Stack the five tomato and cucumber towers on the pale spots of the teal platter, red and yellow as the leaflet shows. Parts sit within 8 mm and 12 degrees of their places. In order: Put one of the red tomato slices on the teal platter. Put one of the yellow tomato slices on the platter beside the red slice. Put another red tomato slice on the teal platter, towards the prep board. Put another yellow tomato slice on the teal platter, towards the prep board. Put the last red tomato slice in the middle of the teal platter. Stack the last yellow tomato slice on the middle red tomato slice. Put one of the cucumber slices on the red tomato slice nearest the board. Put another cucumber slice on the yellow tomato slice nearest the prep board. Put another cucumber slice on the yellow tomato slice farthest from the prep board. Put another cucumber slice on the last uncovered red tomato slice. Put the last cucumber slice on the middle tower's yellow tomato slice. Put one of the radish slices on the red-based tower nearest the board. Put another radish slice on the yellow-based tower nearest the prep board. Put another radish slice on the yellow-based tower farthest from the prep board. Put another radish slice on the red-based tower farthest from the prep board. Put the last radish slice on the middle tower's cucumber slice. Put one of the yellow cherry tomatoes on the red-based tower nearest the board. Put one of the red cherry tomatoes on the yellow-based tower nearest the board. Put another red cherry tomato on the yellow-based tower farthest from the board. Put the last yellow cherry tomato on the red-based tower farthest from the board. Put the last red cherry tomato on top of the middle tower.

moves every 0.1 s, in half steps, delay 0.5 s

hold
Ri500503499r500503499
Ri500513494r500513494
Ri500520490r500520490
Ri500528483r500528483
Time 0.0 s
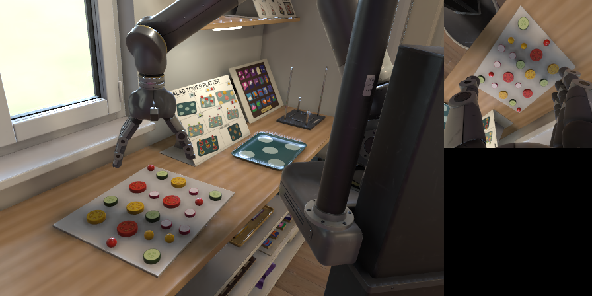C525 R464596439500600500402500482152t500408676i530590678m500590678r470590678e550479430

Ri500521485r500521485
Ri500511491r500511491
Ri500505496r500505496
hold
Rt500501500i500507494m500499500r500507494
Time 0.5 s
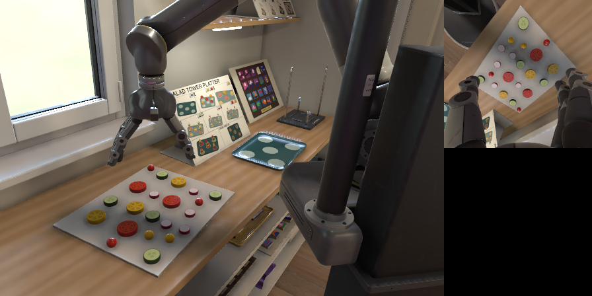C525 R464596439500600500402500482152t500407676i530616665m500590678r470616665e550479430

R498504499t500509500m500491500
R495510496500498500500t500512500m500488500
R492516494500496500500t500511499m500489499
R490522493500496500500t500509499m500490499
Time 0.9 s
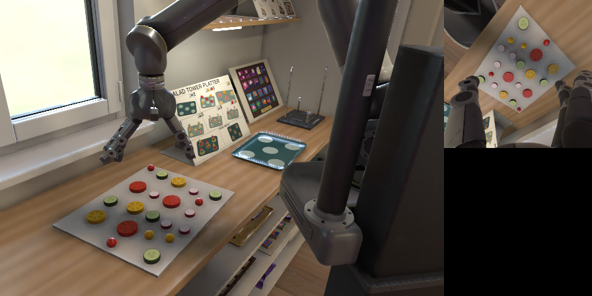C525 R464596439500600500402500482152t500407676i530621661m500590678r470621661e550479430

R486530492500494500500t500507500m500489500
R482534490500494500500t500507500m500488500
R481538488500494500500t500507500m500488500
R481542488499492502500t500507500m500488500
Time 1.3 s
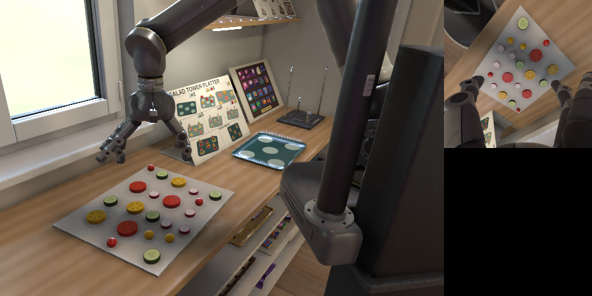C525 R463598438500600500402500481136t500419676i530624657m500578678r470624657e548480431

R479542487499492502500t500508500m500488500
R479542487500492500500t500508500m500488500
R478542486502492501500t500509500m500488500
R479542487501492503500t500509499m500495500
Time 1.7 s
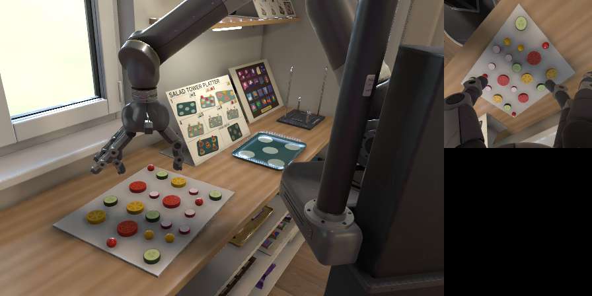C525 R458606435501600500403501476111t500428676i530625657m500562678r470625657e542484432

R479542487499492502500t500510499m500495500
R479542487500492500500t500510500
R479542487500492500500t500510500
R481538488499492502500t500510500
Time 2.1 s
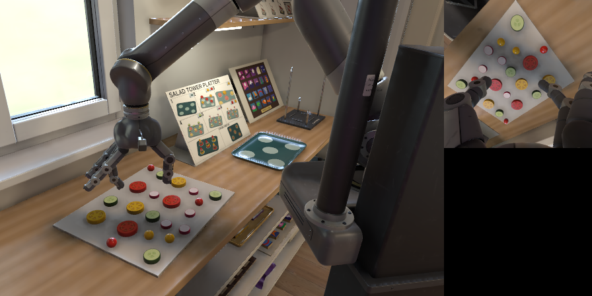C525 R454615433501600500404501470091t500435676i530625657m500550678r470625657e535489434

R485532489499494502500t500505500i500499501m500490499r500499501
R489526491501496503500t500503500i500500499m500499500r500500499
R490520493501496503500t500505500i500499500m500494500r500499500
R493514495t500502500i500502498m500504500r500502498
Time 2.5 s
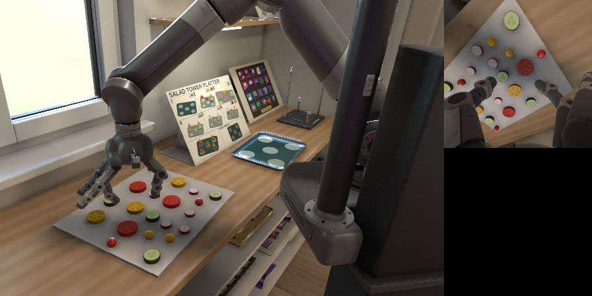C525 R449626429501600500407501464074t500448676i530625657m500545678r470625657e527495434

R494510498500498500500i500503497r500503497
R496508498i500503497r500503497
R498506499i500505496m500502500r500505496
R498502499i500503497r500503497
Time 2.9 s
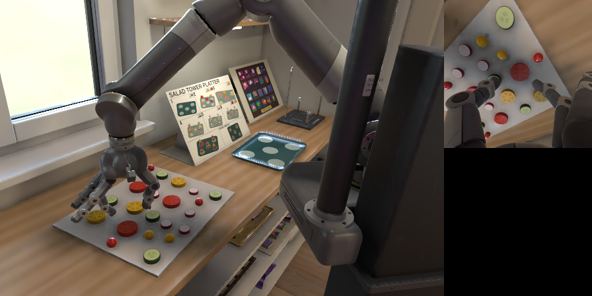C525 R446631428500600500408500461066t500452676i530621660m500541678r470621660e523499434

R498500499500498500500
Ri500504496r500504496
hold
Ri500505496r500505496
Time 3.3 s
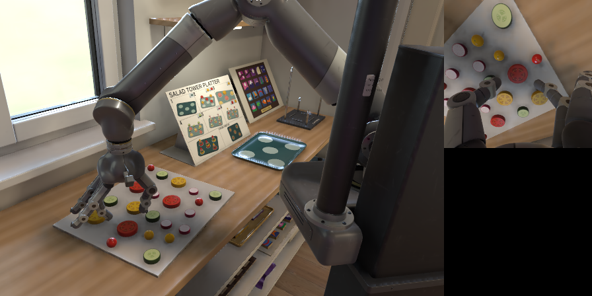C525 R445633427500600500408500460067t500453676i530620661m500544678r470620661e521501434

Ri500505496r500505496
R502518501
R504544502
R504550502
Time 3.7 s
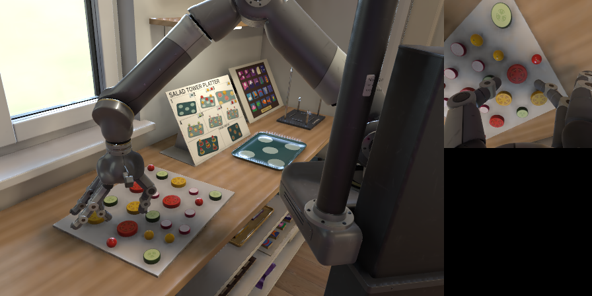C525 R445633427500600500409500459067t500453676i530620661m500544678r470620661e521501434

R502538501
R503522499
R500512500
R500506500
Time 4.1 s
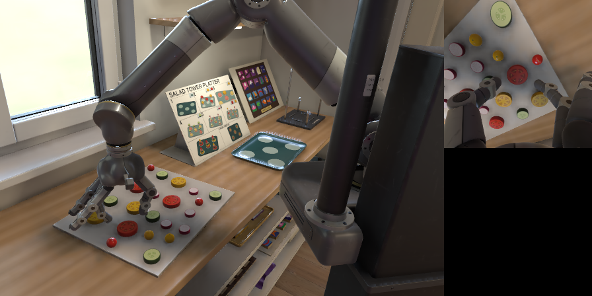C525 R445638427500600500409500459067t500453676i530624658m500544678r470624658e519504435

hold
hold
R500500500t500505500m500495500
Rt500512500m500488500
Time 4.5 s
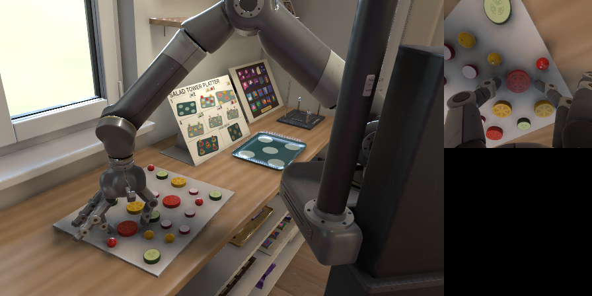C525 R446644427500600500409500459067t500453676i530623658m500544678r470623658e517507435

Rt500512500
Rt500502500i500501499m500498500r500501499
Rt500502499i500498501m500497499r500498501
Ri500496503m500496499r500496503
Rt500504499i500497503m500495499r500497503
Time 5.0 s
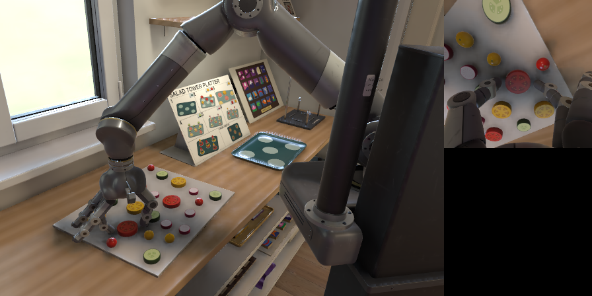C525 R445644427500600500409500459054t500459676i530623658m500537678r470623658e517507435

Ri500499500r500499500
Ri500501499r500501499
Ri500499500r500499500
Ri500495504r500495504
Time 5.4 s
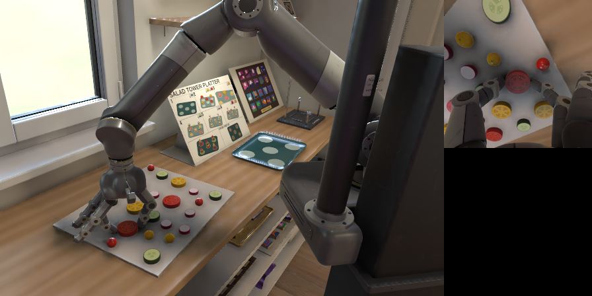C525 R445644427500600500409500459051t500461676i530618663m500535678r470618663e517507435

R502494501
R502478501
R506460507500504500500
R527448529500510500500i500501499r500501499
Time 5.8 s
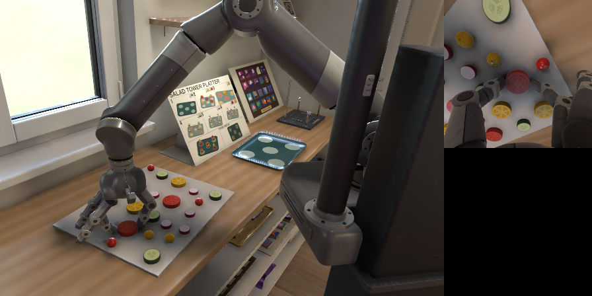C525 R446644427500600500409500459049t500462675i530617664m500535678r470617664e517507435

R550450551500518500500
R566464569500524500500
R573480579498526499500i500499501r500499501
R574490581498528499500
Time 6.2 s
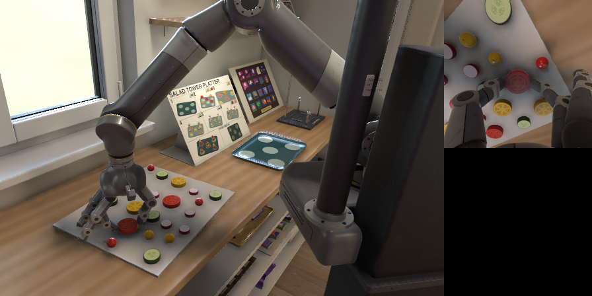C525 R447638429500600500408500461049t500463675i530612667m500535678r470612667e519504435

R573496579501528498500
R574498577501528498500i500501499r500501499
R575500579501528498500i500502498r500502498
R576500582500528500500
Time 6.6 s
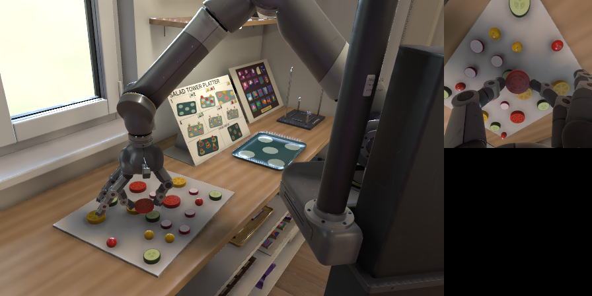C525 R459631442500600500403500476048t500463675i530613666m500534677r470613666e531494440

R575500579500526500500i500499501r500499501
R575500579501526498500i500497502r500497502
R575500579499528497500
R575498579501528498500i500499500r500499500
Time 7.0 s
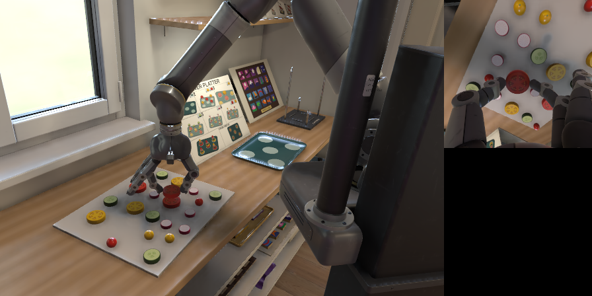C525 R478631462500600500400500501048t500463675i530613666m500534677r470613666e541489445

R575500579501528498500i500499500r500499500
R573500579500528500500
R574500581500526500500
R575500579500526500500i500501500r500501500
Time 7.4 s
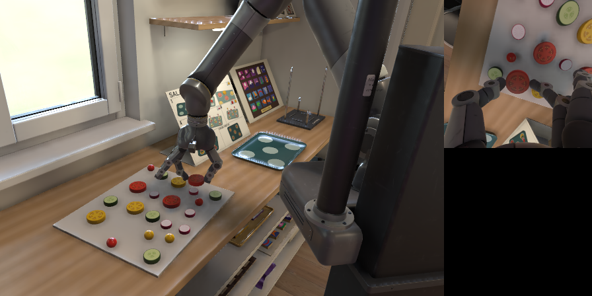C525 R495631480500600500402500522048t500463675i530610668m500534677r470610668e550486450

R575500579501528498500
R573500579501528498500
R573500579500528500500
R575498579502528501500
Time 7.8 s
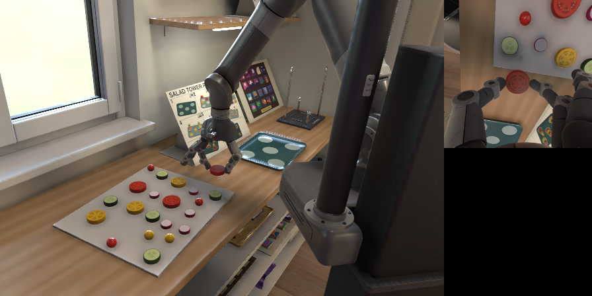C525 R510631496500600500408500540048t500463675i530609668m500534677r470609668e558485455

R577498580503528499500
R575500579500526500500
R575502579500526500500m500497500
R575500579500528500500
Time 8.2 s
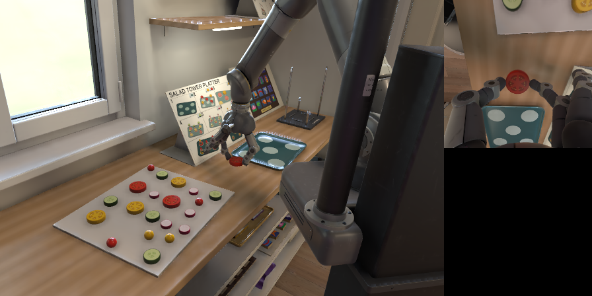C525 R526631514500600500419500558048t500463675i530611668m500534677r470611668e564487462

R573498579503528499500
R575498579503528499500t500503500m500496499
R575500579500528500500
R577500580500528500500
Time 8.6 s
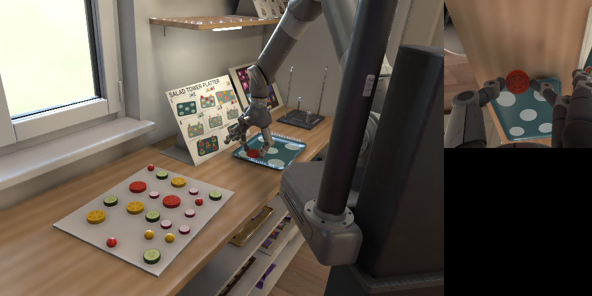C525 R545631534500600500435500576048t500463675i530611668m500534678r470611668e570490469

R573502579502526501500
R573502579502526501500
R573504579503528499500
R573512579503528499500
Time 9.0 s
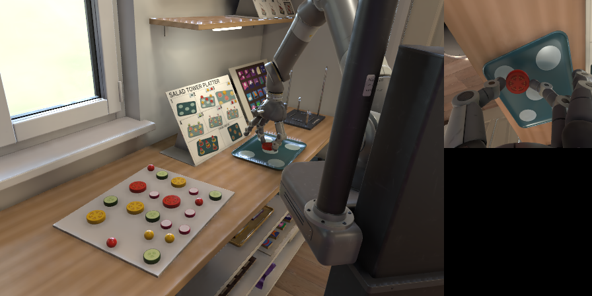C525 R562631552500600499453501588047t500463676i530611668m500533678r470611668e576496478

R567520572502524501500
R551528554502518501500
R532530533502512501500
R513522516
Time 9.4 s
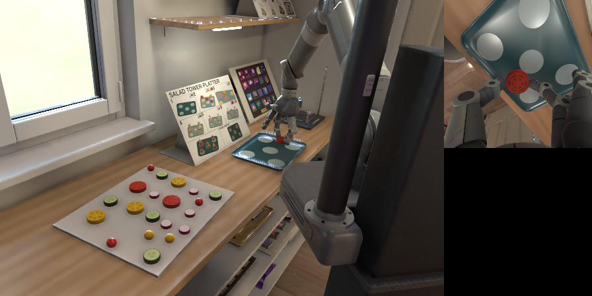C525 R577631567500600500471500596047t500463676i530611668m500533678r470611668e581505487

R505512504
R500506500501500498500
hold
hold
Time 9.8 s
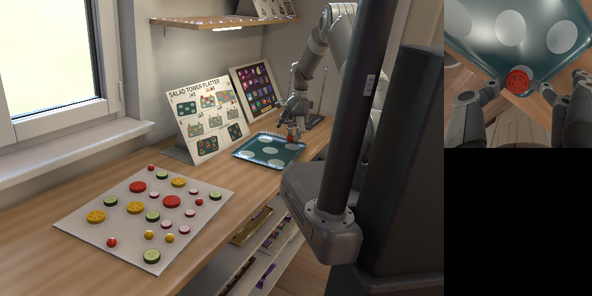C525 R588637579500600500485500599046t500463676i530611668m500533677r470611668e586517495

hold
R497512501
R495524502
R495524502
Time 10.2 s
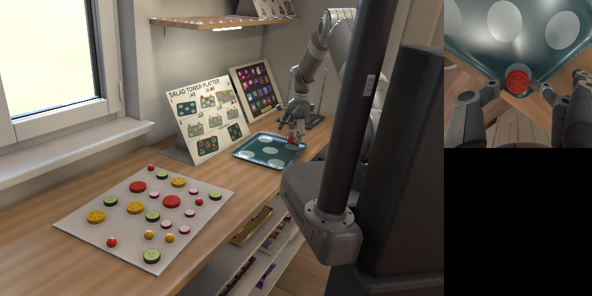C525 R588639580500600500486500599046t500463676i530611668m500533677r470611668e586518496

R499516502
R501510498
R500506500
hold
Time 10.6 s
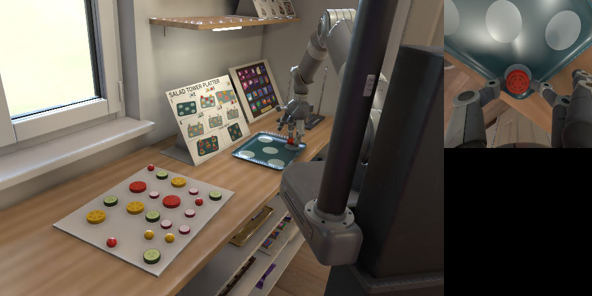C525 R588642580500600500486500599046t500464676i530611668m500533677r470611668e586520497

hold
hold
R500498500t500501500m500498500
Rt500499500m500500501
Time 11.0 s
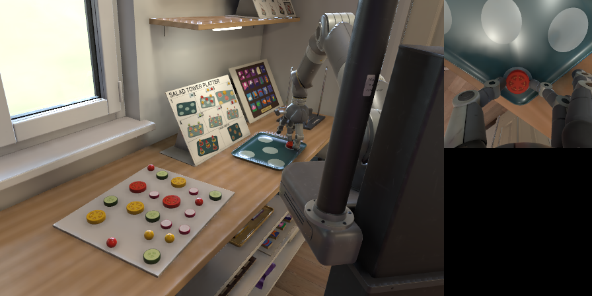C525 R588644580500600500486500599046t500464676i530611668m500533677r470611668e586521498

R501496498t500498500m500502500
R501492498t500497500m500503500
R500476500t500496500m500504499
R497460492t500494500i500504497m500507500r500504497
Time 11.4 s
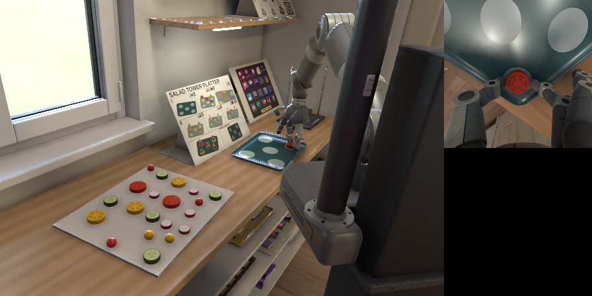C525 R588644581500600500486500599046t500463676i530611668m500533677r470611668e586521497

R488450462500502500500t500494500i500509493r500509493
R477448432500504500500i500511492r500511492
R466458412500506500500i500509493m500502500r500509493
R458474404497506501500i500506495r500506495
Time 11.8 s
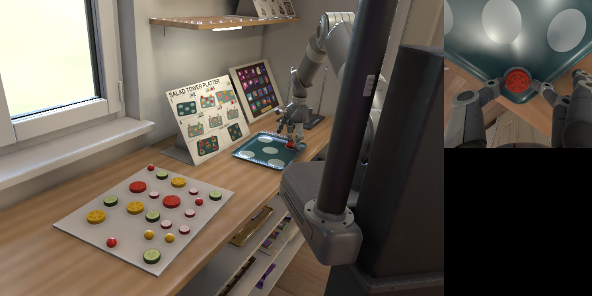C525 R588640580500600500486500599053t500460676i530611668m500537678r470611668e586520497

R454488403497506501500
R452492404498508499500
R446494406498506499500i500501499
R441496408498506499500
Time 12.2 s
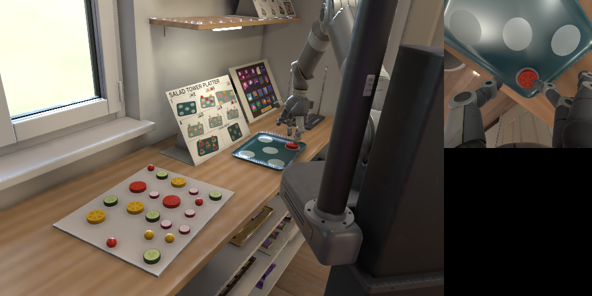C525 R582631565500600501489499599063t500456676i530622659m500542678r470622659e583504486

R438496411497506501500
R434496416497506501500
R428496419498508499500
R424496422498508499500
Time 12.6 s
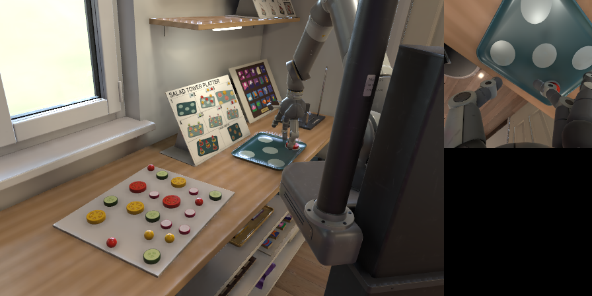C525 R572629546500600501493499600063t500455676i530624657m500542678r470624657e578492473

R420496427497506501500
R416498432497506501500
R412498437498506499500
R408496440498506499500
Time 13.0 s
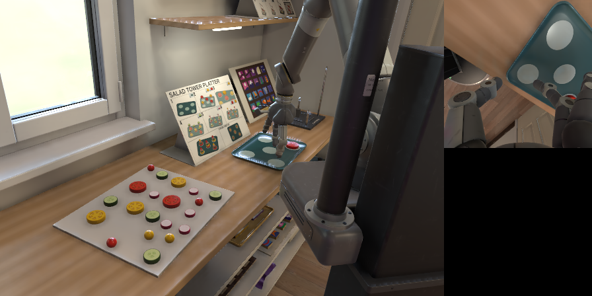C525 R557628527500600501499499600063t500455676i530625657m500542678r470624657e571485462

R406496445500506500500e457500469
R405496453499508502500e455504472
R401496458499508502500
R399496462500506500500
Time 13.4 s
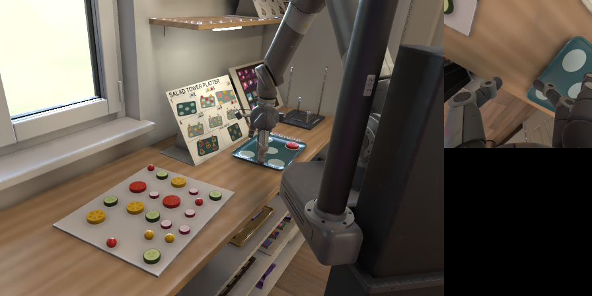C525 R538628511500600500504500600063t500455676i530625657m500542678r470624657e564482454

R397498467500504500500
R394498473499506502500
R395502477499506502500
R396506480499506502500
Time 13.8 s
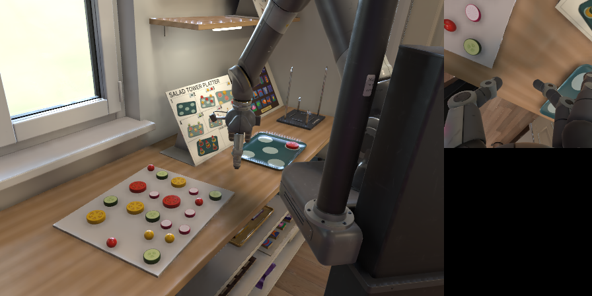C525 R514626499500600500511500599063t500455676i530625657m500542678r470624657e554483447

R396514484500506500500
R404524490500504500500
R437536495501502503500
R472540499501502503500
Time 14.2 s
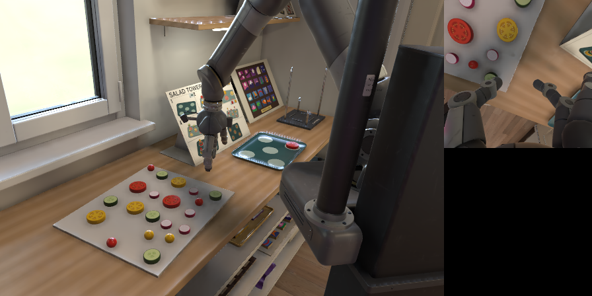C525 R493626494500600500515500599063t500455676i530625657m500542678r470624657e543487444

R493530501
R500518500
hold
R502502501
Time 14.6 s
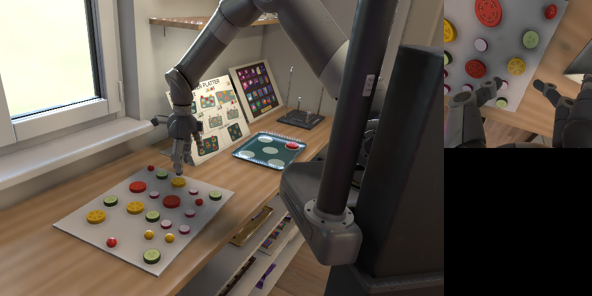C525 R473633491501600500519500598063t500455676i530625657m500542678r470624657e530497445

hold
R500500500
R500502500
R502522501
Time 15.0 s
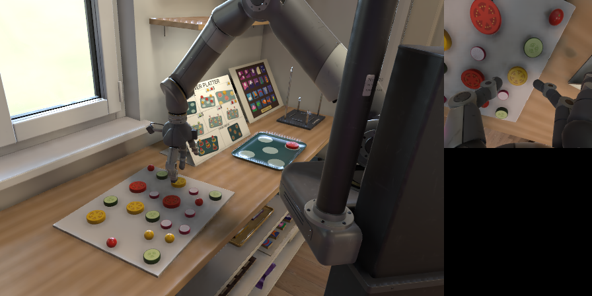C525 R473637491500600500519500598063t500455676i530625657m500542678r470624657e528499446

R502540501
R500538500
R500522500
hold
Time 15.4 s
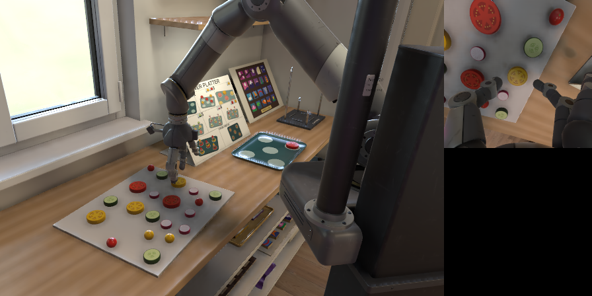C525 R473637491500600500519500598063t500455676i530625657m500542678r470624657e528500446

hold
R500500500
hold
Rt500504500m500496500
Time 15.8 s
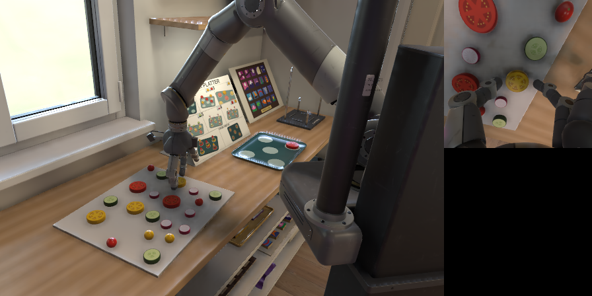C525 R473644491500600500519500598063t500455676i530625657m500542678r470624657e525503448

Rt500512500m500488500
hold
Rt500501500m500499500
Rt500502499i500496504m500497499r500497503
Ri500493506m500496499r500494505
Rt500504499i500493506m500495499
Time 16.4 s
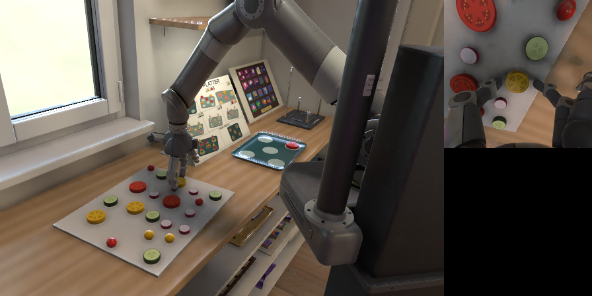C525 R473644491500600500519500598056t500459676i530625657m500538678r470624657e525504448

Rr500496504
Rt500503500i500496503r500495504
Rr500496503
Ri500497502r500499501
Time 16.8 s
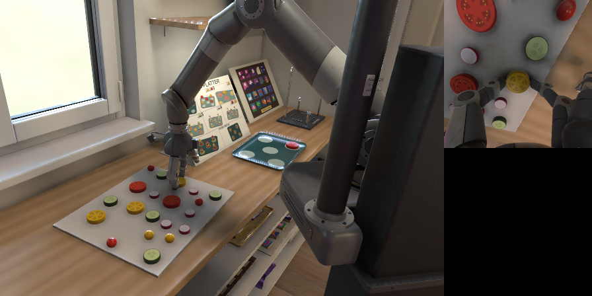C525 R473644491500600500519500598048t500463676i530623659m500534678r470623658e525503448

R500496500i500497502
R500480500
R502460501i500497502m500496500
R514436502500502500500
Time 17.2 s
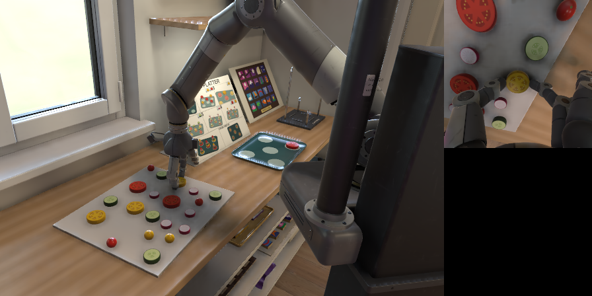C525 R473644491500600500519500598046t500464676i530616664m500533678r470614666e525504448

R529422508500504500500
R559434519500510500500
R584458527498516499500t500503500i500499501m500496499
R596478534498518499500
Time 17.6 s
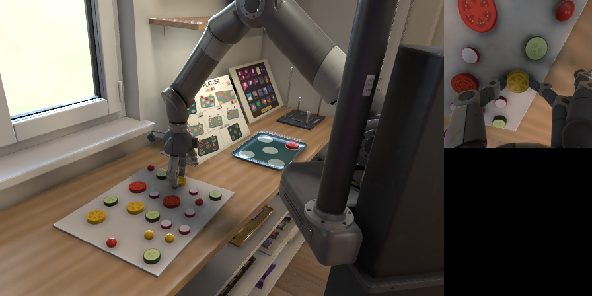C525 R473640491500600500519500598045t500464676i530613666m500533678r470616664e527501447

R598488539498520499500
R597496543499520497500
R595502549501520498500
R592504554500520500500
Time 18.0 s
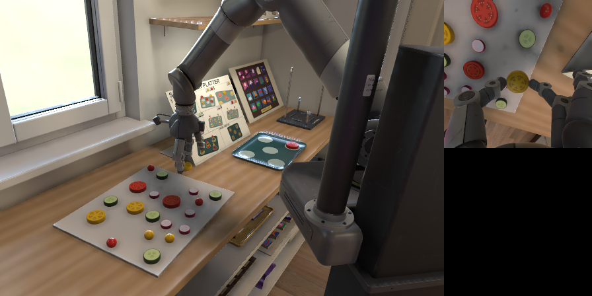C525 R482627494499600501525499597045t500464676i530611667m500532678r470617664e538490444

R591504558500520500500t500503499i500501499m500495499
R586506563499522497500
R582506567499522497500
R576506571500520500500i500499500
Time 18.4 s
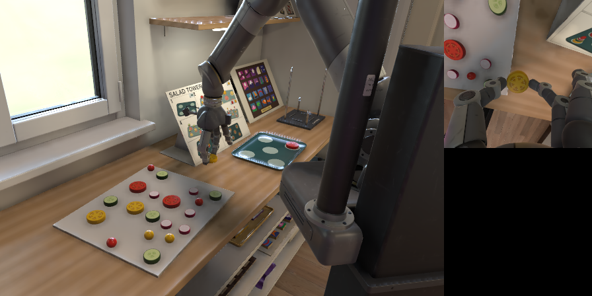C525 R507625505500600500541500591044t500465676i530611668m500532678r470617664e547486447

R574504577502522501500
R570504582503522499500
R564504586501522498500
R558506590500522500500
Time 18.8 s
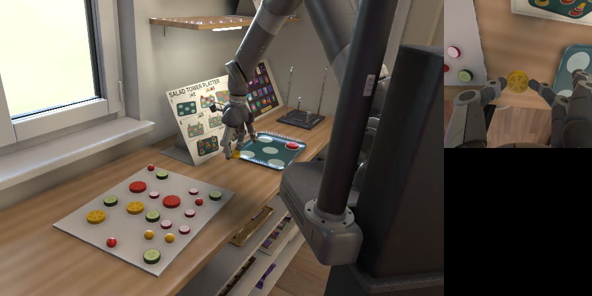C525 R524626516500600500554500584043t500465676i530611668m500532678r470617664e553487455

R552506592502520501500
R546504596503520499500
R541504598503522499500
R536506600502522501500
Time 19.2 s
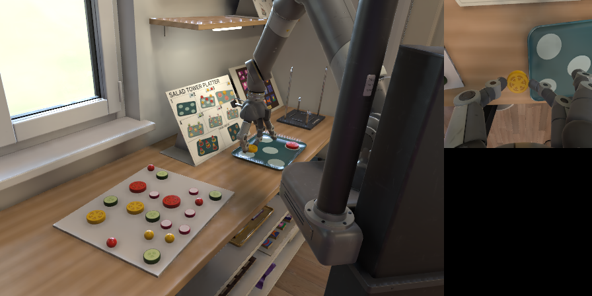C525 R540627534500600500567500574043t500465676i530610668m500531678r470617664e556492465

R532506600502520501500
R526508602502518501500
R520514602502518501500
R515518593502516501500
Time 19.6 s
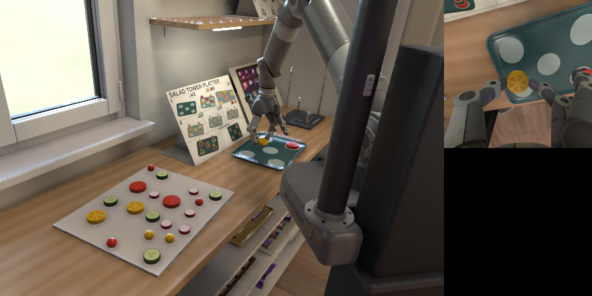C525 R552628558501600500580500560043t500465676i530610668m500531678r470617664e558502477

R511522583502514501500
R508526568502512501500
R505532550503508499500
R501528529503506499500
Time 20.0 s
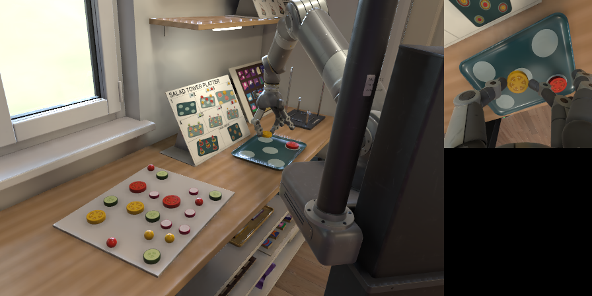C525 R557630578500600499587500549042t500465676i530610668m500531678r470617664e561519491

R499518513
R500510504
hold
hold
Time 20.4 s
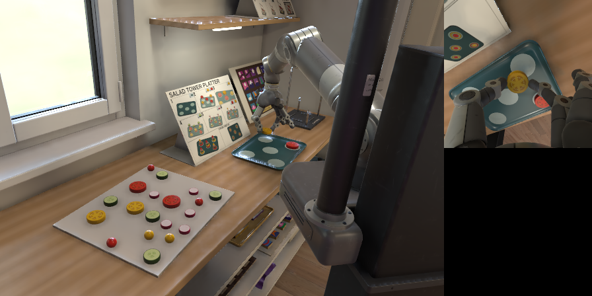C525 R560635595500600499592500540042t500466676i530610668m500531678r470617664e565540501

hold
hold
R500516500
R500530500
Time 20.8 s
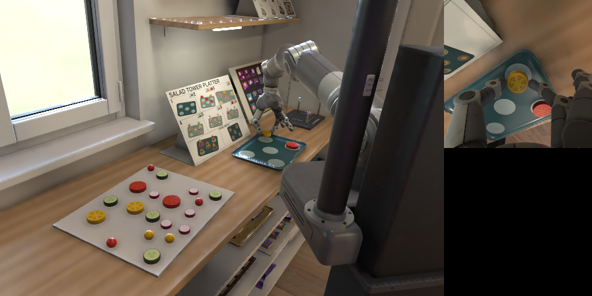C525 R560639597501600500592499538042t500466676i530610668m500531678r470617664e566544502

R503528499
R503514499
R500506500501500503500
hold
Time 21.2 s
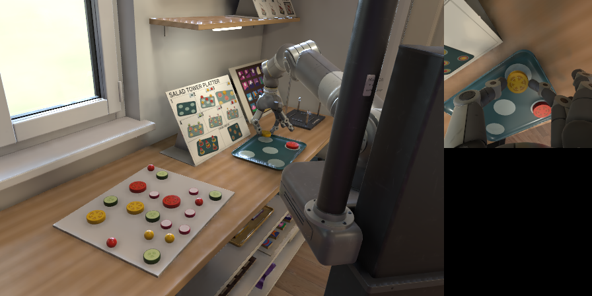C525 R560640597501600500592499538042t500466676i530610668m500531678r470617664e566544503

R500500500500500500500
hold
Rm500497500
R500498500t500501500m500499500
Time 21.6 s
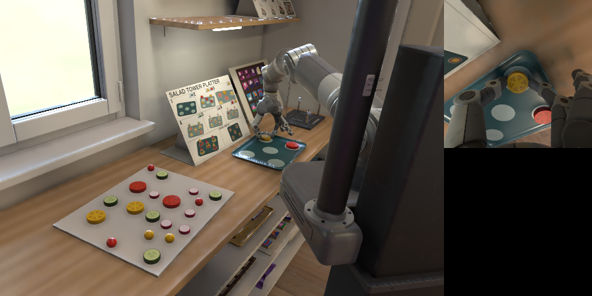C525 R560645597500600500592500538042t500466676i530610668m500531678r470617664e566546503

Rt500499500m500501500
R500496500t500497500m500502500
R500492500t500496500m500503500
R501476498t500495500m500504500
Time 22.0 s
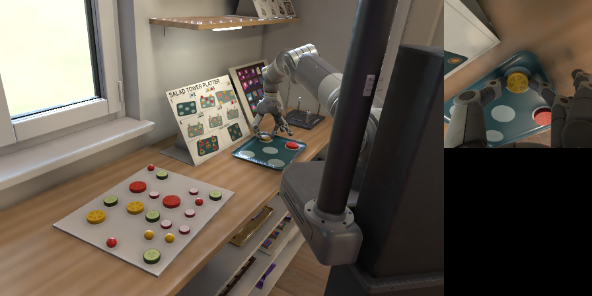C525 R560645597500600500592500538042t500466676i530610668m500531678r470617664e566546503

R497460492t500490500i500507495m500511500r500504497
R477448467500496500500i500510493r500506495
R458450439500494500500i500510493
R447462419498492499500i500508494r500505495
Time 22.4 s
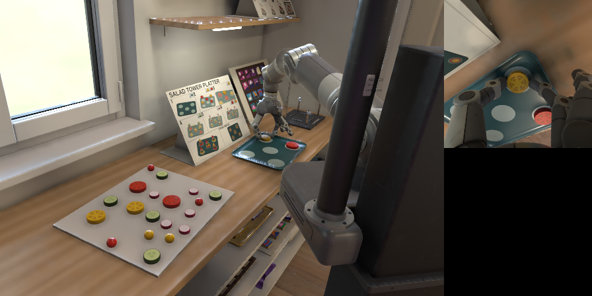C525 R560644597500600500592500538047t500463676i530610668m500533678r470617664e566546503

R442478410498492499500i500505496
R441490408498492499500m500501500r500503497
R439496407498492499500i500502498r500503497
R439500409498492499500r500503497
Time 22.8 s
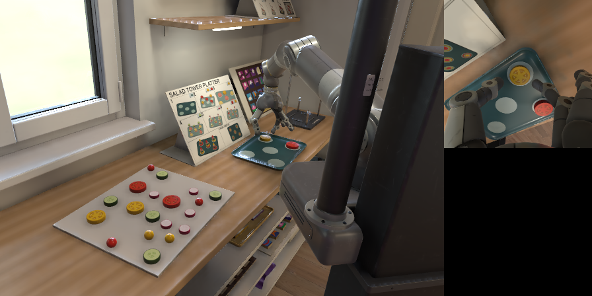C525 R557635592500600501592500540064t500456676i530617663m500542678r470620661e562531497

R439500409498492499500r500503497
R439500407498492499500r500503497
R441498408498492499500r500503497
R440500410498492499500r500503497
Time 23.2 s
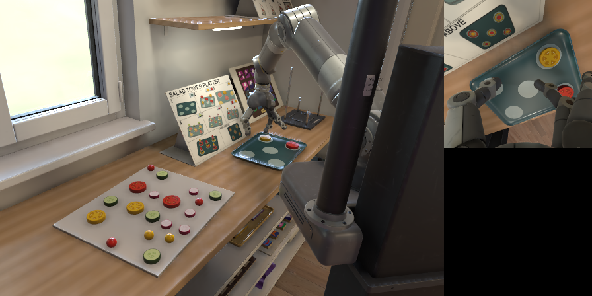C525 R542631570499600501589500546067t500454676i530624658m500544678r470620661e553513484

R440500410498492499500
R440500410498492499500
R440500410500492500500
R441500408500492500500
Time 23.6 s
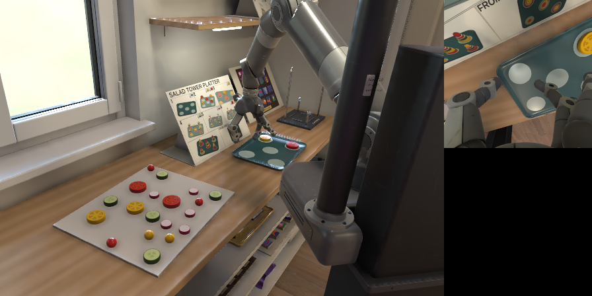C525 R529631549500600501586500551067t500454676i530624657m500544678r470617663e547503472

R441500408498492499500
R439500409498490499500
R439500409498490499500
R440500410500492500500
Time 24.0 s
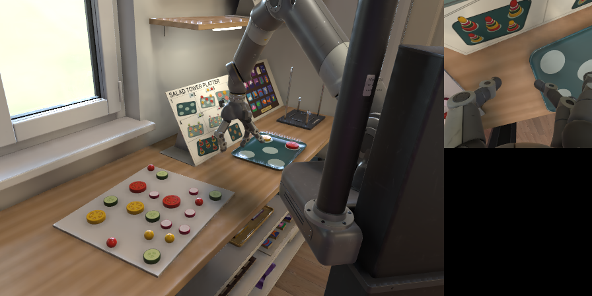C525 R517631532500600500583500556067t500454676i530624657m500544678r470616665e542496460

R440498410499492502500
R440498410497492501500
R442500410498492499500
R440502410500492500500
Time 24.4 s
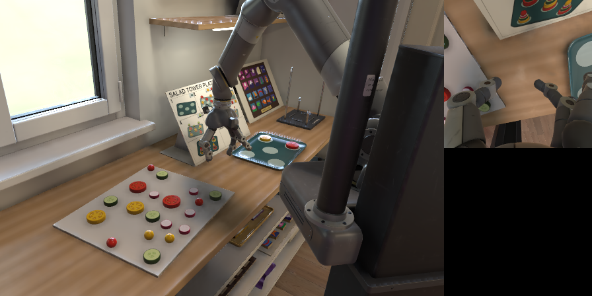C525 R503631511500600500579500562067t500454676i530624657m500544678r470616665e538492448

R441504408500492500500
R440506410500492500500
R443512415500492500500
R456518434500494500500
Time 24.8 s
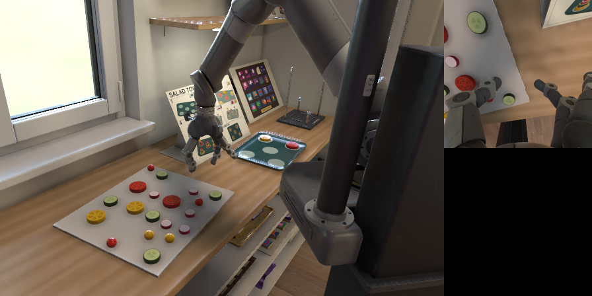C525 R490631491500600500575500566067t500454676i530624657m500544678r470616665e534490438

R471520455499496502500
R484518476r500506495
R495512491
R499506497
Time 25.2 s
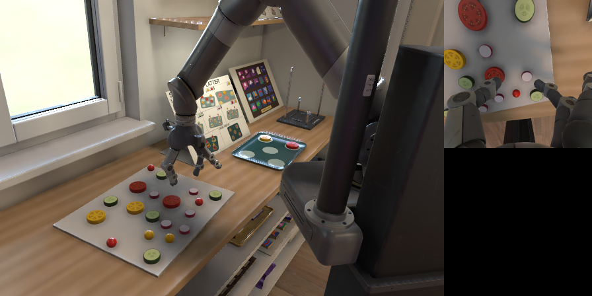C525 R477632471500600501571499571067t500454676i530624657m500544678r470616665e529491427

Rr500505496
Rr500505496
Rr500505496
R500504500r500504496
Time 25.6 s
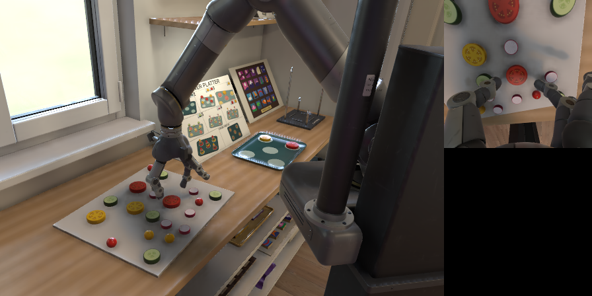C525 R471636462500600500569500573067t500454676i530624657m500544678r470617663e526494425

R500522500
R502540501r500503497
R502536501
R501522503r500503497
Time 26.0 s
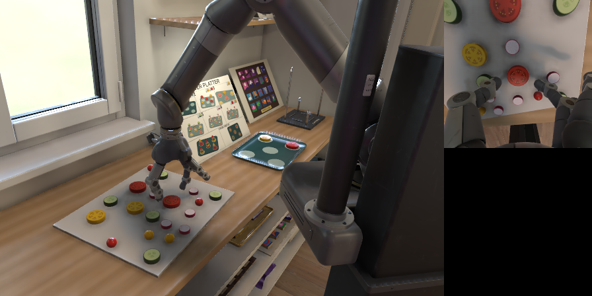C525 R471637462500600500569500573067t500454676i530624657m500544678r470622659e526494425

R500508500r500504496
hold
hold
hold
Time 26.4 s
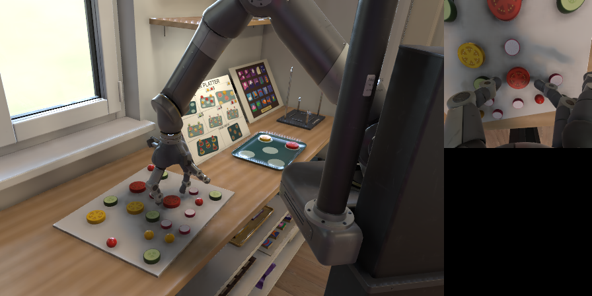C525 R471643462500600500569500573067t500454676i530624657m500544678r470622660e523497427

Rt500508500m500492500r500503497
Rt500512500m500488500
Rt500512500m500488500
Rt500503499i500499502m500496499r500503497
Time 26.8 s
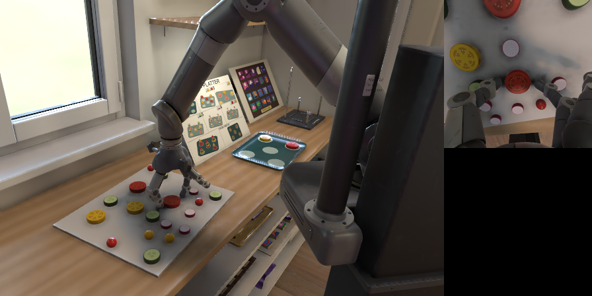C525 R471644462500600500569500573067t500454676i530624657m500544678r470621660e522498427

Rt500501500i500495505m500497499r500501499
Rt500503500i500493506m500494499r500499501
Rr500499501
Rt500504499r500499500
Ri500496503r500499501
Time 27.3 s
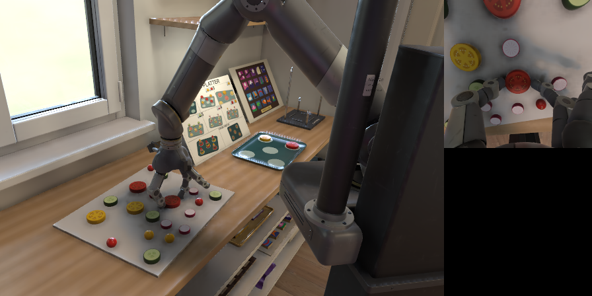C525 R471644462500600500569500573051t500462676i530625657m500536678r470620661e522498427

Ri500495503
Ri500495503r500496503
R500490500i500496503r500499501
R502470501
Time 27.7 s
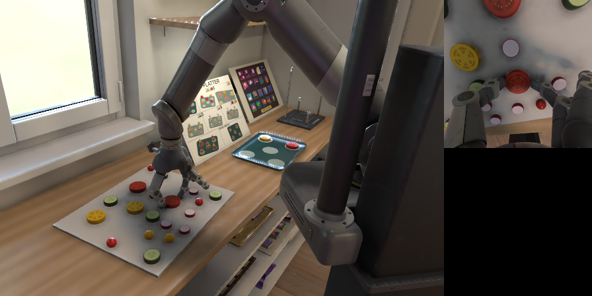C525 R471644462500600500569500573049t500462676i530618663m500535678r470618663e522498427

R512452518500502500500
R531444546500506500500
R548454570498508499500
R558472583498512499500
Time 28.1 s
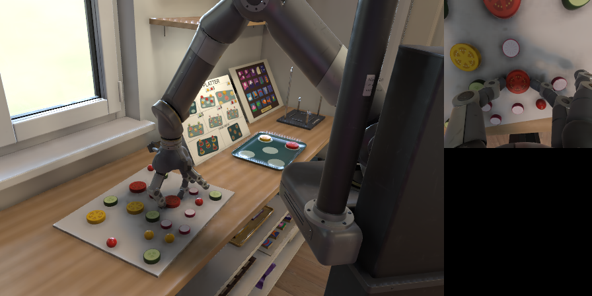C525 R471644462500600500569500573048t500463676i530612666m500535678r470614666e523497427

R562486589501514498500
R561494591501512498500
R561496591500512500500
R563498592500512500500
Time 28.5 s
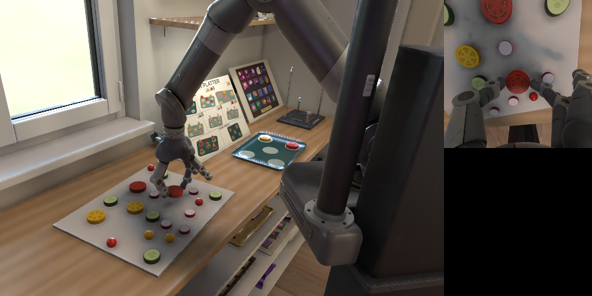C525 R477633471499600500571500570048t500463675i530611668m500534678r470616664e530491429

R563500592500512500500
R563500592500514500500
R563500592501514498500
R564500590501512498500
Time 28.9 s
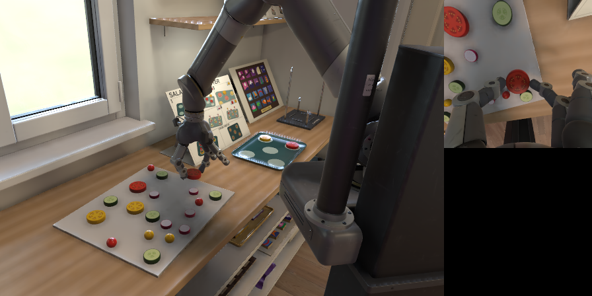C525 R489631488500600500577500564047t500463675i530611668m500534678r470616664e535490439

R561500591502512501500
R563500592502514501500
R564500590500514500500
R562502589500512500500
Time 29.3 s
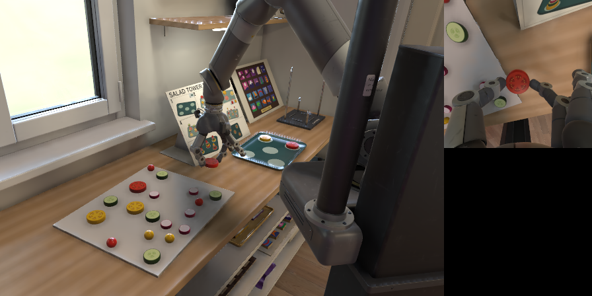C525 R503631509500600500583500555047t500463675i530611668m500534678r470616664e538493450

R561506591502512501500
R561512591502512501500
R554520577500510500500
R542528559502508501500
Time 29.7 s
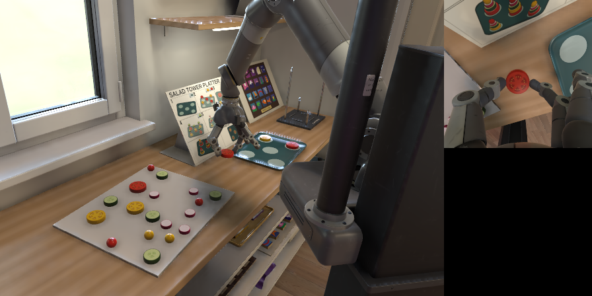C525 R517631530500600500588500547047t500463675i530611668m500534678r470617664e542497461

R526528537503506499500
R512522518
R502514505
hold
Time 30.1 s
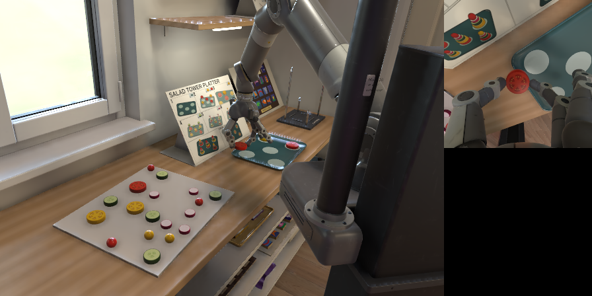C525 R532634551500600499593500538047t500463675i530611668m500534678r470617664e546506474

hold
hold
hold
R500516500
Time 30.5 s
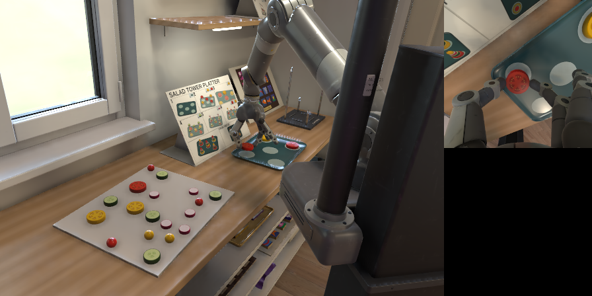C525 R536639557501600500594500535047t500463675i530611668m500534678r470617664e547511478

R500530500
R502528501
R502514501
R500504500
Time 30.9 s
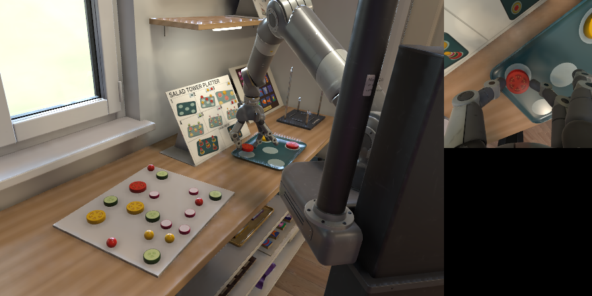C525 R536639556500600500594499535047t500463675i530611668m500534678r470617664e547510478

hold
hold
hold
R501498498499500502500t500502500m500498499
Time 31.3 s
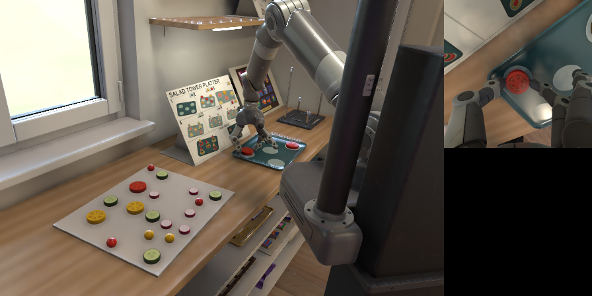C525 R536644557501600500594499535047t500463675i530611668m500534678r470617664e546513480

Rt500499500m500500501
R500496500t500498500m500502500
R498492499t500497500m500503500
R498476499t500496500m500504500
R494460493t500494500i500504497m500507500r500502498
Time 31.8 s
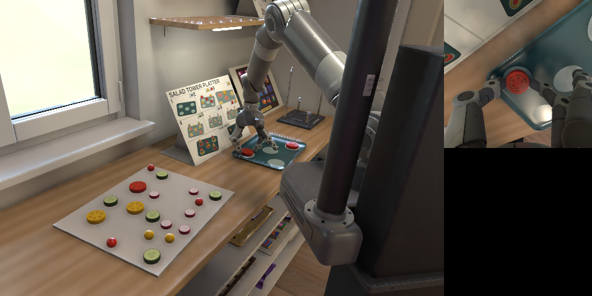C525 R536644556500600500594500535047t500463675i530611668m500534678r470617664e547513480

R474450469500496500500i500509494r500505496
R452452443500490500500i500510492r500505495
R438464426501488498500i500509493r500505496
R431480421499486497500i500506495r500505495
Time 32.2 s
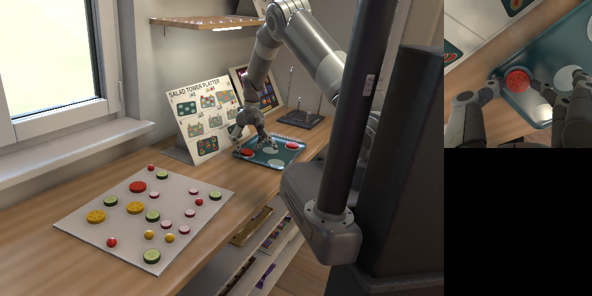C525 R536642556500600500594500535052t500461675i530611668m500536678r470617664e547512479

R428492418498486499500
R428498418498486499500i500501499r500502498
R428500418498486499500i500502498r500505496
R427500417500486500500r500505496
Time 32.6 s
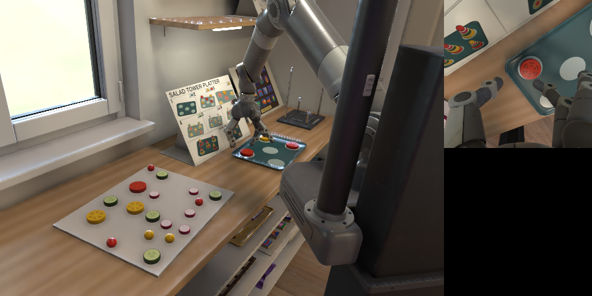C525 R524631543500600501591500542062t500456675i530622659m500542678r470622660e545502469

R428500418500486500500
R429498416497486501500
R430500418498486499500r500501499
R428500418500486500500
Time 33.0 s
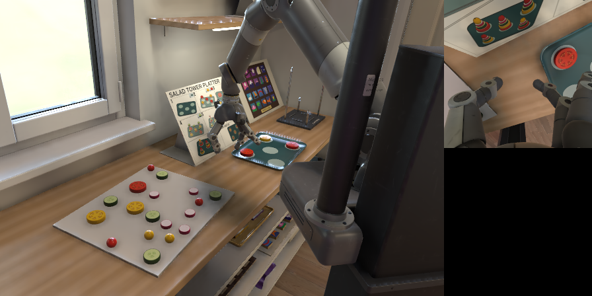C525 R508631525500600500586500552062t500456675i530623659m500542678r470623659e539497458

R427500415500486500500
R429500416500486500500
R428500418499486502500
R428500418499486502500
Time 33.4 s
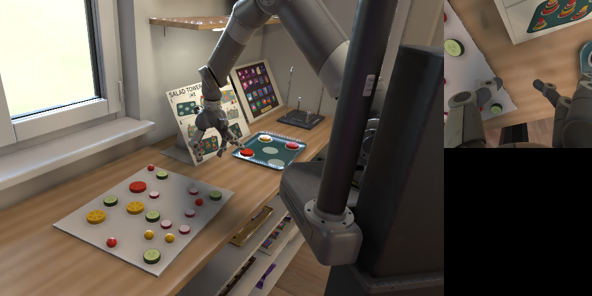C525 R494631509500600500580500559062t500456675i530623659m500542678r470623658e534495448

R428500418498486499500
R428500418498486499500
R428502418500486500500
R428502418500486500500
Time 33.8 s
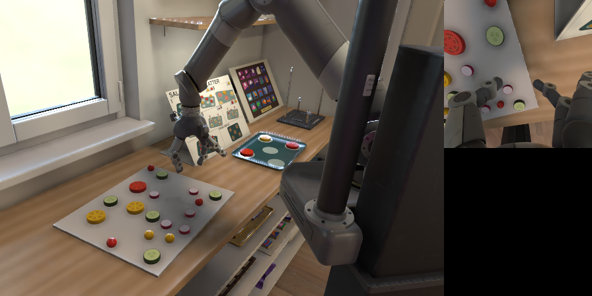C525 R478631490500600500573500568062t500456675i530623659m500542678r470623658e529495438

R428506418499486502500
R433514422499488502500
R448518439500490500500
R465520459500492500500
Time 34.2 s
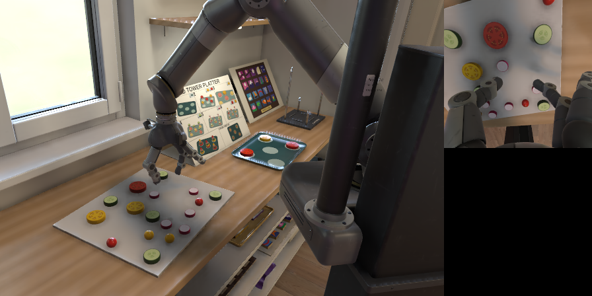C525 R460631469501600500565500576062t500456675i530623659m500542678r470623658e524497429

R483518480499496502500
R494512493
R499506497
hold
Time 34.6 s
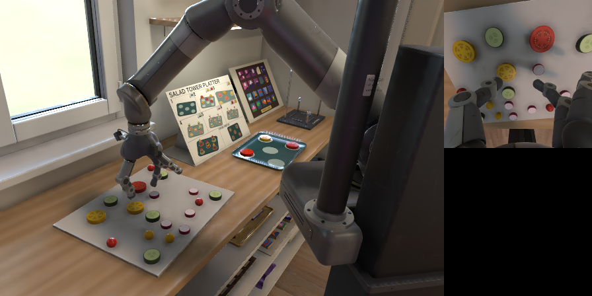C525 R448634455501600500558499581062t500456675i530623659m500542678r470623658e517503422

hold
hold
R502522501
R502542501
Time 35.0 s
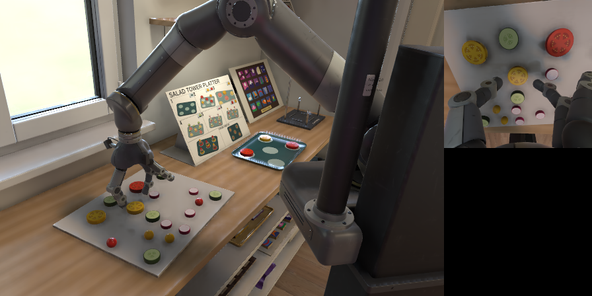C525 R445637452500600500557500582062t500456675i530623659m500542678r470623658e515505421

R500538500
R499522502
hold
hold
hold
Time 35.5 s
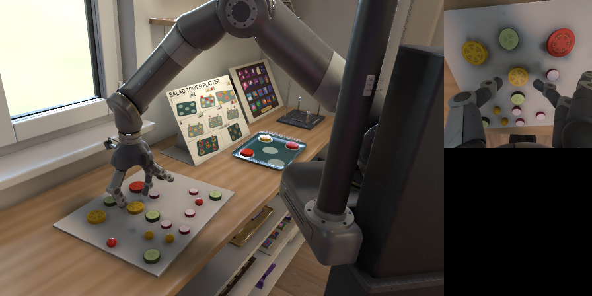C525 R445642452500600500557500582062t500456675i530623659m500542678r470623658e513507422

Rt500504501i500502498m500496500
Rt500512501m500488500
Rt500512500m500488500
Rt500503499i500502498m500496499r500501499
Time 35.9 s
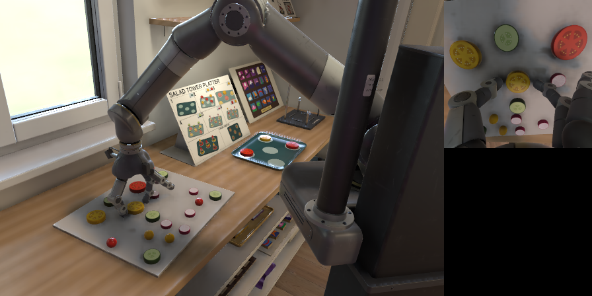C525 R445644452500600500557500582062t500456675i530623659m500542678r470623658e512509422

Rt500502499i500499501m500496499r500498502
Rt500504499i500498502m500493498r500496503
Ri500497502m500494499r500496504
R500500500i500497502
Ri500498502r500499500
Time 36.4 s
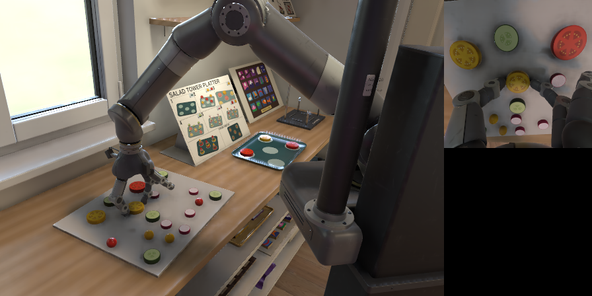C525 R445644452500600500557500582047t500464676i530622660m500534679r470623658e512509422

Ri500495504r500499501
Rr500496503
R502496501i500498501r500495503
R502480501r500499501
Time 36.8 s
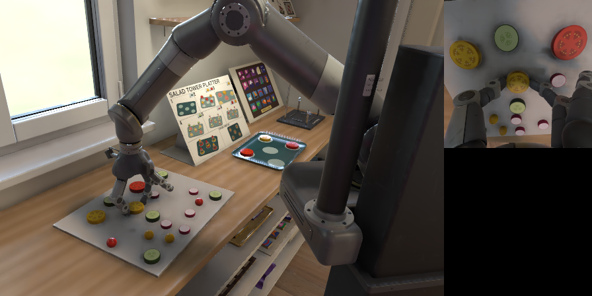C525 R445644452500600500557500582045t500465676i530618663m500533678r470618663e512509422

R507462505500498500500i500499500r500498501
R528448521500494500500i500497502r500497502
R555446540500490500500r500499500
R574460555500488500500r500499501
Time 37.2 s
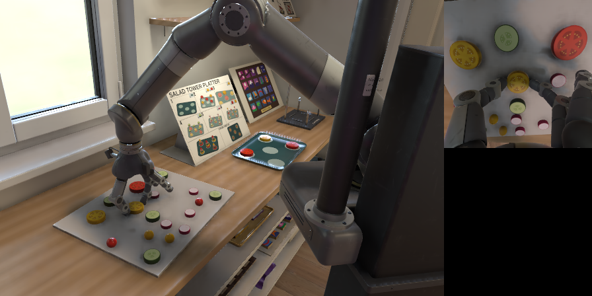C525 R445644452500600500557500582044t500465676i530613666m500533678r470614666e512509422

R585478562500486500500
R588490565499484497500
R588496565499484497500r500500499
R588498565500484500500
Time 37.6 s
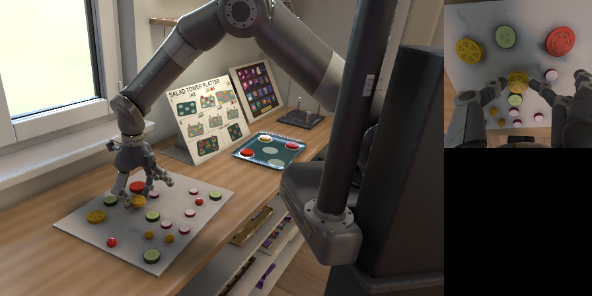C525 R449636455500600500554500584043t500465676i530612667m500532678r470611668e519500424

R588498563500484500500r500500499
R590500564501484498500
R588500565501484498500
R586500564501486498500
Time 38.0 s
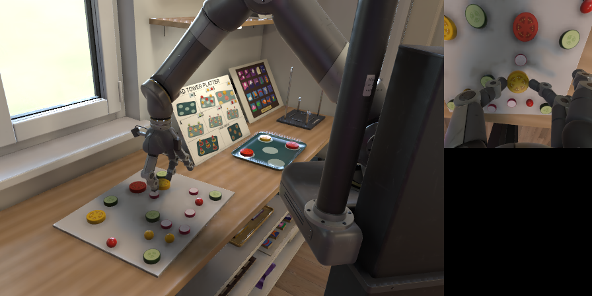C525 R468631469500600500544500590043t500466676i530611668m500532678r470611668e530493432

R588498565501486498500
R588500563498484499500
R588500565500484500500
R589500566501486498500
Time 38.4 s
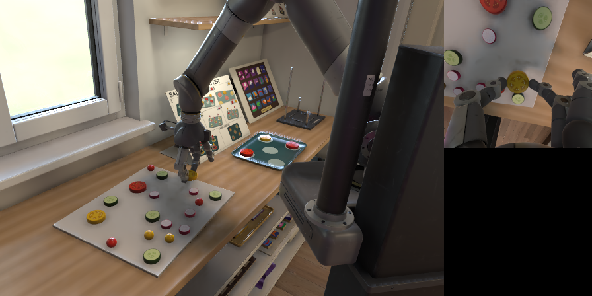C525 R490631485499600500531500595043t500466676i530611668m500532678r470611667e539488441

R588498563501486498500
R588500565500484500500
R588500565500484500500
R589500566501486498500
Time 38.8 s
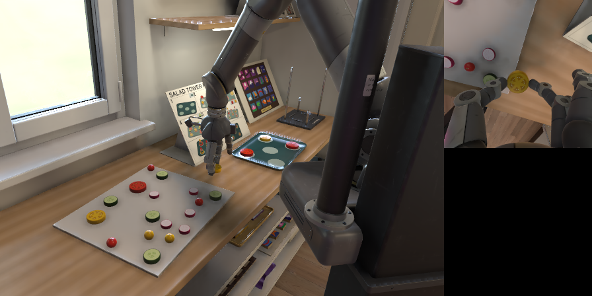C525 R510631500499600500519500598043t500466676i530611668m500532678r470611667e549486449

R588500565501486498500
R586502563500484500500
R588504565500484500500
R588512563501486498500
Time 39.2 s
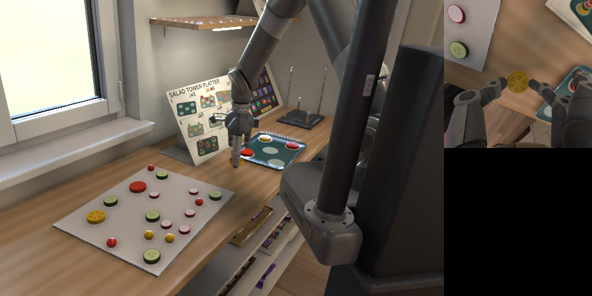C525 R527631513500600500508500600043t500466676i530611668m500532678r470611667e558486457

R581520560503486499500
R561526545502488501500
R540528530500494500500
R518524514501498498500
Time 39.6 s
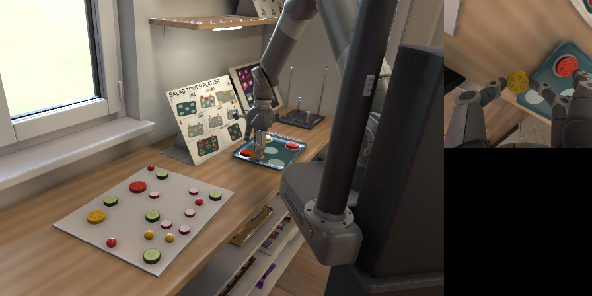C525 R547631527500600500496500600043t500466676i530611668m500532678r470611667e567489466

R505514504
R502506501
hold
R500500500
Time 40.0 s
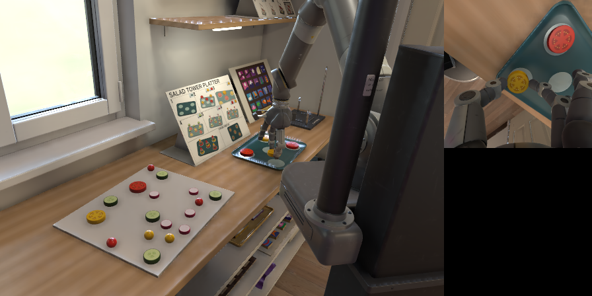C525 R562636539500600500486500599043t500466676i530611668m500532678r470611667e574494475

hold
R498498499500498500500
hold
R500508500
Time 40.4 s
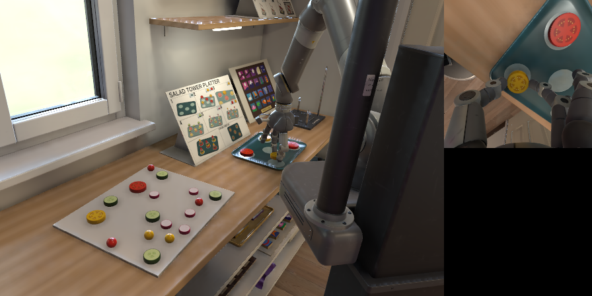C525 R564639540501600500486500599043t500466676i530611668m500532678r470611667e574495476

R501524498
R501530498
R500522500
R500508500
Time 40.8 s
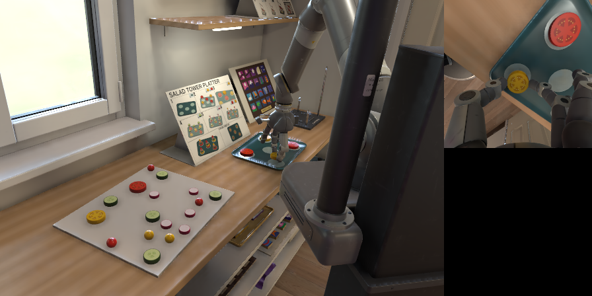C525 R564639540501600500485500599043t500466676i530611668m500532678r470611667e574495476

hold
hold
R500500500
hold
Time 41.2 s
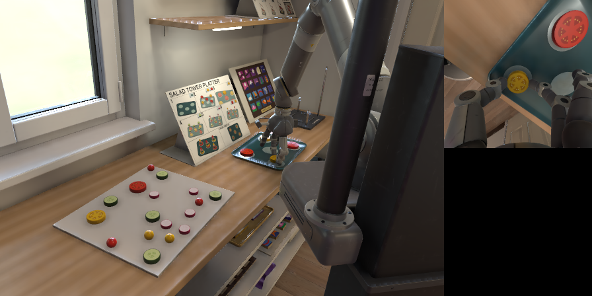C525 R564644540501600500485500599043t500466676i530611668m500532678r470611667e573498479

Rt500501500m500498500
Rt500499500m500499500
R500498500t500498500m500502500
R500496500t500497500m500503500
R500486500t500496500m500504500
R500468500t500492500i500504497m500508500r500504498
R489450489t500490500i500509494m500510500r500509494
R473438467499498502500i500511492r500510493
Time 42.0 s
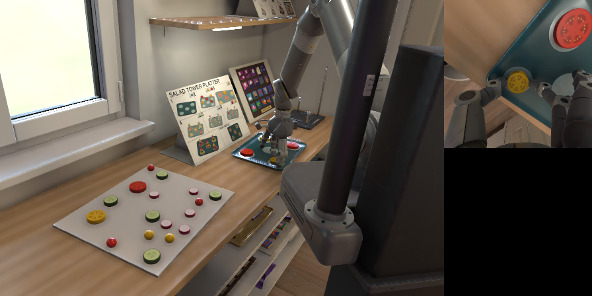C525 R564644540501600500485500599044t500465676i530611668m500532678r470611667e573498479

R453444447499496502500i500508493r500508494
R437462434500496500500i500504496r500505495
R426480429498496499500i500504496r500503497
R420490427498496499500i500505496
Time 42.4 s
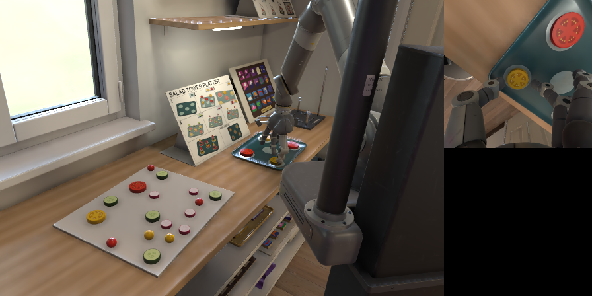C525 R563638539500600500485500599058t500458676i530615665m500540678r470615665e573494475

R418496431498494499500r500503497
R417498435498494499500i500505496r500503497
R414500436500494500500i500502498
R413500439500494500500r500503497
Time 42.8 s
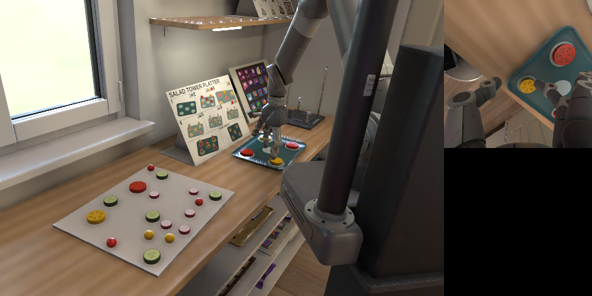C525 R547628523500600500482500598067t500454676i530620661m500544678r470621661e570485462

R409500442r500503497
R408500446499496502500i500502498r500503497
R408500450499494502500r500503497e457508478
R405498453500494500500i500503497r500503497
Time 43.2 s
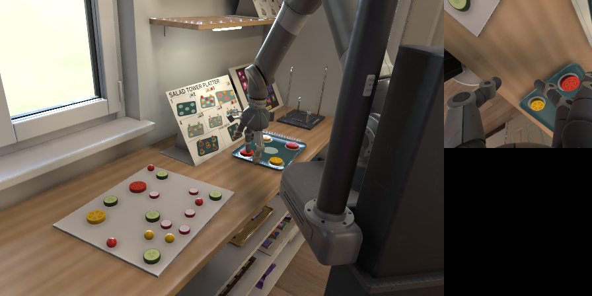C525 R529628508500600501477499597067t500454676i530624658m500544678r470619662e562483455

R401500458500494500500
R400500460499494502500r500505496
R400498464499494502500r500506495
R398498468500494500500r500505496
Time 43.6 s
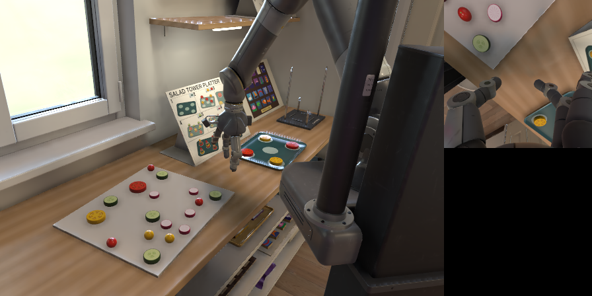C525 R511628498500600500474500597067t500454676i530623659m500544678r470617664e553484449

R397500472500494500500r500505496
R397502476499494502500r500505496
R397502481499496502500r500505496
R396504484501496503500
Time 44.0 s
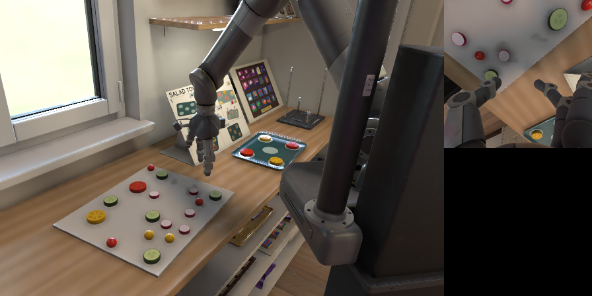C525 R485628488500600500470500595067t500454676i530622659m500544678r470619662e543488446

R395508486501494503500
R398516490500494500500r500502498
R417524495
R447532497501498503500
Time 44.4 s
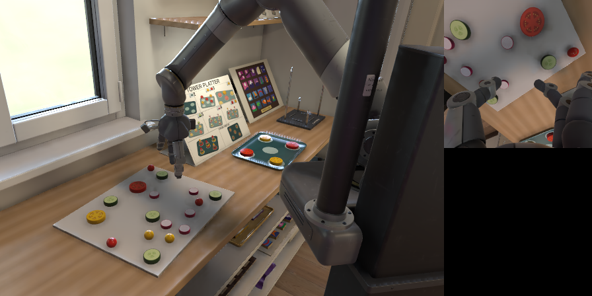C525 R465628483501600499467501594067t500454676i530622659m500544678r470623659e531496445

R476530501
R493520501
R499510502
R502504501
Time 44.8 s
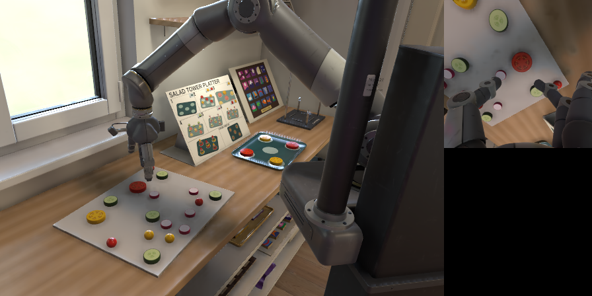C525 R443632481502600500463501593067t500454676i530622659m500544678r470623659e518510445

hold
hold
hold
R501520498
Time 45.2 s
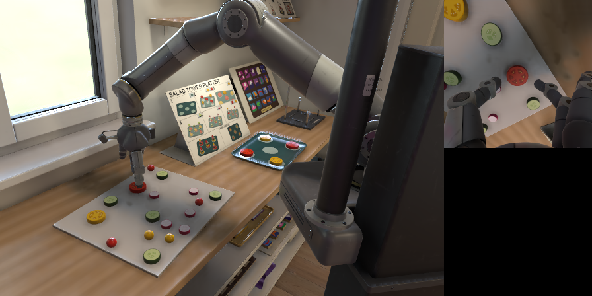C525 R440637481500600500463500593067t500454676i530622659m500544678r470623659e515514446

R501542498
R500540500
R502522501
R502508501
hold
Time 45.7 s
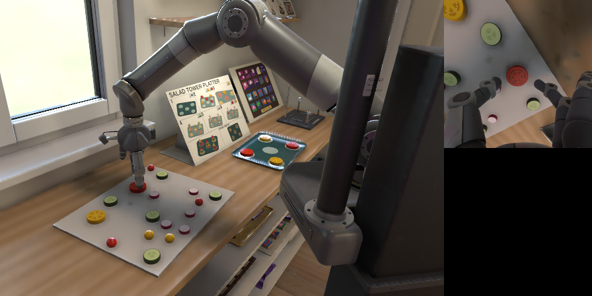C525 R440637481500600500463500593067t500454676i530622659m500544678r470623659e515515446

hold
hold
Rt500504500i500502498m500496500r500502498
Rt500512500m500488500
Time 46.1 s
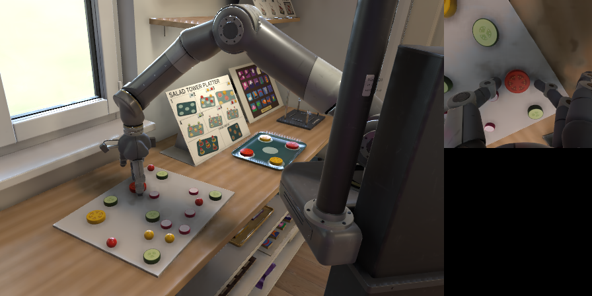C525 R440644481500600500463500593067t500454676i530622659m500544678r470623659e513518447

Rt500512500m500488500
Rt500502500m500498500r500502498
Rt500502499i500500499m500496499r500499500
Ri500498501r500498502
Rt500504499i500498502m500494499r500497502
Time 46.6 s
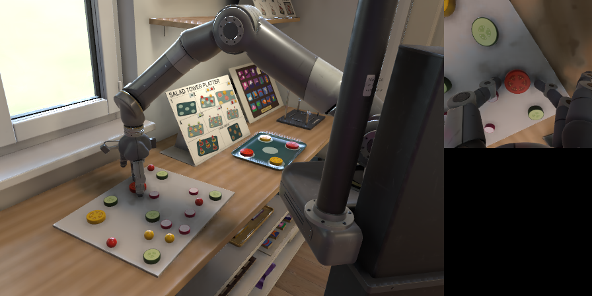C525 R440644481500600500463500593060t500457676i530622660m500540678r470623659e513518447

Rr500499501
Ri500502499
Rr500501499
hold
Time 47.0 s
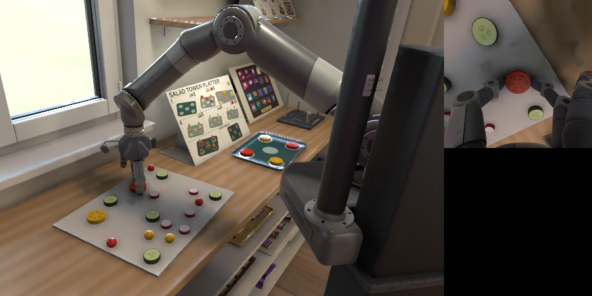C525 R440644481500600500463500593051t500461676i530619662m500536678r470620662e513518447

R500496500i500499501
R500480500i500498502r500498501
R504460500
R517436501500502500500i500500499r500496502
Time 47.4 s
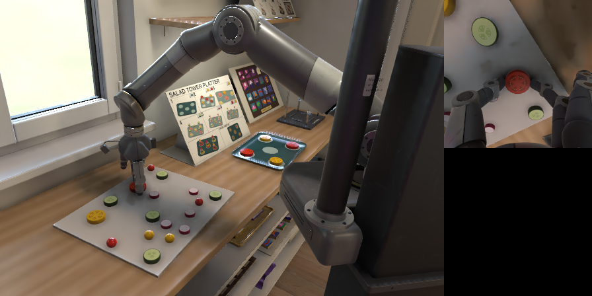C525 R440644481500600500463500593050t500462675i530617664m500535678r470617664e513518447

R536424502500504500500t500503500i500501499r500496503
R565436506500510500500i500499500
R592460508498514499500i500495503
R603478513498516499500
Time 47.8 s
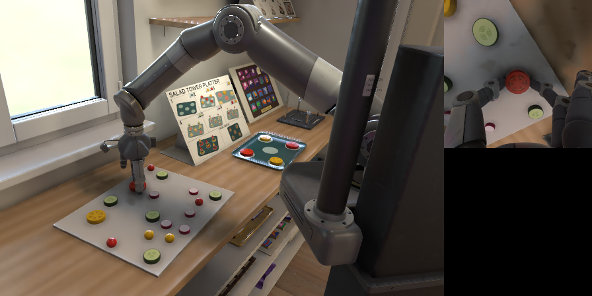C525 R440640481500600500463500593049t500462675i530616665m500534678r470614665e515515446

R606486516499516497500
R604494520499516497500
R605500525501518498500
R605502529501518498500
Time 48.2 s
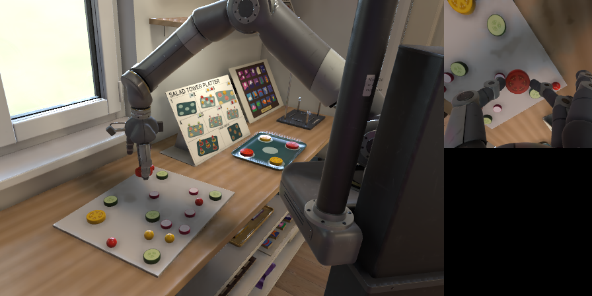C525 R451628482499600500468499595048t500463676i530615665m500534678r470611668e526501444

R602500532498518499500
R598500539498518499500
R598502546499518497500
R596502549501518498500
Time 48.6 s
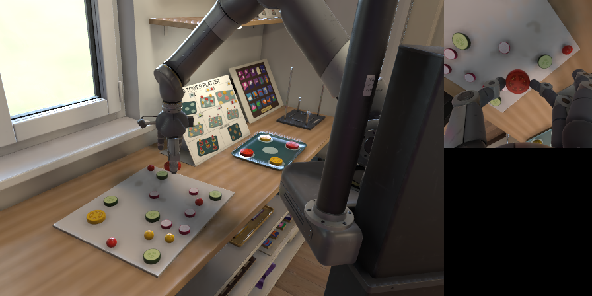C525 R475625486499600500480500598048t500463676i530611667m500534678r470610668e538490444

R593502552500520500500
R591500558500520500500
R588502563499518497500
R582502567499518497500
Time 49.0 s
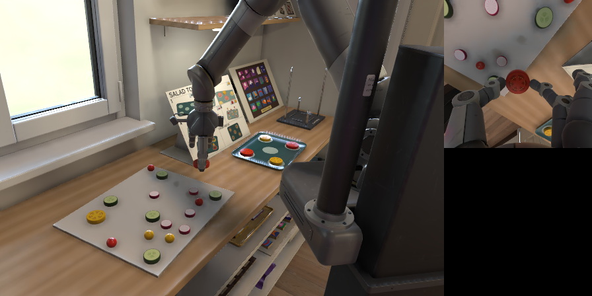C525 R500626495500600500496500600048t500463676i530611667m500534678r470610668e548485446

R578502572501518498500
R575502575500518500500
R572500581502518501500
R569502583503518499500
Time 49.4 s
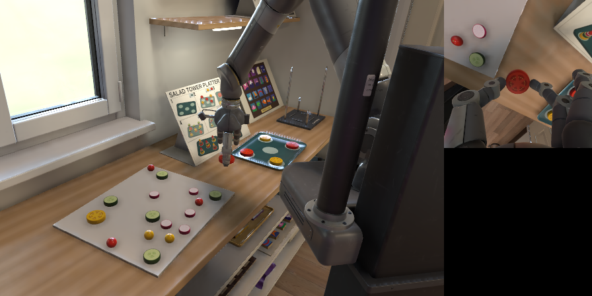C525 R518626506500600500509500600048t500463676i530611667m500534678r470610668e555484451

R565502584501518498500
R560502588500518500500
R557504591502518501500
R552508593502518501500
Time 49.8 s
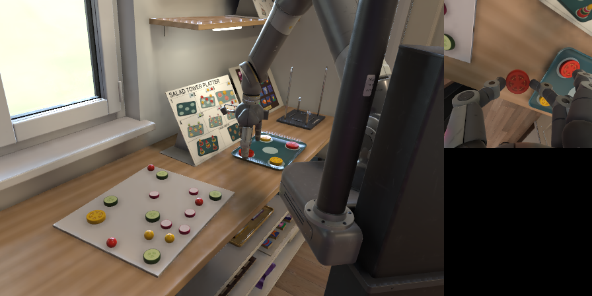C525 R537626525500600500525500597047t500463676i530611667m500534678r470610668e560487460

R547512594502516501500
R544522592501514498500
R538532585501514498500
R525540558502510501500
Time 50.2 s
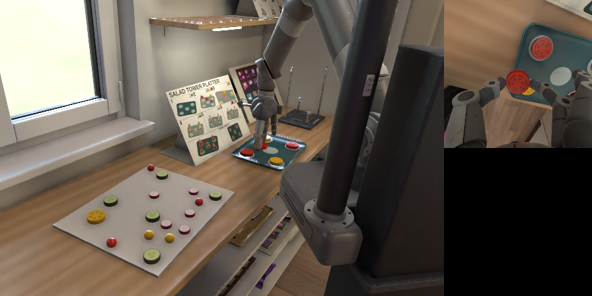C525 R549627542500600500537500593047t500463676i530611667m500534678r470610668e564494471

R512542529
R503530508
R497516501
R498506499503502499500
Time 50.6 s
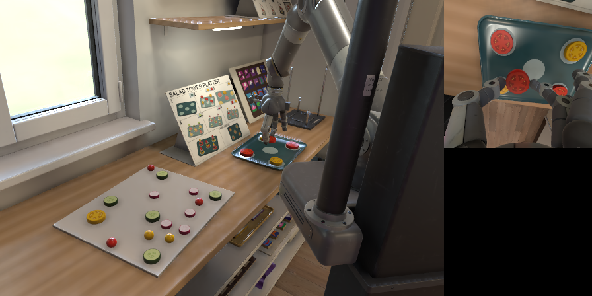C525 R561632565501600499549501587047t500463676i530611667m500534678r470610668e566507484

hold
hold
hold
R500516500
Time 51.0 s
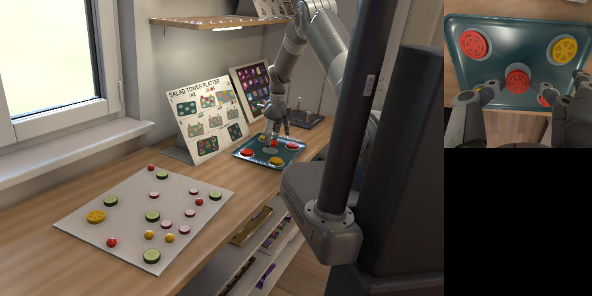C525 R562639569500600500550500586047t500463676i530611667m500534678r470610668e567512489

R501530498
R501528498
R502514501
hold
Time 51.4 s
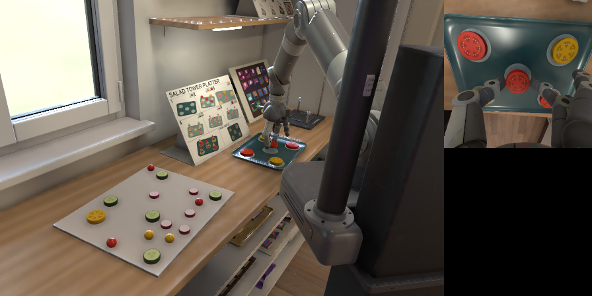C525 R562639568501600500551500586047t500463676i530611667m500534678r470610668e566512488

R500502500
hold
hold
R500498500499500502500
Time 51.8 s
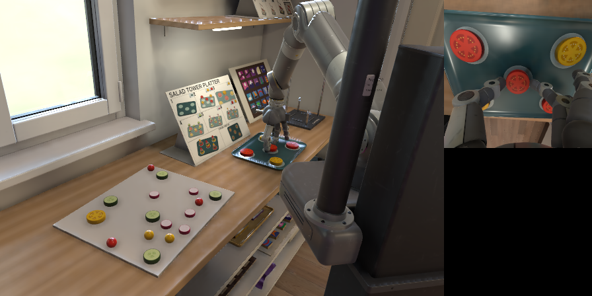C525 R562644568501600500551500586047t500463676i530611667m500534678r470610668e566515490

Rt500501500m500499500
R500496500t500499500m500501500
R500492500t500498500m500502500
R499476497t500496500m500504500
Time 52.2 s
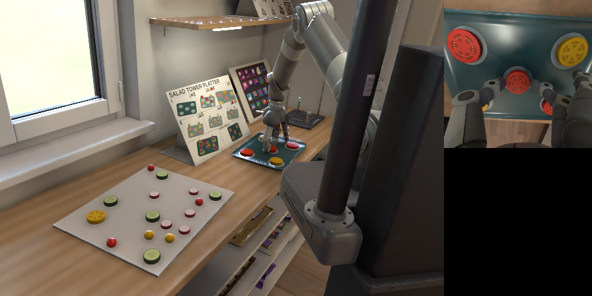C525 R562645568501600500551500586047t500463676i530611667m500534678r470610668e566515490

R494458493t500495500i500501499m500505500r500501499
R470448472t500494500i500507495m500506500r500507495
R444452448i500510493m500505500r500511492
R426466434501502498500i500509494r500511492
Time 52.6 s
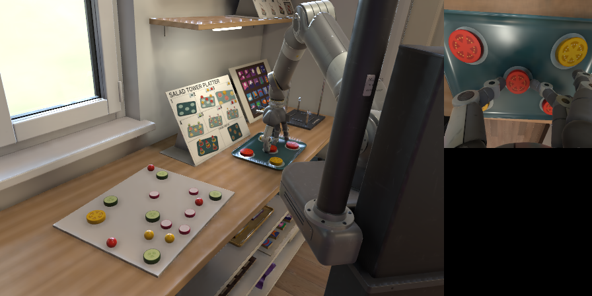C525 R562643568500600500551500586050t500462676i530611667m500535678r470610668e566514490

R420480427i500507494r500507494
R418492426498502499500i500504496
R419498425r500503497
R419500425497502501500i500502498r500504496
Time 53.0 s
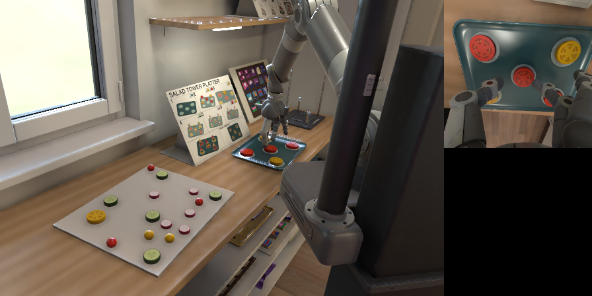C525 R556634562499600500551500586060t500457676i530616663m500541678r470617664e564506483

R418498426497504501500r500505496
R418500426
R417500424500502500500i500501500r500503497
R417500424500502500500
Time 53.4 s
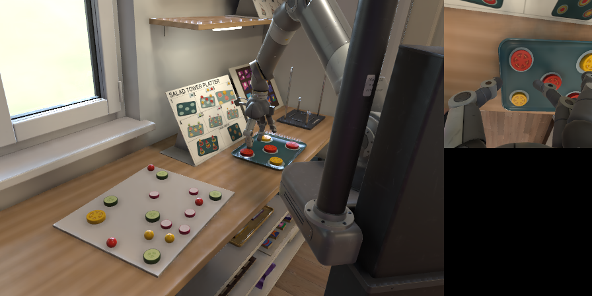C525 R538631546500600501553499585063t500456676i530623658m500542678r470621660e555498472

R419500425500502500500
R420500427500502500500
R420500427498502499500
R418500426498502499500
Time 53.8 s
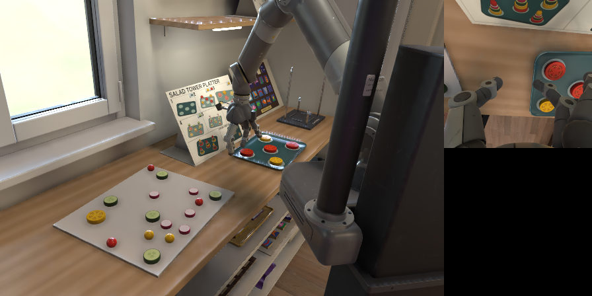C525 R517631527500600500555500584063t500456676i530625656m500542678r470625657e547495462

R418500426499502502500
R419500425499502502500
R419500425500502500500
R418500426500502500500
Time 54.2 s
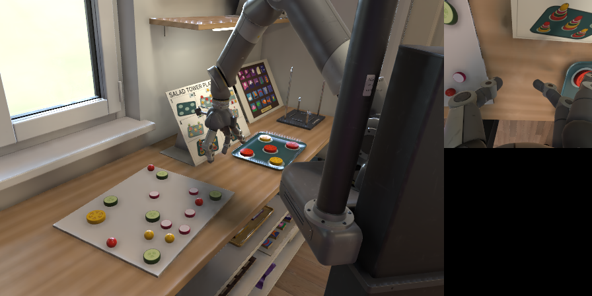C525 R501631512500600500556500583063t500456676i530625657m500542678r470625657e540494452

R418500426500502500500
R420498427499502502500
R419500425499502502500
R419500425500502500500
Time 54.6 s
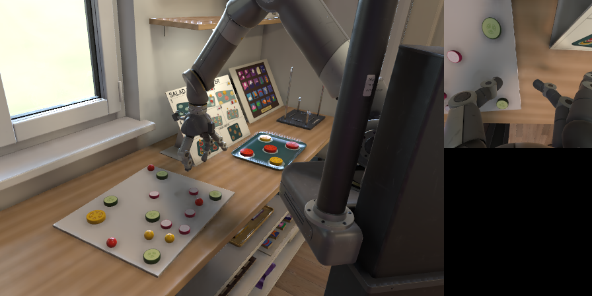C525 R483631496500600500558500581063t500456676i530625657m500542678r470625657e532495443

R419500425500502500500
R418500426499504502500
R420500427
R418500426500502500500
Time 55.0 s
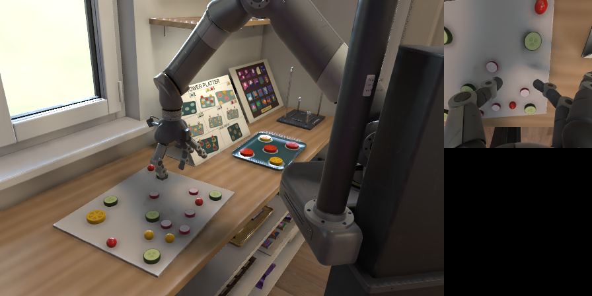C525 R462631477500600500560500580063t500456676i530625657m500542678r470625657e525498434

R419502425
R419506425499502502500
R422510428
R434516440
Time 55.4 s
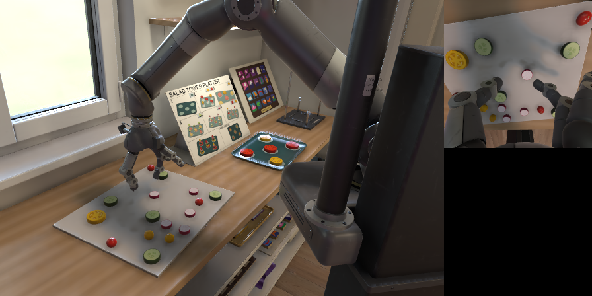C525 R444631460500600500562500579063t500456676i530625657m500542678r470625657e517504425

R451520456499502502500
R472518475
R489514491
R497508497
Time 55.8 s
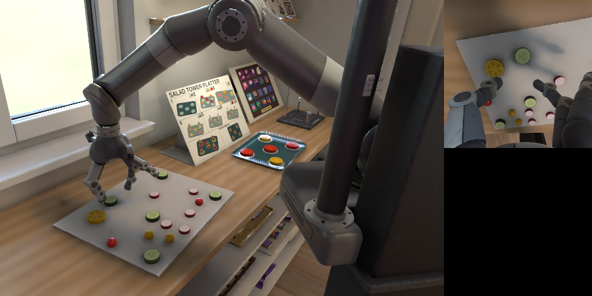C525 R426633444501600500563500578063t500456676i530625657m500542678r470625657e508514418

hold
R502500501
hold
hold
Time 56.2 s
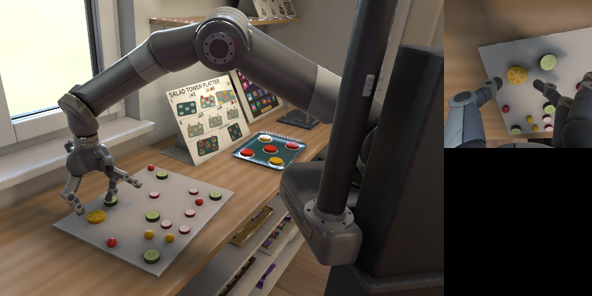C525 R420636439500600500564500577063t500456676i530625657m500542678r470625657e504521415

hold
R500522500
R502542501
R502538501
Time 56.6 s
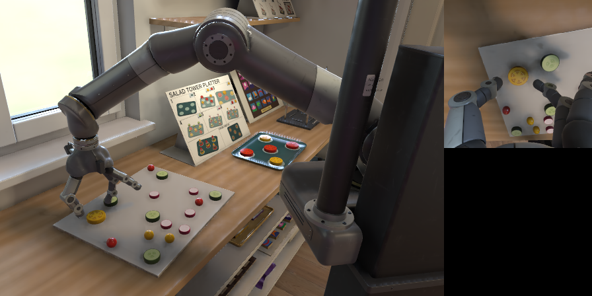C525 R420637439500600500564500577063t500456676i530625657m500542678r470625657e504521415

R500522500
R500508500
hold
hold
Rt500504500m500496500
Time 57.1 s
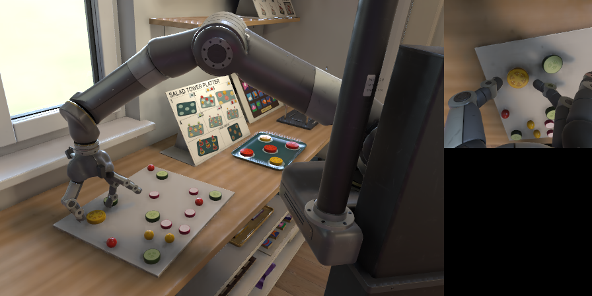C525 R421643439500600499563500577063t500456676i530625657m500542678r470625657e503524416

Rt500512500m500488500
hold
Rt500502500m500498500
Rt500502499i500497503m500497499r500495504
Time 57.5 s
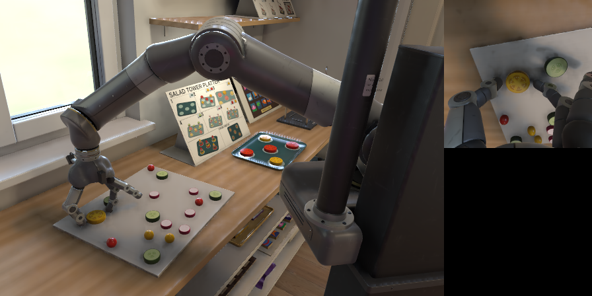C525 R421644439500600500564500577062t500456676i530625657m500542678r470625657e502525416

Ri500495504m500496499r500493506
Rt500504499i500494505m500495499r500493506
Ri500495504r500493505
Rt500503500i500494505r500493505
Ri500494504r500494504
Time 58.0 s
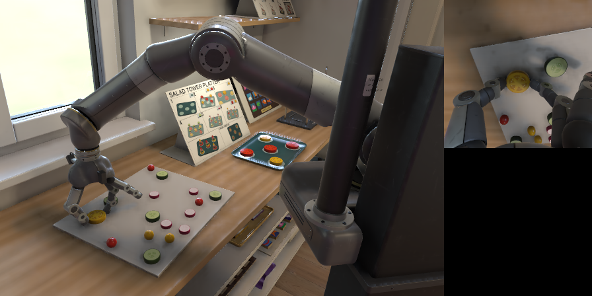C525 R421644439500600500564500577048t500463676i530624657m500535678r470624658e502525416

Ri500496503
R500496500
R502478501i500497502r500499501
R507460505
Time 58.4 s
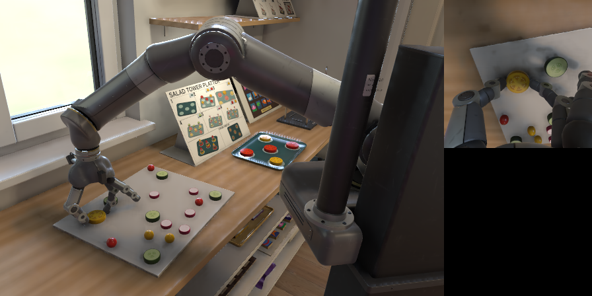C525 R421644439500600500564500577046t500464675i530617663m500533678r470614665e502525416

R528448525500502500500
R553448549501504498500
R570460566500504500500
R578478572500504500500
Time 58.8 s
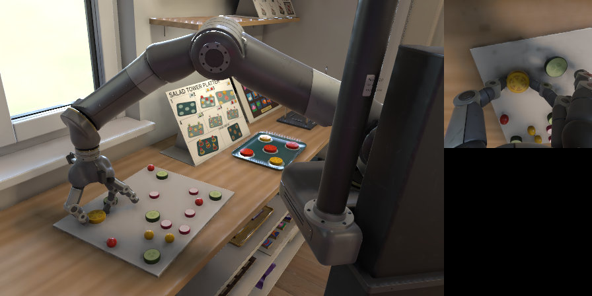C525 R421641439500600500564501577045t500465676i530612667m500533678r470611667e503524416

R582490574501506498500
R582496574501506498500e529466523
R582498574501506498500
R582500574501506498500
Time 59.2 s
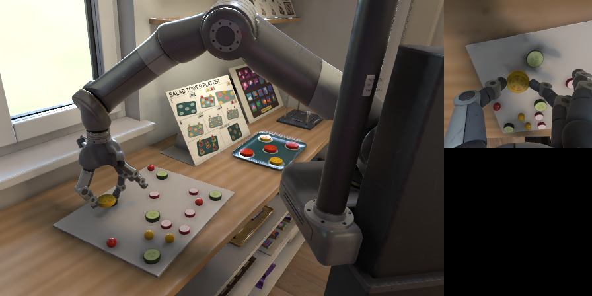C525 R431632448499600500565501576045t500465676i530611668m500533678r470611668e510511419

R582500574498506499500
R583500576498506499500
R583498576501506498500
R582498574501506498500
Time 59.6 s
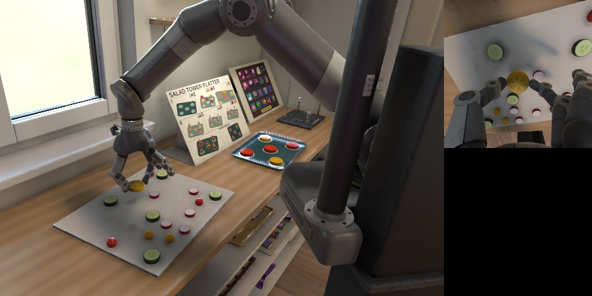C525 R451631467500600500569500573044t500465676i530611668m500533678r470611668e518503425

R582500574501506498500
R581500575501506498500
R582500574500506500500
R584498574500506500500
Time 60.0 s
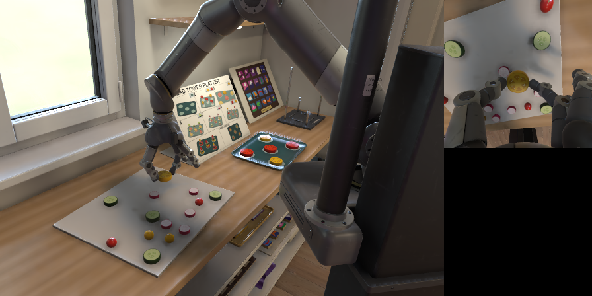C525 R470631484500600500572500569044t500465676i530611668m500533678r470611668e525497433

R584498574t500503500m500496500
R581500575501504498500
R581500575501506498500
R582500574500506500500t500503499m500495499
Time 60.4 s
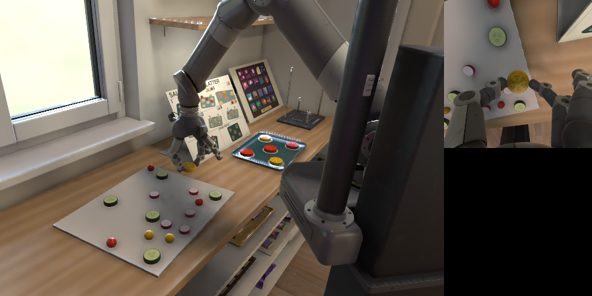C525 R485631498500600500575500566044t500465676i530611668m500532678r470611668e531495442

R582498574500506500500t500504499
R582498574500506500500
R581500575502506501500
R581502575502506501500
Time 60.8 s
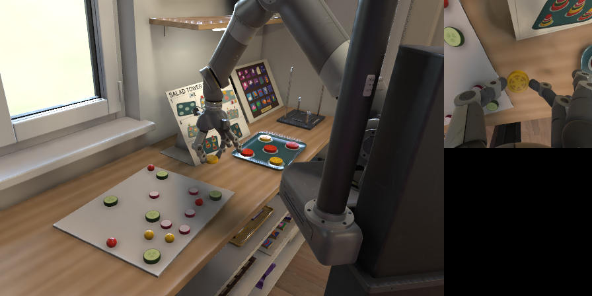C525 R504631515501600500577500564043t500466676i530611668m500532678r470611668e538494452

R584500574500506500500
R582498574501506498500
R582500574501506498500
R582502574502506501500
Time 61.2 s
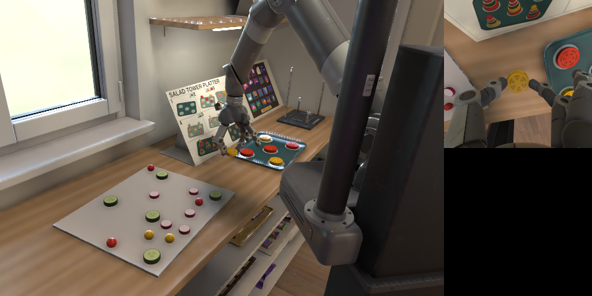C525 R522631532500600500580500560043t500466676i530611668m500532678r470611668e545496462

R584504574502506501500
R580506573500506500500
R568512561500506500500
R553518549
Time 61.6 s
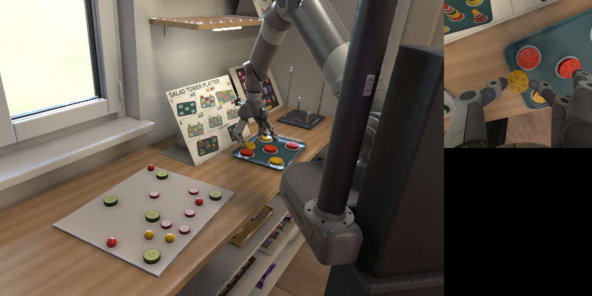C525 R541631549500600500582500557042t500466676i530611668m500532678r470611668e552500472

R531516528
R514514513
hold
R502502501
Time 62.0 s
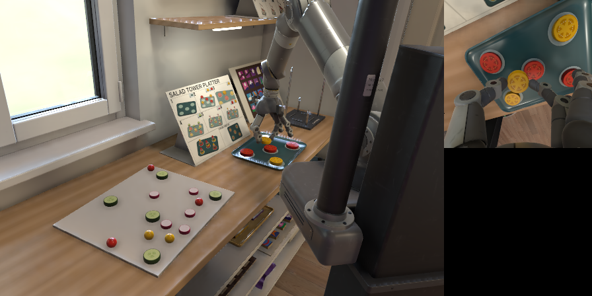C525 R559633565500600499585500553042t500466676i530611668m500532678r470611668e559508483

hold
R500500500
R500502500
R500516500
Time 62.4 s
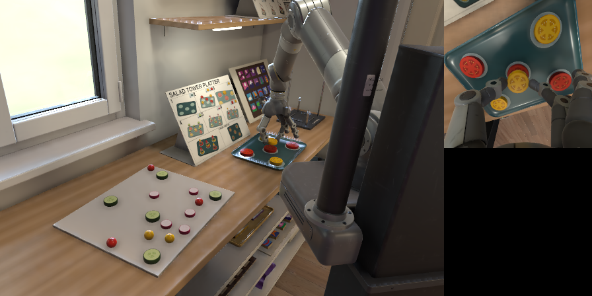C525 R562636568500600500585500553042t500466676i530611668m500532678r470611668e562511486

R500528500
R500526500
R498514499
R498504499
R500502500
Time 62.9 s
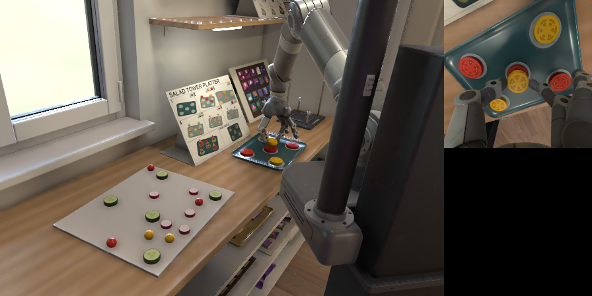C525 R562637568500600500585500552042t500467676i530611668m500532678r470611668e561512487

hold
hold
R500498500t500502499m500496499
Rt500501500m500499500
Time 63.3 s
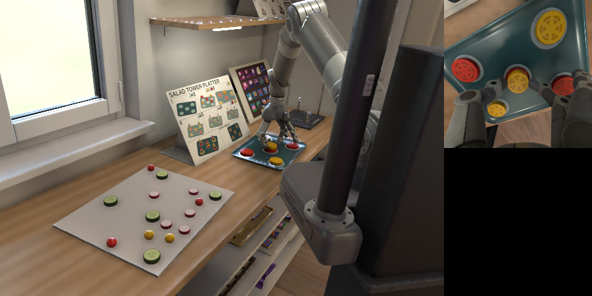C525 R562641568500600500585500552042t500467676i530611668m500532678r470611668e561514488

R500496500t500499500m500501500
R500492500t500498500m500502500
R499478497t500496500m500504500
R493462491t500495500m500504500
R477460462500494500500t500494500i500507495m500505500r500507495
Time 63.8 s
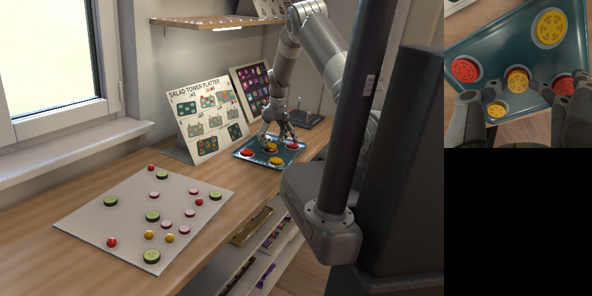C525 R562641568500600500585500552042t500466676i530611668m500532678r470611668e561514488

R460468431500488500500i500510492r500510493
R447478415500484500500i500511492r500510492
R445486409498482499500i500508494r500507494
R445494409498482499500i500505496r500503497
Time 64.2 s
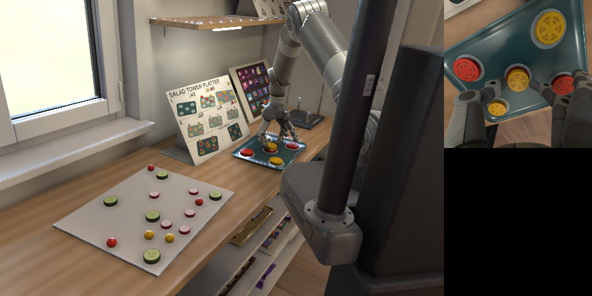C525 R562638568500600500585500553047t500464676i530611668m500535678r470611668e561511486

R445498409498484499500r500503497
R446500408498484499500
R446500408498484499500
R445500409498484499500r500506495
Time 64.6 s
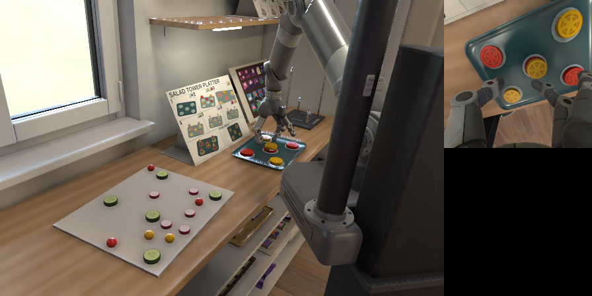C525 R553631553500600501580500560056t500459676i530621660m500538678r470620661e558499474

R445500409498482499500
R445500409498482499500r500505496
R445500409497484501500r500503497
R445500409497484501500
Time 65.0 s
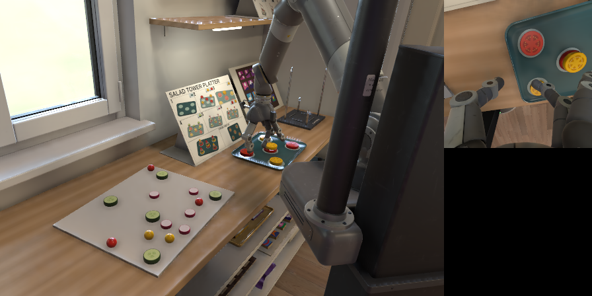C525 R540631532500600501571500570056t500459676i530623658m500539678r470618663e554491462

R447500410500484500500
R445502409500484500500
R445504409498484499500
R446508412498482499500
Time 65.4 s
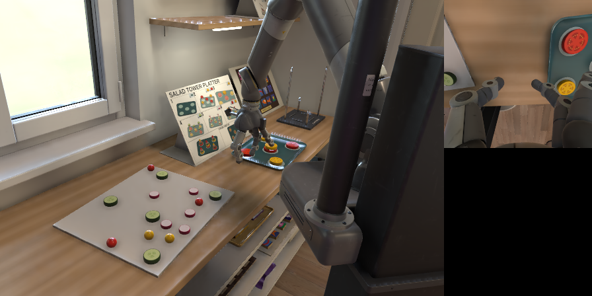C525 R526631509500600500560500580056t500459676i530623658m500539678r470623658e551486451

R449512415499484502500
R461516434499488502500
R475518457500492500500
R488518477
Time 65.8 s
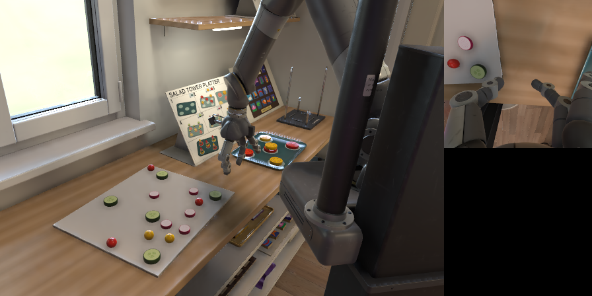C525 R514632489500600500549500587056t500459676i530623658m500539678r470625657e548483441

R495512491
R501506498
hold
hold
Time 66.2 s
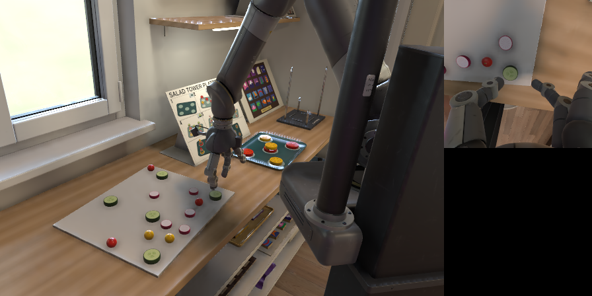C525 R505635474500600501541499591056t500459676i530623658m500539678r470625657e544483435

hold
R499522502
R500542500
R500538500
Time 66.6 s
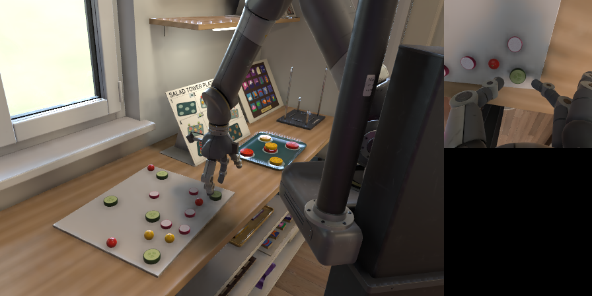C525 R505637473500600500540500591056t500459676i530623658m500539678r470625657e543484436

R500522500
Ri500502498
hold
R500500500
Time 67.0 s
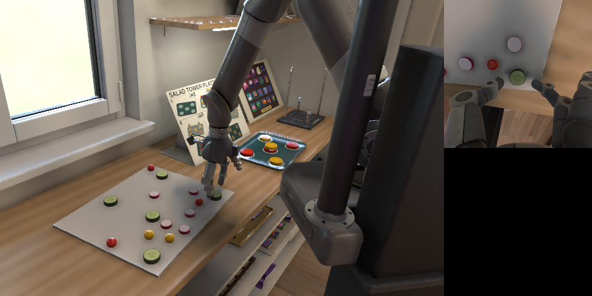C525 R505643473500600500540500591056t500459676i530623658m500539678r470625657e540487438

hold
Rt500504500i500502498m500496500
Rt500512500m500488500
Rm500488500
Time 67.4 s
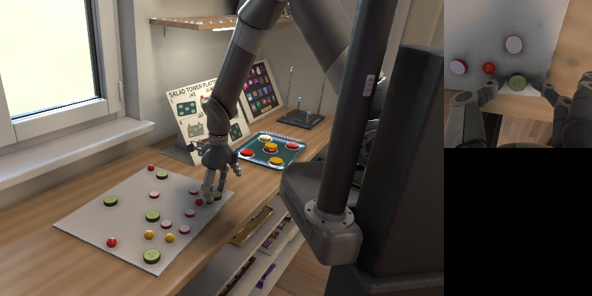C525 R505644473500600500540500591056t500459676i530623659m500538678r470625657e538488439

Rt500511500m500489500
Rt500503500i500501499m500496499r500498502
Ri500498501m500496498r500493506
Rt500501499i500497502r500493506
Ri500498502r500493506
Rr500494504
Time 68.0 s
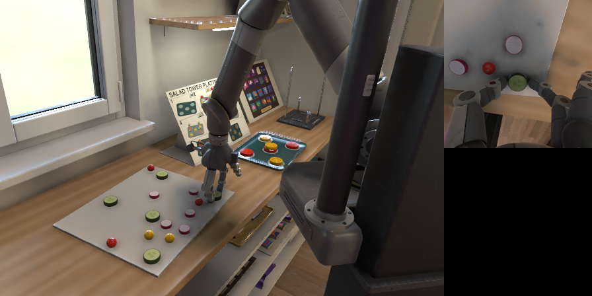C525 R505644473500600500540500591038t500468676i530622659m500529678r470625657e538488439

Rt500503499i500502498
hold
R500496500i500501499m500496500r500497502
R502480501
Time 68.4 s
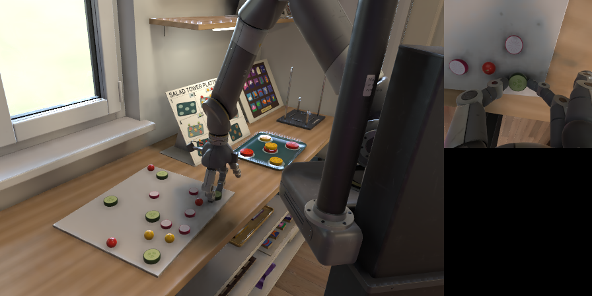C525 R505644473500600500540500591036t500468676i530615665m500528677r470618663e538488440

R503462508
R514450534
R525448565
R533462588498500499500
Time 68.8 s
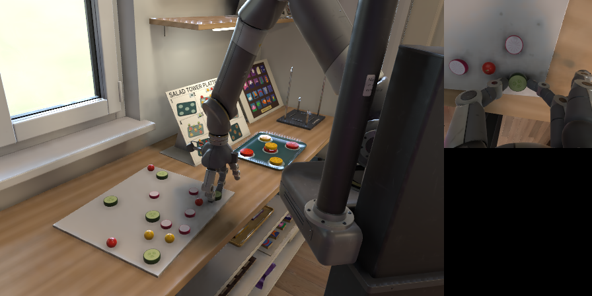C525 R505644473500600500540500591036t500469676i530613667m500528677r470613666e538488439

R537478598
R537490602
R538496605
R539500603
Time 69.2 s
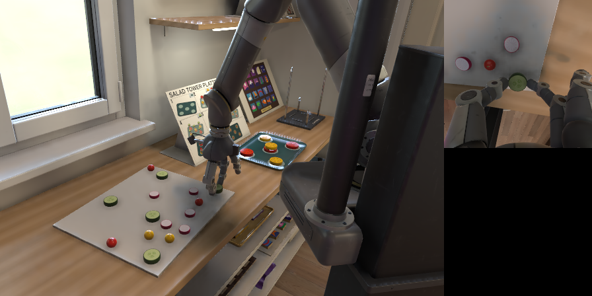C525 R508634481500600501540499591036t500469675i530613666m500528678r470611667e545484439

R539500603
R539500603
R540500601
R538500601
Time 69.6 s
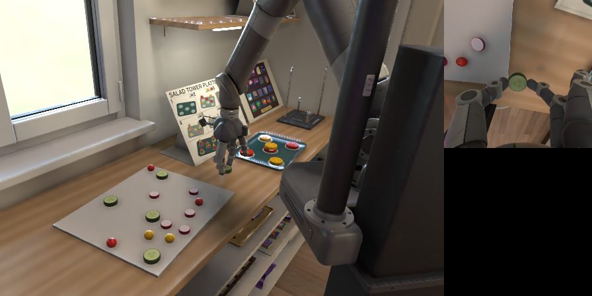C525 R515631500500600500540500592036t500469675i530613666m500528678r470611667e549486449

R537502602
R539506603
R538510596
R529514575
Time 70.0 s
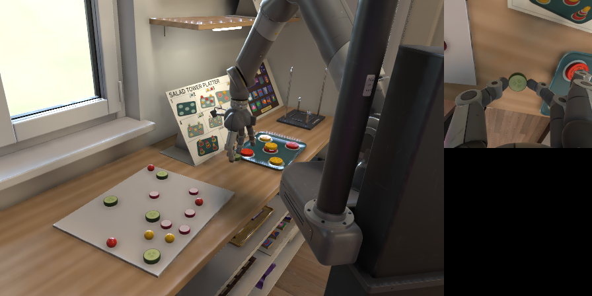C525 R524631523500600499540501592036t500469675i530613666m500528678r470611667e551492462

R519516552
R510514528
R503512512
hold
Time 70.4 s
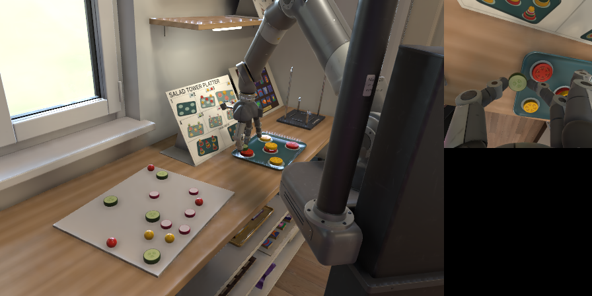C525 R532632546500600499540501592036t500469675i530613666m500528678r470611667e554502475

hold
hold
R500516500
R500532500
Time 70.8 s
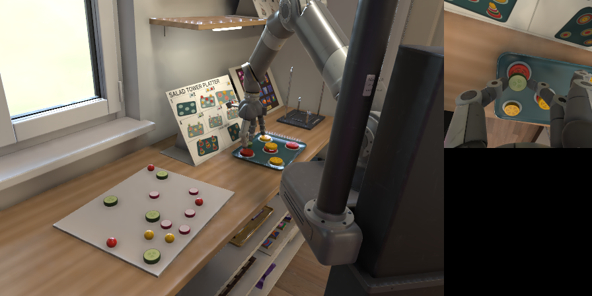C525 R536635556500600499540501592036t500469675i530613666m500528678r470611667e555507480

R500528500
R499514502
hold
hold
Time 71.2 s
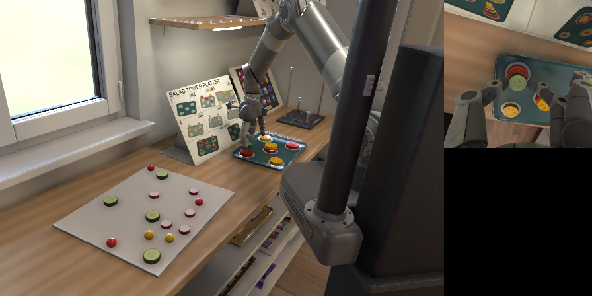C525 R536637557500600500540500592036t500469675i530613666m500528678r470611667e555508481

hold
Rt500502500i500502498m500497499
R502498501t500501500i500501499m500499500
R502496501t500499500i500501500m500501500
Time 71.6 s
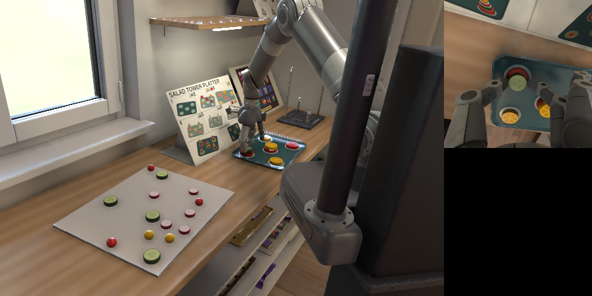C525 R536641557500600500540500592036t500469675i530613666m500528678r470611667e554510482

R501492498t500498500m500502500
R501478498t500496500m500503500
R499458497t500495500i500501500m500504500
R498432490500498500500t500494500i500506495m500508500r500507495
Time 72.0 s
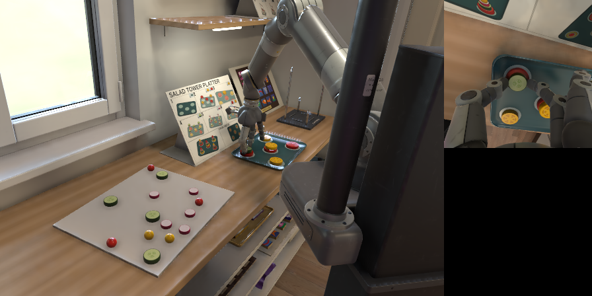C525 R536641557500600500540500592037t500468676i530611668m500528678r470611667e554510482

R497416477i500508493r500510493
R489422448500496500500i500505496r500511492
R481438421498492499500i500506495r500507494
R474450408498492499500t500499500r500504497
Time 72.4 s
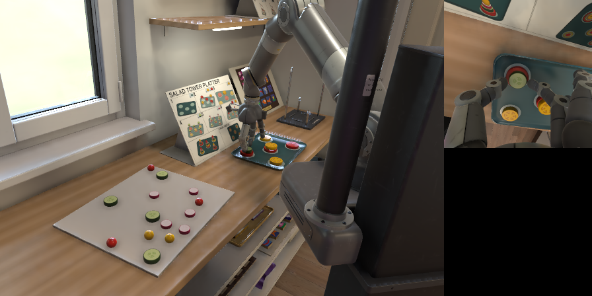C525 R536636557500600500540500592043t500465676i530613666m500531678r470611667e555507480

R468460406498492499500i500505496r500502498
R462464406498490499500i500508493r500505496
R454466409498490499500
R445468414498490499500i500505496r500502498
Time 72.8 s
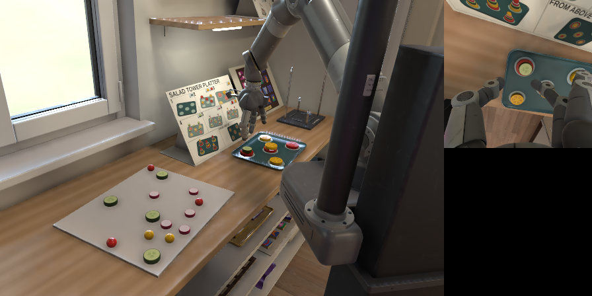C525 R533618543500600501536499593054t500461676i530618663m500538678r470622659e557494468

R437468417498488499500
R429468427498488499500
R421468434496490498500
R414468446498490499500
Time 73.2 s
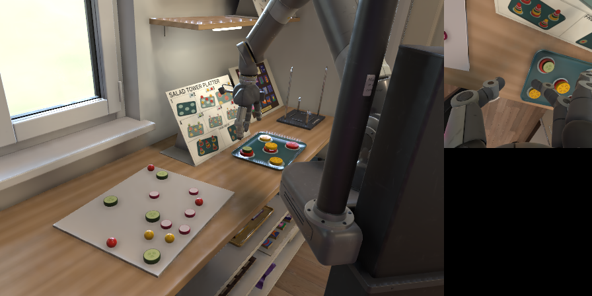C525 R525611525500600501530499595054t500461676i530623659m500538678r470624657e559483452

R408468455498488499500
R406468467498488499500
R401472478499490502500
R397480487499490502500
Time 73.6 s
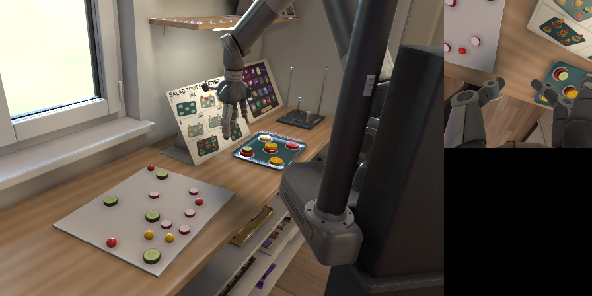C525 R510604509500600501522499597054t500461676i530625657m500538678r470624657e558479442

R396486495500490500500
R394500503500490500500
R399518507499490502500
R418548509499492502500
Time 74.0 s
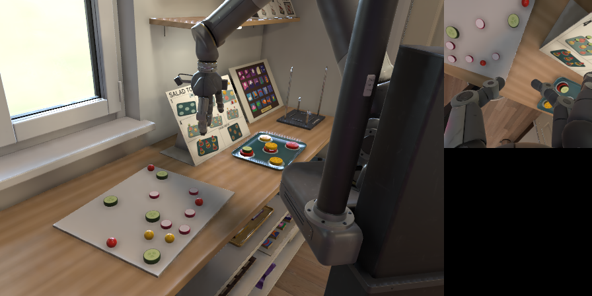C525 R485596500500600500513500599054t500461676i530625657m500538678r470624657e552481440

R441574510
R468594508501498503500
R491604505
R504606502
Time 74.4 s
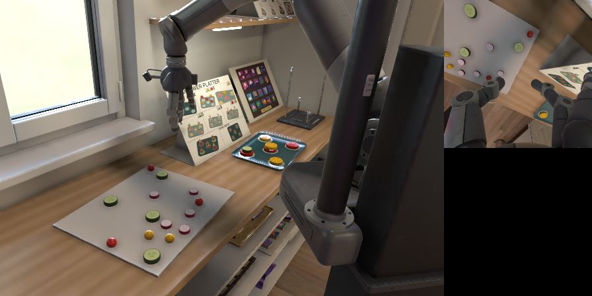C525 R463598501501600500505500600054t500461676i530625657m500538678r470624657e538491445

R504602500
R502582501
R502556501
R504534502
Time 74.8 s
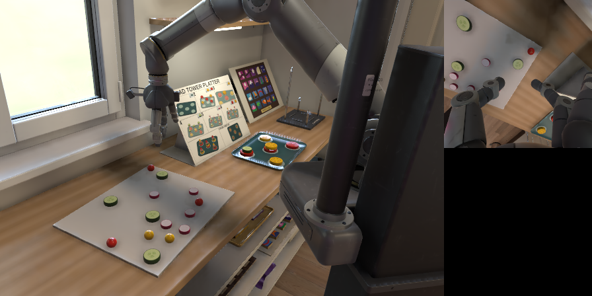C525 R456616502501600499504500600054t500461676i530625657m500538678r470624657e528503451

R504518500
R502506501
R500500500
R500500500
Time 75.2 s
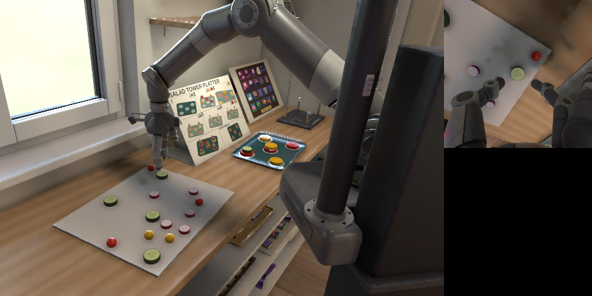C525 R456634502501600500504500600054t500461676i530625657m500538678r470624657e523510454

hold
R500504500
R500522500
R500540500
R500536500
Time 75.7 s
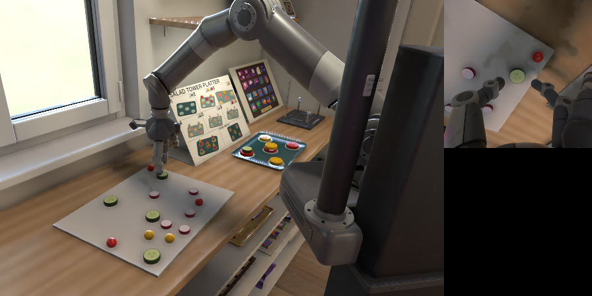C525 R457637502500600500504500600054t500461676i530625657m500538678r470624657e523511455

R500522500
hold
hold
hold
R502500501t500508500m500491500
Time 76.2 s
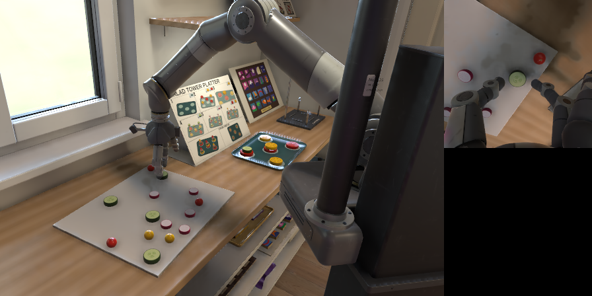C525 R457643502500600500504500600054t500461676i530625657m500538678r470624657e521515456

Rt500512500m500487500
Rt500512500m500488500
Rt500503500i500498502m500495499r500498501
Rt500501499i500494505m500496498r500494505
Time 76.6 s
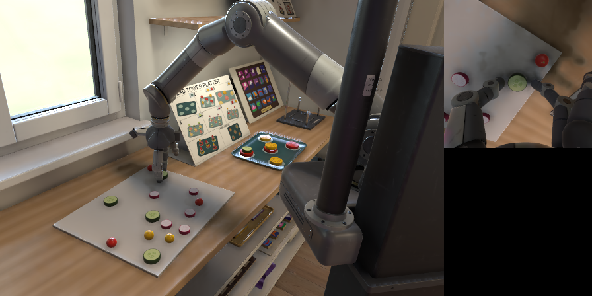C525 R457644502500600500504500600054t500461676i530625657m500538678r470624657e521515456

Rt500501499i500493506r500493506
Rt500505499m500494499r500494505
Ri500494504r500492506
hold
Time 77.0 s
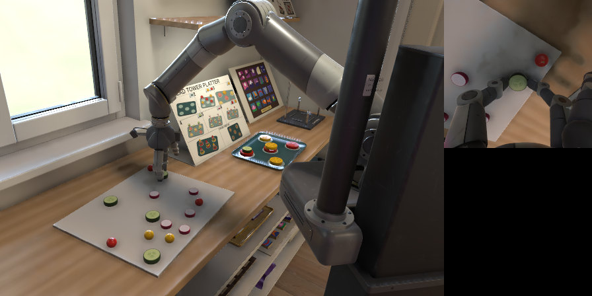C525 R457644502500600500504500600037t500469676i530624657m500529679r470623658e521515456

R500500500i500495503r500495503
Ri500496503r500497502
R500490500
R500472500
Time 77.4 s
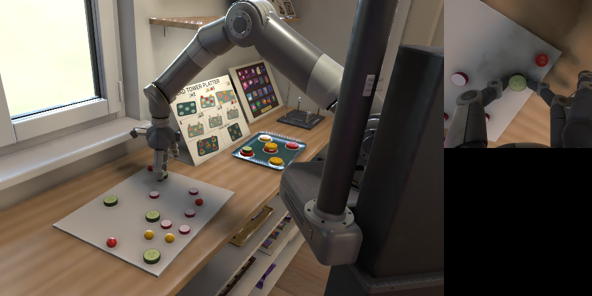C525 R457644502500600500504500600036t500469676i530617663m500528678r470616664e521515456

R500444500
R500418500
R500402500
R501396498
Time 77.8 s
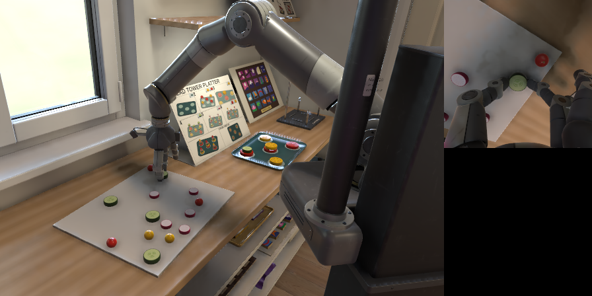C525 R457643502500600500504500600035t500470676i530611667m500528679r470611668e521515456

R503394499
R508394497
R525404491499504497500
R553422481499512497500
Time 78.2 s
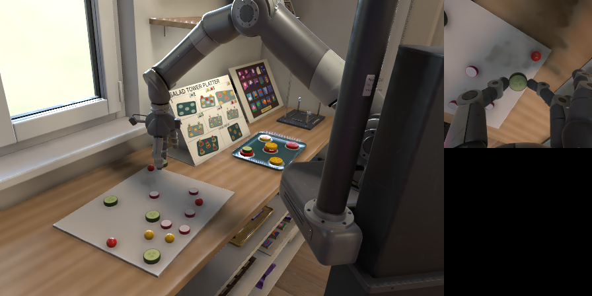C525 R457624502499600500504500600035t500470676i530611668m500529679r470611668e525506453

R578446474498516499500
R594472472498518499500
R602496476498520499500
R604514481499522497500
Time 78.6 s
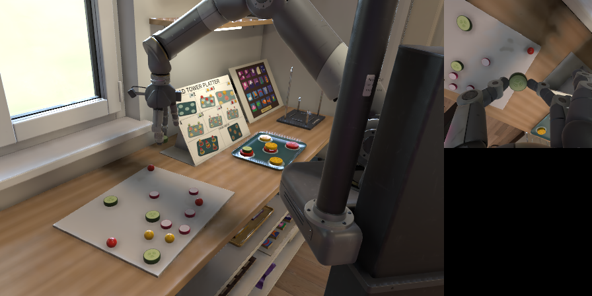C525 R459604501500600500505500600035t500470676i530611668m500529679r470611668e533496447

R605522488501522498500
R603528493500522500500
R601532502498522499500
R600534510499522497500
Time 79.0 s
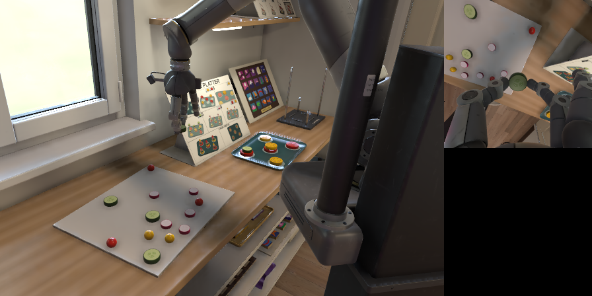C525 R479597495499600500519500598035t500470676i530611668m500529679r470611668e548483440

R599534518499522497500
R598532526501524498500
R594532535500524500500
R591534541500522500500e504506521
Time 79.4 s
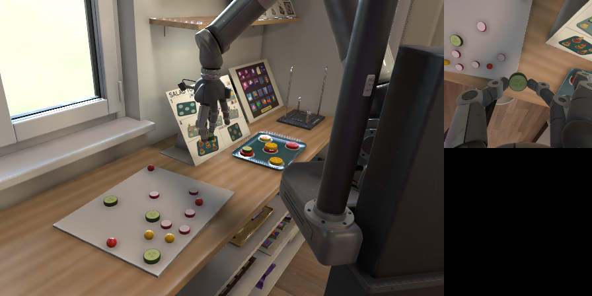C525 R505604494499600500538500593035t500470676i530611668m500529679r470611668e558477436

R587536550501522498500
R582534557501522498500
R580532562500524500500
R575530569500522500500
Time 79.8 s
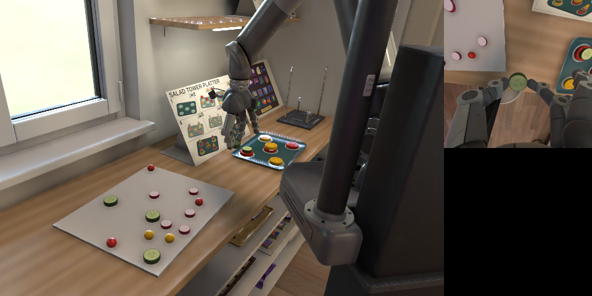C525 R526612501499600500554500584035t500470676i530611668m500529679r470611668e564476438

R571532573501520498500
R565534577501520498500
R561536578502520501500
R556538578502518501500
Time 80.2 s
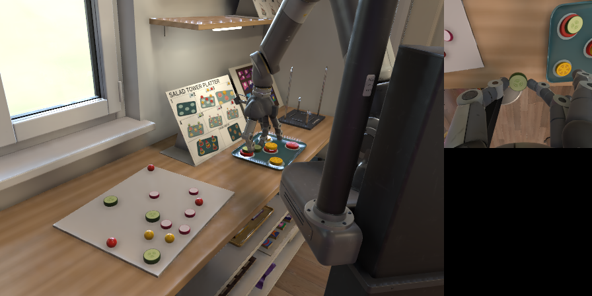C525 R545619514500600499568501574035t500470676i530611668m500529679r470611668e564479446

R544540566503514499500
R526538546503510499500
R512528523
R503518508
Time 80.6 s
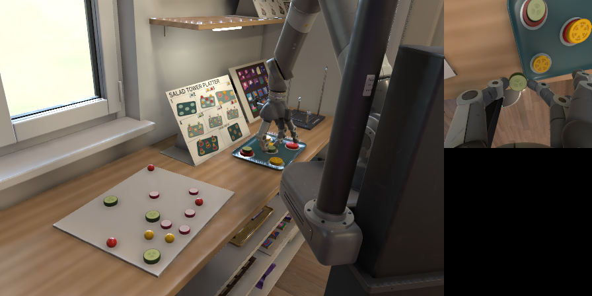C525 R559627531500600499578501562035t500470676i530611668m500529679r470611668e563486461

R501510503
R500504500
hold
hold
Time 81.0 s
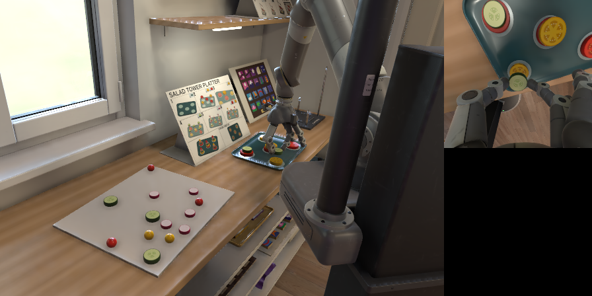C525 R564635540500600499582500557035t500470676i530611668m500529679r470611668e563494471

hold
R498516499
R501530498
R500528500
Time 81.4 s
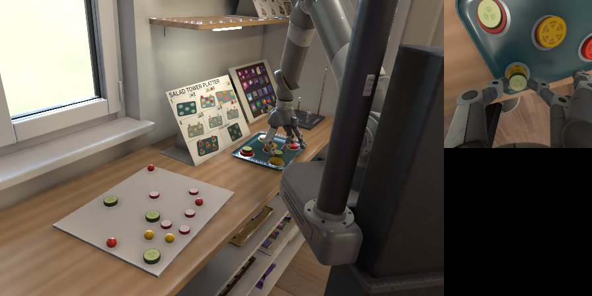C525 R564636540500600500582500558035t500470676i530611668m500529679r470611668e563495472

R500514500
R500504500
hold
hold
hold
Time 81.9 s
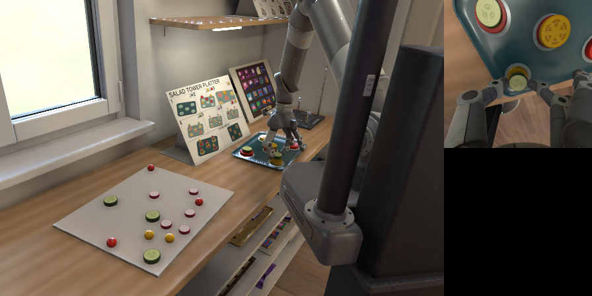C525 R564640539500600500582500558035t500470676i530611668m500529679r470611668e563497474

Rt500503500m500495499
R500498500t500501500m500498500
R500496500t500499500m500501500
R501492498t500498500m500502500
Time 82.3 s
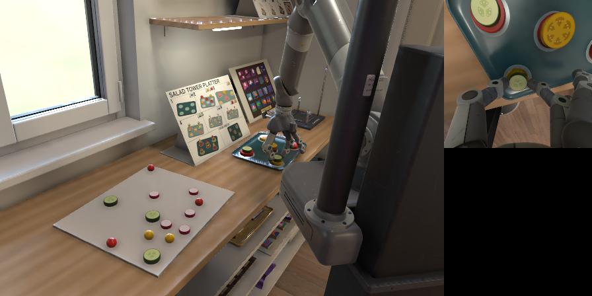C525 R564641540500600500582500558035t500470676i530611668m500529679r470611668e563497475

R497478497t500496500m500503500
R491462492t500495500m500504500
R464460467500498500500t500493499i500507495m500507499r500507495
R438468441500494500500i500510493r500510493
R422480428500492500500i500511492r500511492
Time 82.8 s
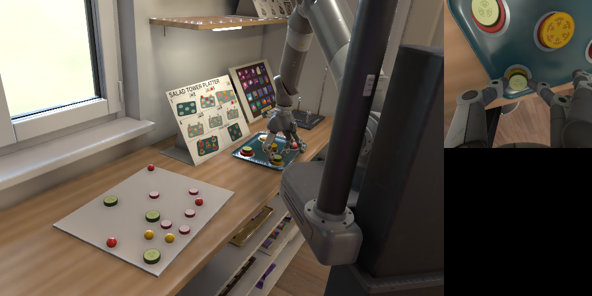C525 R564640539500600500582500558038t500468676i530611668m500530679r470611668e563497474

R419490425498494499500t500498500i500507494r500507494
R419496425498494499500r500504496
R419498425498492499500i500503497r500502498
R419500425500492500500i500505496r500503497
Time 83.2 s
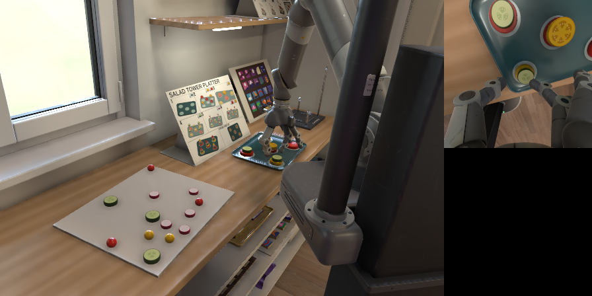C525 R557633532500600501581500559050t500462676i530617664m500536678r470616664e561490465

R419500425499492502500r500503497
R419500425497492501500r500505496
R420500427498492499500i500501499r500503497
R419500425500492500500
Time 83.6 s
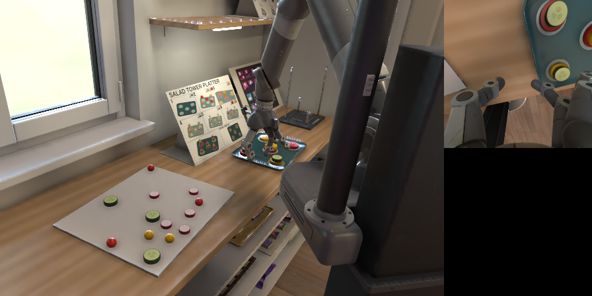C525 R536631514500600501577499564054t500461676i530621661m500538678r470620661e554486454

R419500425499494502500r500505496
R420500423499494502500r500505496
R419500425500492500500
R419500425500492500500r500503497
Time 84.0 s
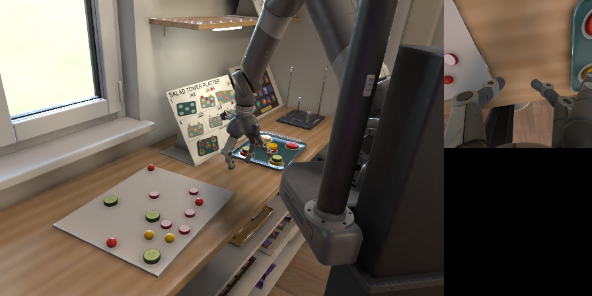C525 R518631497501600500573499568054t500461676i530625657m500538678r470620661e548484445

R419500425498492499500
R418500426499492502500
R421500425499492502500
R421500425499492502500
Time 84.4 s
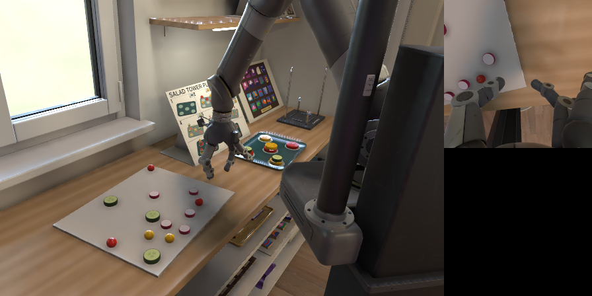C525 R500631480500600501569499572054t500461676i530625657m500538678r470623658e542484435

R419502425500494500500
R421508425500494500500
R424512429499492502500
R439516444499494502500
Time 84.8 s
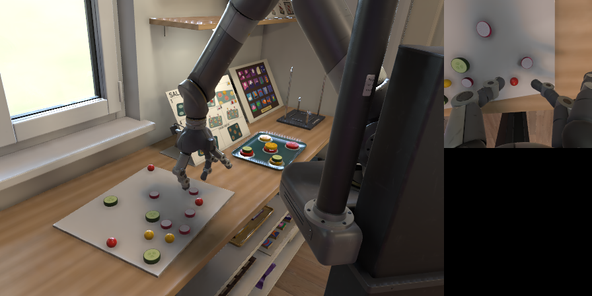C525 R482631463500600500565500576054t500461676i530625657m500538678r470624657e535487427

R458518461499496502500
R479518478
R492514492
R498506499
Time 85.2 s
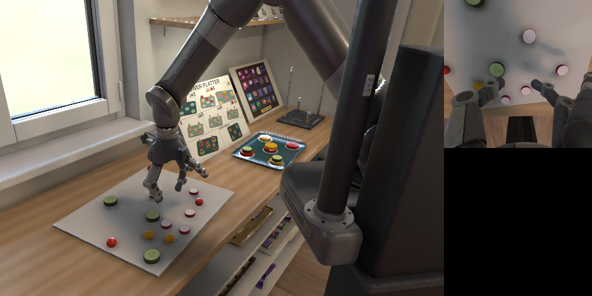C525 R464633447500600500561500580054t500461676i530625657m500538678r470624657e527492419

hold
hold
hold
hold
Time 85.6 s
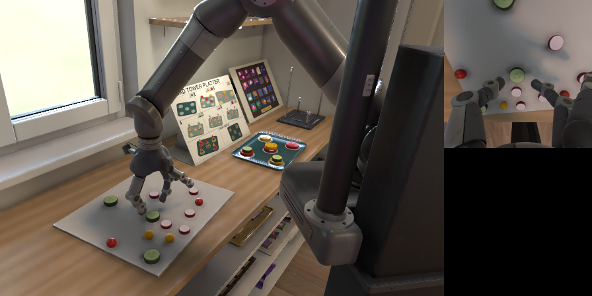C525 R460637443500600500560500580054t500461676i530625657m500538678r470624657e523496417

R500522500
R500542500
R500538500
R500522500
R503508499
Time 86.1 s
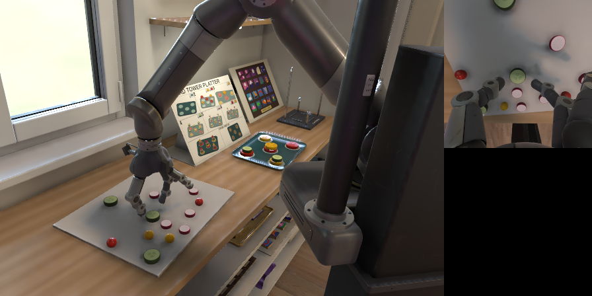C525 R460637443500600500560500580054t500461676i530625657m500538678r470624657e523496417

hold
R500500500
hold
Rt500504500m500496500
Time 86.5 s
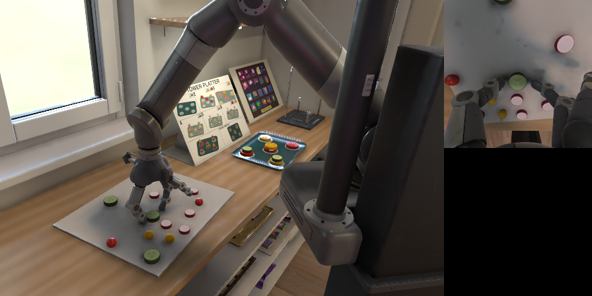C525 R460644443500600500560500580054t500461676i530625657m500538678r470624657e519500418

Rt500512500m500488500
hold
Rt500501500m500499500
Rt500502499i500496503m500497499r500496503
Ri500494505m500496499r500493506
Rt500504499i500493506m500495499r500493506
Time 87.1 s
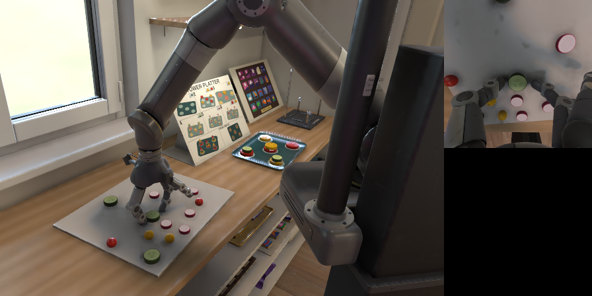C525 R460644443500600500560500580050t500462676i530625657m500536678r470624657e519500418

Ri500493506r500493505
Ri500493505r500493505
Ri500496503
Ri500497502r500497503
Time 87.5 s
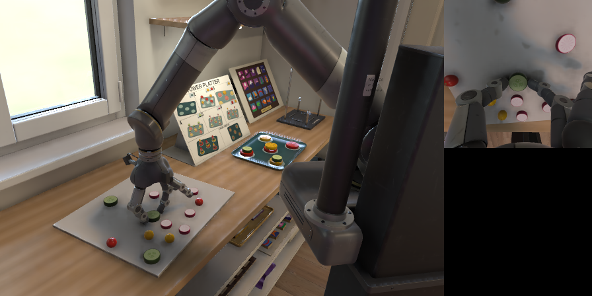C525 R460645443500600500560500580037t500468675i530621660m500529678r470621660e519500418

R500496500i500497502r500498502
R502480501
R504462506r500500499
R520448530500502500500
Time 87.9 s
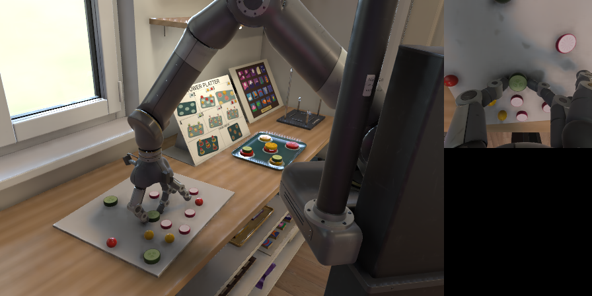C525 R460645443500600500560500580036t500469675i530613666m500529678r470613666e519500418

R537448557500504500500r500499500
R550462577500506500500
R557478587499506497500
R558490589499506497500
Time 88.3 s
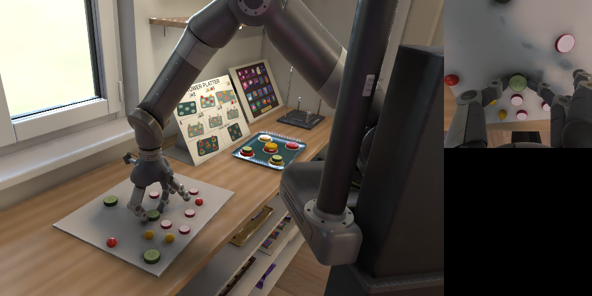C525 R460640443500600500560500580036t500469675i530611668m500529678r470611668e521497418

R559496592500508500500
R560498590500508500500
R560498590501506498500
R559500592501506498500
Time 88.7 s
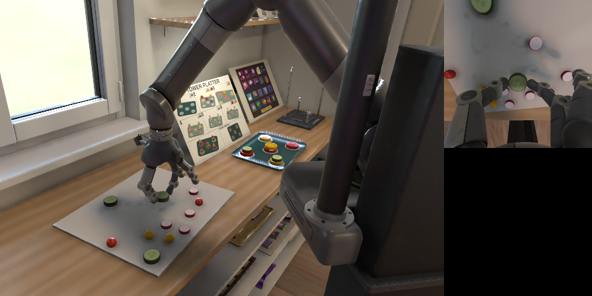C525 R469632456499600500562500578036t500469675i530611668m500529678r470610667e529491424

R559500592500508500500
R560500590500508500500
R560500590502506501500
R560500590502506501500
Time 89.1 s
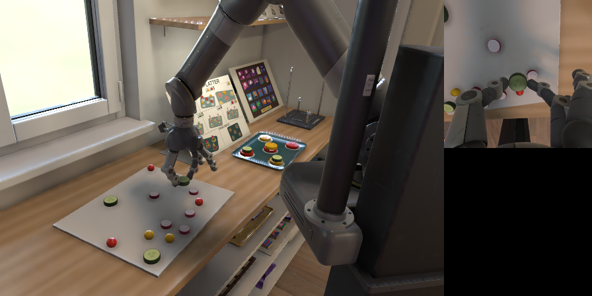C525 R482631476500600500567500575036t500469675i530611668m500529678r470610668e534490434

R559498592500508500500
R559500592501508498500
R560500590501506498500
R560498590500506500500
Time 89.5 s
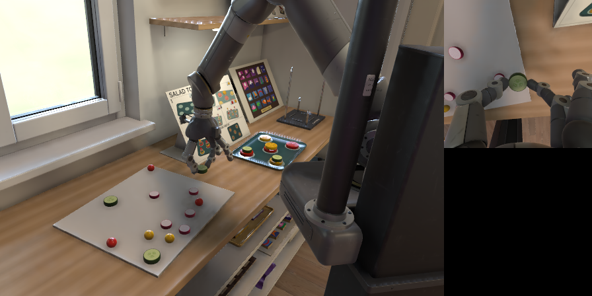C525 R497631499500600500571500571036t500469675i530611668m500529678r470610668e538491445

R560500590502508501500
R559500592502508501500
R560500590500506500500
R561500591502506501500
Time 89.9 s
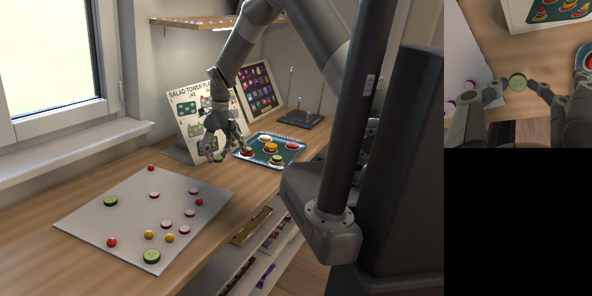C525 R508631517500600500574500567036t500469675i530611668m500529678r470610668e542494456

R560500590502508501500
R558498590502508501500
R558500590502506501500
R560500590500506500500
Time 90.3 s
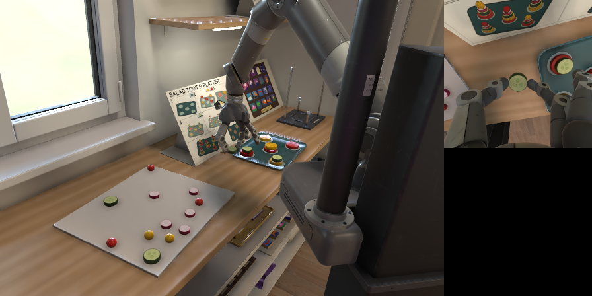C525 R523631540500600500578500563036t500469675i530611668m500529678r470610668e546500467

R560500590500508500500
R559502592503508499500
R560502590503506499500
R558506590502506501500
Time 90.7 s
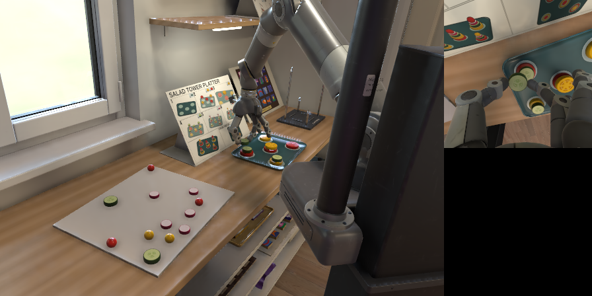C525 R535631558500600500581500559036t500469675i530611668m500529678r470610668e552508479

R557512587502506501500
R544516566502506501500
R531516546
R515514526
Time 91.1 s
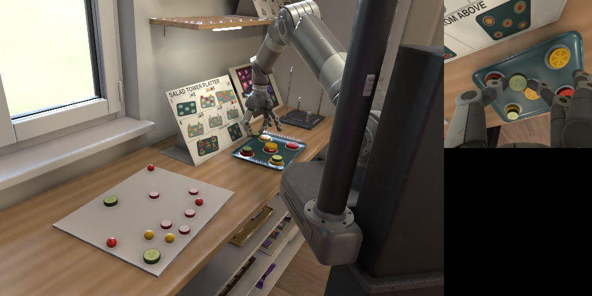C525 R548631578501600500584500555036t500469675i530611668m500529678r470610668e558521491

R506512511
R501506503
hold
hold
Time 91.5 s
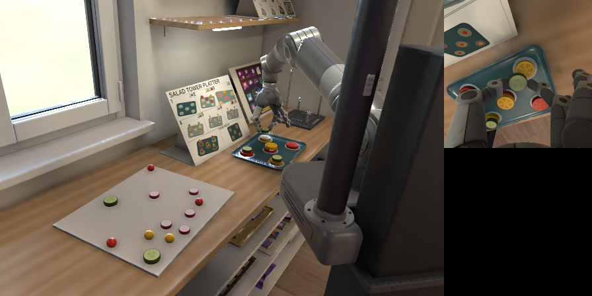C525 R559634595500600500586500551036t500469675i530611668m500529678r470610668e566538501

R497516501
R497532501
R500530500
R500514500
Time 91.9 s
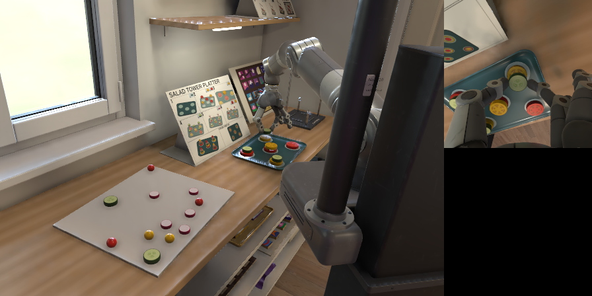C525 R560636597500600500586500551036t500469675i530611668m500529678r470610668e567541502

R501504498
hold
hold
R500498500t500502500
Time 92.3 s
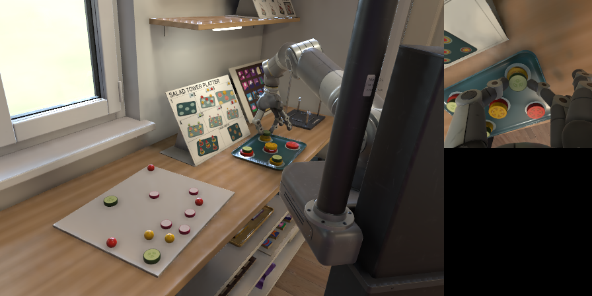C525 R560640597500600500586500551036t500469675i530611668m500529678r470610668e567544503

Rt500501500m500499500
R500496500t500499500m500501500
R500494500t500498500m500502500
R499478497t500496500m500503500
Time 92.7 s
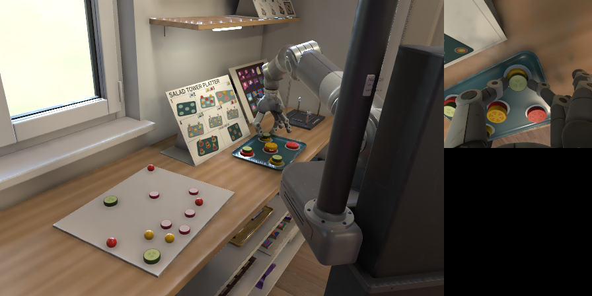C525 R560641597500600500586500551036t500469675i530611668m500529678r470610668e567544503

R495462491t500495500m500504500
R482460466t500494500i500507495m500506500r500507495
R466468438498496499500t500495500i500510493m500505500r500510493
R454476418498494499500i500511492r500510493
R449486411500494500500t500498500i500507494m500502500r500508494
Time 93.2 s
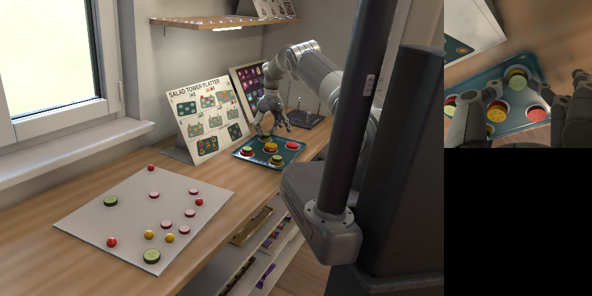C525 R560640597500600500586500551039t500468676i530611668m500530678r470610668e567542502

R446494408498496499500r500505496
R443496409498494499500i500503497
R442498410498494499500i500505496
R442498410498494499500r500501499
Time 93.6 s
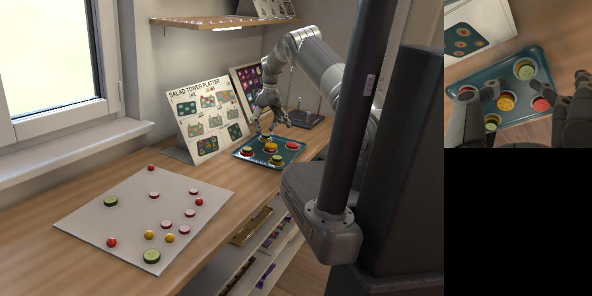C525 R554632585500600501585500553052t500462676i530621661m500536678r470619662e561524494

R440500412498494499500
R437500413498494499500i500501499
R436500414
R435500416497496501500
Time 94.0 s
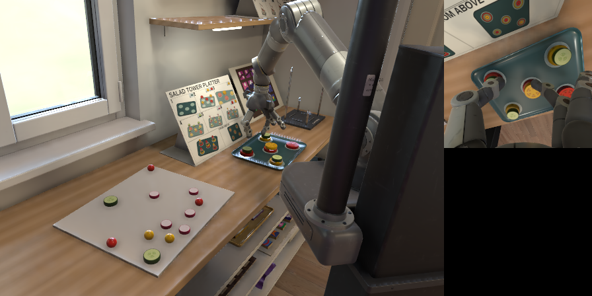C525 R542631567500600501583500556053t500461676i530621661m500537678r470624658e554509481

R433500417498494499500
R432500419500494500500
R428498420500494500500
R428500420498494499500
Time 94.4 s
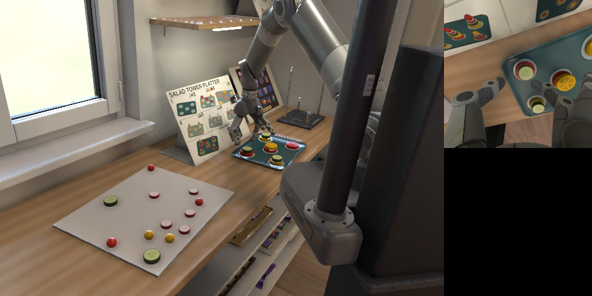C525 R529631547500600501580500559053t500461676i530625657m500537678r470624657e547501470

R426500423498494499500
R425500425500494500500
R423500426499494502500
R423500426497494501500
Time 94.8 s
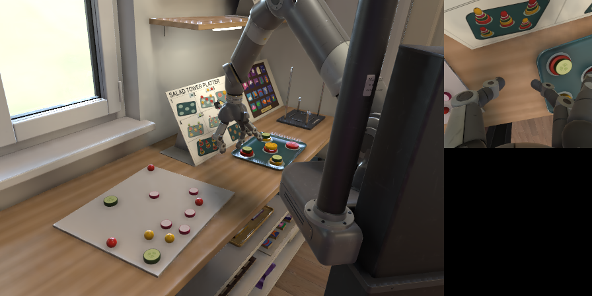C525 R512631527500600501578499563053t500461676i530625657m500537678r470624657e542496459

R422500428498494499500
R419500429500494500500
R417500430500494500500
R418500433500494500500
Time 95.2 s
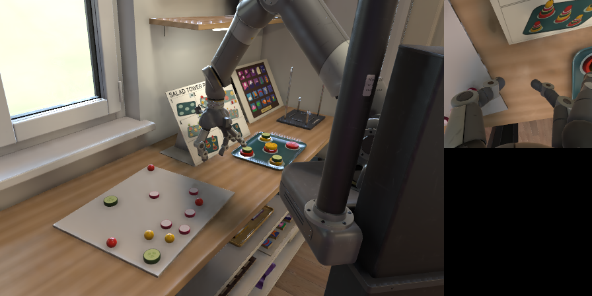C525 R495631510500600501575500566053t500461676i530625657m500537678r470624657e536495449

R416500436499494502500
R414500436499494502500
R414500437500494500500
R411500439500494500500
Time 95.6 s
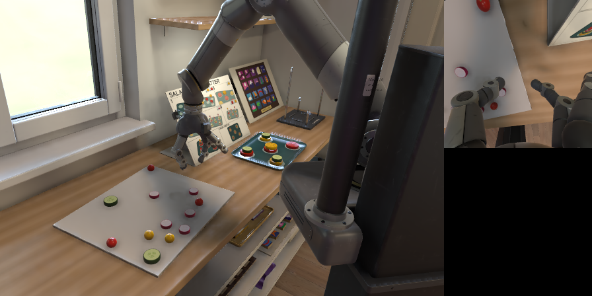C525 R479631496500600500572500569053t500461676i530625657m500537678r470624657e528497441

R410500440499494502500
R411502443499494502500
R412506446499494502500
R411512447501494503500
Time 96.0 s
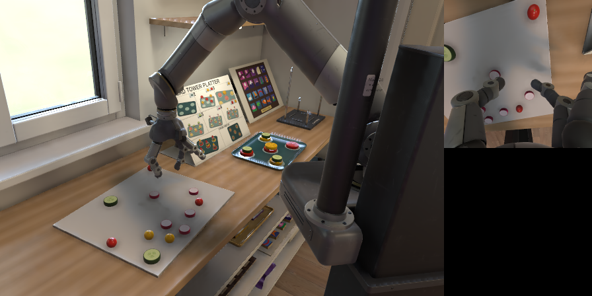C525 R460631481500600500569500573053t500461676i530625657m500537678r470624657e521502434

R427516458
R450518470500498500500
R471518486
R487514495499498502500
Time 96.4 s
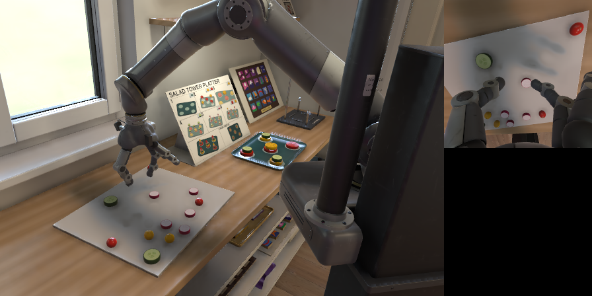C525 R437632466501600500565500576053t500461676i530625657m500537678r470624657e512511428

R496508498
hold
hold
hold
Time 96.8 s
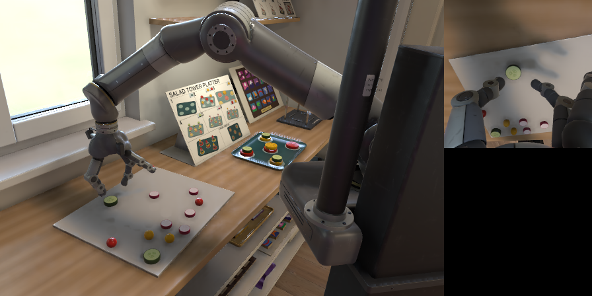C525 R426635459501600500564499577053t500461676i530625657m500537678r470624657e505521426

R500522500
R500542500
R500540500
R502522501
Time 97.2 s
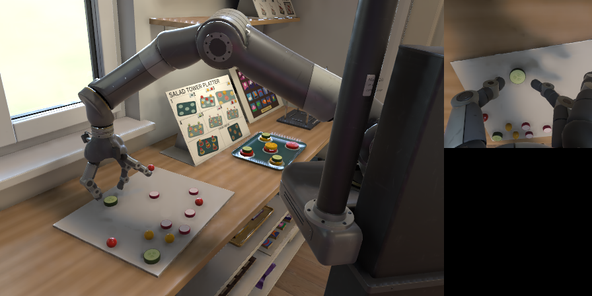C525 R425637459500600500563500578053t500461676i530625657m500537678r470624657e505521426

hold
hold
R500500500
hold
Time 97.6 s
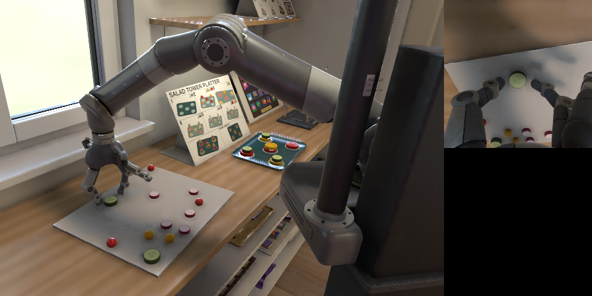C525 R424644459500600500563500578053t500461676i530625657m500537678r470624657e503525426

Rt500504500m500496500
Rt500512500m500488500
Rm500488500
Rt500501500m500498500
Rt500502499i500496504m500496499r500495504
Ri500494505r500493506
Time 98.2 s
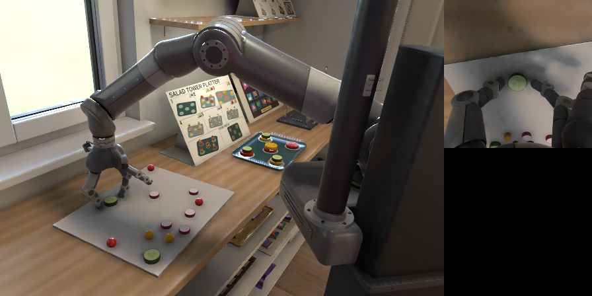C525 R425644459500600500563500578053t500461676i530625657m500537678r470624657e503525427

Rt500504499i500493506m500494499r500493506
Ri500494504r500492506
Ri500494504r500495504
Ri500495504m500496499r500496503
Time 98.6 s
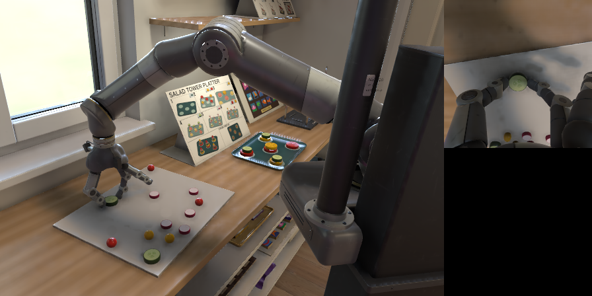C525 R425644459500600500563500578039t500468676i530624657m500530678r470623658e503525427

Ri500495503r500497502
R500496500
R502480501
R507460505
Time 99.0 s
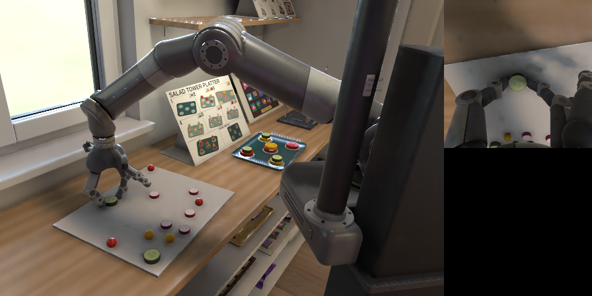C525 R425644459500600500563500578036t500469675i530617664m500528678r470615665e503525427

R530448521500504500500
R556448541500506500500
R575460558500506500500
R586476564500506500500
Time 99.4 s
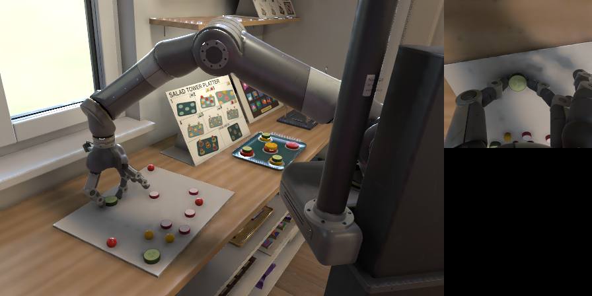C525 R425644459500600500563500578036t500469675i530610667m500528678r470611667e504524426

R589490566498508499500
R589496566499508497500
R589500566501508498500
R588500563501508498500
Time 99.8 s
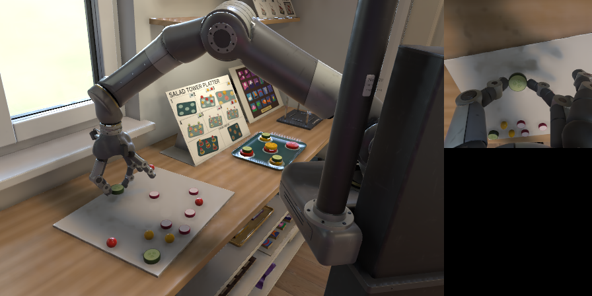C525 R436632467499600500566500575036t500469675i530610667m500528678r470611667e511512429

R590498564501508498500
R589498566500508500500
R589500566500508500500
R589500566499508497500
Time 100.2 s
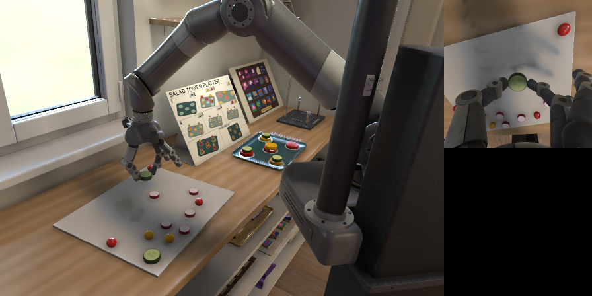C525 R456631482499600500570500571036t500469675i530610667m500528678r470611667e520503435

R589500566499508497500
R589500566500508500500
R589498566500508500500
R589498566501508498500
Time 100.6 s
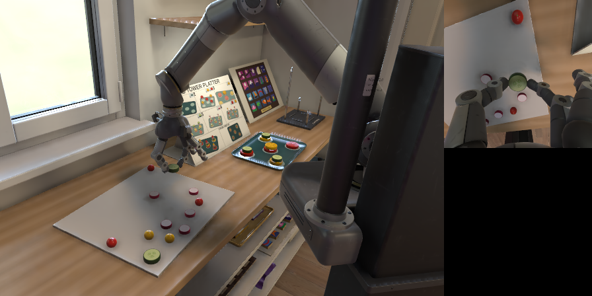C525 R476631497499600500574500567036t500469675i530610667m500528678r470611667e528498442

R588500565501508498500
R588500565500508500500
R589500566500508500500
R589500566501508498500
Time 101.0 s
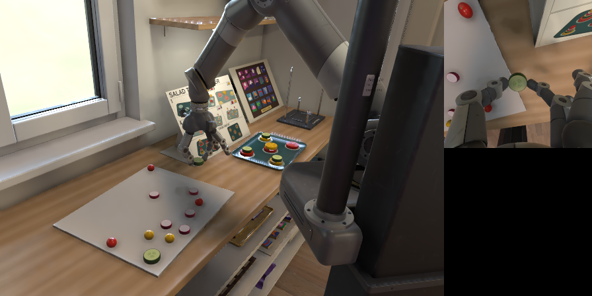C525 R493631510500600500578500563036t500469675i530610667m500528678r470611667e536495451

R588500565501508498500
R589500566500508500500
R589500566500508500500
R589498566502508501500
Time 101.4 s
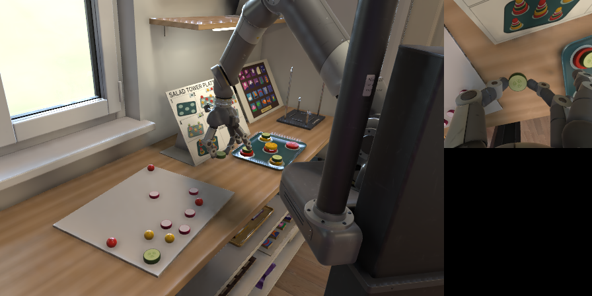C525 R513631524500600500581500558036t500469675i530610667m500528678r470611667e543495459

R588500563502508501500
R589500566500508500500
R589500566500508500500
R589500566501508498500
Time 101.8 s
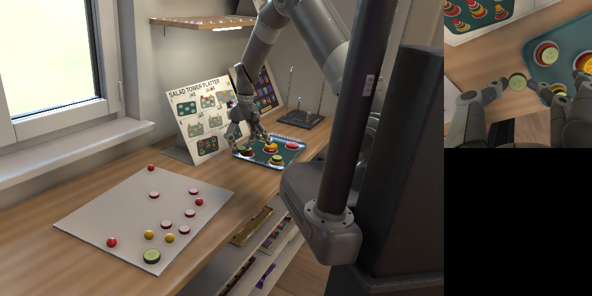C525 R533631539500600499585500553036t500469675i530610667m500528678r470611667e551498468

R589498566503508499500
R589500566502508501500
R589504566500508500500
R586508563500508500500
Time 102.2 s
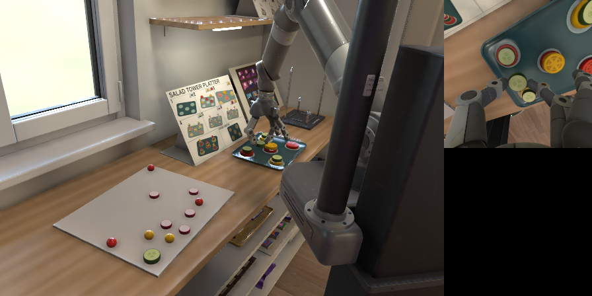C525 R555631556500600499588500547036t500469675i530610667m500528678r470611667e559502478

R573514553502508501500
R556516541
R533516525503502499500
R514514513
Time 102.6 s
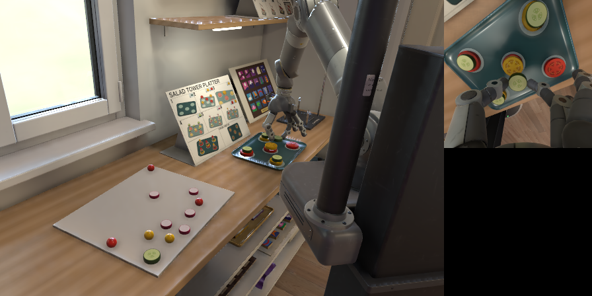C525 R575631571500600499591500541036t500469675i530610667m500528678r470611667e568510488

R503508503
R502502501
hold
hold
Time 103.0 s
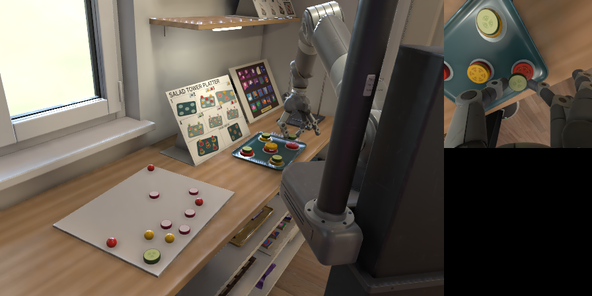C525 R588634580500600500592500538036t500469675i530610667m500528678r470611667e575518494

R498516499
R498530499
R500528500
R502516501
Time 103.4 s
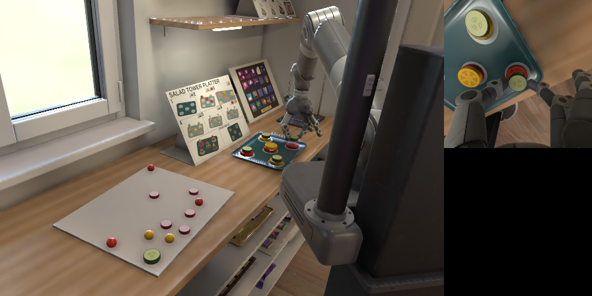C525 R589636581500600500593500538036t500469675i530610667m500528678r470611667e575519495

hold
hold
hold
Rt500502500m500498499
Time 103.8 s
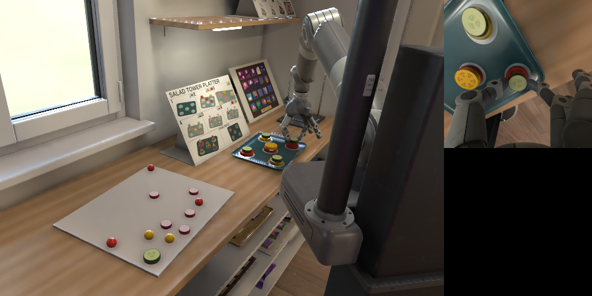C525 R589640580500600500593500538036t500469675i530610667m500528678r470611667e575521496

R500498500t500501500m500499500
R500496500t500498500m500501500
R498492499t500497500m500503500
R497476497t500495500m500504500
R494462489t500493500i500504498m500508500r500504497
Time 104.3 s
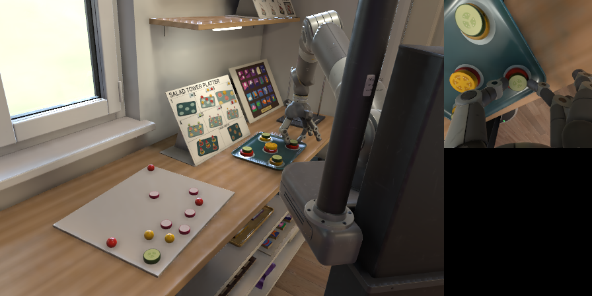C525 R589641581500600501593500538037t500469676i530610667m500528678r470611667e575522496

R473460460i500509494r500508494
R452466430i500510493r500510492
R439478413497500501500i500508493r500509493
R438488411i500506495
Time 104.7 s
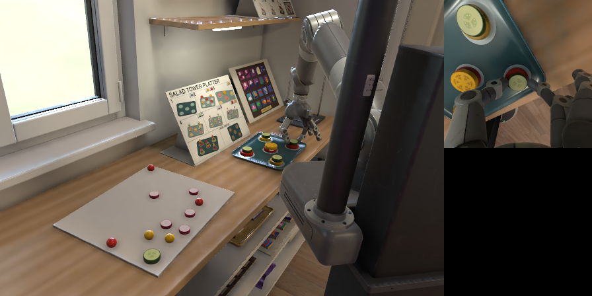C525 R588639580500600501593500538042t500466676i530610667m500531678r470611667e575520495

R438496411498500499500r500503497
R437498408r500501499
R437500408
R439500409
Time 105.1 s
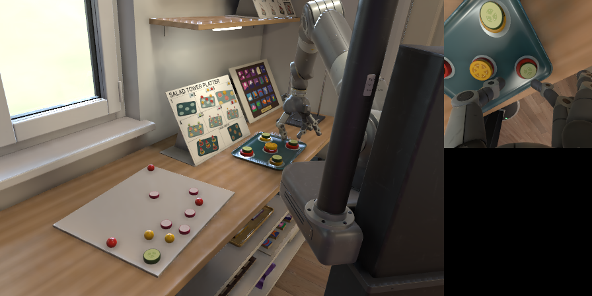C525 R581632569500600501593500538053t500461676i530620661m500538678r470620661e569507486

R439500409
R439500409
R439500409
R438500411
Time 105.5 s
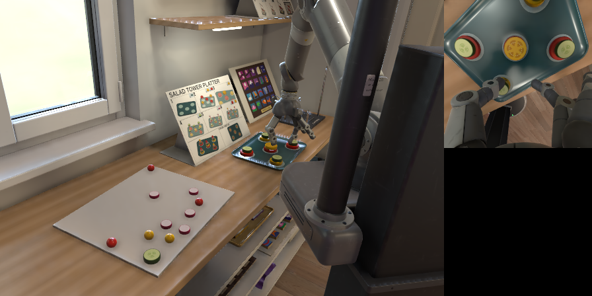C525 R565631547500600501593500538054t500460676i530624657m500538678r470624657e562496473

R436500410
R437500408
R437500408
R439500409
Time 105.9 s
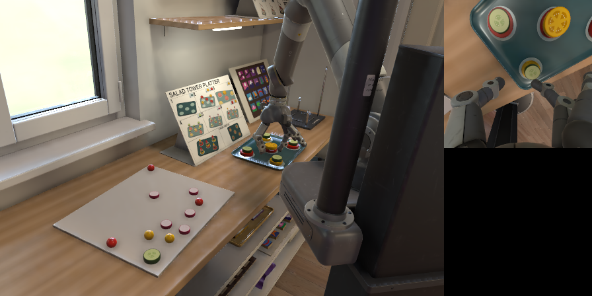C525 R552631526500600501593500538054t500460676i530624657m500538678r470624657e557488460

R438500411
R438500411
R439500409
R439500409
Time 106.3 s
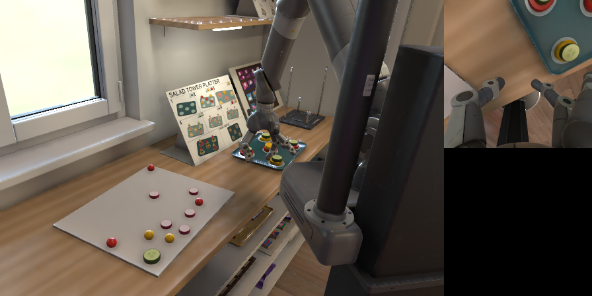C525 R537631506500600501593500537054t500460676i530624657m500538678r470624657e553483448

R439500409
R436498410
R439498409
R439500409
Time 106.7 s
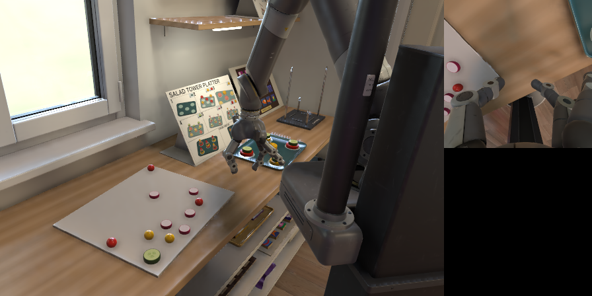C525 R525631488500600500593500537054t500460676i530624657m500538678r470624657e550480436

R439500409
R438500411
R438500411
R437500408
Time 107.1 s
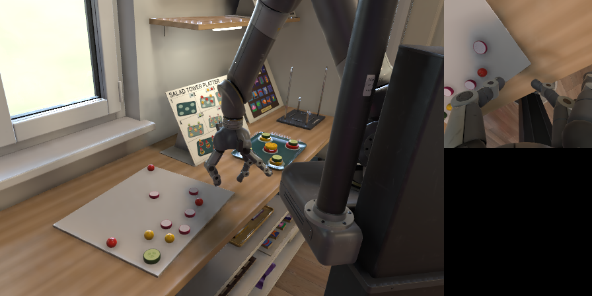C525 R511631468500600501593499538054t500460676i530624657m500538678r470624657e547480425

R439500409
R438500411
R438500411
R439504409
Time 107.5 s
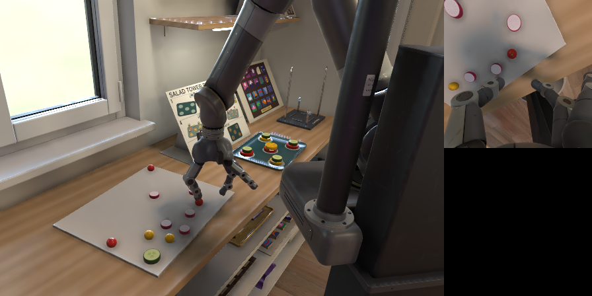C525 R496631445500600500593499537054t500460676i530624657m500538678r470624657e543481414

R439508409
R443512415
R454516433
R469518454
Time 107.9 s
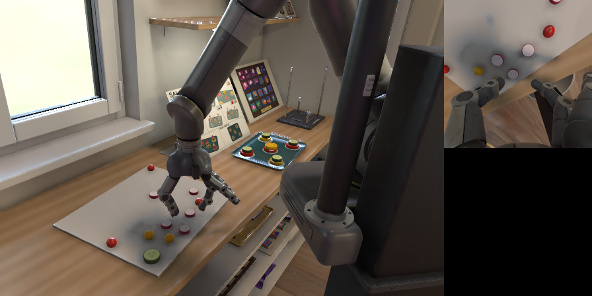C525 R482631425501600500593499537054t500460676i530624657m500538678r470624657e538484404

R484516476
R495512491
R498506499
R500502500
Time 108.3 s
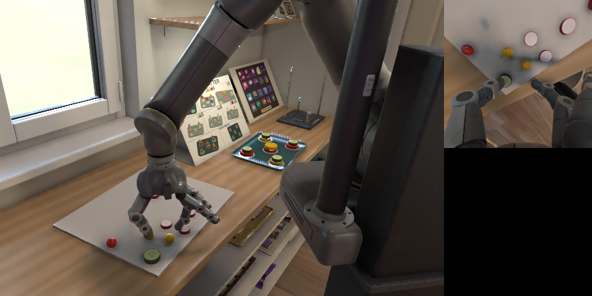C525 R469634406501600501593499538054t500460676i530624657m500538678r470624657e532489394

R500500500
hold
R500504500
R503522499
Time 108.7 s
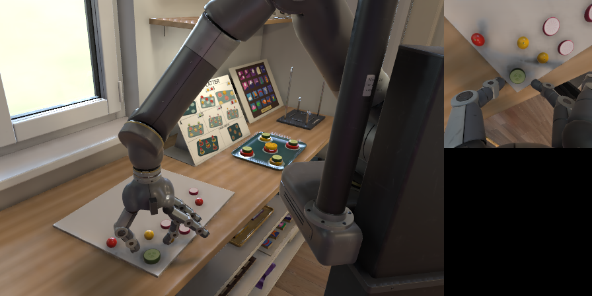C525 R467637403500600500593499538054t500460676i530624657m500538678r470624657e529492392

R503540499
R501536498
R500522500
hold
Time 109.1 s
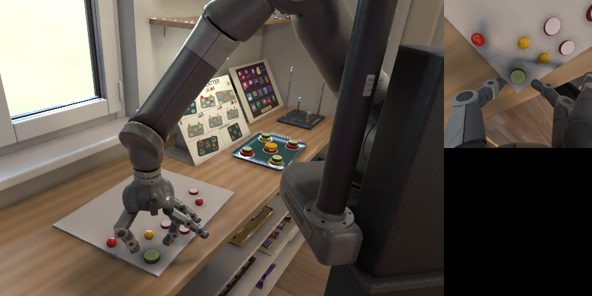C525 R467637403500600500593500538054t500460676i530624657m500538678r470624657e529492393

hold
R500500500
hold
Rt500504500m500496500
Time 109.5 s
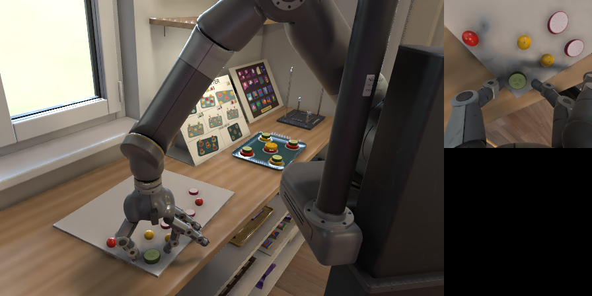C525 R467644403500600500593500538054t500460676i530624657m500538678r470624657e525496392

Rt500512500m500488500
Rm500488500
Rt500501500m500498500
Rt500502499i500496503m500496498r500496504
Ri500493506r500493506
Rt500504499i500492506m500494499r500493506
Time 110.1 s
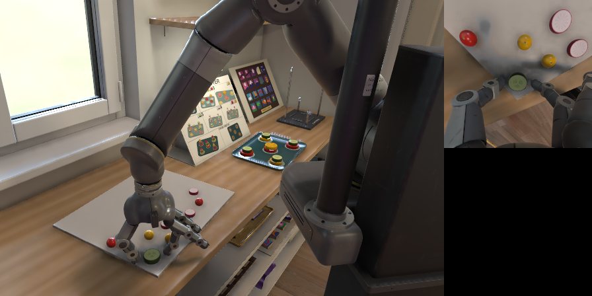C525 R467644403500600500593500538047t500464676i530624657m500534678r470624657e525496392

Ri500493505m500496500
Ri500493505r500496503
hold
Rr500497502
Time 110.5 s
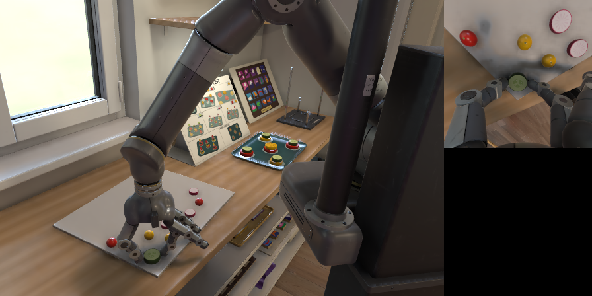C525 R467644403500600500593500538037t500468675i530620661m500528677r470620661e525496392

R500496500i500498502m500496499r500497502
R502480501
R504460506r500497502
R519448532
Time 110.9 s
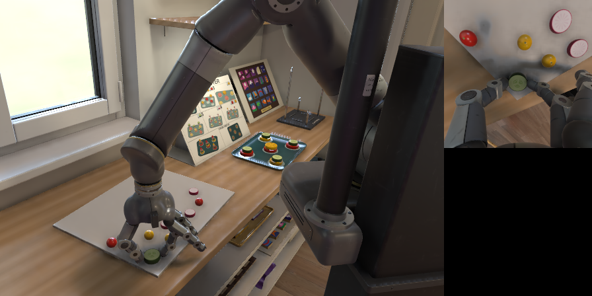C525 R467644403500600500593500538036t500469675i530613666m500528678r470616664e525496392

R535448560
R546460582
R552476592
R555490595
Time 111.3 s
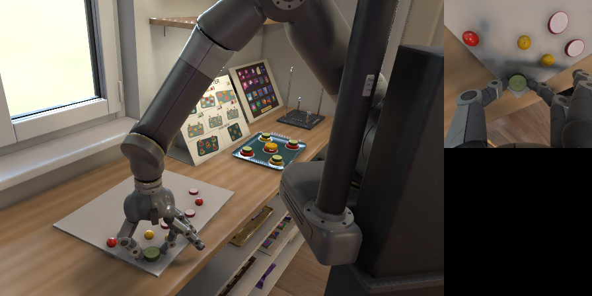C525 R467640403500600500593500538036t500469675i530611668m500528678r470613666e528493393

R555496595
R555498597
R555498597
R555498595
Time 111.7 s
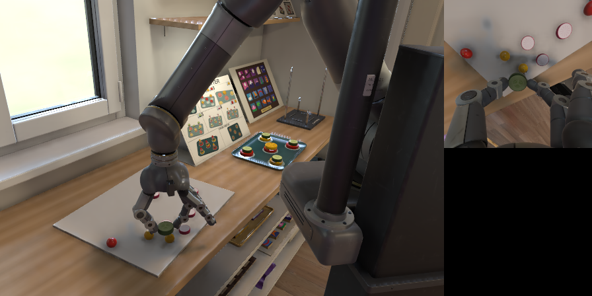C525 R478631423500600500593500538036t500469675i530611668m500528678r470611667e536485402

R555498595
R555498595
R556500598
R556500598
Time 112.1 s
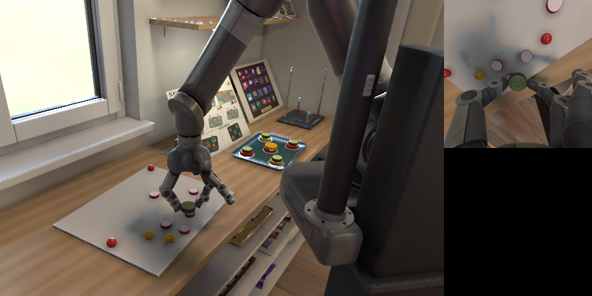C525 R489631442500600500593500538036t500469675i530611668m500528678r470611667e541482413

R555498595
R555498595
R555498595
R555498597
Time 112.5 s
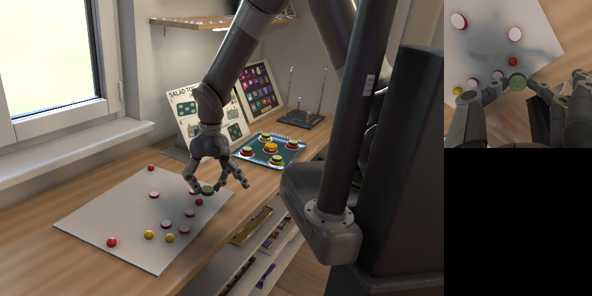C525 R503630466500600500593500538036t500469675i530611668m500528678r470611667e544481424

R555498595
R555498595
R555498597
R555500597
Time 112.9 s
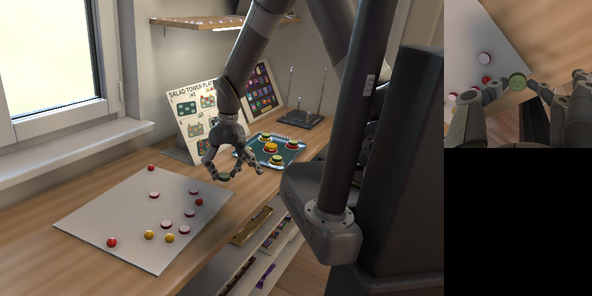C525 R516630487500600500593500538036t500469675i530611668m500528678r470611667e546482435

R555500597
R555498595
R555498595
R555498595
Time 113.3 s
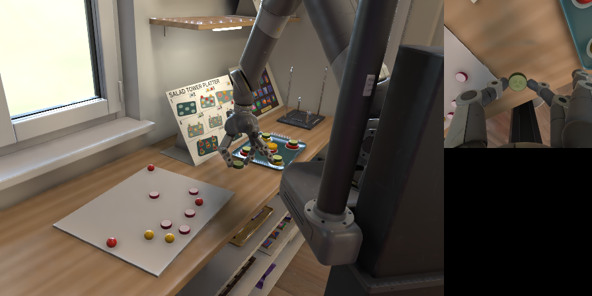C525 R526630506500600499593500538036t500469675i530611668m500528678r470611667e549485447

R555498595
R555498595
R555500595
R555502597
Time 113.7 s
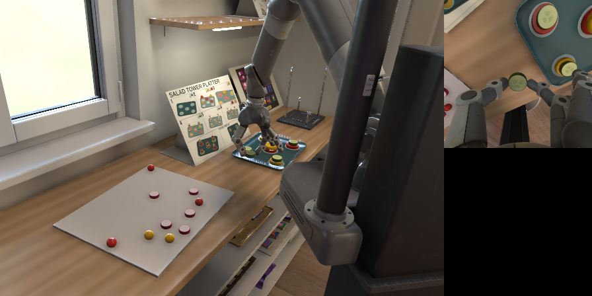C525 R539629527500600499593500538036t500469675i530611668m500528678r470611667e552490459

R554504594
R545510578
R534512558
R520512535
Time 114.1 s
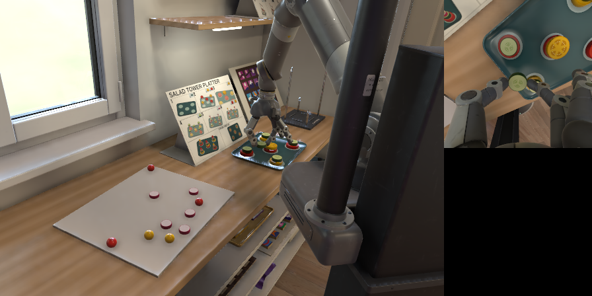C525 R551629549500600499593500538036t500469675i530611668m500528678r470611667e556498472

R510510517
R502506505
hold
hold
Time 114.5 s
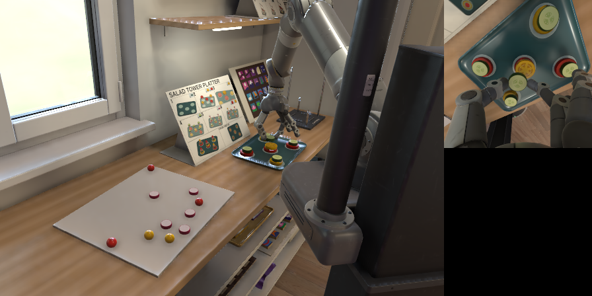C525 R562631567500600499593500538036t500469675i530611668m500528678r470611667e561508484

hold
R500516500
R500530500
R500528500
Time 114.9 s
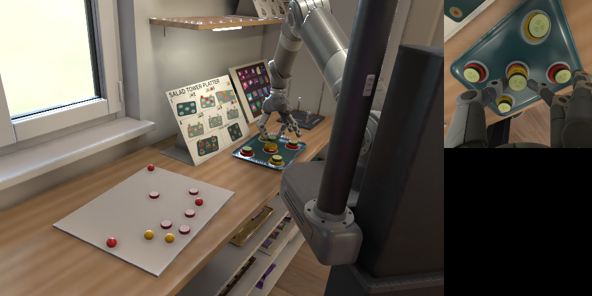C525 R562633569500600500593500538036t500469675i530611668m500528678r470611667e561510486

R500516500
hold
hold
hold
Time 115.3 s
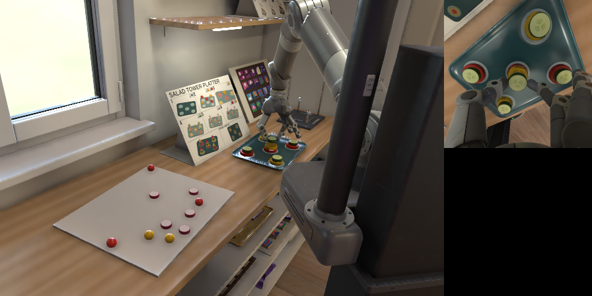C525 R562637569500600500593500538036t500469675i530611668m500528678r470611667e561512487

Rt500501500m500498499
R500498500t500500501m500499500
R500496500t500498500m500502500
R501494498t500497500m500503500
R501480498t500496499m500504500
R500466500t500494500i500504497m500508500r500504497
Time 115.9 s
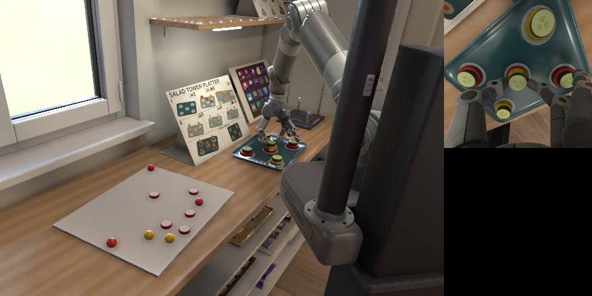C525 R562638568500600500593500538036t500469675i530611668m500528678r470611667e561513487

R500460500i500509493r500508494
R500464500t500496500i500511492r500510492
R500478500i500509493r500509493
Ri500506495r500506495
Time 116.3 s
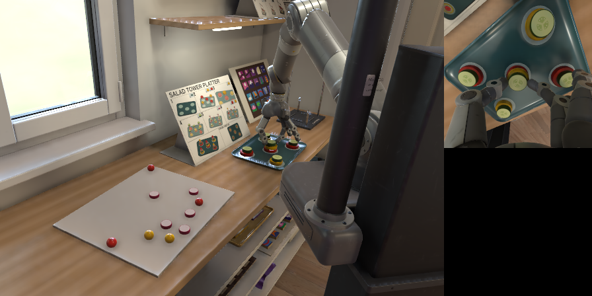C525 R562636568500600500593500538042t500466676i530611668m500531678r470611667e561511486

hold
R500500500
Rt500499500i500501499r500501499
Rt500492503m500507502
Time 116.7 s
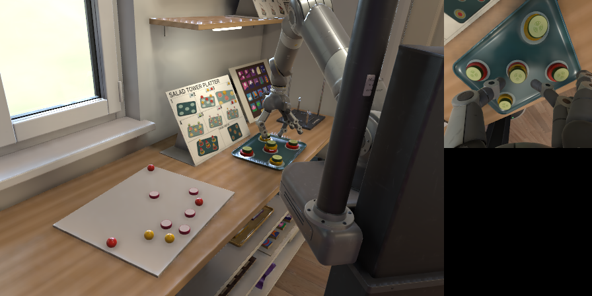C525 R562629568500600500593500538053t500461676i530620661m500537678r470619661e562508484

Rt500475505m500524504
Rt500458503m500541502
Rt500456498m500542498
Rt500468495m500529496
Rt500484496m500515497
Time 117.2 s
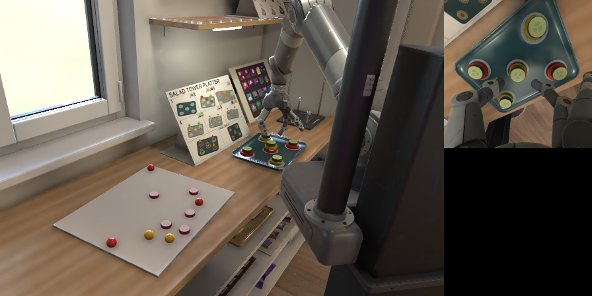C525 R562629568500600500593500538055t500460676i530624657m500538678r470624657e562508484

Rt500492497
Rm500502499
R499500497t500502499m500496500
R489500489t500511500m500488500
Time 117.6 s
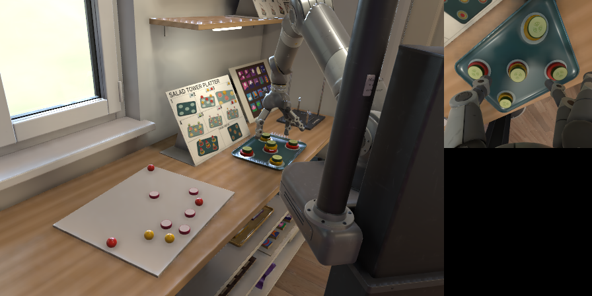C525 R562629568500600500593500538147t500415679i530624657m500585680r470624657e562508484

R480500476500498500500t500511500
R468500463t500510499m500490499
R460502451500498500500t500508499m500490499
R452500443500496500500t500507499m500489499
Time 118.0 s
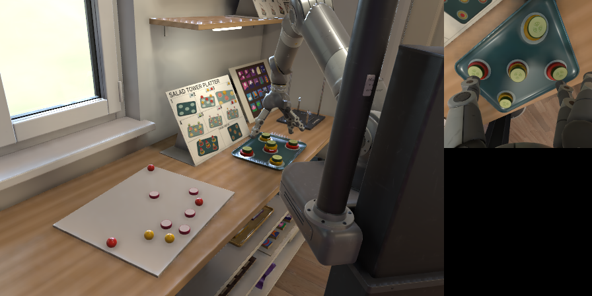C525 R562629568500600500593500538152t500409676i530624657m500589678r470624657e562508484

R450500440500494500500t500506500m500489500
R450502440t500507500m500488500
R450502438498496499500t500507500m500487500
R448502437498494499500t500508500m500488500
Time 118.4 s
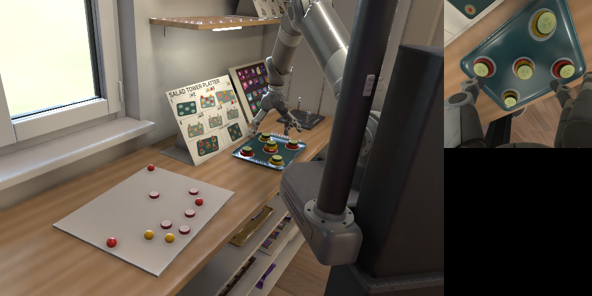C525 R557629562500600500592500539132t500421676i530624657m500576678r470624657e558504479

R448500439t500508500m500488500
R448502439500496500500t500509500m500488496
R450502440500496500500t500509500m500488491
R448502437497496501500t500510500m500487485
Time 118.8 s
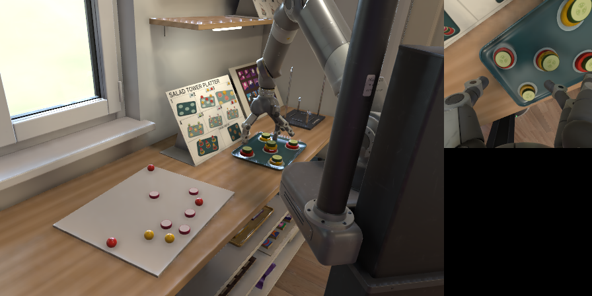C525 R546629549500600501591500542110t500429676i530624657m500562678r470624657e554498470

R448500439497494501500t500510499m500489486
R450502440500494500500t500510500m500496493
R450502440500496500500t500511494m500497497
R448502437500496500500t500512489m500499499
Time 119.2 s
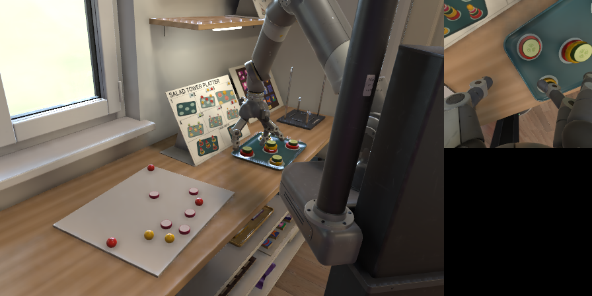C525 R534630535500600501589499545085t500437676i530624657m500546676r470624657e549494462

R448500439500496500500t500512485
R448500437498496499500t500510489m500499499
R450502440498496499500t500503499i500496503m500496498r500496503
R450504440500496500500t500496503i500500499m500500499r500501500
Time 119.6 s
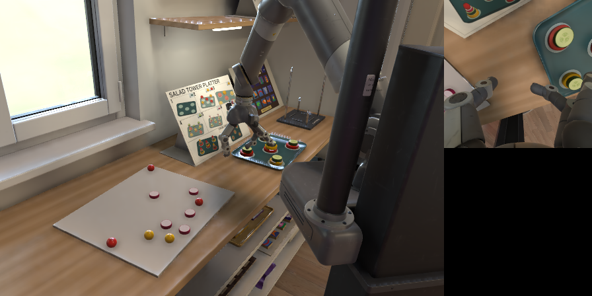C525 R521630519500600500588500548060t500450675i530624657m500534661r470624657e546491454

R450502440500494500500t500500498i500501499m500501501
R450502440t500503495m500502501
R448506439499496502500t500501499i500500501m500498500r500499501
R448510437499494502500t500500501i500495504m500497499r500494506
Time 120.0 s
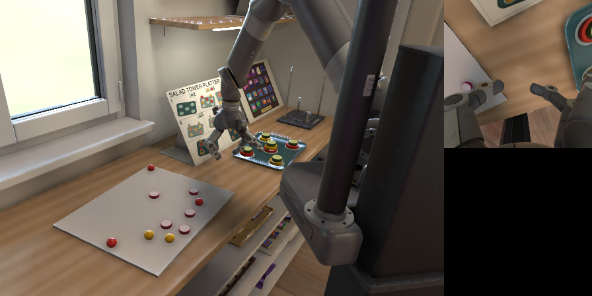C525 R510630505500600500586500551045t500464661i530623658m500532660r470623658e542489446

R451514440t500499500i500500501m500499500r500500501
R458520450500496500500t500502497i500502499m500502500
R467524460r500503497
R480522474r500501499
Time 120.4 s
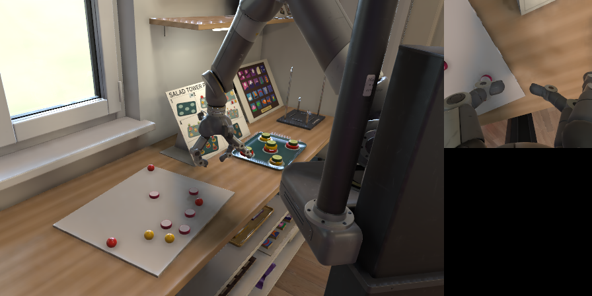C525 R499631494500600500585500553045t500464659i530625657m500532660r470625657e538489439

R490518487r500502498
R495514496
R498508499
R500504500
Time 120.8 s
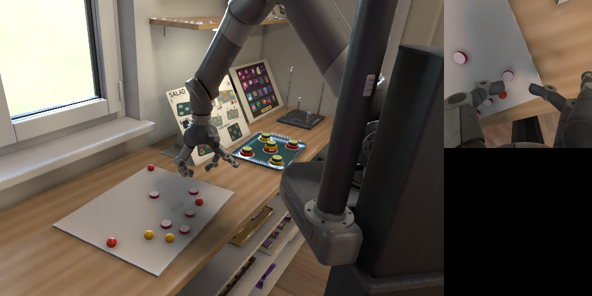C525 R489635481500600500583500556044t500464659i530625657m500531660r470624658e532491434

hold
hold
hold
R500520500
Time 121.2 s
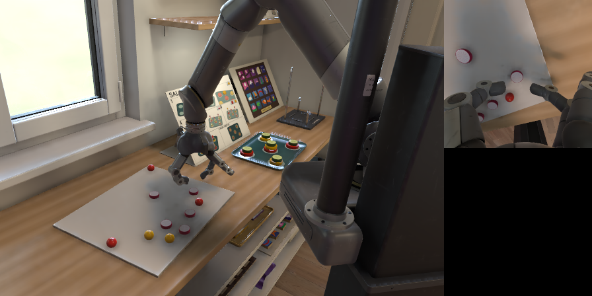C525 R487639479500600500583500556044t500465658i530624658m500533660r470623659e530493434

R500540500
R500540500
R500526500
R503514499
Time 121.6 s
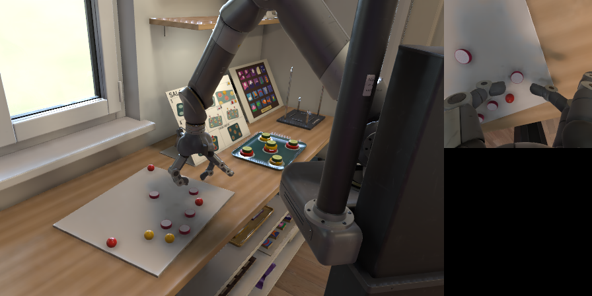C525 R487639479500600500583500556044t500465658i530624658m500533660r470623659e530493434

R500508500
R500504500
hold
hold
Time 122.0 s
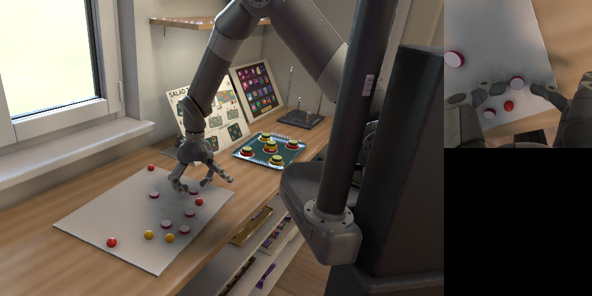C525 R487647478500600500583500556044t500465658i530624658m500533660r470623659e526497437

Rt500510500m500492500r500502498
Rt500513500m500488500
Rt500512500m500488500
Rt500509500m500490500
Rt500502500m500499500
Rt500496498i500499500m500497498r500502498
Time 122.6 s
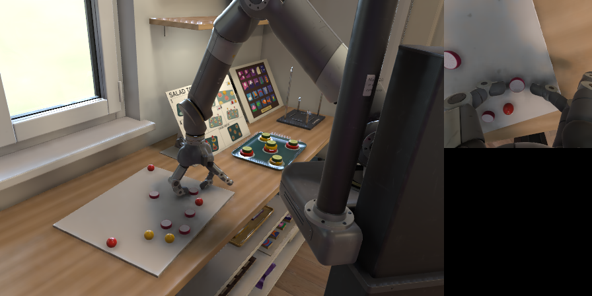C525 R487648479500600500583500556044t500465658i530624658m500533660r470623659e526498437

Rt500496498i500497503r500499501
Rt500499499i500496503m500495499r500497502
Ri500498502r500497502
Ri500498502r500498502
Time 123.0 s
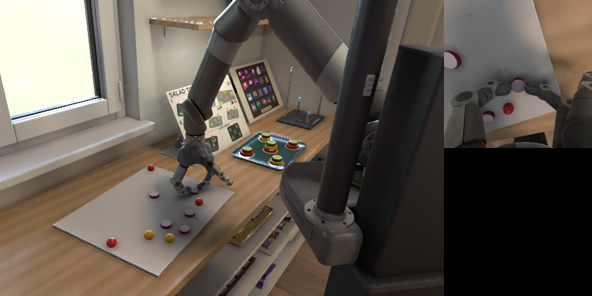C525 R487648479500600500583500556023t500476659i530624658m500522661r470622660e526497437

Rt500503499i500495503m500497499r500494504
R500490500i500498502
R501470503r500496503
R512454518500496500500r500497502
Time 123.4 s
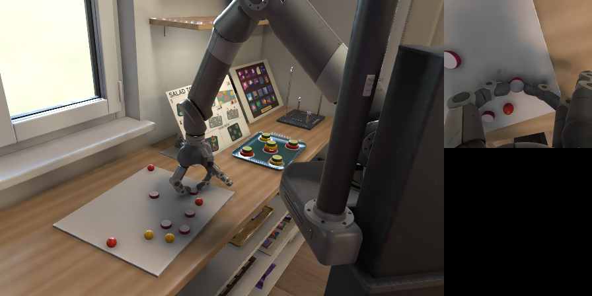C525 R487648479500600500583500556023t500473658i530619662m500519660r470618662e526498437

R529446545500490500500
R544452571500486500500
R555468586498484499500
R559482592498484499500
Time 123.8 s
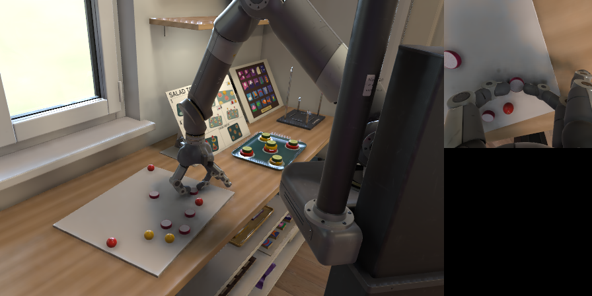C525 R487646479500600500583500556022t500474658i530613667m500519660r470613666e528496436

R558490594500484500500
R559496592500484500500
R558498594500482500500
R560498595501482498500
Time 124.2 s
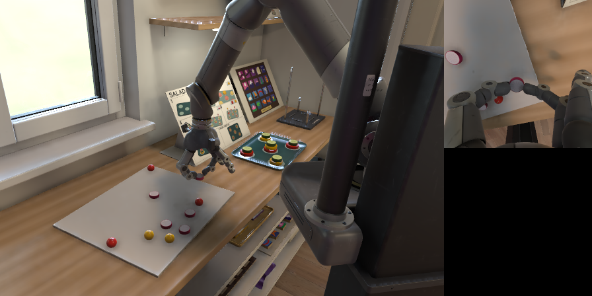C525 R496635493500600500577500564022t500474658i530615665m500519660r470611668e536491442

R560496595501484498500
R559496592502484501500
R559498592502484501500
R559500592500484500500
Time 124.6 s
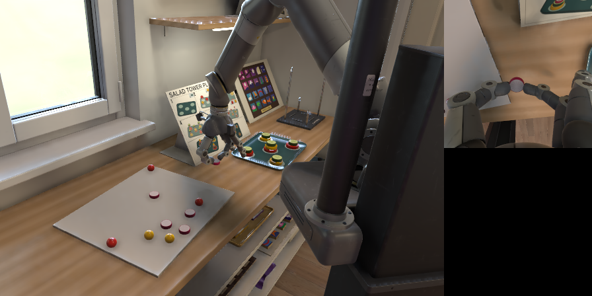C525 R507634511500600500569501573022t500474658i530615665m500519660r470611668e543493455

R558500594500482500500
R553504585502484501500
R545508569502488501500
R530512547500492500500
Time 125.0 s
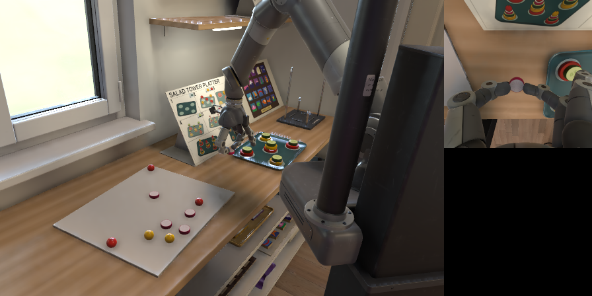C525 R522633535500600500557500582022t500474658i530615665m500519660r470611668e549497467

R515512526
R507510509503498499500
hold
hold
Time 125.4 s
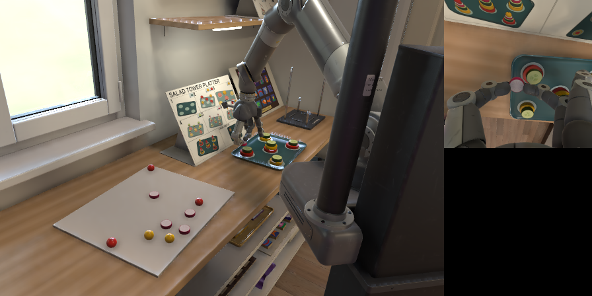C525 R533634552500600500547500588022t500474658i530615665m500519660r470611668e555504478

hold
R500516500
R500530500
R500528500
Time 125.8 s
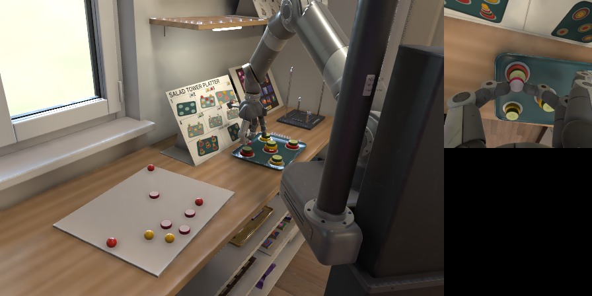C525 R536636557500600500544500590022t500474658i530615665m500519660r470611668e556507481

R500514500
R500504500
hold
hold
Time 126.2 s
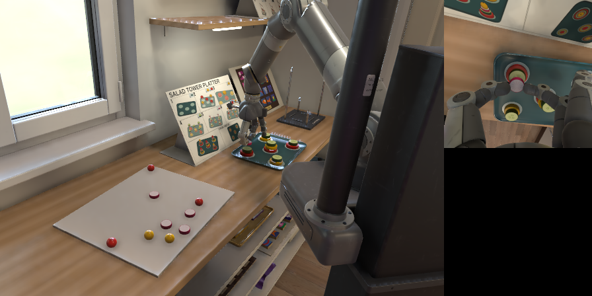C525 R536639557501600500544500590022t500474658i530615665m500519660r470611668e555509482

hold
Rt500501500i500501499m500498499
R500498500t500501500i500501500m500499500
Rt500498500m500502500
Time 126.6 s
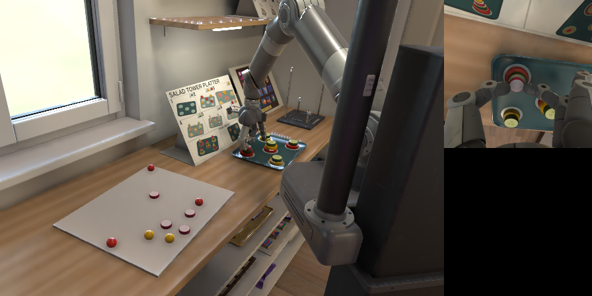C525 R536641557500600500544500590022t500474658i530615665m500519660r470611668e555510482

R500494500t500497500i500501499m500503500
R500478500t500495500i500501500m500506500r500501499
R496460494t500491500i500505496m500512500r500507495
R481458464t500493500i500506495r500510492
R462466432t500496500r500510492
R449478415r500508494
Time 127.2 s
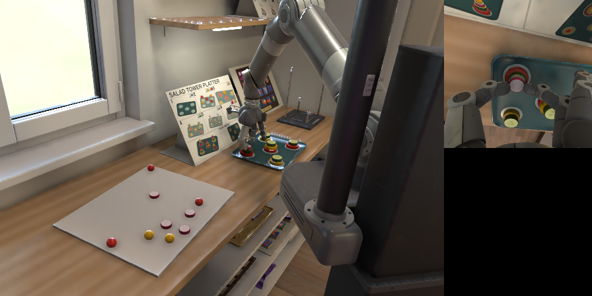C525 R536641557500600500544500590024t500473658i530614665m500520660r470611668e555509482

R444488411i500505496
R442494412i500505496r500502498
R439496413i500505496
R436498414i500503497r500501499
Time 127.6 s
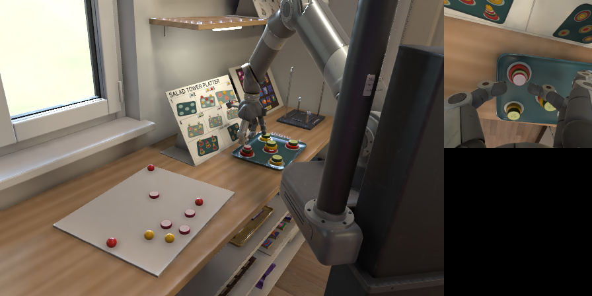C525 R533633551500600501544499590042t500466658i530617663m500531660r470618662e554502475

R435500416r500503497
R432500419r500503497
R429498420r500504496
R427498421r500503497
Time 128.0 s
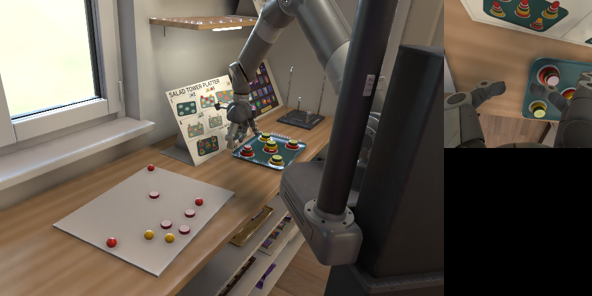C525 R520631532500600501545499590044t500465658i530622659m500533660r470623659e549494463

R428500424r500503497
R424500427
R422500428r500503497
R421500430r500503497
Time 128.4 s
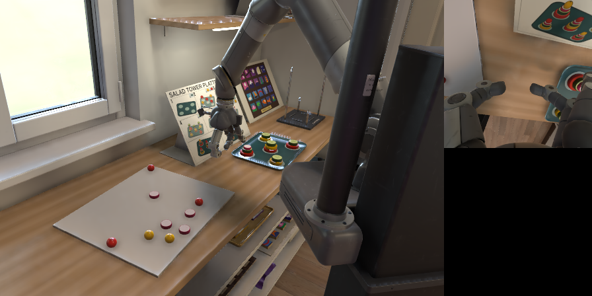C525 R505630513500600501545499590044t500465658i530624657m500533660r470620661e543491453

R418500431r500506494
R418502433
R414506436
R416518441
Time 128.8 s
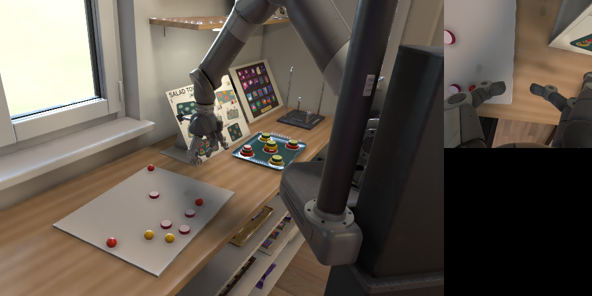C525 R489630496500600501545499590044t500465658i530624657m500533660r470619662e536492444

R423528446
R449536466
R478540486
R494530498
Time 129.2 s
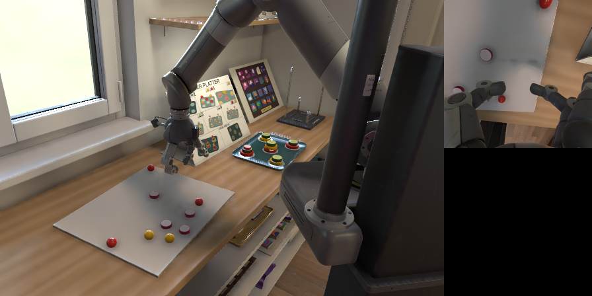C525 R468631479501600500545499590044t500465658i530624657m500533660r470619662e528496437

R501516498
R501506498
R502502501499500502500
hold
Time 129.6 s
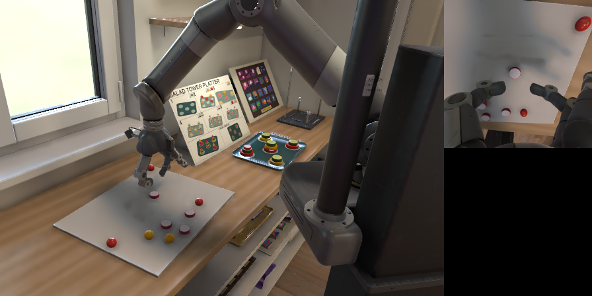C525 R456639471501600500544499590044t500465658i530624657m500533660r470619662e519503434

hold
R500520500
R500538500
R499536502
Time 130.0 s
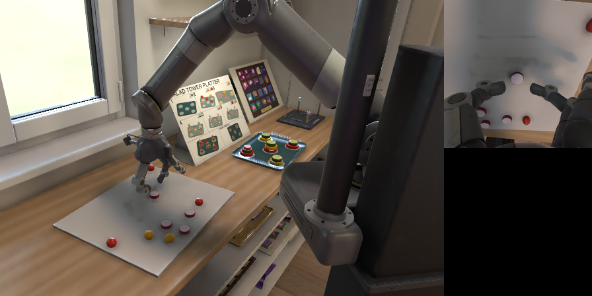C525 R456641471500600500544500590044t500465658i530624657m500533660r470619662e519504435

R499518502
R502506501
R500502500
hold
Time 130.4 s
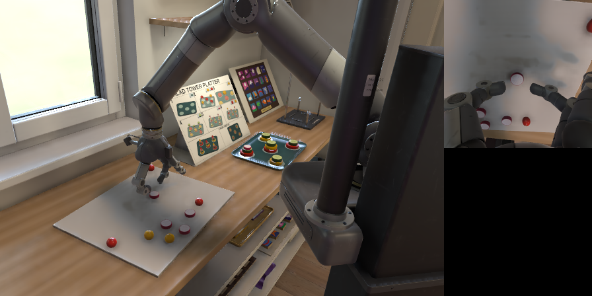C525 R456645471500600500544500590044t500465658i530625657m500533660r470619662e517507436

hold
Rt500506500m500496500
Rt500514500m500488500
Rm500488500
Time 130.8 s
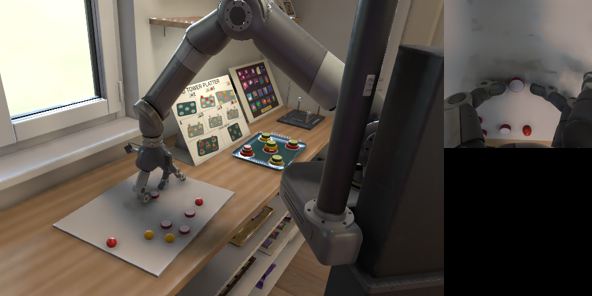C525 R456648471500600500544500590044t500465658i530625657m500533660r470619662e516508436

Rt500510500m500488500
Rt500506500m500495500
Rt500496499i500498501m500497498r500505496
Rt500496498i500494505r500502498
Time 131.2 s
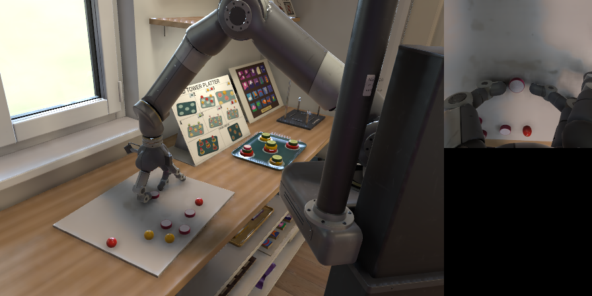C525 R456648471500600500544500590030t500473658i530625657m500526660r470619662e516508436

Ri500493506r500499500
Rt500501499m500496499r500498502
Ri500493505
Ri500493505r500502499
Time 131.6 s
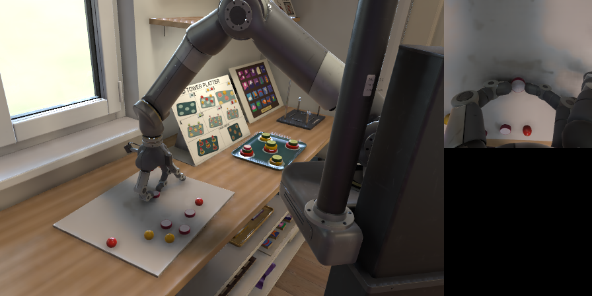C525 R456648471500600500544500590023t500475659i530623658m500521660r470620661e516508436

R500496500
R502480501
R507460503m500497499r500499500
R533448520500504500500t500503499i500499501r500498501
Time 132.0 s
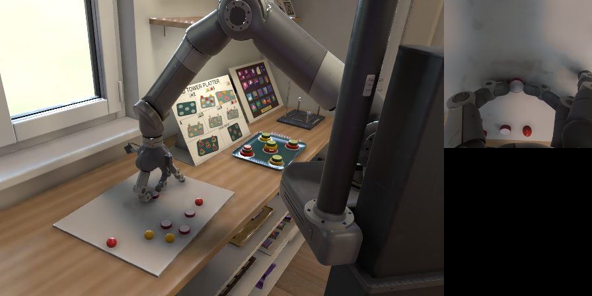C525 R456648471500600500544500590023t500473658i530615665m500520659r470616665e516508436

R560446538500508500500r500497502
R580460551500510500500r500495503
R590476555498512499500
R591490556499512497500
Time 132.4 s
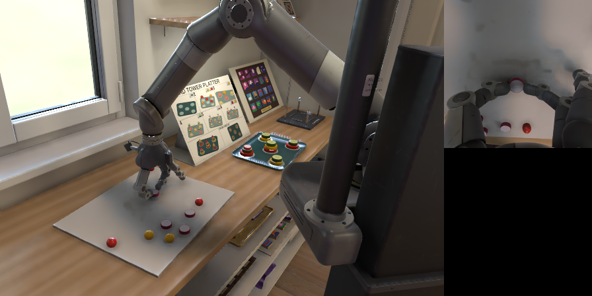C525 R456643472500600500544500590023t500473658i530611667m500520660r470616664e518505436

R594494559501512498500
R594496559500514500500
R594498559500514500500
R592498559499512497500
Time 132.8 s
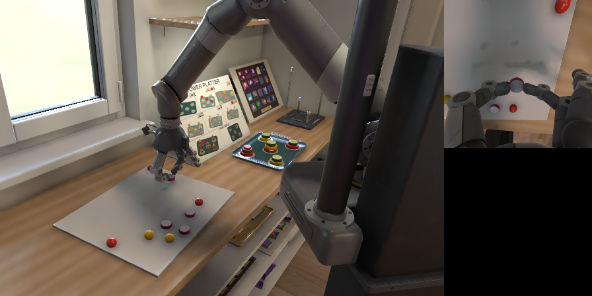C525 R473635482499600500551500586023t500474658i530611668m500520660r470611667e529496439

R592498559499512497500
R594498559500512500500
R594498559500512500500
R592498559501514498500
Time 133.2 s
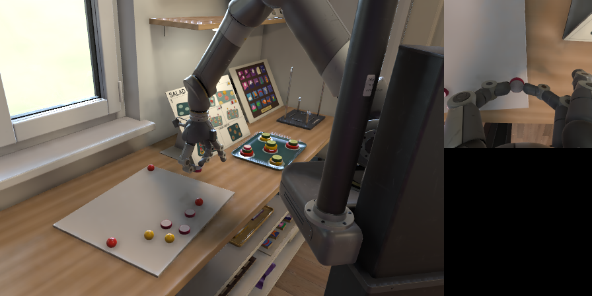C525 R494634495499600500560500580023t500474658i530611668m500520660r470610668e538491445

R594498559501514498500
R594498559500512500500
R594498559500512500500
R594498559501514498500
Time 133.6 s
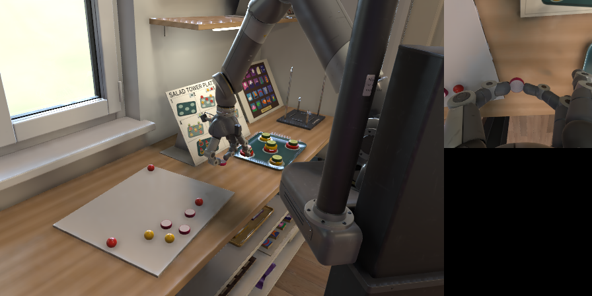C525 R517633510500600500568500574023t500474658i530611668m500520660r470610668e546489452

R593498557501514498500
R594500559500512500500
R591504558500512500500
R574508546500510500500
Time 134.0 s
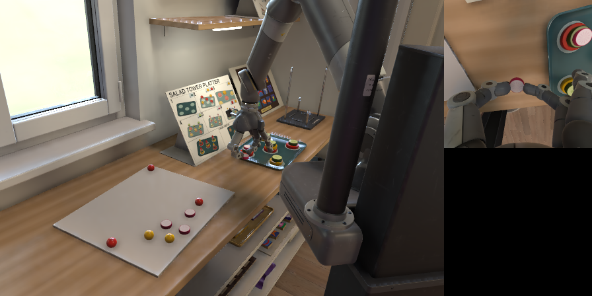C525 R538633523500600500575500566023t500474658i530611668m500520660r470610668e554489459

R553512533503508499500
R531512520503504499500
R516510509
R505506504
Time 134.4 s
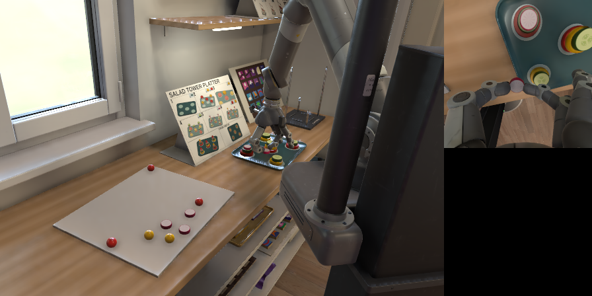C525 R559633536500600499581500559023t500474658i530611668m500520660r470610668e562492468

hold
hold
R500516500
R500530500
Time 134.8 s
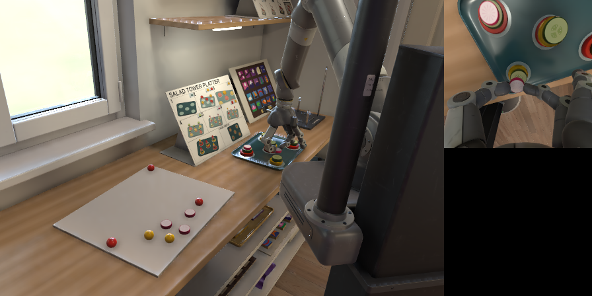C525 R565636540500600500582500557023t500474658i530611668m500520660r470610668e565494472

R499528502
R502514501
R501506498
hold
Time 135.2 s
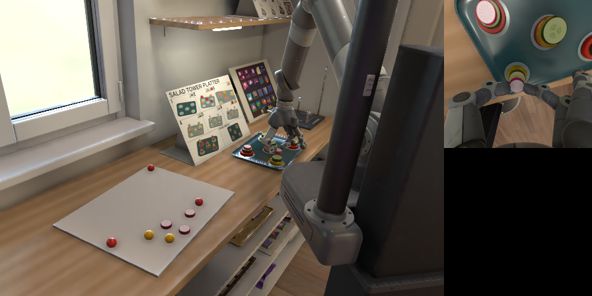C525 R565638540500600500582500557023t500474658i530611668m500520660r470610668e565495473

R500500500
hold
Rt500501500
Rm500499500
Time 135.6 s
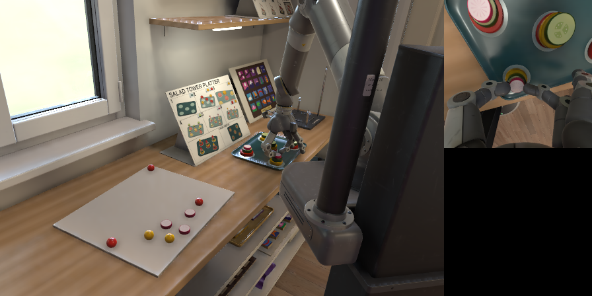C525 R565642540500600500582500557023t500474658i530611668m500520660r470610668e564497475

R500498500t500499500m500501500
R500496500t500498500m500503500
R500492500t500496500m500504500
R500478500t500491500i500506496m500511500r500506496
R495464496i500510493m500511500r500510493
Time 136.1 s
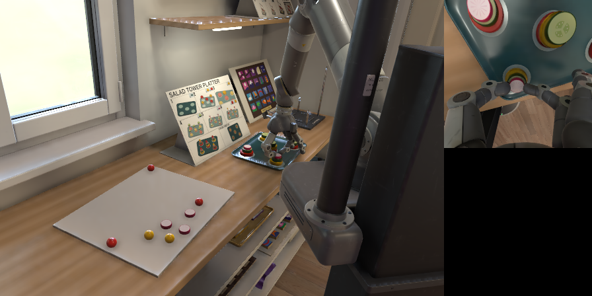C525 R565641540500600500582500557023t500474658i530611668m500520660r470610668e564497475

R474462469500504500500t500495500i500510492m500508500r500510492
R450470440i500508493r500508493
R434482424498504499500r500506496
R431492421498506499500r500503498
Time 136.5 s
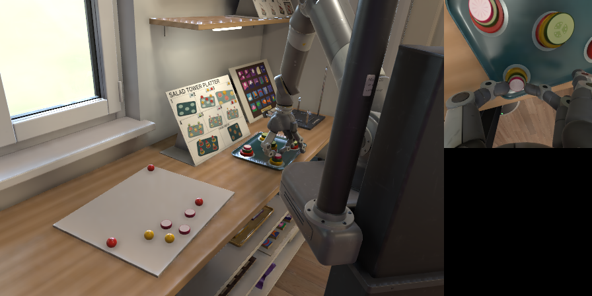C525 R565639540500600500582500557031t500470658i530612667m500524660r470611667e564496474

R432498419498506499500i500502498r500502499
R432500419500506500500i500501499
R432500419499506502500
R431502421497504501500
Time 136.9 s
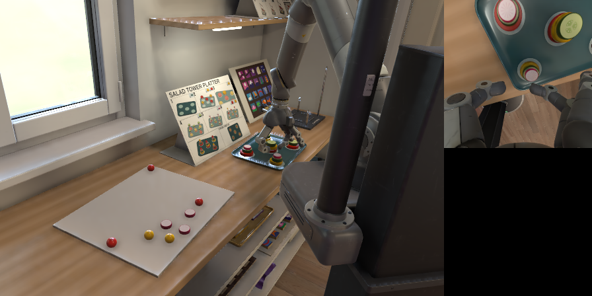C525 R553632527500600500584500554044t500465658i530623658m500532660r470624658e561489464

R431502421498504499500
R432502419500506500500
R432502419499506502500
R431500421499504502500
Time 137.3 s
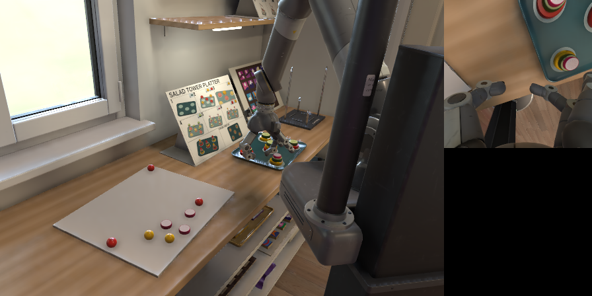C525 R538632509500600500587500550044t500465658i530624657m500532660r470625657e555485452

R431502421500504500500
R432502419500506500500
R432502419498506499500
R431502421497506501500
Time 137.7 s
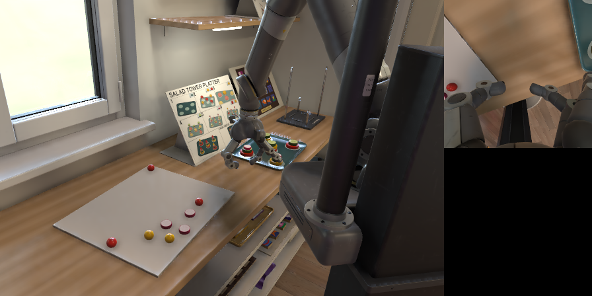C525 R524633493500600500588500547044t500465658i530624657m500532660r470625657e550483442

R431504421499504502500
R433506422500504500500
R435512423500506500500
R438518426
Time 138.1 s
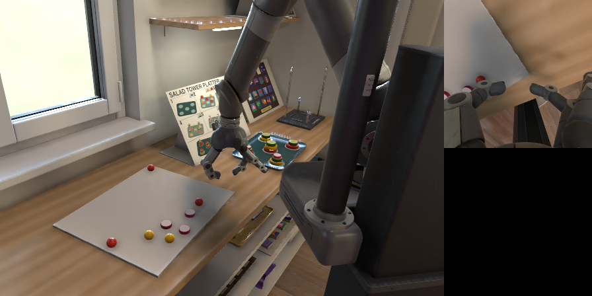C525 R509633475501600500590499543044t500465658i530624657m500532660r470625657e544482431

R453524446499502502500
R473526467499502502500
R488522486
R497514497
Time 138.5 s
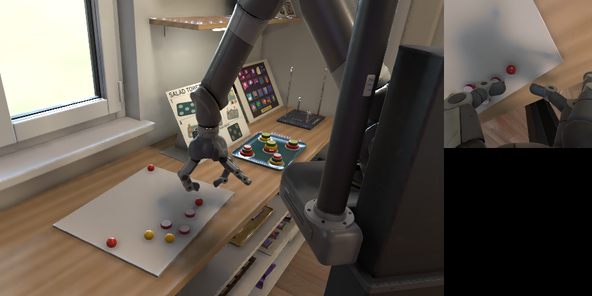C525 R494635457501600500592499539044t500465658i530624657m500532660r470625657e537485421

R500506500
hold
hold
hold
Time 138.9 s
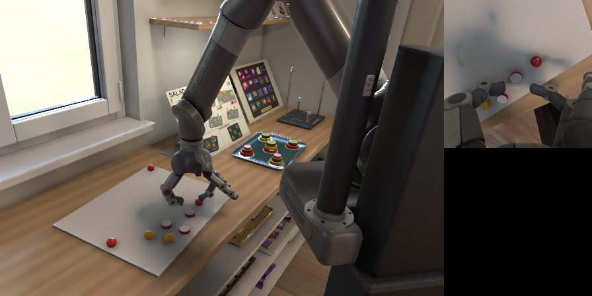C525 R487640449501600500593499537044t500465658i530624657m500532660r470625657e531488417

R502520501
R502540501
R500536500
R500518500
R500506500
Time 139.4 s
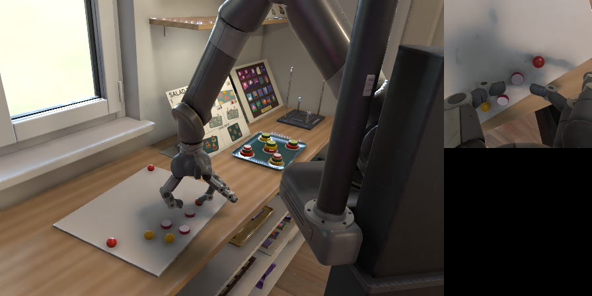C525 R487641449500600500593500537044t500465658i530624657m500532660r470625657e531489418

R500502500
hold
hold
Rt500502500m500496500
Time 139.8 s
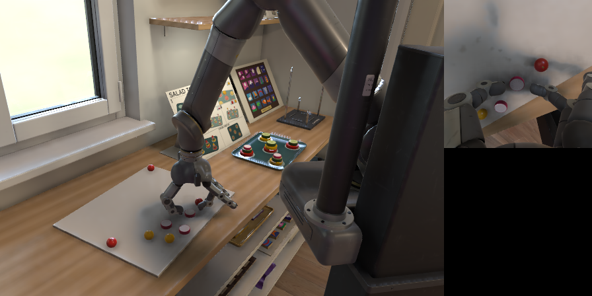C525 R487648449500600500593500538044t500465658i530624657m500532660r470625657e526493420

Rt500510500m500488500
Rt500514500m500488500
Rm500489500
Rt500509500m500495500
Rt500496499m500498499
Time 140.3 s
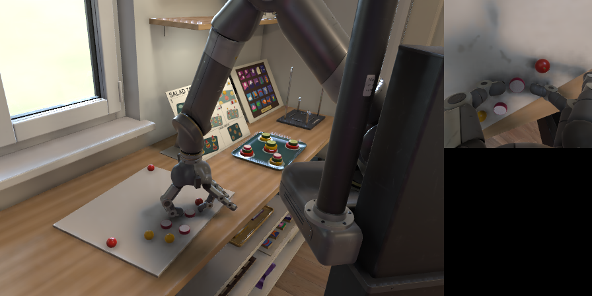C525 R487648449500600500593500537044t500465658i530624657m500532660r470625657e526493420

Rt500496498i500496504m500496498r500497502
Ri500493506r500495504
Rt500501499i500493506m500495499r500495504
Ri500495504r500492506
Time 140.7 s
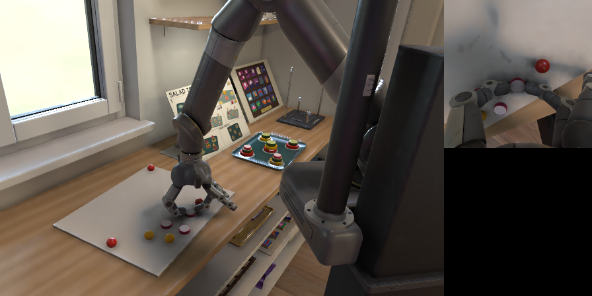C525 R487648449500600500593500537023t500476659i530624657m500522661r470625657e526493420

Ri500495504r500492506
R500496500t500503499m500497499r500493505
R500480500r500496503
R503462503t500503499m500496498
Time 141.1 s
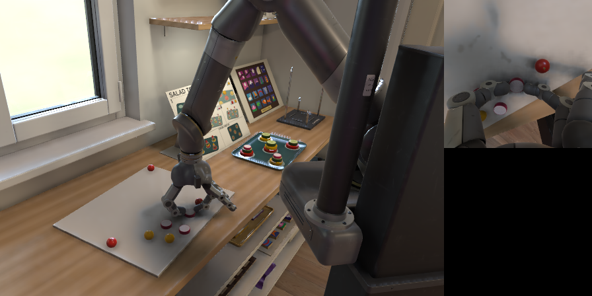C525 R487648449500600500593500537023t500472658i530620661m500519660r470621660e526493420

R515448526
R526442552
R535454576
R543472588
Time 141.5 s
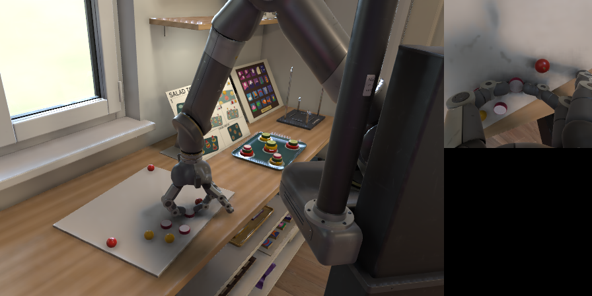C525 R487646449500600500593500538023t500473658i530614666m500519660r470612667e528492419

R547486594
R546492596
R546496596
R548496596
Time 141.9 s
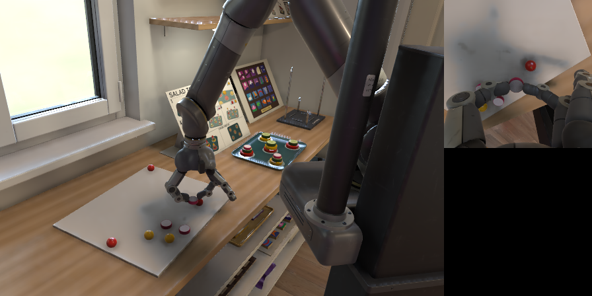C525 R491636457499600500593500538022t500473658i530614666m500519660r470611667e536485422

R548496596
R549498595
R547498594
R547498594
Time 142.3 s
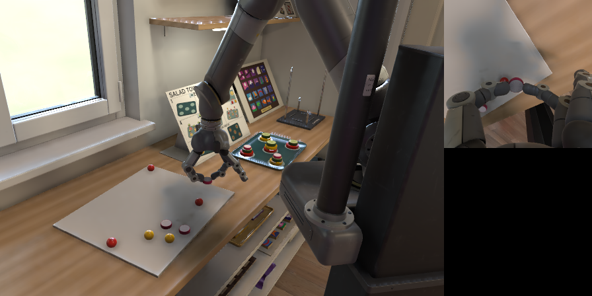C525 R502633480500600500593500538022t500473658i530614666m500518660r470611668e540485433

R548498596
R546498596
R547498594
R548496596
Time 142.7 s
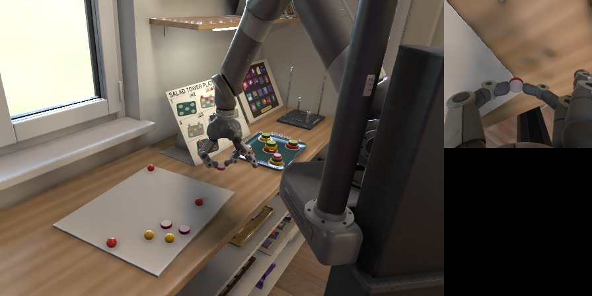C525 R512632499500600500593500538022t500473658i530614666m500518660r470611668e543488445

R548496596
R546498596
R547498594
R549498595
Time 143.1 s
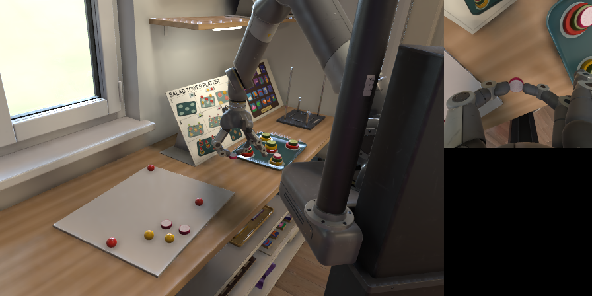C525 R522632520500600500593500538022t500473658i530614666m500518660r470611668e545492457

R548498596
R546498596
R546496596
R549496595
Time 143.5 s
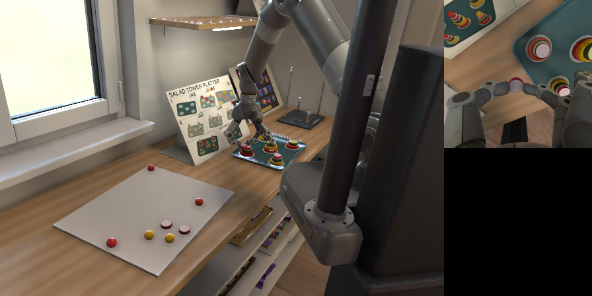C525 R533631542500600500593500538022t500473658i530614666m500518660r470611668e549500469

R549500595
R547502594
R544506590
R541508583
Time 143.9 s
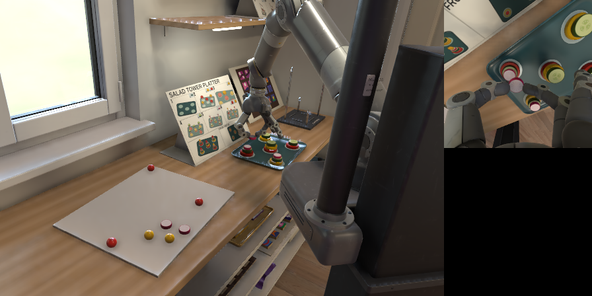C525 R545630566500600499593500538022t500473658i530614666m500518660r470611668e554510482

R531516565
R521522543
R511522524
R502516510
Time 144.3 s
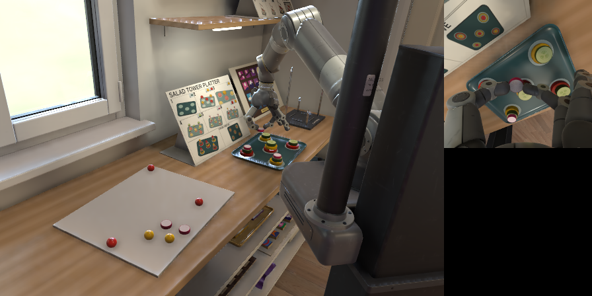C525 R555631587500600499593500538022t500473658i530614666m500518660r470611668e562526495

R499508502
R500502500
hold
hold
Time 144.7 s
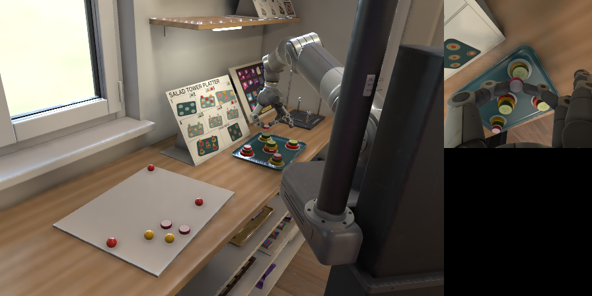C525 R561634597500600499593500537022t500473658i530614666m500518660r470611668e567541502

R500516500
R502530501
R503528499
R503516499
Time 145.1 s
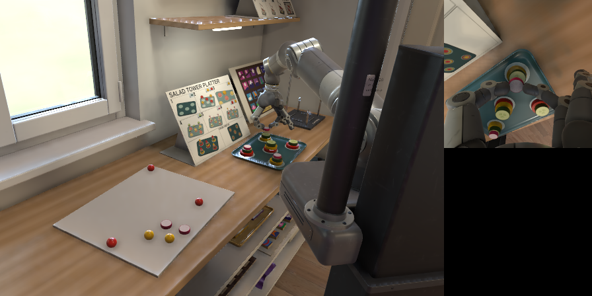C525 R561636598500600500593500538022t500473658i530614666m500518660r470611668e567542502

hold
hold
hold
Rt500502499m500497499
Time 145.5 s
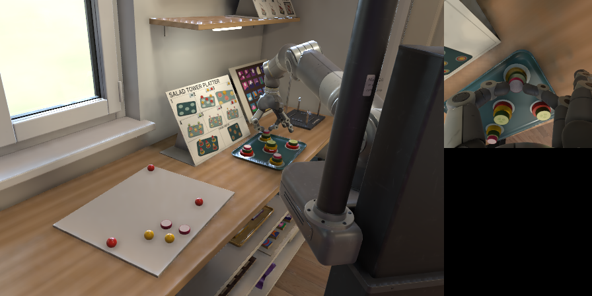C525 R561641598500600500593500538022t500473658i530614666m500518660r470611668e567544503

R499498502t500501500m500499500
R499496502t500499500m500501500
R500494500t500497500m500502500
R501476498t500496500m500504500
R498460495t500491500i500504497m500511500r500505496
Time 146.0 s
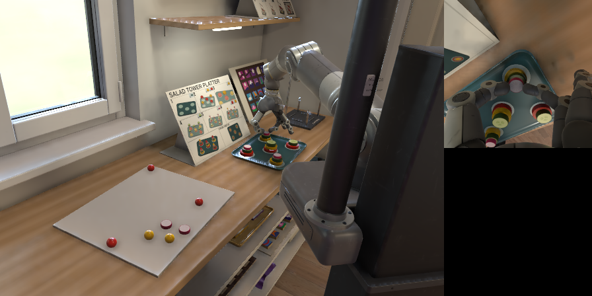C525 R561641598500600500593500537022t500473658i530614666m500518660r470611668e567544503

R485456470t500493500i500507494m500512500r500509493
R468464441t500496500i500508493r500510492
R454474420500502500500i500507494r500508494
R449486409r500505496
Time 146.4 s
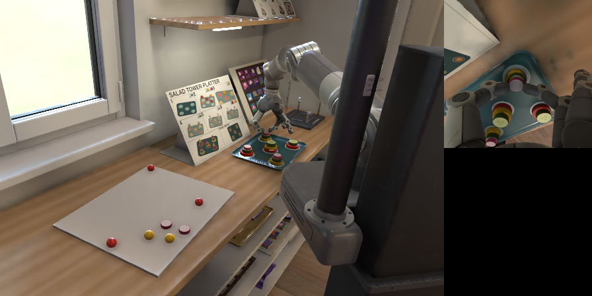C525 R561639598500600500593500537026t500471658i530614666m500520660r470611668e567543503

R449496405i500503498r500503497
R447498404
R445500403498502499500
R447502404
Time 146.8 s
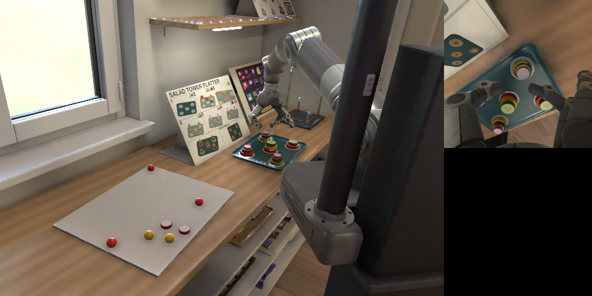C525 R555631586499600501593500537043t500465658i530622660m500532660r470621660e561525494

R447502404i500501499r500501500
R447500404
R447500404498502499500
R447502404i500502498
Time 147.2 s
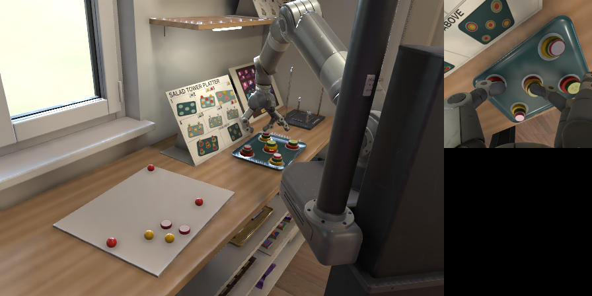C525 R543631565500600501593500536044t500465658i530624658m500532660r470624657e553509481

R447502404
R447502404
R447502404
R447500404498502499500
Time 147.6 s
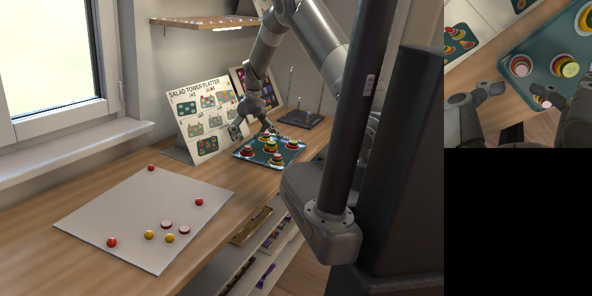C525 R533631546500600501594500535044t500465658i530623658m500532660r470626656e548499468

R446500406
R446502406
R449502405
R447500404
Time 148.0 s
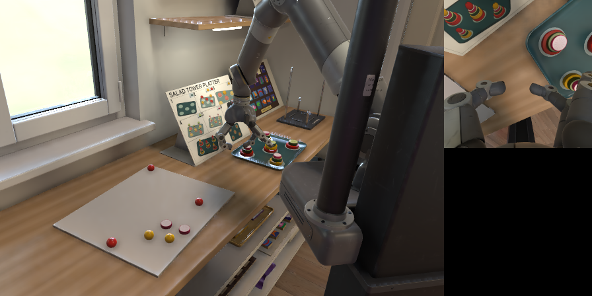C525 R519632522500600501594500535044t500465658i530623659m500532660r470625657e543493455

R447502404499502502500
R447502404
R449502405
R447502404498500499500
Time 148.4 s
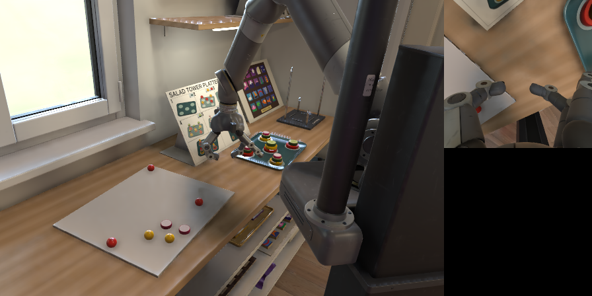C525 R509632503500600501594500534044t500465658i530623659m500532660r470625657e540489443

R447500404498502499500
R447500404
R449502405
R449506405500500500500
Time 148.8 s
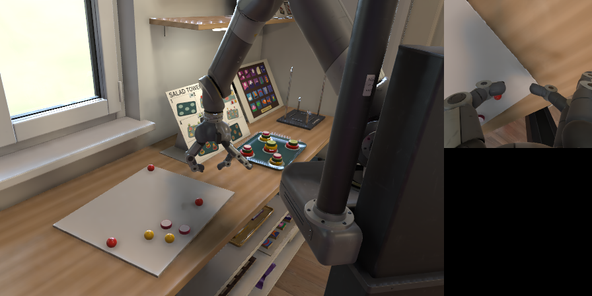C525 R496632479500600501595500533044t500465658i530623659m500532660r470625657e537487431

R446512406
R448518407
R459524426
R475530452499502502500
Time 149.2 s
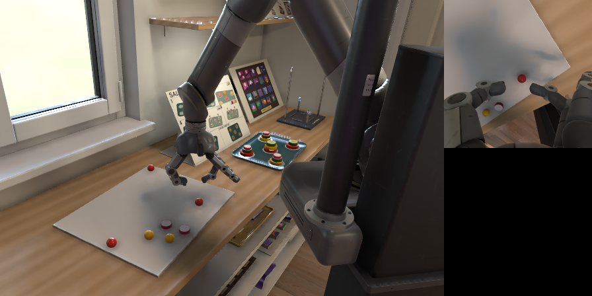C525 R485632460500600500595500532044t500465658i530623659m500532660r470625657e534487419

R489528476
R497518492
R498508499
hold
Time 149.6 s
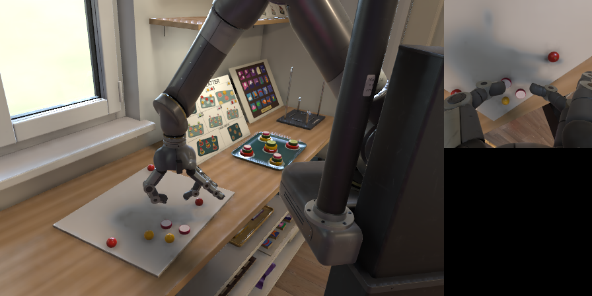C525 R474636439501600500595499532044t500465658i530623659m500532660r470625657e528491409

hold
hold
R502520501
R502538501
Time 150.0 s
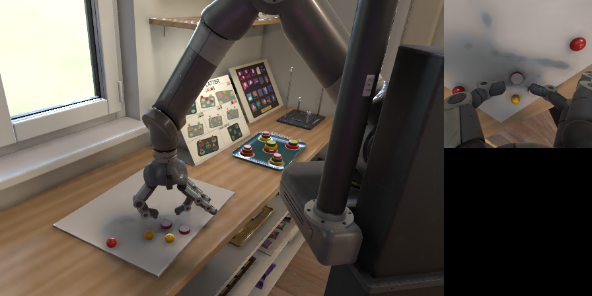C525 R471641434500600500595500530044t500465658i530623659m500532660r470625657e525493408

R499534502
R498520499
hold
hold
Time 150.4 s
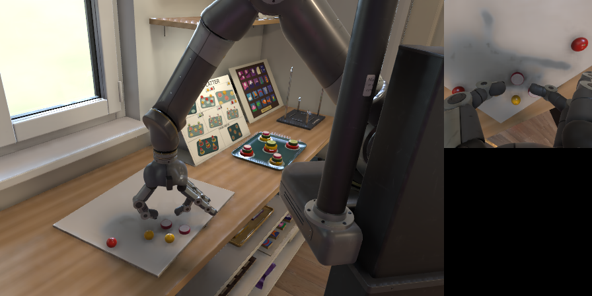C525 R471643435500600500595500531044t500465658i530623659m500532660r470625657e524494408

R502500501
hold
Rt500502500i500502498m500496500
Rt500510500m500488500
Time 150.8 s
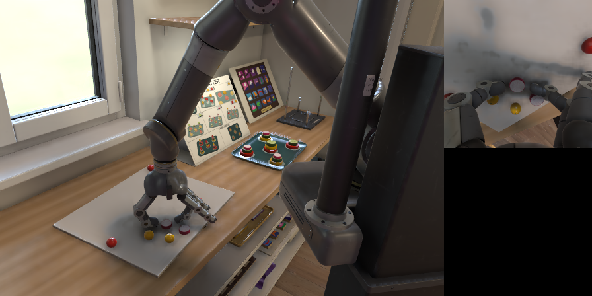C525 R471648435500600500595500531044t500465658i530623659m500532660r470625657e521497409

Rt500514500m500488500
Rm500489500
Rt500509500m500495500
Rt500496499m500498499
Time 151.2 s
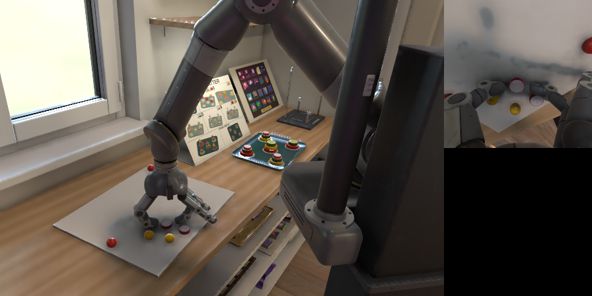C525 R471648435500600500595500531041t500466658i530622659m500530660r470625657e521497409

Rt500496498i500499500m500496497r500497503
Rt500499498i500498502m500493497r500495504
R500500500i500498502m500495499r500494505
Ri500499500r500495504
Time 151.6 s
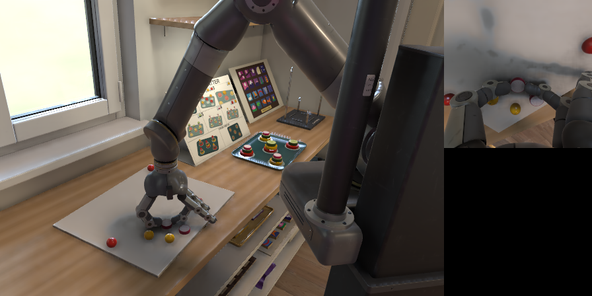C525 R471648435500600500595500531023t500476659i530622660m500522661r470625657e521497409

Ri500499500r500494505
R500496500i500499501r500494504
R500480500i500494504r500496503
R505462504
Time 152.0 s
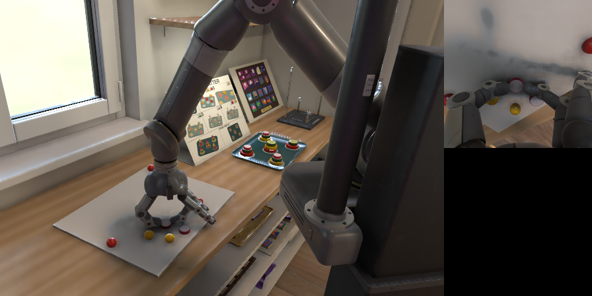C525 R471648435500600500595500531023t500473658i530618663m500519660r470620661e521497409

R521446526t500503499i500498502m500496499r500497502
R542444550i500499501r500498501
R558458572
R565474582i500502498m500496498r500499500
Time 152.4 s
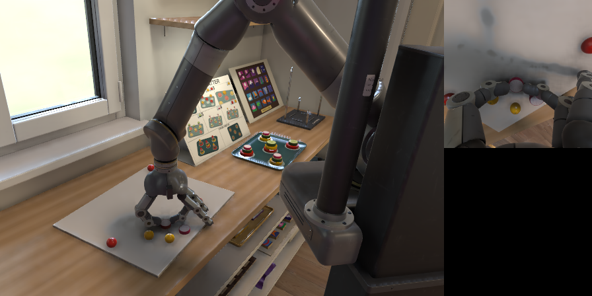C525 R471645435500600500595500530022t500473658i530614666m500518660r470613666e522496409

R568488585
R570494586
R570496586
R570498586
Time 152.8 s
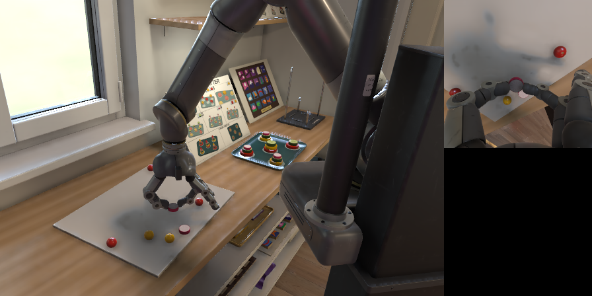C525 R481634447499600500595501531022t500473658i530608670m500518661r470611667e532488413

R570498586
R570498586
R570498586
R568498585
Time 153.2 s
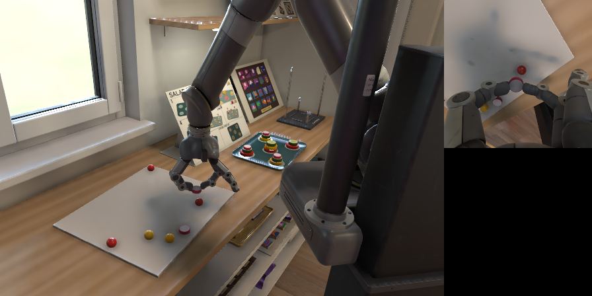C525 R497633466499600500595501531022t500473658i530611668m500518661r470610668e538484424

R568498585501500498500
R570500586
R570500586
R570498586
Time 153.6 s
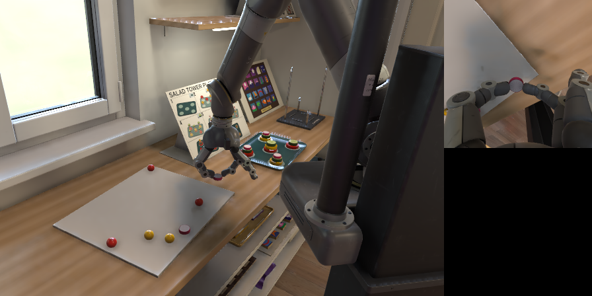C525 R511633483499600500595501531022t500473658i530611668m500518661r470610668e543484435

R568496585
R568498585
R570498586
R570498586
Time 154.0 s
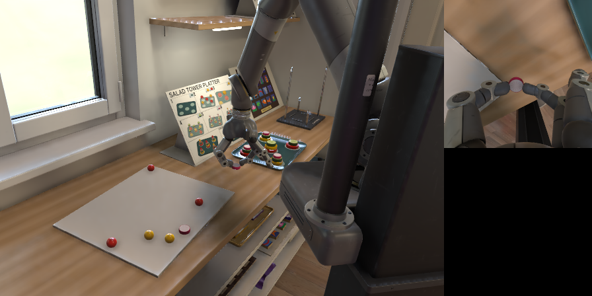C525 R526633503500600500595500531022t500473658i530611668m500518661r470610668e548485446

R570498586
R570498586
R568498585
R568498585
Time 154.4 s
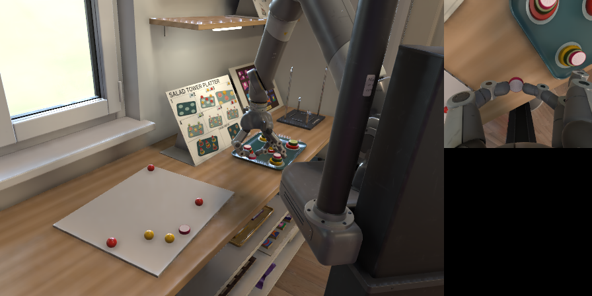C525 R544632524500600500595500531022t500473658i530611668m500518661r470610668e553489458

R570498586
R570498586
R568500585
R570500586
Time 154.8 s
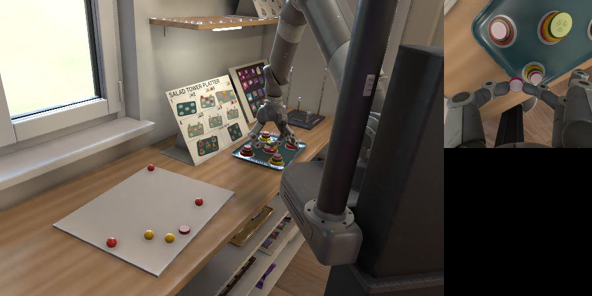C525 R557632541500600500595500531022t500473658i530611668m500518661r470610668e558495470

R571504584
R566508580
R552512563
R535516545
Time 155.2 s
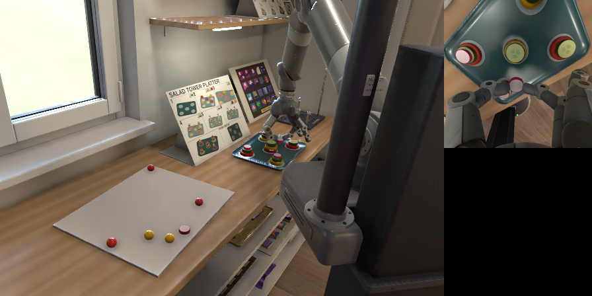C525 R573631560500600499595500531022t500473658i530611668m500518661r470610668e565504482

R519516523
R506514507
hold
hold
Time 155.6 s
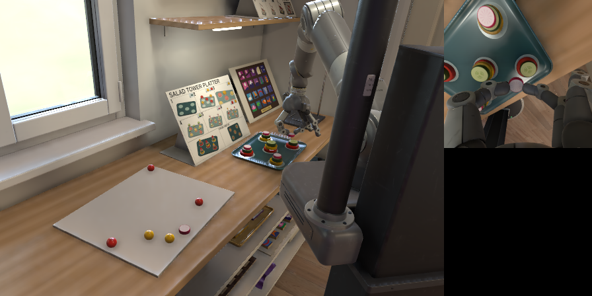C525 R588634579500600499595500531022t500473658i530611668m500518661r470610668e573516493

hold
R500516500
R502532501
R502528501
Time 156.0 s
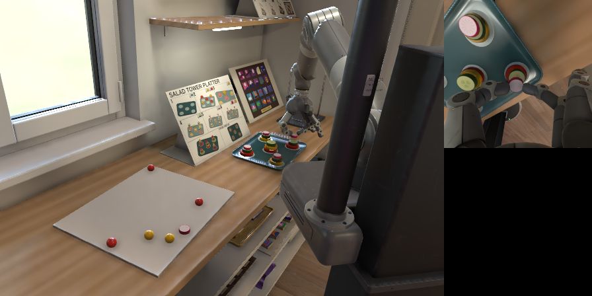C525 R589636581500600500595500531022t500473658i530611668m500518661r470610668e575519495

R500514500
hold
hold
hold
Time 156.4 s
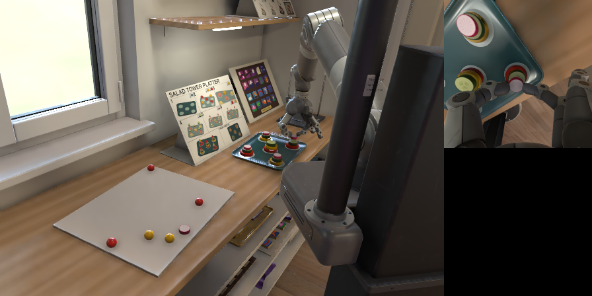C525 R589640581500600500595500531022t500473658i530611668m500518661r470610668e575521496

Rt500502499i500505497m500497498
Rt500501500i500502499m500499500
R500498500t500499500i500499500m500501500
R500494500t500498500m500502500
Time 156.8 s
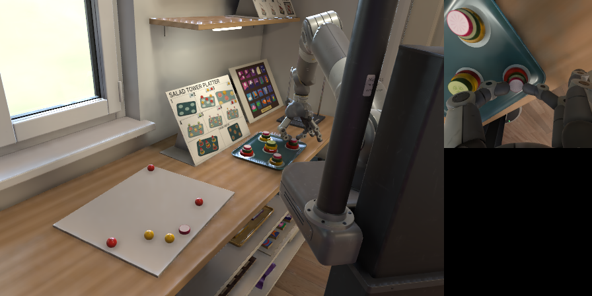C525 R589641581500600500595500531022t500473658i530611668m500518661r470610668e575522497

R497478497t500496500i500497502m500504500
R492464488t500490501i500504497m500513500r500506496
R474466459t500492501i500510493m500513500r500510493
R452478430500502500500t500496500i500512491r500510493
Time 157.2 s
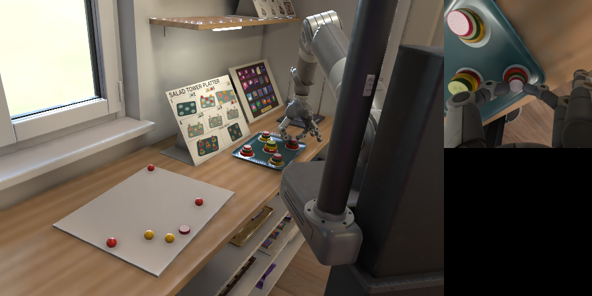C525 R589641581500600500595500531022t500473658i530612667m500518661r470610668e575522496

R440486416i500509493r500508494
R440492412498502499500t500500499i500505496r500505496
R442498412r500503497
R439500413497502501500r500502498
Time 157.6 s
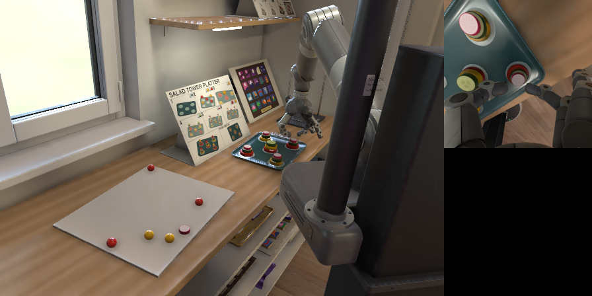C525 R585635574500600501595500531042t500465659i530617663m500530661r470617663e573515492

R437500413i500502498
R440500412498502499500
R440500412498504499500
R439500413i500503497
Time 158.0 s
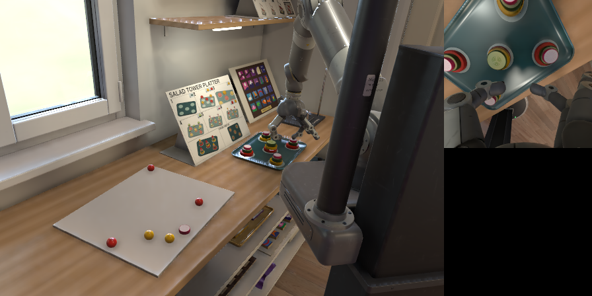C525 R573633557500600501596500529045t500465658i530623659m500533661r470623658e565502480

R439500413
R439500413500502500500
R438500411
R440500412498502499500
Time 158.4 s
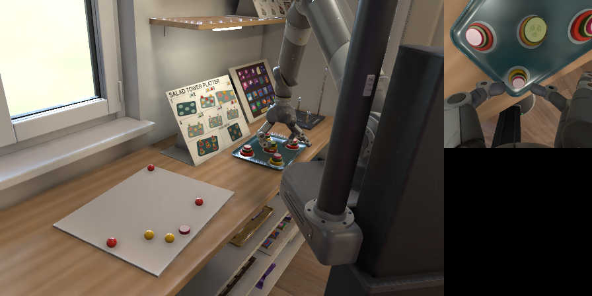C525 R560633538500600500596500527045t500465658i530623659m500533661r470624657e559493468

R441500414497502501500
R439500413497502501500
R440500412500502500500
R440500412500502500500
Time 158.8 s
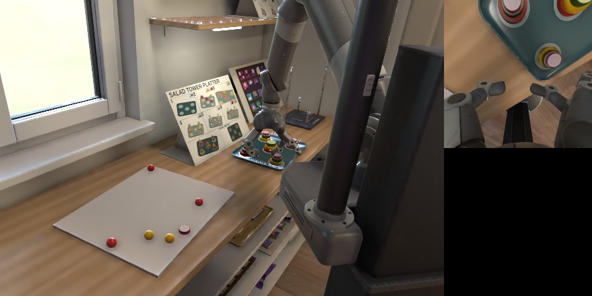C525 R544633515500600501597500526045t500465658i530622659m500533661r470624657e554487456

R440500412
R439500413498502499500
R440500412
R440500412499502502500
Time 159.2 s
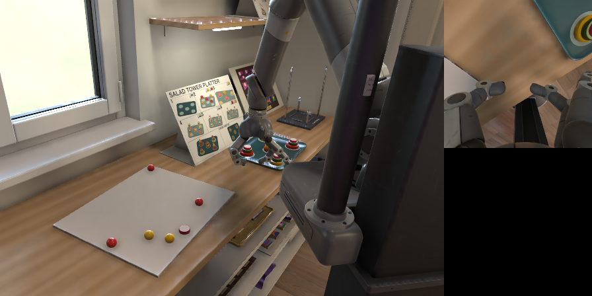C525 R531634496500600501597500524045t500465658i530622659m500533661r470624657e550483444

R439500413499502502500
R440500412
R438500411498502499500
R439500413
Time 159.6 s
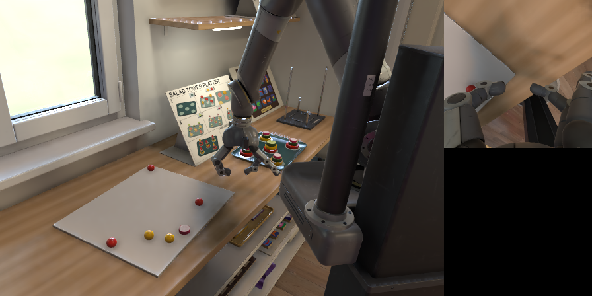C525 R519634479501600500597499522045t500465658i530622659m500533661r470624657e546482432

R441502414499502502500
R441506414
R441512414
R444516418500502500500
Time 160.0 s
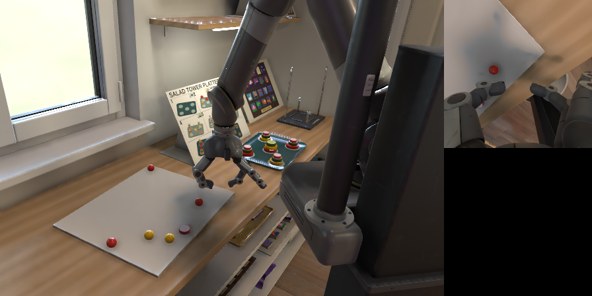C525 R505634459501600500598499520045t500465658i530622659m500533661r470624657e542481420

R457522438
R473526460
R489522485
R497512497
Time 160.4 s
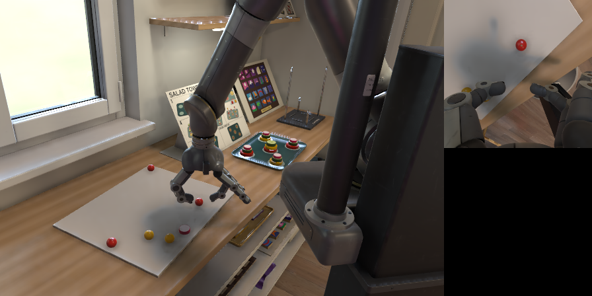C525 R491635440500600500598500519045t500465658i530622659m500533661r470624657e537484410

R500506500
hold
hold
hold
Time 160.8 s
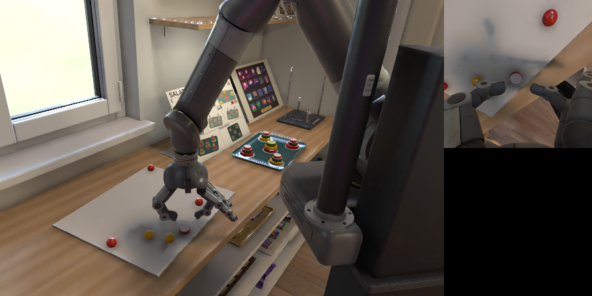C525 R485640430501600501598499518045t500465658i530622659m500533661r470624657e532488404

R502520501
R502538501
R500534500
R500518500
R502508501
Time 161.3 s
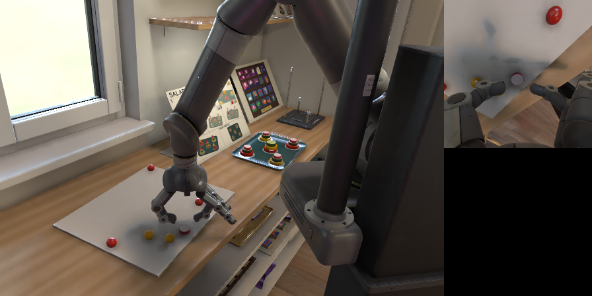C525 R485641430500600500598500519045t500465658i530622659m500533661r470624657e531488404

R500502500
hold
hold
Rt500502500i500502498m500495499
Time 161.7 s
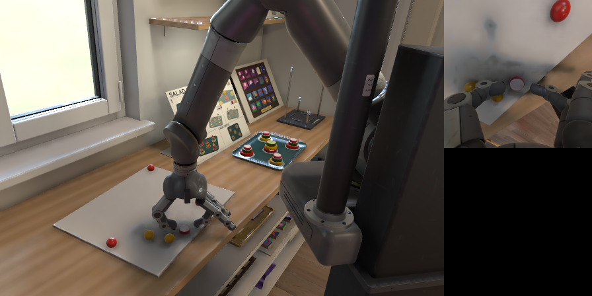C525 R485647430500600500598499519045t500465658i530622659m500533661r470624657e527492406

Rt500510500m500487499
Rt500513500
Rt500512500i500503497m500489500
Rt500509500m500495500
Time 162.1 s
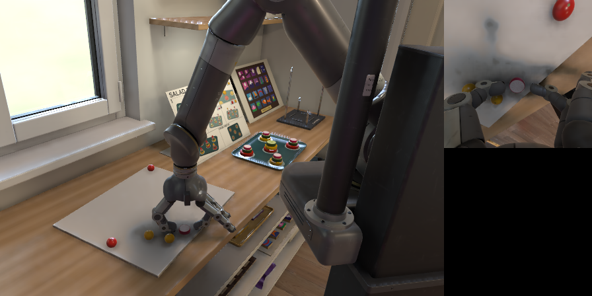C525 R485648430500600500598500519045t500465658i530622659m500533661r470624657e526492406

Rt500496499m500499499
Rt500496498i500501499m500497498r500496504
Ri500499501r500494505
Rt500501499i500498501m500496499r500493506
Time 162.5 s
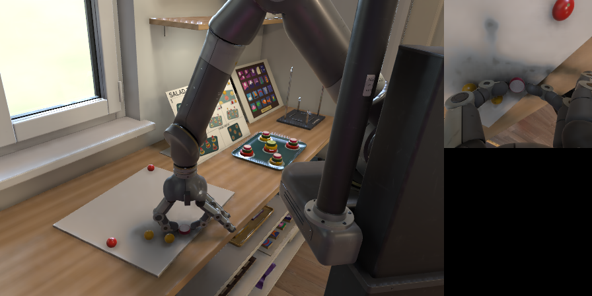C525 R485648430500600500598500519024t500475658i530621660m500522660r470624657e526492406

Ri500498501r500495504
Rt500503501i500506495m500501501r500506495
Rt500503500i500505496m500498500r500505496
Ri500498501r500499501
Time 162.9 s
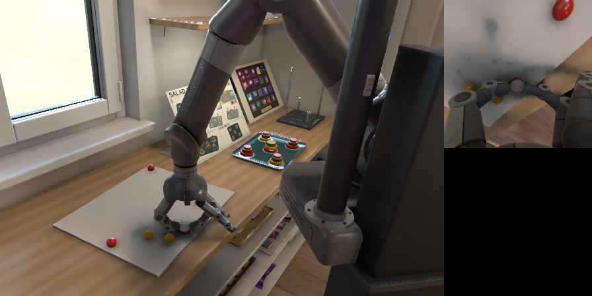C525 R485648430500600500598500519024t500473658i530620661m500520659r470623658e526492406

Rt500503499i500496504m500496499r500496503
Ri500498502r500496503
Ri500501499m500497499r500497502
Rr500495504
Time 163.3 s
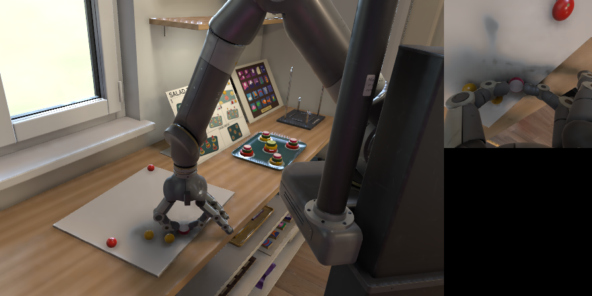C525 R485648430500600500598500519023t500473658i530622660m500519660r470621660e526492406

R500500500r500494504
Ri500497502
hold
R500494500i500496503r500499501
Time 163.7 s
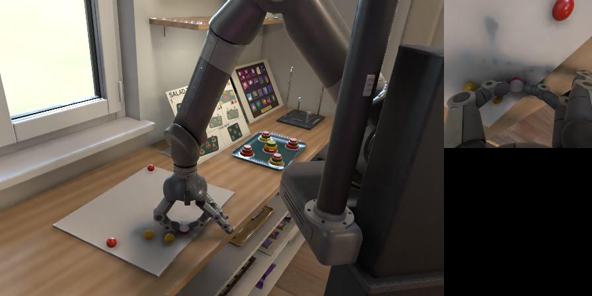C525 R485648430500600500598500519022t500474658i530617664m500519660r470617663e526492406

R502478501i500496502
R507460509
R520448535500502500500
R534448562500504500500
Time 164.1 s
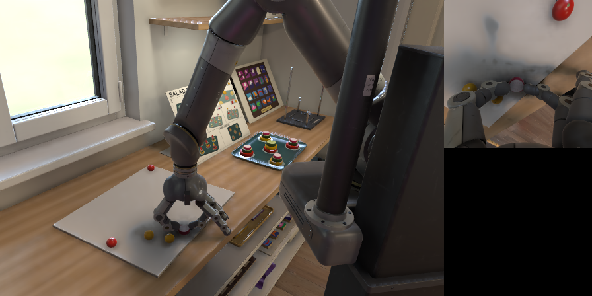C525 R485648430500600500598500519022t500474658i530615665m500519660r470611667e526492406

R544462581500506500500
R551478589500506500500
R553488592500506500500
R552492593501508498500
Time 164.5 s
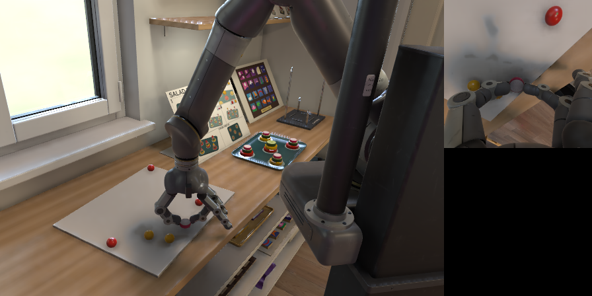C525 R487640433500600501598500518022t500474658i530611667m500519660r470611668e533487406

R554494594501508498500
R552496593500506500500
R554496594500506500500
R554496594501506498500
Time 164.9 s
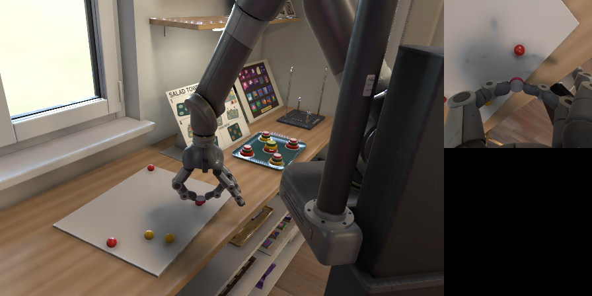C525 R499634455499600500599501513022t500474658i530611667m500519660r470611668e540483416

R552496593501506498500
R552496593500508500500
R554496594502508501500
R554496592503506499500
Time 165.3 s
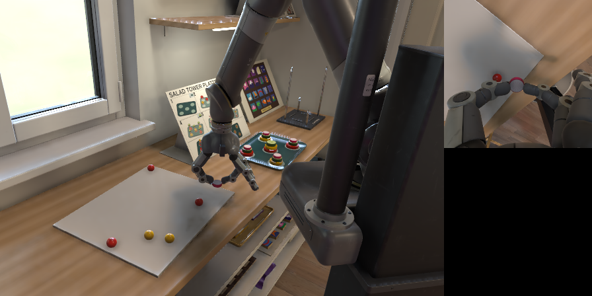C525 R509633474499600500600501508022t500474658i530611667m500519660r470611668e542482427

R552496592501506498500
R552496593500506500500
R554496594502508501500
R554496594502508501500
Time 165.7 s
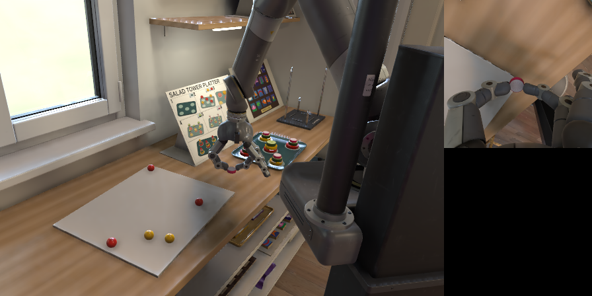C525 R521632495500600500600500503022t500474658i530611667m500519660r470611668e544484439

R552496593500506500500
R552496593500506500500
R554496594503506499500
R554496592503506499500
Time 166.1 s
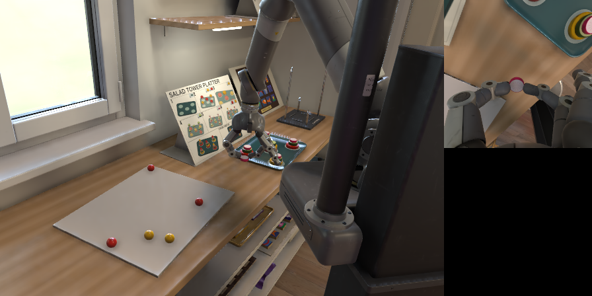C525 R533631516500600500600500498022t500474658i530611667m500519660r470611668e546488450

R552496592502508501500
R554498594502508501500
R554502594502506501500
R547504585502506501500
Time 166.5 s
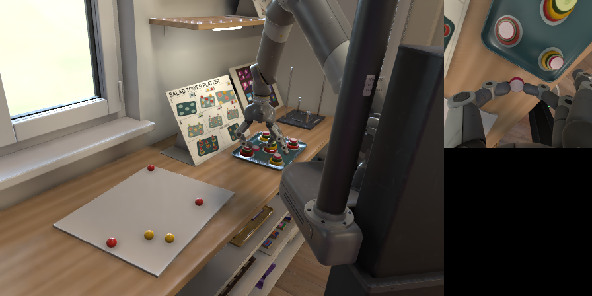C525 R545630537500600500600500493022t500474658i530611667m500519660r470611668e548495463

R537508566
R525510543502502501500
R512510523
R504508510
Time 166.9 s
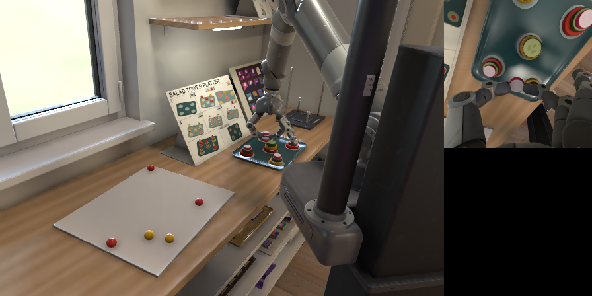C525 R558630560500600500599500488022t500474658i530611667m500519660r470611668e553504476

hold
hold
R500516500
R500532500
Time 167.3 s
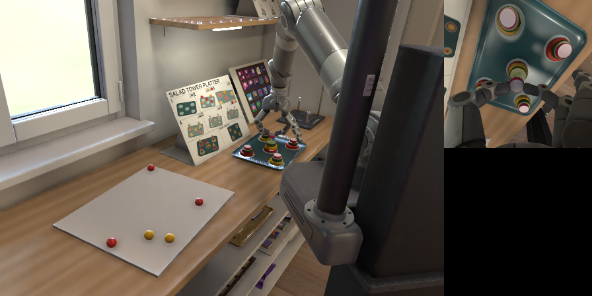C525 R562632568500600500599500486022t500474658i530611667m500519660r470611668e556511484

R500530500
R500514500
R501504498
hold
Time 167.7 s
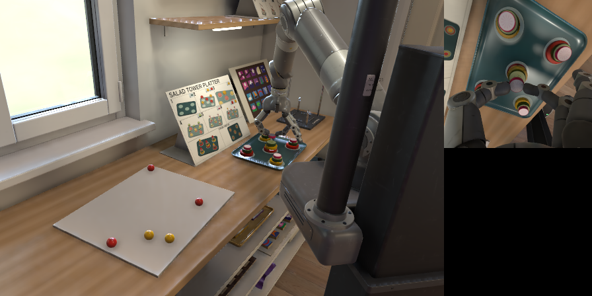C525 R563635568500600501599500486022t500474658i530611667m500519660r470611668e556512485

hold
hold
R500498500498502499500t500501500m500498499
Rt500500501m500499500
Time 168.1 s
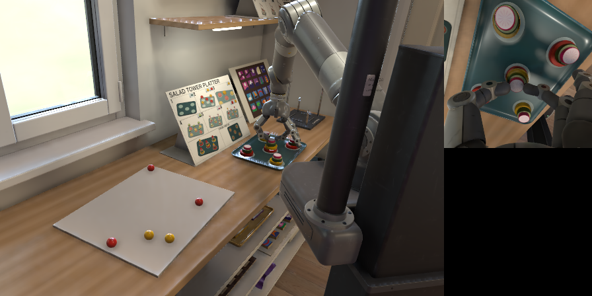C525 R563638568500600501599500486022t500474658i530611667m500519660r470611668e556514486

R500498500500500500500t500498500m500502500
R501494498t500497500m500503500
R497480492500498500500t500495499i500502499m500507500r500502499
R488470482500494500500t500495499i500508495m500509500r500507494
R471472451500488500500i500510493r500510492
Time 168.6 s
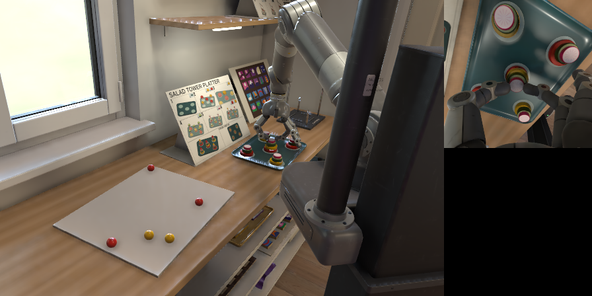C525 R563638568500600500599500485022t500474658i530611667m500519660r470611668e556514486

R454482420500482500500i500509493r500510492
R444492407500478500500i500506495r500507494
R445498405498476499500t500500501r500504497
R445500405498476499500i500502498r500502498
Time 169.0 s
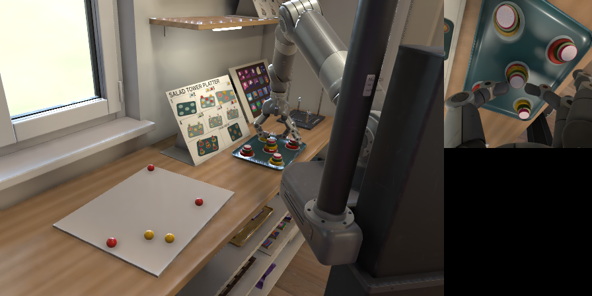C525 R562634566500600500599500487032t500470658i530614665m500525660r470613666e555511483

R445500405498476499500i500502499
R443502404498478499500
R445502405498478499500
R445502405498476499500
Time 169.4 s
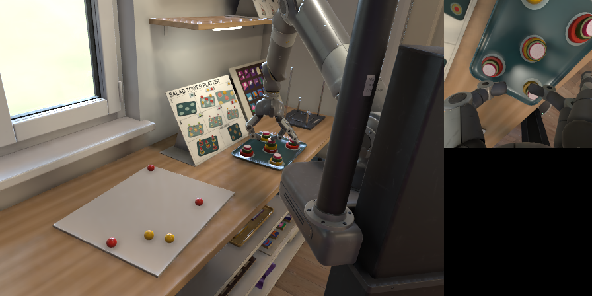C525 R549632545500600501600500506039t500468658i530623658m500529660r470624658e552499471

R445502405498476499500
R445502405498478499500
R443502404500478500500
R443502404500476500500
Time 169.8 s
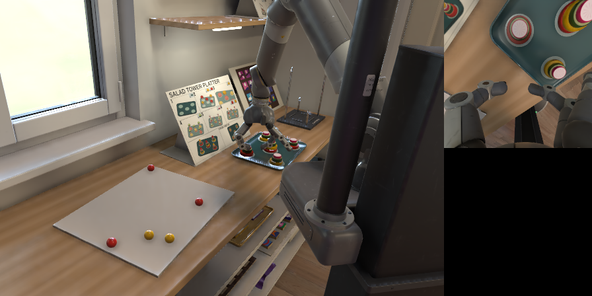C525 R538632526500600501598500521038t500468658i530625657m500529660r470624657e549491458

R445502405497476501500
R446502406497478501500
R445502405498478499500
R443502404500476500500
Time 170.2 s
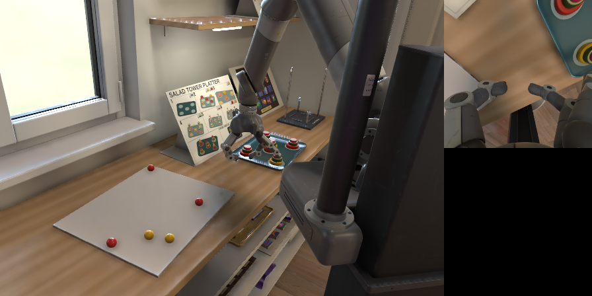C525 R523633502500600501591499541038t500468658i530625657m500529660r470624657e547486446

R443502404500476500500
R445502403498478499500
R445502405497478501500
R445502405499476502500
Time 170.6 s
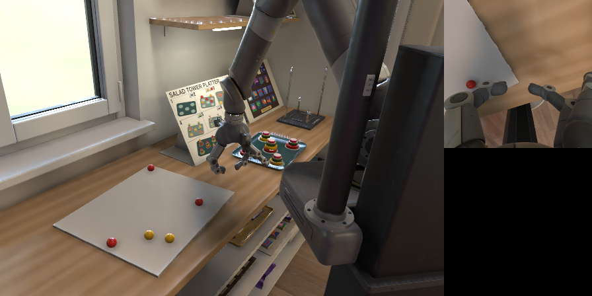C525 R511633480500600500582500557038t500468658i530625657m500529660r470624657e545483436

R445502405500476500500
R445502405500476500500
R443504404497478501500
R445506405497478501500
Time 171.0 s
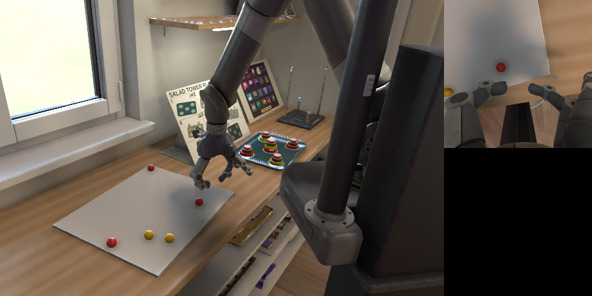C525 R500634461500600500573500569038t500468658i530625657m500529660r470624657e542482426

R446508408500478500500
R454512420500480500500
R464514437499484502500
R479516463499490502500
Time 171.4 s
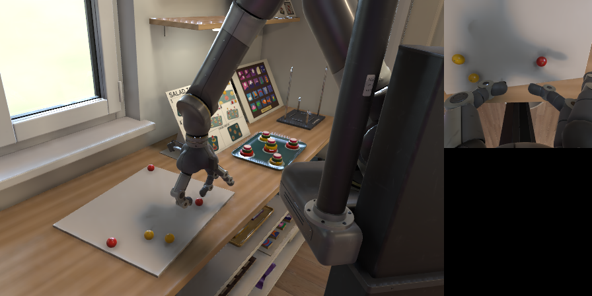C525 R488634440500600500559500581038t500468658i530625657m500529660r470624657e538484416

R490514483
R496508494
hold
hold
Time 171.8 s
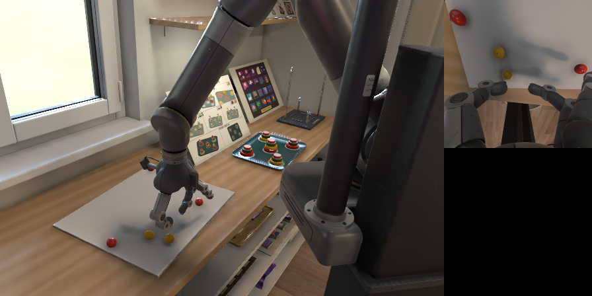C525 R477637422500600501546499589038t500468658i530625657m500529660r470624657e533487408

R500498500
hold
R500512500
R502536501
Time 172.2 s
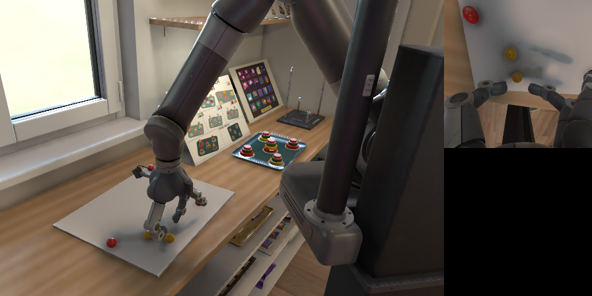C525 R476639420500600500544500590038t500468658i530625657m500529660r470624657e531489408

R500544500
R500534500
R502520501
R502512501
R500508500
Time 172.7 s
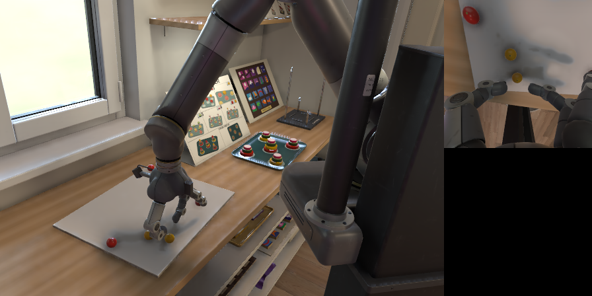C525 R476641420500600500544500590038t500468658i530625657m500529660r470624657e528490408

hold
hold
hold
Rt500506500m500495500
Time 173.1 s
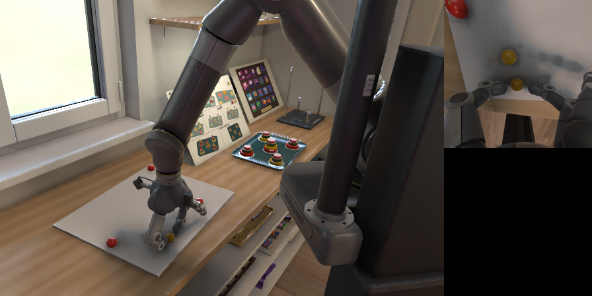C525 R476648420500600500544500590038t500468658i530625657m500529660r470624657e525494408

hold
Rm500495500
Rt500503500m500495500
Rt500502500m500495500
Rt500503500m500495500
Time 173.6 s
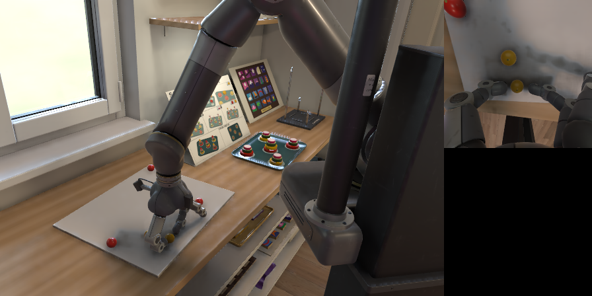C525 R476648420500600500544500590038t500468658i530625657m500529660r470624657e524494408

Rt500504499m500495500
Rt500504499m500495500
Rt500504499m500495500
Rt500500499i500499501m500498499r500499501
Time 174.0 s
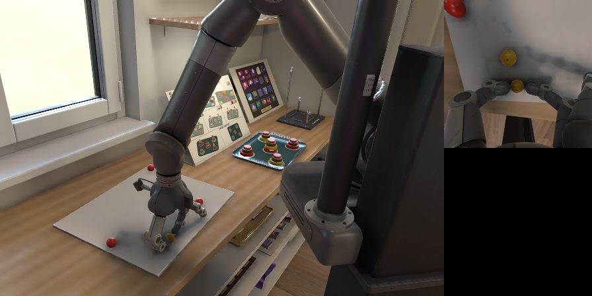C525 R476648420500600500544500590025t500474659i530625657m500522660r470624657e524494408

Rt500500499i500494505m500497498r500494505
Ri500493506r500493506
Rt500503499i500492506m500496498r500492506
Ri500492506r500493506
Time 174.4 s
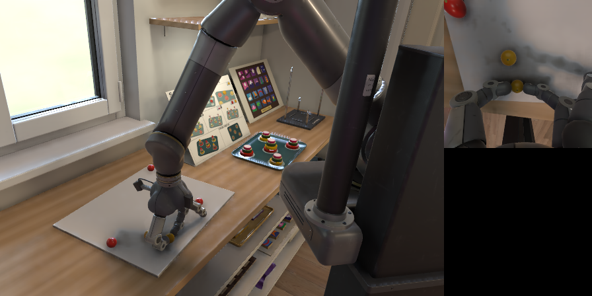C525 R476648420500600500544500590018t500477659i530625657m500518661r470624657e524494408

Ri500493505r500494505
hold
Rr500499500
R500490500
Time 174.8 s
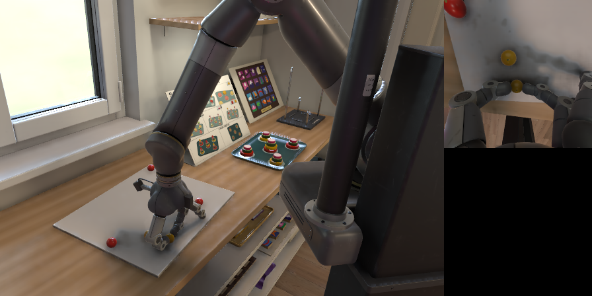C525 R476648420500600500544500590018t500476658i530618662m500517660r470618663e524494408

R501470503r500499500
R509454519i500498501r500497502
R522444546
R532450574
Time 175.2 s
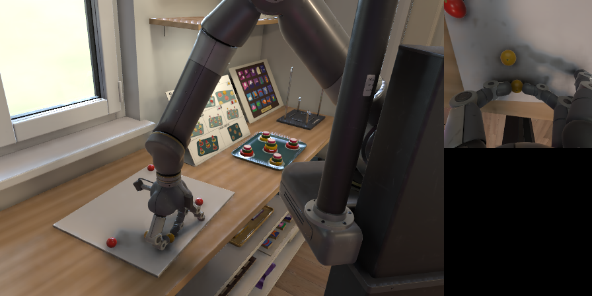C525 R476648420500600501544499590017t500477658i530613666m500517660r470614666e524494408

R538466590
R542480596
R545490599
R544494601
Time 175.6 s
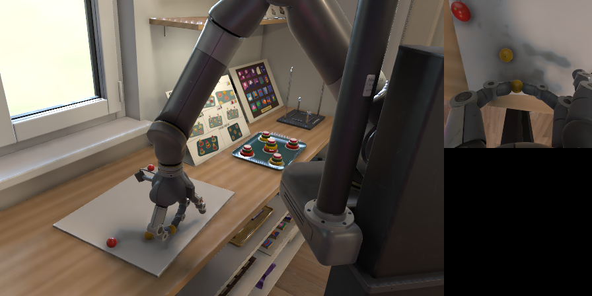C525 R479638427499600500544500590017t500477658i530610668m500517660r470611667e531488410

R544496601501502498500
R545496599
R545496599500502500500
R545496599500502500500
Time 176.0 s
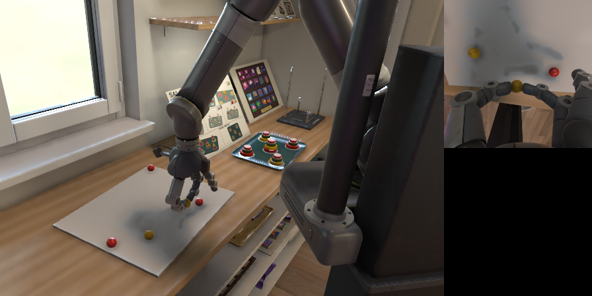C525 R487634446500600500544500590017t500477658i530610668m500517660r470610668e538484421

R544496601
R543498599
R543498599
R545496599500502500500
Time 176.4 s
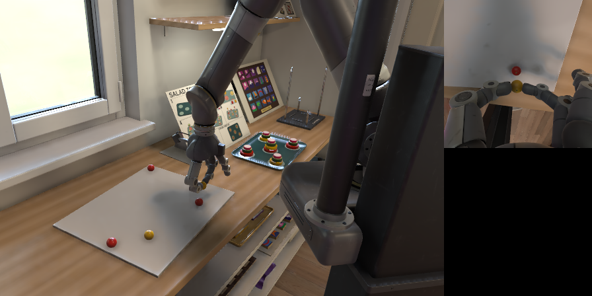C525 R498633471500600500545500589017t500477658i530610668m500517660r470610668e542484432

R544496601
R544498601503502499500
R545496599
R546496597
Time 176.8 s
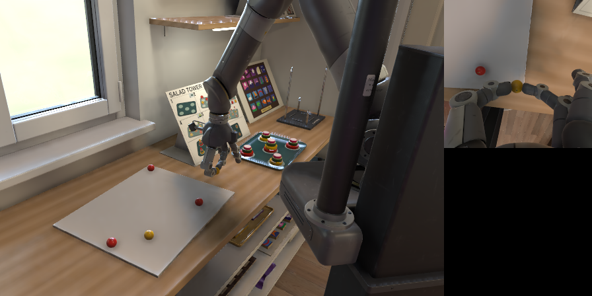C525 R507632491500600500545500589017t500477658i530610668m500517660r470610668e545486443

R545496599
R544498601502502501500
R542498600
R545500599
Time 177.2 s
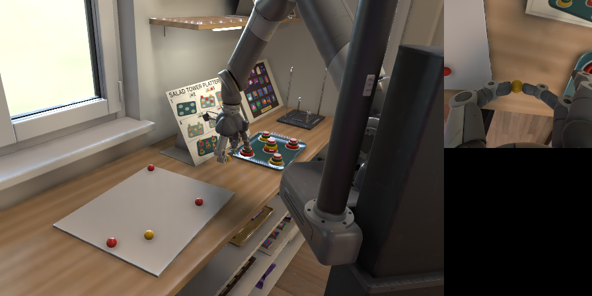C525 R517632513500600500547500588017t500477658i530610668m500517660r470610668e548489455

R544502597
R538506585500502500500
R528510566
R518510540
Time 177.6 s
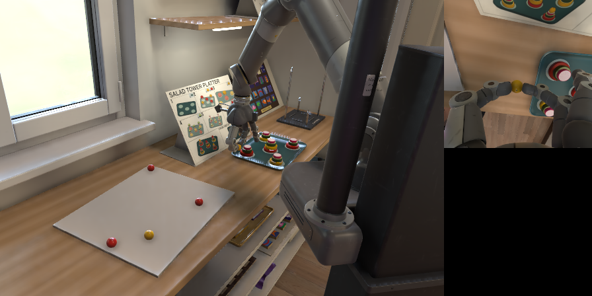C525 R528631538500600500547500588017t500477658i530610668m500517660r470610668e552496467

R509510519
R503508508
hold
hold
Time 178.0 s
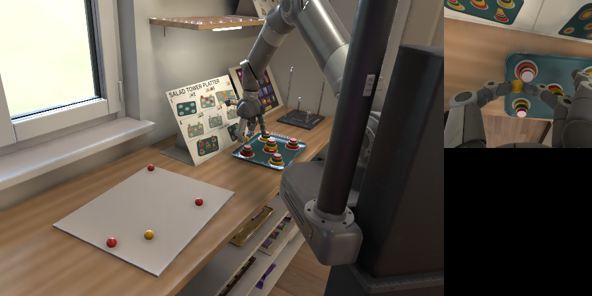C525 R535632554500600499548500588017t500477658i530610668m500517660r470610668e555504478

hold
R500516500
R499530502
R499528502
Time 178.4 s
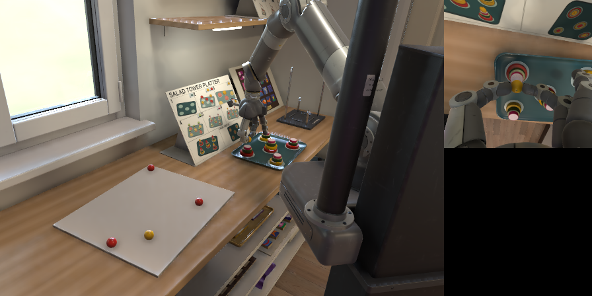C525 R536634557500600500548500588017t500477658i530610668m500517660r470610668e555507480

R500514500
R501504498
hold
hold
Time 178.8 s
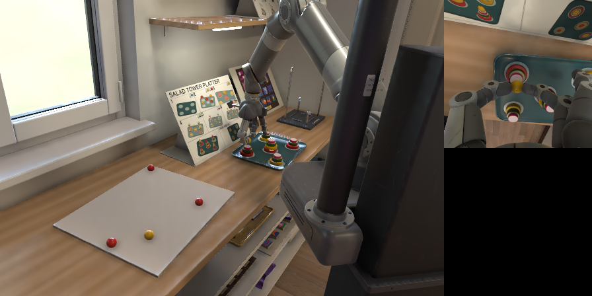C525 R536637557500600500548500588017t500477658i530610668m500517660r470610668e555508481

hold
Rt500501499m500498499
R500498500t500501500m500499500
Rt500498500m500502500
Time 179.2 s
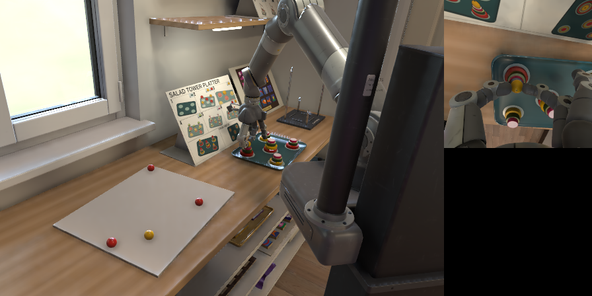C525 R536639557500600500548500588017t500477658i530610668m500517660r470610668e554509482

R500494500t500497500m500503500
R500478500t500495500m500504499
R497460497t500492500i500504497m500509500r500504497
R489448476i500509494m500510500r500509494
R478450449i500510493r500511492
R468466428t500498500i500509493r500509493
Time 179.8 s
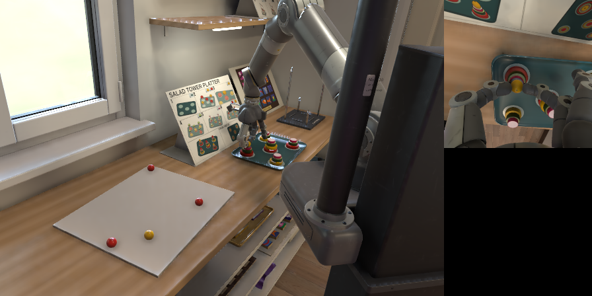C525 R536639557500600500548500588019t500476658i530610668m500519660r470610668e554509481

R460488414i500506495m500501500
R456500408r500504496
R455504405i500503498
R455506405r500503497
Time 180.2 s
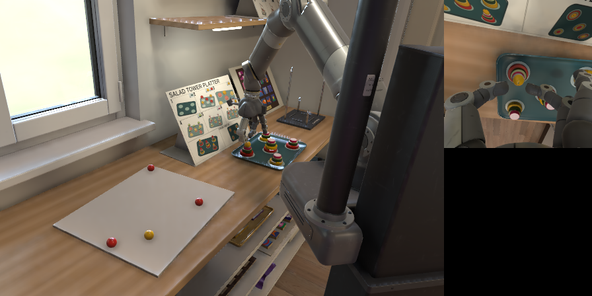C525 R534630553500600500548500588035t500469658i530616664m500528660r470617663e555501474

R455508405t500501500r500505496
R455508405
R457506406r500503497
R457506406
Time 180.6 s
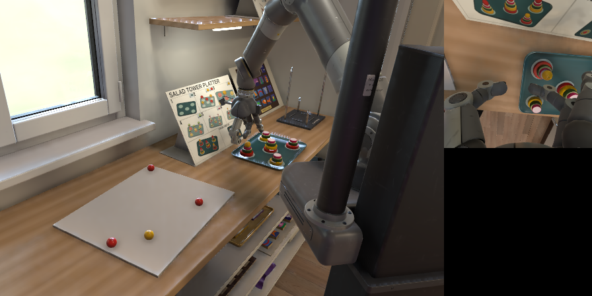C525 R525627534500600501548499588039t500468658i530623658m500530660r470622660e552493462

R457506406
R455508405
R455508405
R457508406
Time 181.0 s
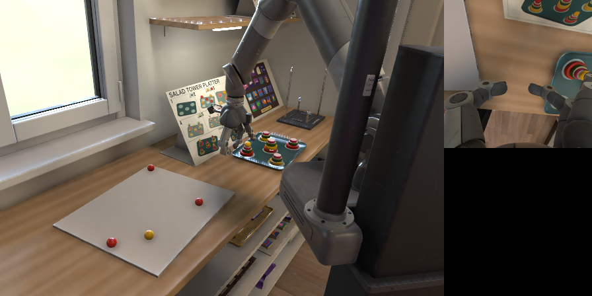C525 R514629510500600501548499588038t500468658i530625657m500530660r470625657e548488452

R457510406
R457514406
R460520414
R471522436
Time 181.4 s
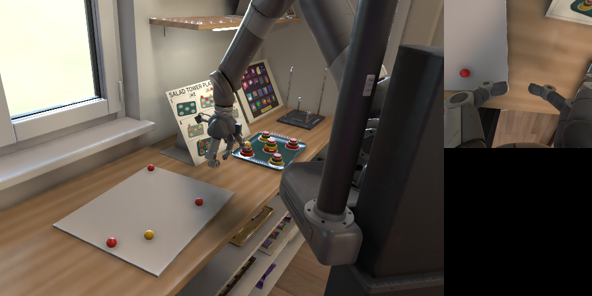C525 R504631489500600501548499588038t500468658i530625657m500530660r470625657e545485441

R482524460
R492520483
R498514495
hold
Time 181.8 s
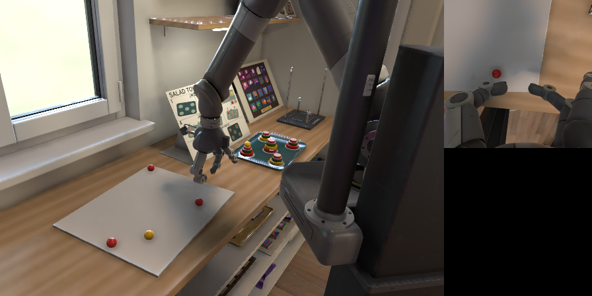C525 R495634469501600501548499588038t500468658i530625657m500530660r470625657e540485432

hold
hold
hold
R500524500
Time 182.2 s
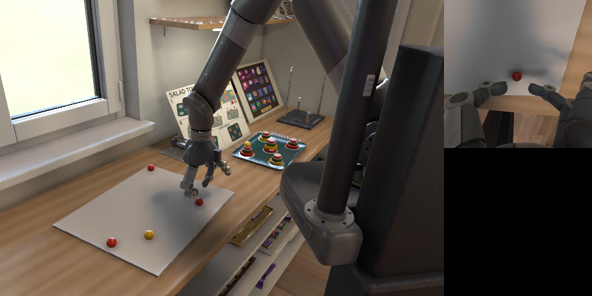C525 R492639463501600500548499588038t500468658i530625657m500530660r470625657e536487431

R500546500
R500544500
R502528501
R502514501
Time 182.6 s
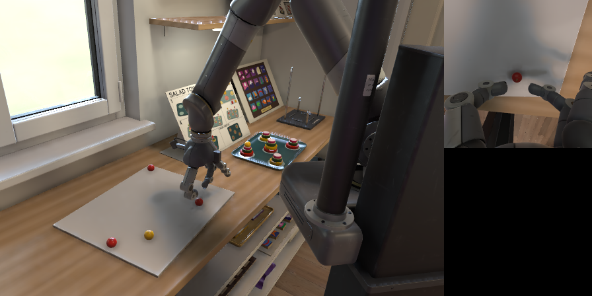C525 R492639463500600500548500588038t500468658i530625657m500530660r470625657e536487431

R500508500
R500504500
hold
R500500500
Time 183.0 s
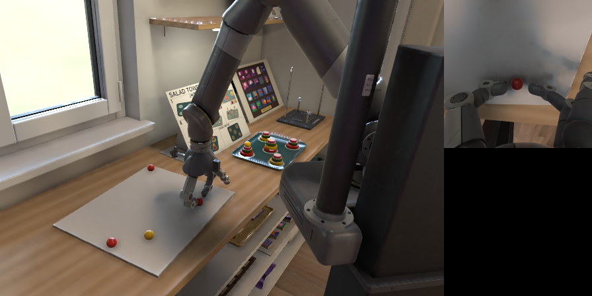C525 R493648463501600500548500588038t500468658i530625657m500530660r470625656e531492434

hold
Rt500504500m500496500
Rt500505500m500495500
Rm500495500
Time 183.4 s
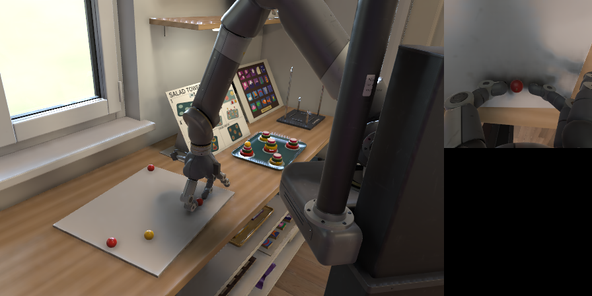C525 R492648463500600500548500588038t500468658i530625657m500530660r470625656e530493435

Rt500504500m500495500
Rm500495500
Rt500503500m500495500
Rt500503500m500495500
Rt500504500m500495500
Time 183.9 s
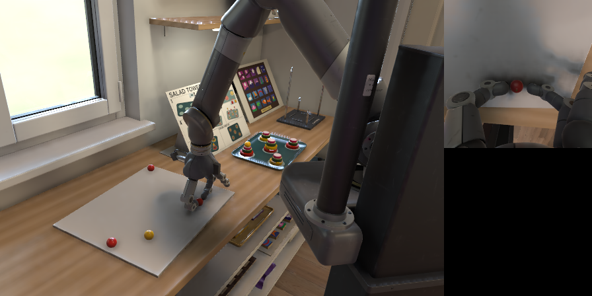C525 R492648463500600500548500588030t500472658i530625657m500525660r470625656e530493435

Rt500504499m500495500
Rt500500499m500499499r500499501
Rt500500498i500497502m500498498r500495504
Ri500495504r500493506
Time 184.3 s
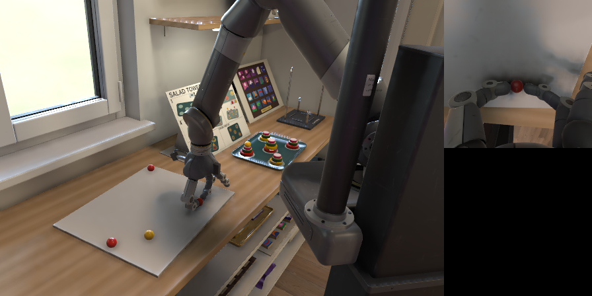C525 R492648463500600500548500588021t500475658i530625657m500520660r470625656e530493435

Rt500502499i500493506m500496499r500493506
Ri500493506r500493506
Ri500492506r500493505
R500496500i500496503r500496503
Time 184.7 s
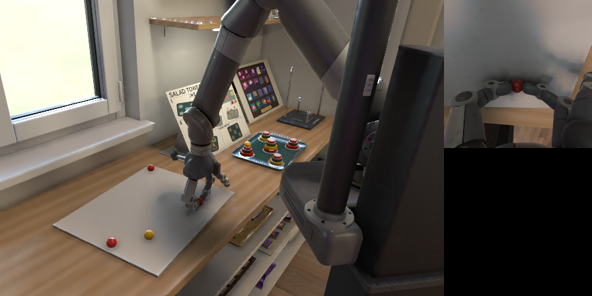C525 R492648463500600500548500588018t500476658i530623659m500518660r470622659e530493435

R502478501i500497502r500497502
R507460505i500497502r500497502
R526448526500504500500
R546444550500508500500
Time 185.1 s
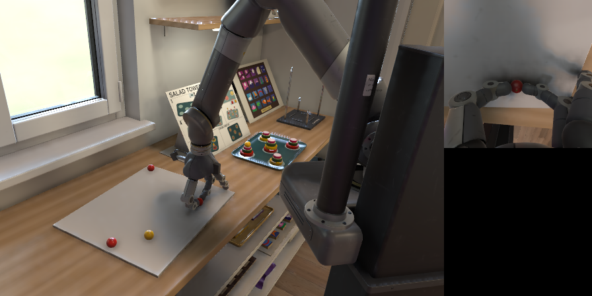C525 R492648463500600500548500588017t500476658i530615665m500517660r470615665e530493435

R563456568498512499500
R572474576498514499500
R575488579500514500500
R575492579500514500500
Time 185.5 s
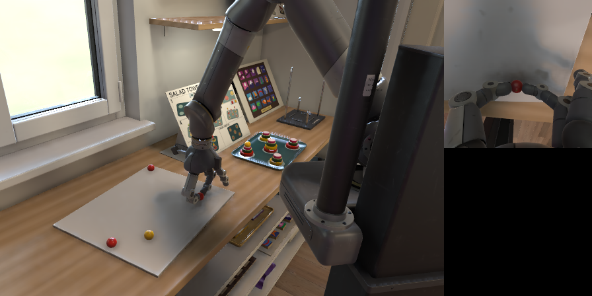C525 R496639467500600501550500587017t500476658i530612667m500517660r470611667e536488433

R574492581500514500500
R576494582501514498500
R575496579501514498500
R575496579501514498500
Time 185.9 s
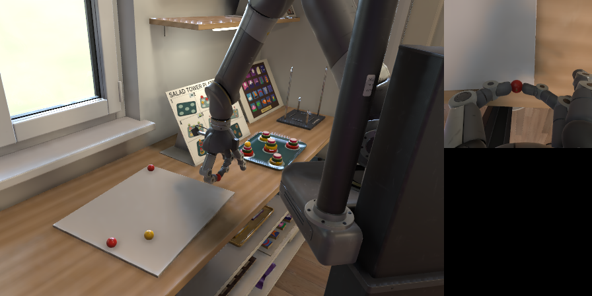C525 R512634484500600500559500581017t500476658i530611667m500517660r470611668e546483439

R576496582501514498500
R576496582500514500500
R575496579500514500500
R577496580503514499500
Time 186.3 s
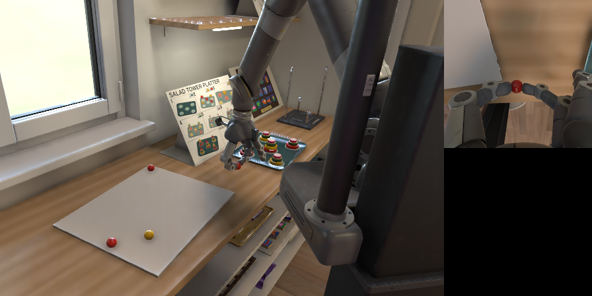C525 R527632500500600500566500575017t500476658i530611667m500517660r470611668e553484448

R575498579503514499500
R573500579500514500500
R564506568500512500500
R553508555502510501500
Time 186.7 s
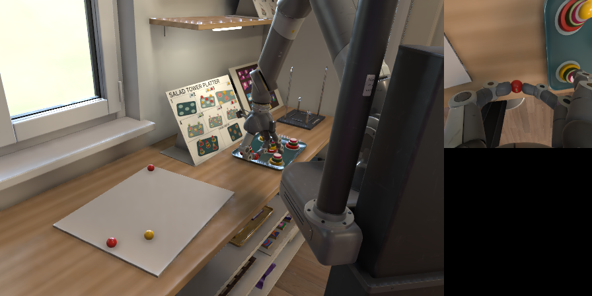C525 R544632518500600499574500567017t500476658i530611667m500517660r470611668e558486457

R533510536503506499500
R516512518503504499500
hold
R500502500500500500500
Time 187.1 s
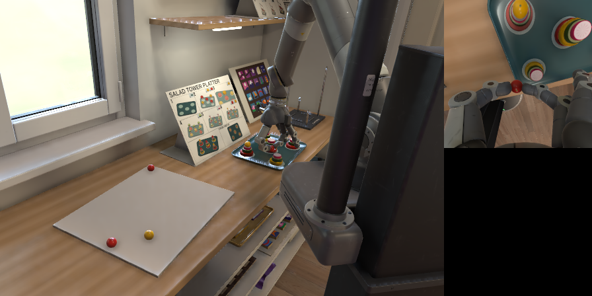C525 R560632535500600499580500559017t500476658i530611667m500517660r470611668e563491467

hold
R500500500
R500502500
R500516500
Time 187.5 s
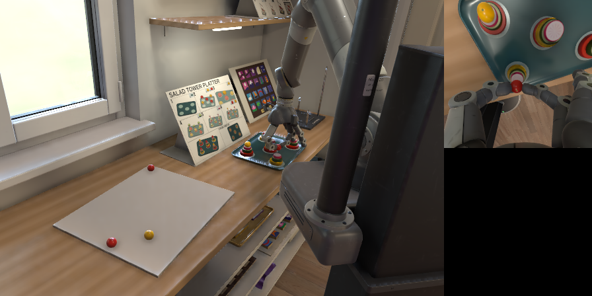C525 R565634540500600500583500556017t500476658i530611667m500517660r470611668e564494471

R500530500
R500526500
R500514500
hold
hold
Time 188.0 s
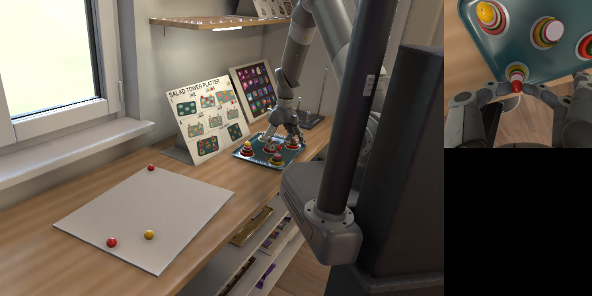C525 R565636540500600500582500557017t500476658i530611667m500517660r470611668e564495472

hold
Rt500502500
R500498500t500501500m500499500
Rt500499500m500501500
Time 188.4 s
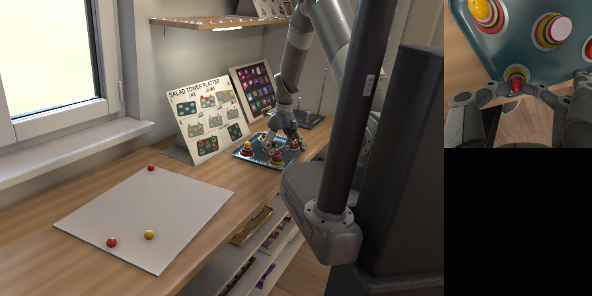C525 R565639540500600500582500557017t500476658i530611667m500517660r470611668e564497474

R501494498t500497500m500502500
R501476498t500496500m500504500
R497456497t500495500i500501499m500505500r500501499
R479450474500502500500t500493500i500507495m500511500r500507495
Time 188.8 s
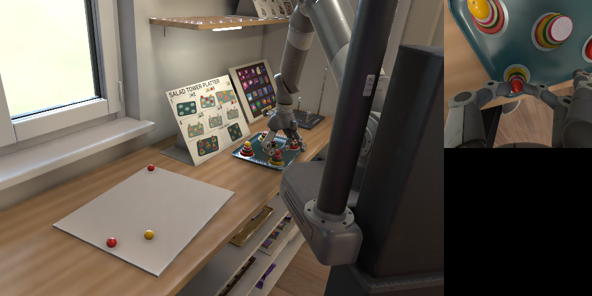C525 R565639540500600500582500557018t500476658i530611667m500517660r470611668e564496474

R456454449500506500500t500495500i500510493r500510492
R438468430498508499500t500497500i500510492r500510492
R426484423498508499500i500506495r500507494
R421494425498508499500i500504496r500505496
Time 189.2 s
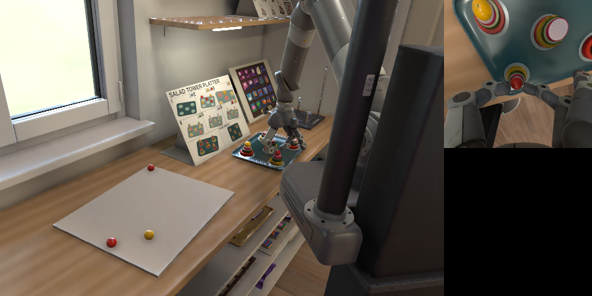C525 R564633539500600501583500556026t500472658i530612667m500522660r470611667e564493471

R415496429500510500500
R411498434500510500500
R406500439497510501500
R403500448497510501500
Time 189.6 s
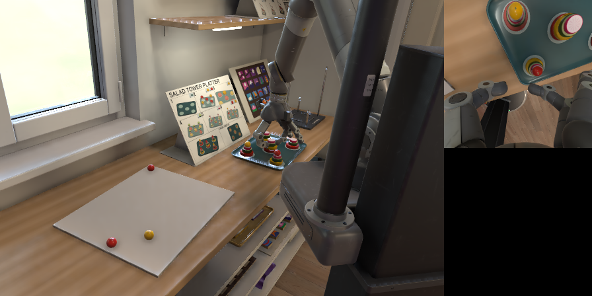C525 R552627526500600500585500552038t500468658i530622659m500530660r470622659e560486458

R401500456500510500500
R396500463500510500500
R393500470499510502500
R393500481499510502500
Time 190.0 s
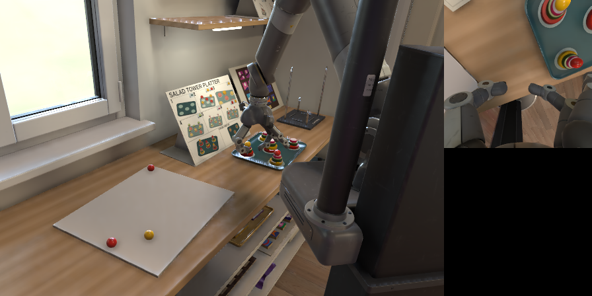C525 R529626509500600500590500544039t500468658i530624657m500530660r470625657e553484448

R393500487500510500500
R390500497500510500500
R389500505499510502500
R390500514499510502500
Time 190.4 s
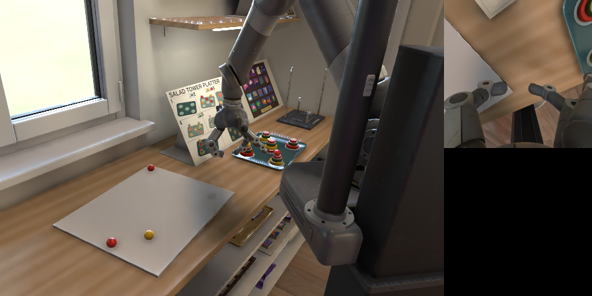C525 R506626502500600500593500536039t500468658i530624657m500530660r470625657e543486442

R394500520501508503500
R395504527501508503500
R397508533499510502500
R401514539499508502500
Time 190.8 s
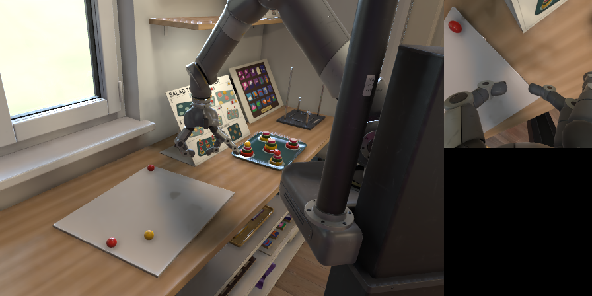C525 R481626502501600500596499529039t500468658i530624657m500530660r470625657e531495441

R409522540501508503500
R436538529
R467552516501502503500
R490544509
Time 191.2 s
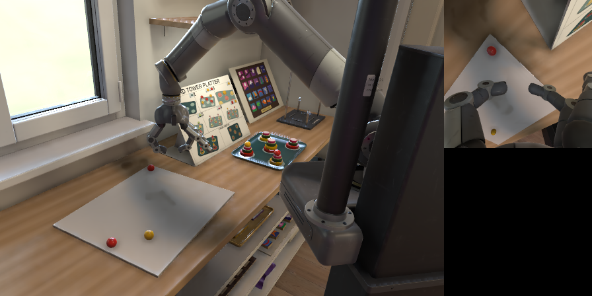C525 R457627508501600499598499521039t500468658i530624657m500530660r470625657e518509444

R498528504
R502512501
hold
hold
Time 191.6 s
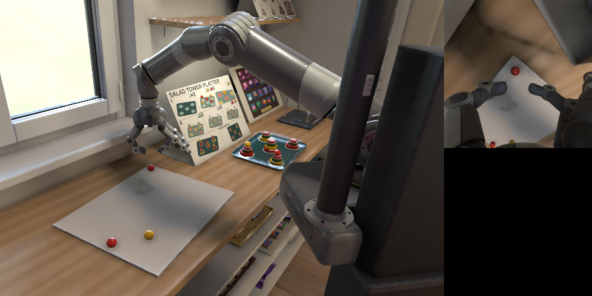C525 R445636513501600499598499518039t500468658i530624657m500530660r470625657e510527450

hold
R500524500
R500544500
R502544501
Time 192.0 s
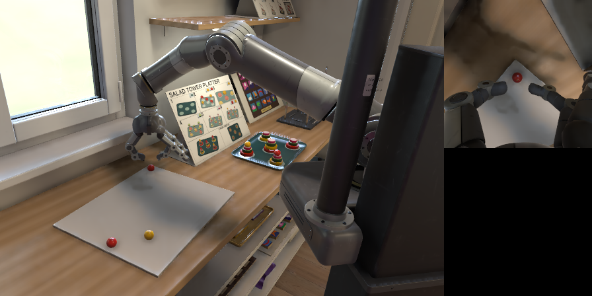C525 R445639513500600500598500518039t500468658i530624657m500530660r470625657e510529451

R500528500
R500514500
R500508500
R503506499
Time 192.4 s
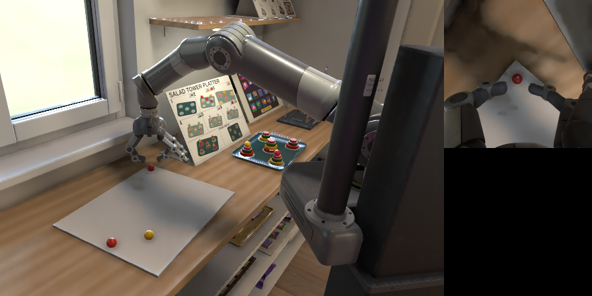C525 R445644513500600500598500518039t500468658i530624657m500530660r470625657e509531452

hold
R500498500
hold
hold
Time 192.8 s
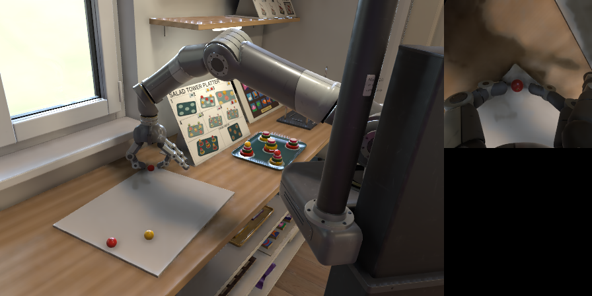C525 R445648513500600500598500518039t500468658i530624657m500530660r470625657e508534452

hold
Rt500506500m500495500
hold
Rm500495500
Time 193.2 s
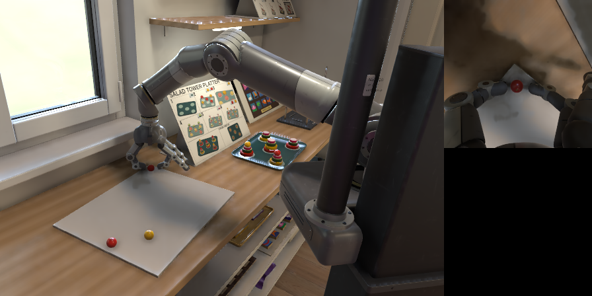C525 R445648513500600500598500518039t500468658i530624657m500530660r470625657e508534452

Rt500503500m500495500
Rt500502500m500495500
Rt500502500m500495500
Rt500503500m500495500
Rt500504500m500495500
Rt500504500m500495500
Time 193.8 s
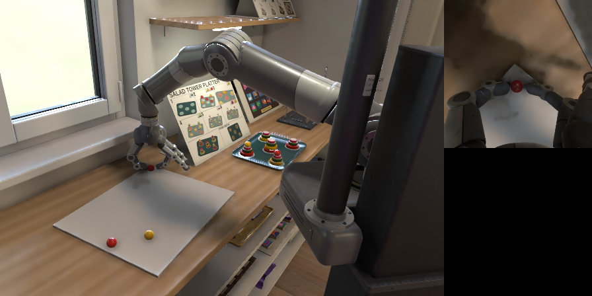C525 R445648513500600500598500518027t500473658i530624657m500524660r470625657e508534452

Rt500500499m500499499
Rt500501499i500497503m500497498r500497503
Ri500495505r500493506
Rt500502499i500493506m500496499r500493506
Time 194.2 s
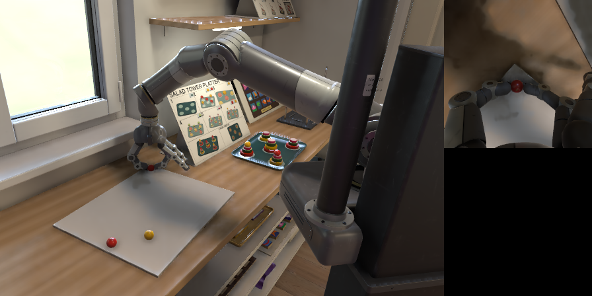C525 R445648513500600500598500518020t500475658i530624657m500519660r470625657e508534452

Ri500493506
Ri500496503r500495504
Rt500502499i500496503
Ri500498501
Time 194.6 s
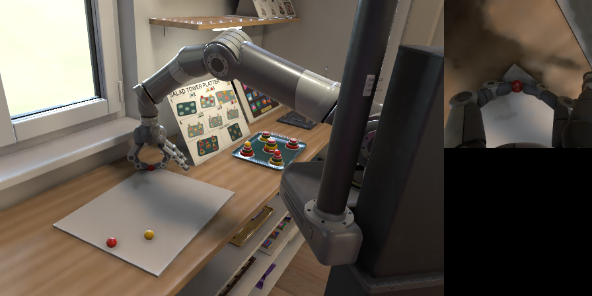C525 R445648513500600500598500518018t500476658i530622660m500517660r470620661e508534452

R500490500i500497502r500498501
R500470500
R500442500i500497502r500499501
R500416500i500497502r500497502
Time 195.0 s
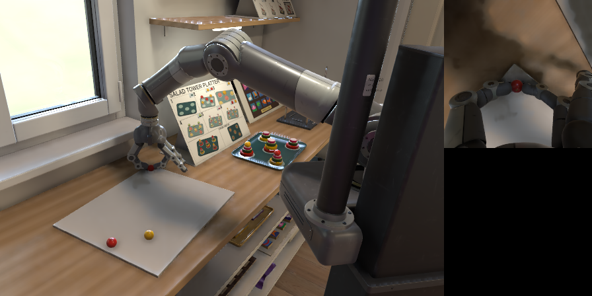C525 R445648513500600500598500518017t500477658i530615665m500517660r470615665e508534452

R503398499
R504392500r500499500
R517396501r500499500
R542408503
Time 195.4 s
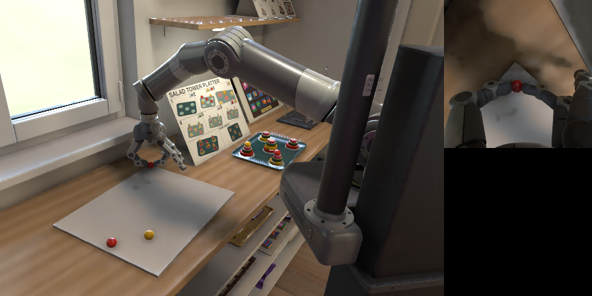C525 R445642513500600500598500518017t500477658i530613667m500517660r470614666e510530451

R572426504
R594452509
R603476513
R608494517
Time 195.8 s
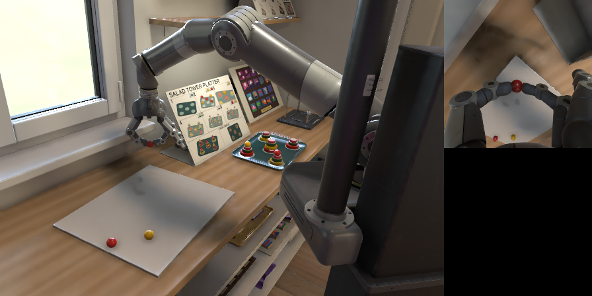C525 R448616513500600500598500518017t500477658i530611668m500517660r470610668e514518448

R608504522
R606510525
R604512531
R602514536
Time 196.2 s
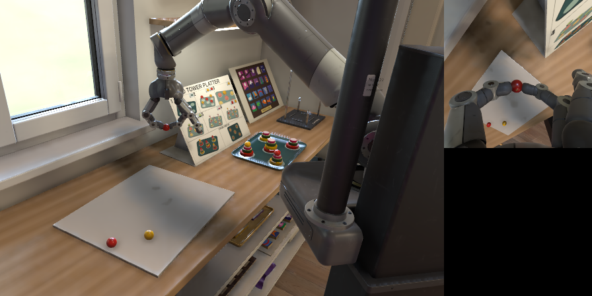C525 R469607516499600500598501518017t500477658i530611668m500517660r470610668e525501445

R601514543
R598514546
R596514551
R591514558
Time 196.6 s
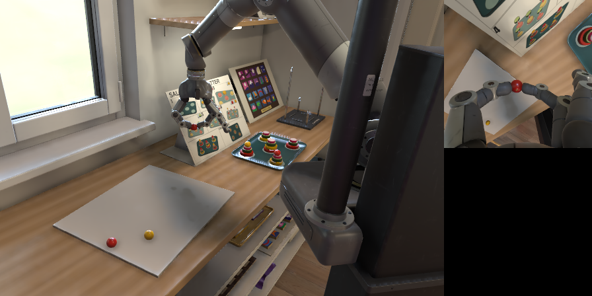C525 R489609521500600500598500518017t500477658i530611668m500517660r470610668e535493446

R588516563
R584514568
R580514573
R576514578
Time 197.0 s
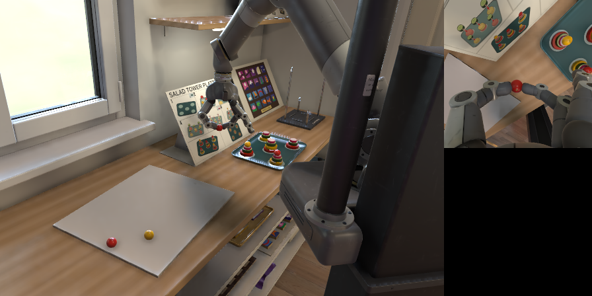C525 R514613533500600500598500518017t500477658i530611668m500517660r470610668e543492453

R572516582
R566514586
R562514589
R559514592
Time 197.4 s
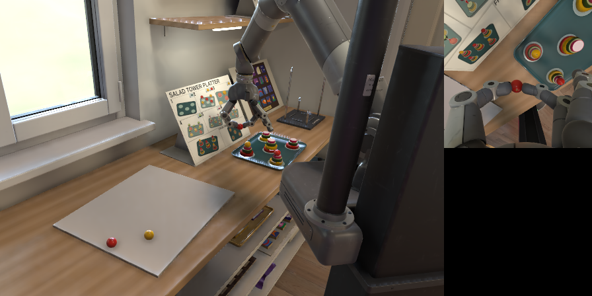C525 R530616546500600499598500518017t500477658i530611668m500517660r470610668e548496464

R554516594
R548520596
R542524591
R534528584
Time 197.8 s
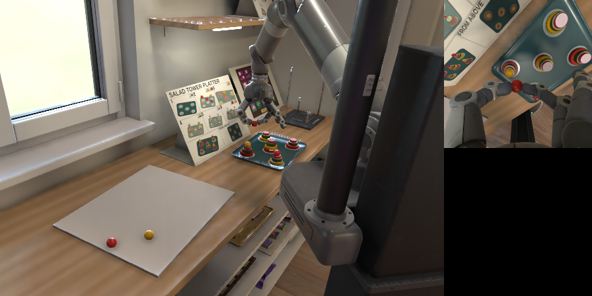C525 R547619568500600499598500518017t500477658i530611668m500517660r470610668e553506478

R528530573
R517538546
R506542522
R501532507
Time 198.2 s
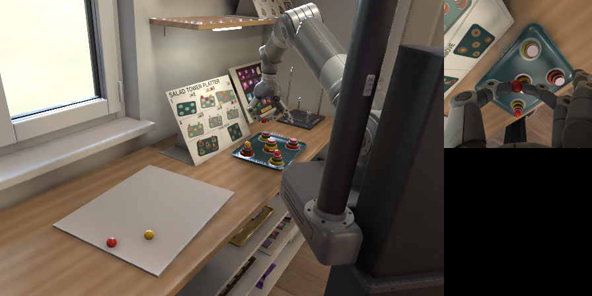C525 R556623586500600499598500518017t500477658i530611668m500517660r470610668e560523493

R499518502
R499506502
R498502499m500496498r500501500
hold
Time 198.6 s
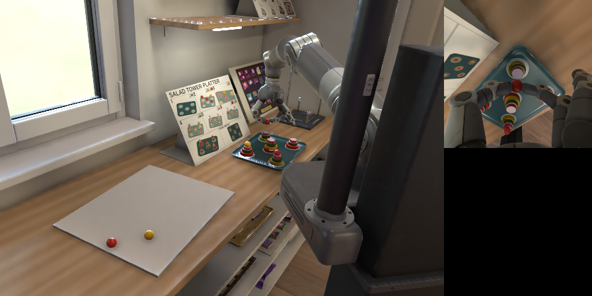C525 R561632597500600499598500518017t500477658i530611668m500517660r470610668e566540502

hold
R500516500
R502530501
R502528501
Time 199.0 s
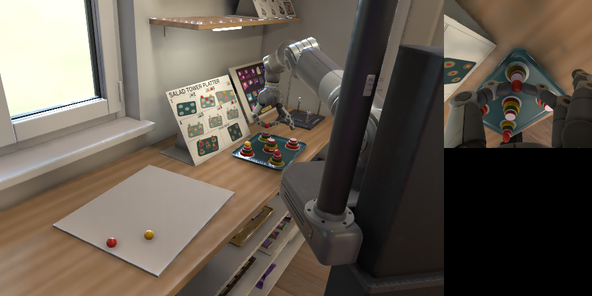C525 R561634597500600500598500518017t500477658i530611668m500517660r470610668e566541502

R500514500
R498504499
hold
hold
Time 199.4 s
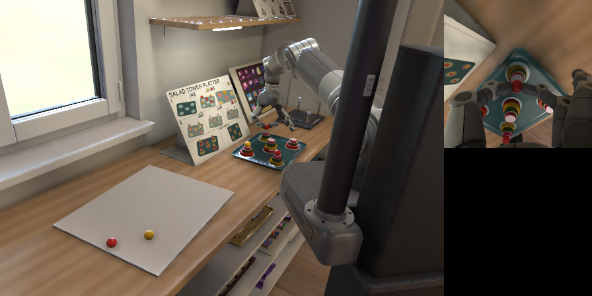C525 R561637597500600500598500518016t500477658i530611668m500516660r470611668e566543502

hold
Rm500497499
R500498500t500501500m500499500
Rt500499500m500501500
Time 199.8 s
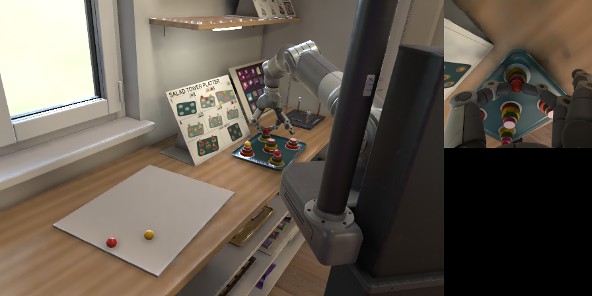C525 R561639597500600500598500518016t500477658i530611668m500516660r470611668e566544503

R502492501t500498500m500502500
R502476501t500496500m500503500
R498458495t500495500m500504500
R482452466500496500500t500491501i500507495m500511500r500507495
R465456440500490500500t500494500i500510492m500510499r500510492
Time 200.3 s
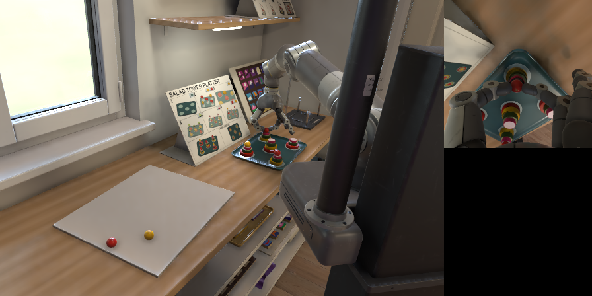C525 R561639597500600500598500518018t500476658i530611668m500517661r470611668e566544502

R453470417500488500500i500511492r500511492e467398445
R448488407498486499500t500499499i500508494r500508494
R445498403498484499500i500505496m500501500
R444502402498486499500r500502498
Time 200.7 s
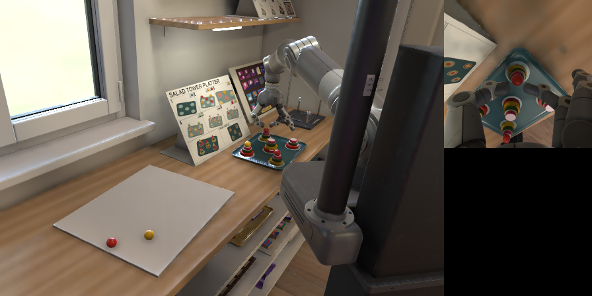C525 R559632595500600500598500519028t500471658i530612667m500522661r470612667e564535500

R445502403498486499500
R447502404498486499500i500501499r500503497
R445502403498486499500
R445504403498486499500
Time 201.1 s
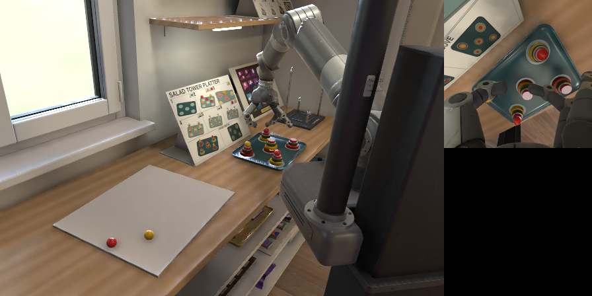C525 R546628572499600501595500531038t500468657i530624658m500529660r470623659e557515487

R445504405498486499500i500502498
R446504406498486499500
R447502404498484499500
R445502403500484500500i500503497
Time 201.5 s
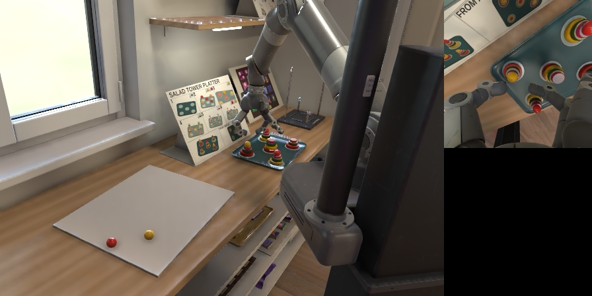C525 R534629550500600500591500541039t500468657i530623659m500529660r470622660e551502474

R445504403500486500500
R445504403498486499500
R445502403498486499500
R446502406498486499500
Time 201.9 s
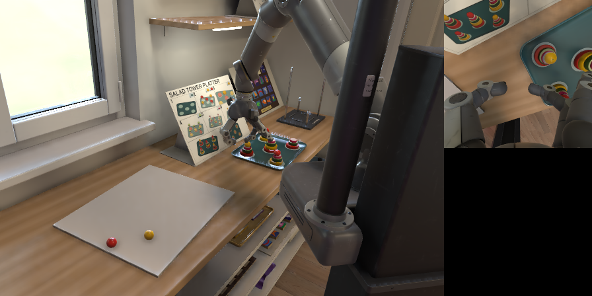C525 R522629529500600500586500552039t500468657i530623659m500529660r470622660e548495462

R446504406498486499500
R445504405500486500500
R445504403500486500500
R445502403497484501500
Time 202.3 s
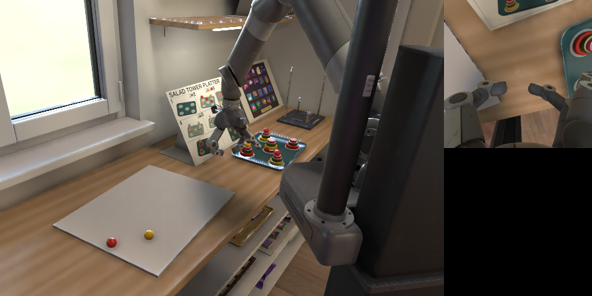C525 R510630507500600500579500561039t500468657i530623659m500529660r470622660e544489450

R447502404497484501500
R447504404500486500500
R445504403500486500500
R445504403500486500500
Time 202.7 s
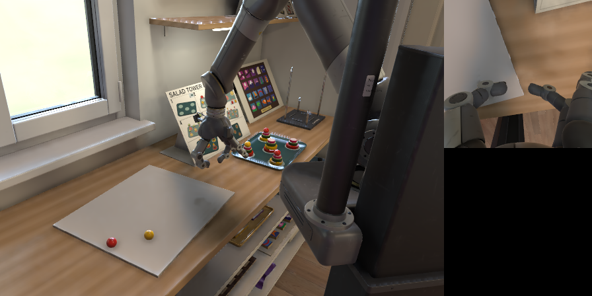C525 R499631488500600501573499568039t500468657i530623659m500529660r470622660e541487440

R446504406500486500500
R447504404498486499500
R445504403497486501500
R445504405499484502500
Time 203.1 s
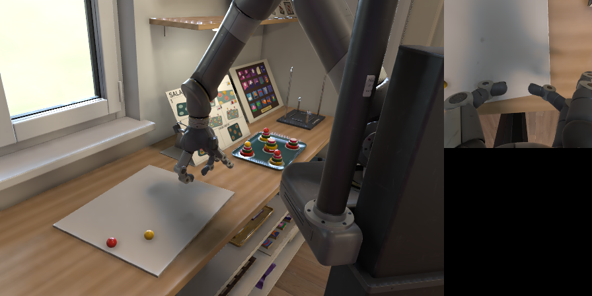C525 R487632467500600500565500576039t500468657i530623659m500529660r470622660e538486430

R446508406500484500500
R448512408500486500500
R458518426499490502500
R472520449499492502500
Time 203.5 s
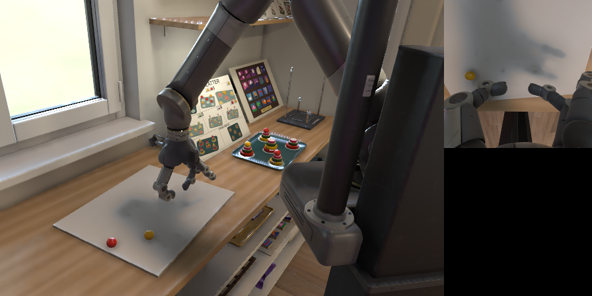C525 R473633443500600500555500584039t500468657i530623659m500529660r470622660e533488420

R485518474
R495514491
R501508498
hold
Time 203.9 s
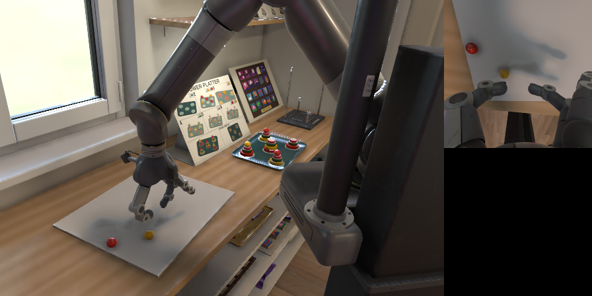C525 R463636425500600500546499589039t500468657i530623659m500529660r470622660e527492412

hold
hold
R502524501
R502546501
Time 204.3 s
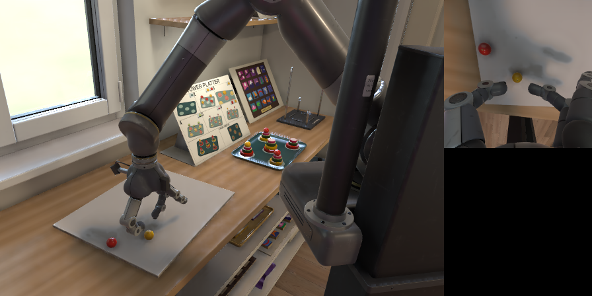C525 R461639422500600500545500589039t500468657i530623659m500529660r470622660e524494410

R500542500
R500526500
R502516501
R500510500
hold
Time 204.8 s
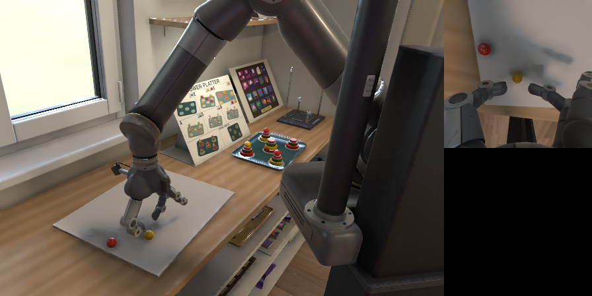C525 R462644422500600500545500589039t500468657i530623659m500529660r470622660e521497411

hold
hold
hold
Rt500505500i500502498m500496500r500503497
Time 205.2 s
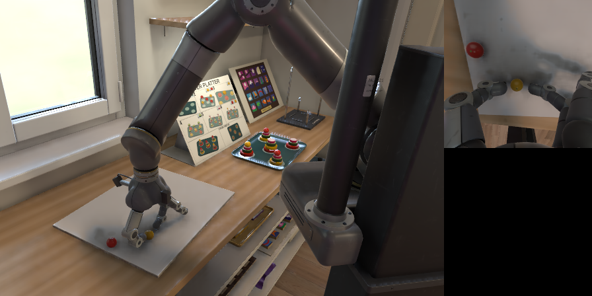C525 R461648422500600500545500589039t500468657i530623659m500529660r470622660e519500411

Rm500495500
Rt500505500m500495500
Rm500495500r500503497
Rt500503500m500495500
Rm500495500
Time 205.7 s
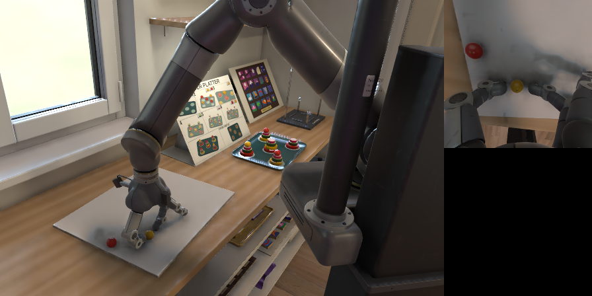C525 R461648422500600500545500589037t500468657i530622659m500529660r470622660e519500411

Rt500503500m500495500
Rt500504500m500495500
Rt500504500m500495500
Rt500504500m500499500
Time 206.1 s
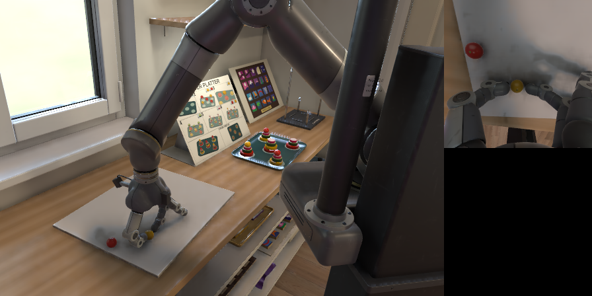C525 R462648422500600500545500589026t500473658i530621660m500522660r470621660e519500411

Rt500500499i500502498m500498499r500503497
Rt500500499i500499500m500497498r500500499
Rt500501499i500498502m500495498r500499501
Rt500502499i500498501r500499501
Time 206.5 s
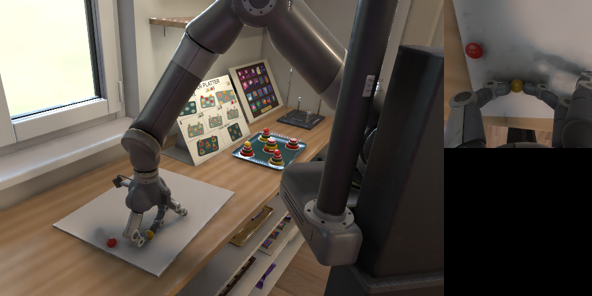C525 R461648422500600500545500589017t500477658i530621660m500517660r470621661e519499411

Rm500497499
Ri500500499r500499500
hold
R500498500i500503498r500499500
R500482500r500495504
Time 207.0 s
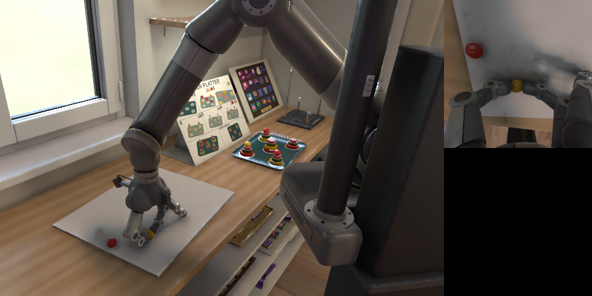C525 R462648422500600500545500589017t500476658i530617664m500516660r470618663e519500411

R503460503
R516440520500502500500
R531432539500504500500r500499501
R548444561500508500500
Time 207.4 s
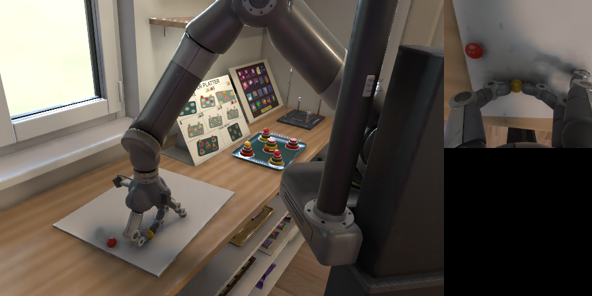C525 R462648422500600500545500589017t500476658i530613666m500516660r470616664e519499411

R561464576498510499500r500502498
R567482583499510497500r500503498
R568490585501512498500r500502498
R568494585500512500500r500499500
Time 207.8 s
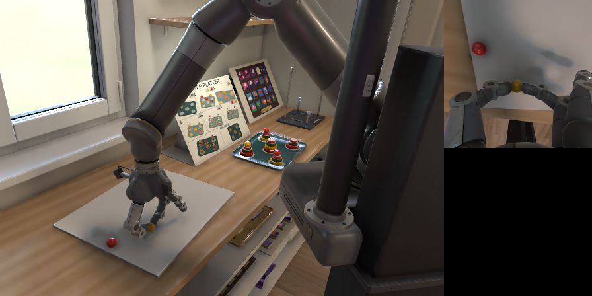C525 R465636427499600500547500588017t500476658i530617664m500516660r470612667e527491412

R568494585500510500500r500500499
R568496585501510498500r500497502
R566496584501512498500
R569498583501512498500
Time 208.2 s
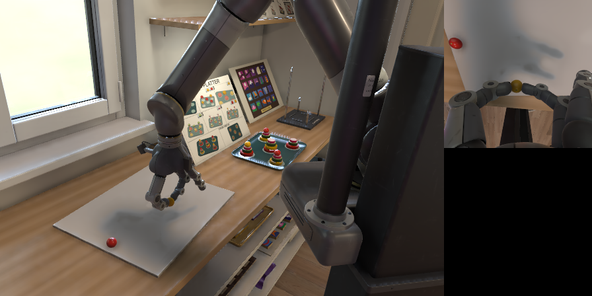C525 R479631445500600500554500584017t500476658i530617664m500516660r470615665e537485420

R568496585501510498500
R568496585500510500500
R568496585500512500500
R568496585501512498500
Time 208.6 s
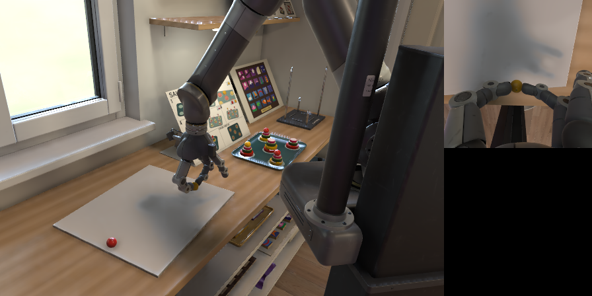C525 R495630463500600500561500579017t500476658i530617664m500516660r470612667e543482428

R569496583501512498500
R569498583501512498500
R568496585502510501500
R568496585502510501500
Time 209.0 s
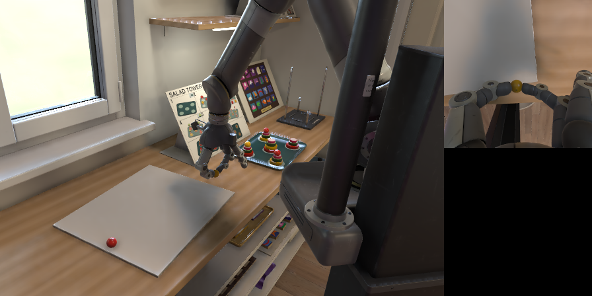C525 R510629483500600500567501574017t500476658i530617664m500516660r470610668e549481437

R568496585501512498500
R568496585501512498500
R568496585500510500500
R569496583500510500500
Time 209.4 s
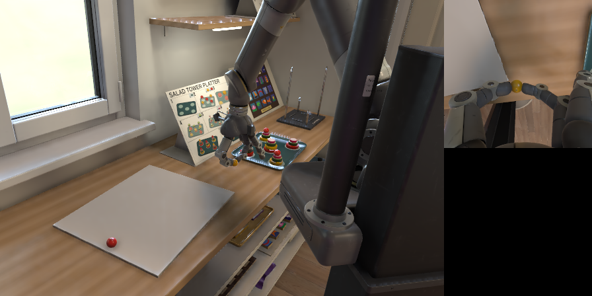C525 R525628502500600500573500568017t500476658i530617664m500516660r470610668e553483446

R568496585502512501500
R566496584502512501500
R569496583501512498500
R568496585501510498500
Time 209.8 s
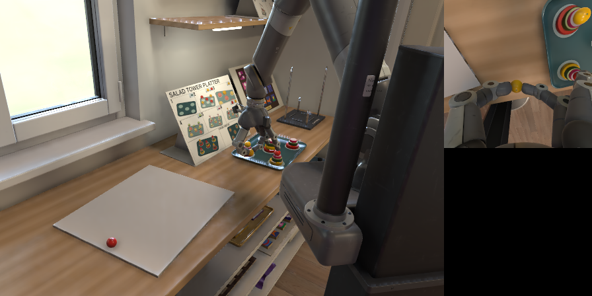C525 R540628521500600499579500561017t500476658i530617664m500516660r470610668e557486456

R566498584502510501500
R568498585502512501500
R571496584502512501500
R569498583503510499500
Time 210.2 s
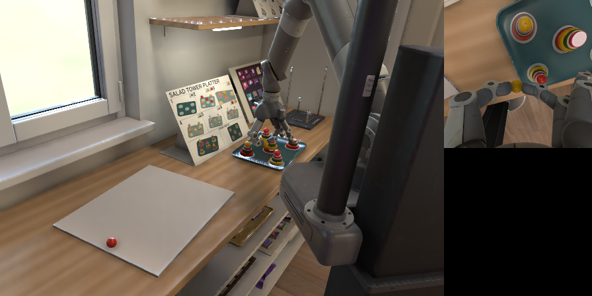C525 R554627537500600500584500555017t500476658i530617664m500516660r470610668e561491467

R568500585503510499500
R566508584502512501500
R562516578502510501500
R543528553502506501500
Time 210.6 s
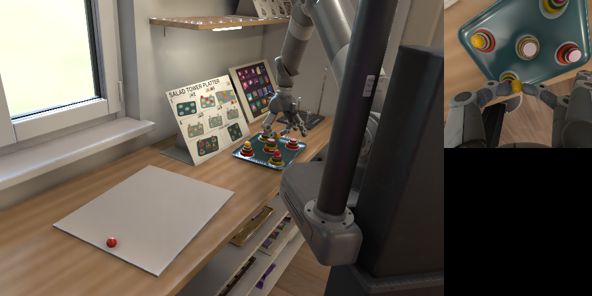C525 R571626559500600499589500547017t500476658i530617664m500516660r470610668e567500478

R521534526502504501500
R507528509
R501516503
hold
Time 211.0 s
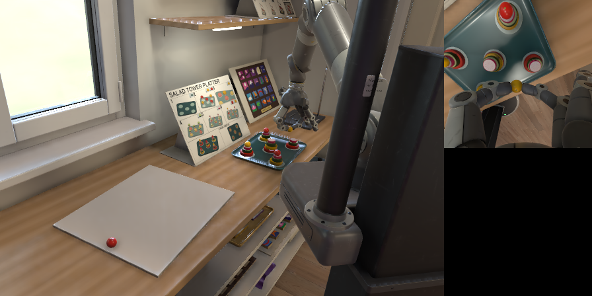C525 R584627575500600500592500540017t500476658i530617664m500516660r470610668e574513491

R498502499
hold
hold
R502516501
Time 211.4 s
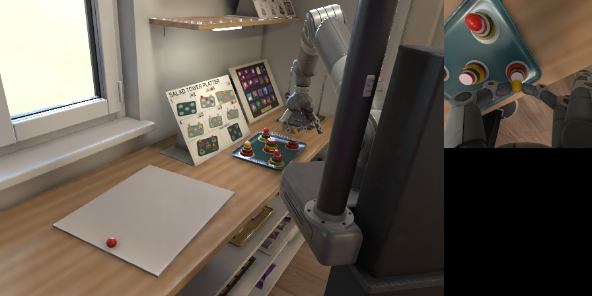C525 R589634581500600500593500538017t500476658i530617664m500516660r470610668e576518494

R502530501
R502528501
R500514500
hold
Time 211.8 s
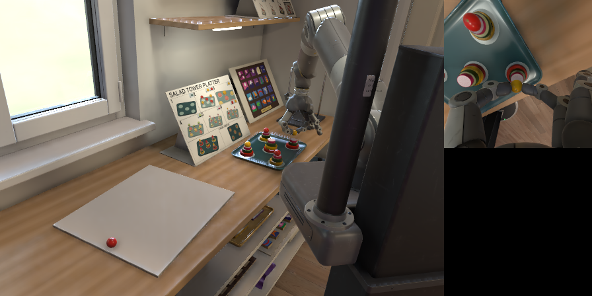C525 R589634581500600500593500538017t500476658i530617664m500516660r470610668e576518494

hold
R500500500
hold
Rm500498499
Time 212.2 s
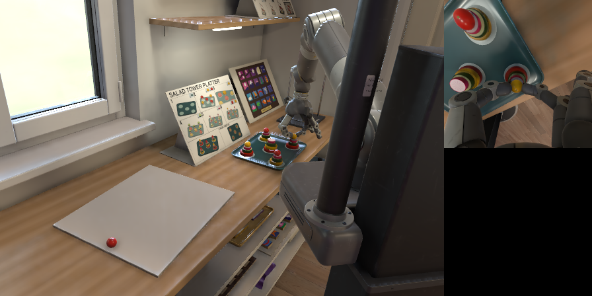C525 R589639581500600500593500538017t500476658i530617664m500516660r470610668e576521496

Rt500501500m500499500
R500498500t500499500m500501500
R500496500t500498500m500502500
R500492500t500496500m500504500
R500476500t500495500m500505500r500501499
R497458497t500492500i500504497m500511500r500507495
R481444477498496499500t500495500i500506495r500511492
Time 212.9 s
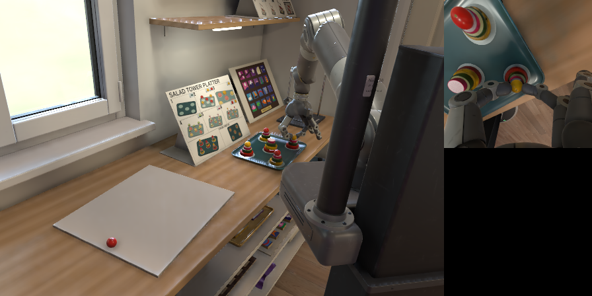C525 R589639581500600500593500538017t500476658i530617664m500517660r470610668e576521496

R464442457498494499500r500511492
R444460437500492500500i500505495r500507494
R431482423500490500500r500504497
R424496418498488499500i500503497r500502498
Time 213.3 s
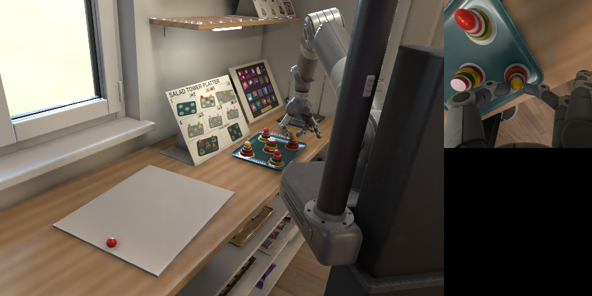C525 R589634581500600501593500538028t500471658i530617664m500523660r470612667e576518494

R426500419498488499500
R427502417498488499500
R427504417498488499500
R427504417497490501500i500505496
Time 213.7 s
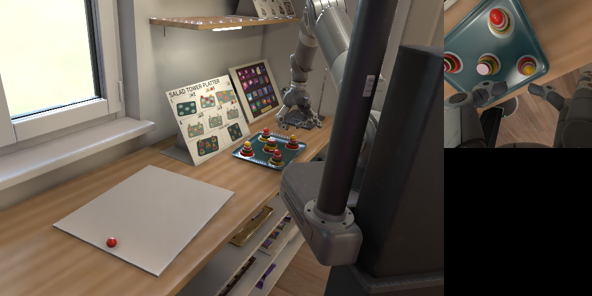C525 R577625568500600501590500543038t500468658i530620661m500529660r470622660e570504483

R427504417497490501500
R427504417498488499500i500503497
R426504419498488499500
R426504419498488499500
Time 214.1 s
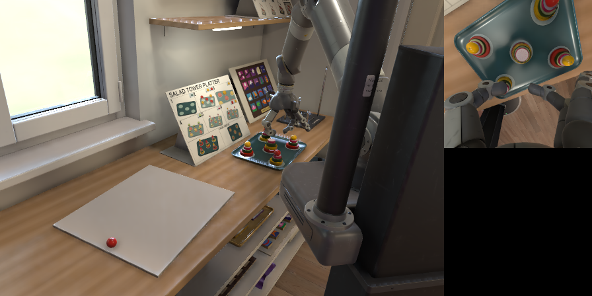C525 R561626549500600501586499552038t500468658i530621660m500529660r470625657e563495471

R426504419500488500500
R427502417499490502500
R427502417497490501500
R428504420498488499500
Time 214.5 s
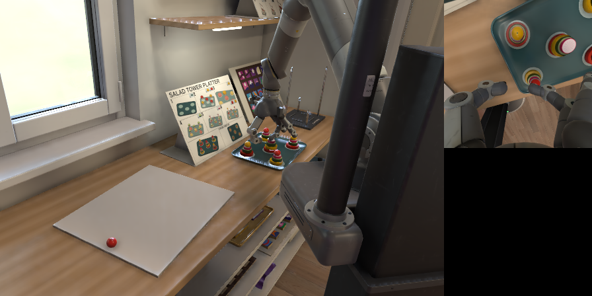C525 R546627533500600500582500558038t500468658i530625657m500529660r470625657e558489461

R426504419500488500500
R427504417500488500500
R428504418500488500500
R427504417499490502500
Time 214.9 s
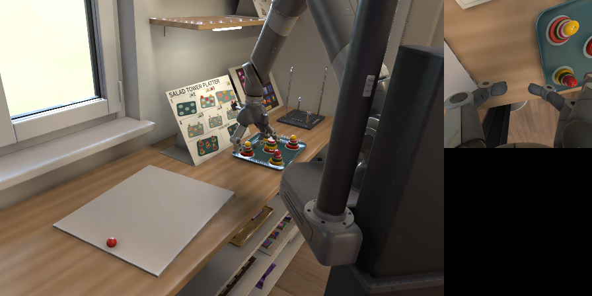C525 R530627514500600500577500564038t500468658i530625657m500529660r470625657e553485451

R426502419497490501500
R426502419498488499500
R426504419500488500500
R427504417499488502500
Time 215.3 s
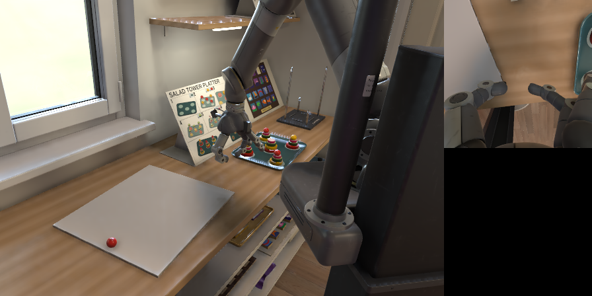C525 R513628496501600501570499571038t500468658i530625657m500529660r470625657e548484441

R428504418499488502500
R426504419500488500500
R427504417500488500500
R427504417499490502500
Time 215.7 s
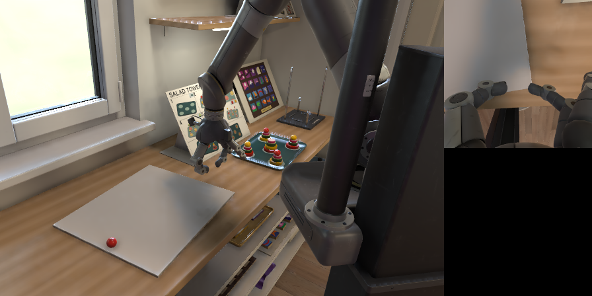C525 R497629478501600500564499577038t500468658i530625657m500529660r470625657e542484433

R428502420499490502500
R427502417499488502500
R427504417500488500500
R427506417500488500500
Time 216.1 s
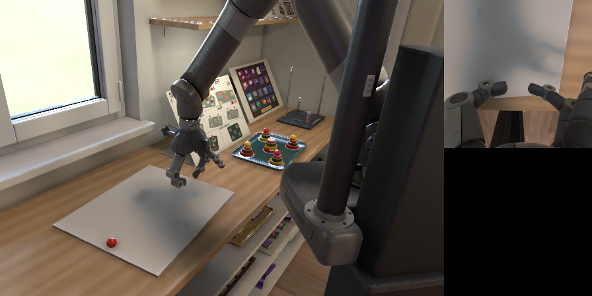C525 R480630459501600500556499583038t500468658i530625657m500529660r470625657e535487425

R426506419499488502500
R428508419499488502500
R431514421499490502500
R441522434499492502500
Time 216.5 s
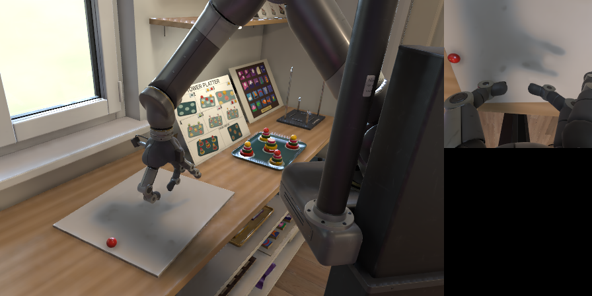C525 R463631441500600500549500587038t500468658i530625657m500529660r470625657e528492417

R457526452499494502500
R480524476499496502500
R494520493
R500510500
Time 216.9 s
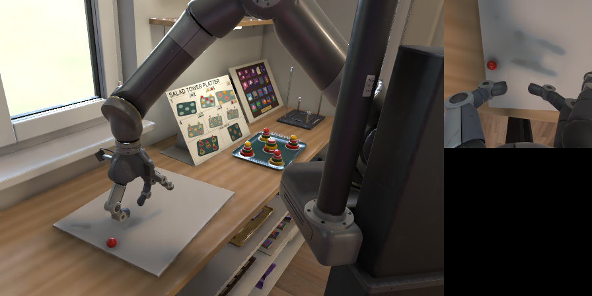C525 R447632422500600500541499591038t500468658i530625657m500529660r470625657e519499409

hold
hold
hold
hold
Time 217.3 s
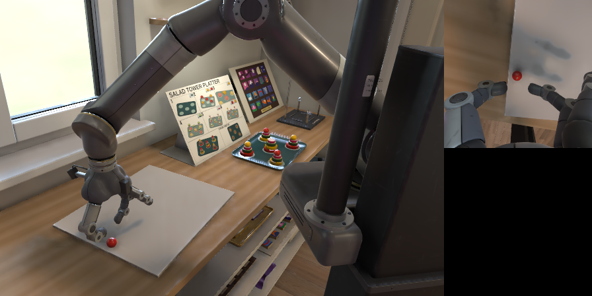C525 R439638413500600500538500593038t500468658i530625657m500529660r470625657e514505406

R502524501
R502546501
R500542500
R500526500500500500500
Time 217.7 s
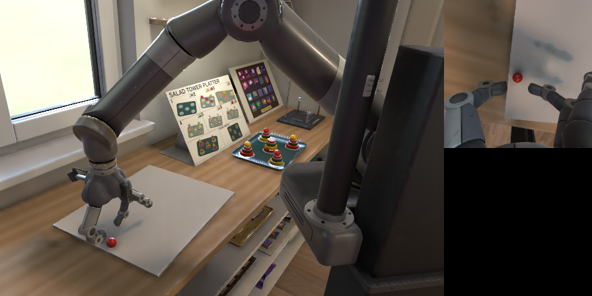C525 R439639413500600500538500593038t500468658i530625657m500529660r470625657e514505407

R502514501
R502510501
hold
R500500500
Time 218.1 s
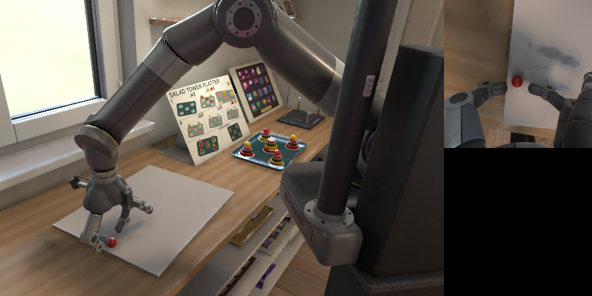C525 R439647413500600500538500593038t500468658i530625657m500529660r470625657e511509407

hold
hold
Rt500505500m500496500
Rm500495500
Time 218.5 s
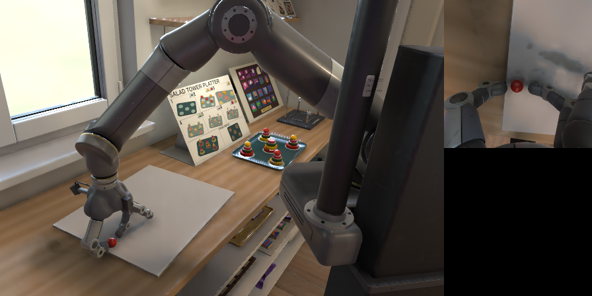C525 R439648414500600500538500593038t500468658i530625657m500529660r470625657e510511407

Rt500505500m500495500
Rt500503500m500495500
Rt500503500m500495500
Rm500495500
Rt500503500m500495500
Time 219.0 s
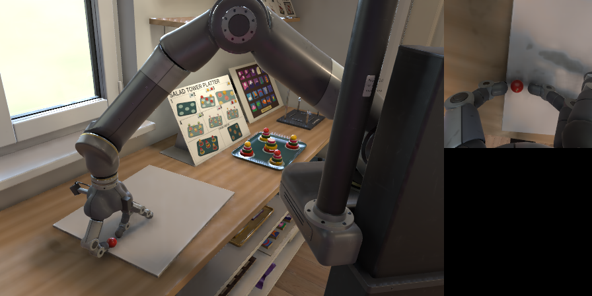C525 R439648414500600500538500593031t500472658i530625657m500526660r470625657e510511407

Rt500504500m500495500
Rt500504500m500495500
Rt500500499m500499500
Rt500501498i500497503m500497498r500497503
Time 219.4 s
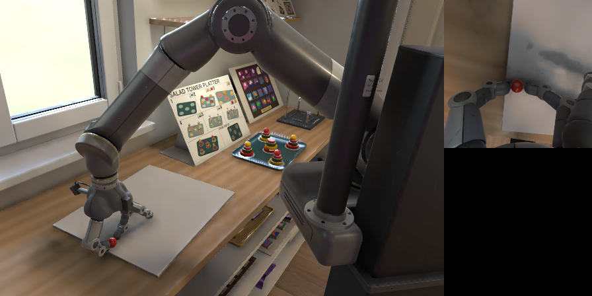C525 R439648414500600500538500593023t500474658i530625657m500521660r470625657e510511407

Ri500493506r500494505
Rt500502499i500493506m500496498r500493506
Ri500494505
Ri500495504r500494504
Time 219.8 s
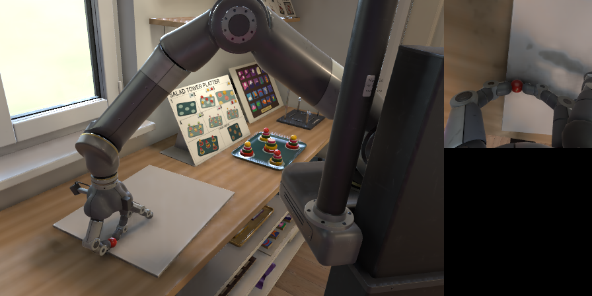C525 R439648414500600500538500593018t500476658i530625657m500517661r470625657e510511407

Ri500495503
Ri500497502r500495503
R500496500i500497502r500496503
R500480500i500497502
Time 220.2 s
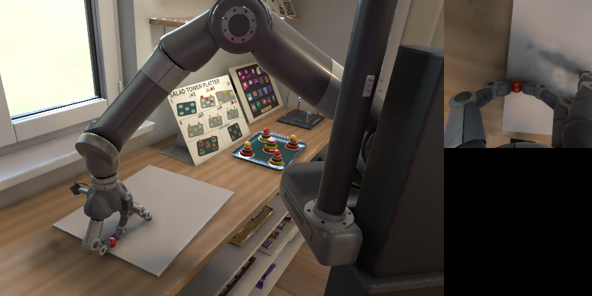C525 R439648414500600500538500593017t500476658i530618663m500516660r470618663e510511407

R505460504
R522444525
R540438549500502500500
R553450570
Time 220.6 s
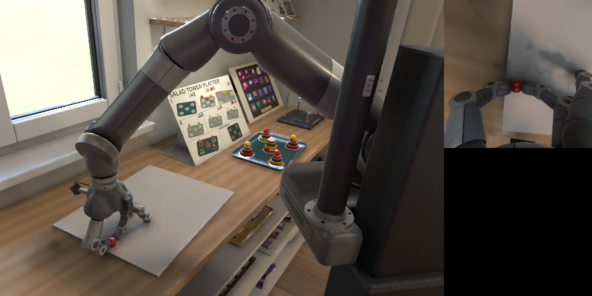C525 R439648414500600500538500593017t500476658i530614666m500516660r470613666e510510407

R563468581499502497500
R568484585499504497500
R567490587
R568492585500502500500
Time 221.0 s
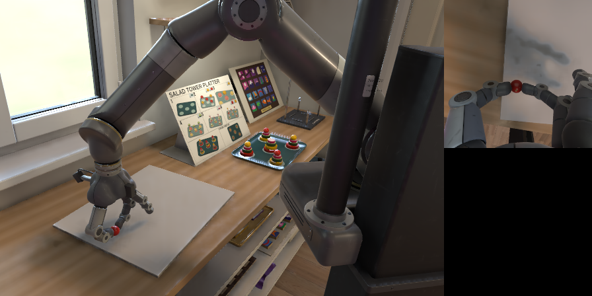C525 R445636421499600500538500592017t500476658i530611667m500516660r470611668e517502409

R570494586500504500500
R569494588501504498500
R567494587
R568496585501502498500
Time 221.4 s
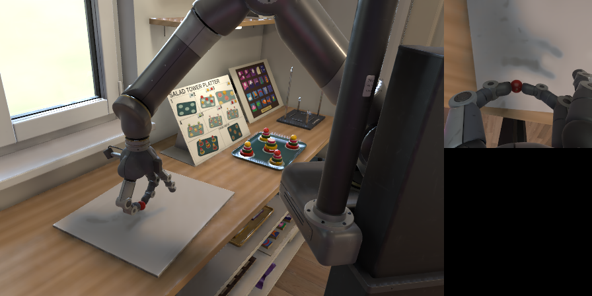C525 R458632438500600500540500592017t500476658i530611667m500516660r470611668e526493418

R570494586500504500500
R570494586
R569494588501504498500
R567494587
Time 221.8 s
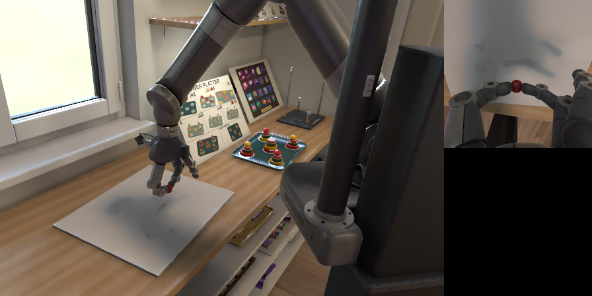C525 R476631460500600500542500591017t500476658i530611667m500516660r470611668e533489427

R568496585501502498500
R570494586501502498500
R569494588500504500500
R567494587500504500500
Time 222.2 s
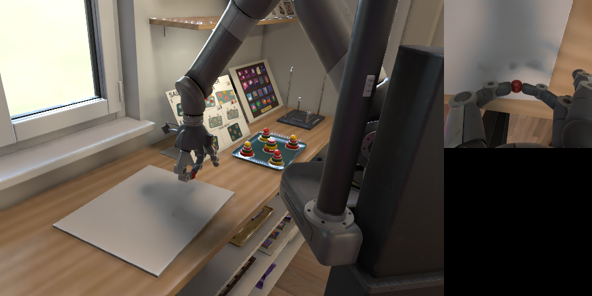C525 R489630477500600500544500590017t500476658i530611667m500516660r470611668e540486436

R568494585
R567494587501502498500
R569496588503504499500
R569496588502504501500
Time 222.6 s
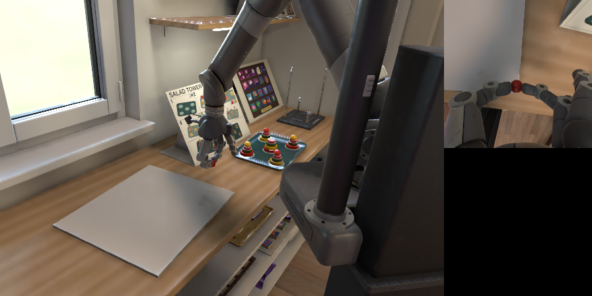C525 R505628496500600500546500589017t500476658i530611667m500516660r470611668e547486445

R568494585
R570494586500502500500
R570494586500504500500
R570494586
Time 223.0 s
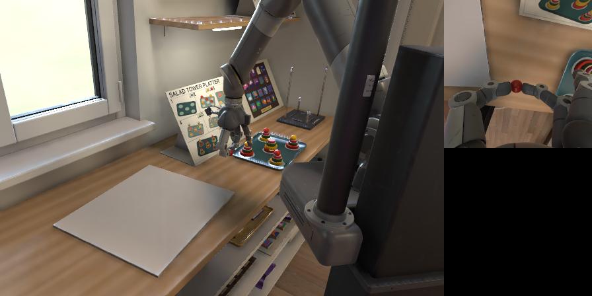C525 R520627516500600500548500588017t500476658i530611667m500516660r470611668e552488454

R567494587503504499500
R567496587
R568498585500502500500
R568502585500502500500
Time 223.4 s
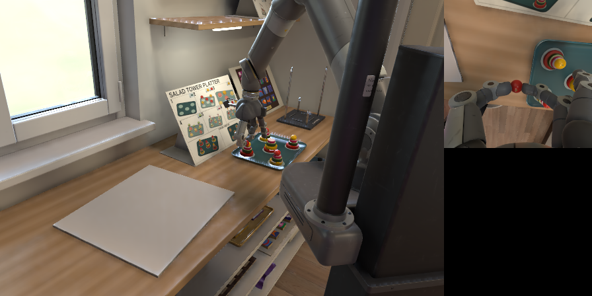C525 R537626537500600500550500587017t500476658i530611667m500516660r470611668e558491465

R565508582502504501500
R550516562
R531524539
R512522518
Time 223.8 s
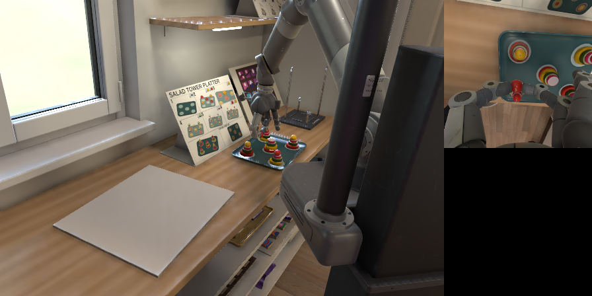C525 R551625554500600500551500586017t500476658i530611667m500516660r470611668e563498475

R502514505
hold
R501502498
hold
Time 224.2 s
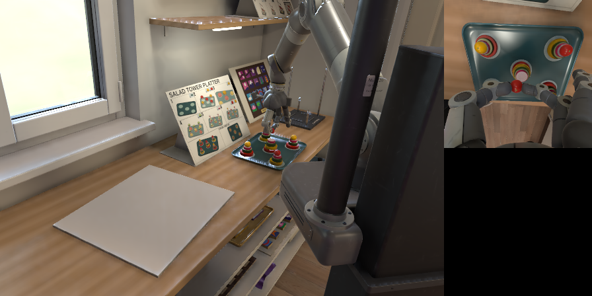C525 R562629568500600499553501585017t500476658i530611667m500516660r470611668e568507485

hold
R500516500
R502530501
R501528503
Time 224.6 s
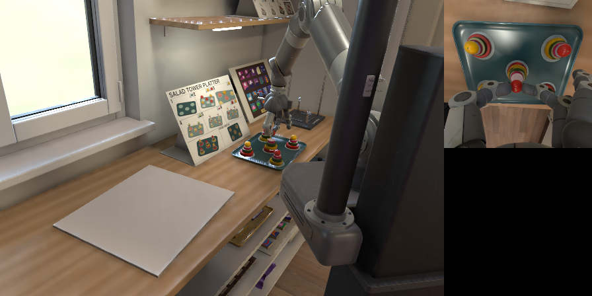C525 R562631569500600500553500585017t500476658i530611667m500516660r470611668e568508486

R499514502
hold
hold
R500500500
hold
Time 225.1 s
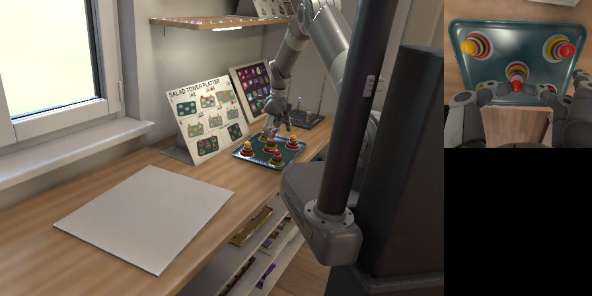C525 R562635569500600500553500585017t500476658i530611667m500516660r470611668e568510488

Rm500498499
Rt500501500m500499500
R501498498t500499500m500501500
R501496498t500498500m500502500
R500492500t500496500m500503500
R500478500t500495500m500505500
R500458500t500489500i500507495m500514500r500507495
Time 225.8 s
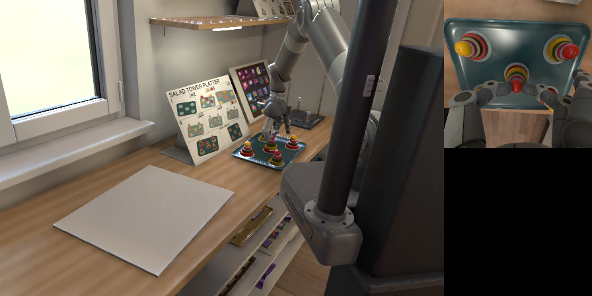C525 R562636569500600500553500585017t500476658i530611667m500516660r470611668e568511488

R501430498t500492500i500510493r500510492
R500408494i500510492r500511492
R503404482i500507494r500508494
R506414470498500499500r500504496
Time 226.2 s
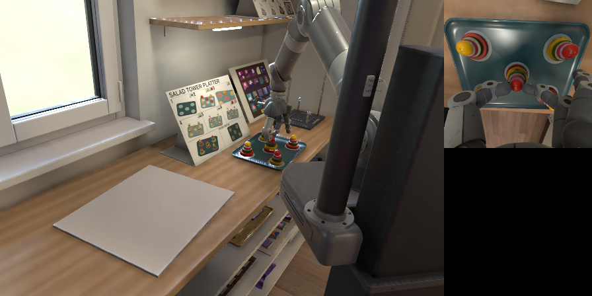C525 R562635569500600500553500585022t500474658i530611667m500519660r470611668e568509487

R506448459r500502498
R507482457i500502499
R507500468
R503500482
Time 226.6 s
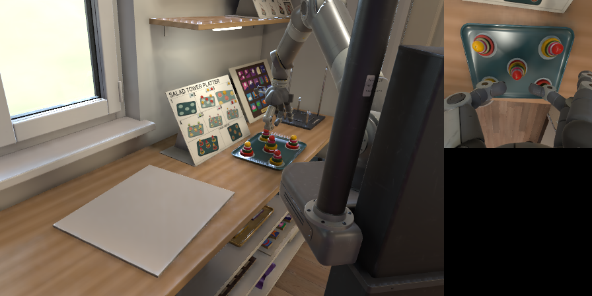C525 R562618568500600501553499585042t500466658i530621660m500531660r470622660e570500479

R500500494
hold
hold
hold
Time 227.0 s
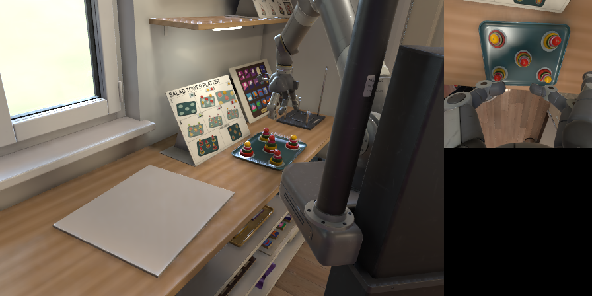C525 R564609559500600501553499585044t500465658i530624657m500532660r470625657e571492472

hold
hold
hold
hold
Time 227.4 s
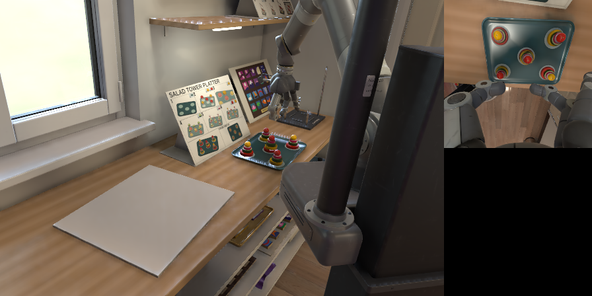C525 R564609558500600500553500585044t500465658i530625657m500532660r470625657e571492471

hold
hold
hold
hold
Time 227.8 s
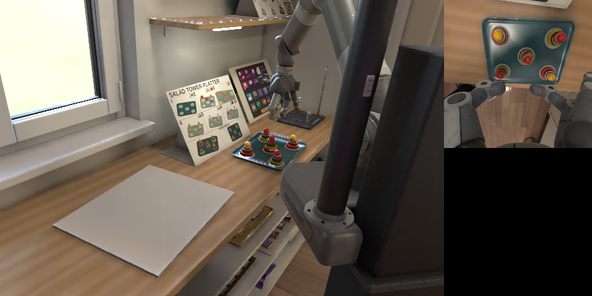C525 R564609558500600500553500585044t500465658i530625657m500532660r470625657e571492472

hold
hold
hold
hold
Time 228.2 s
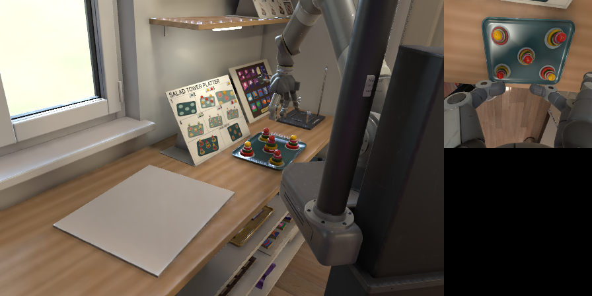C525 R564609558500600500553500585044t500465658i530625657m500532660r470625657e571492472

done
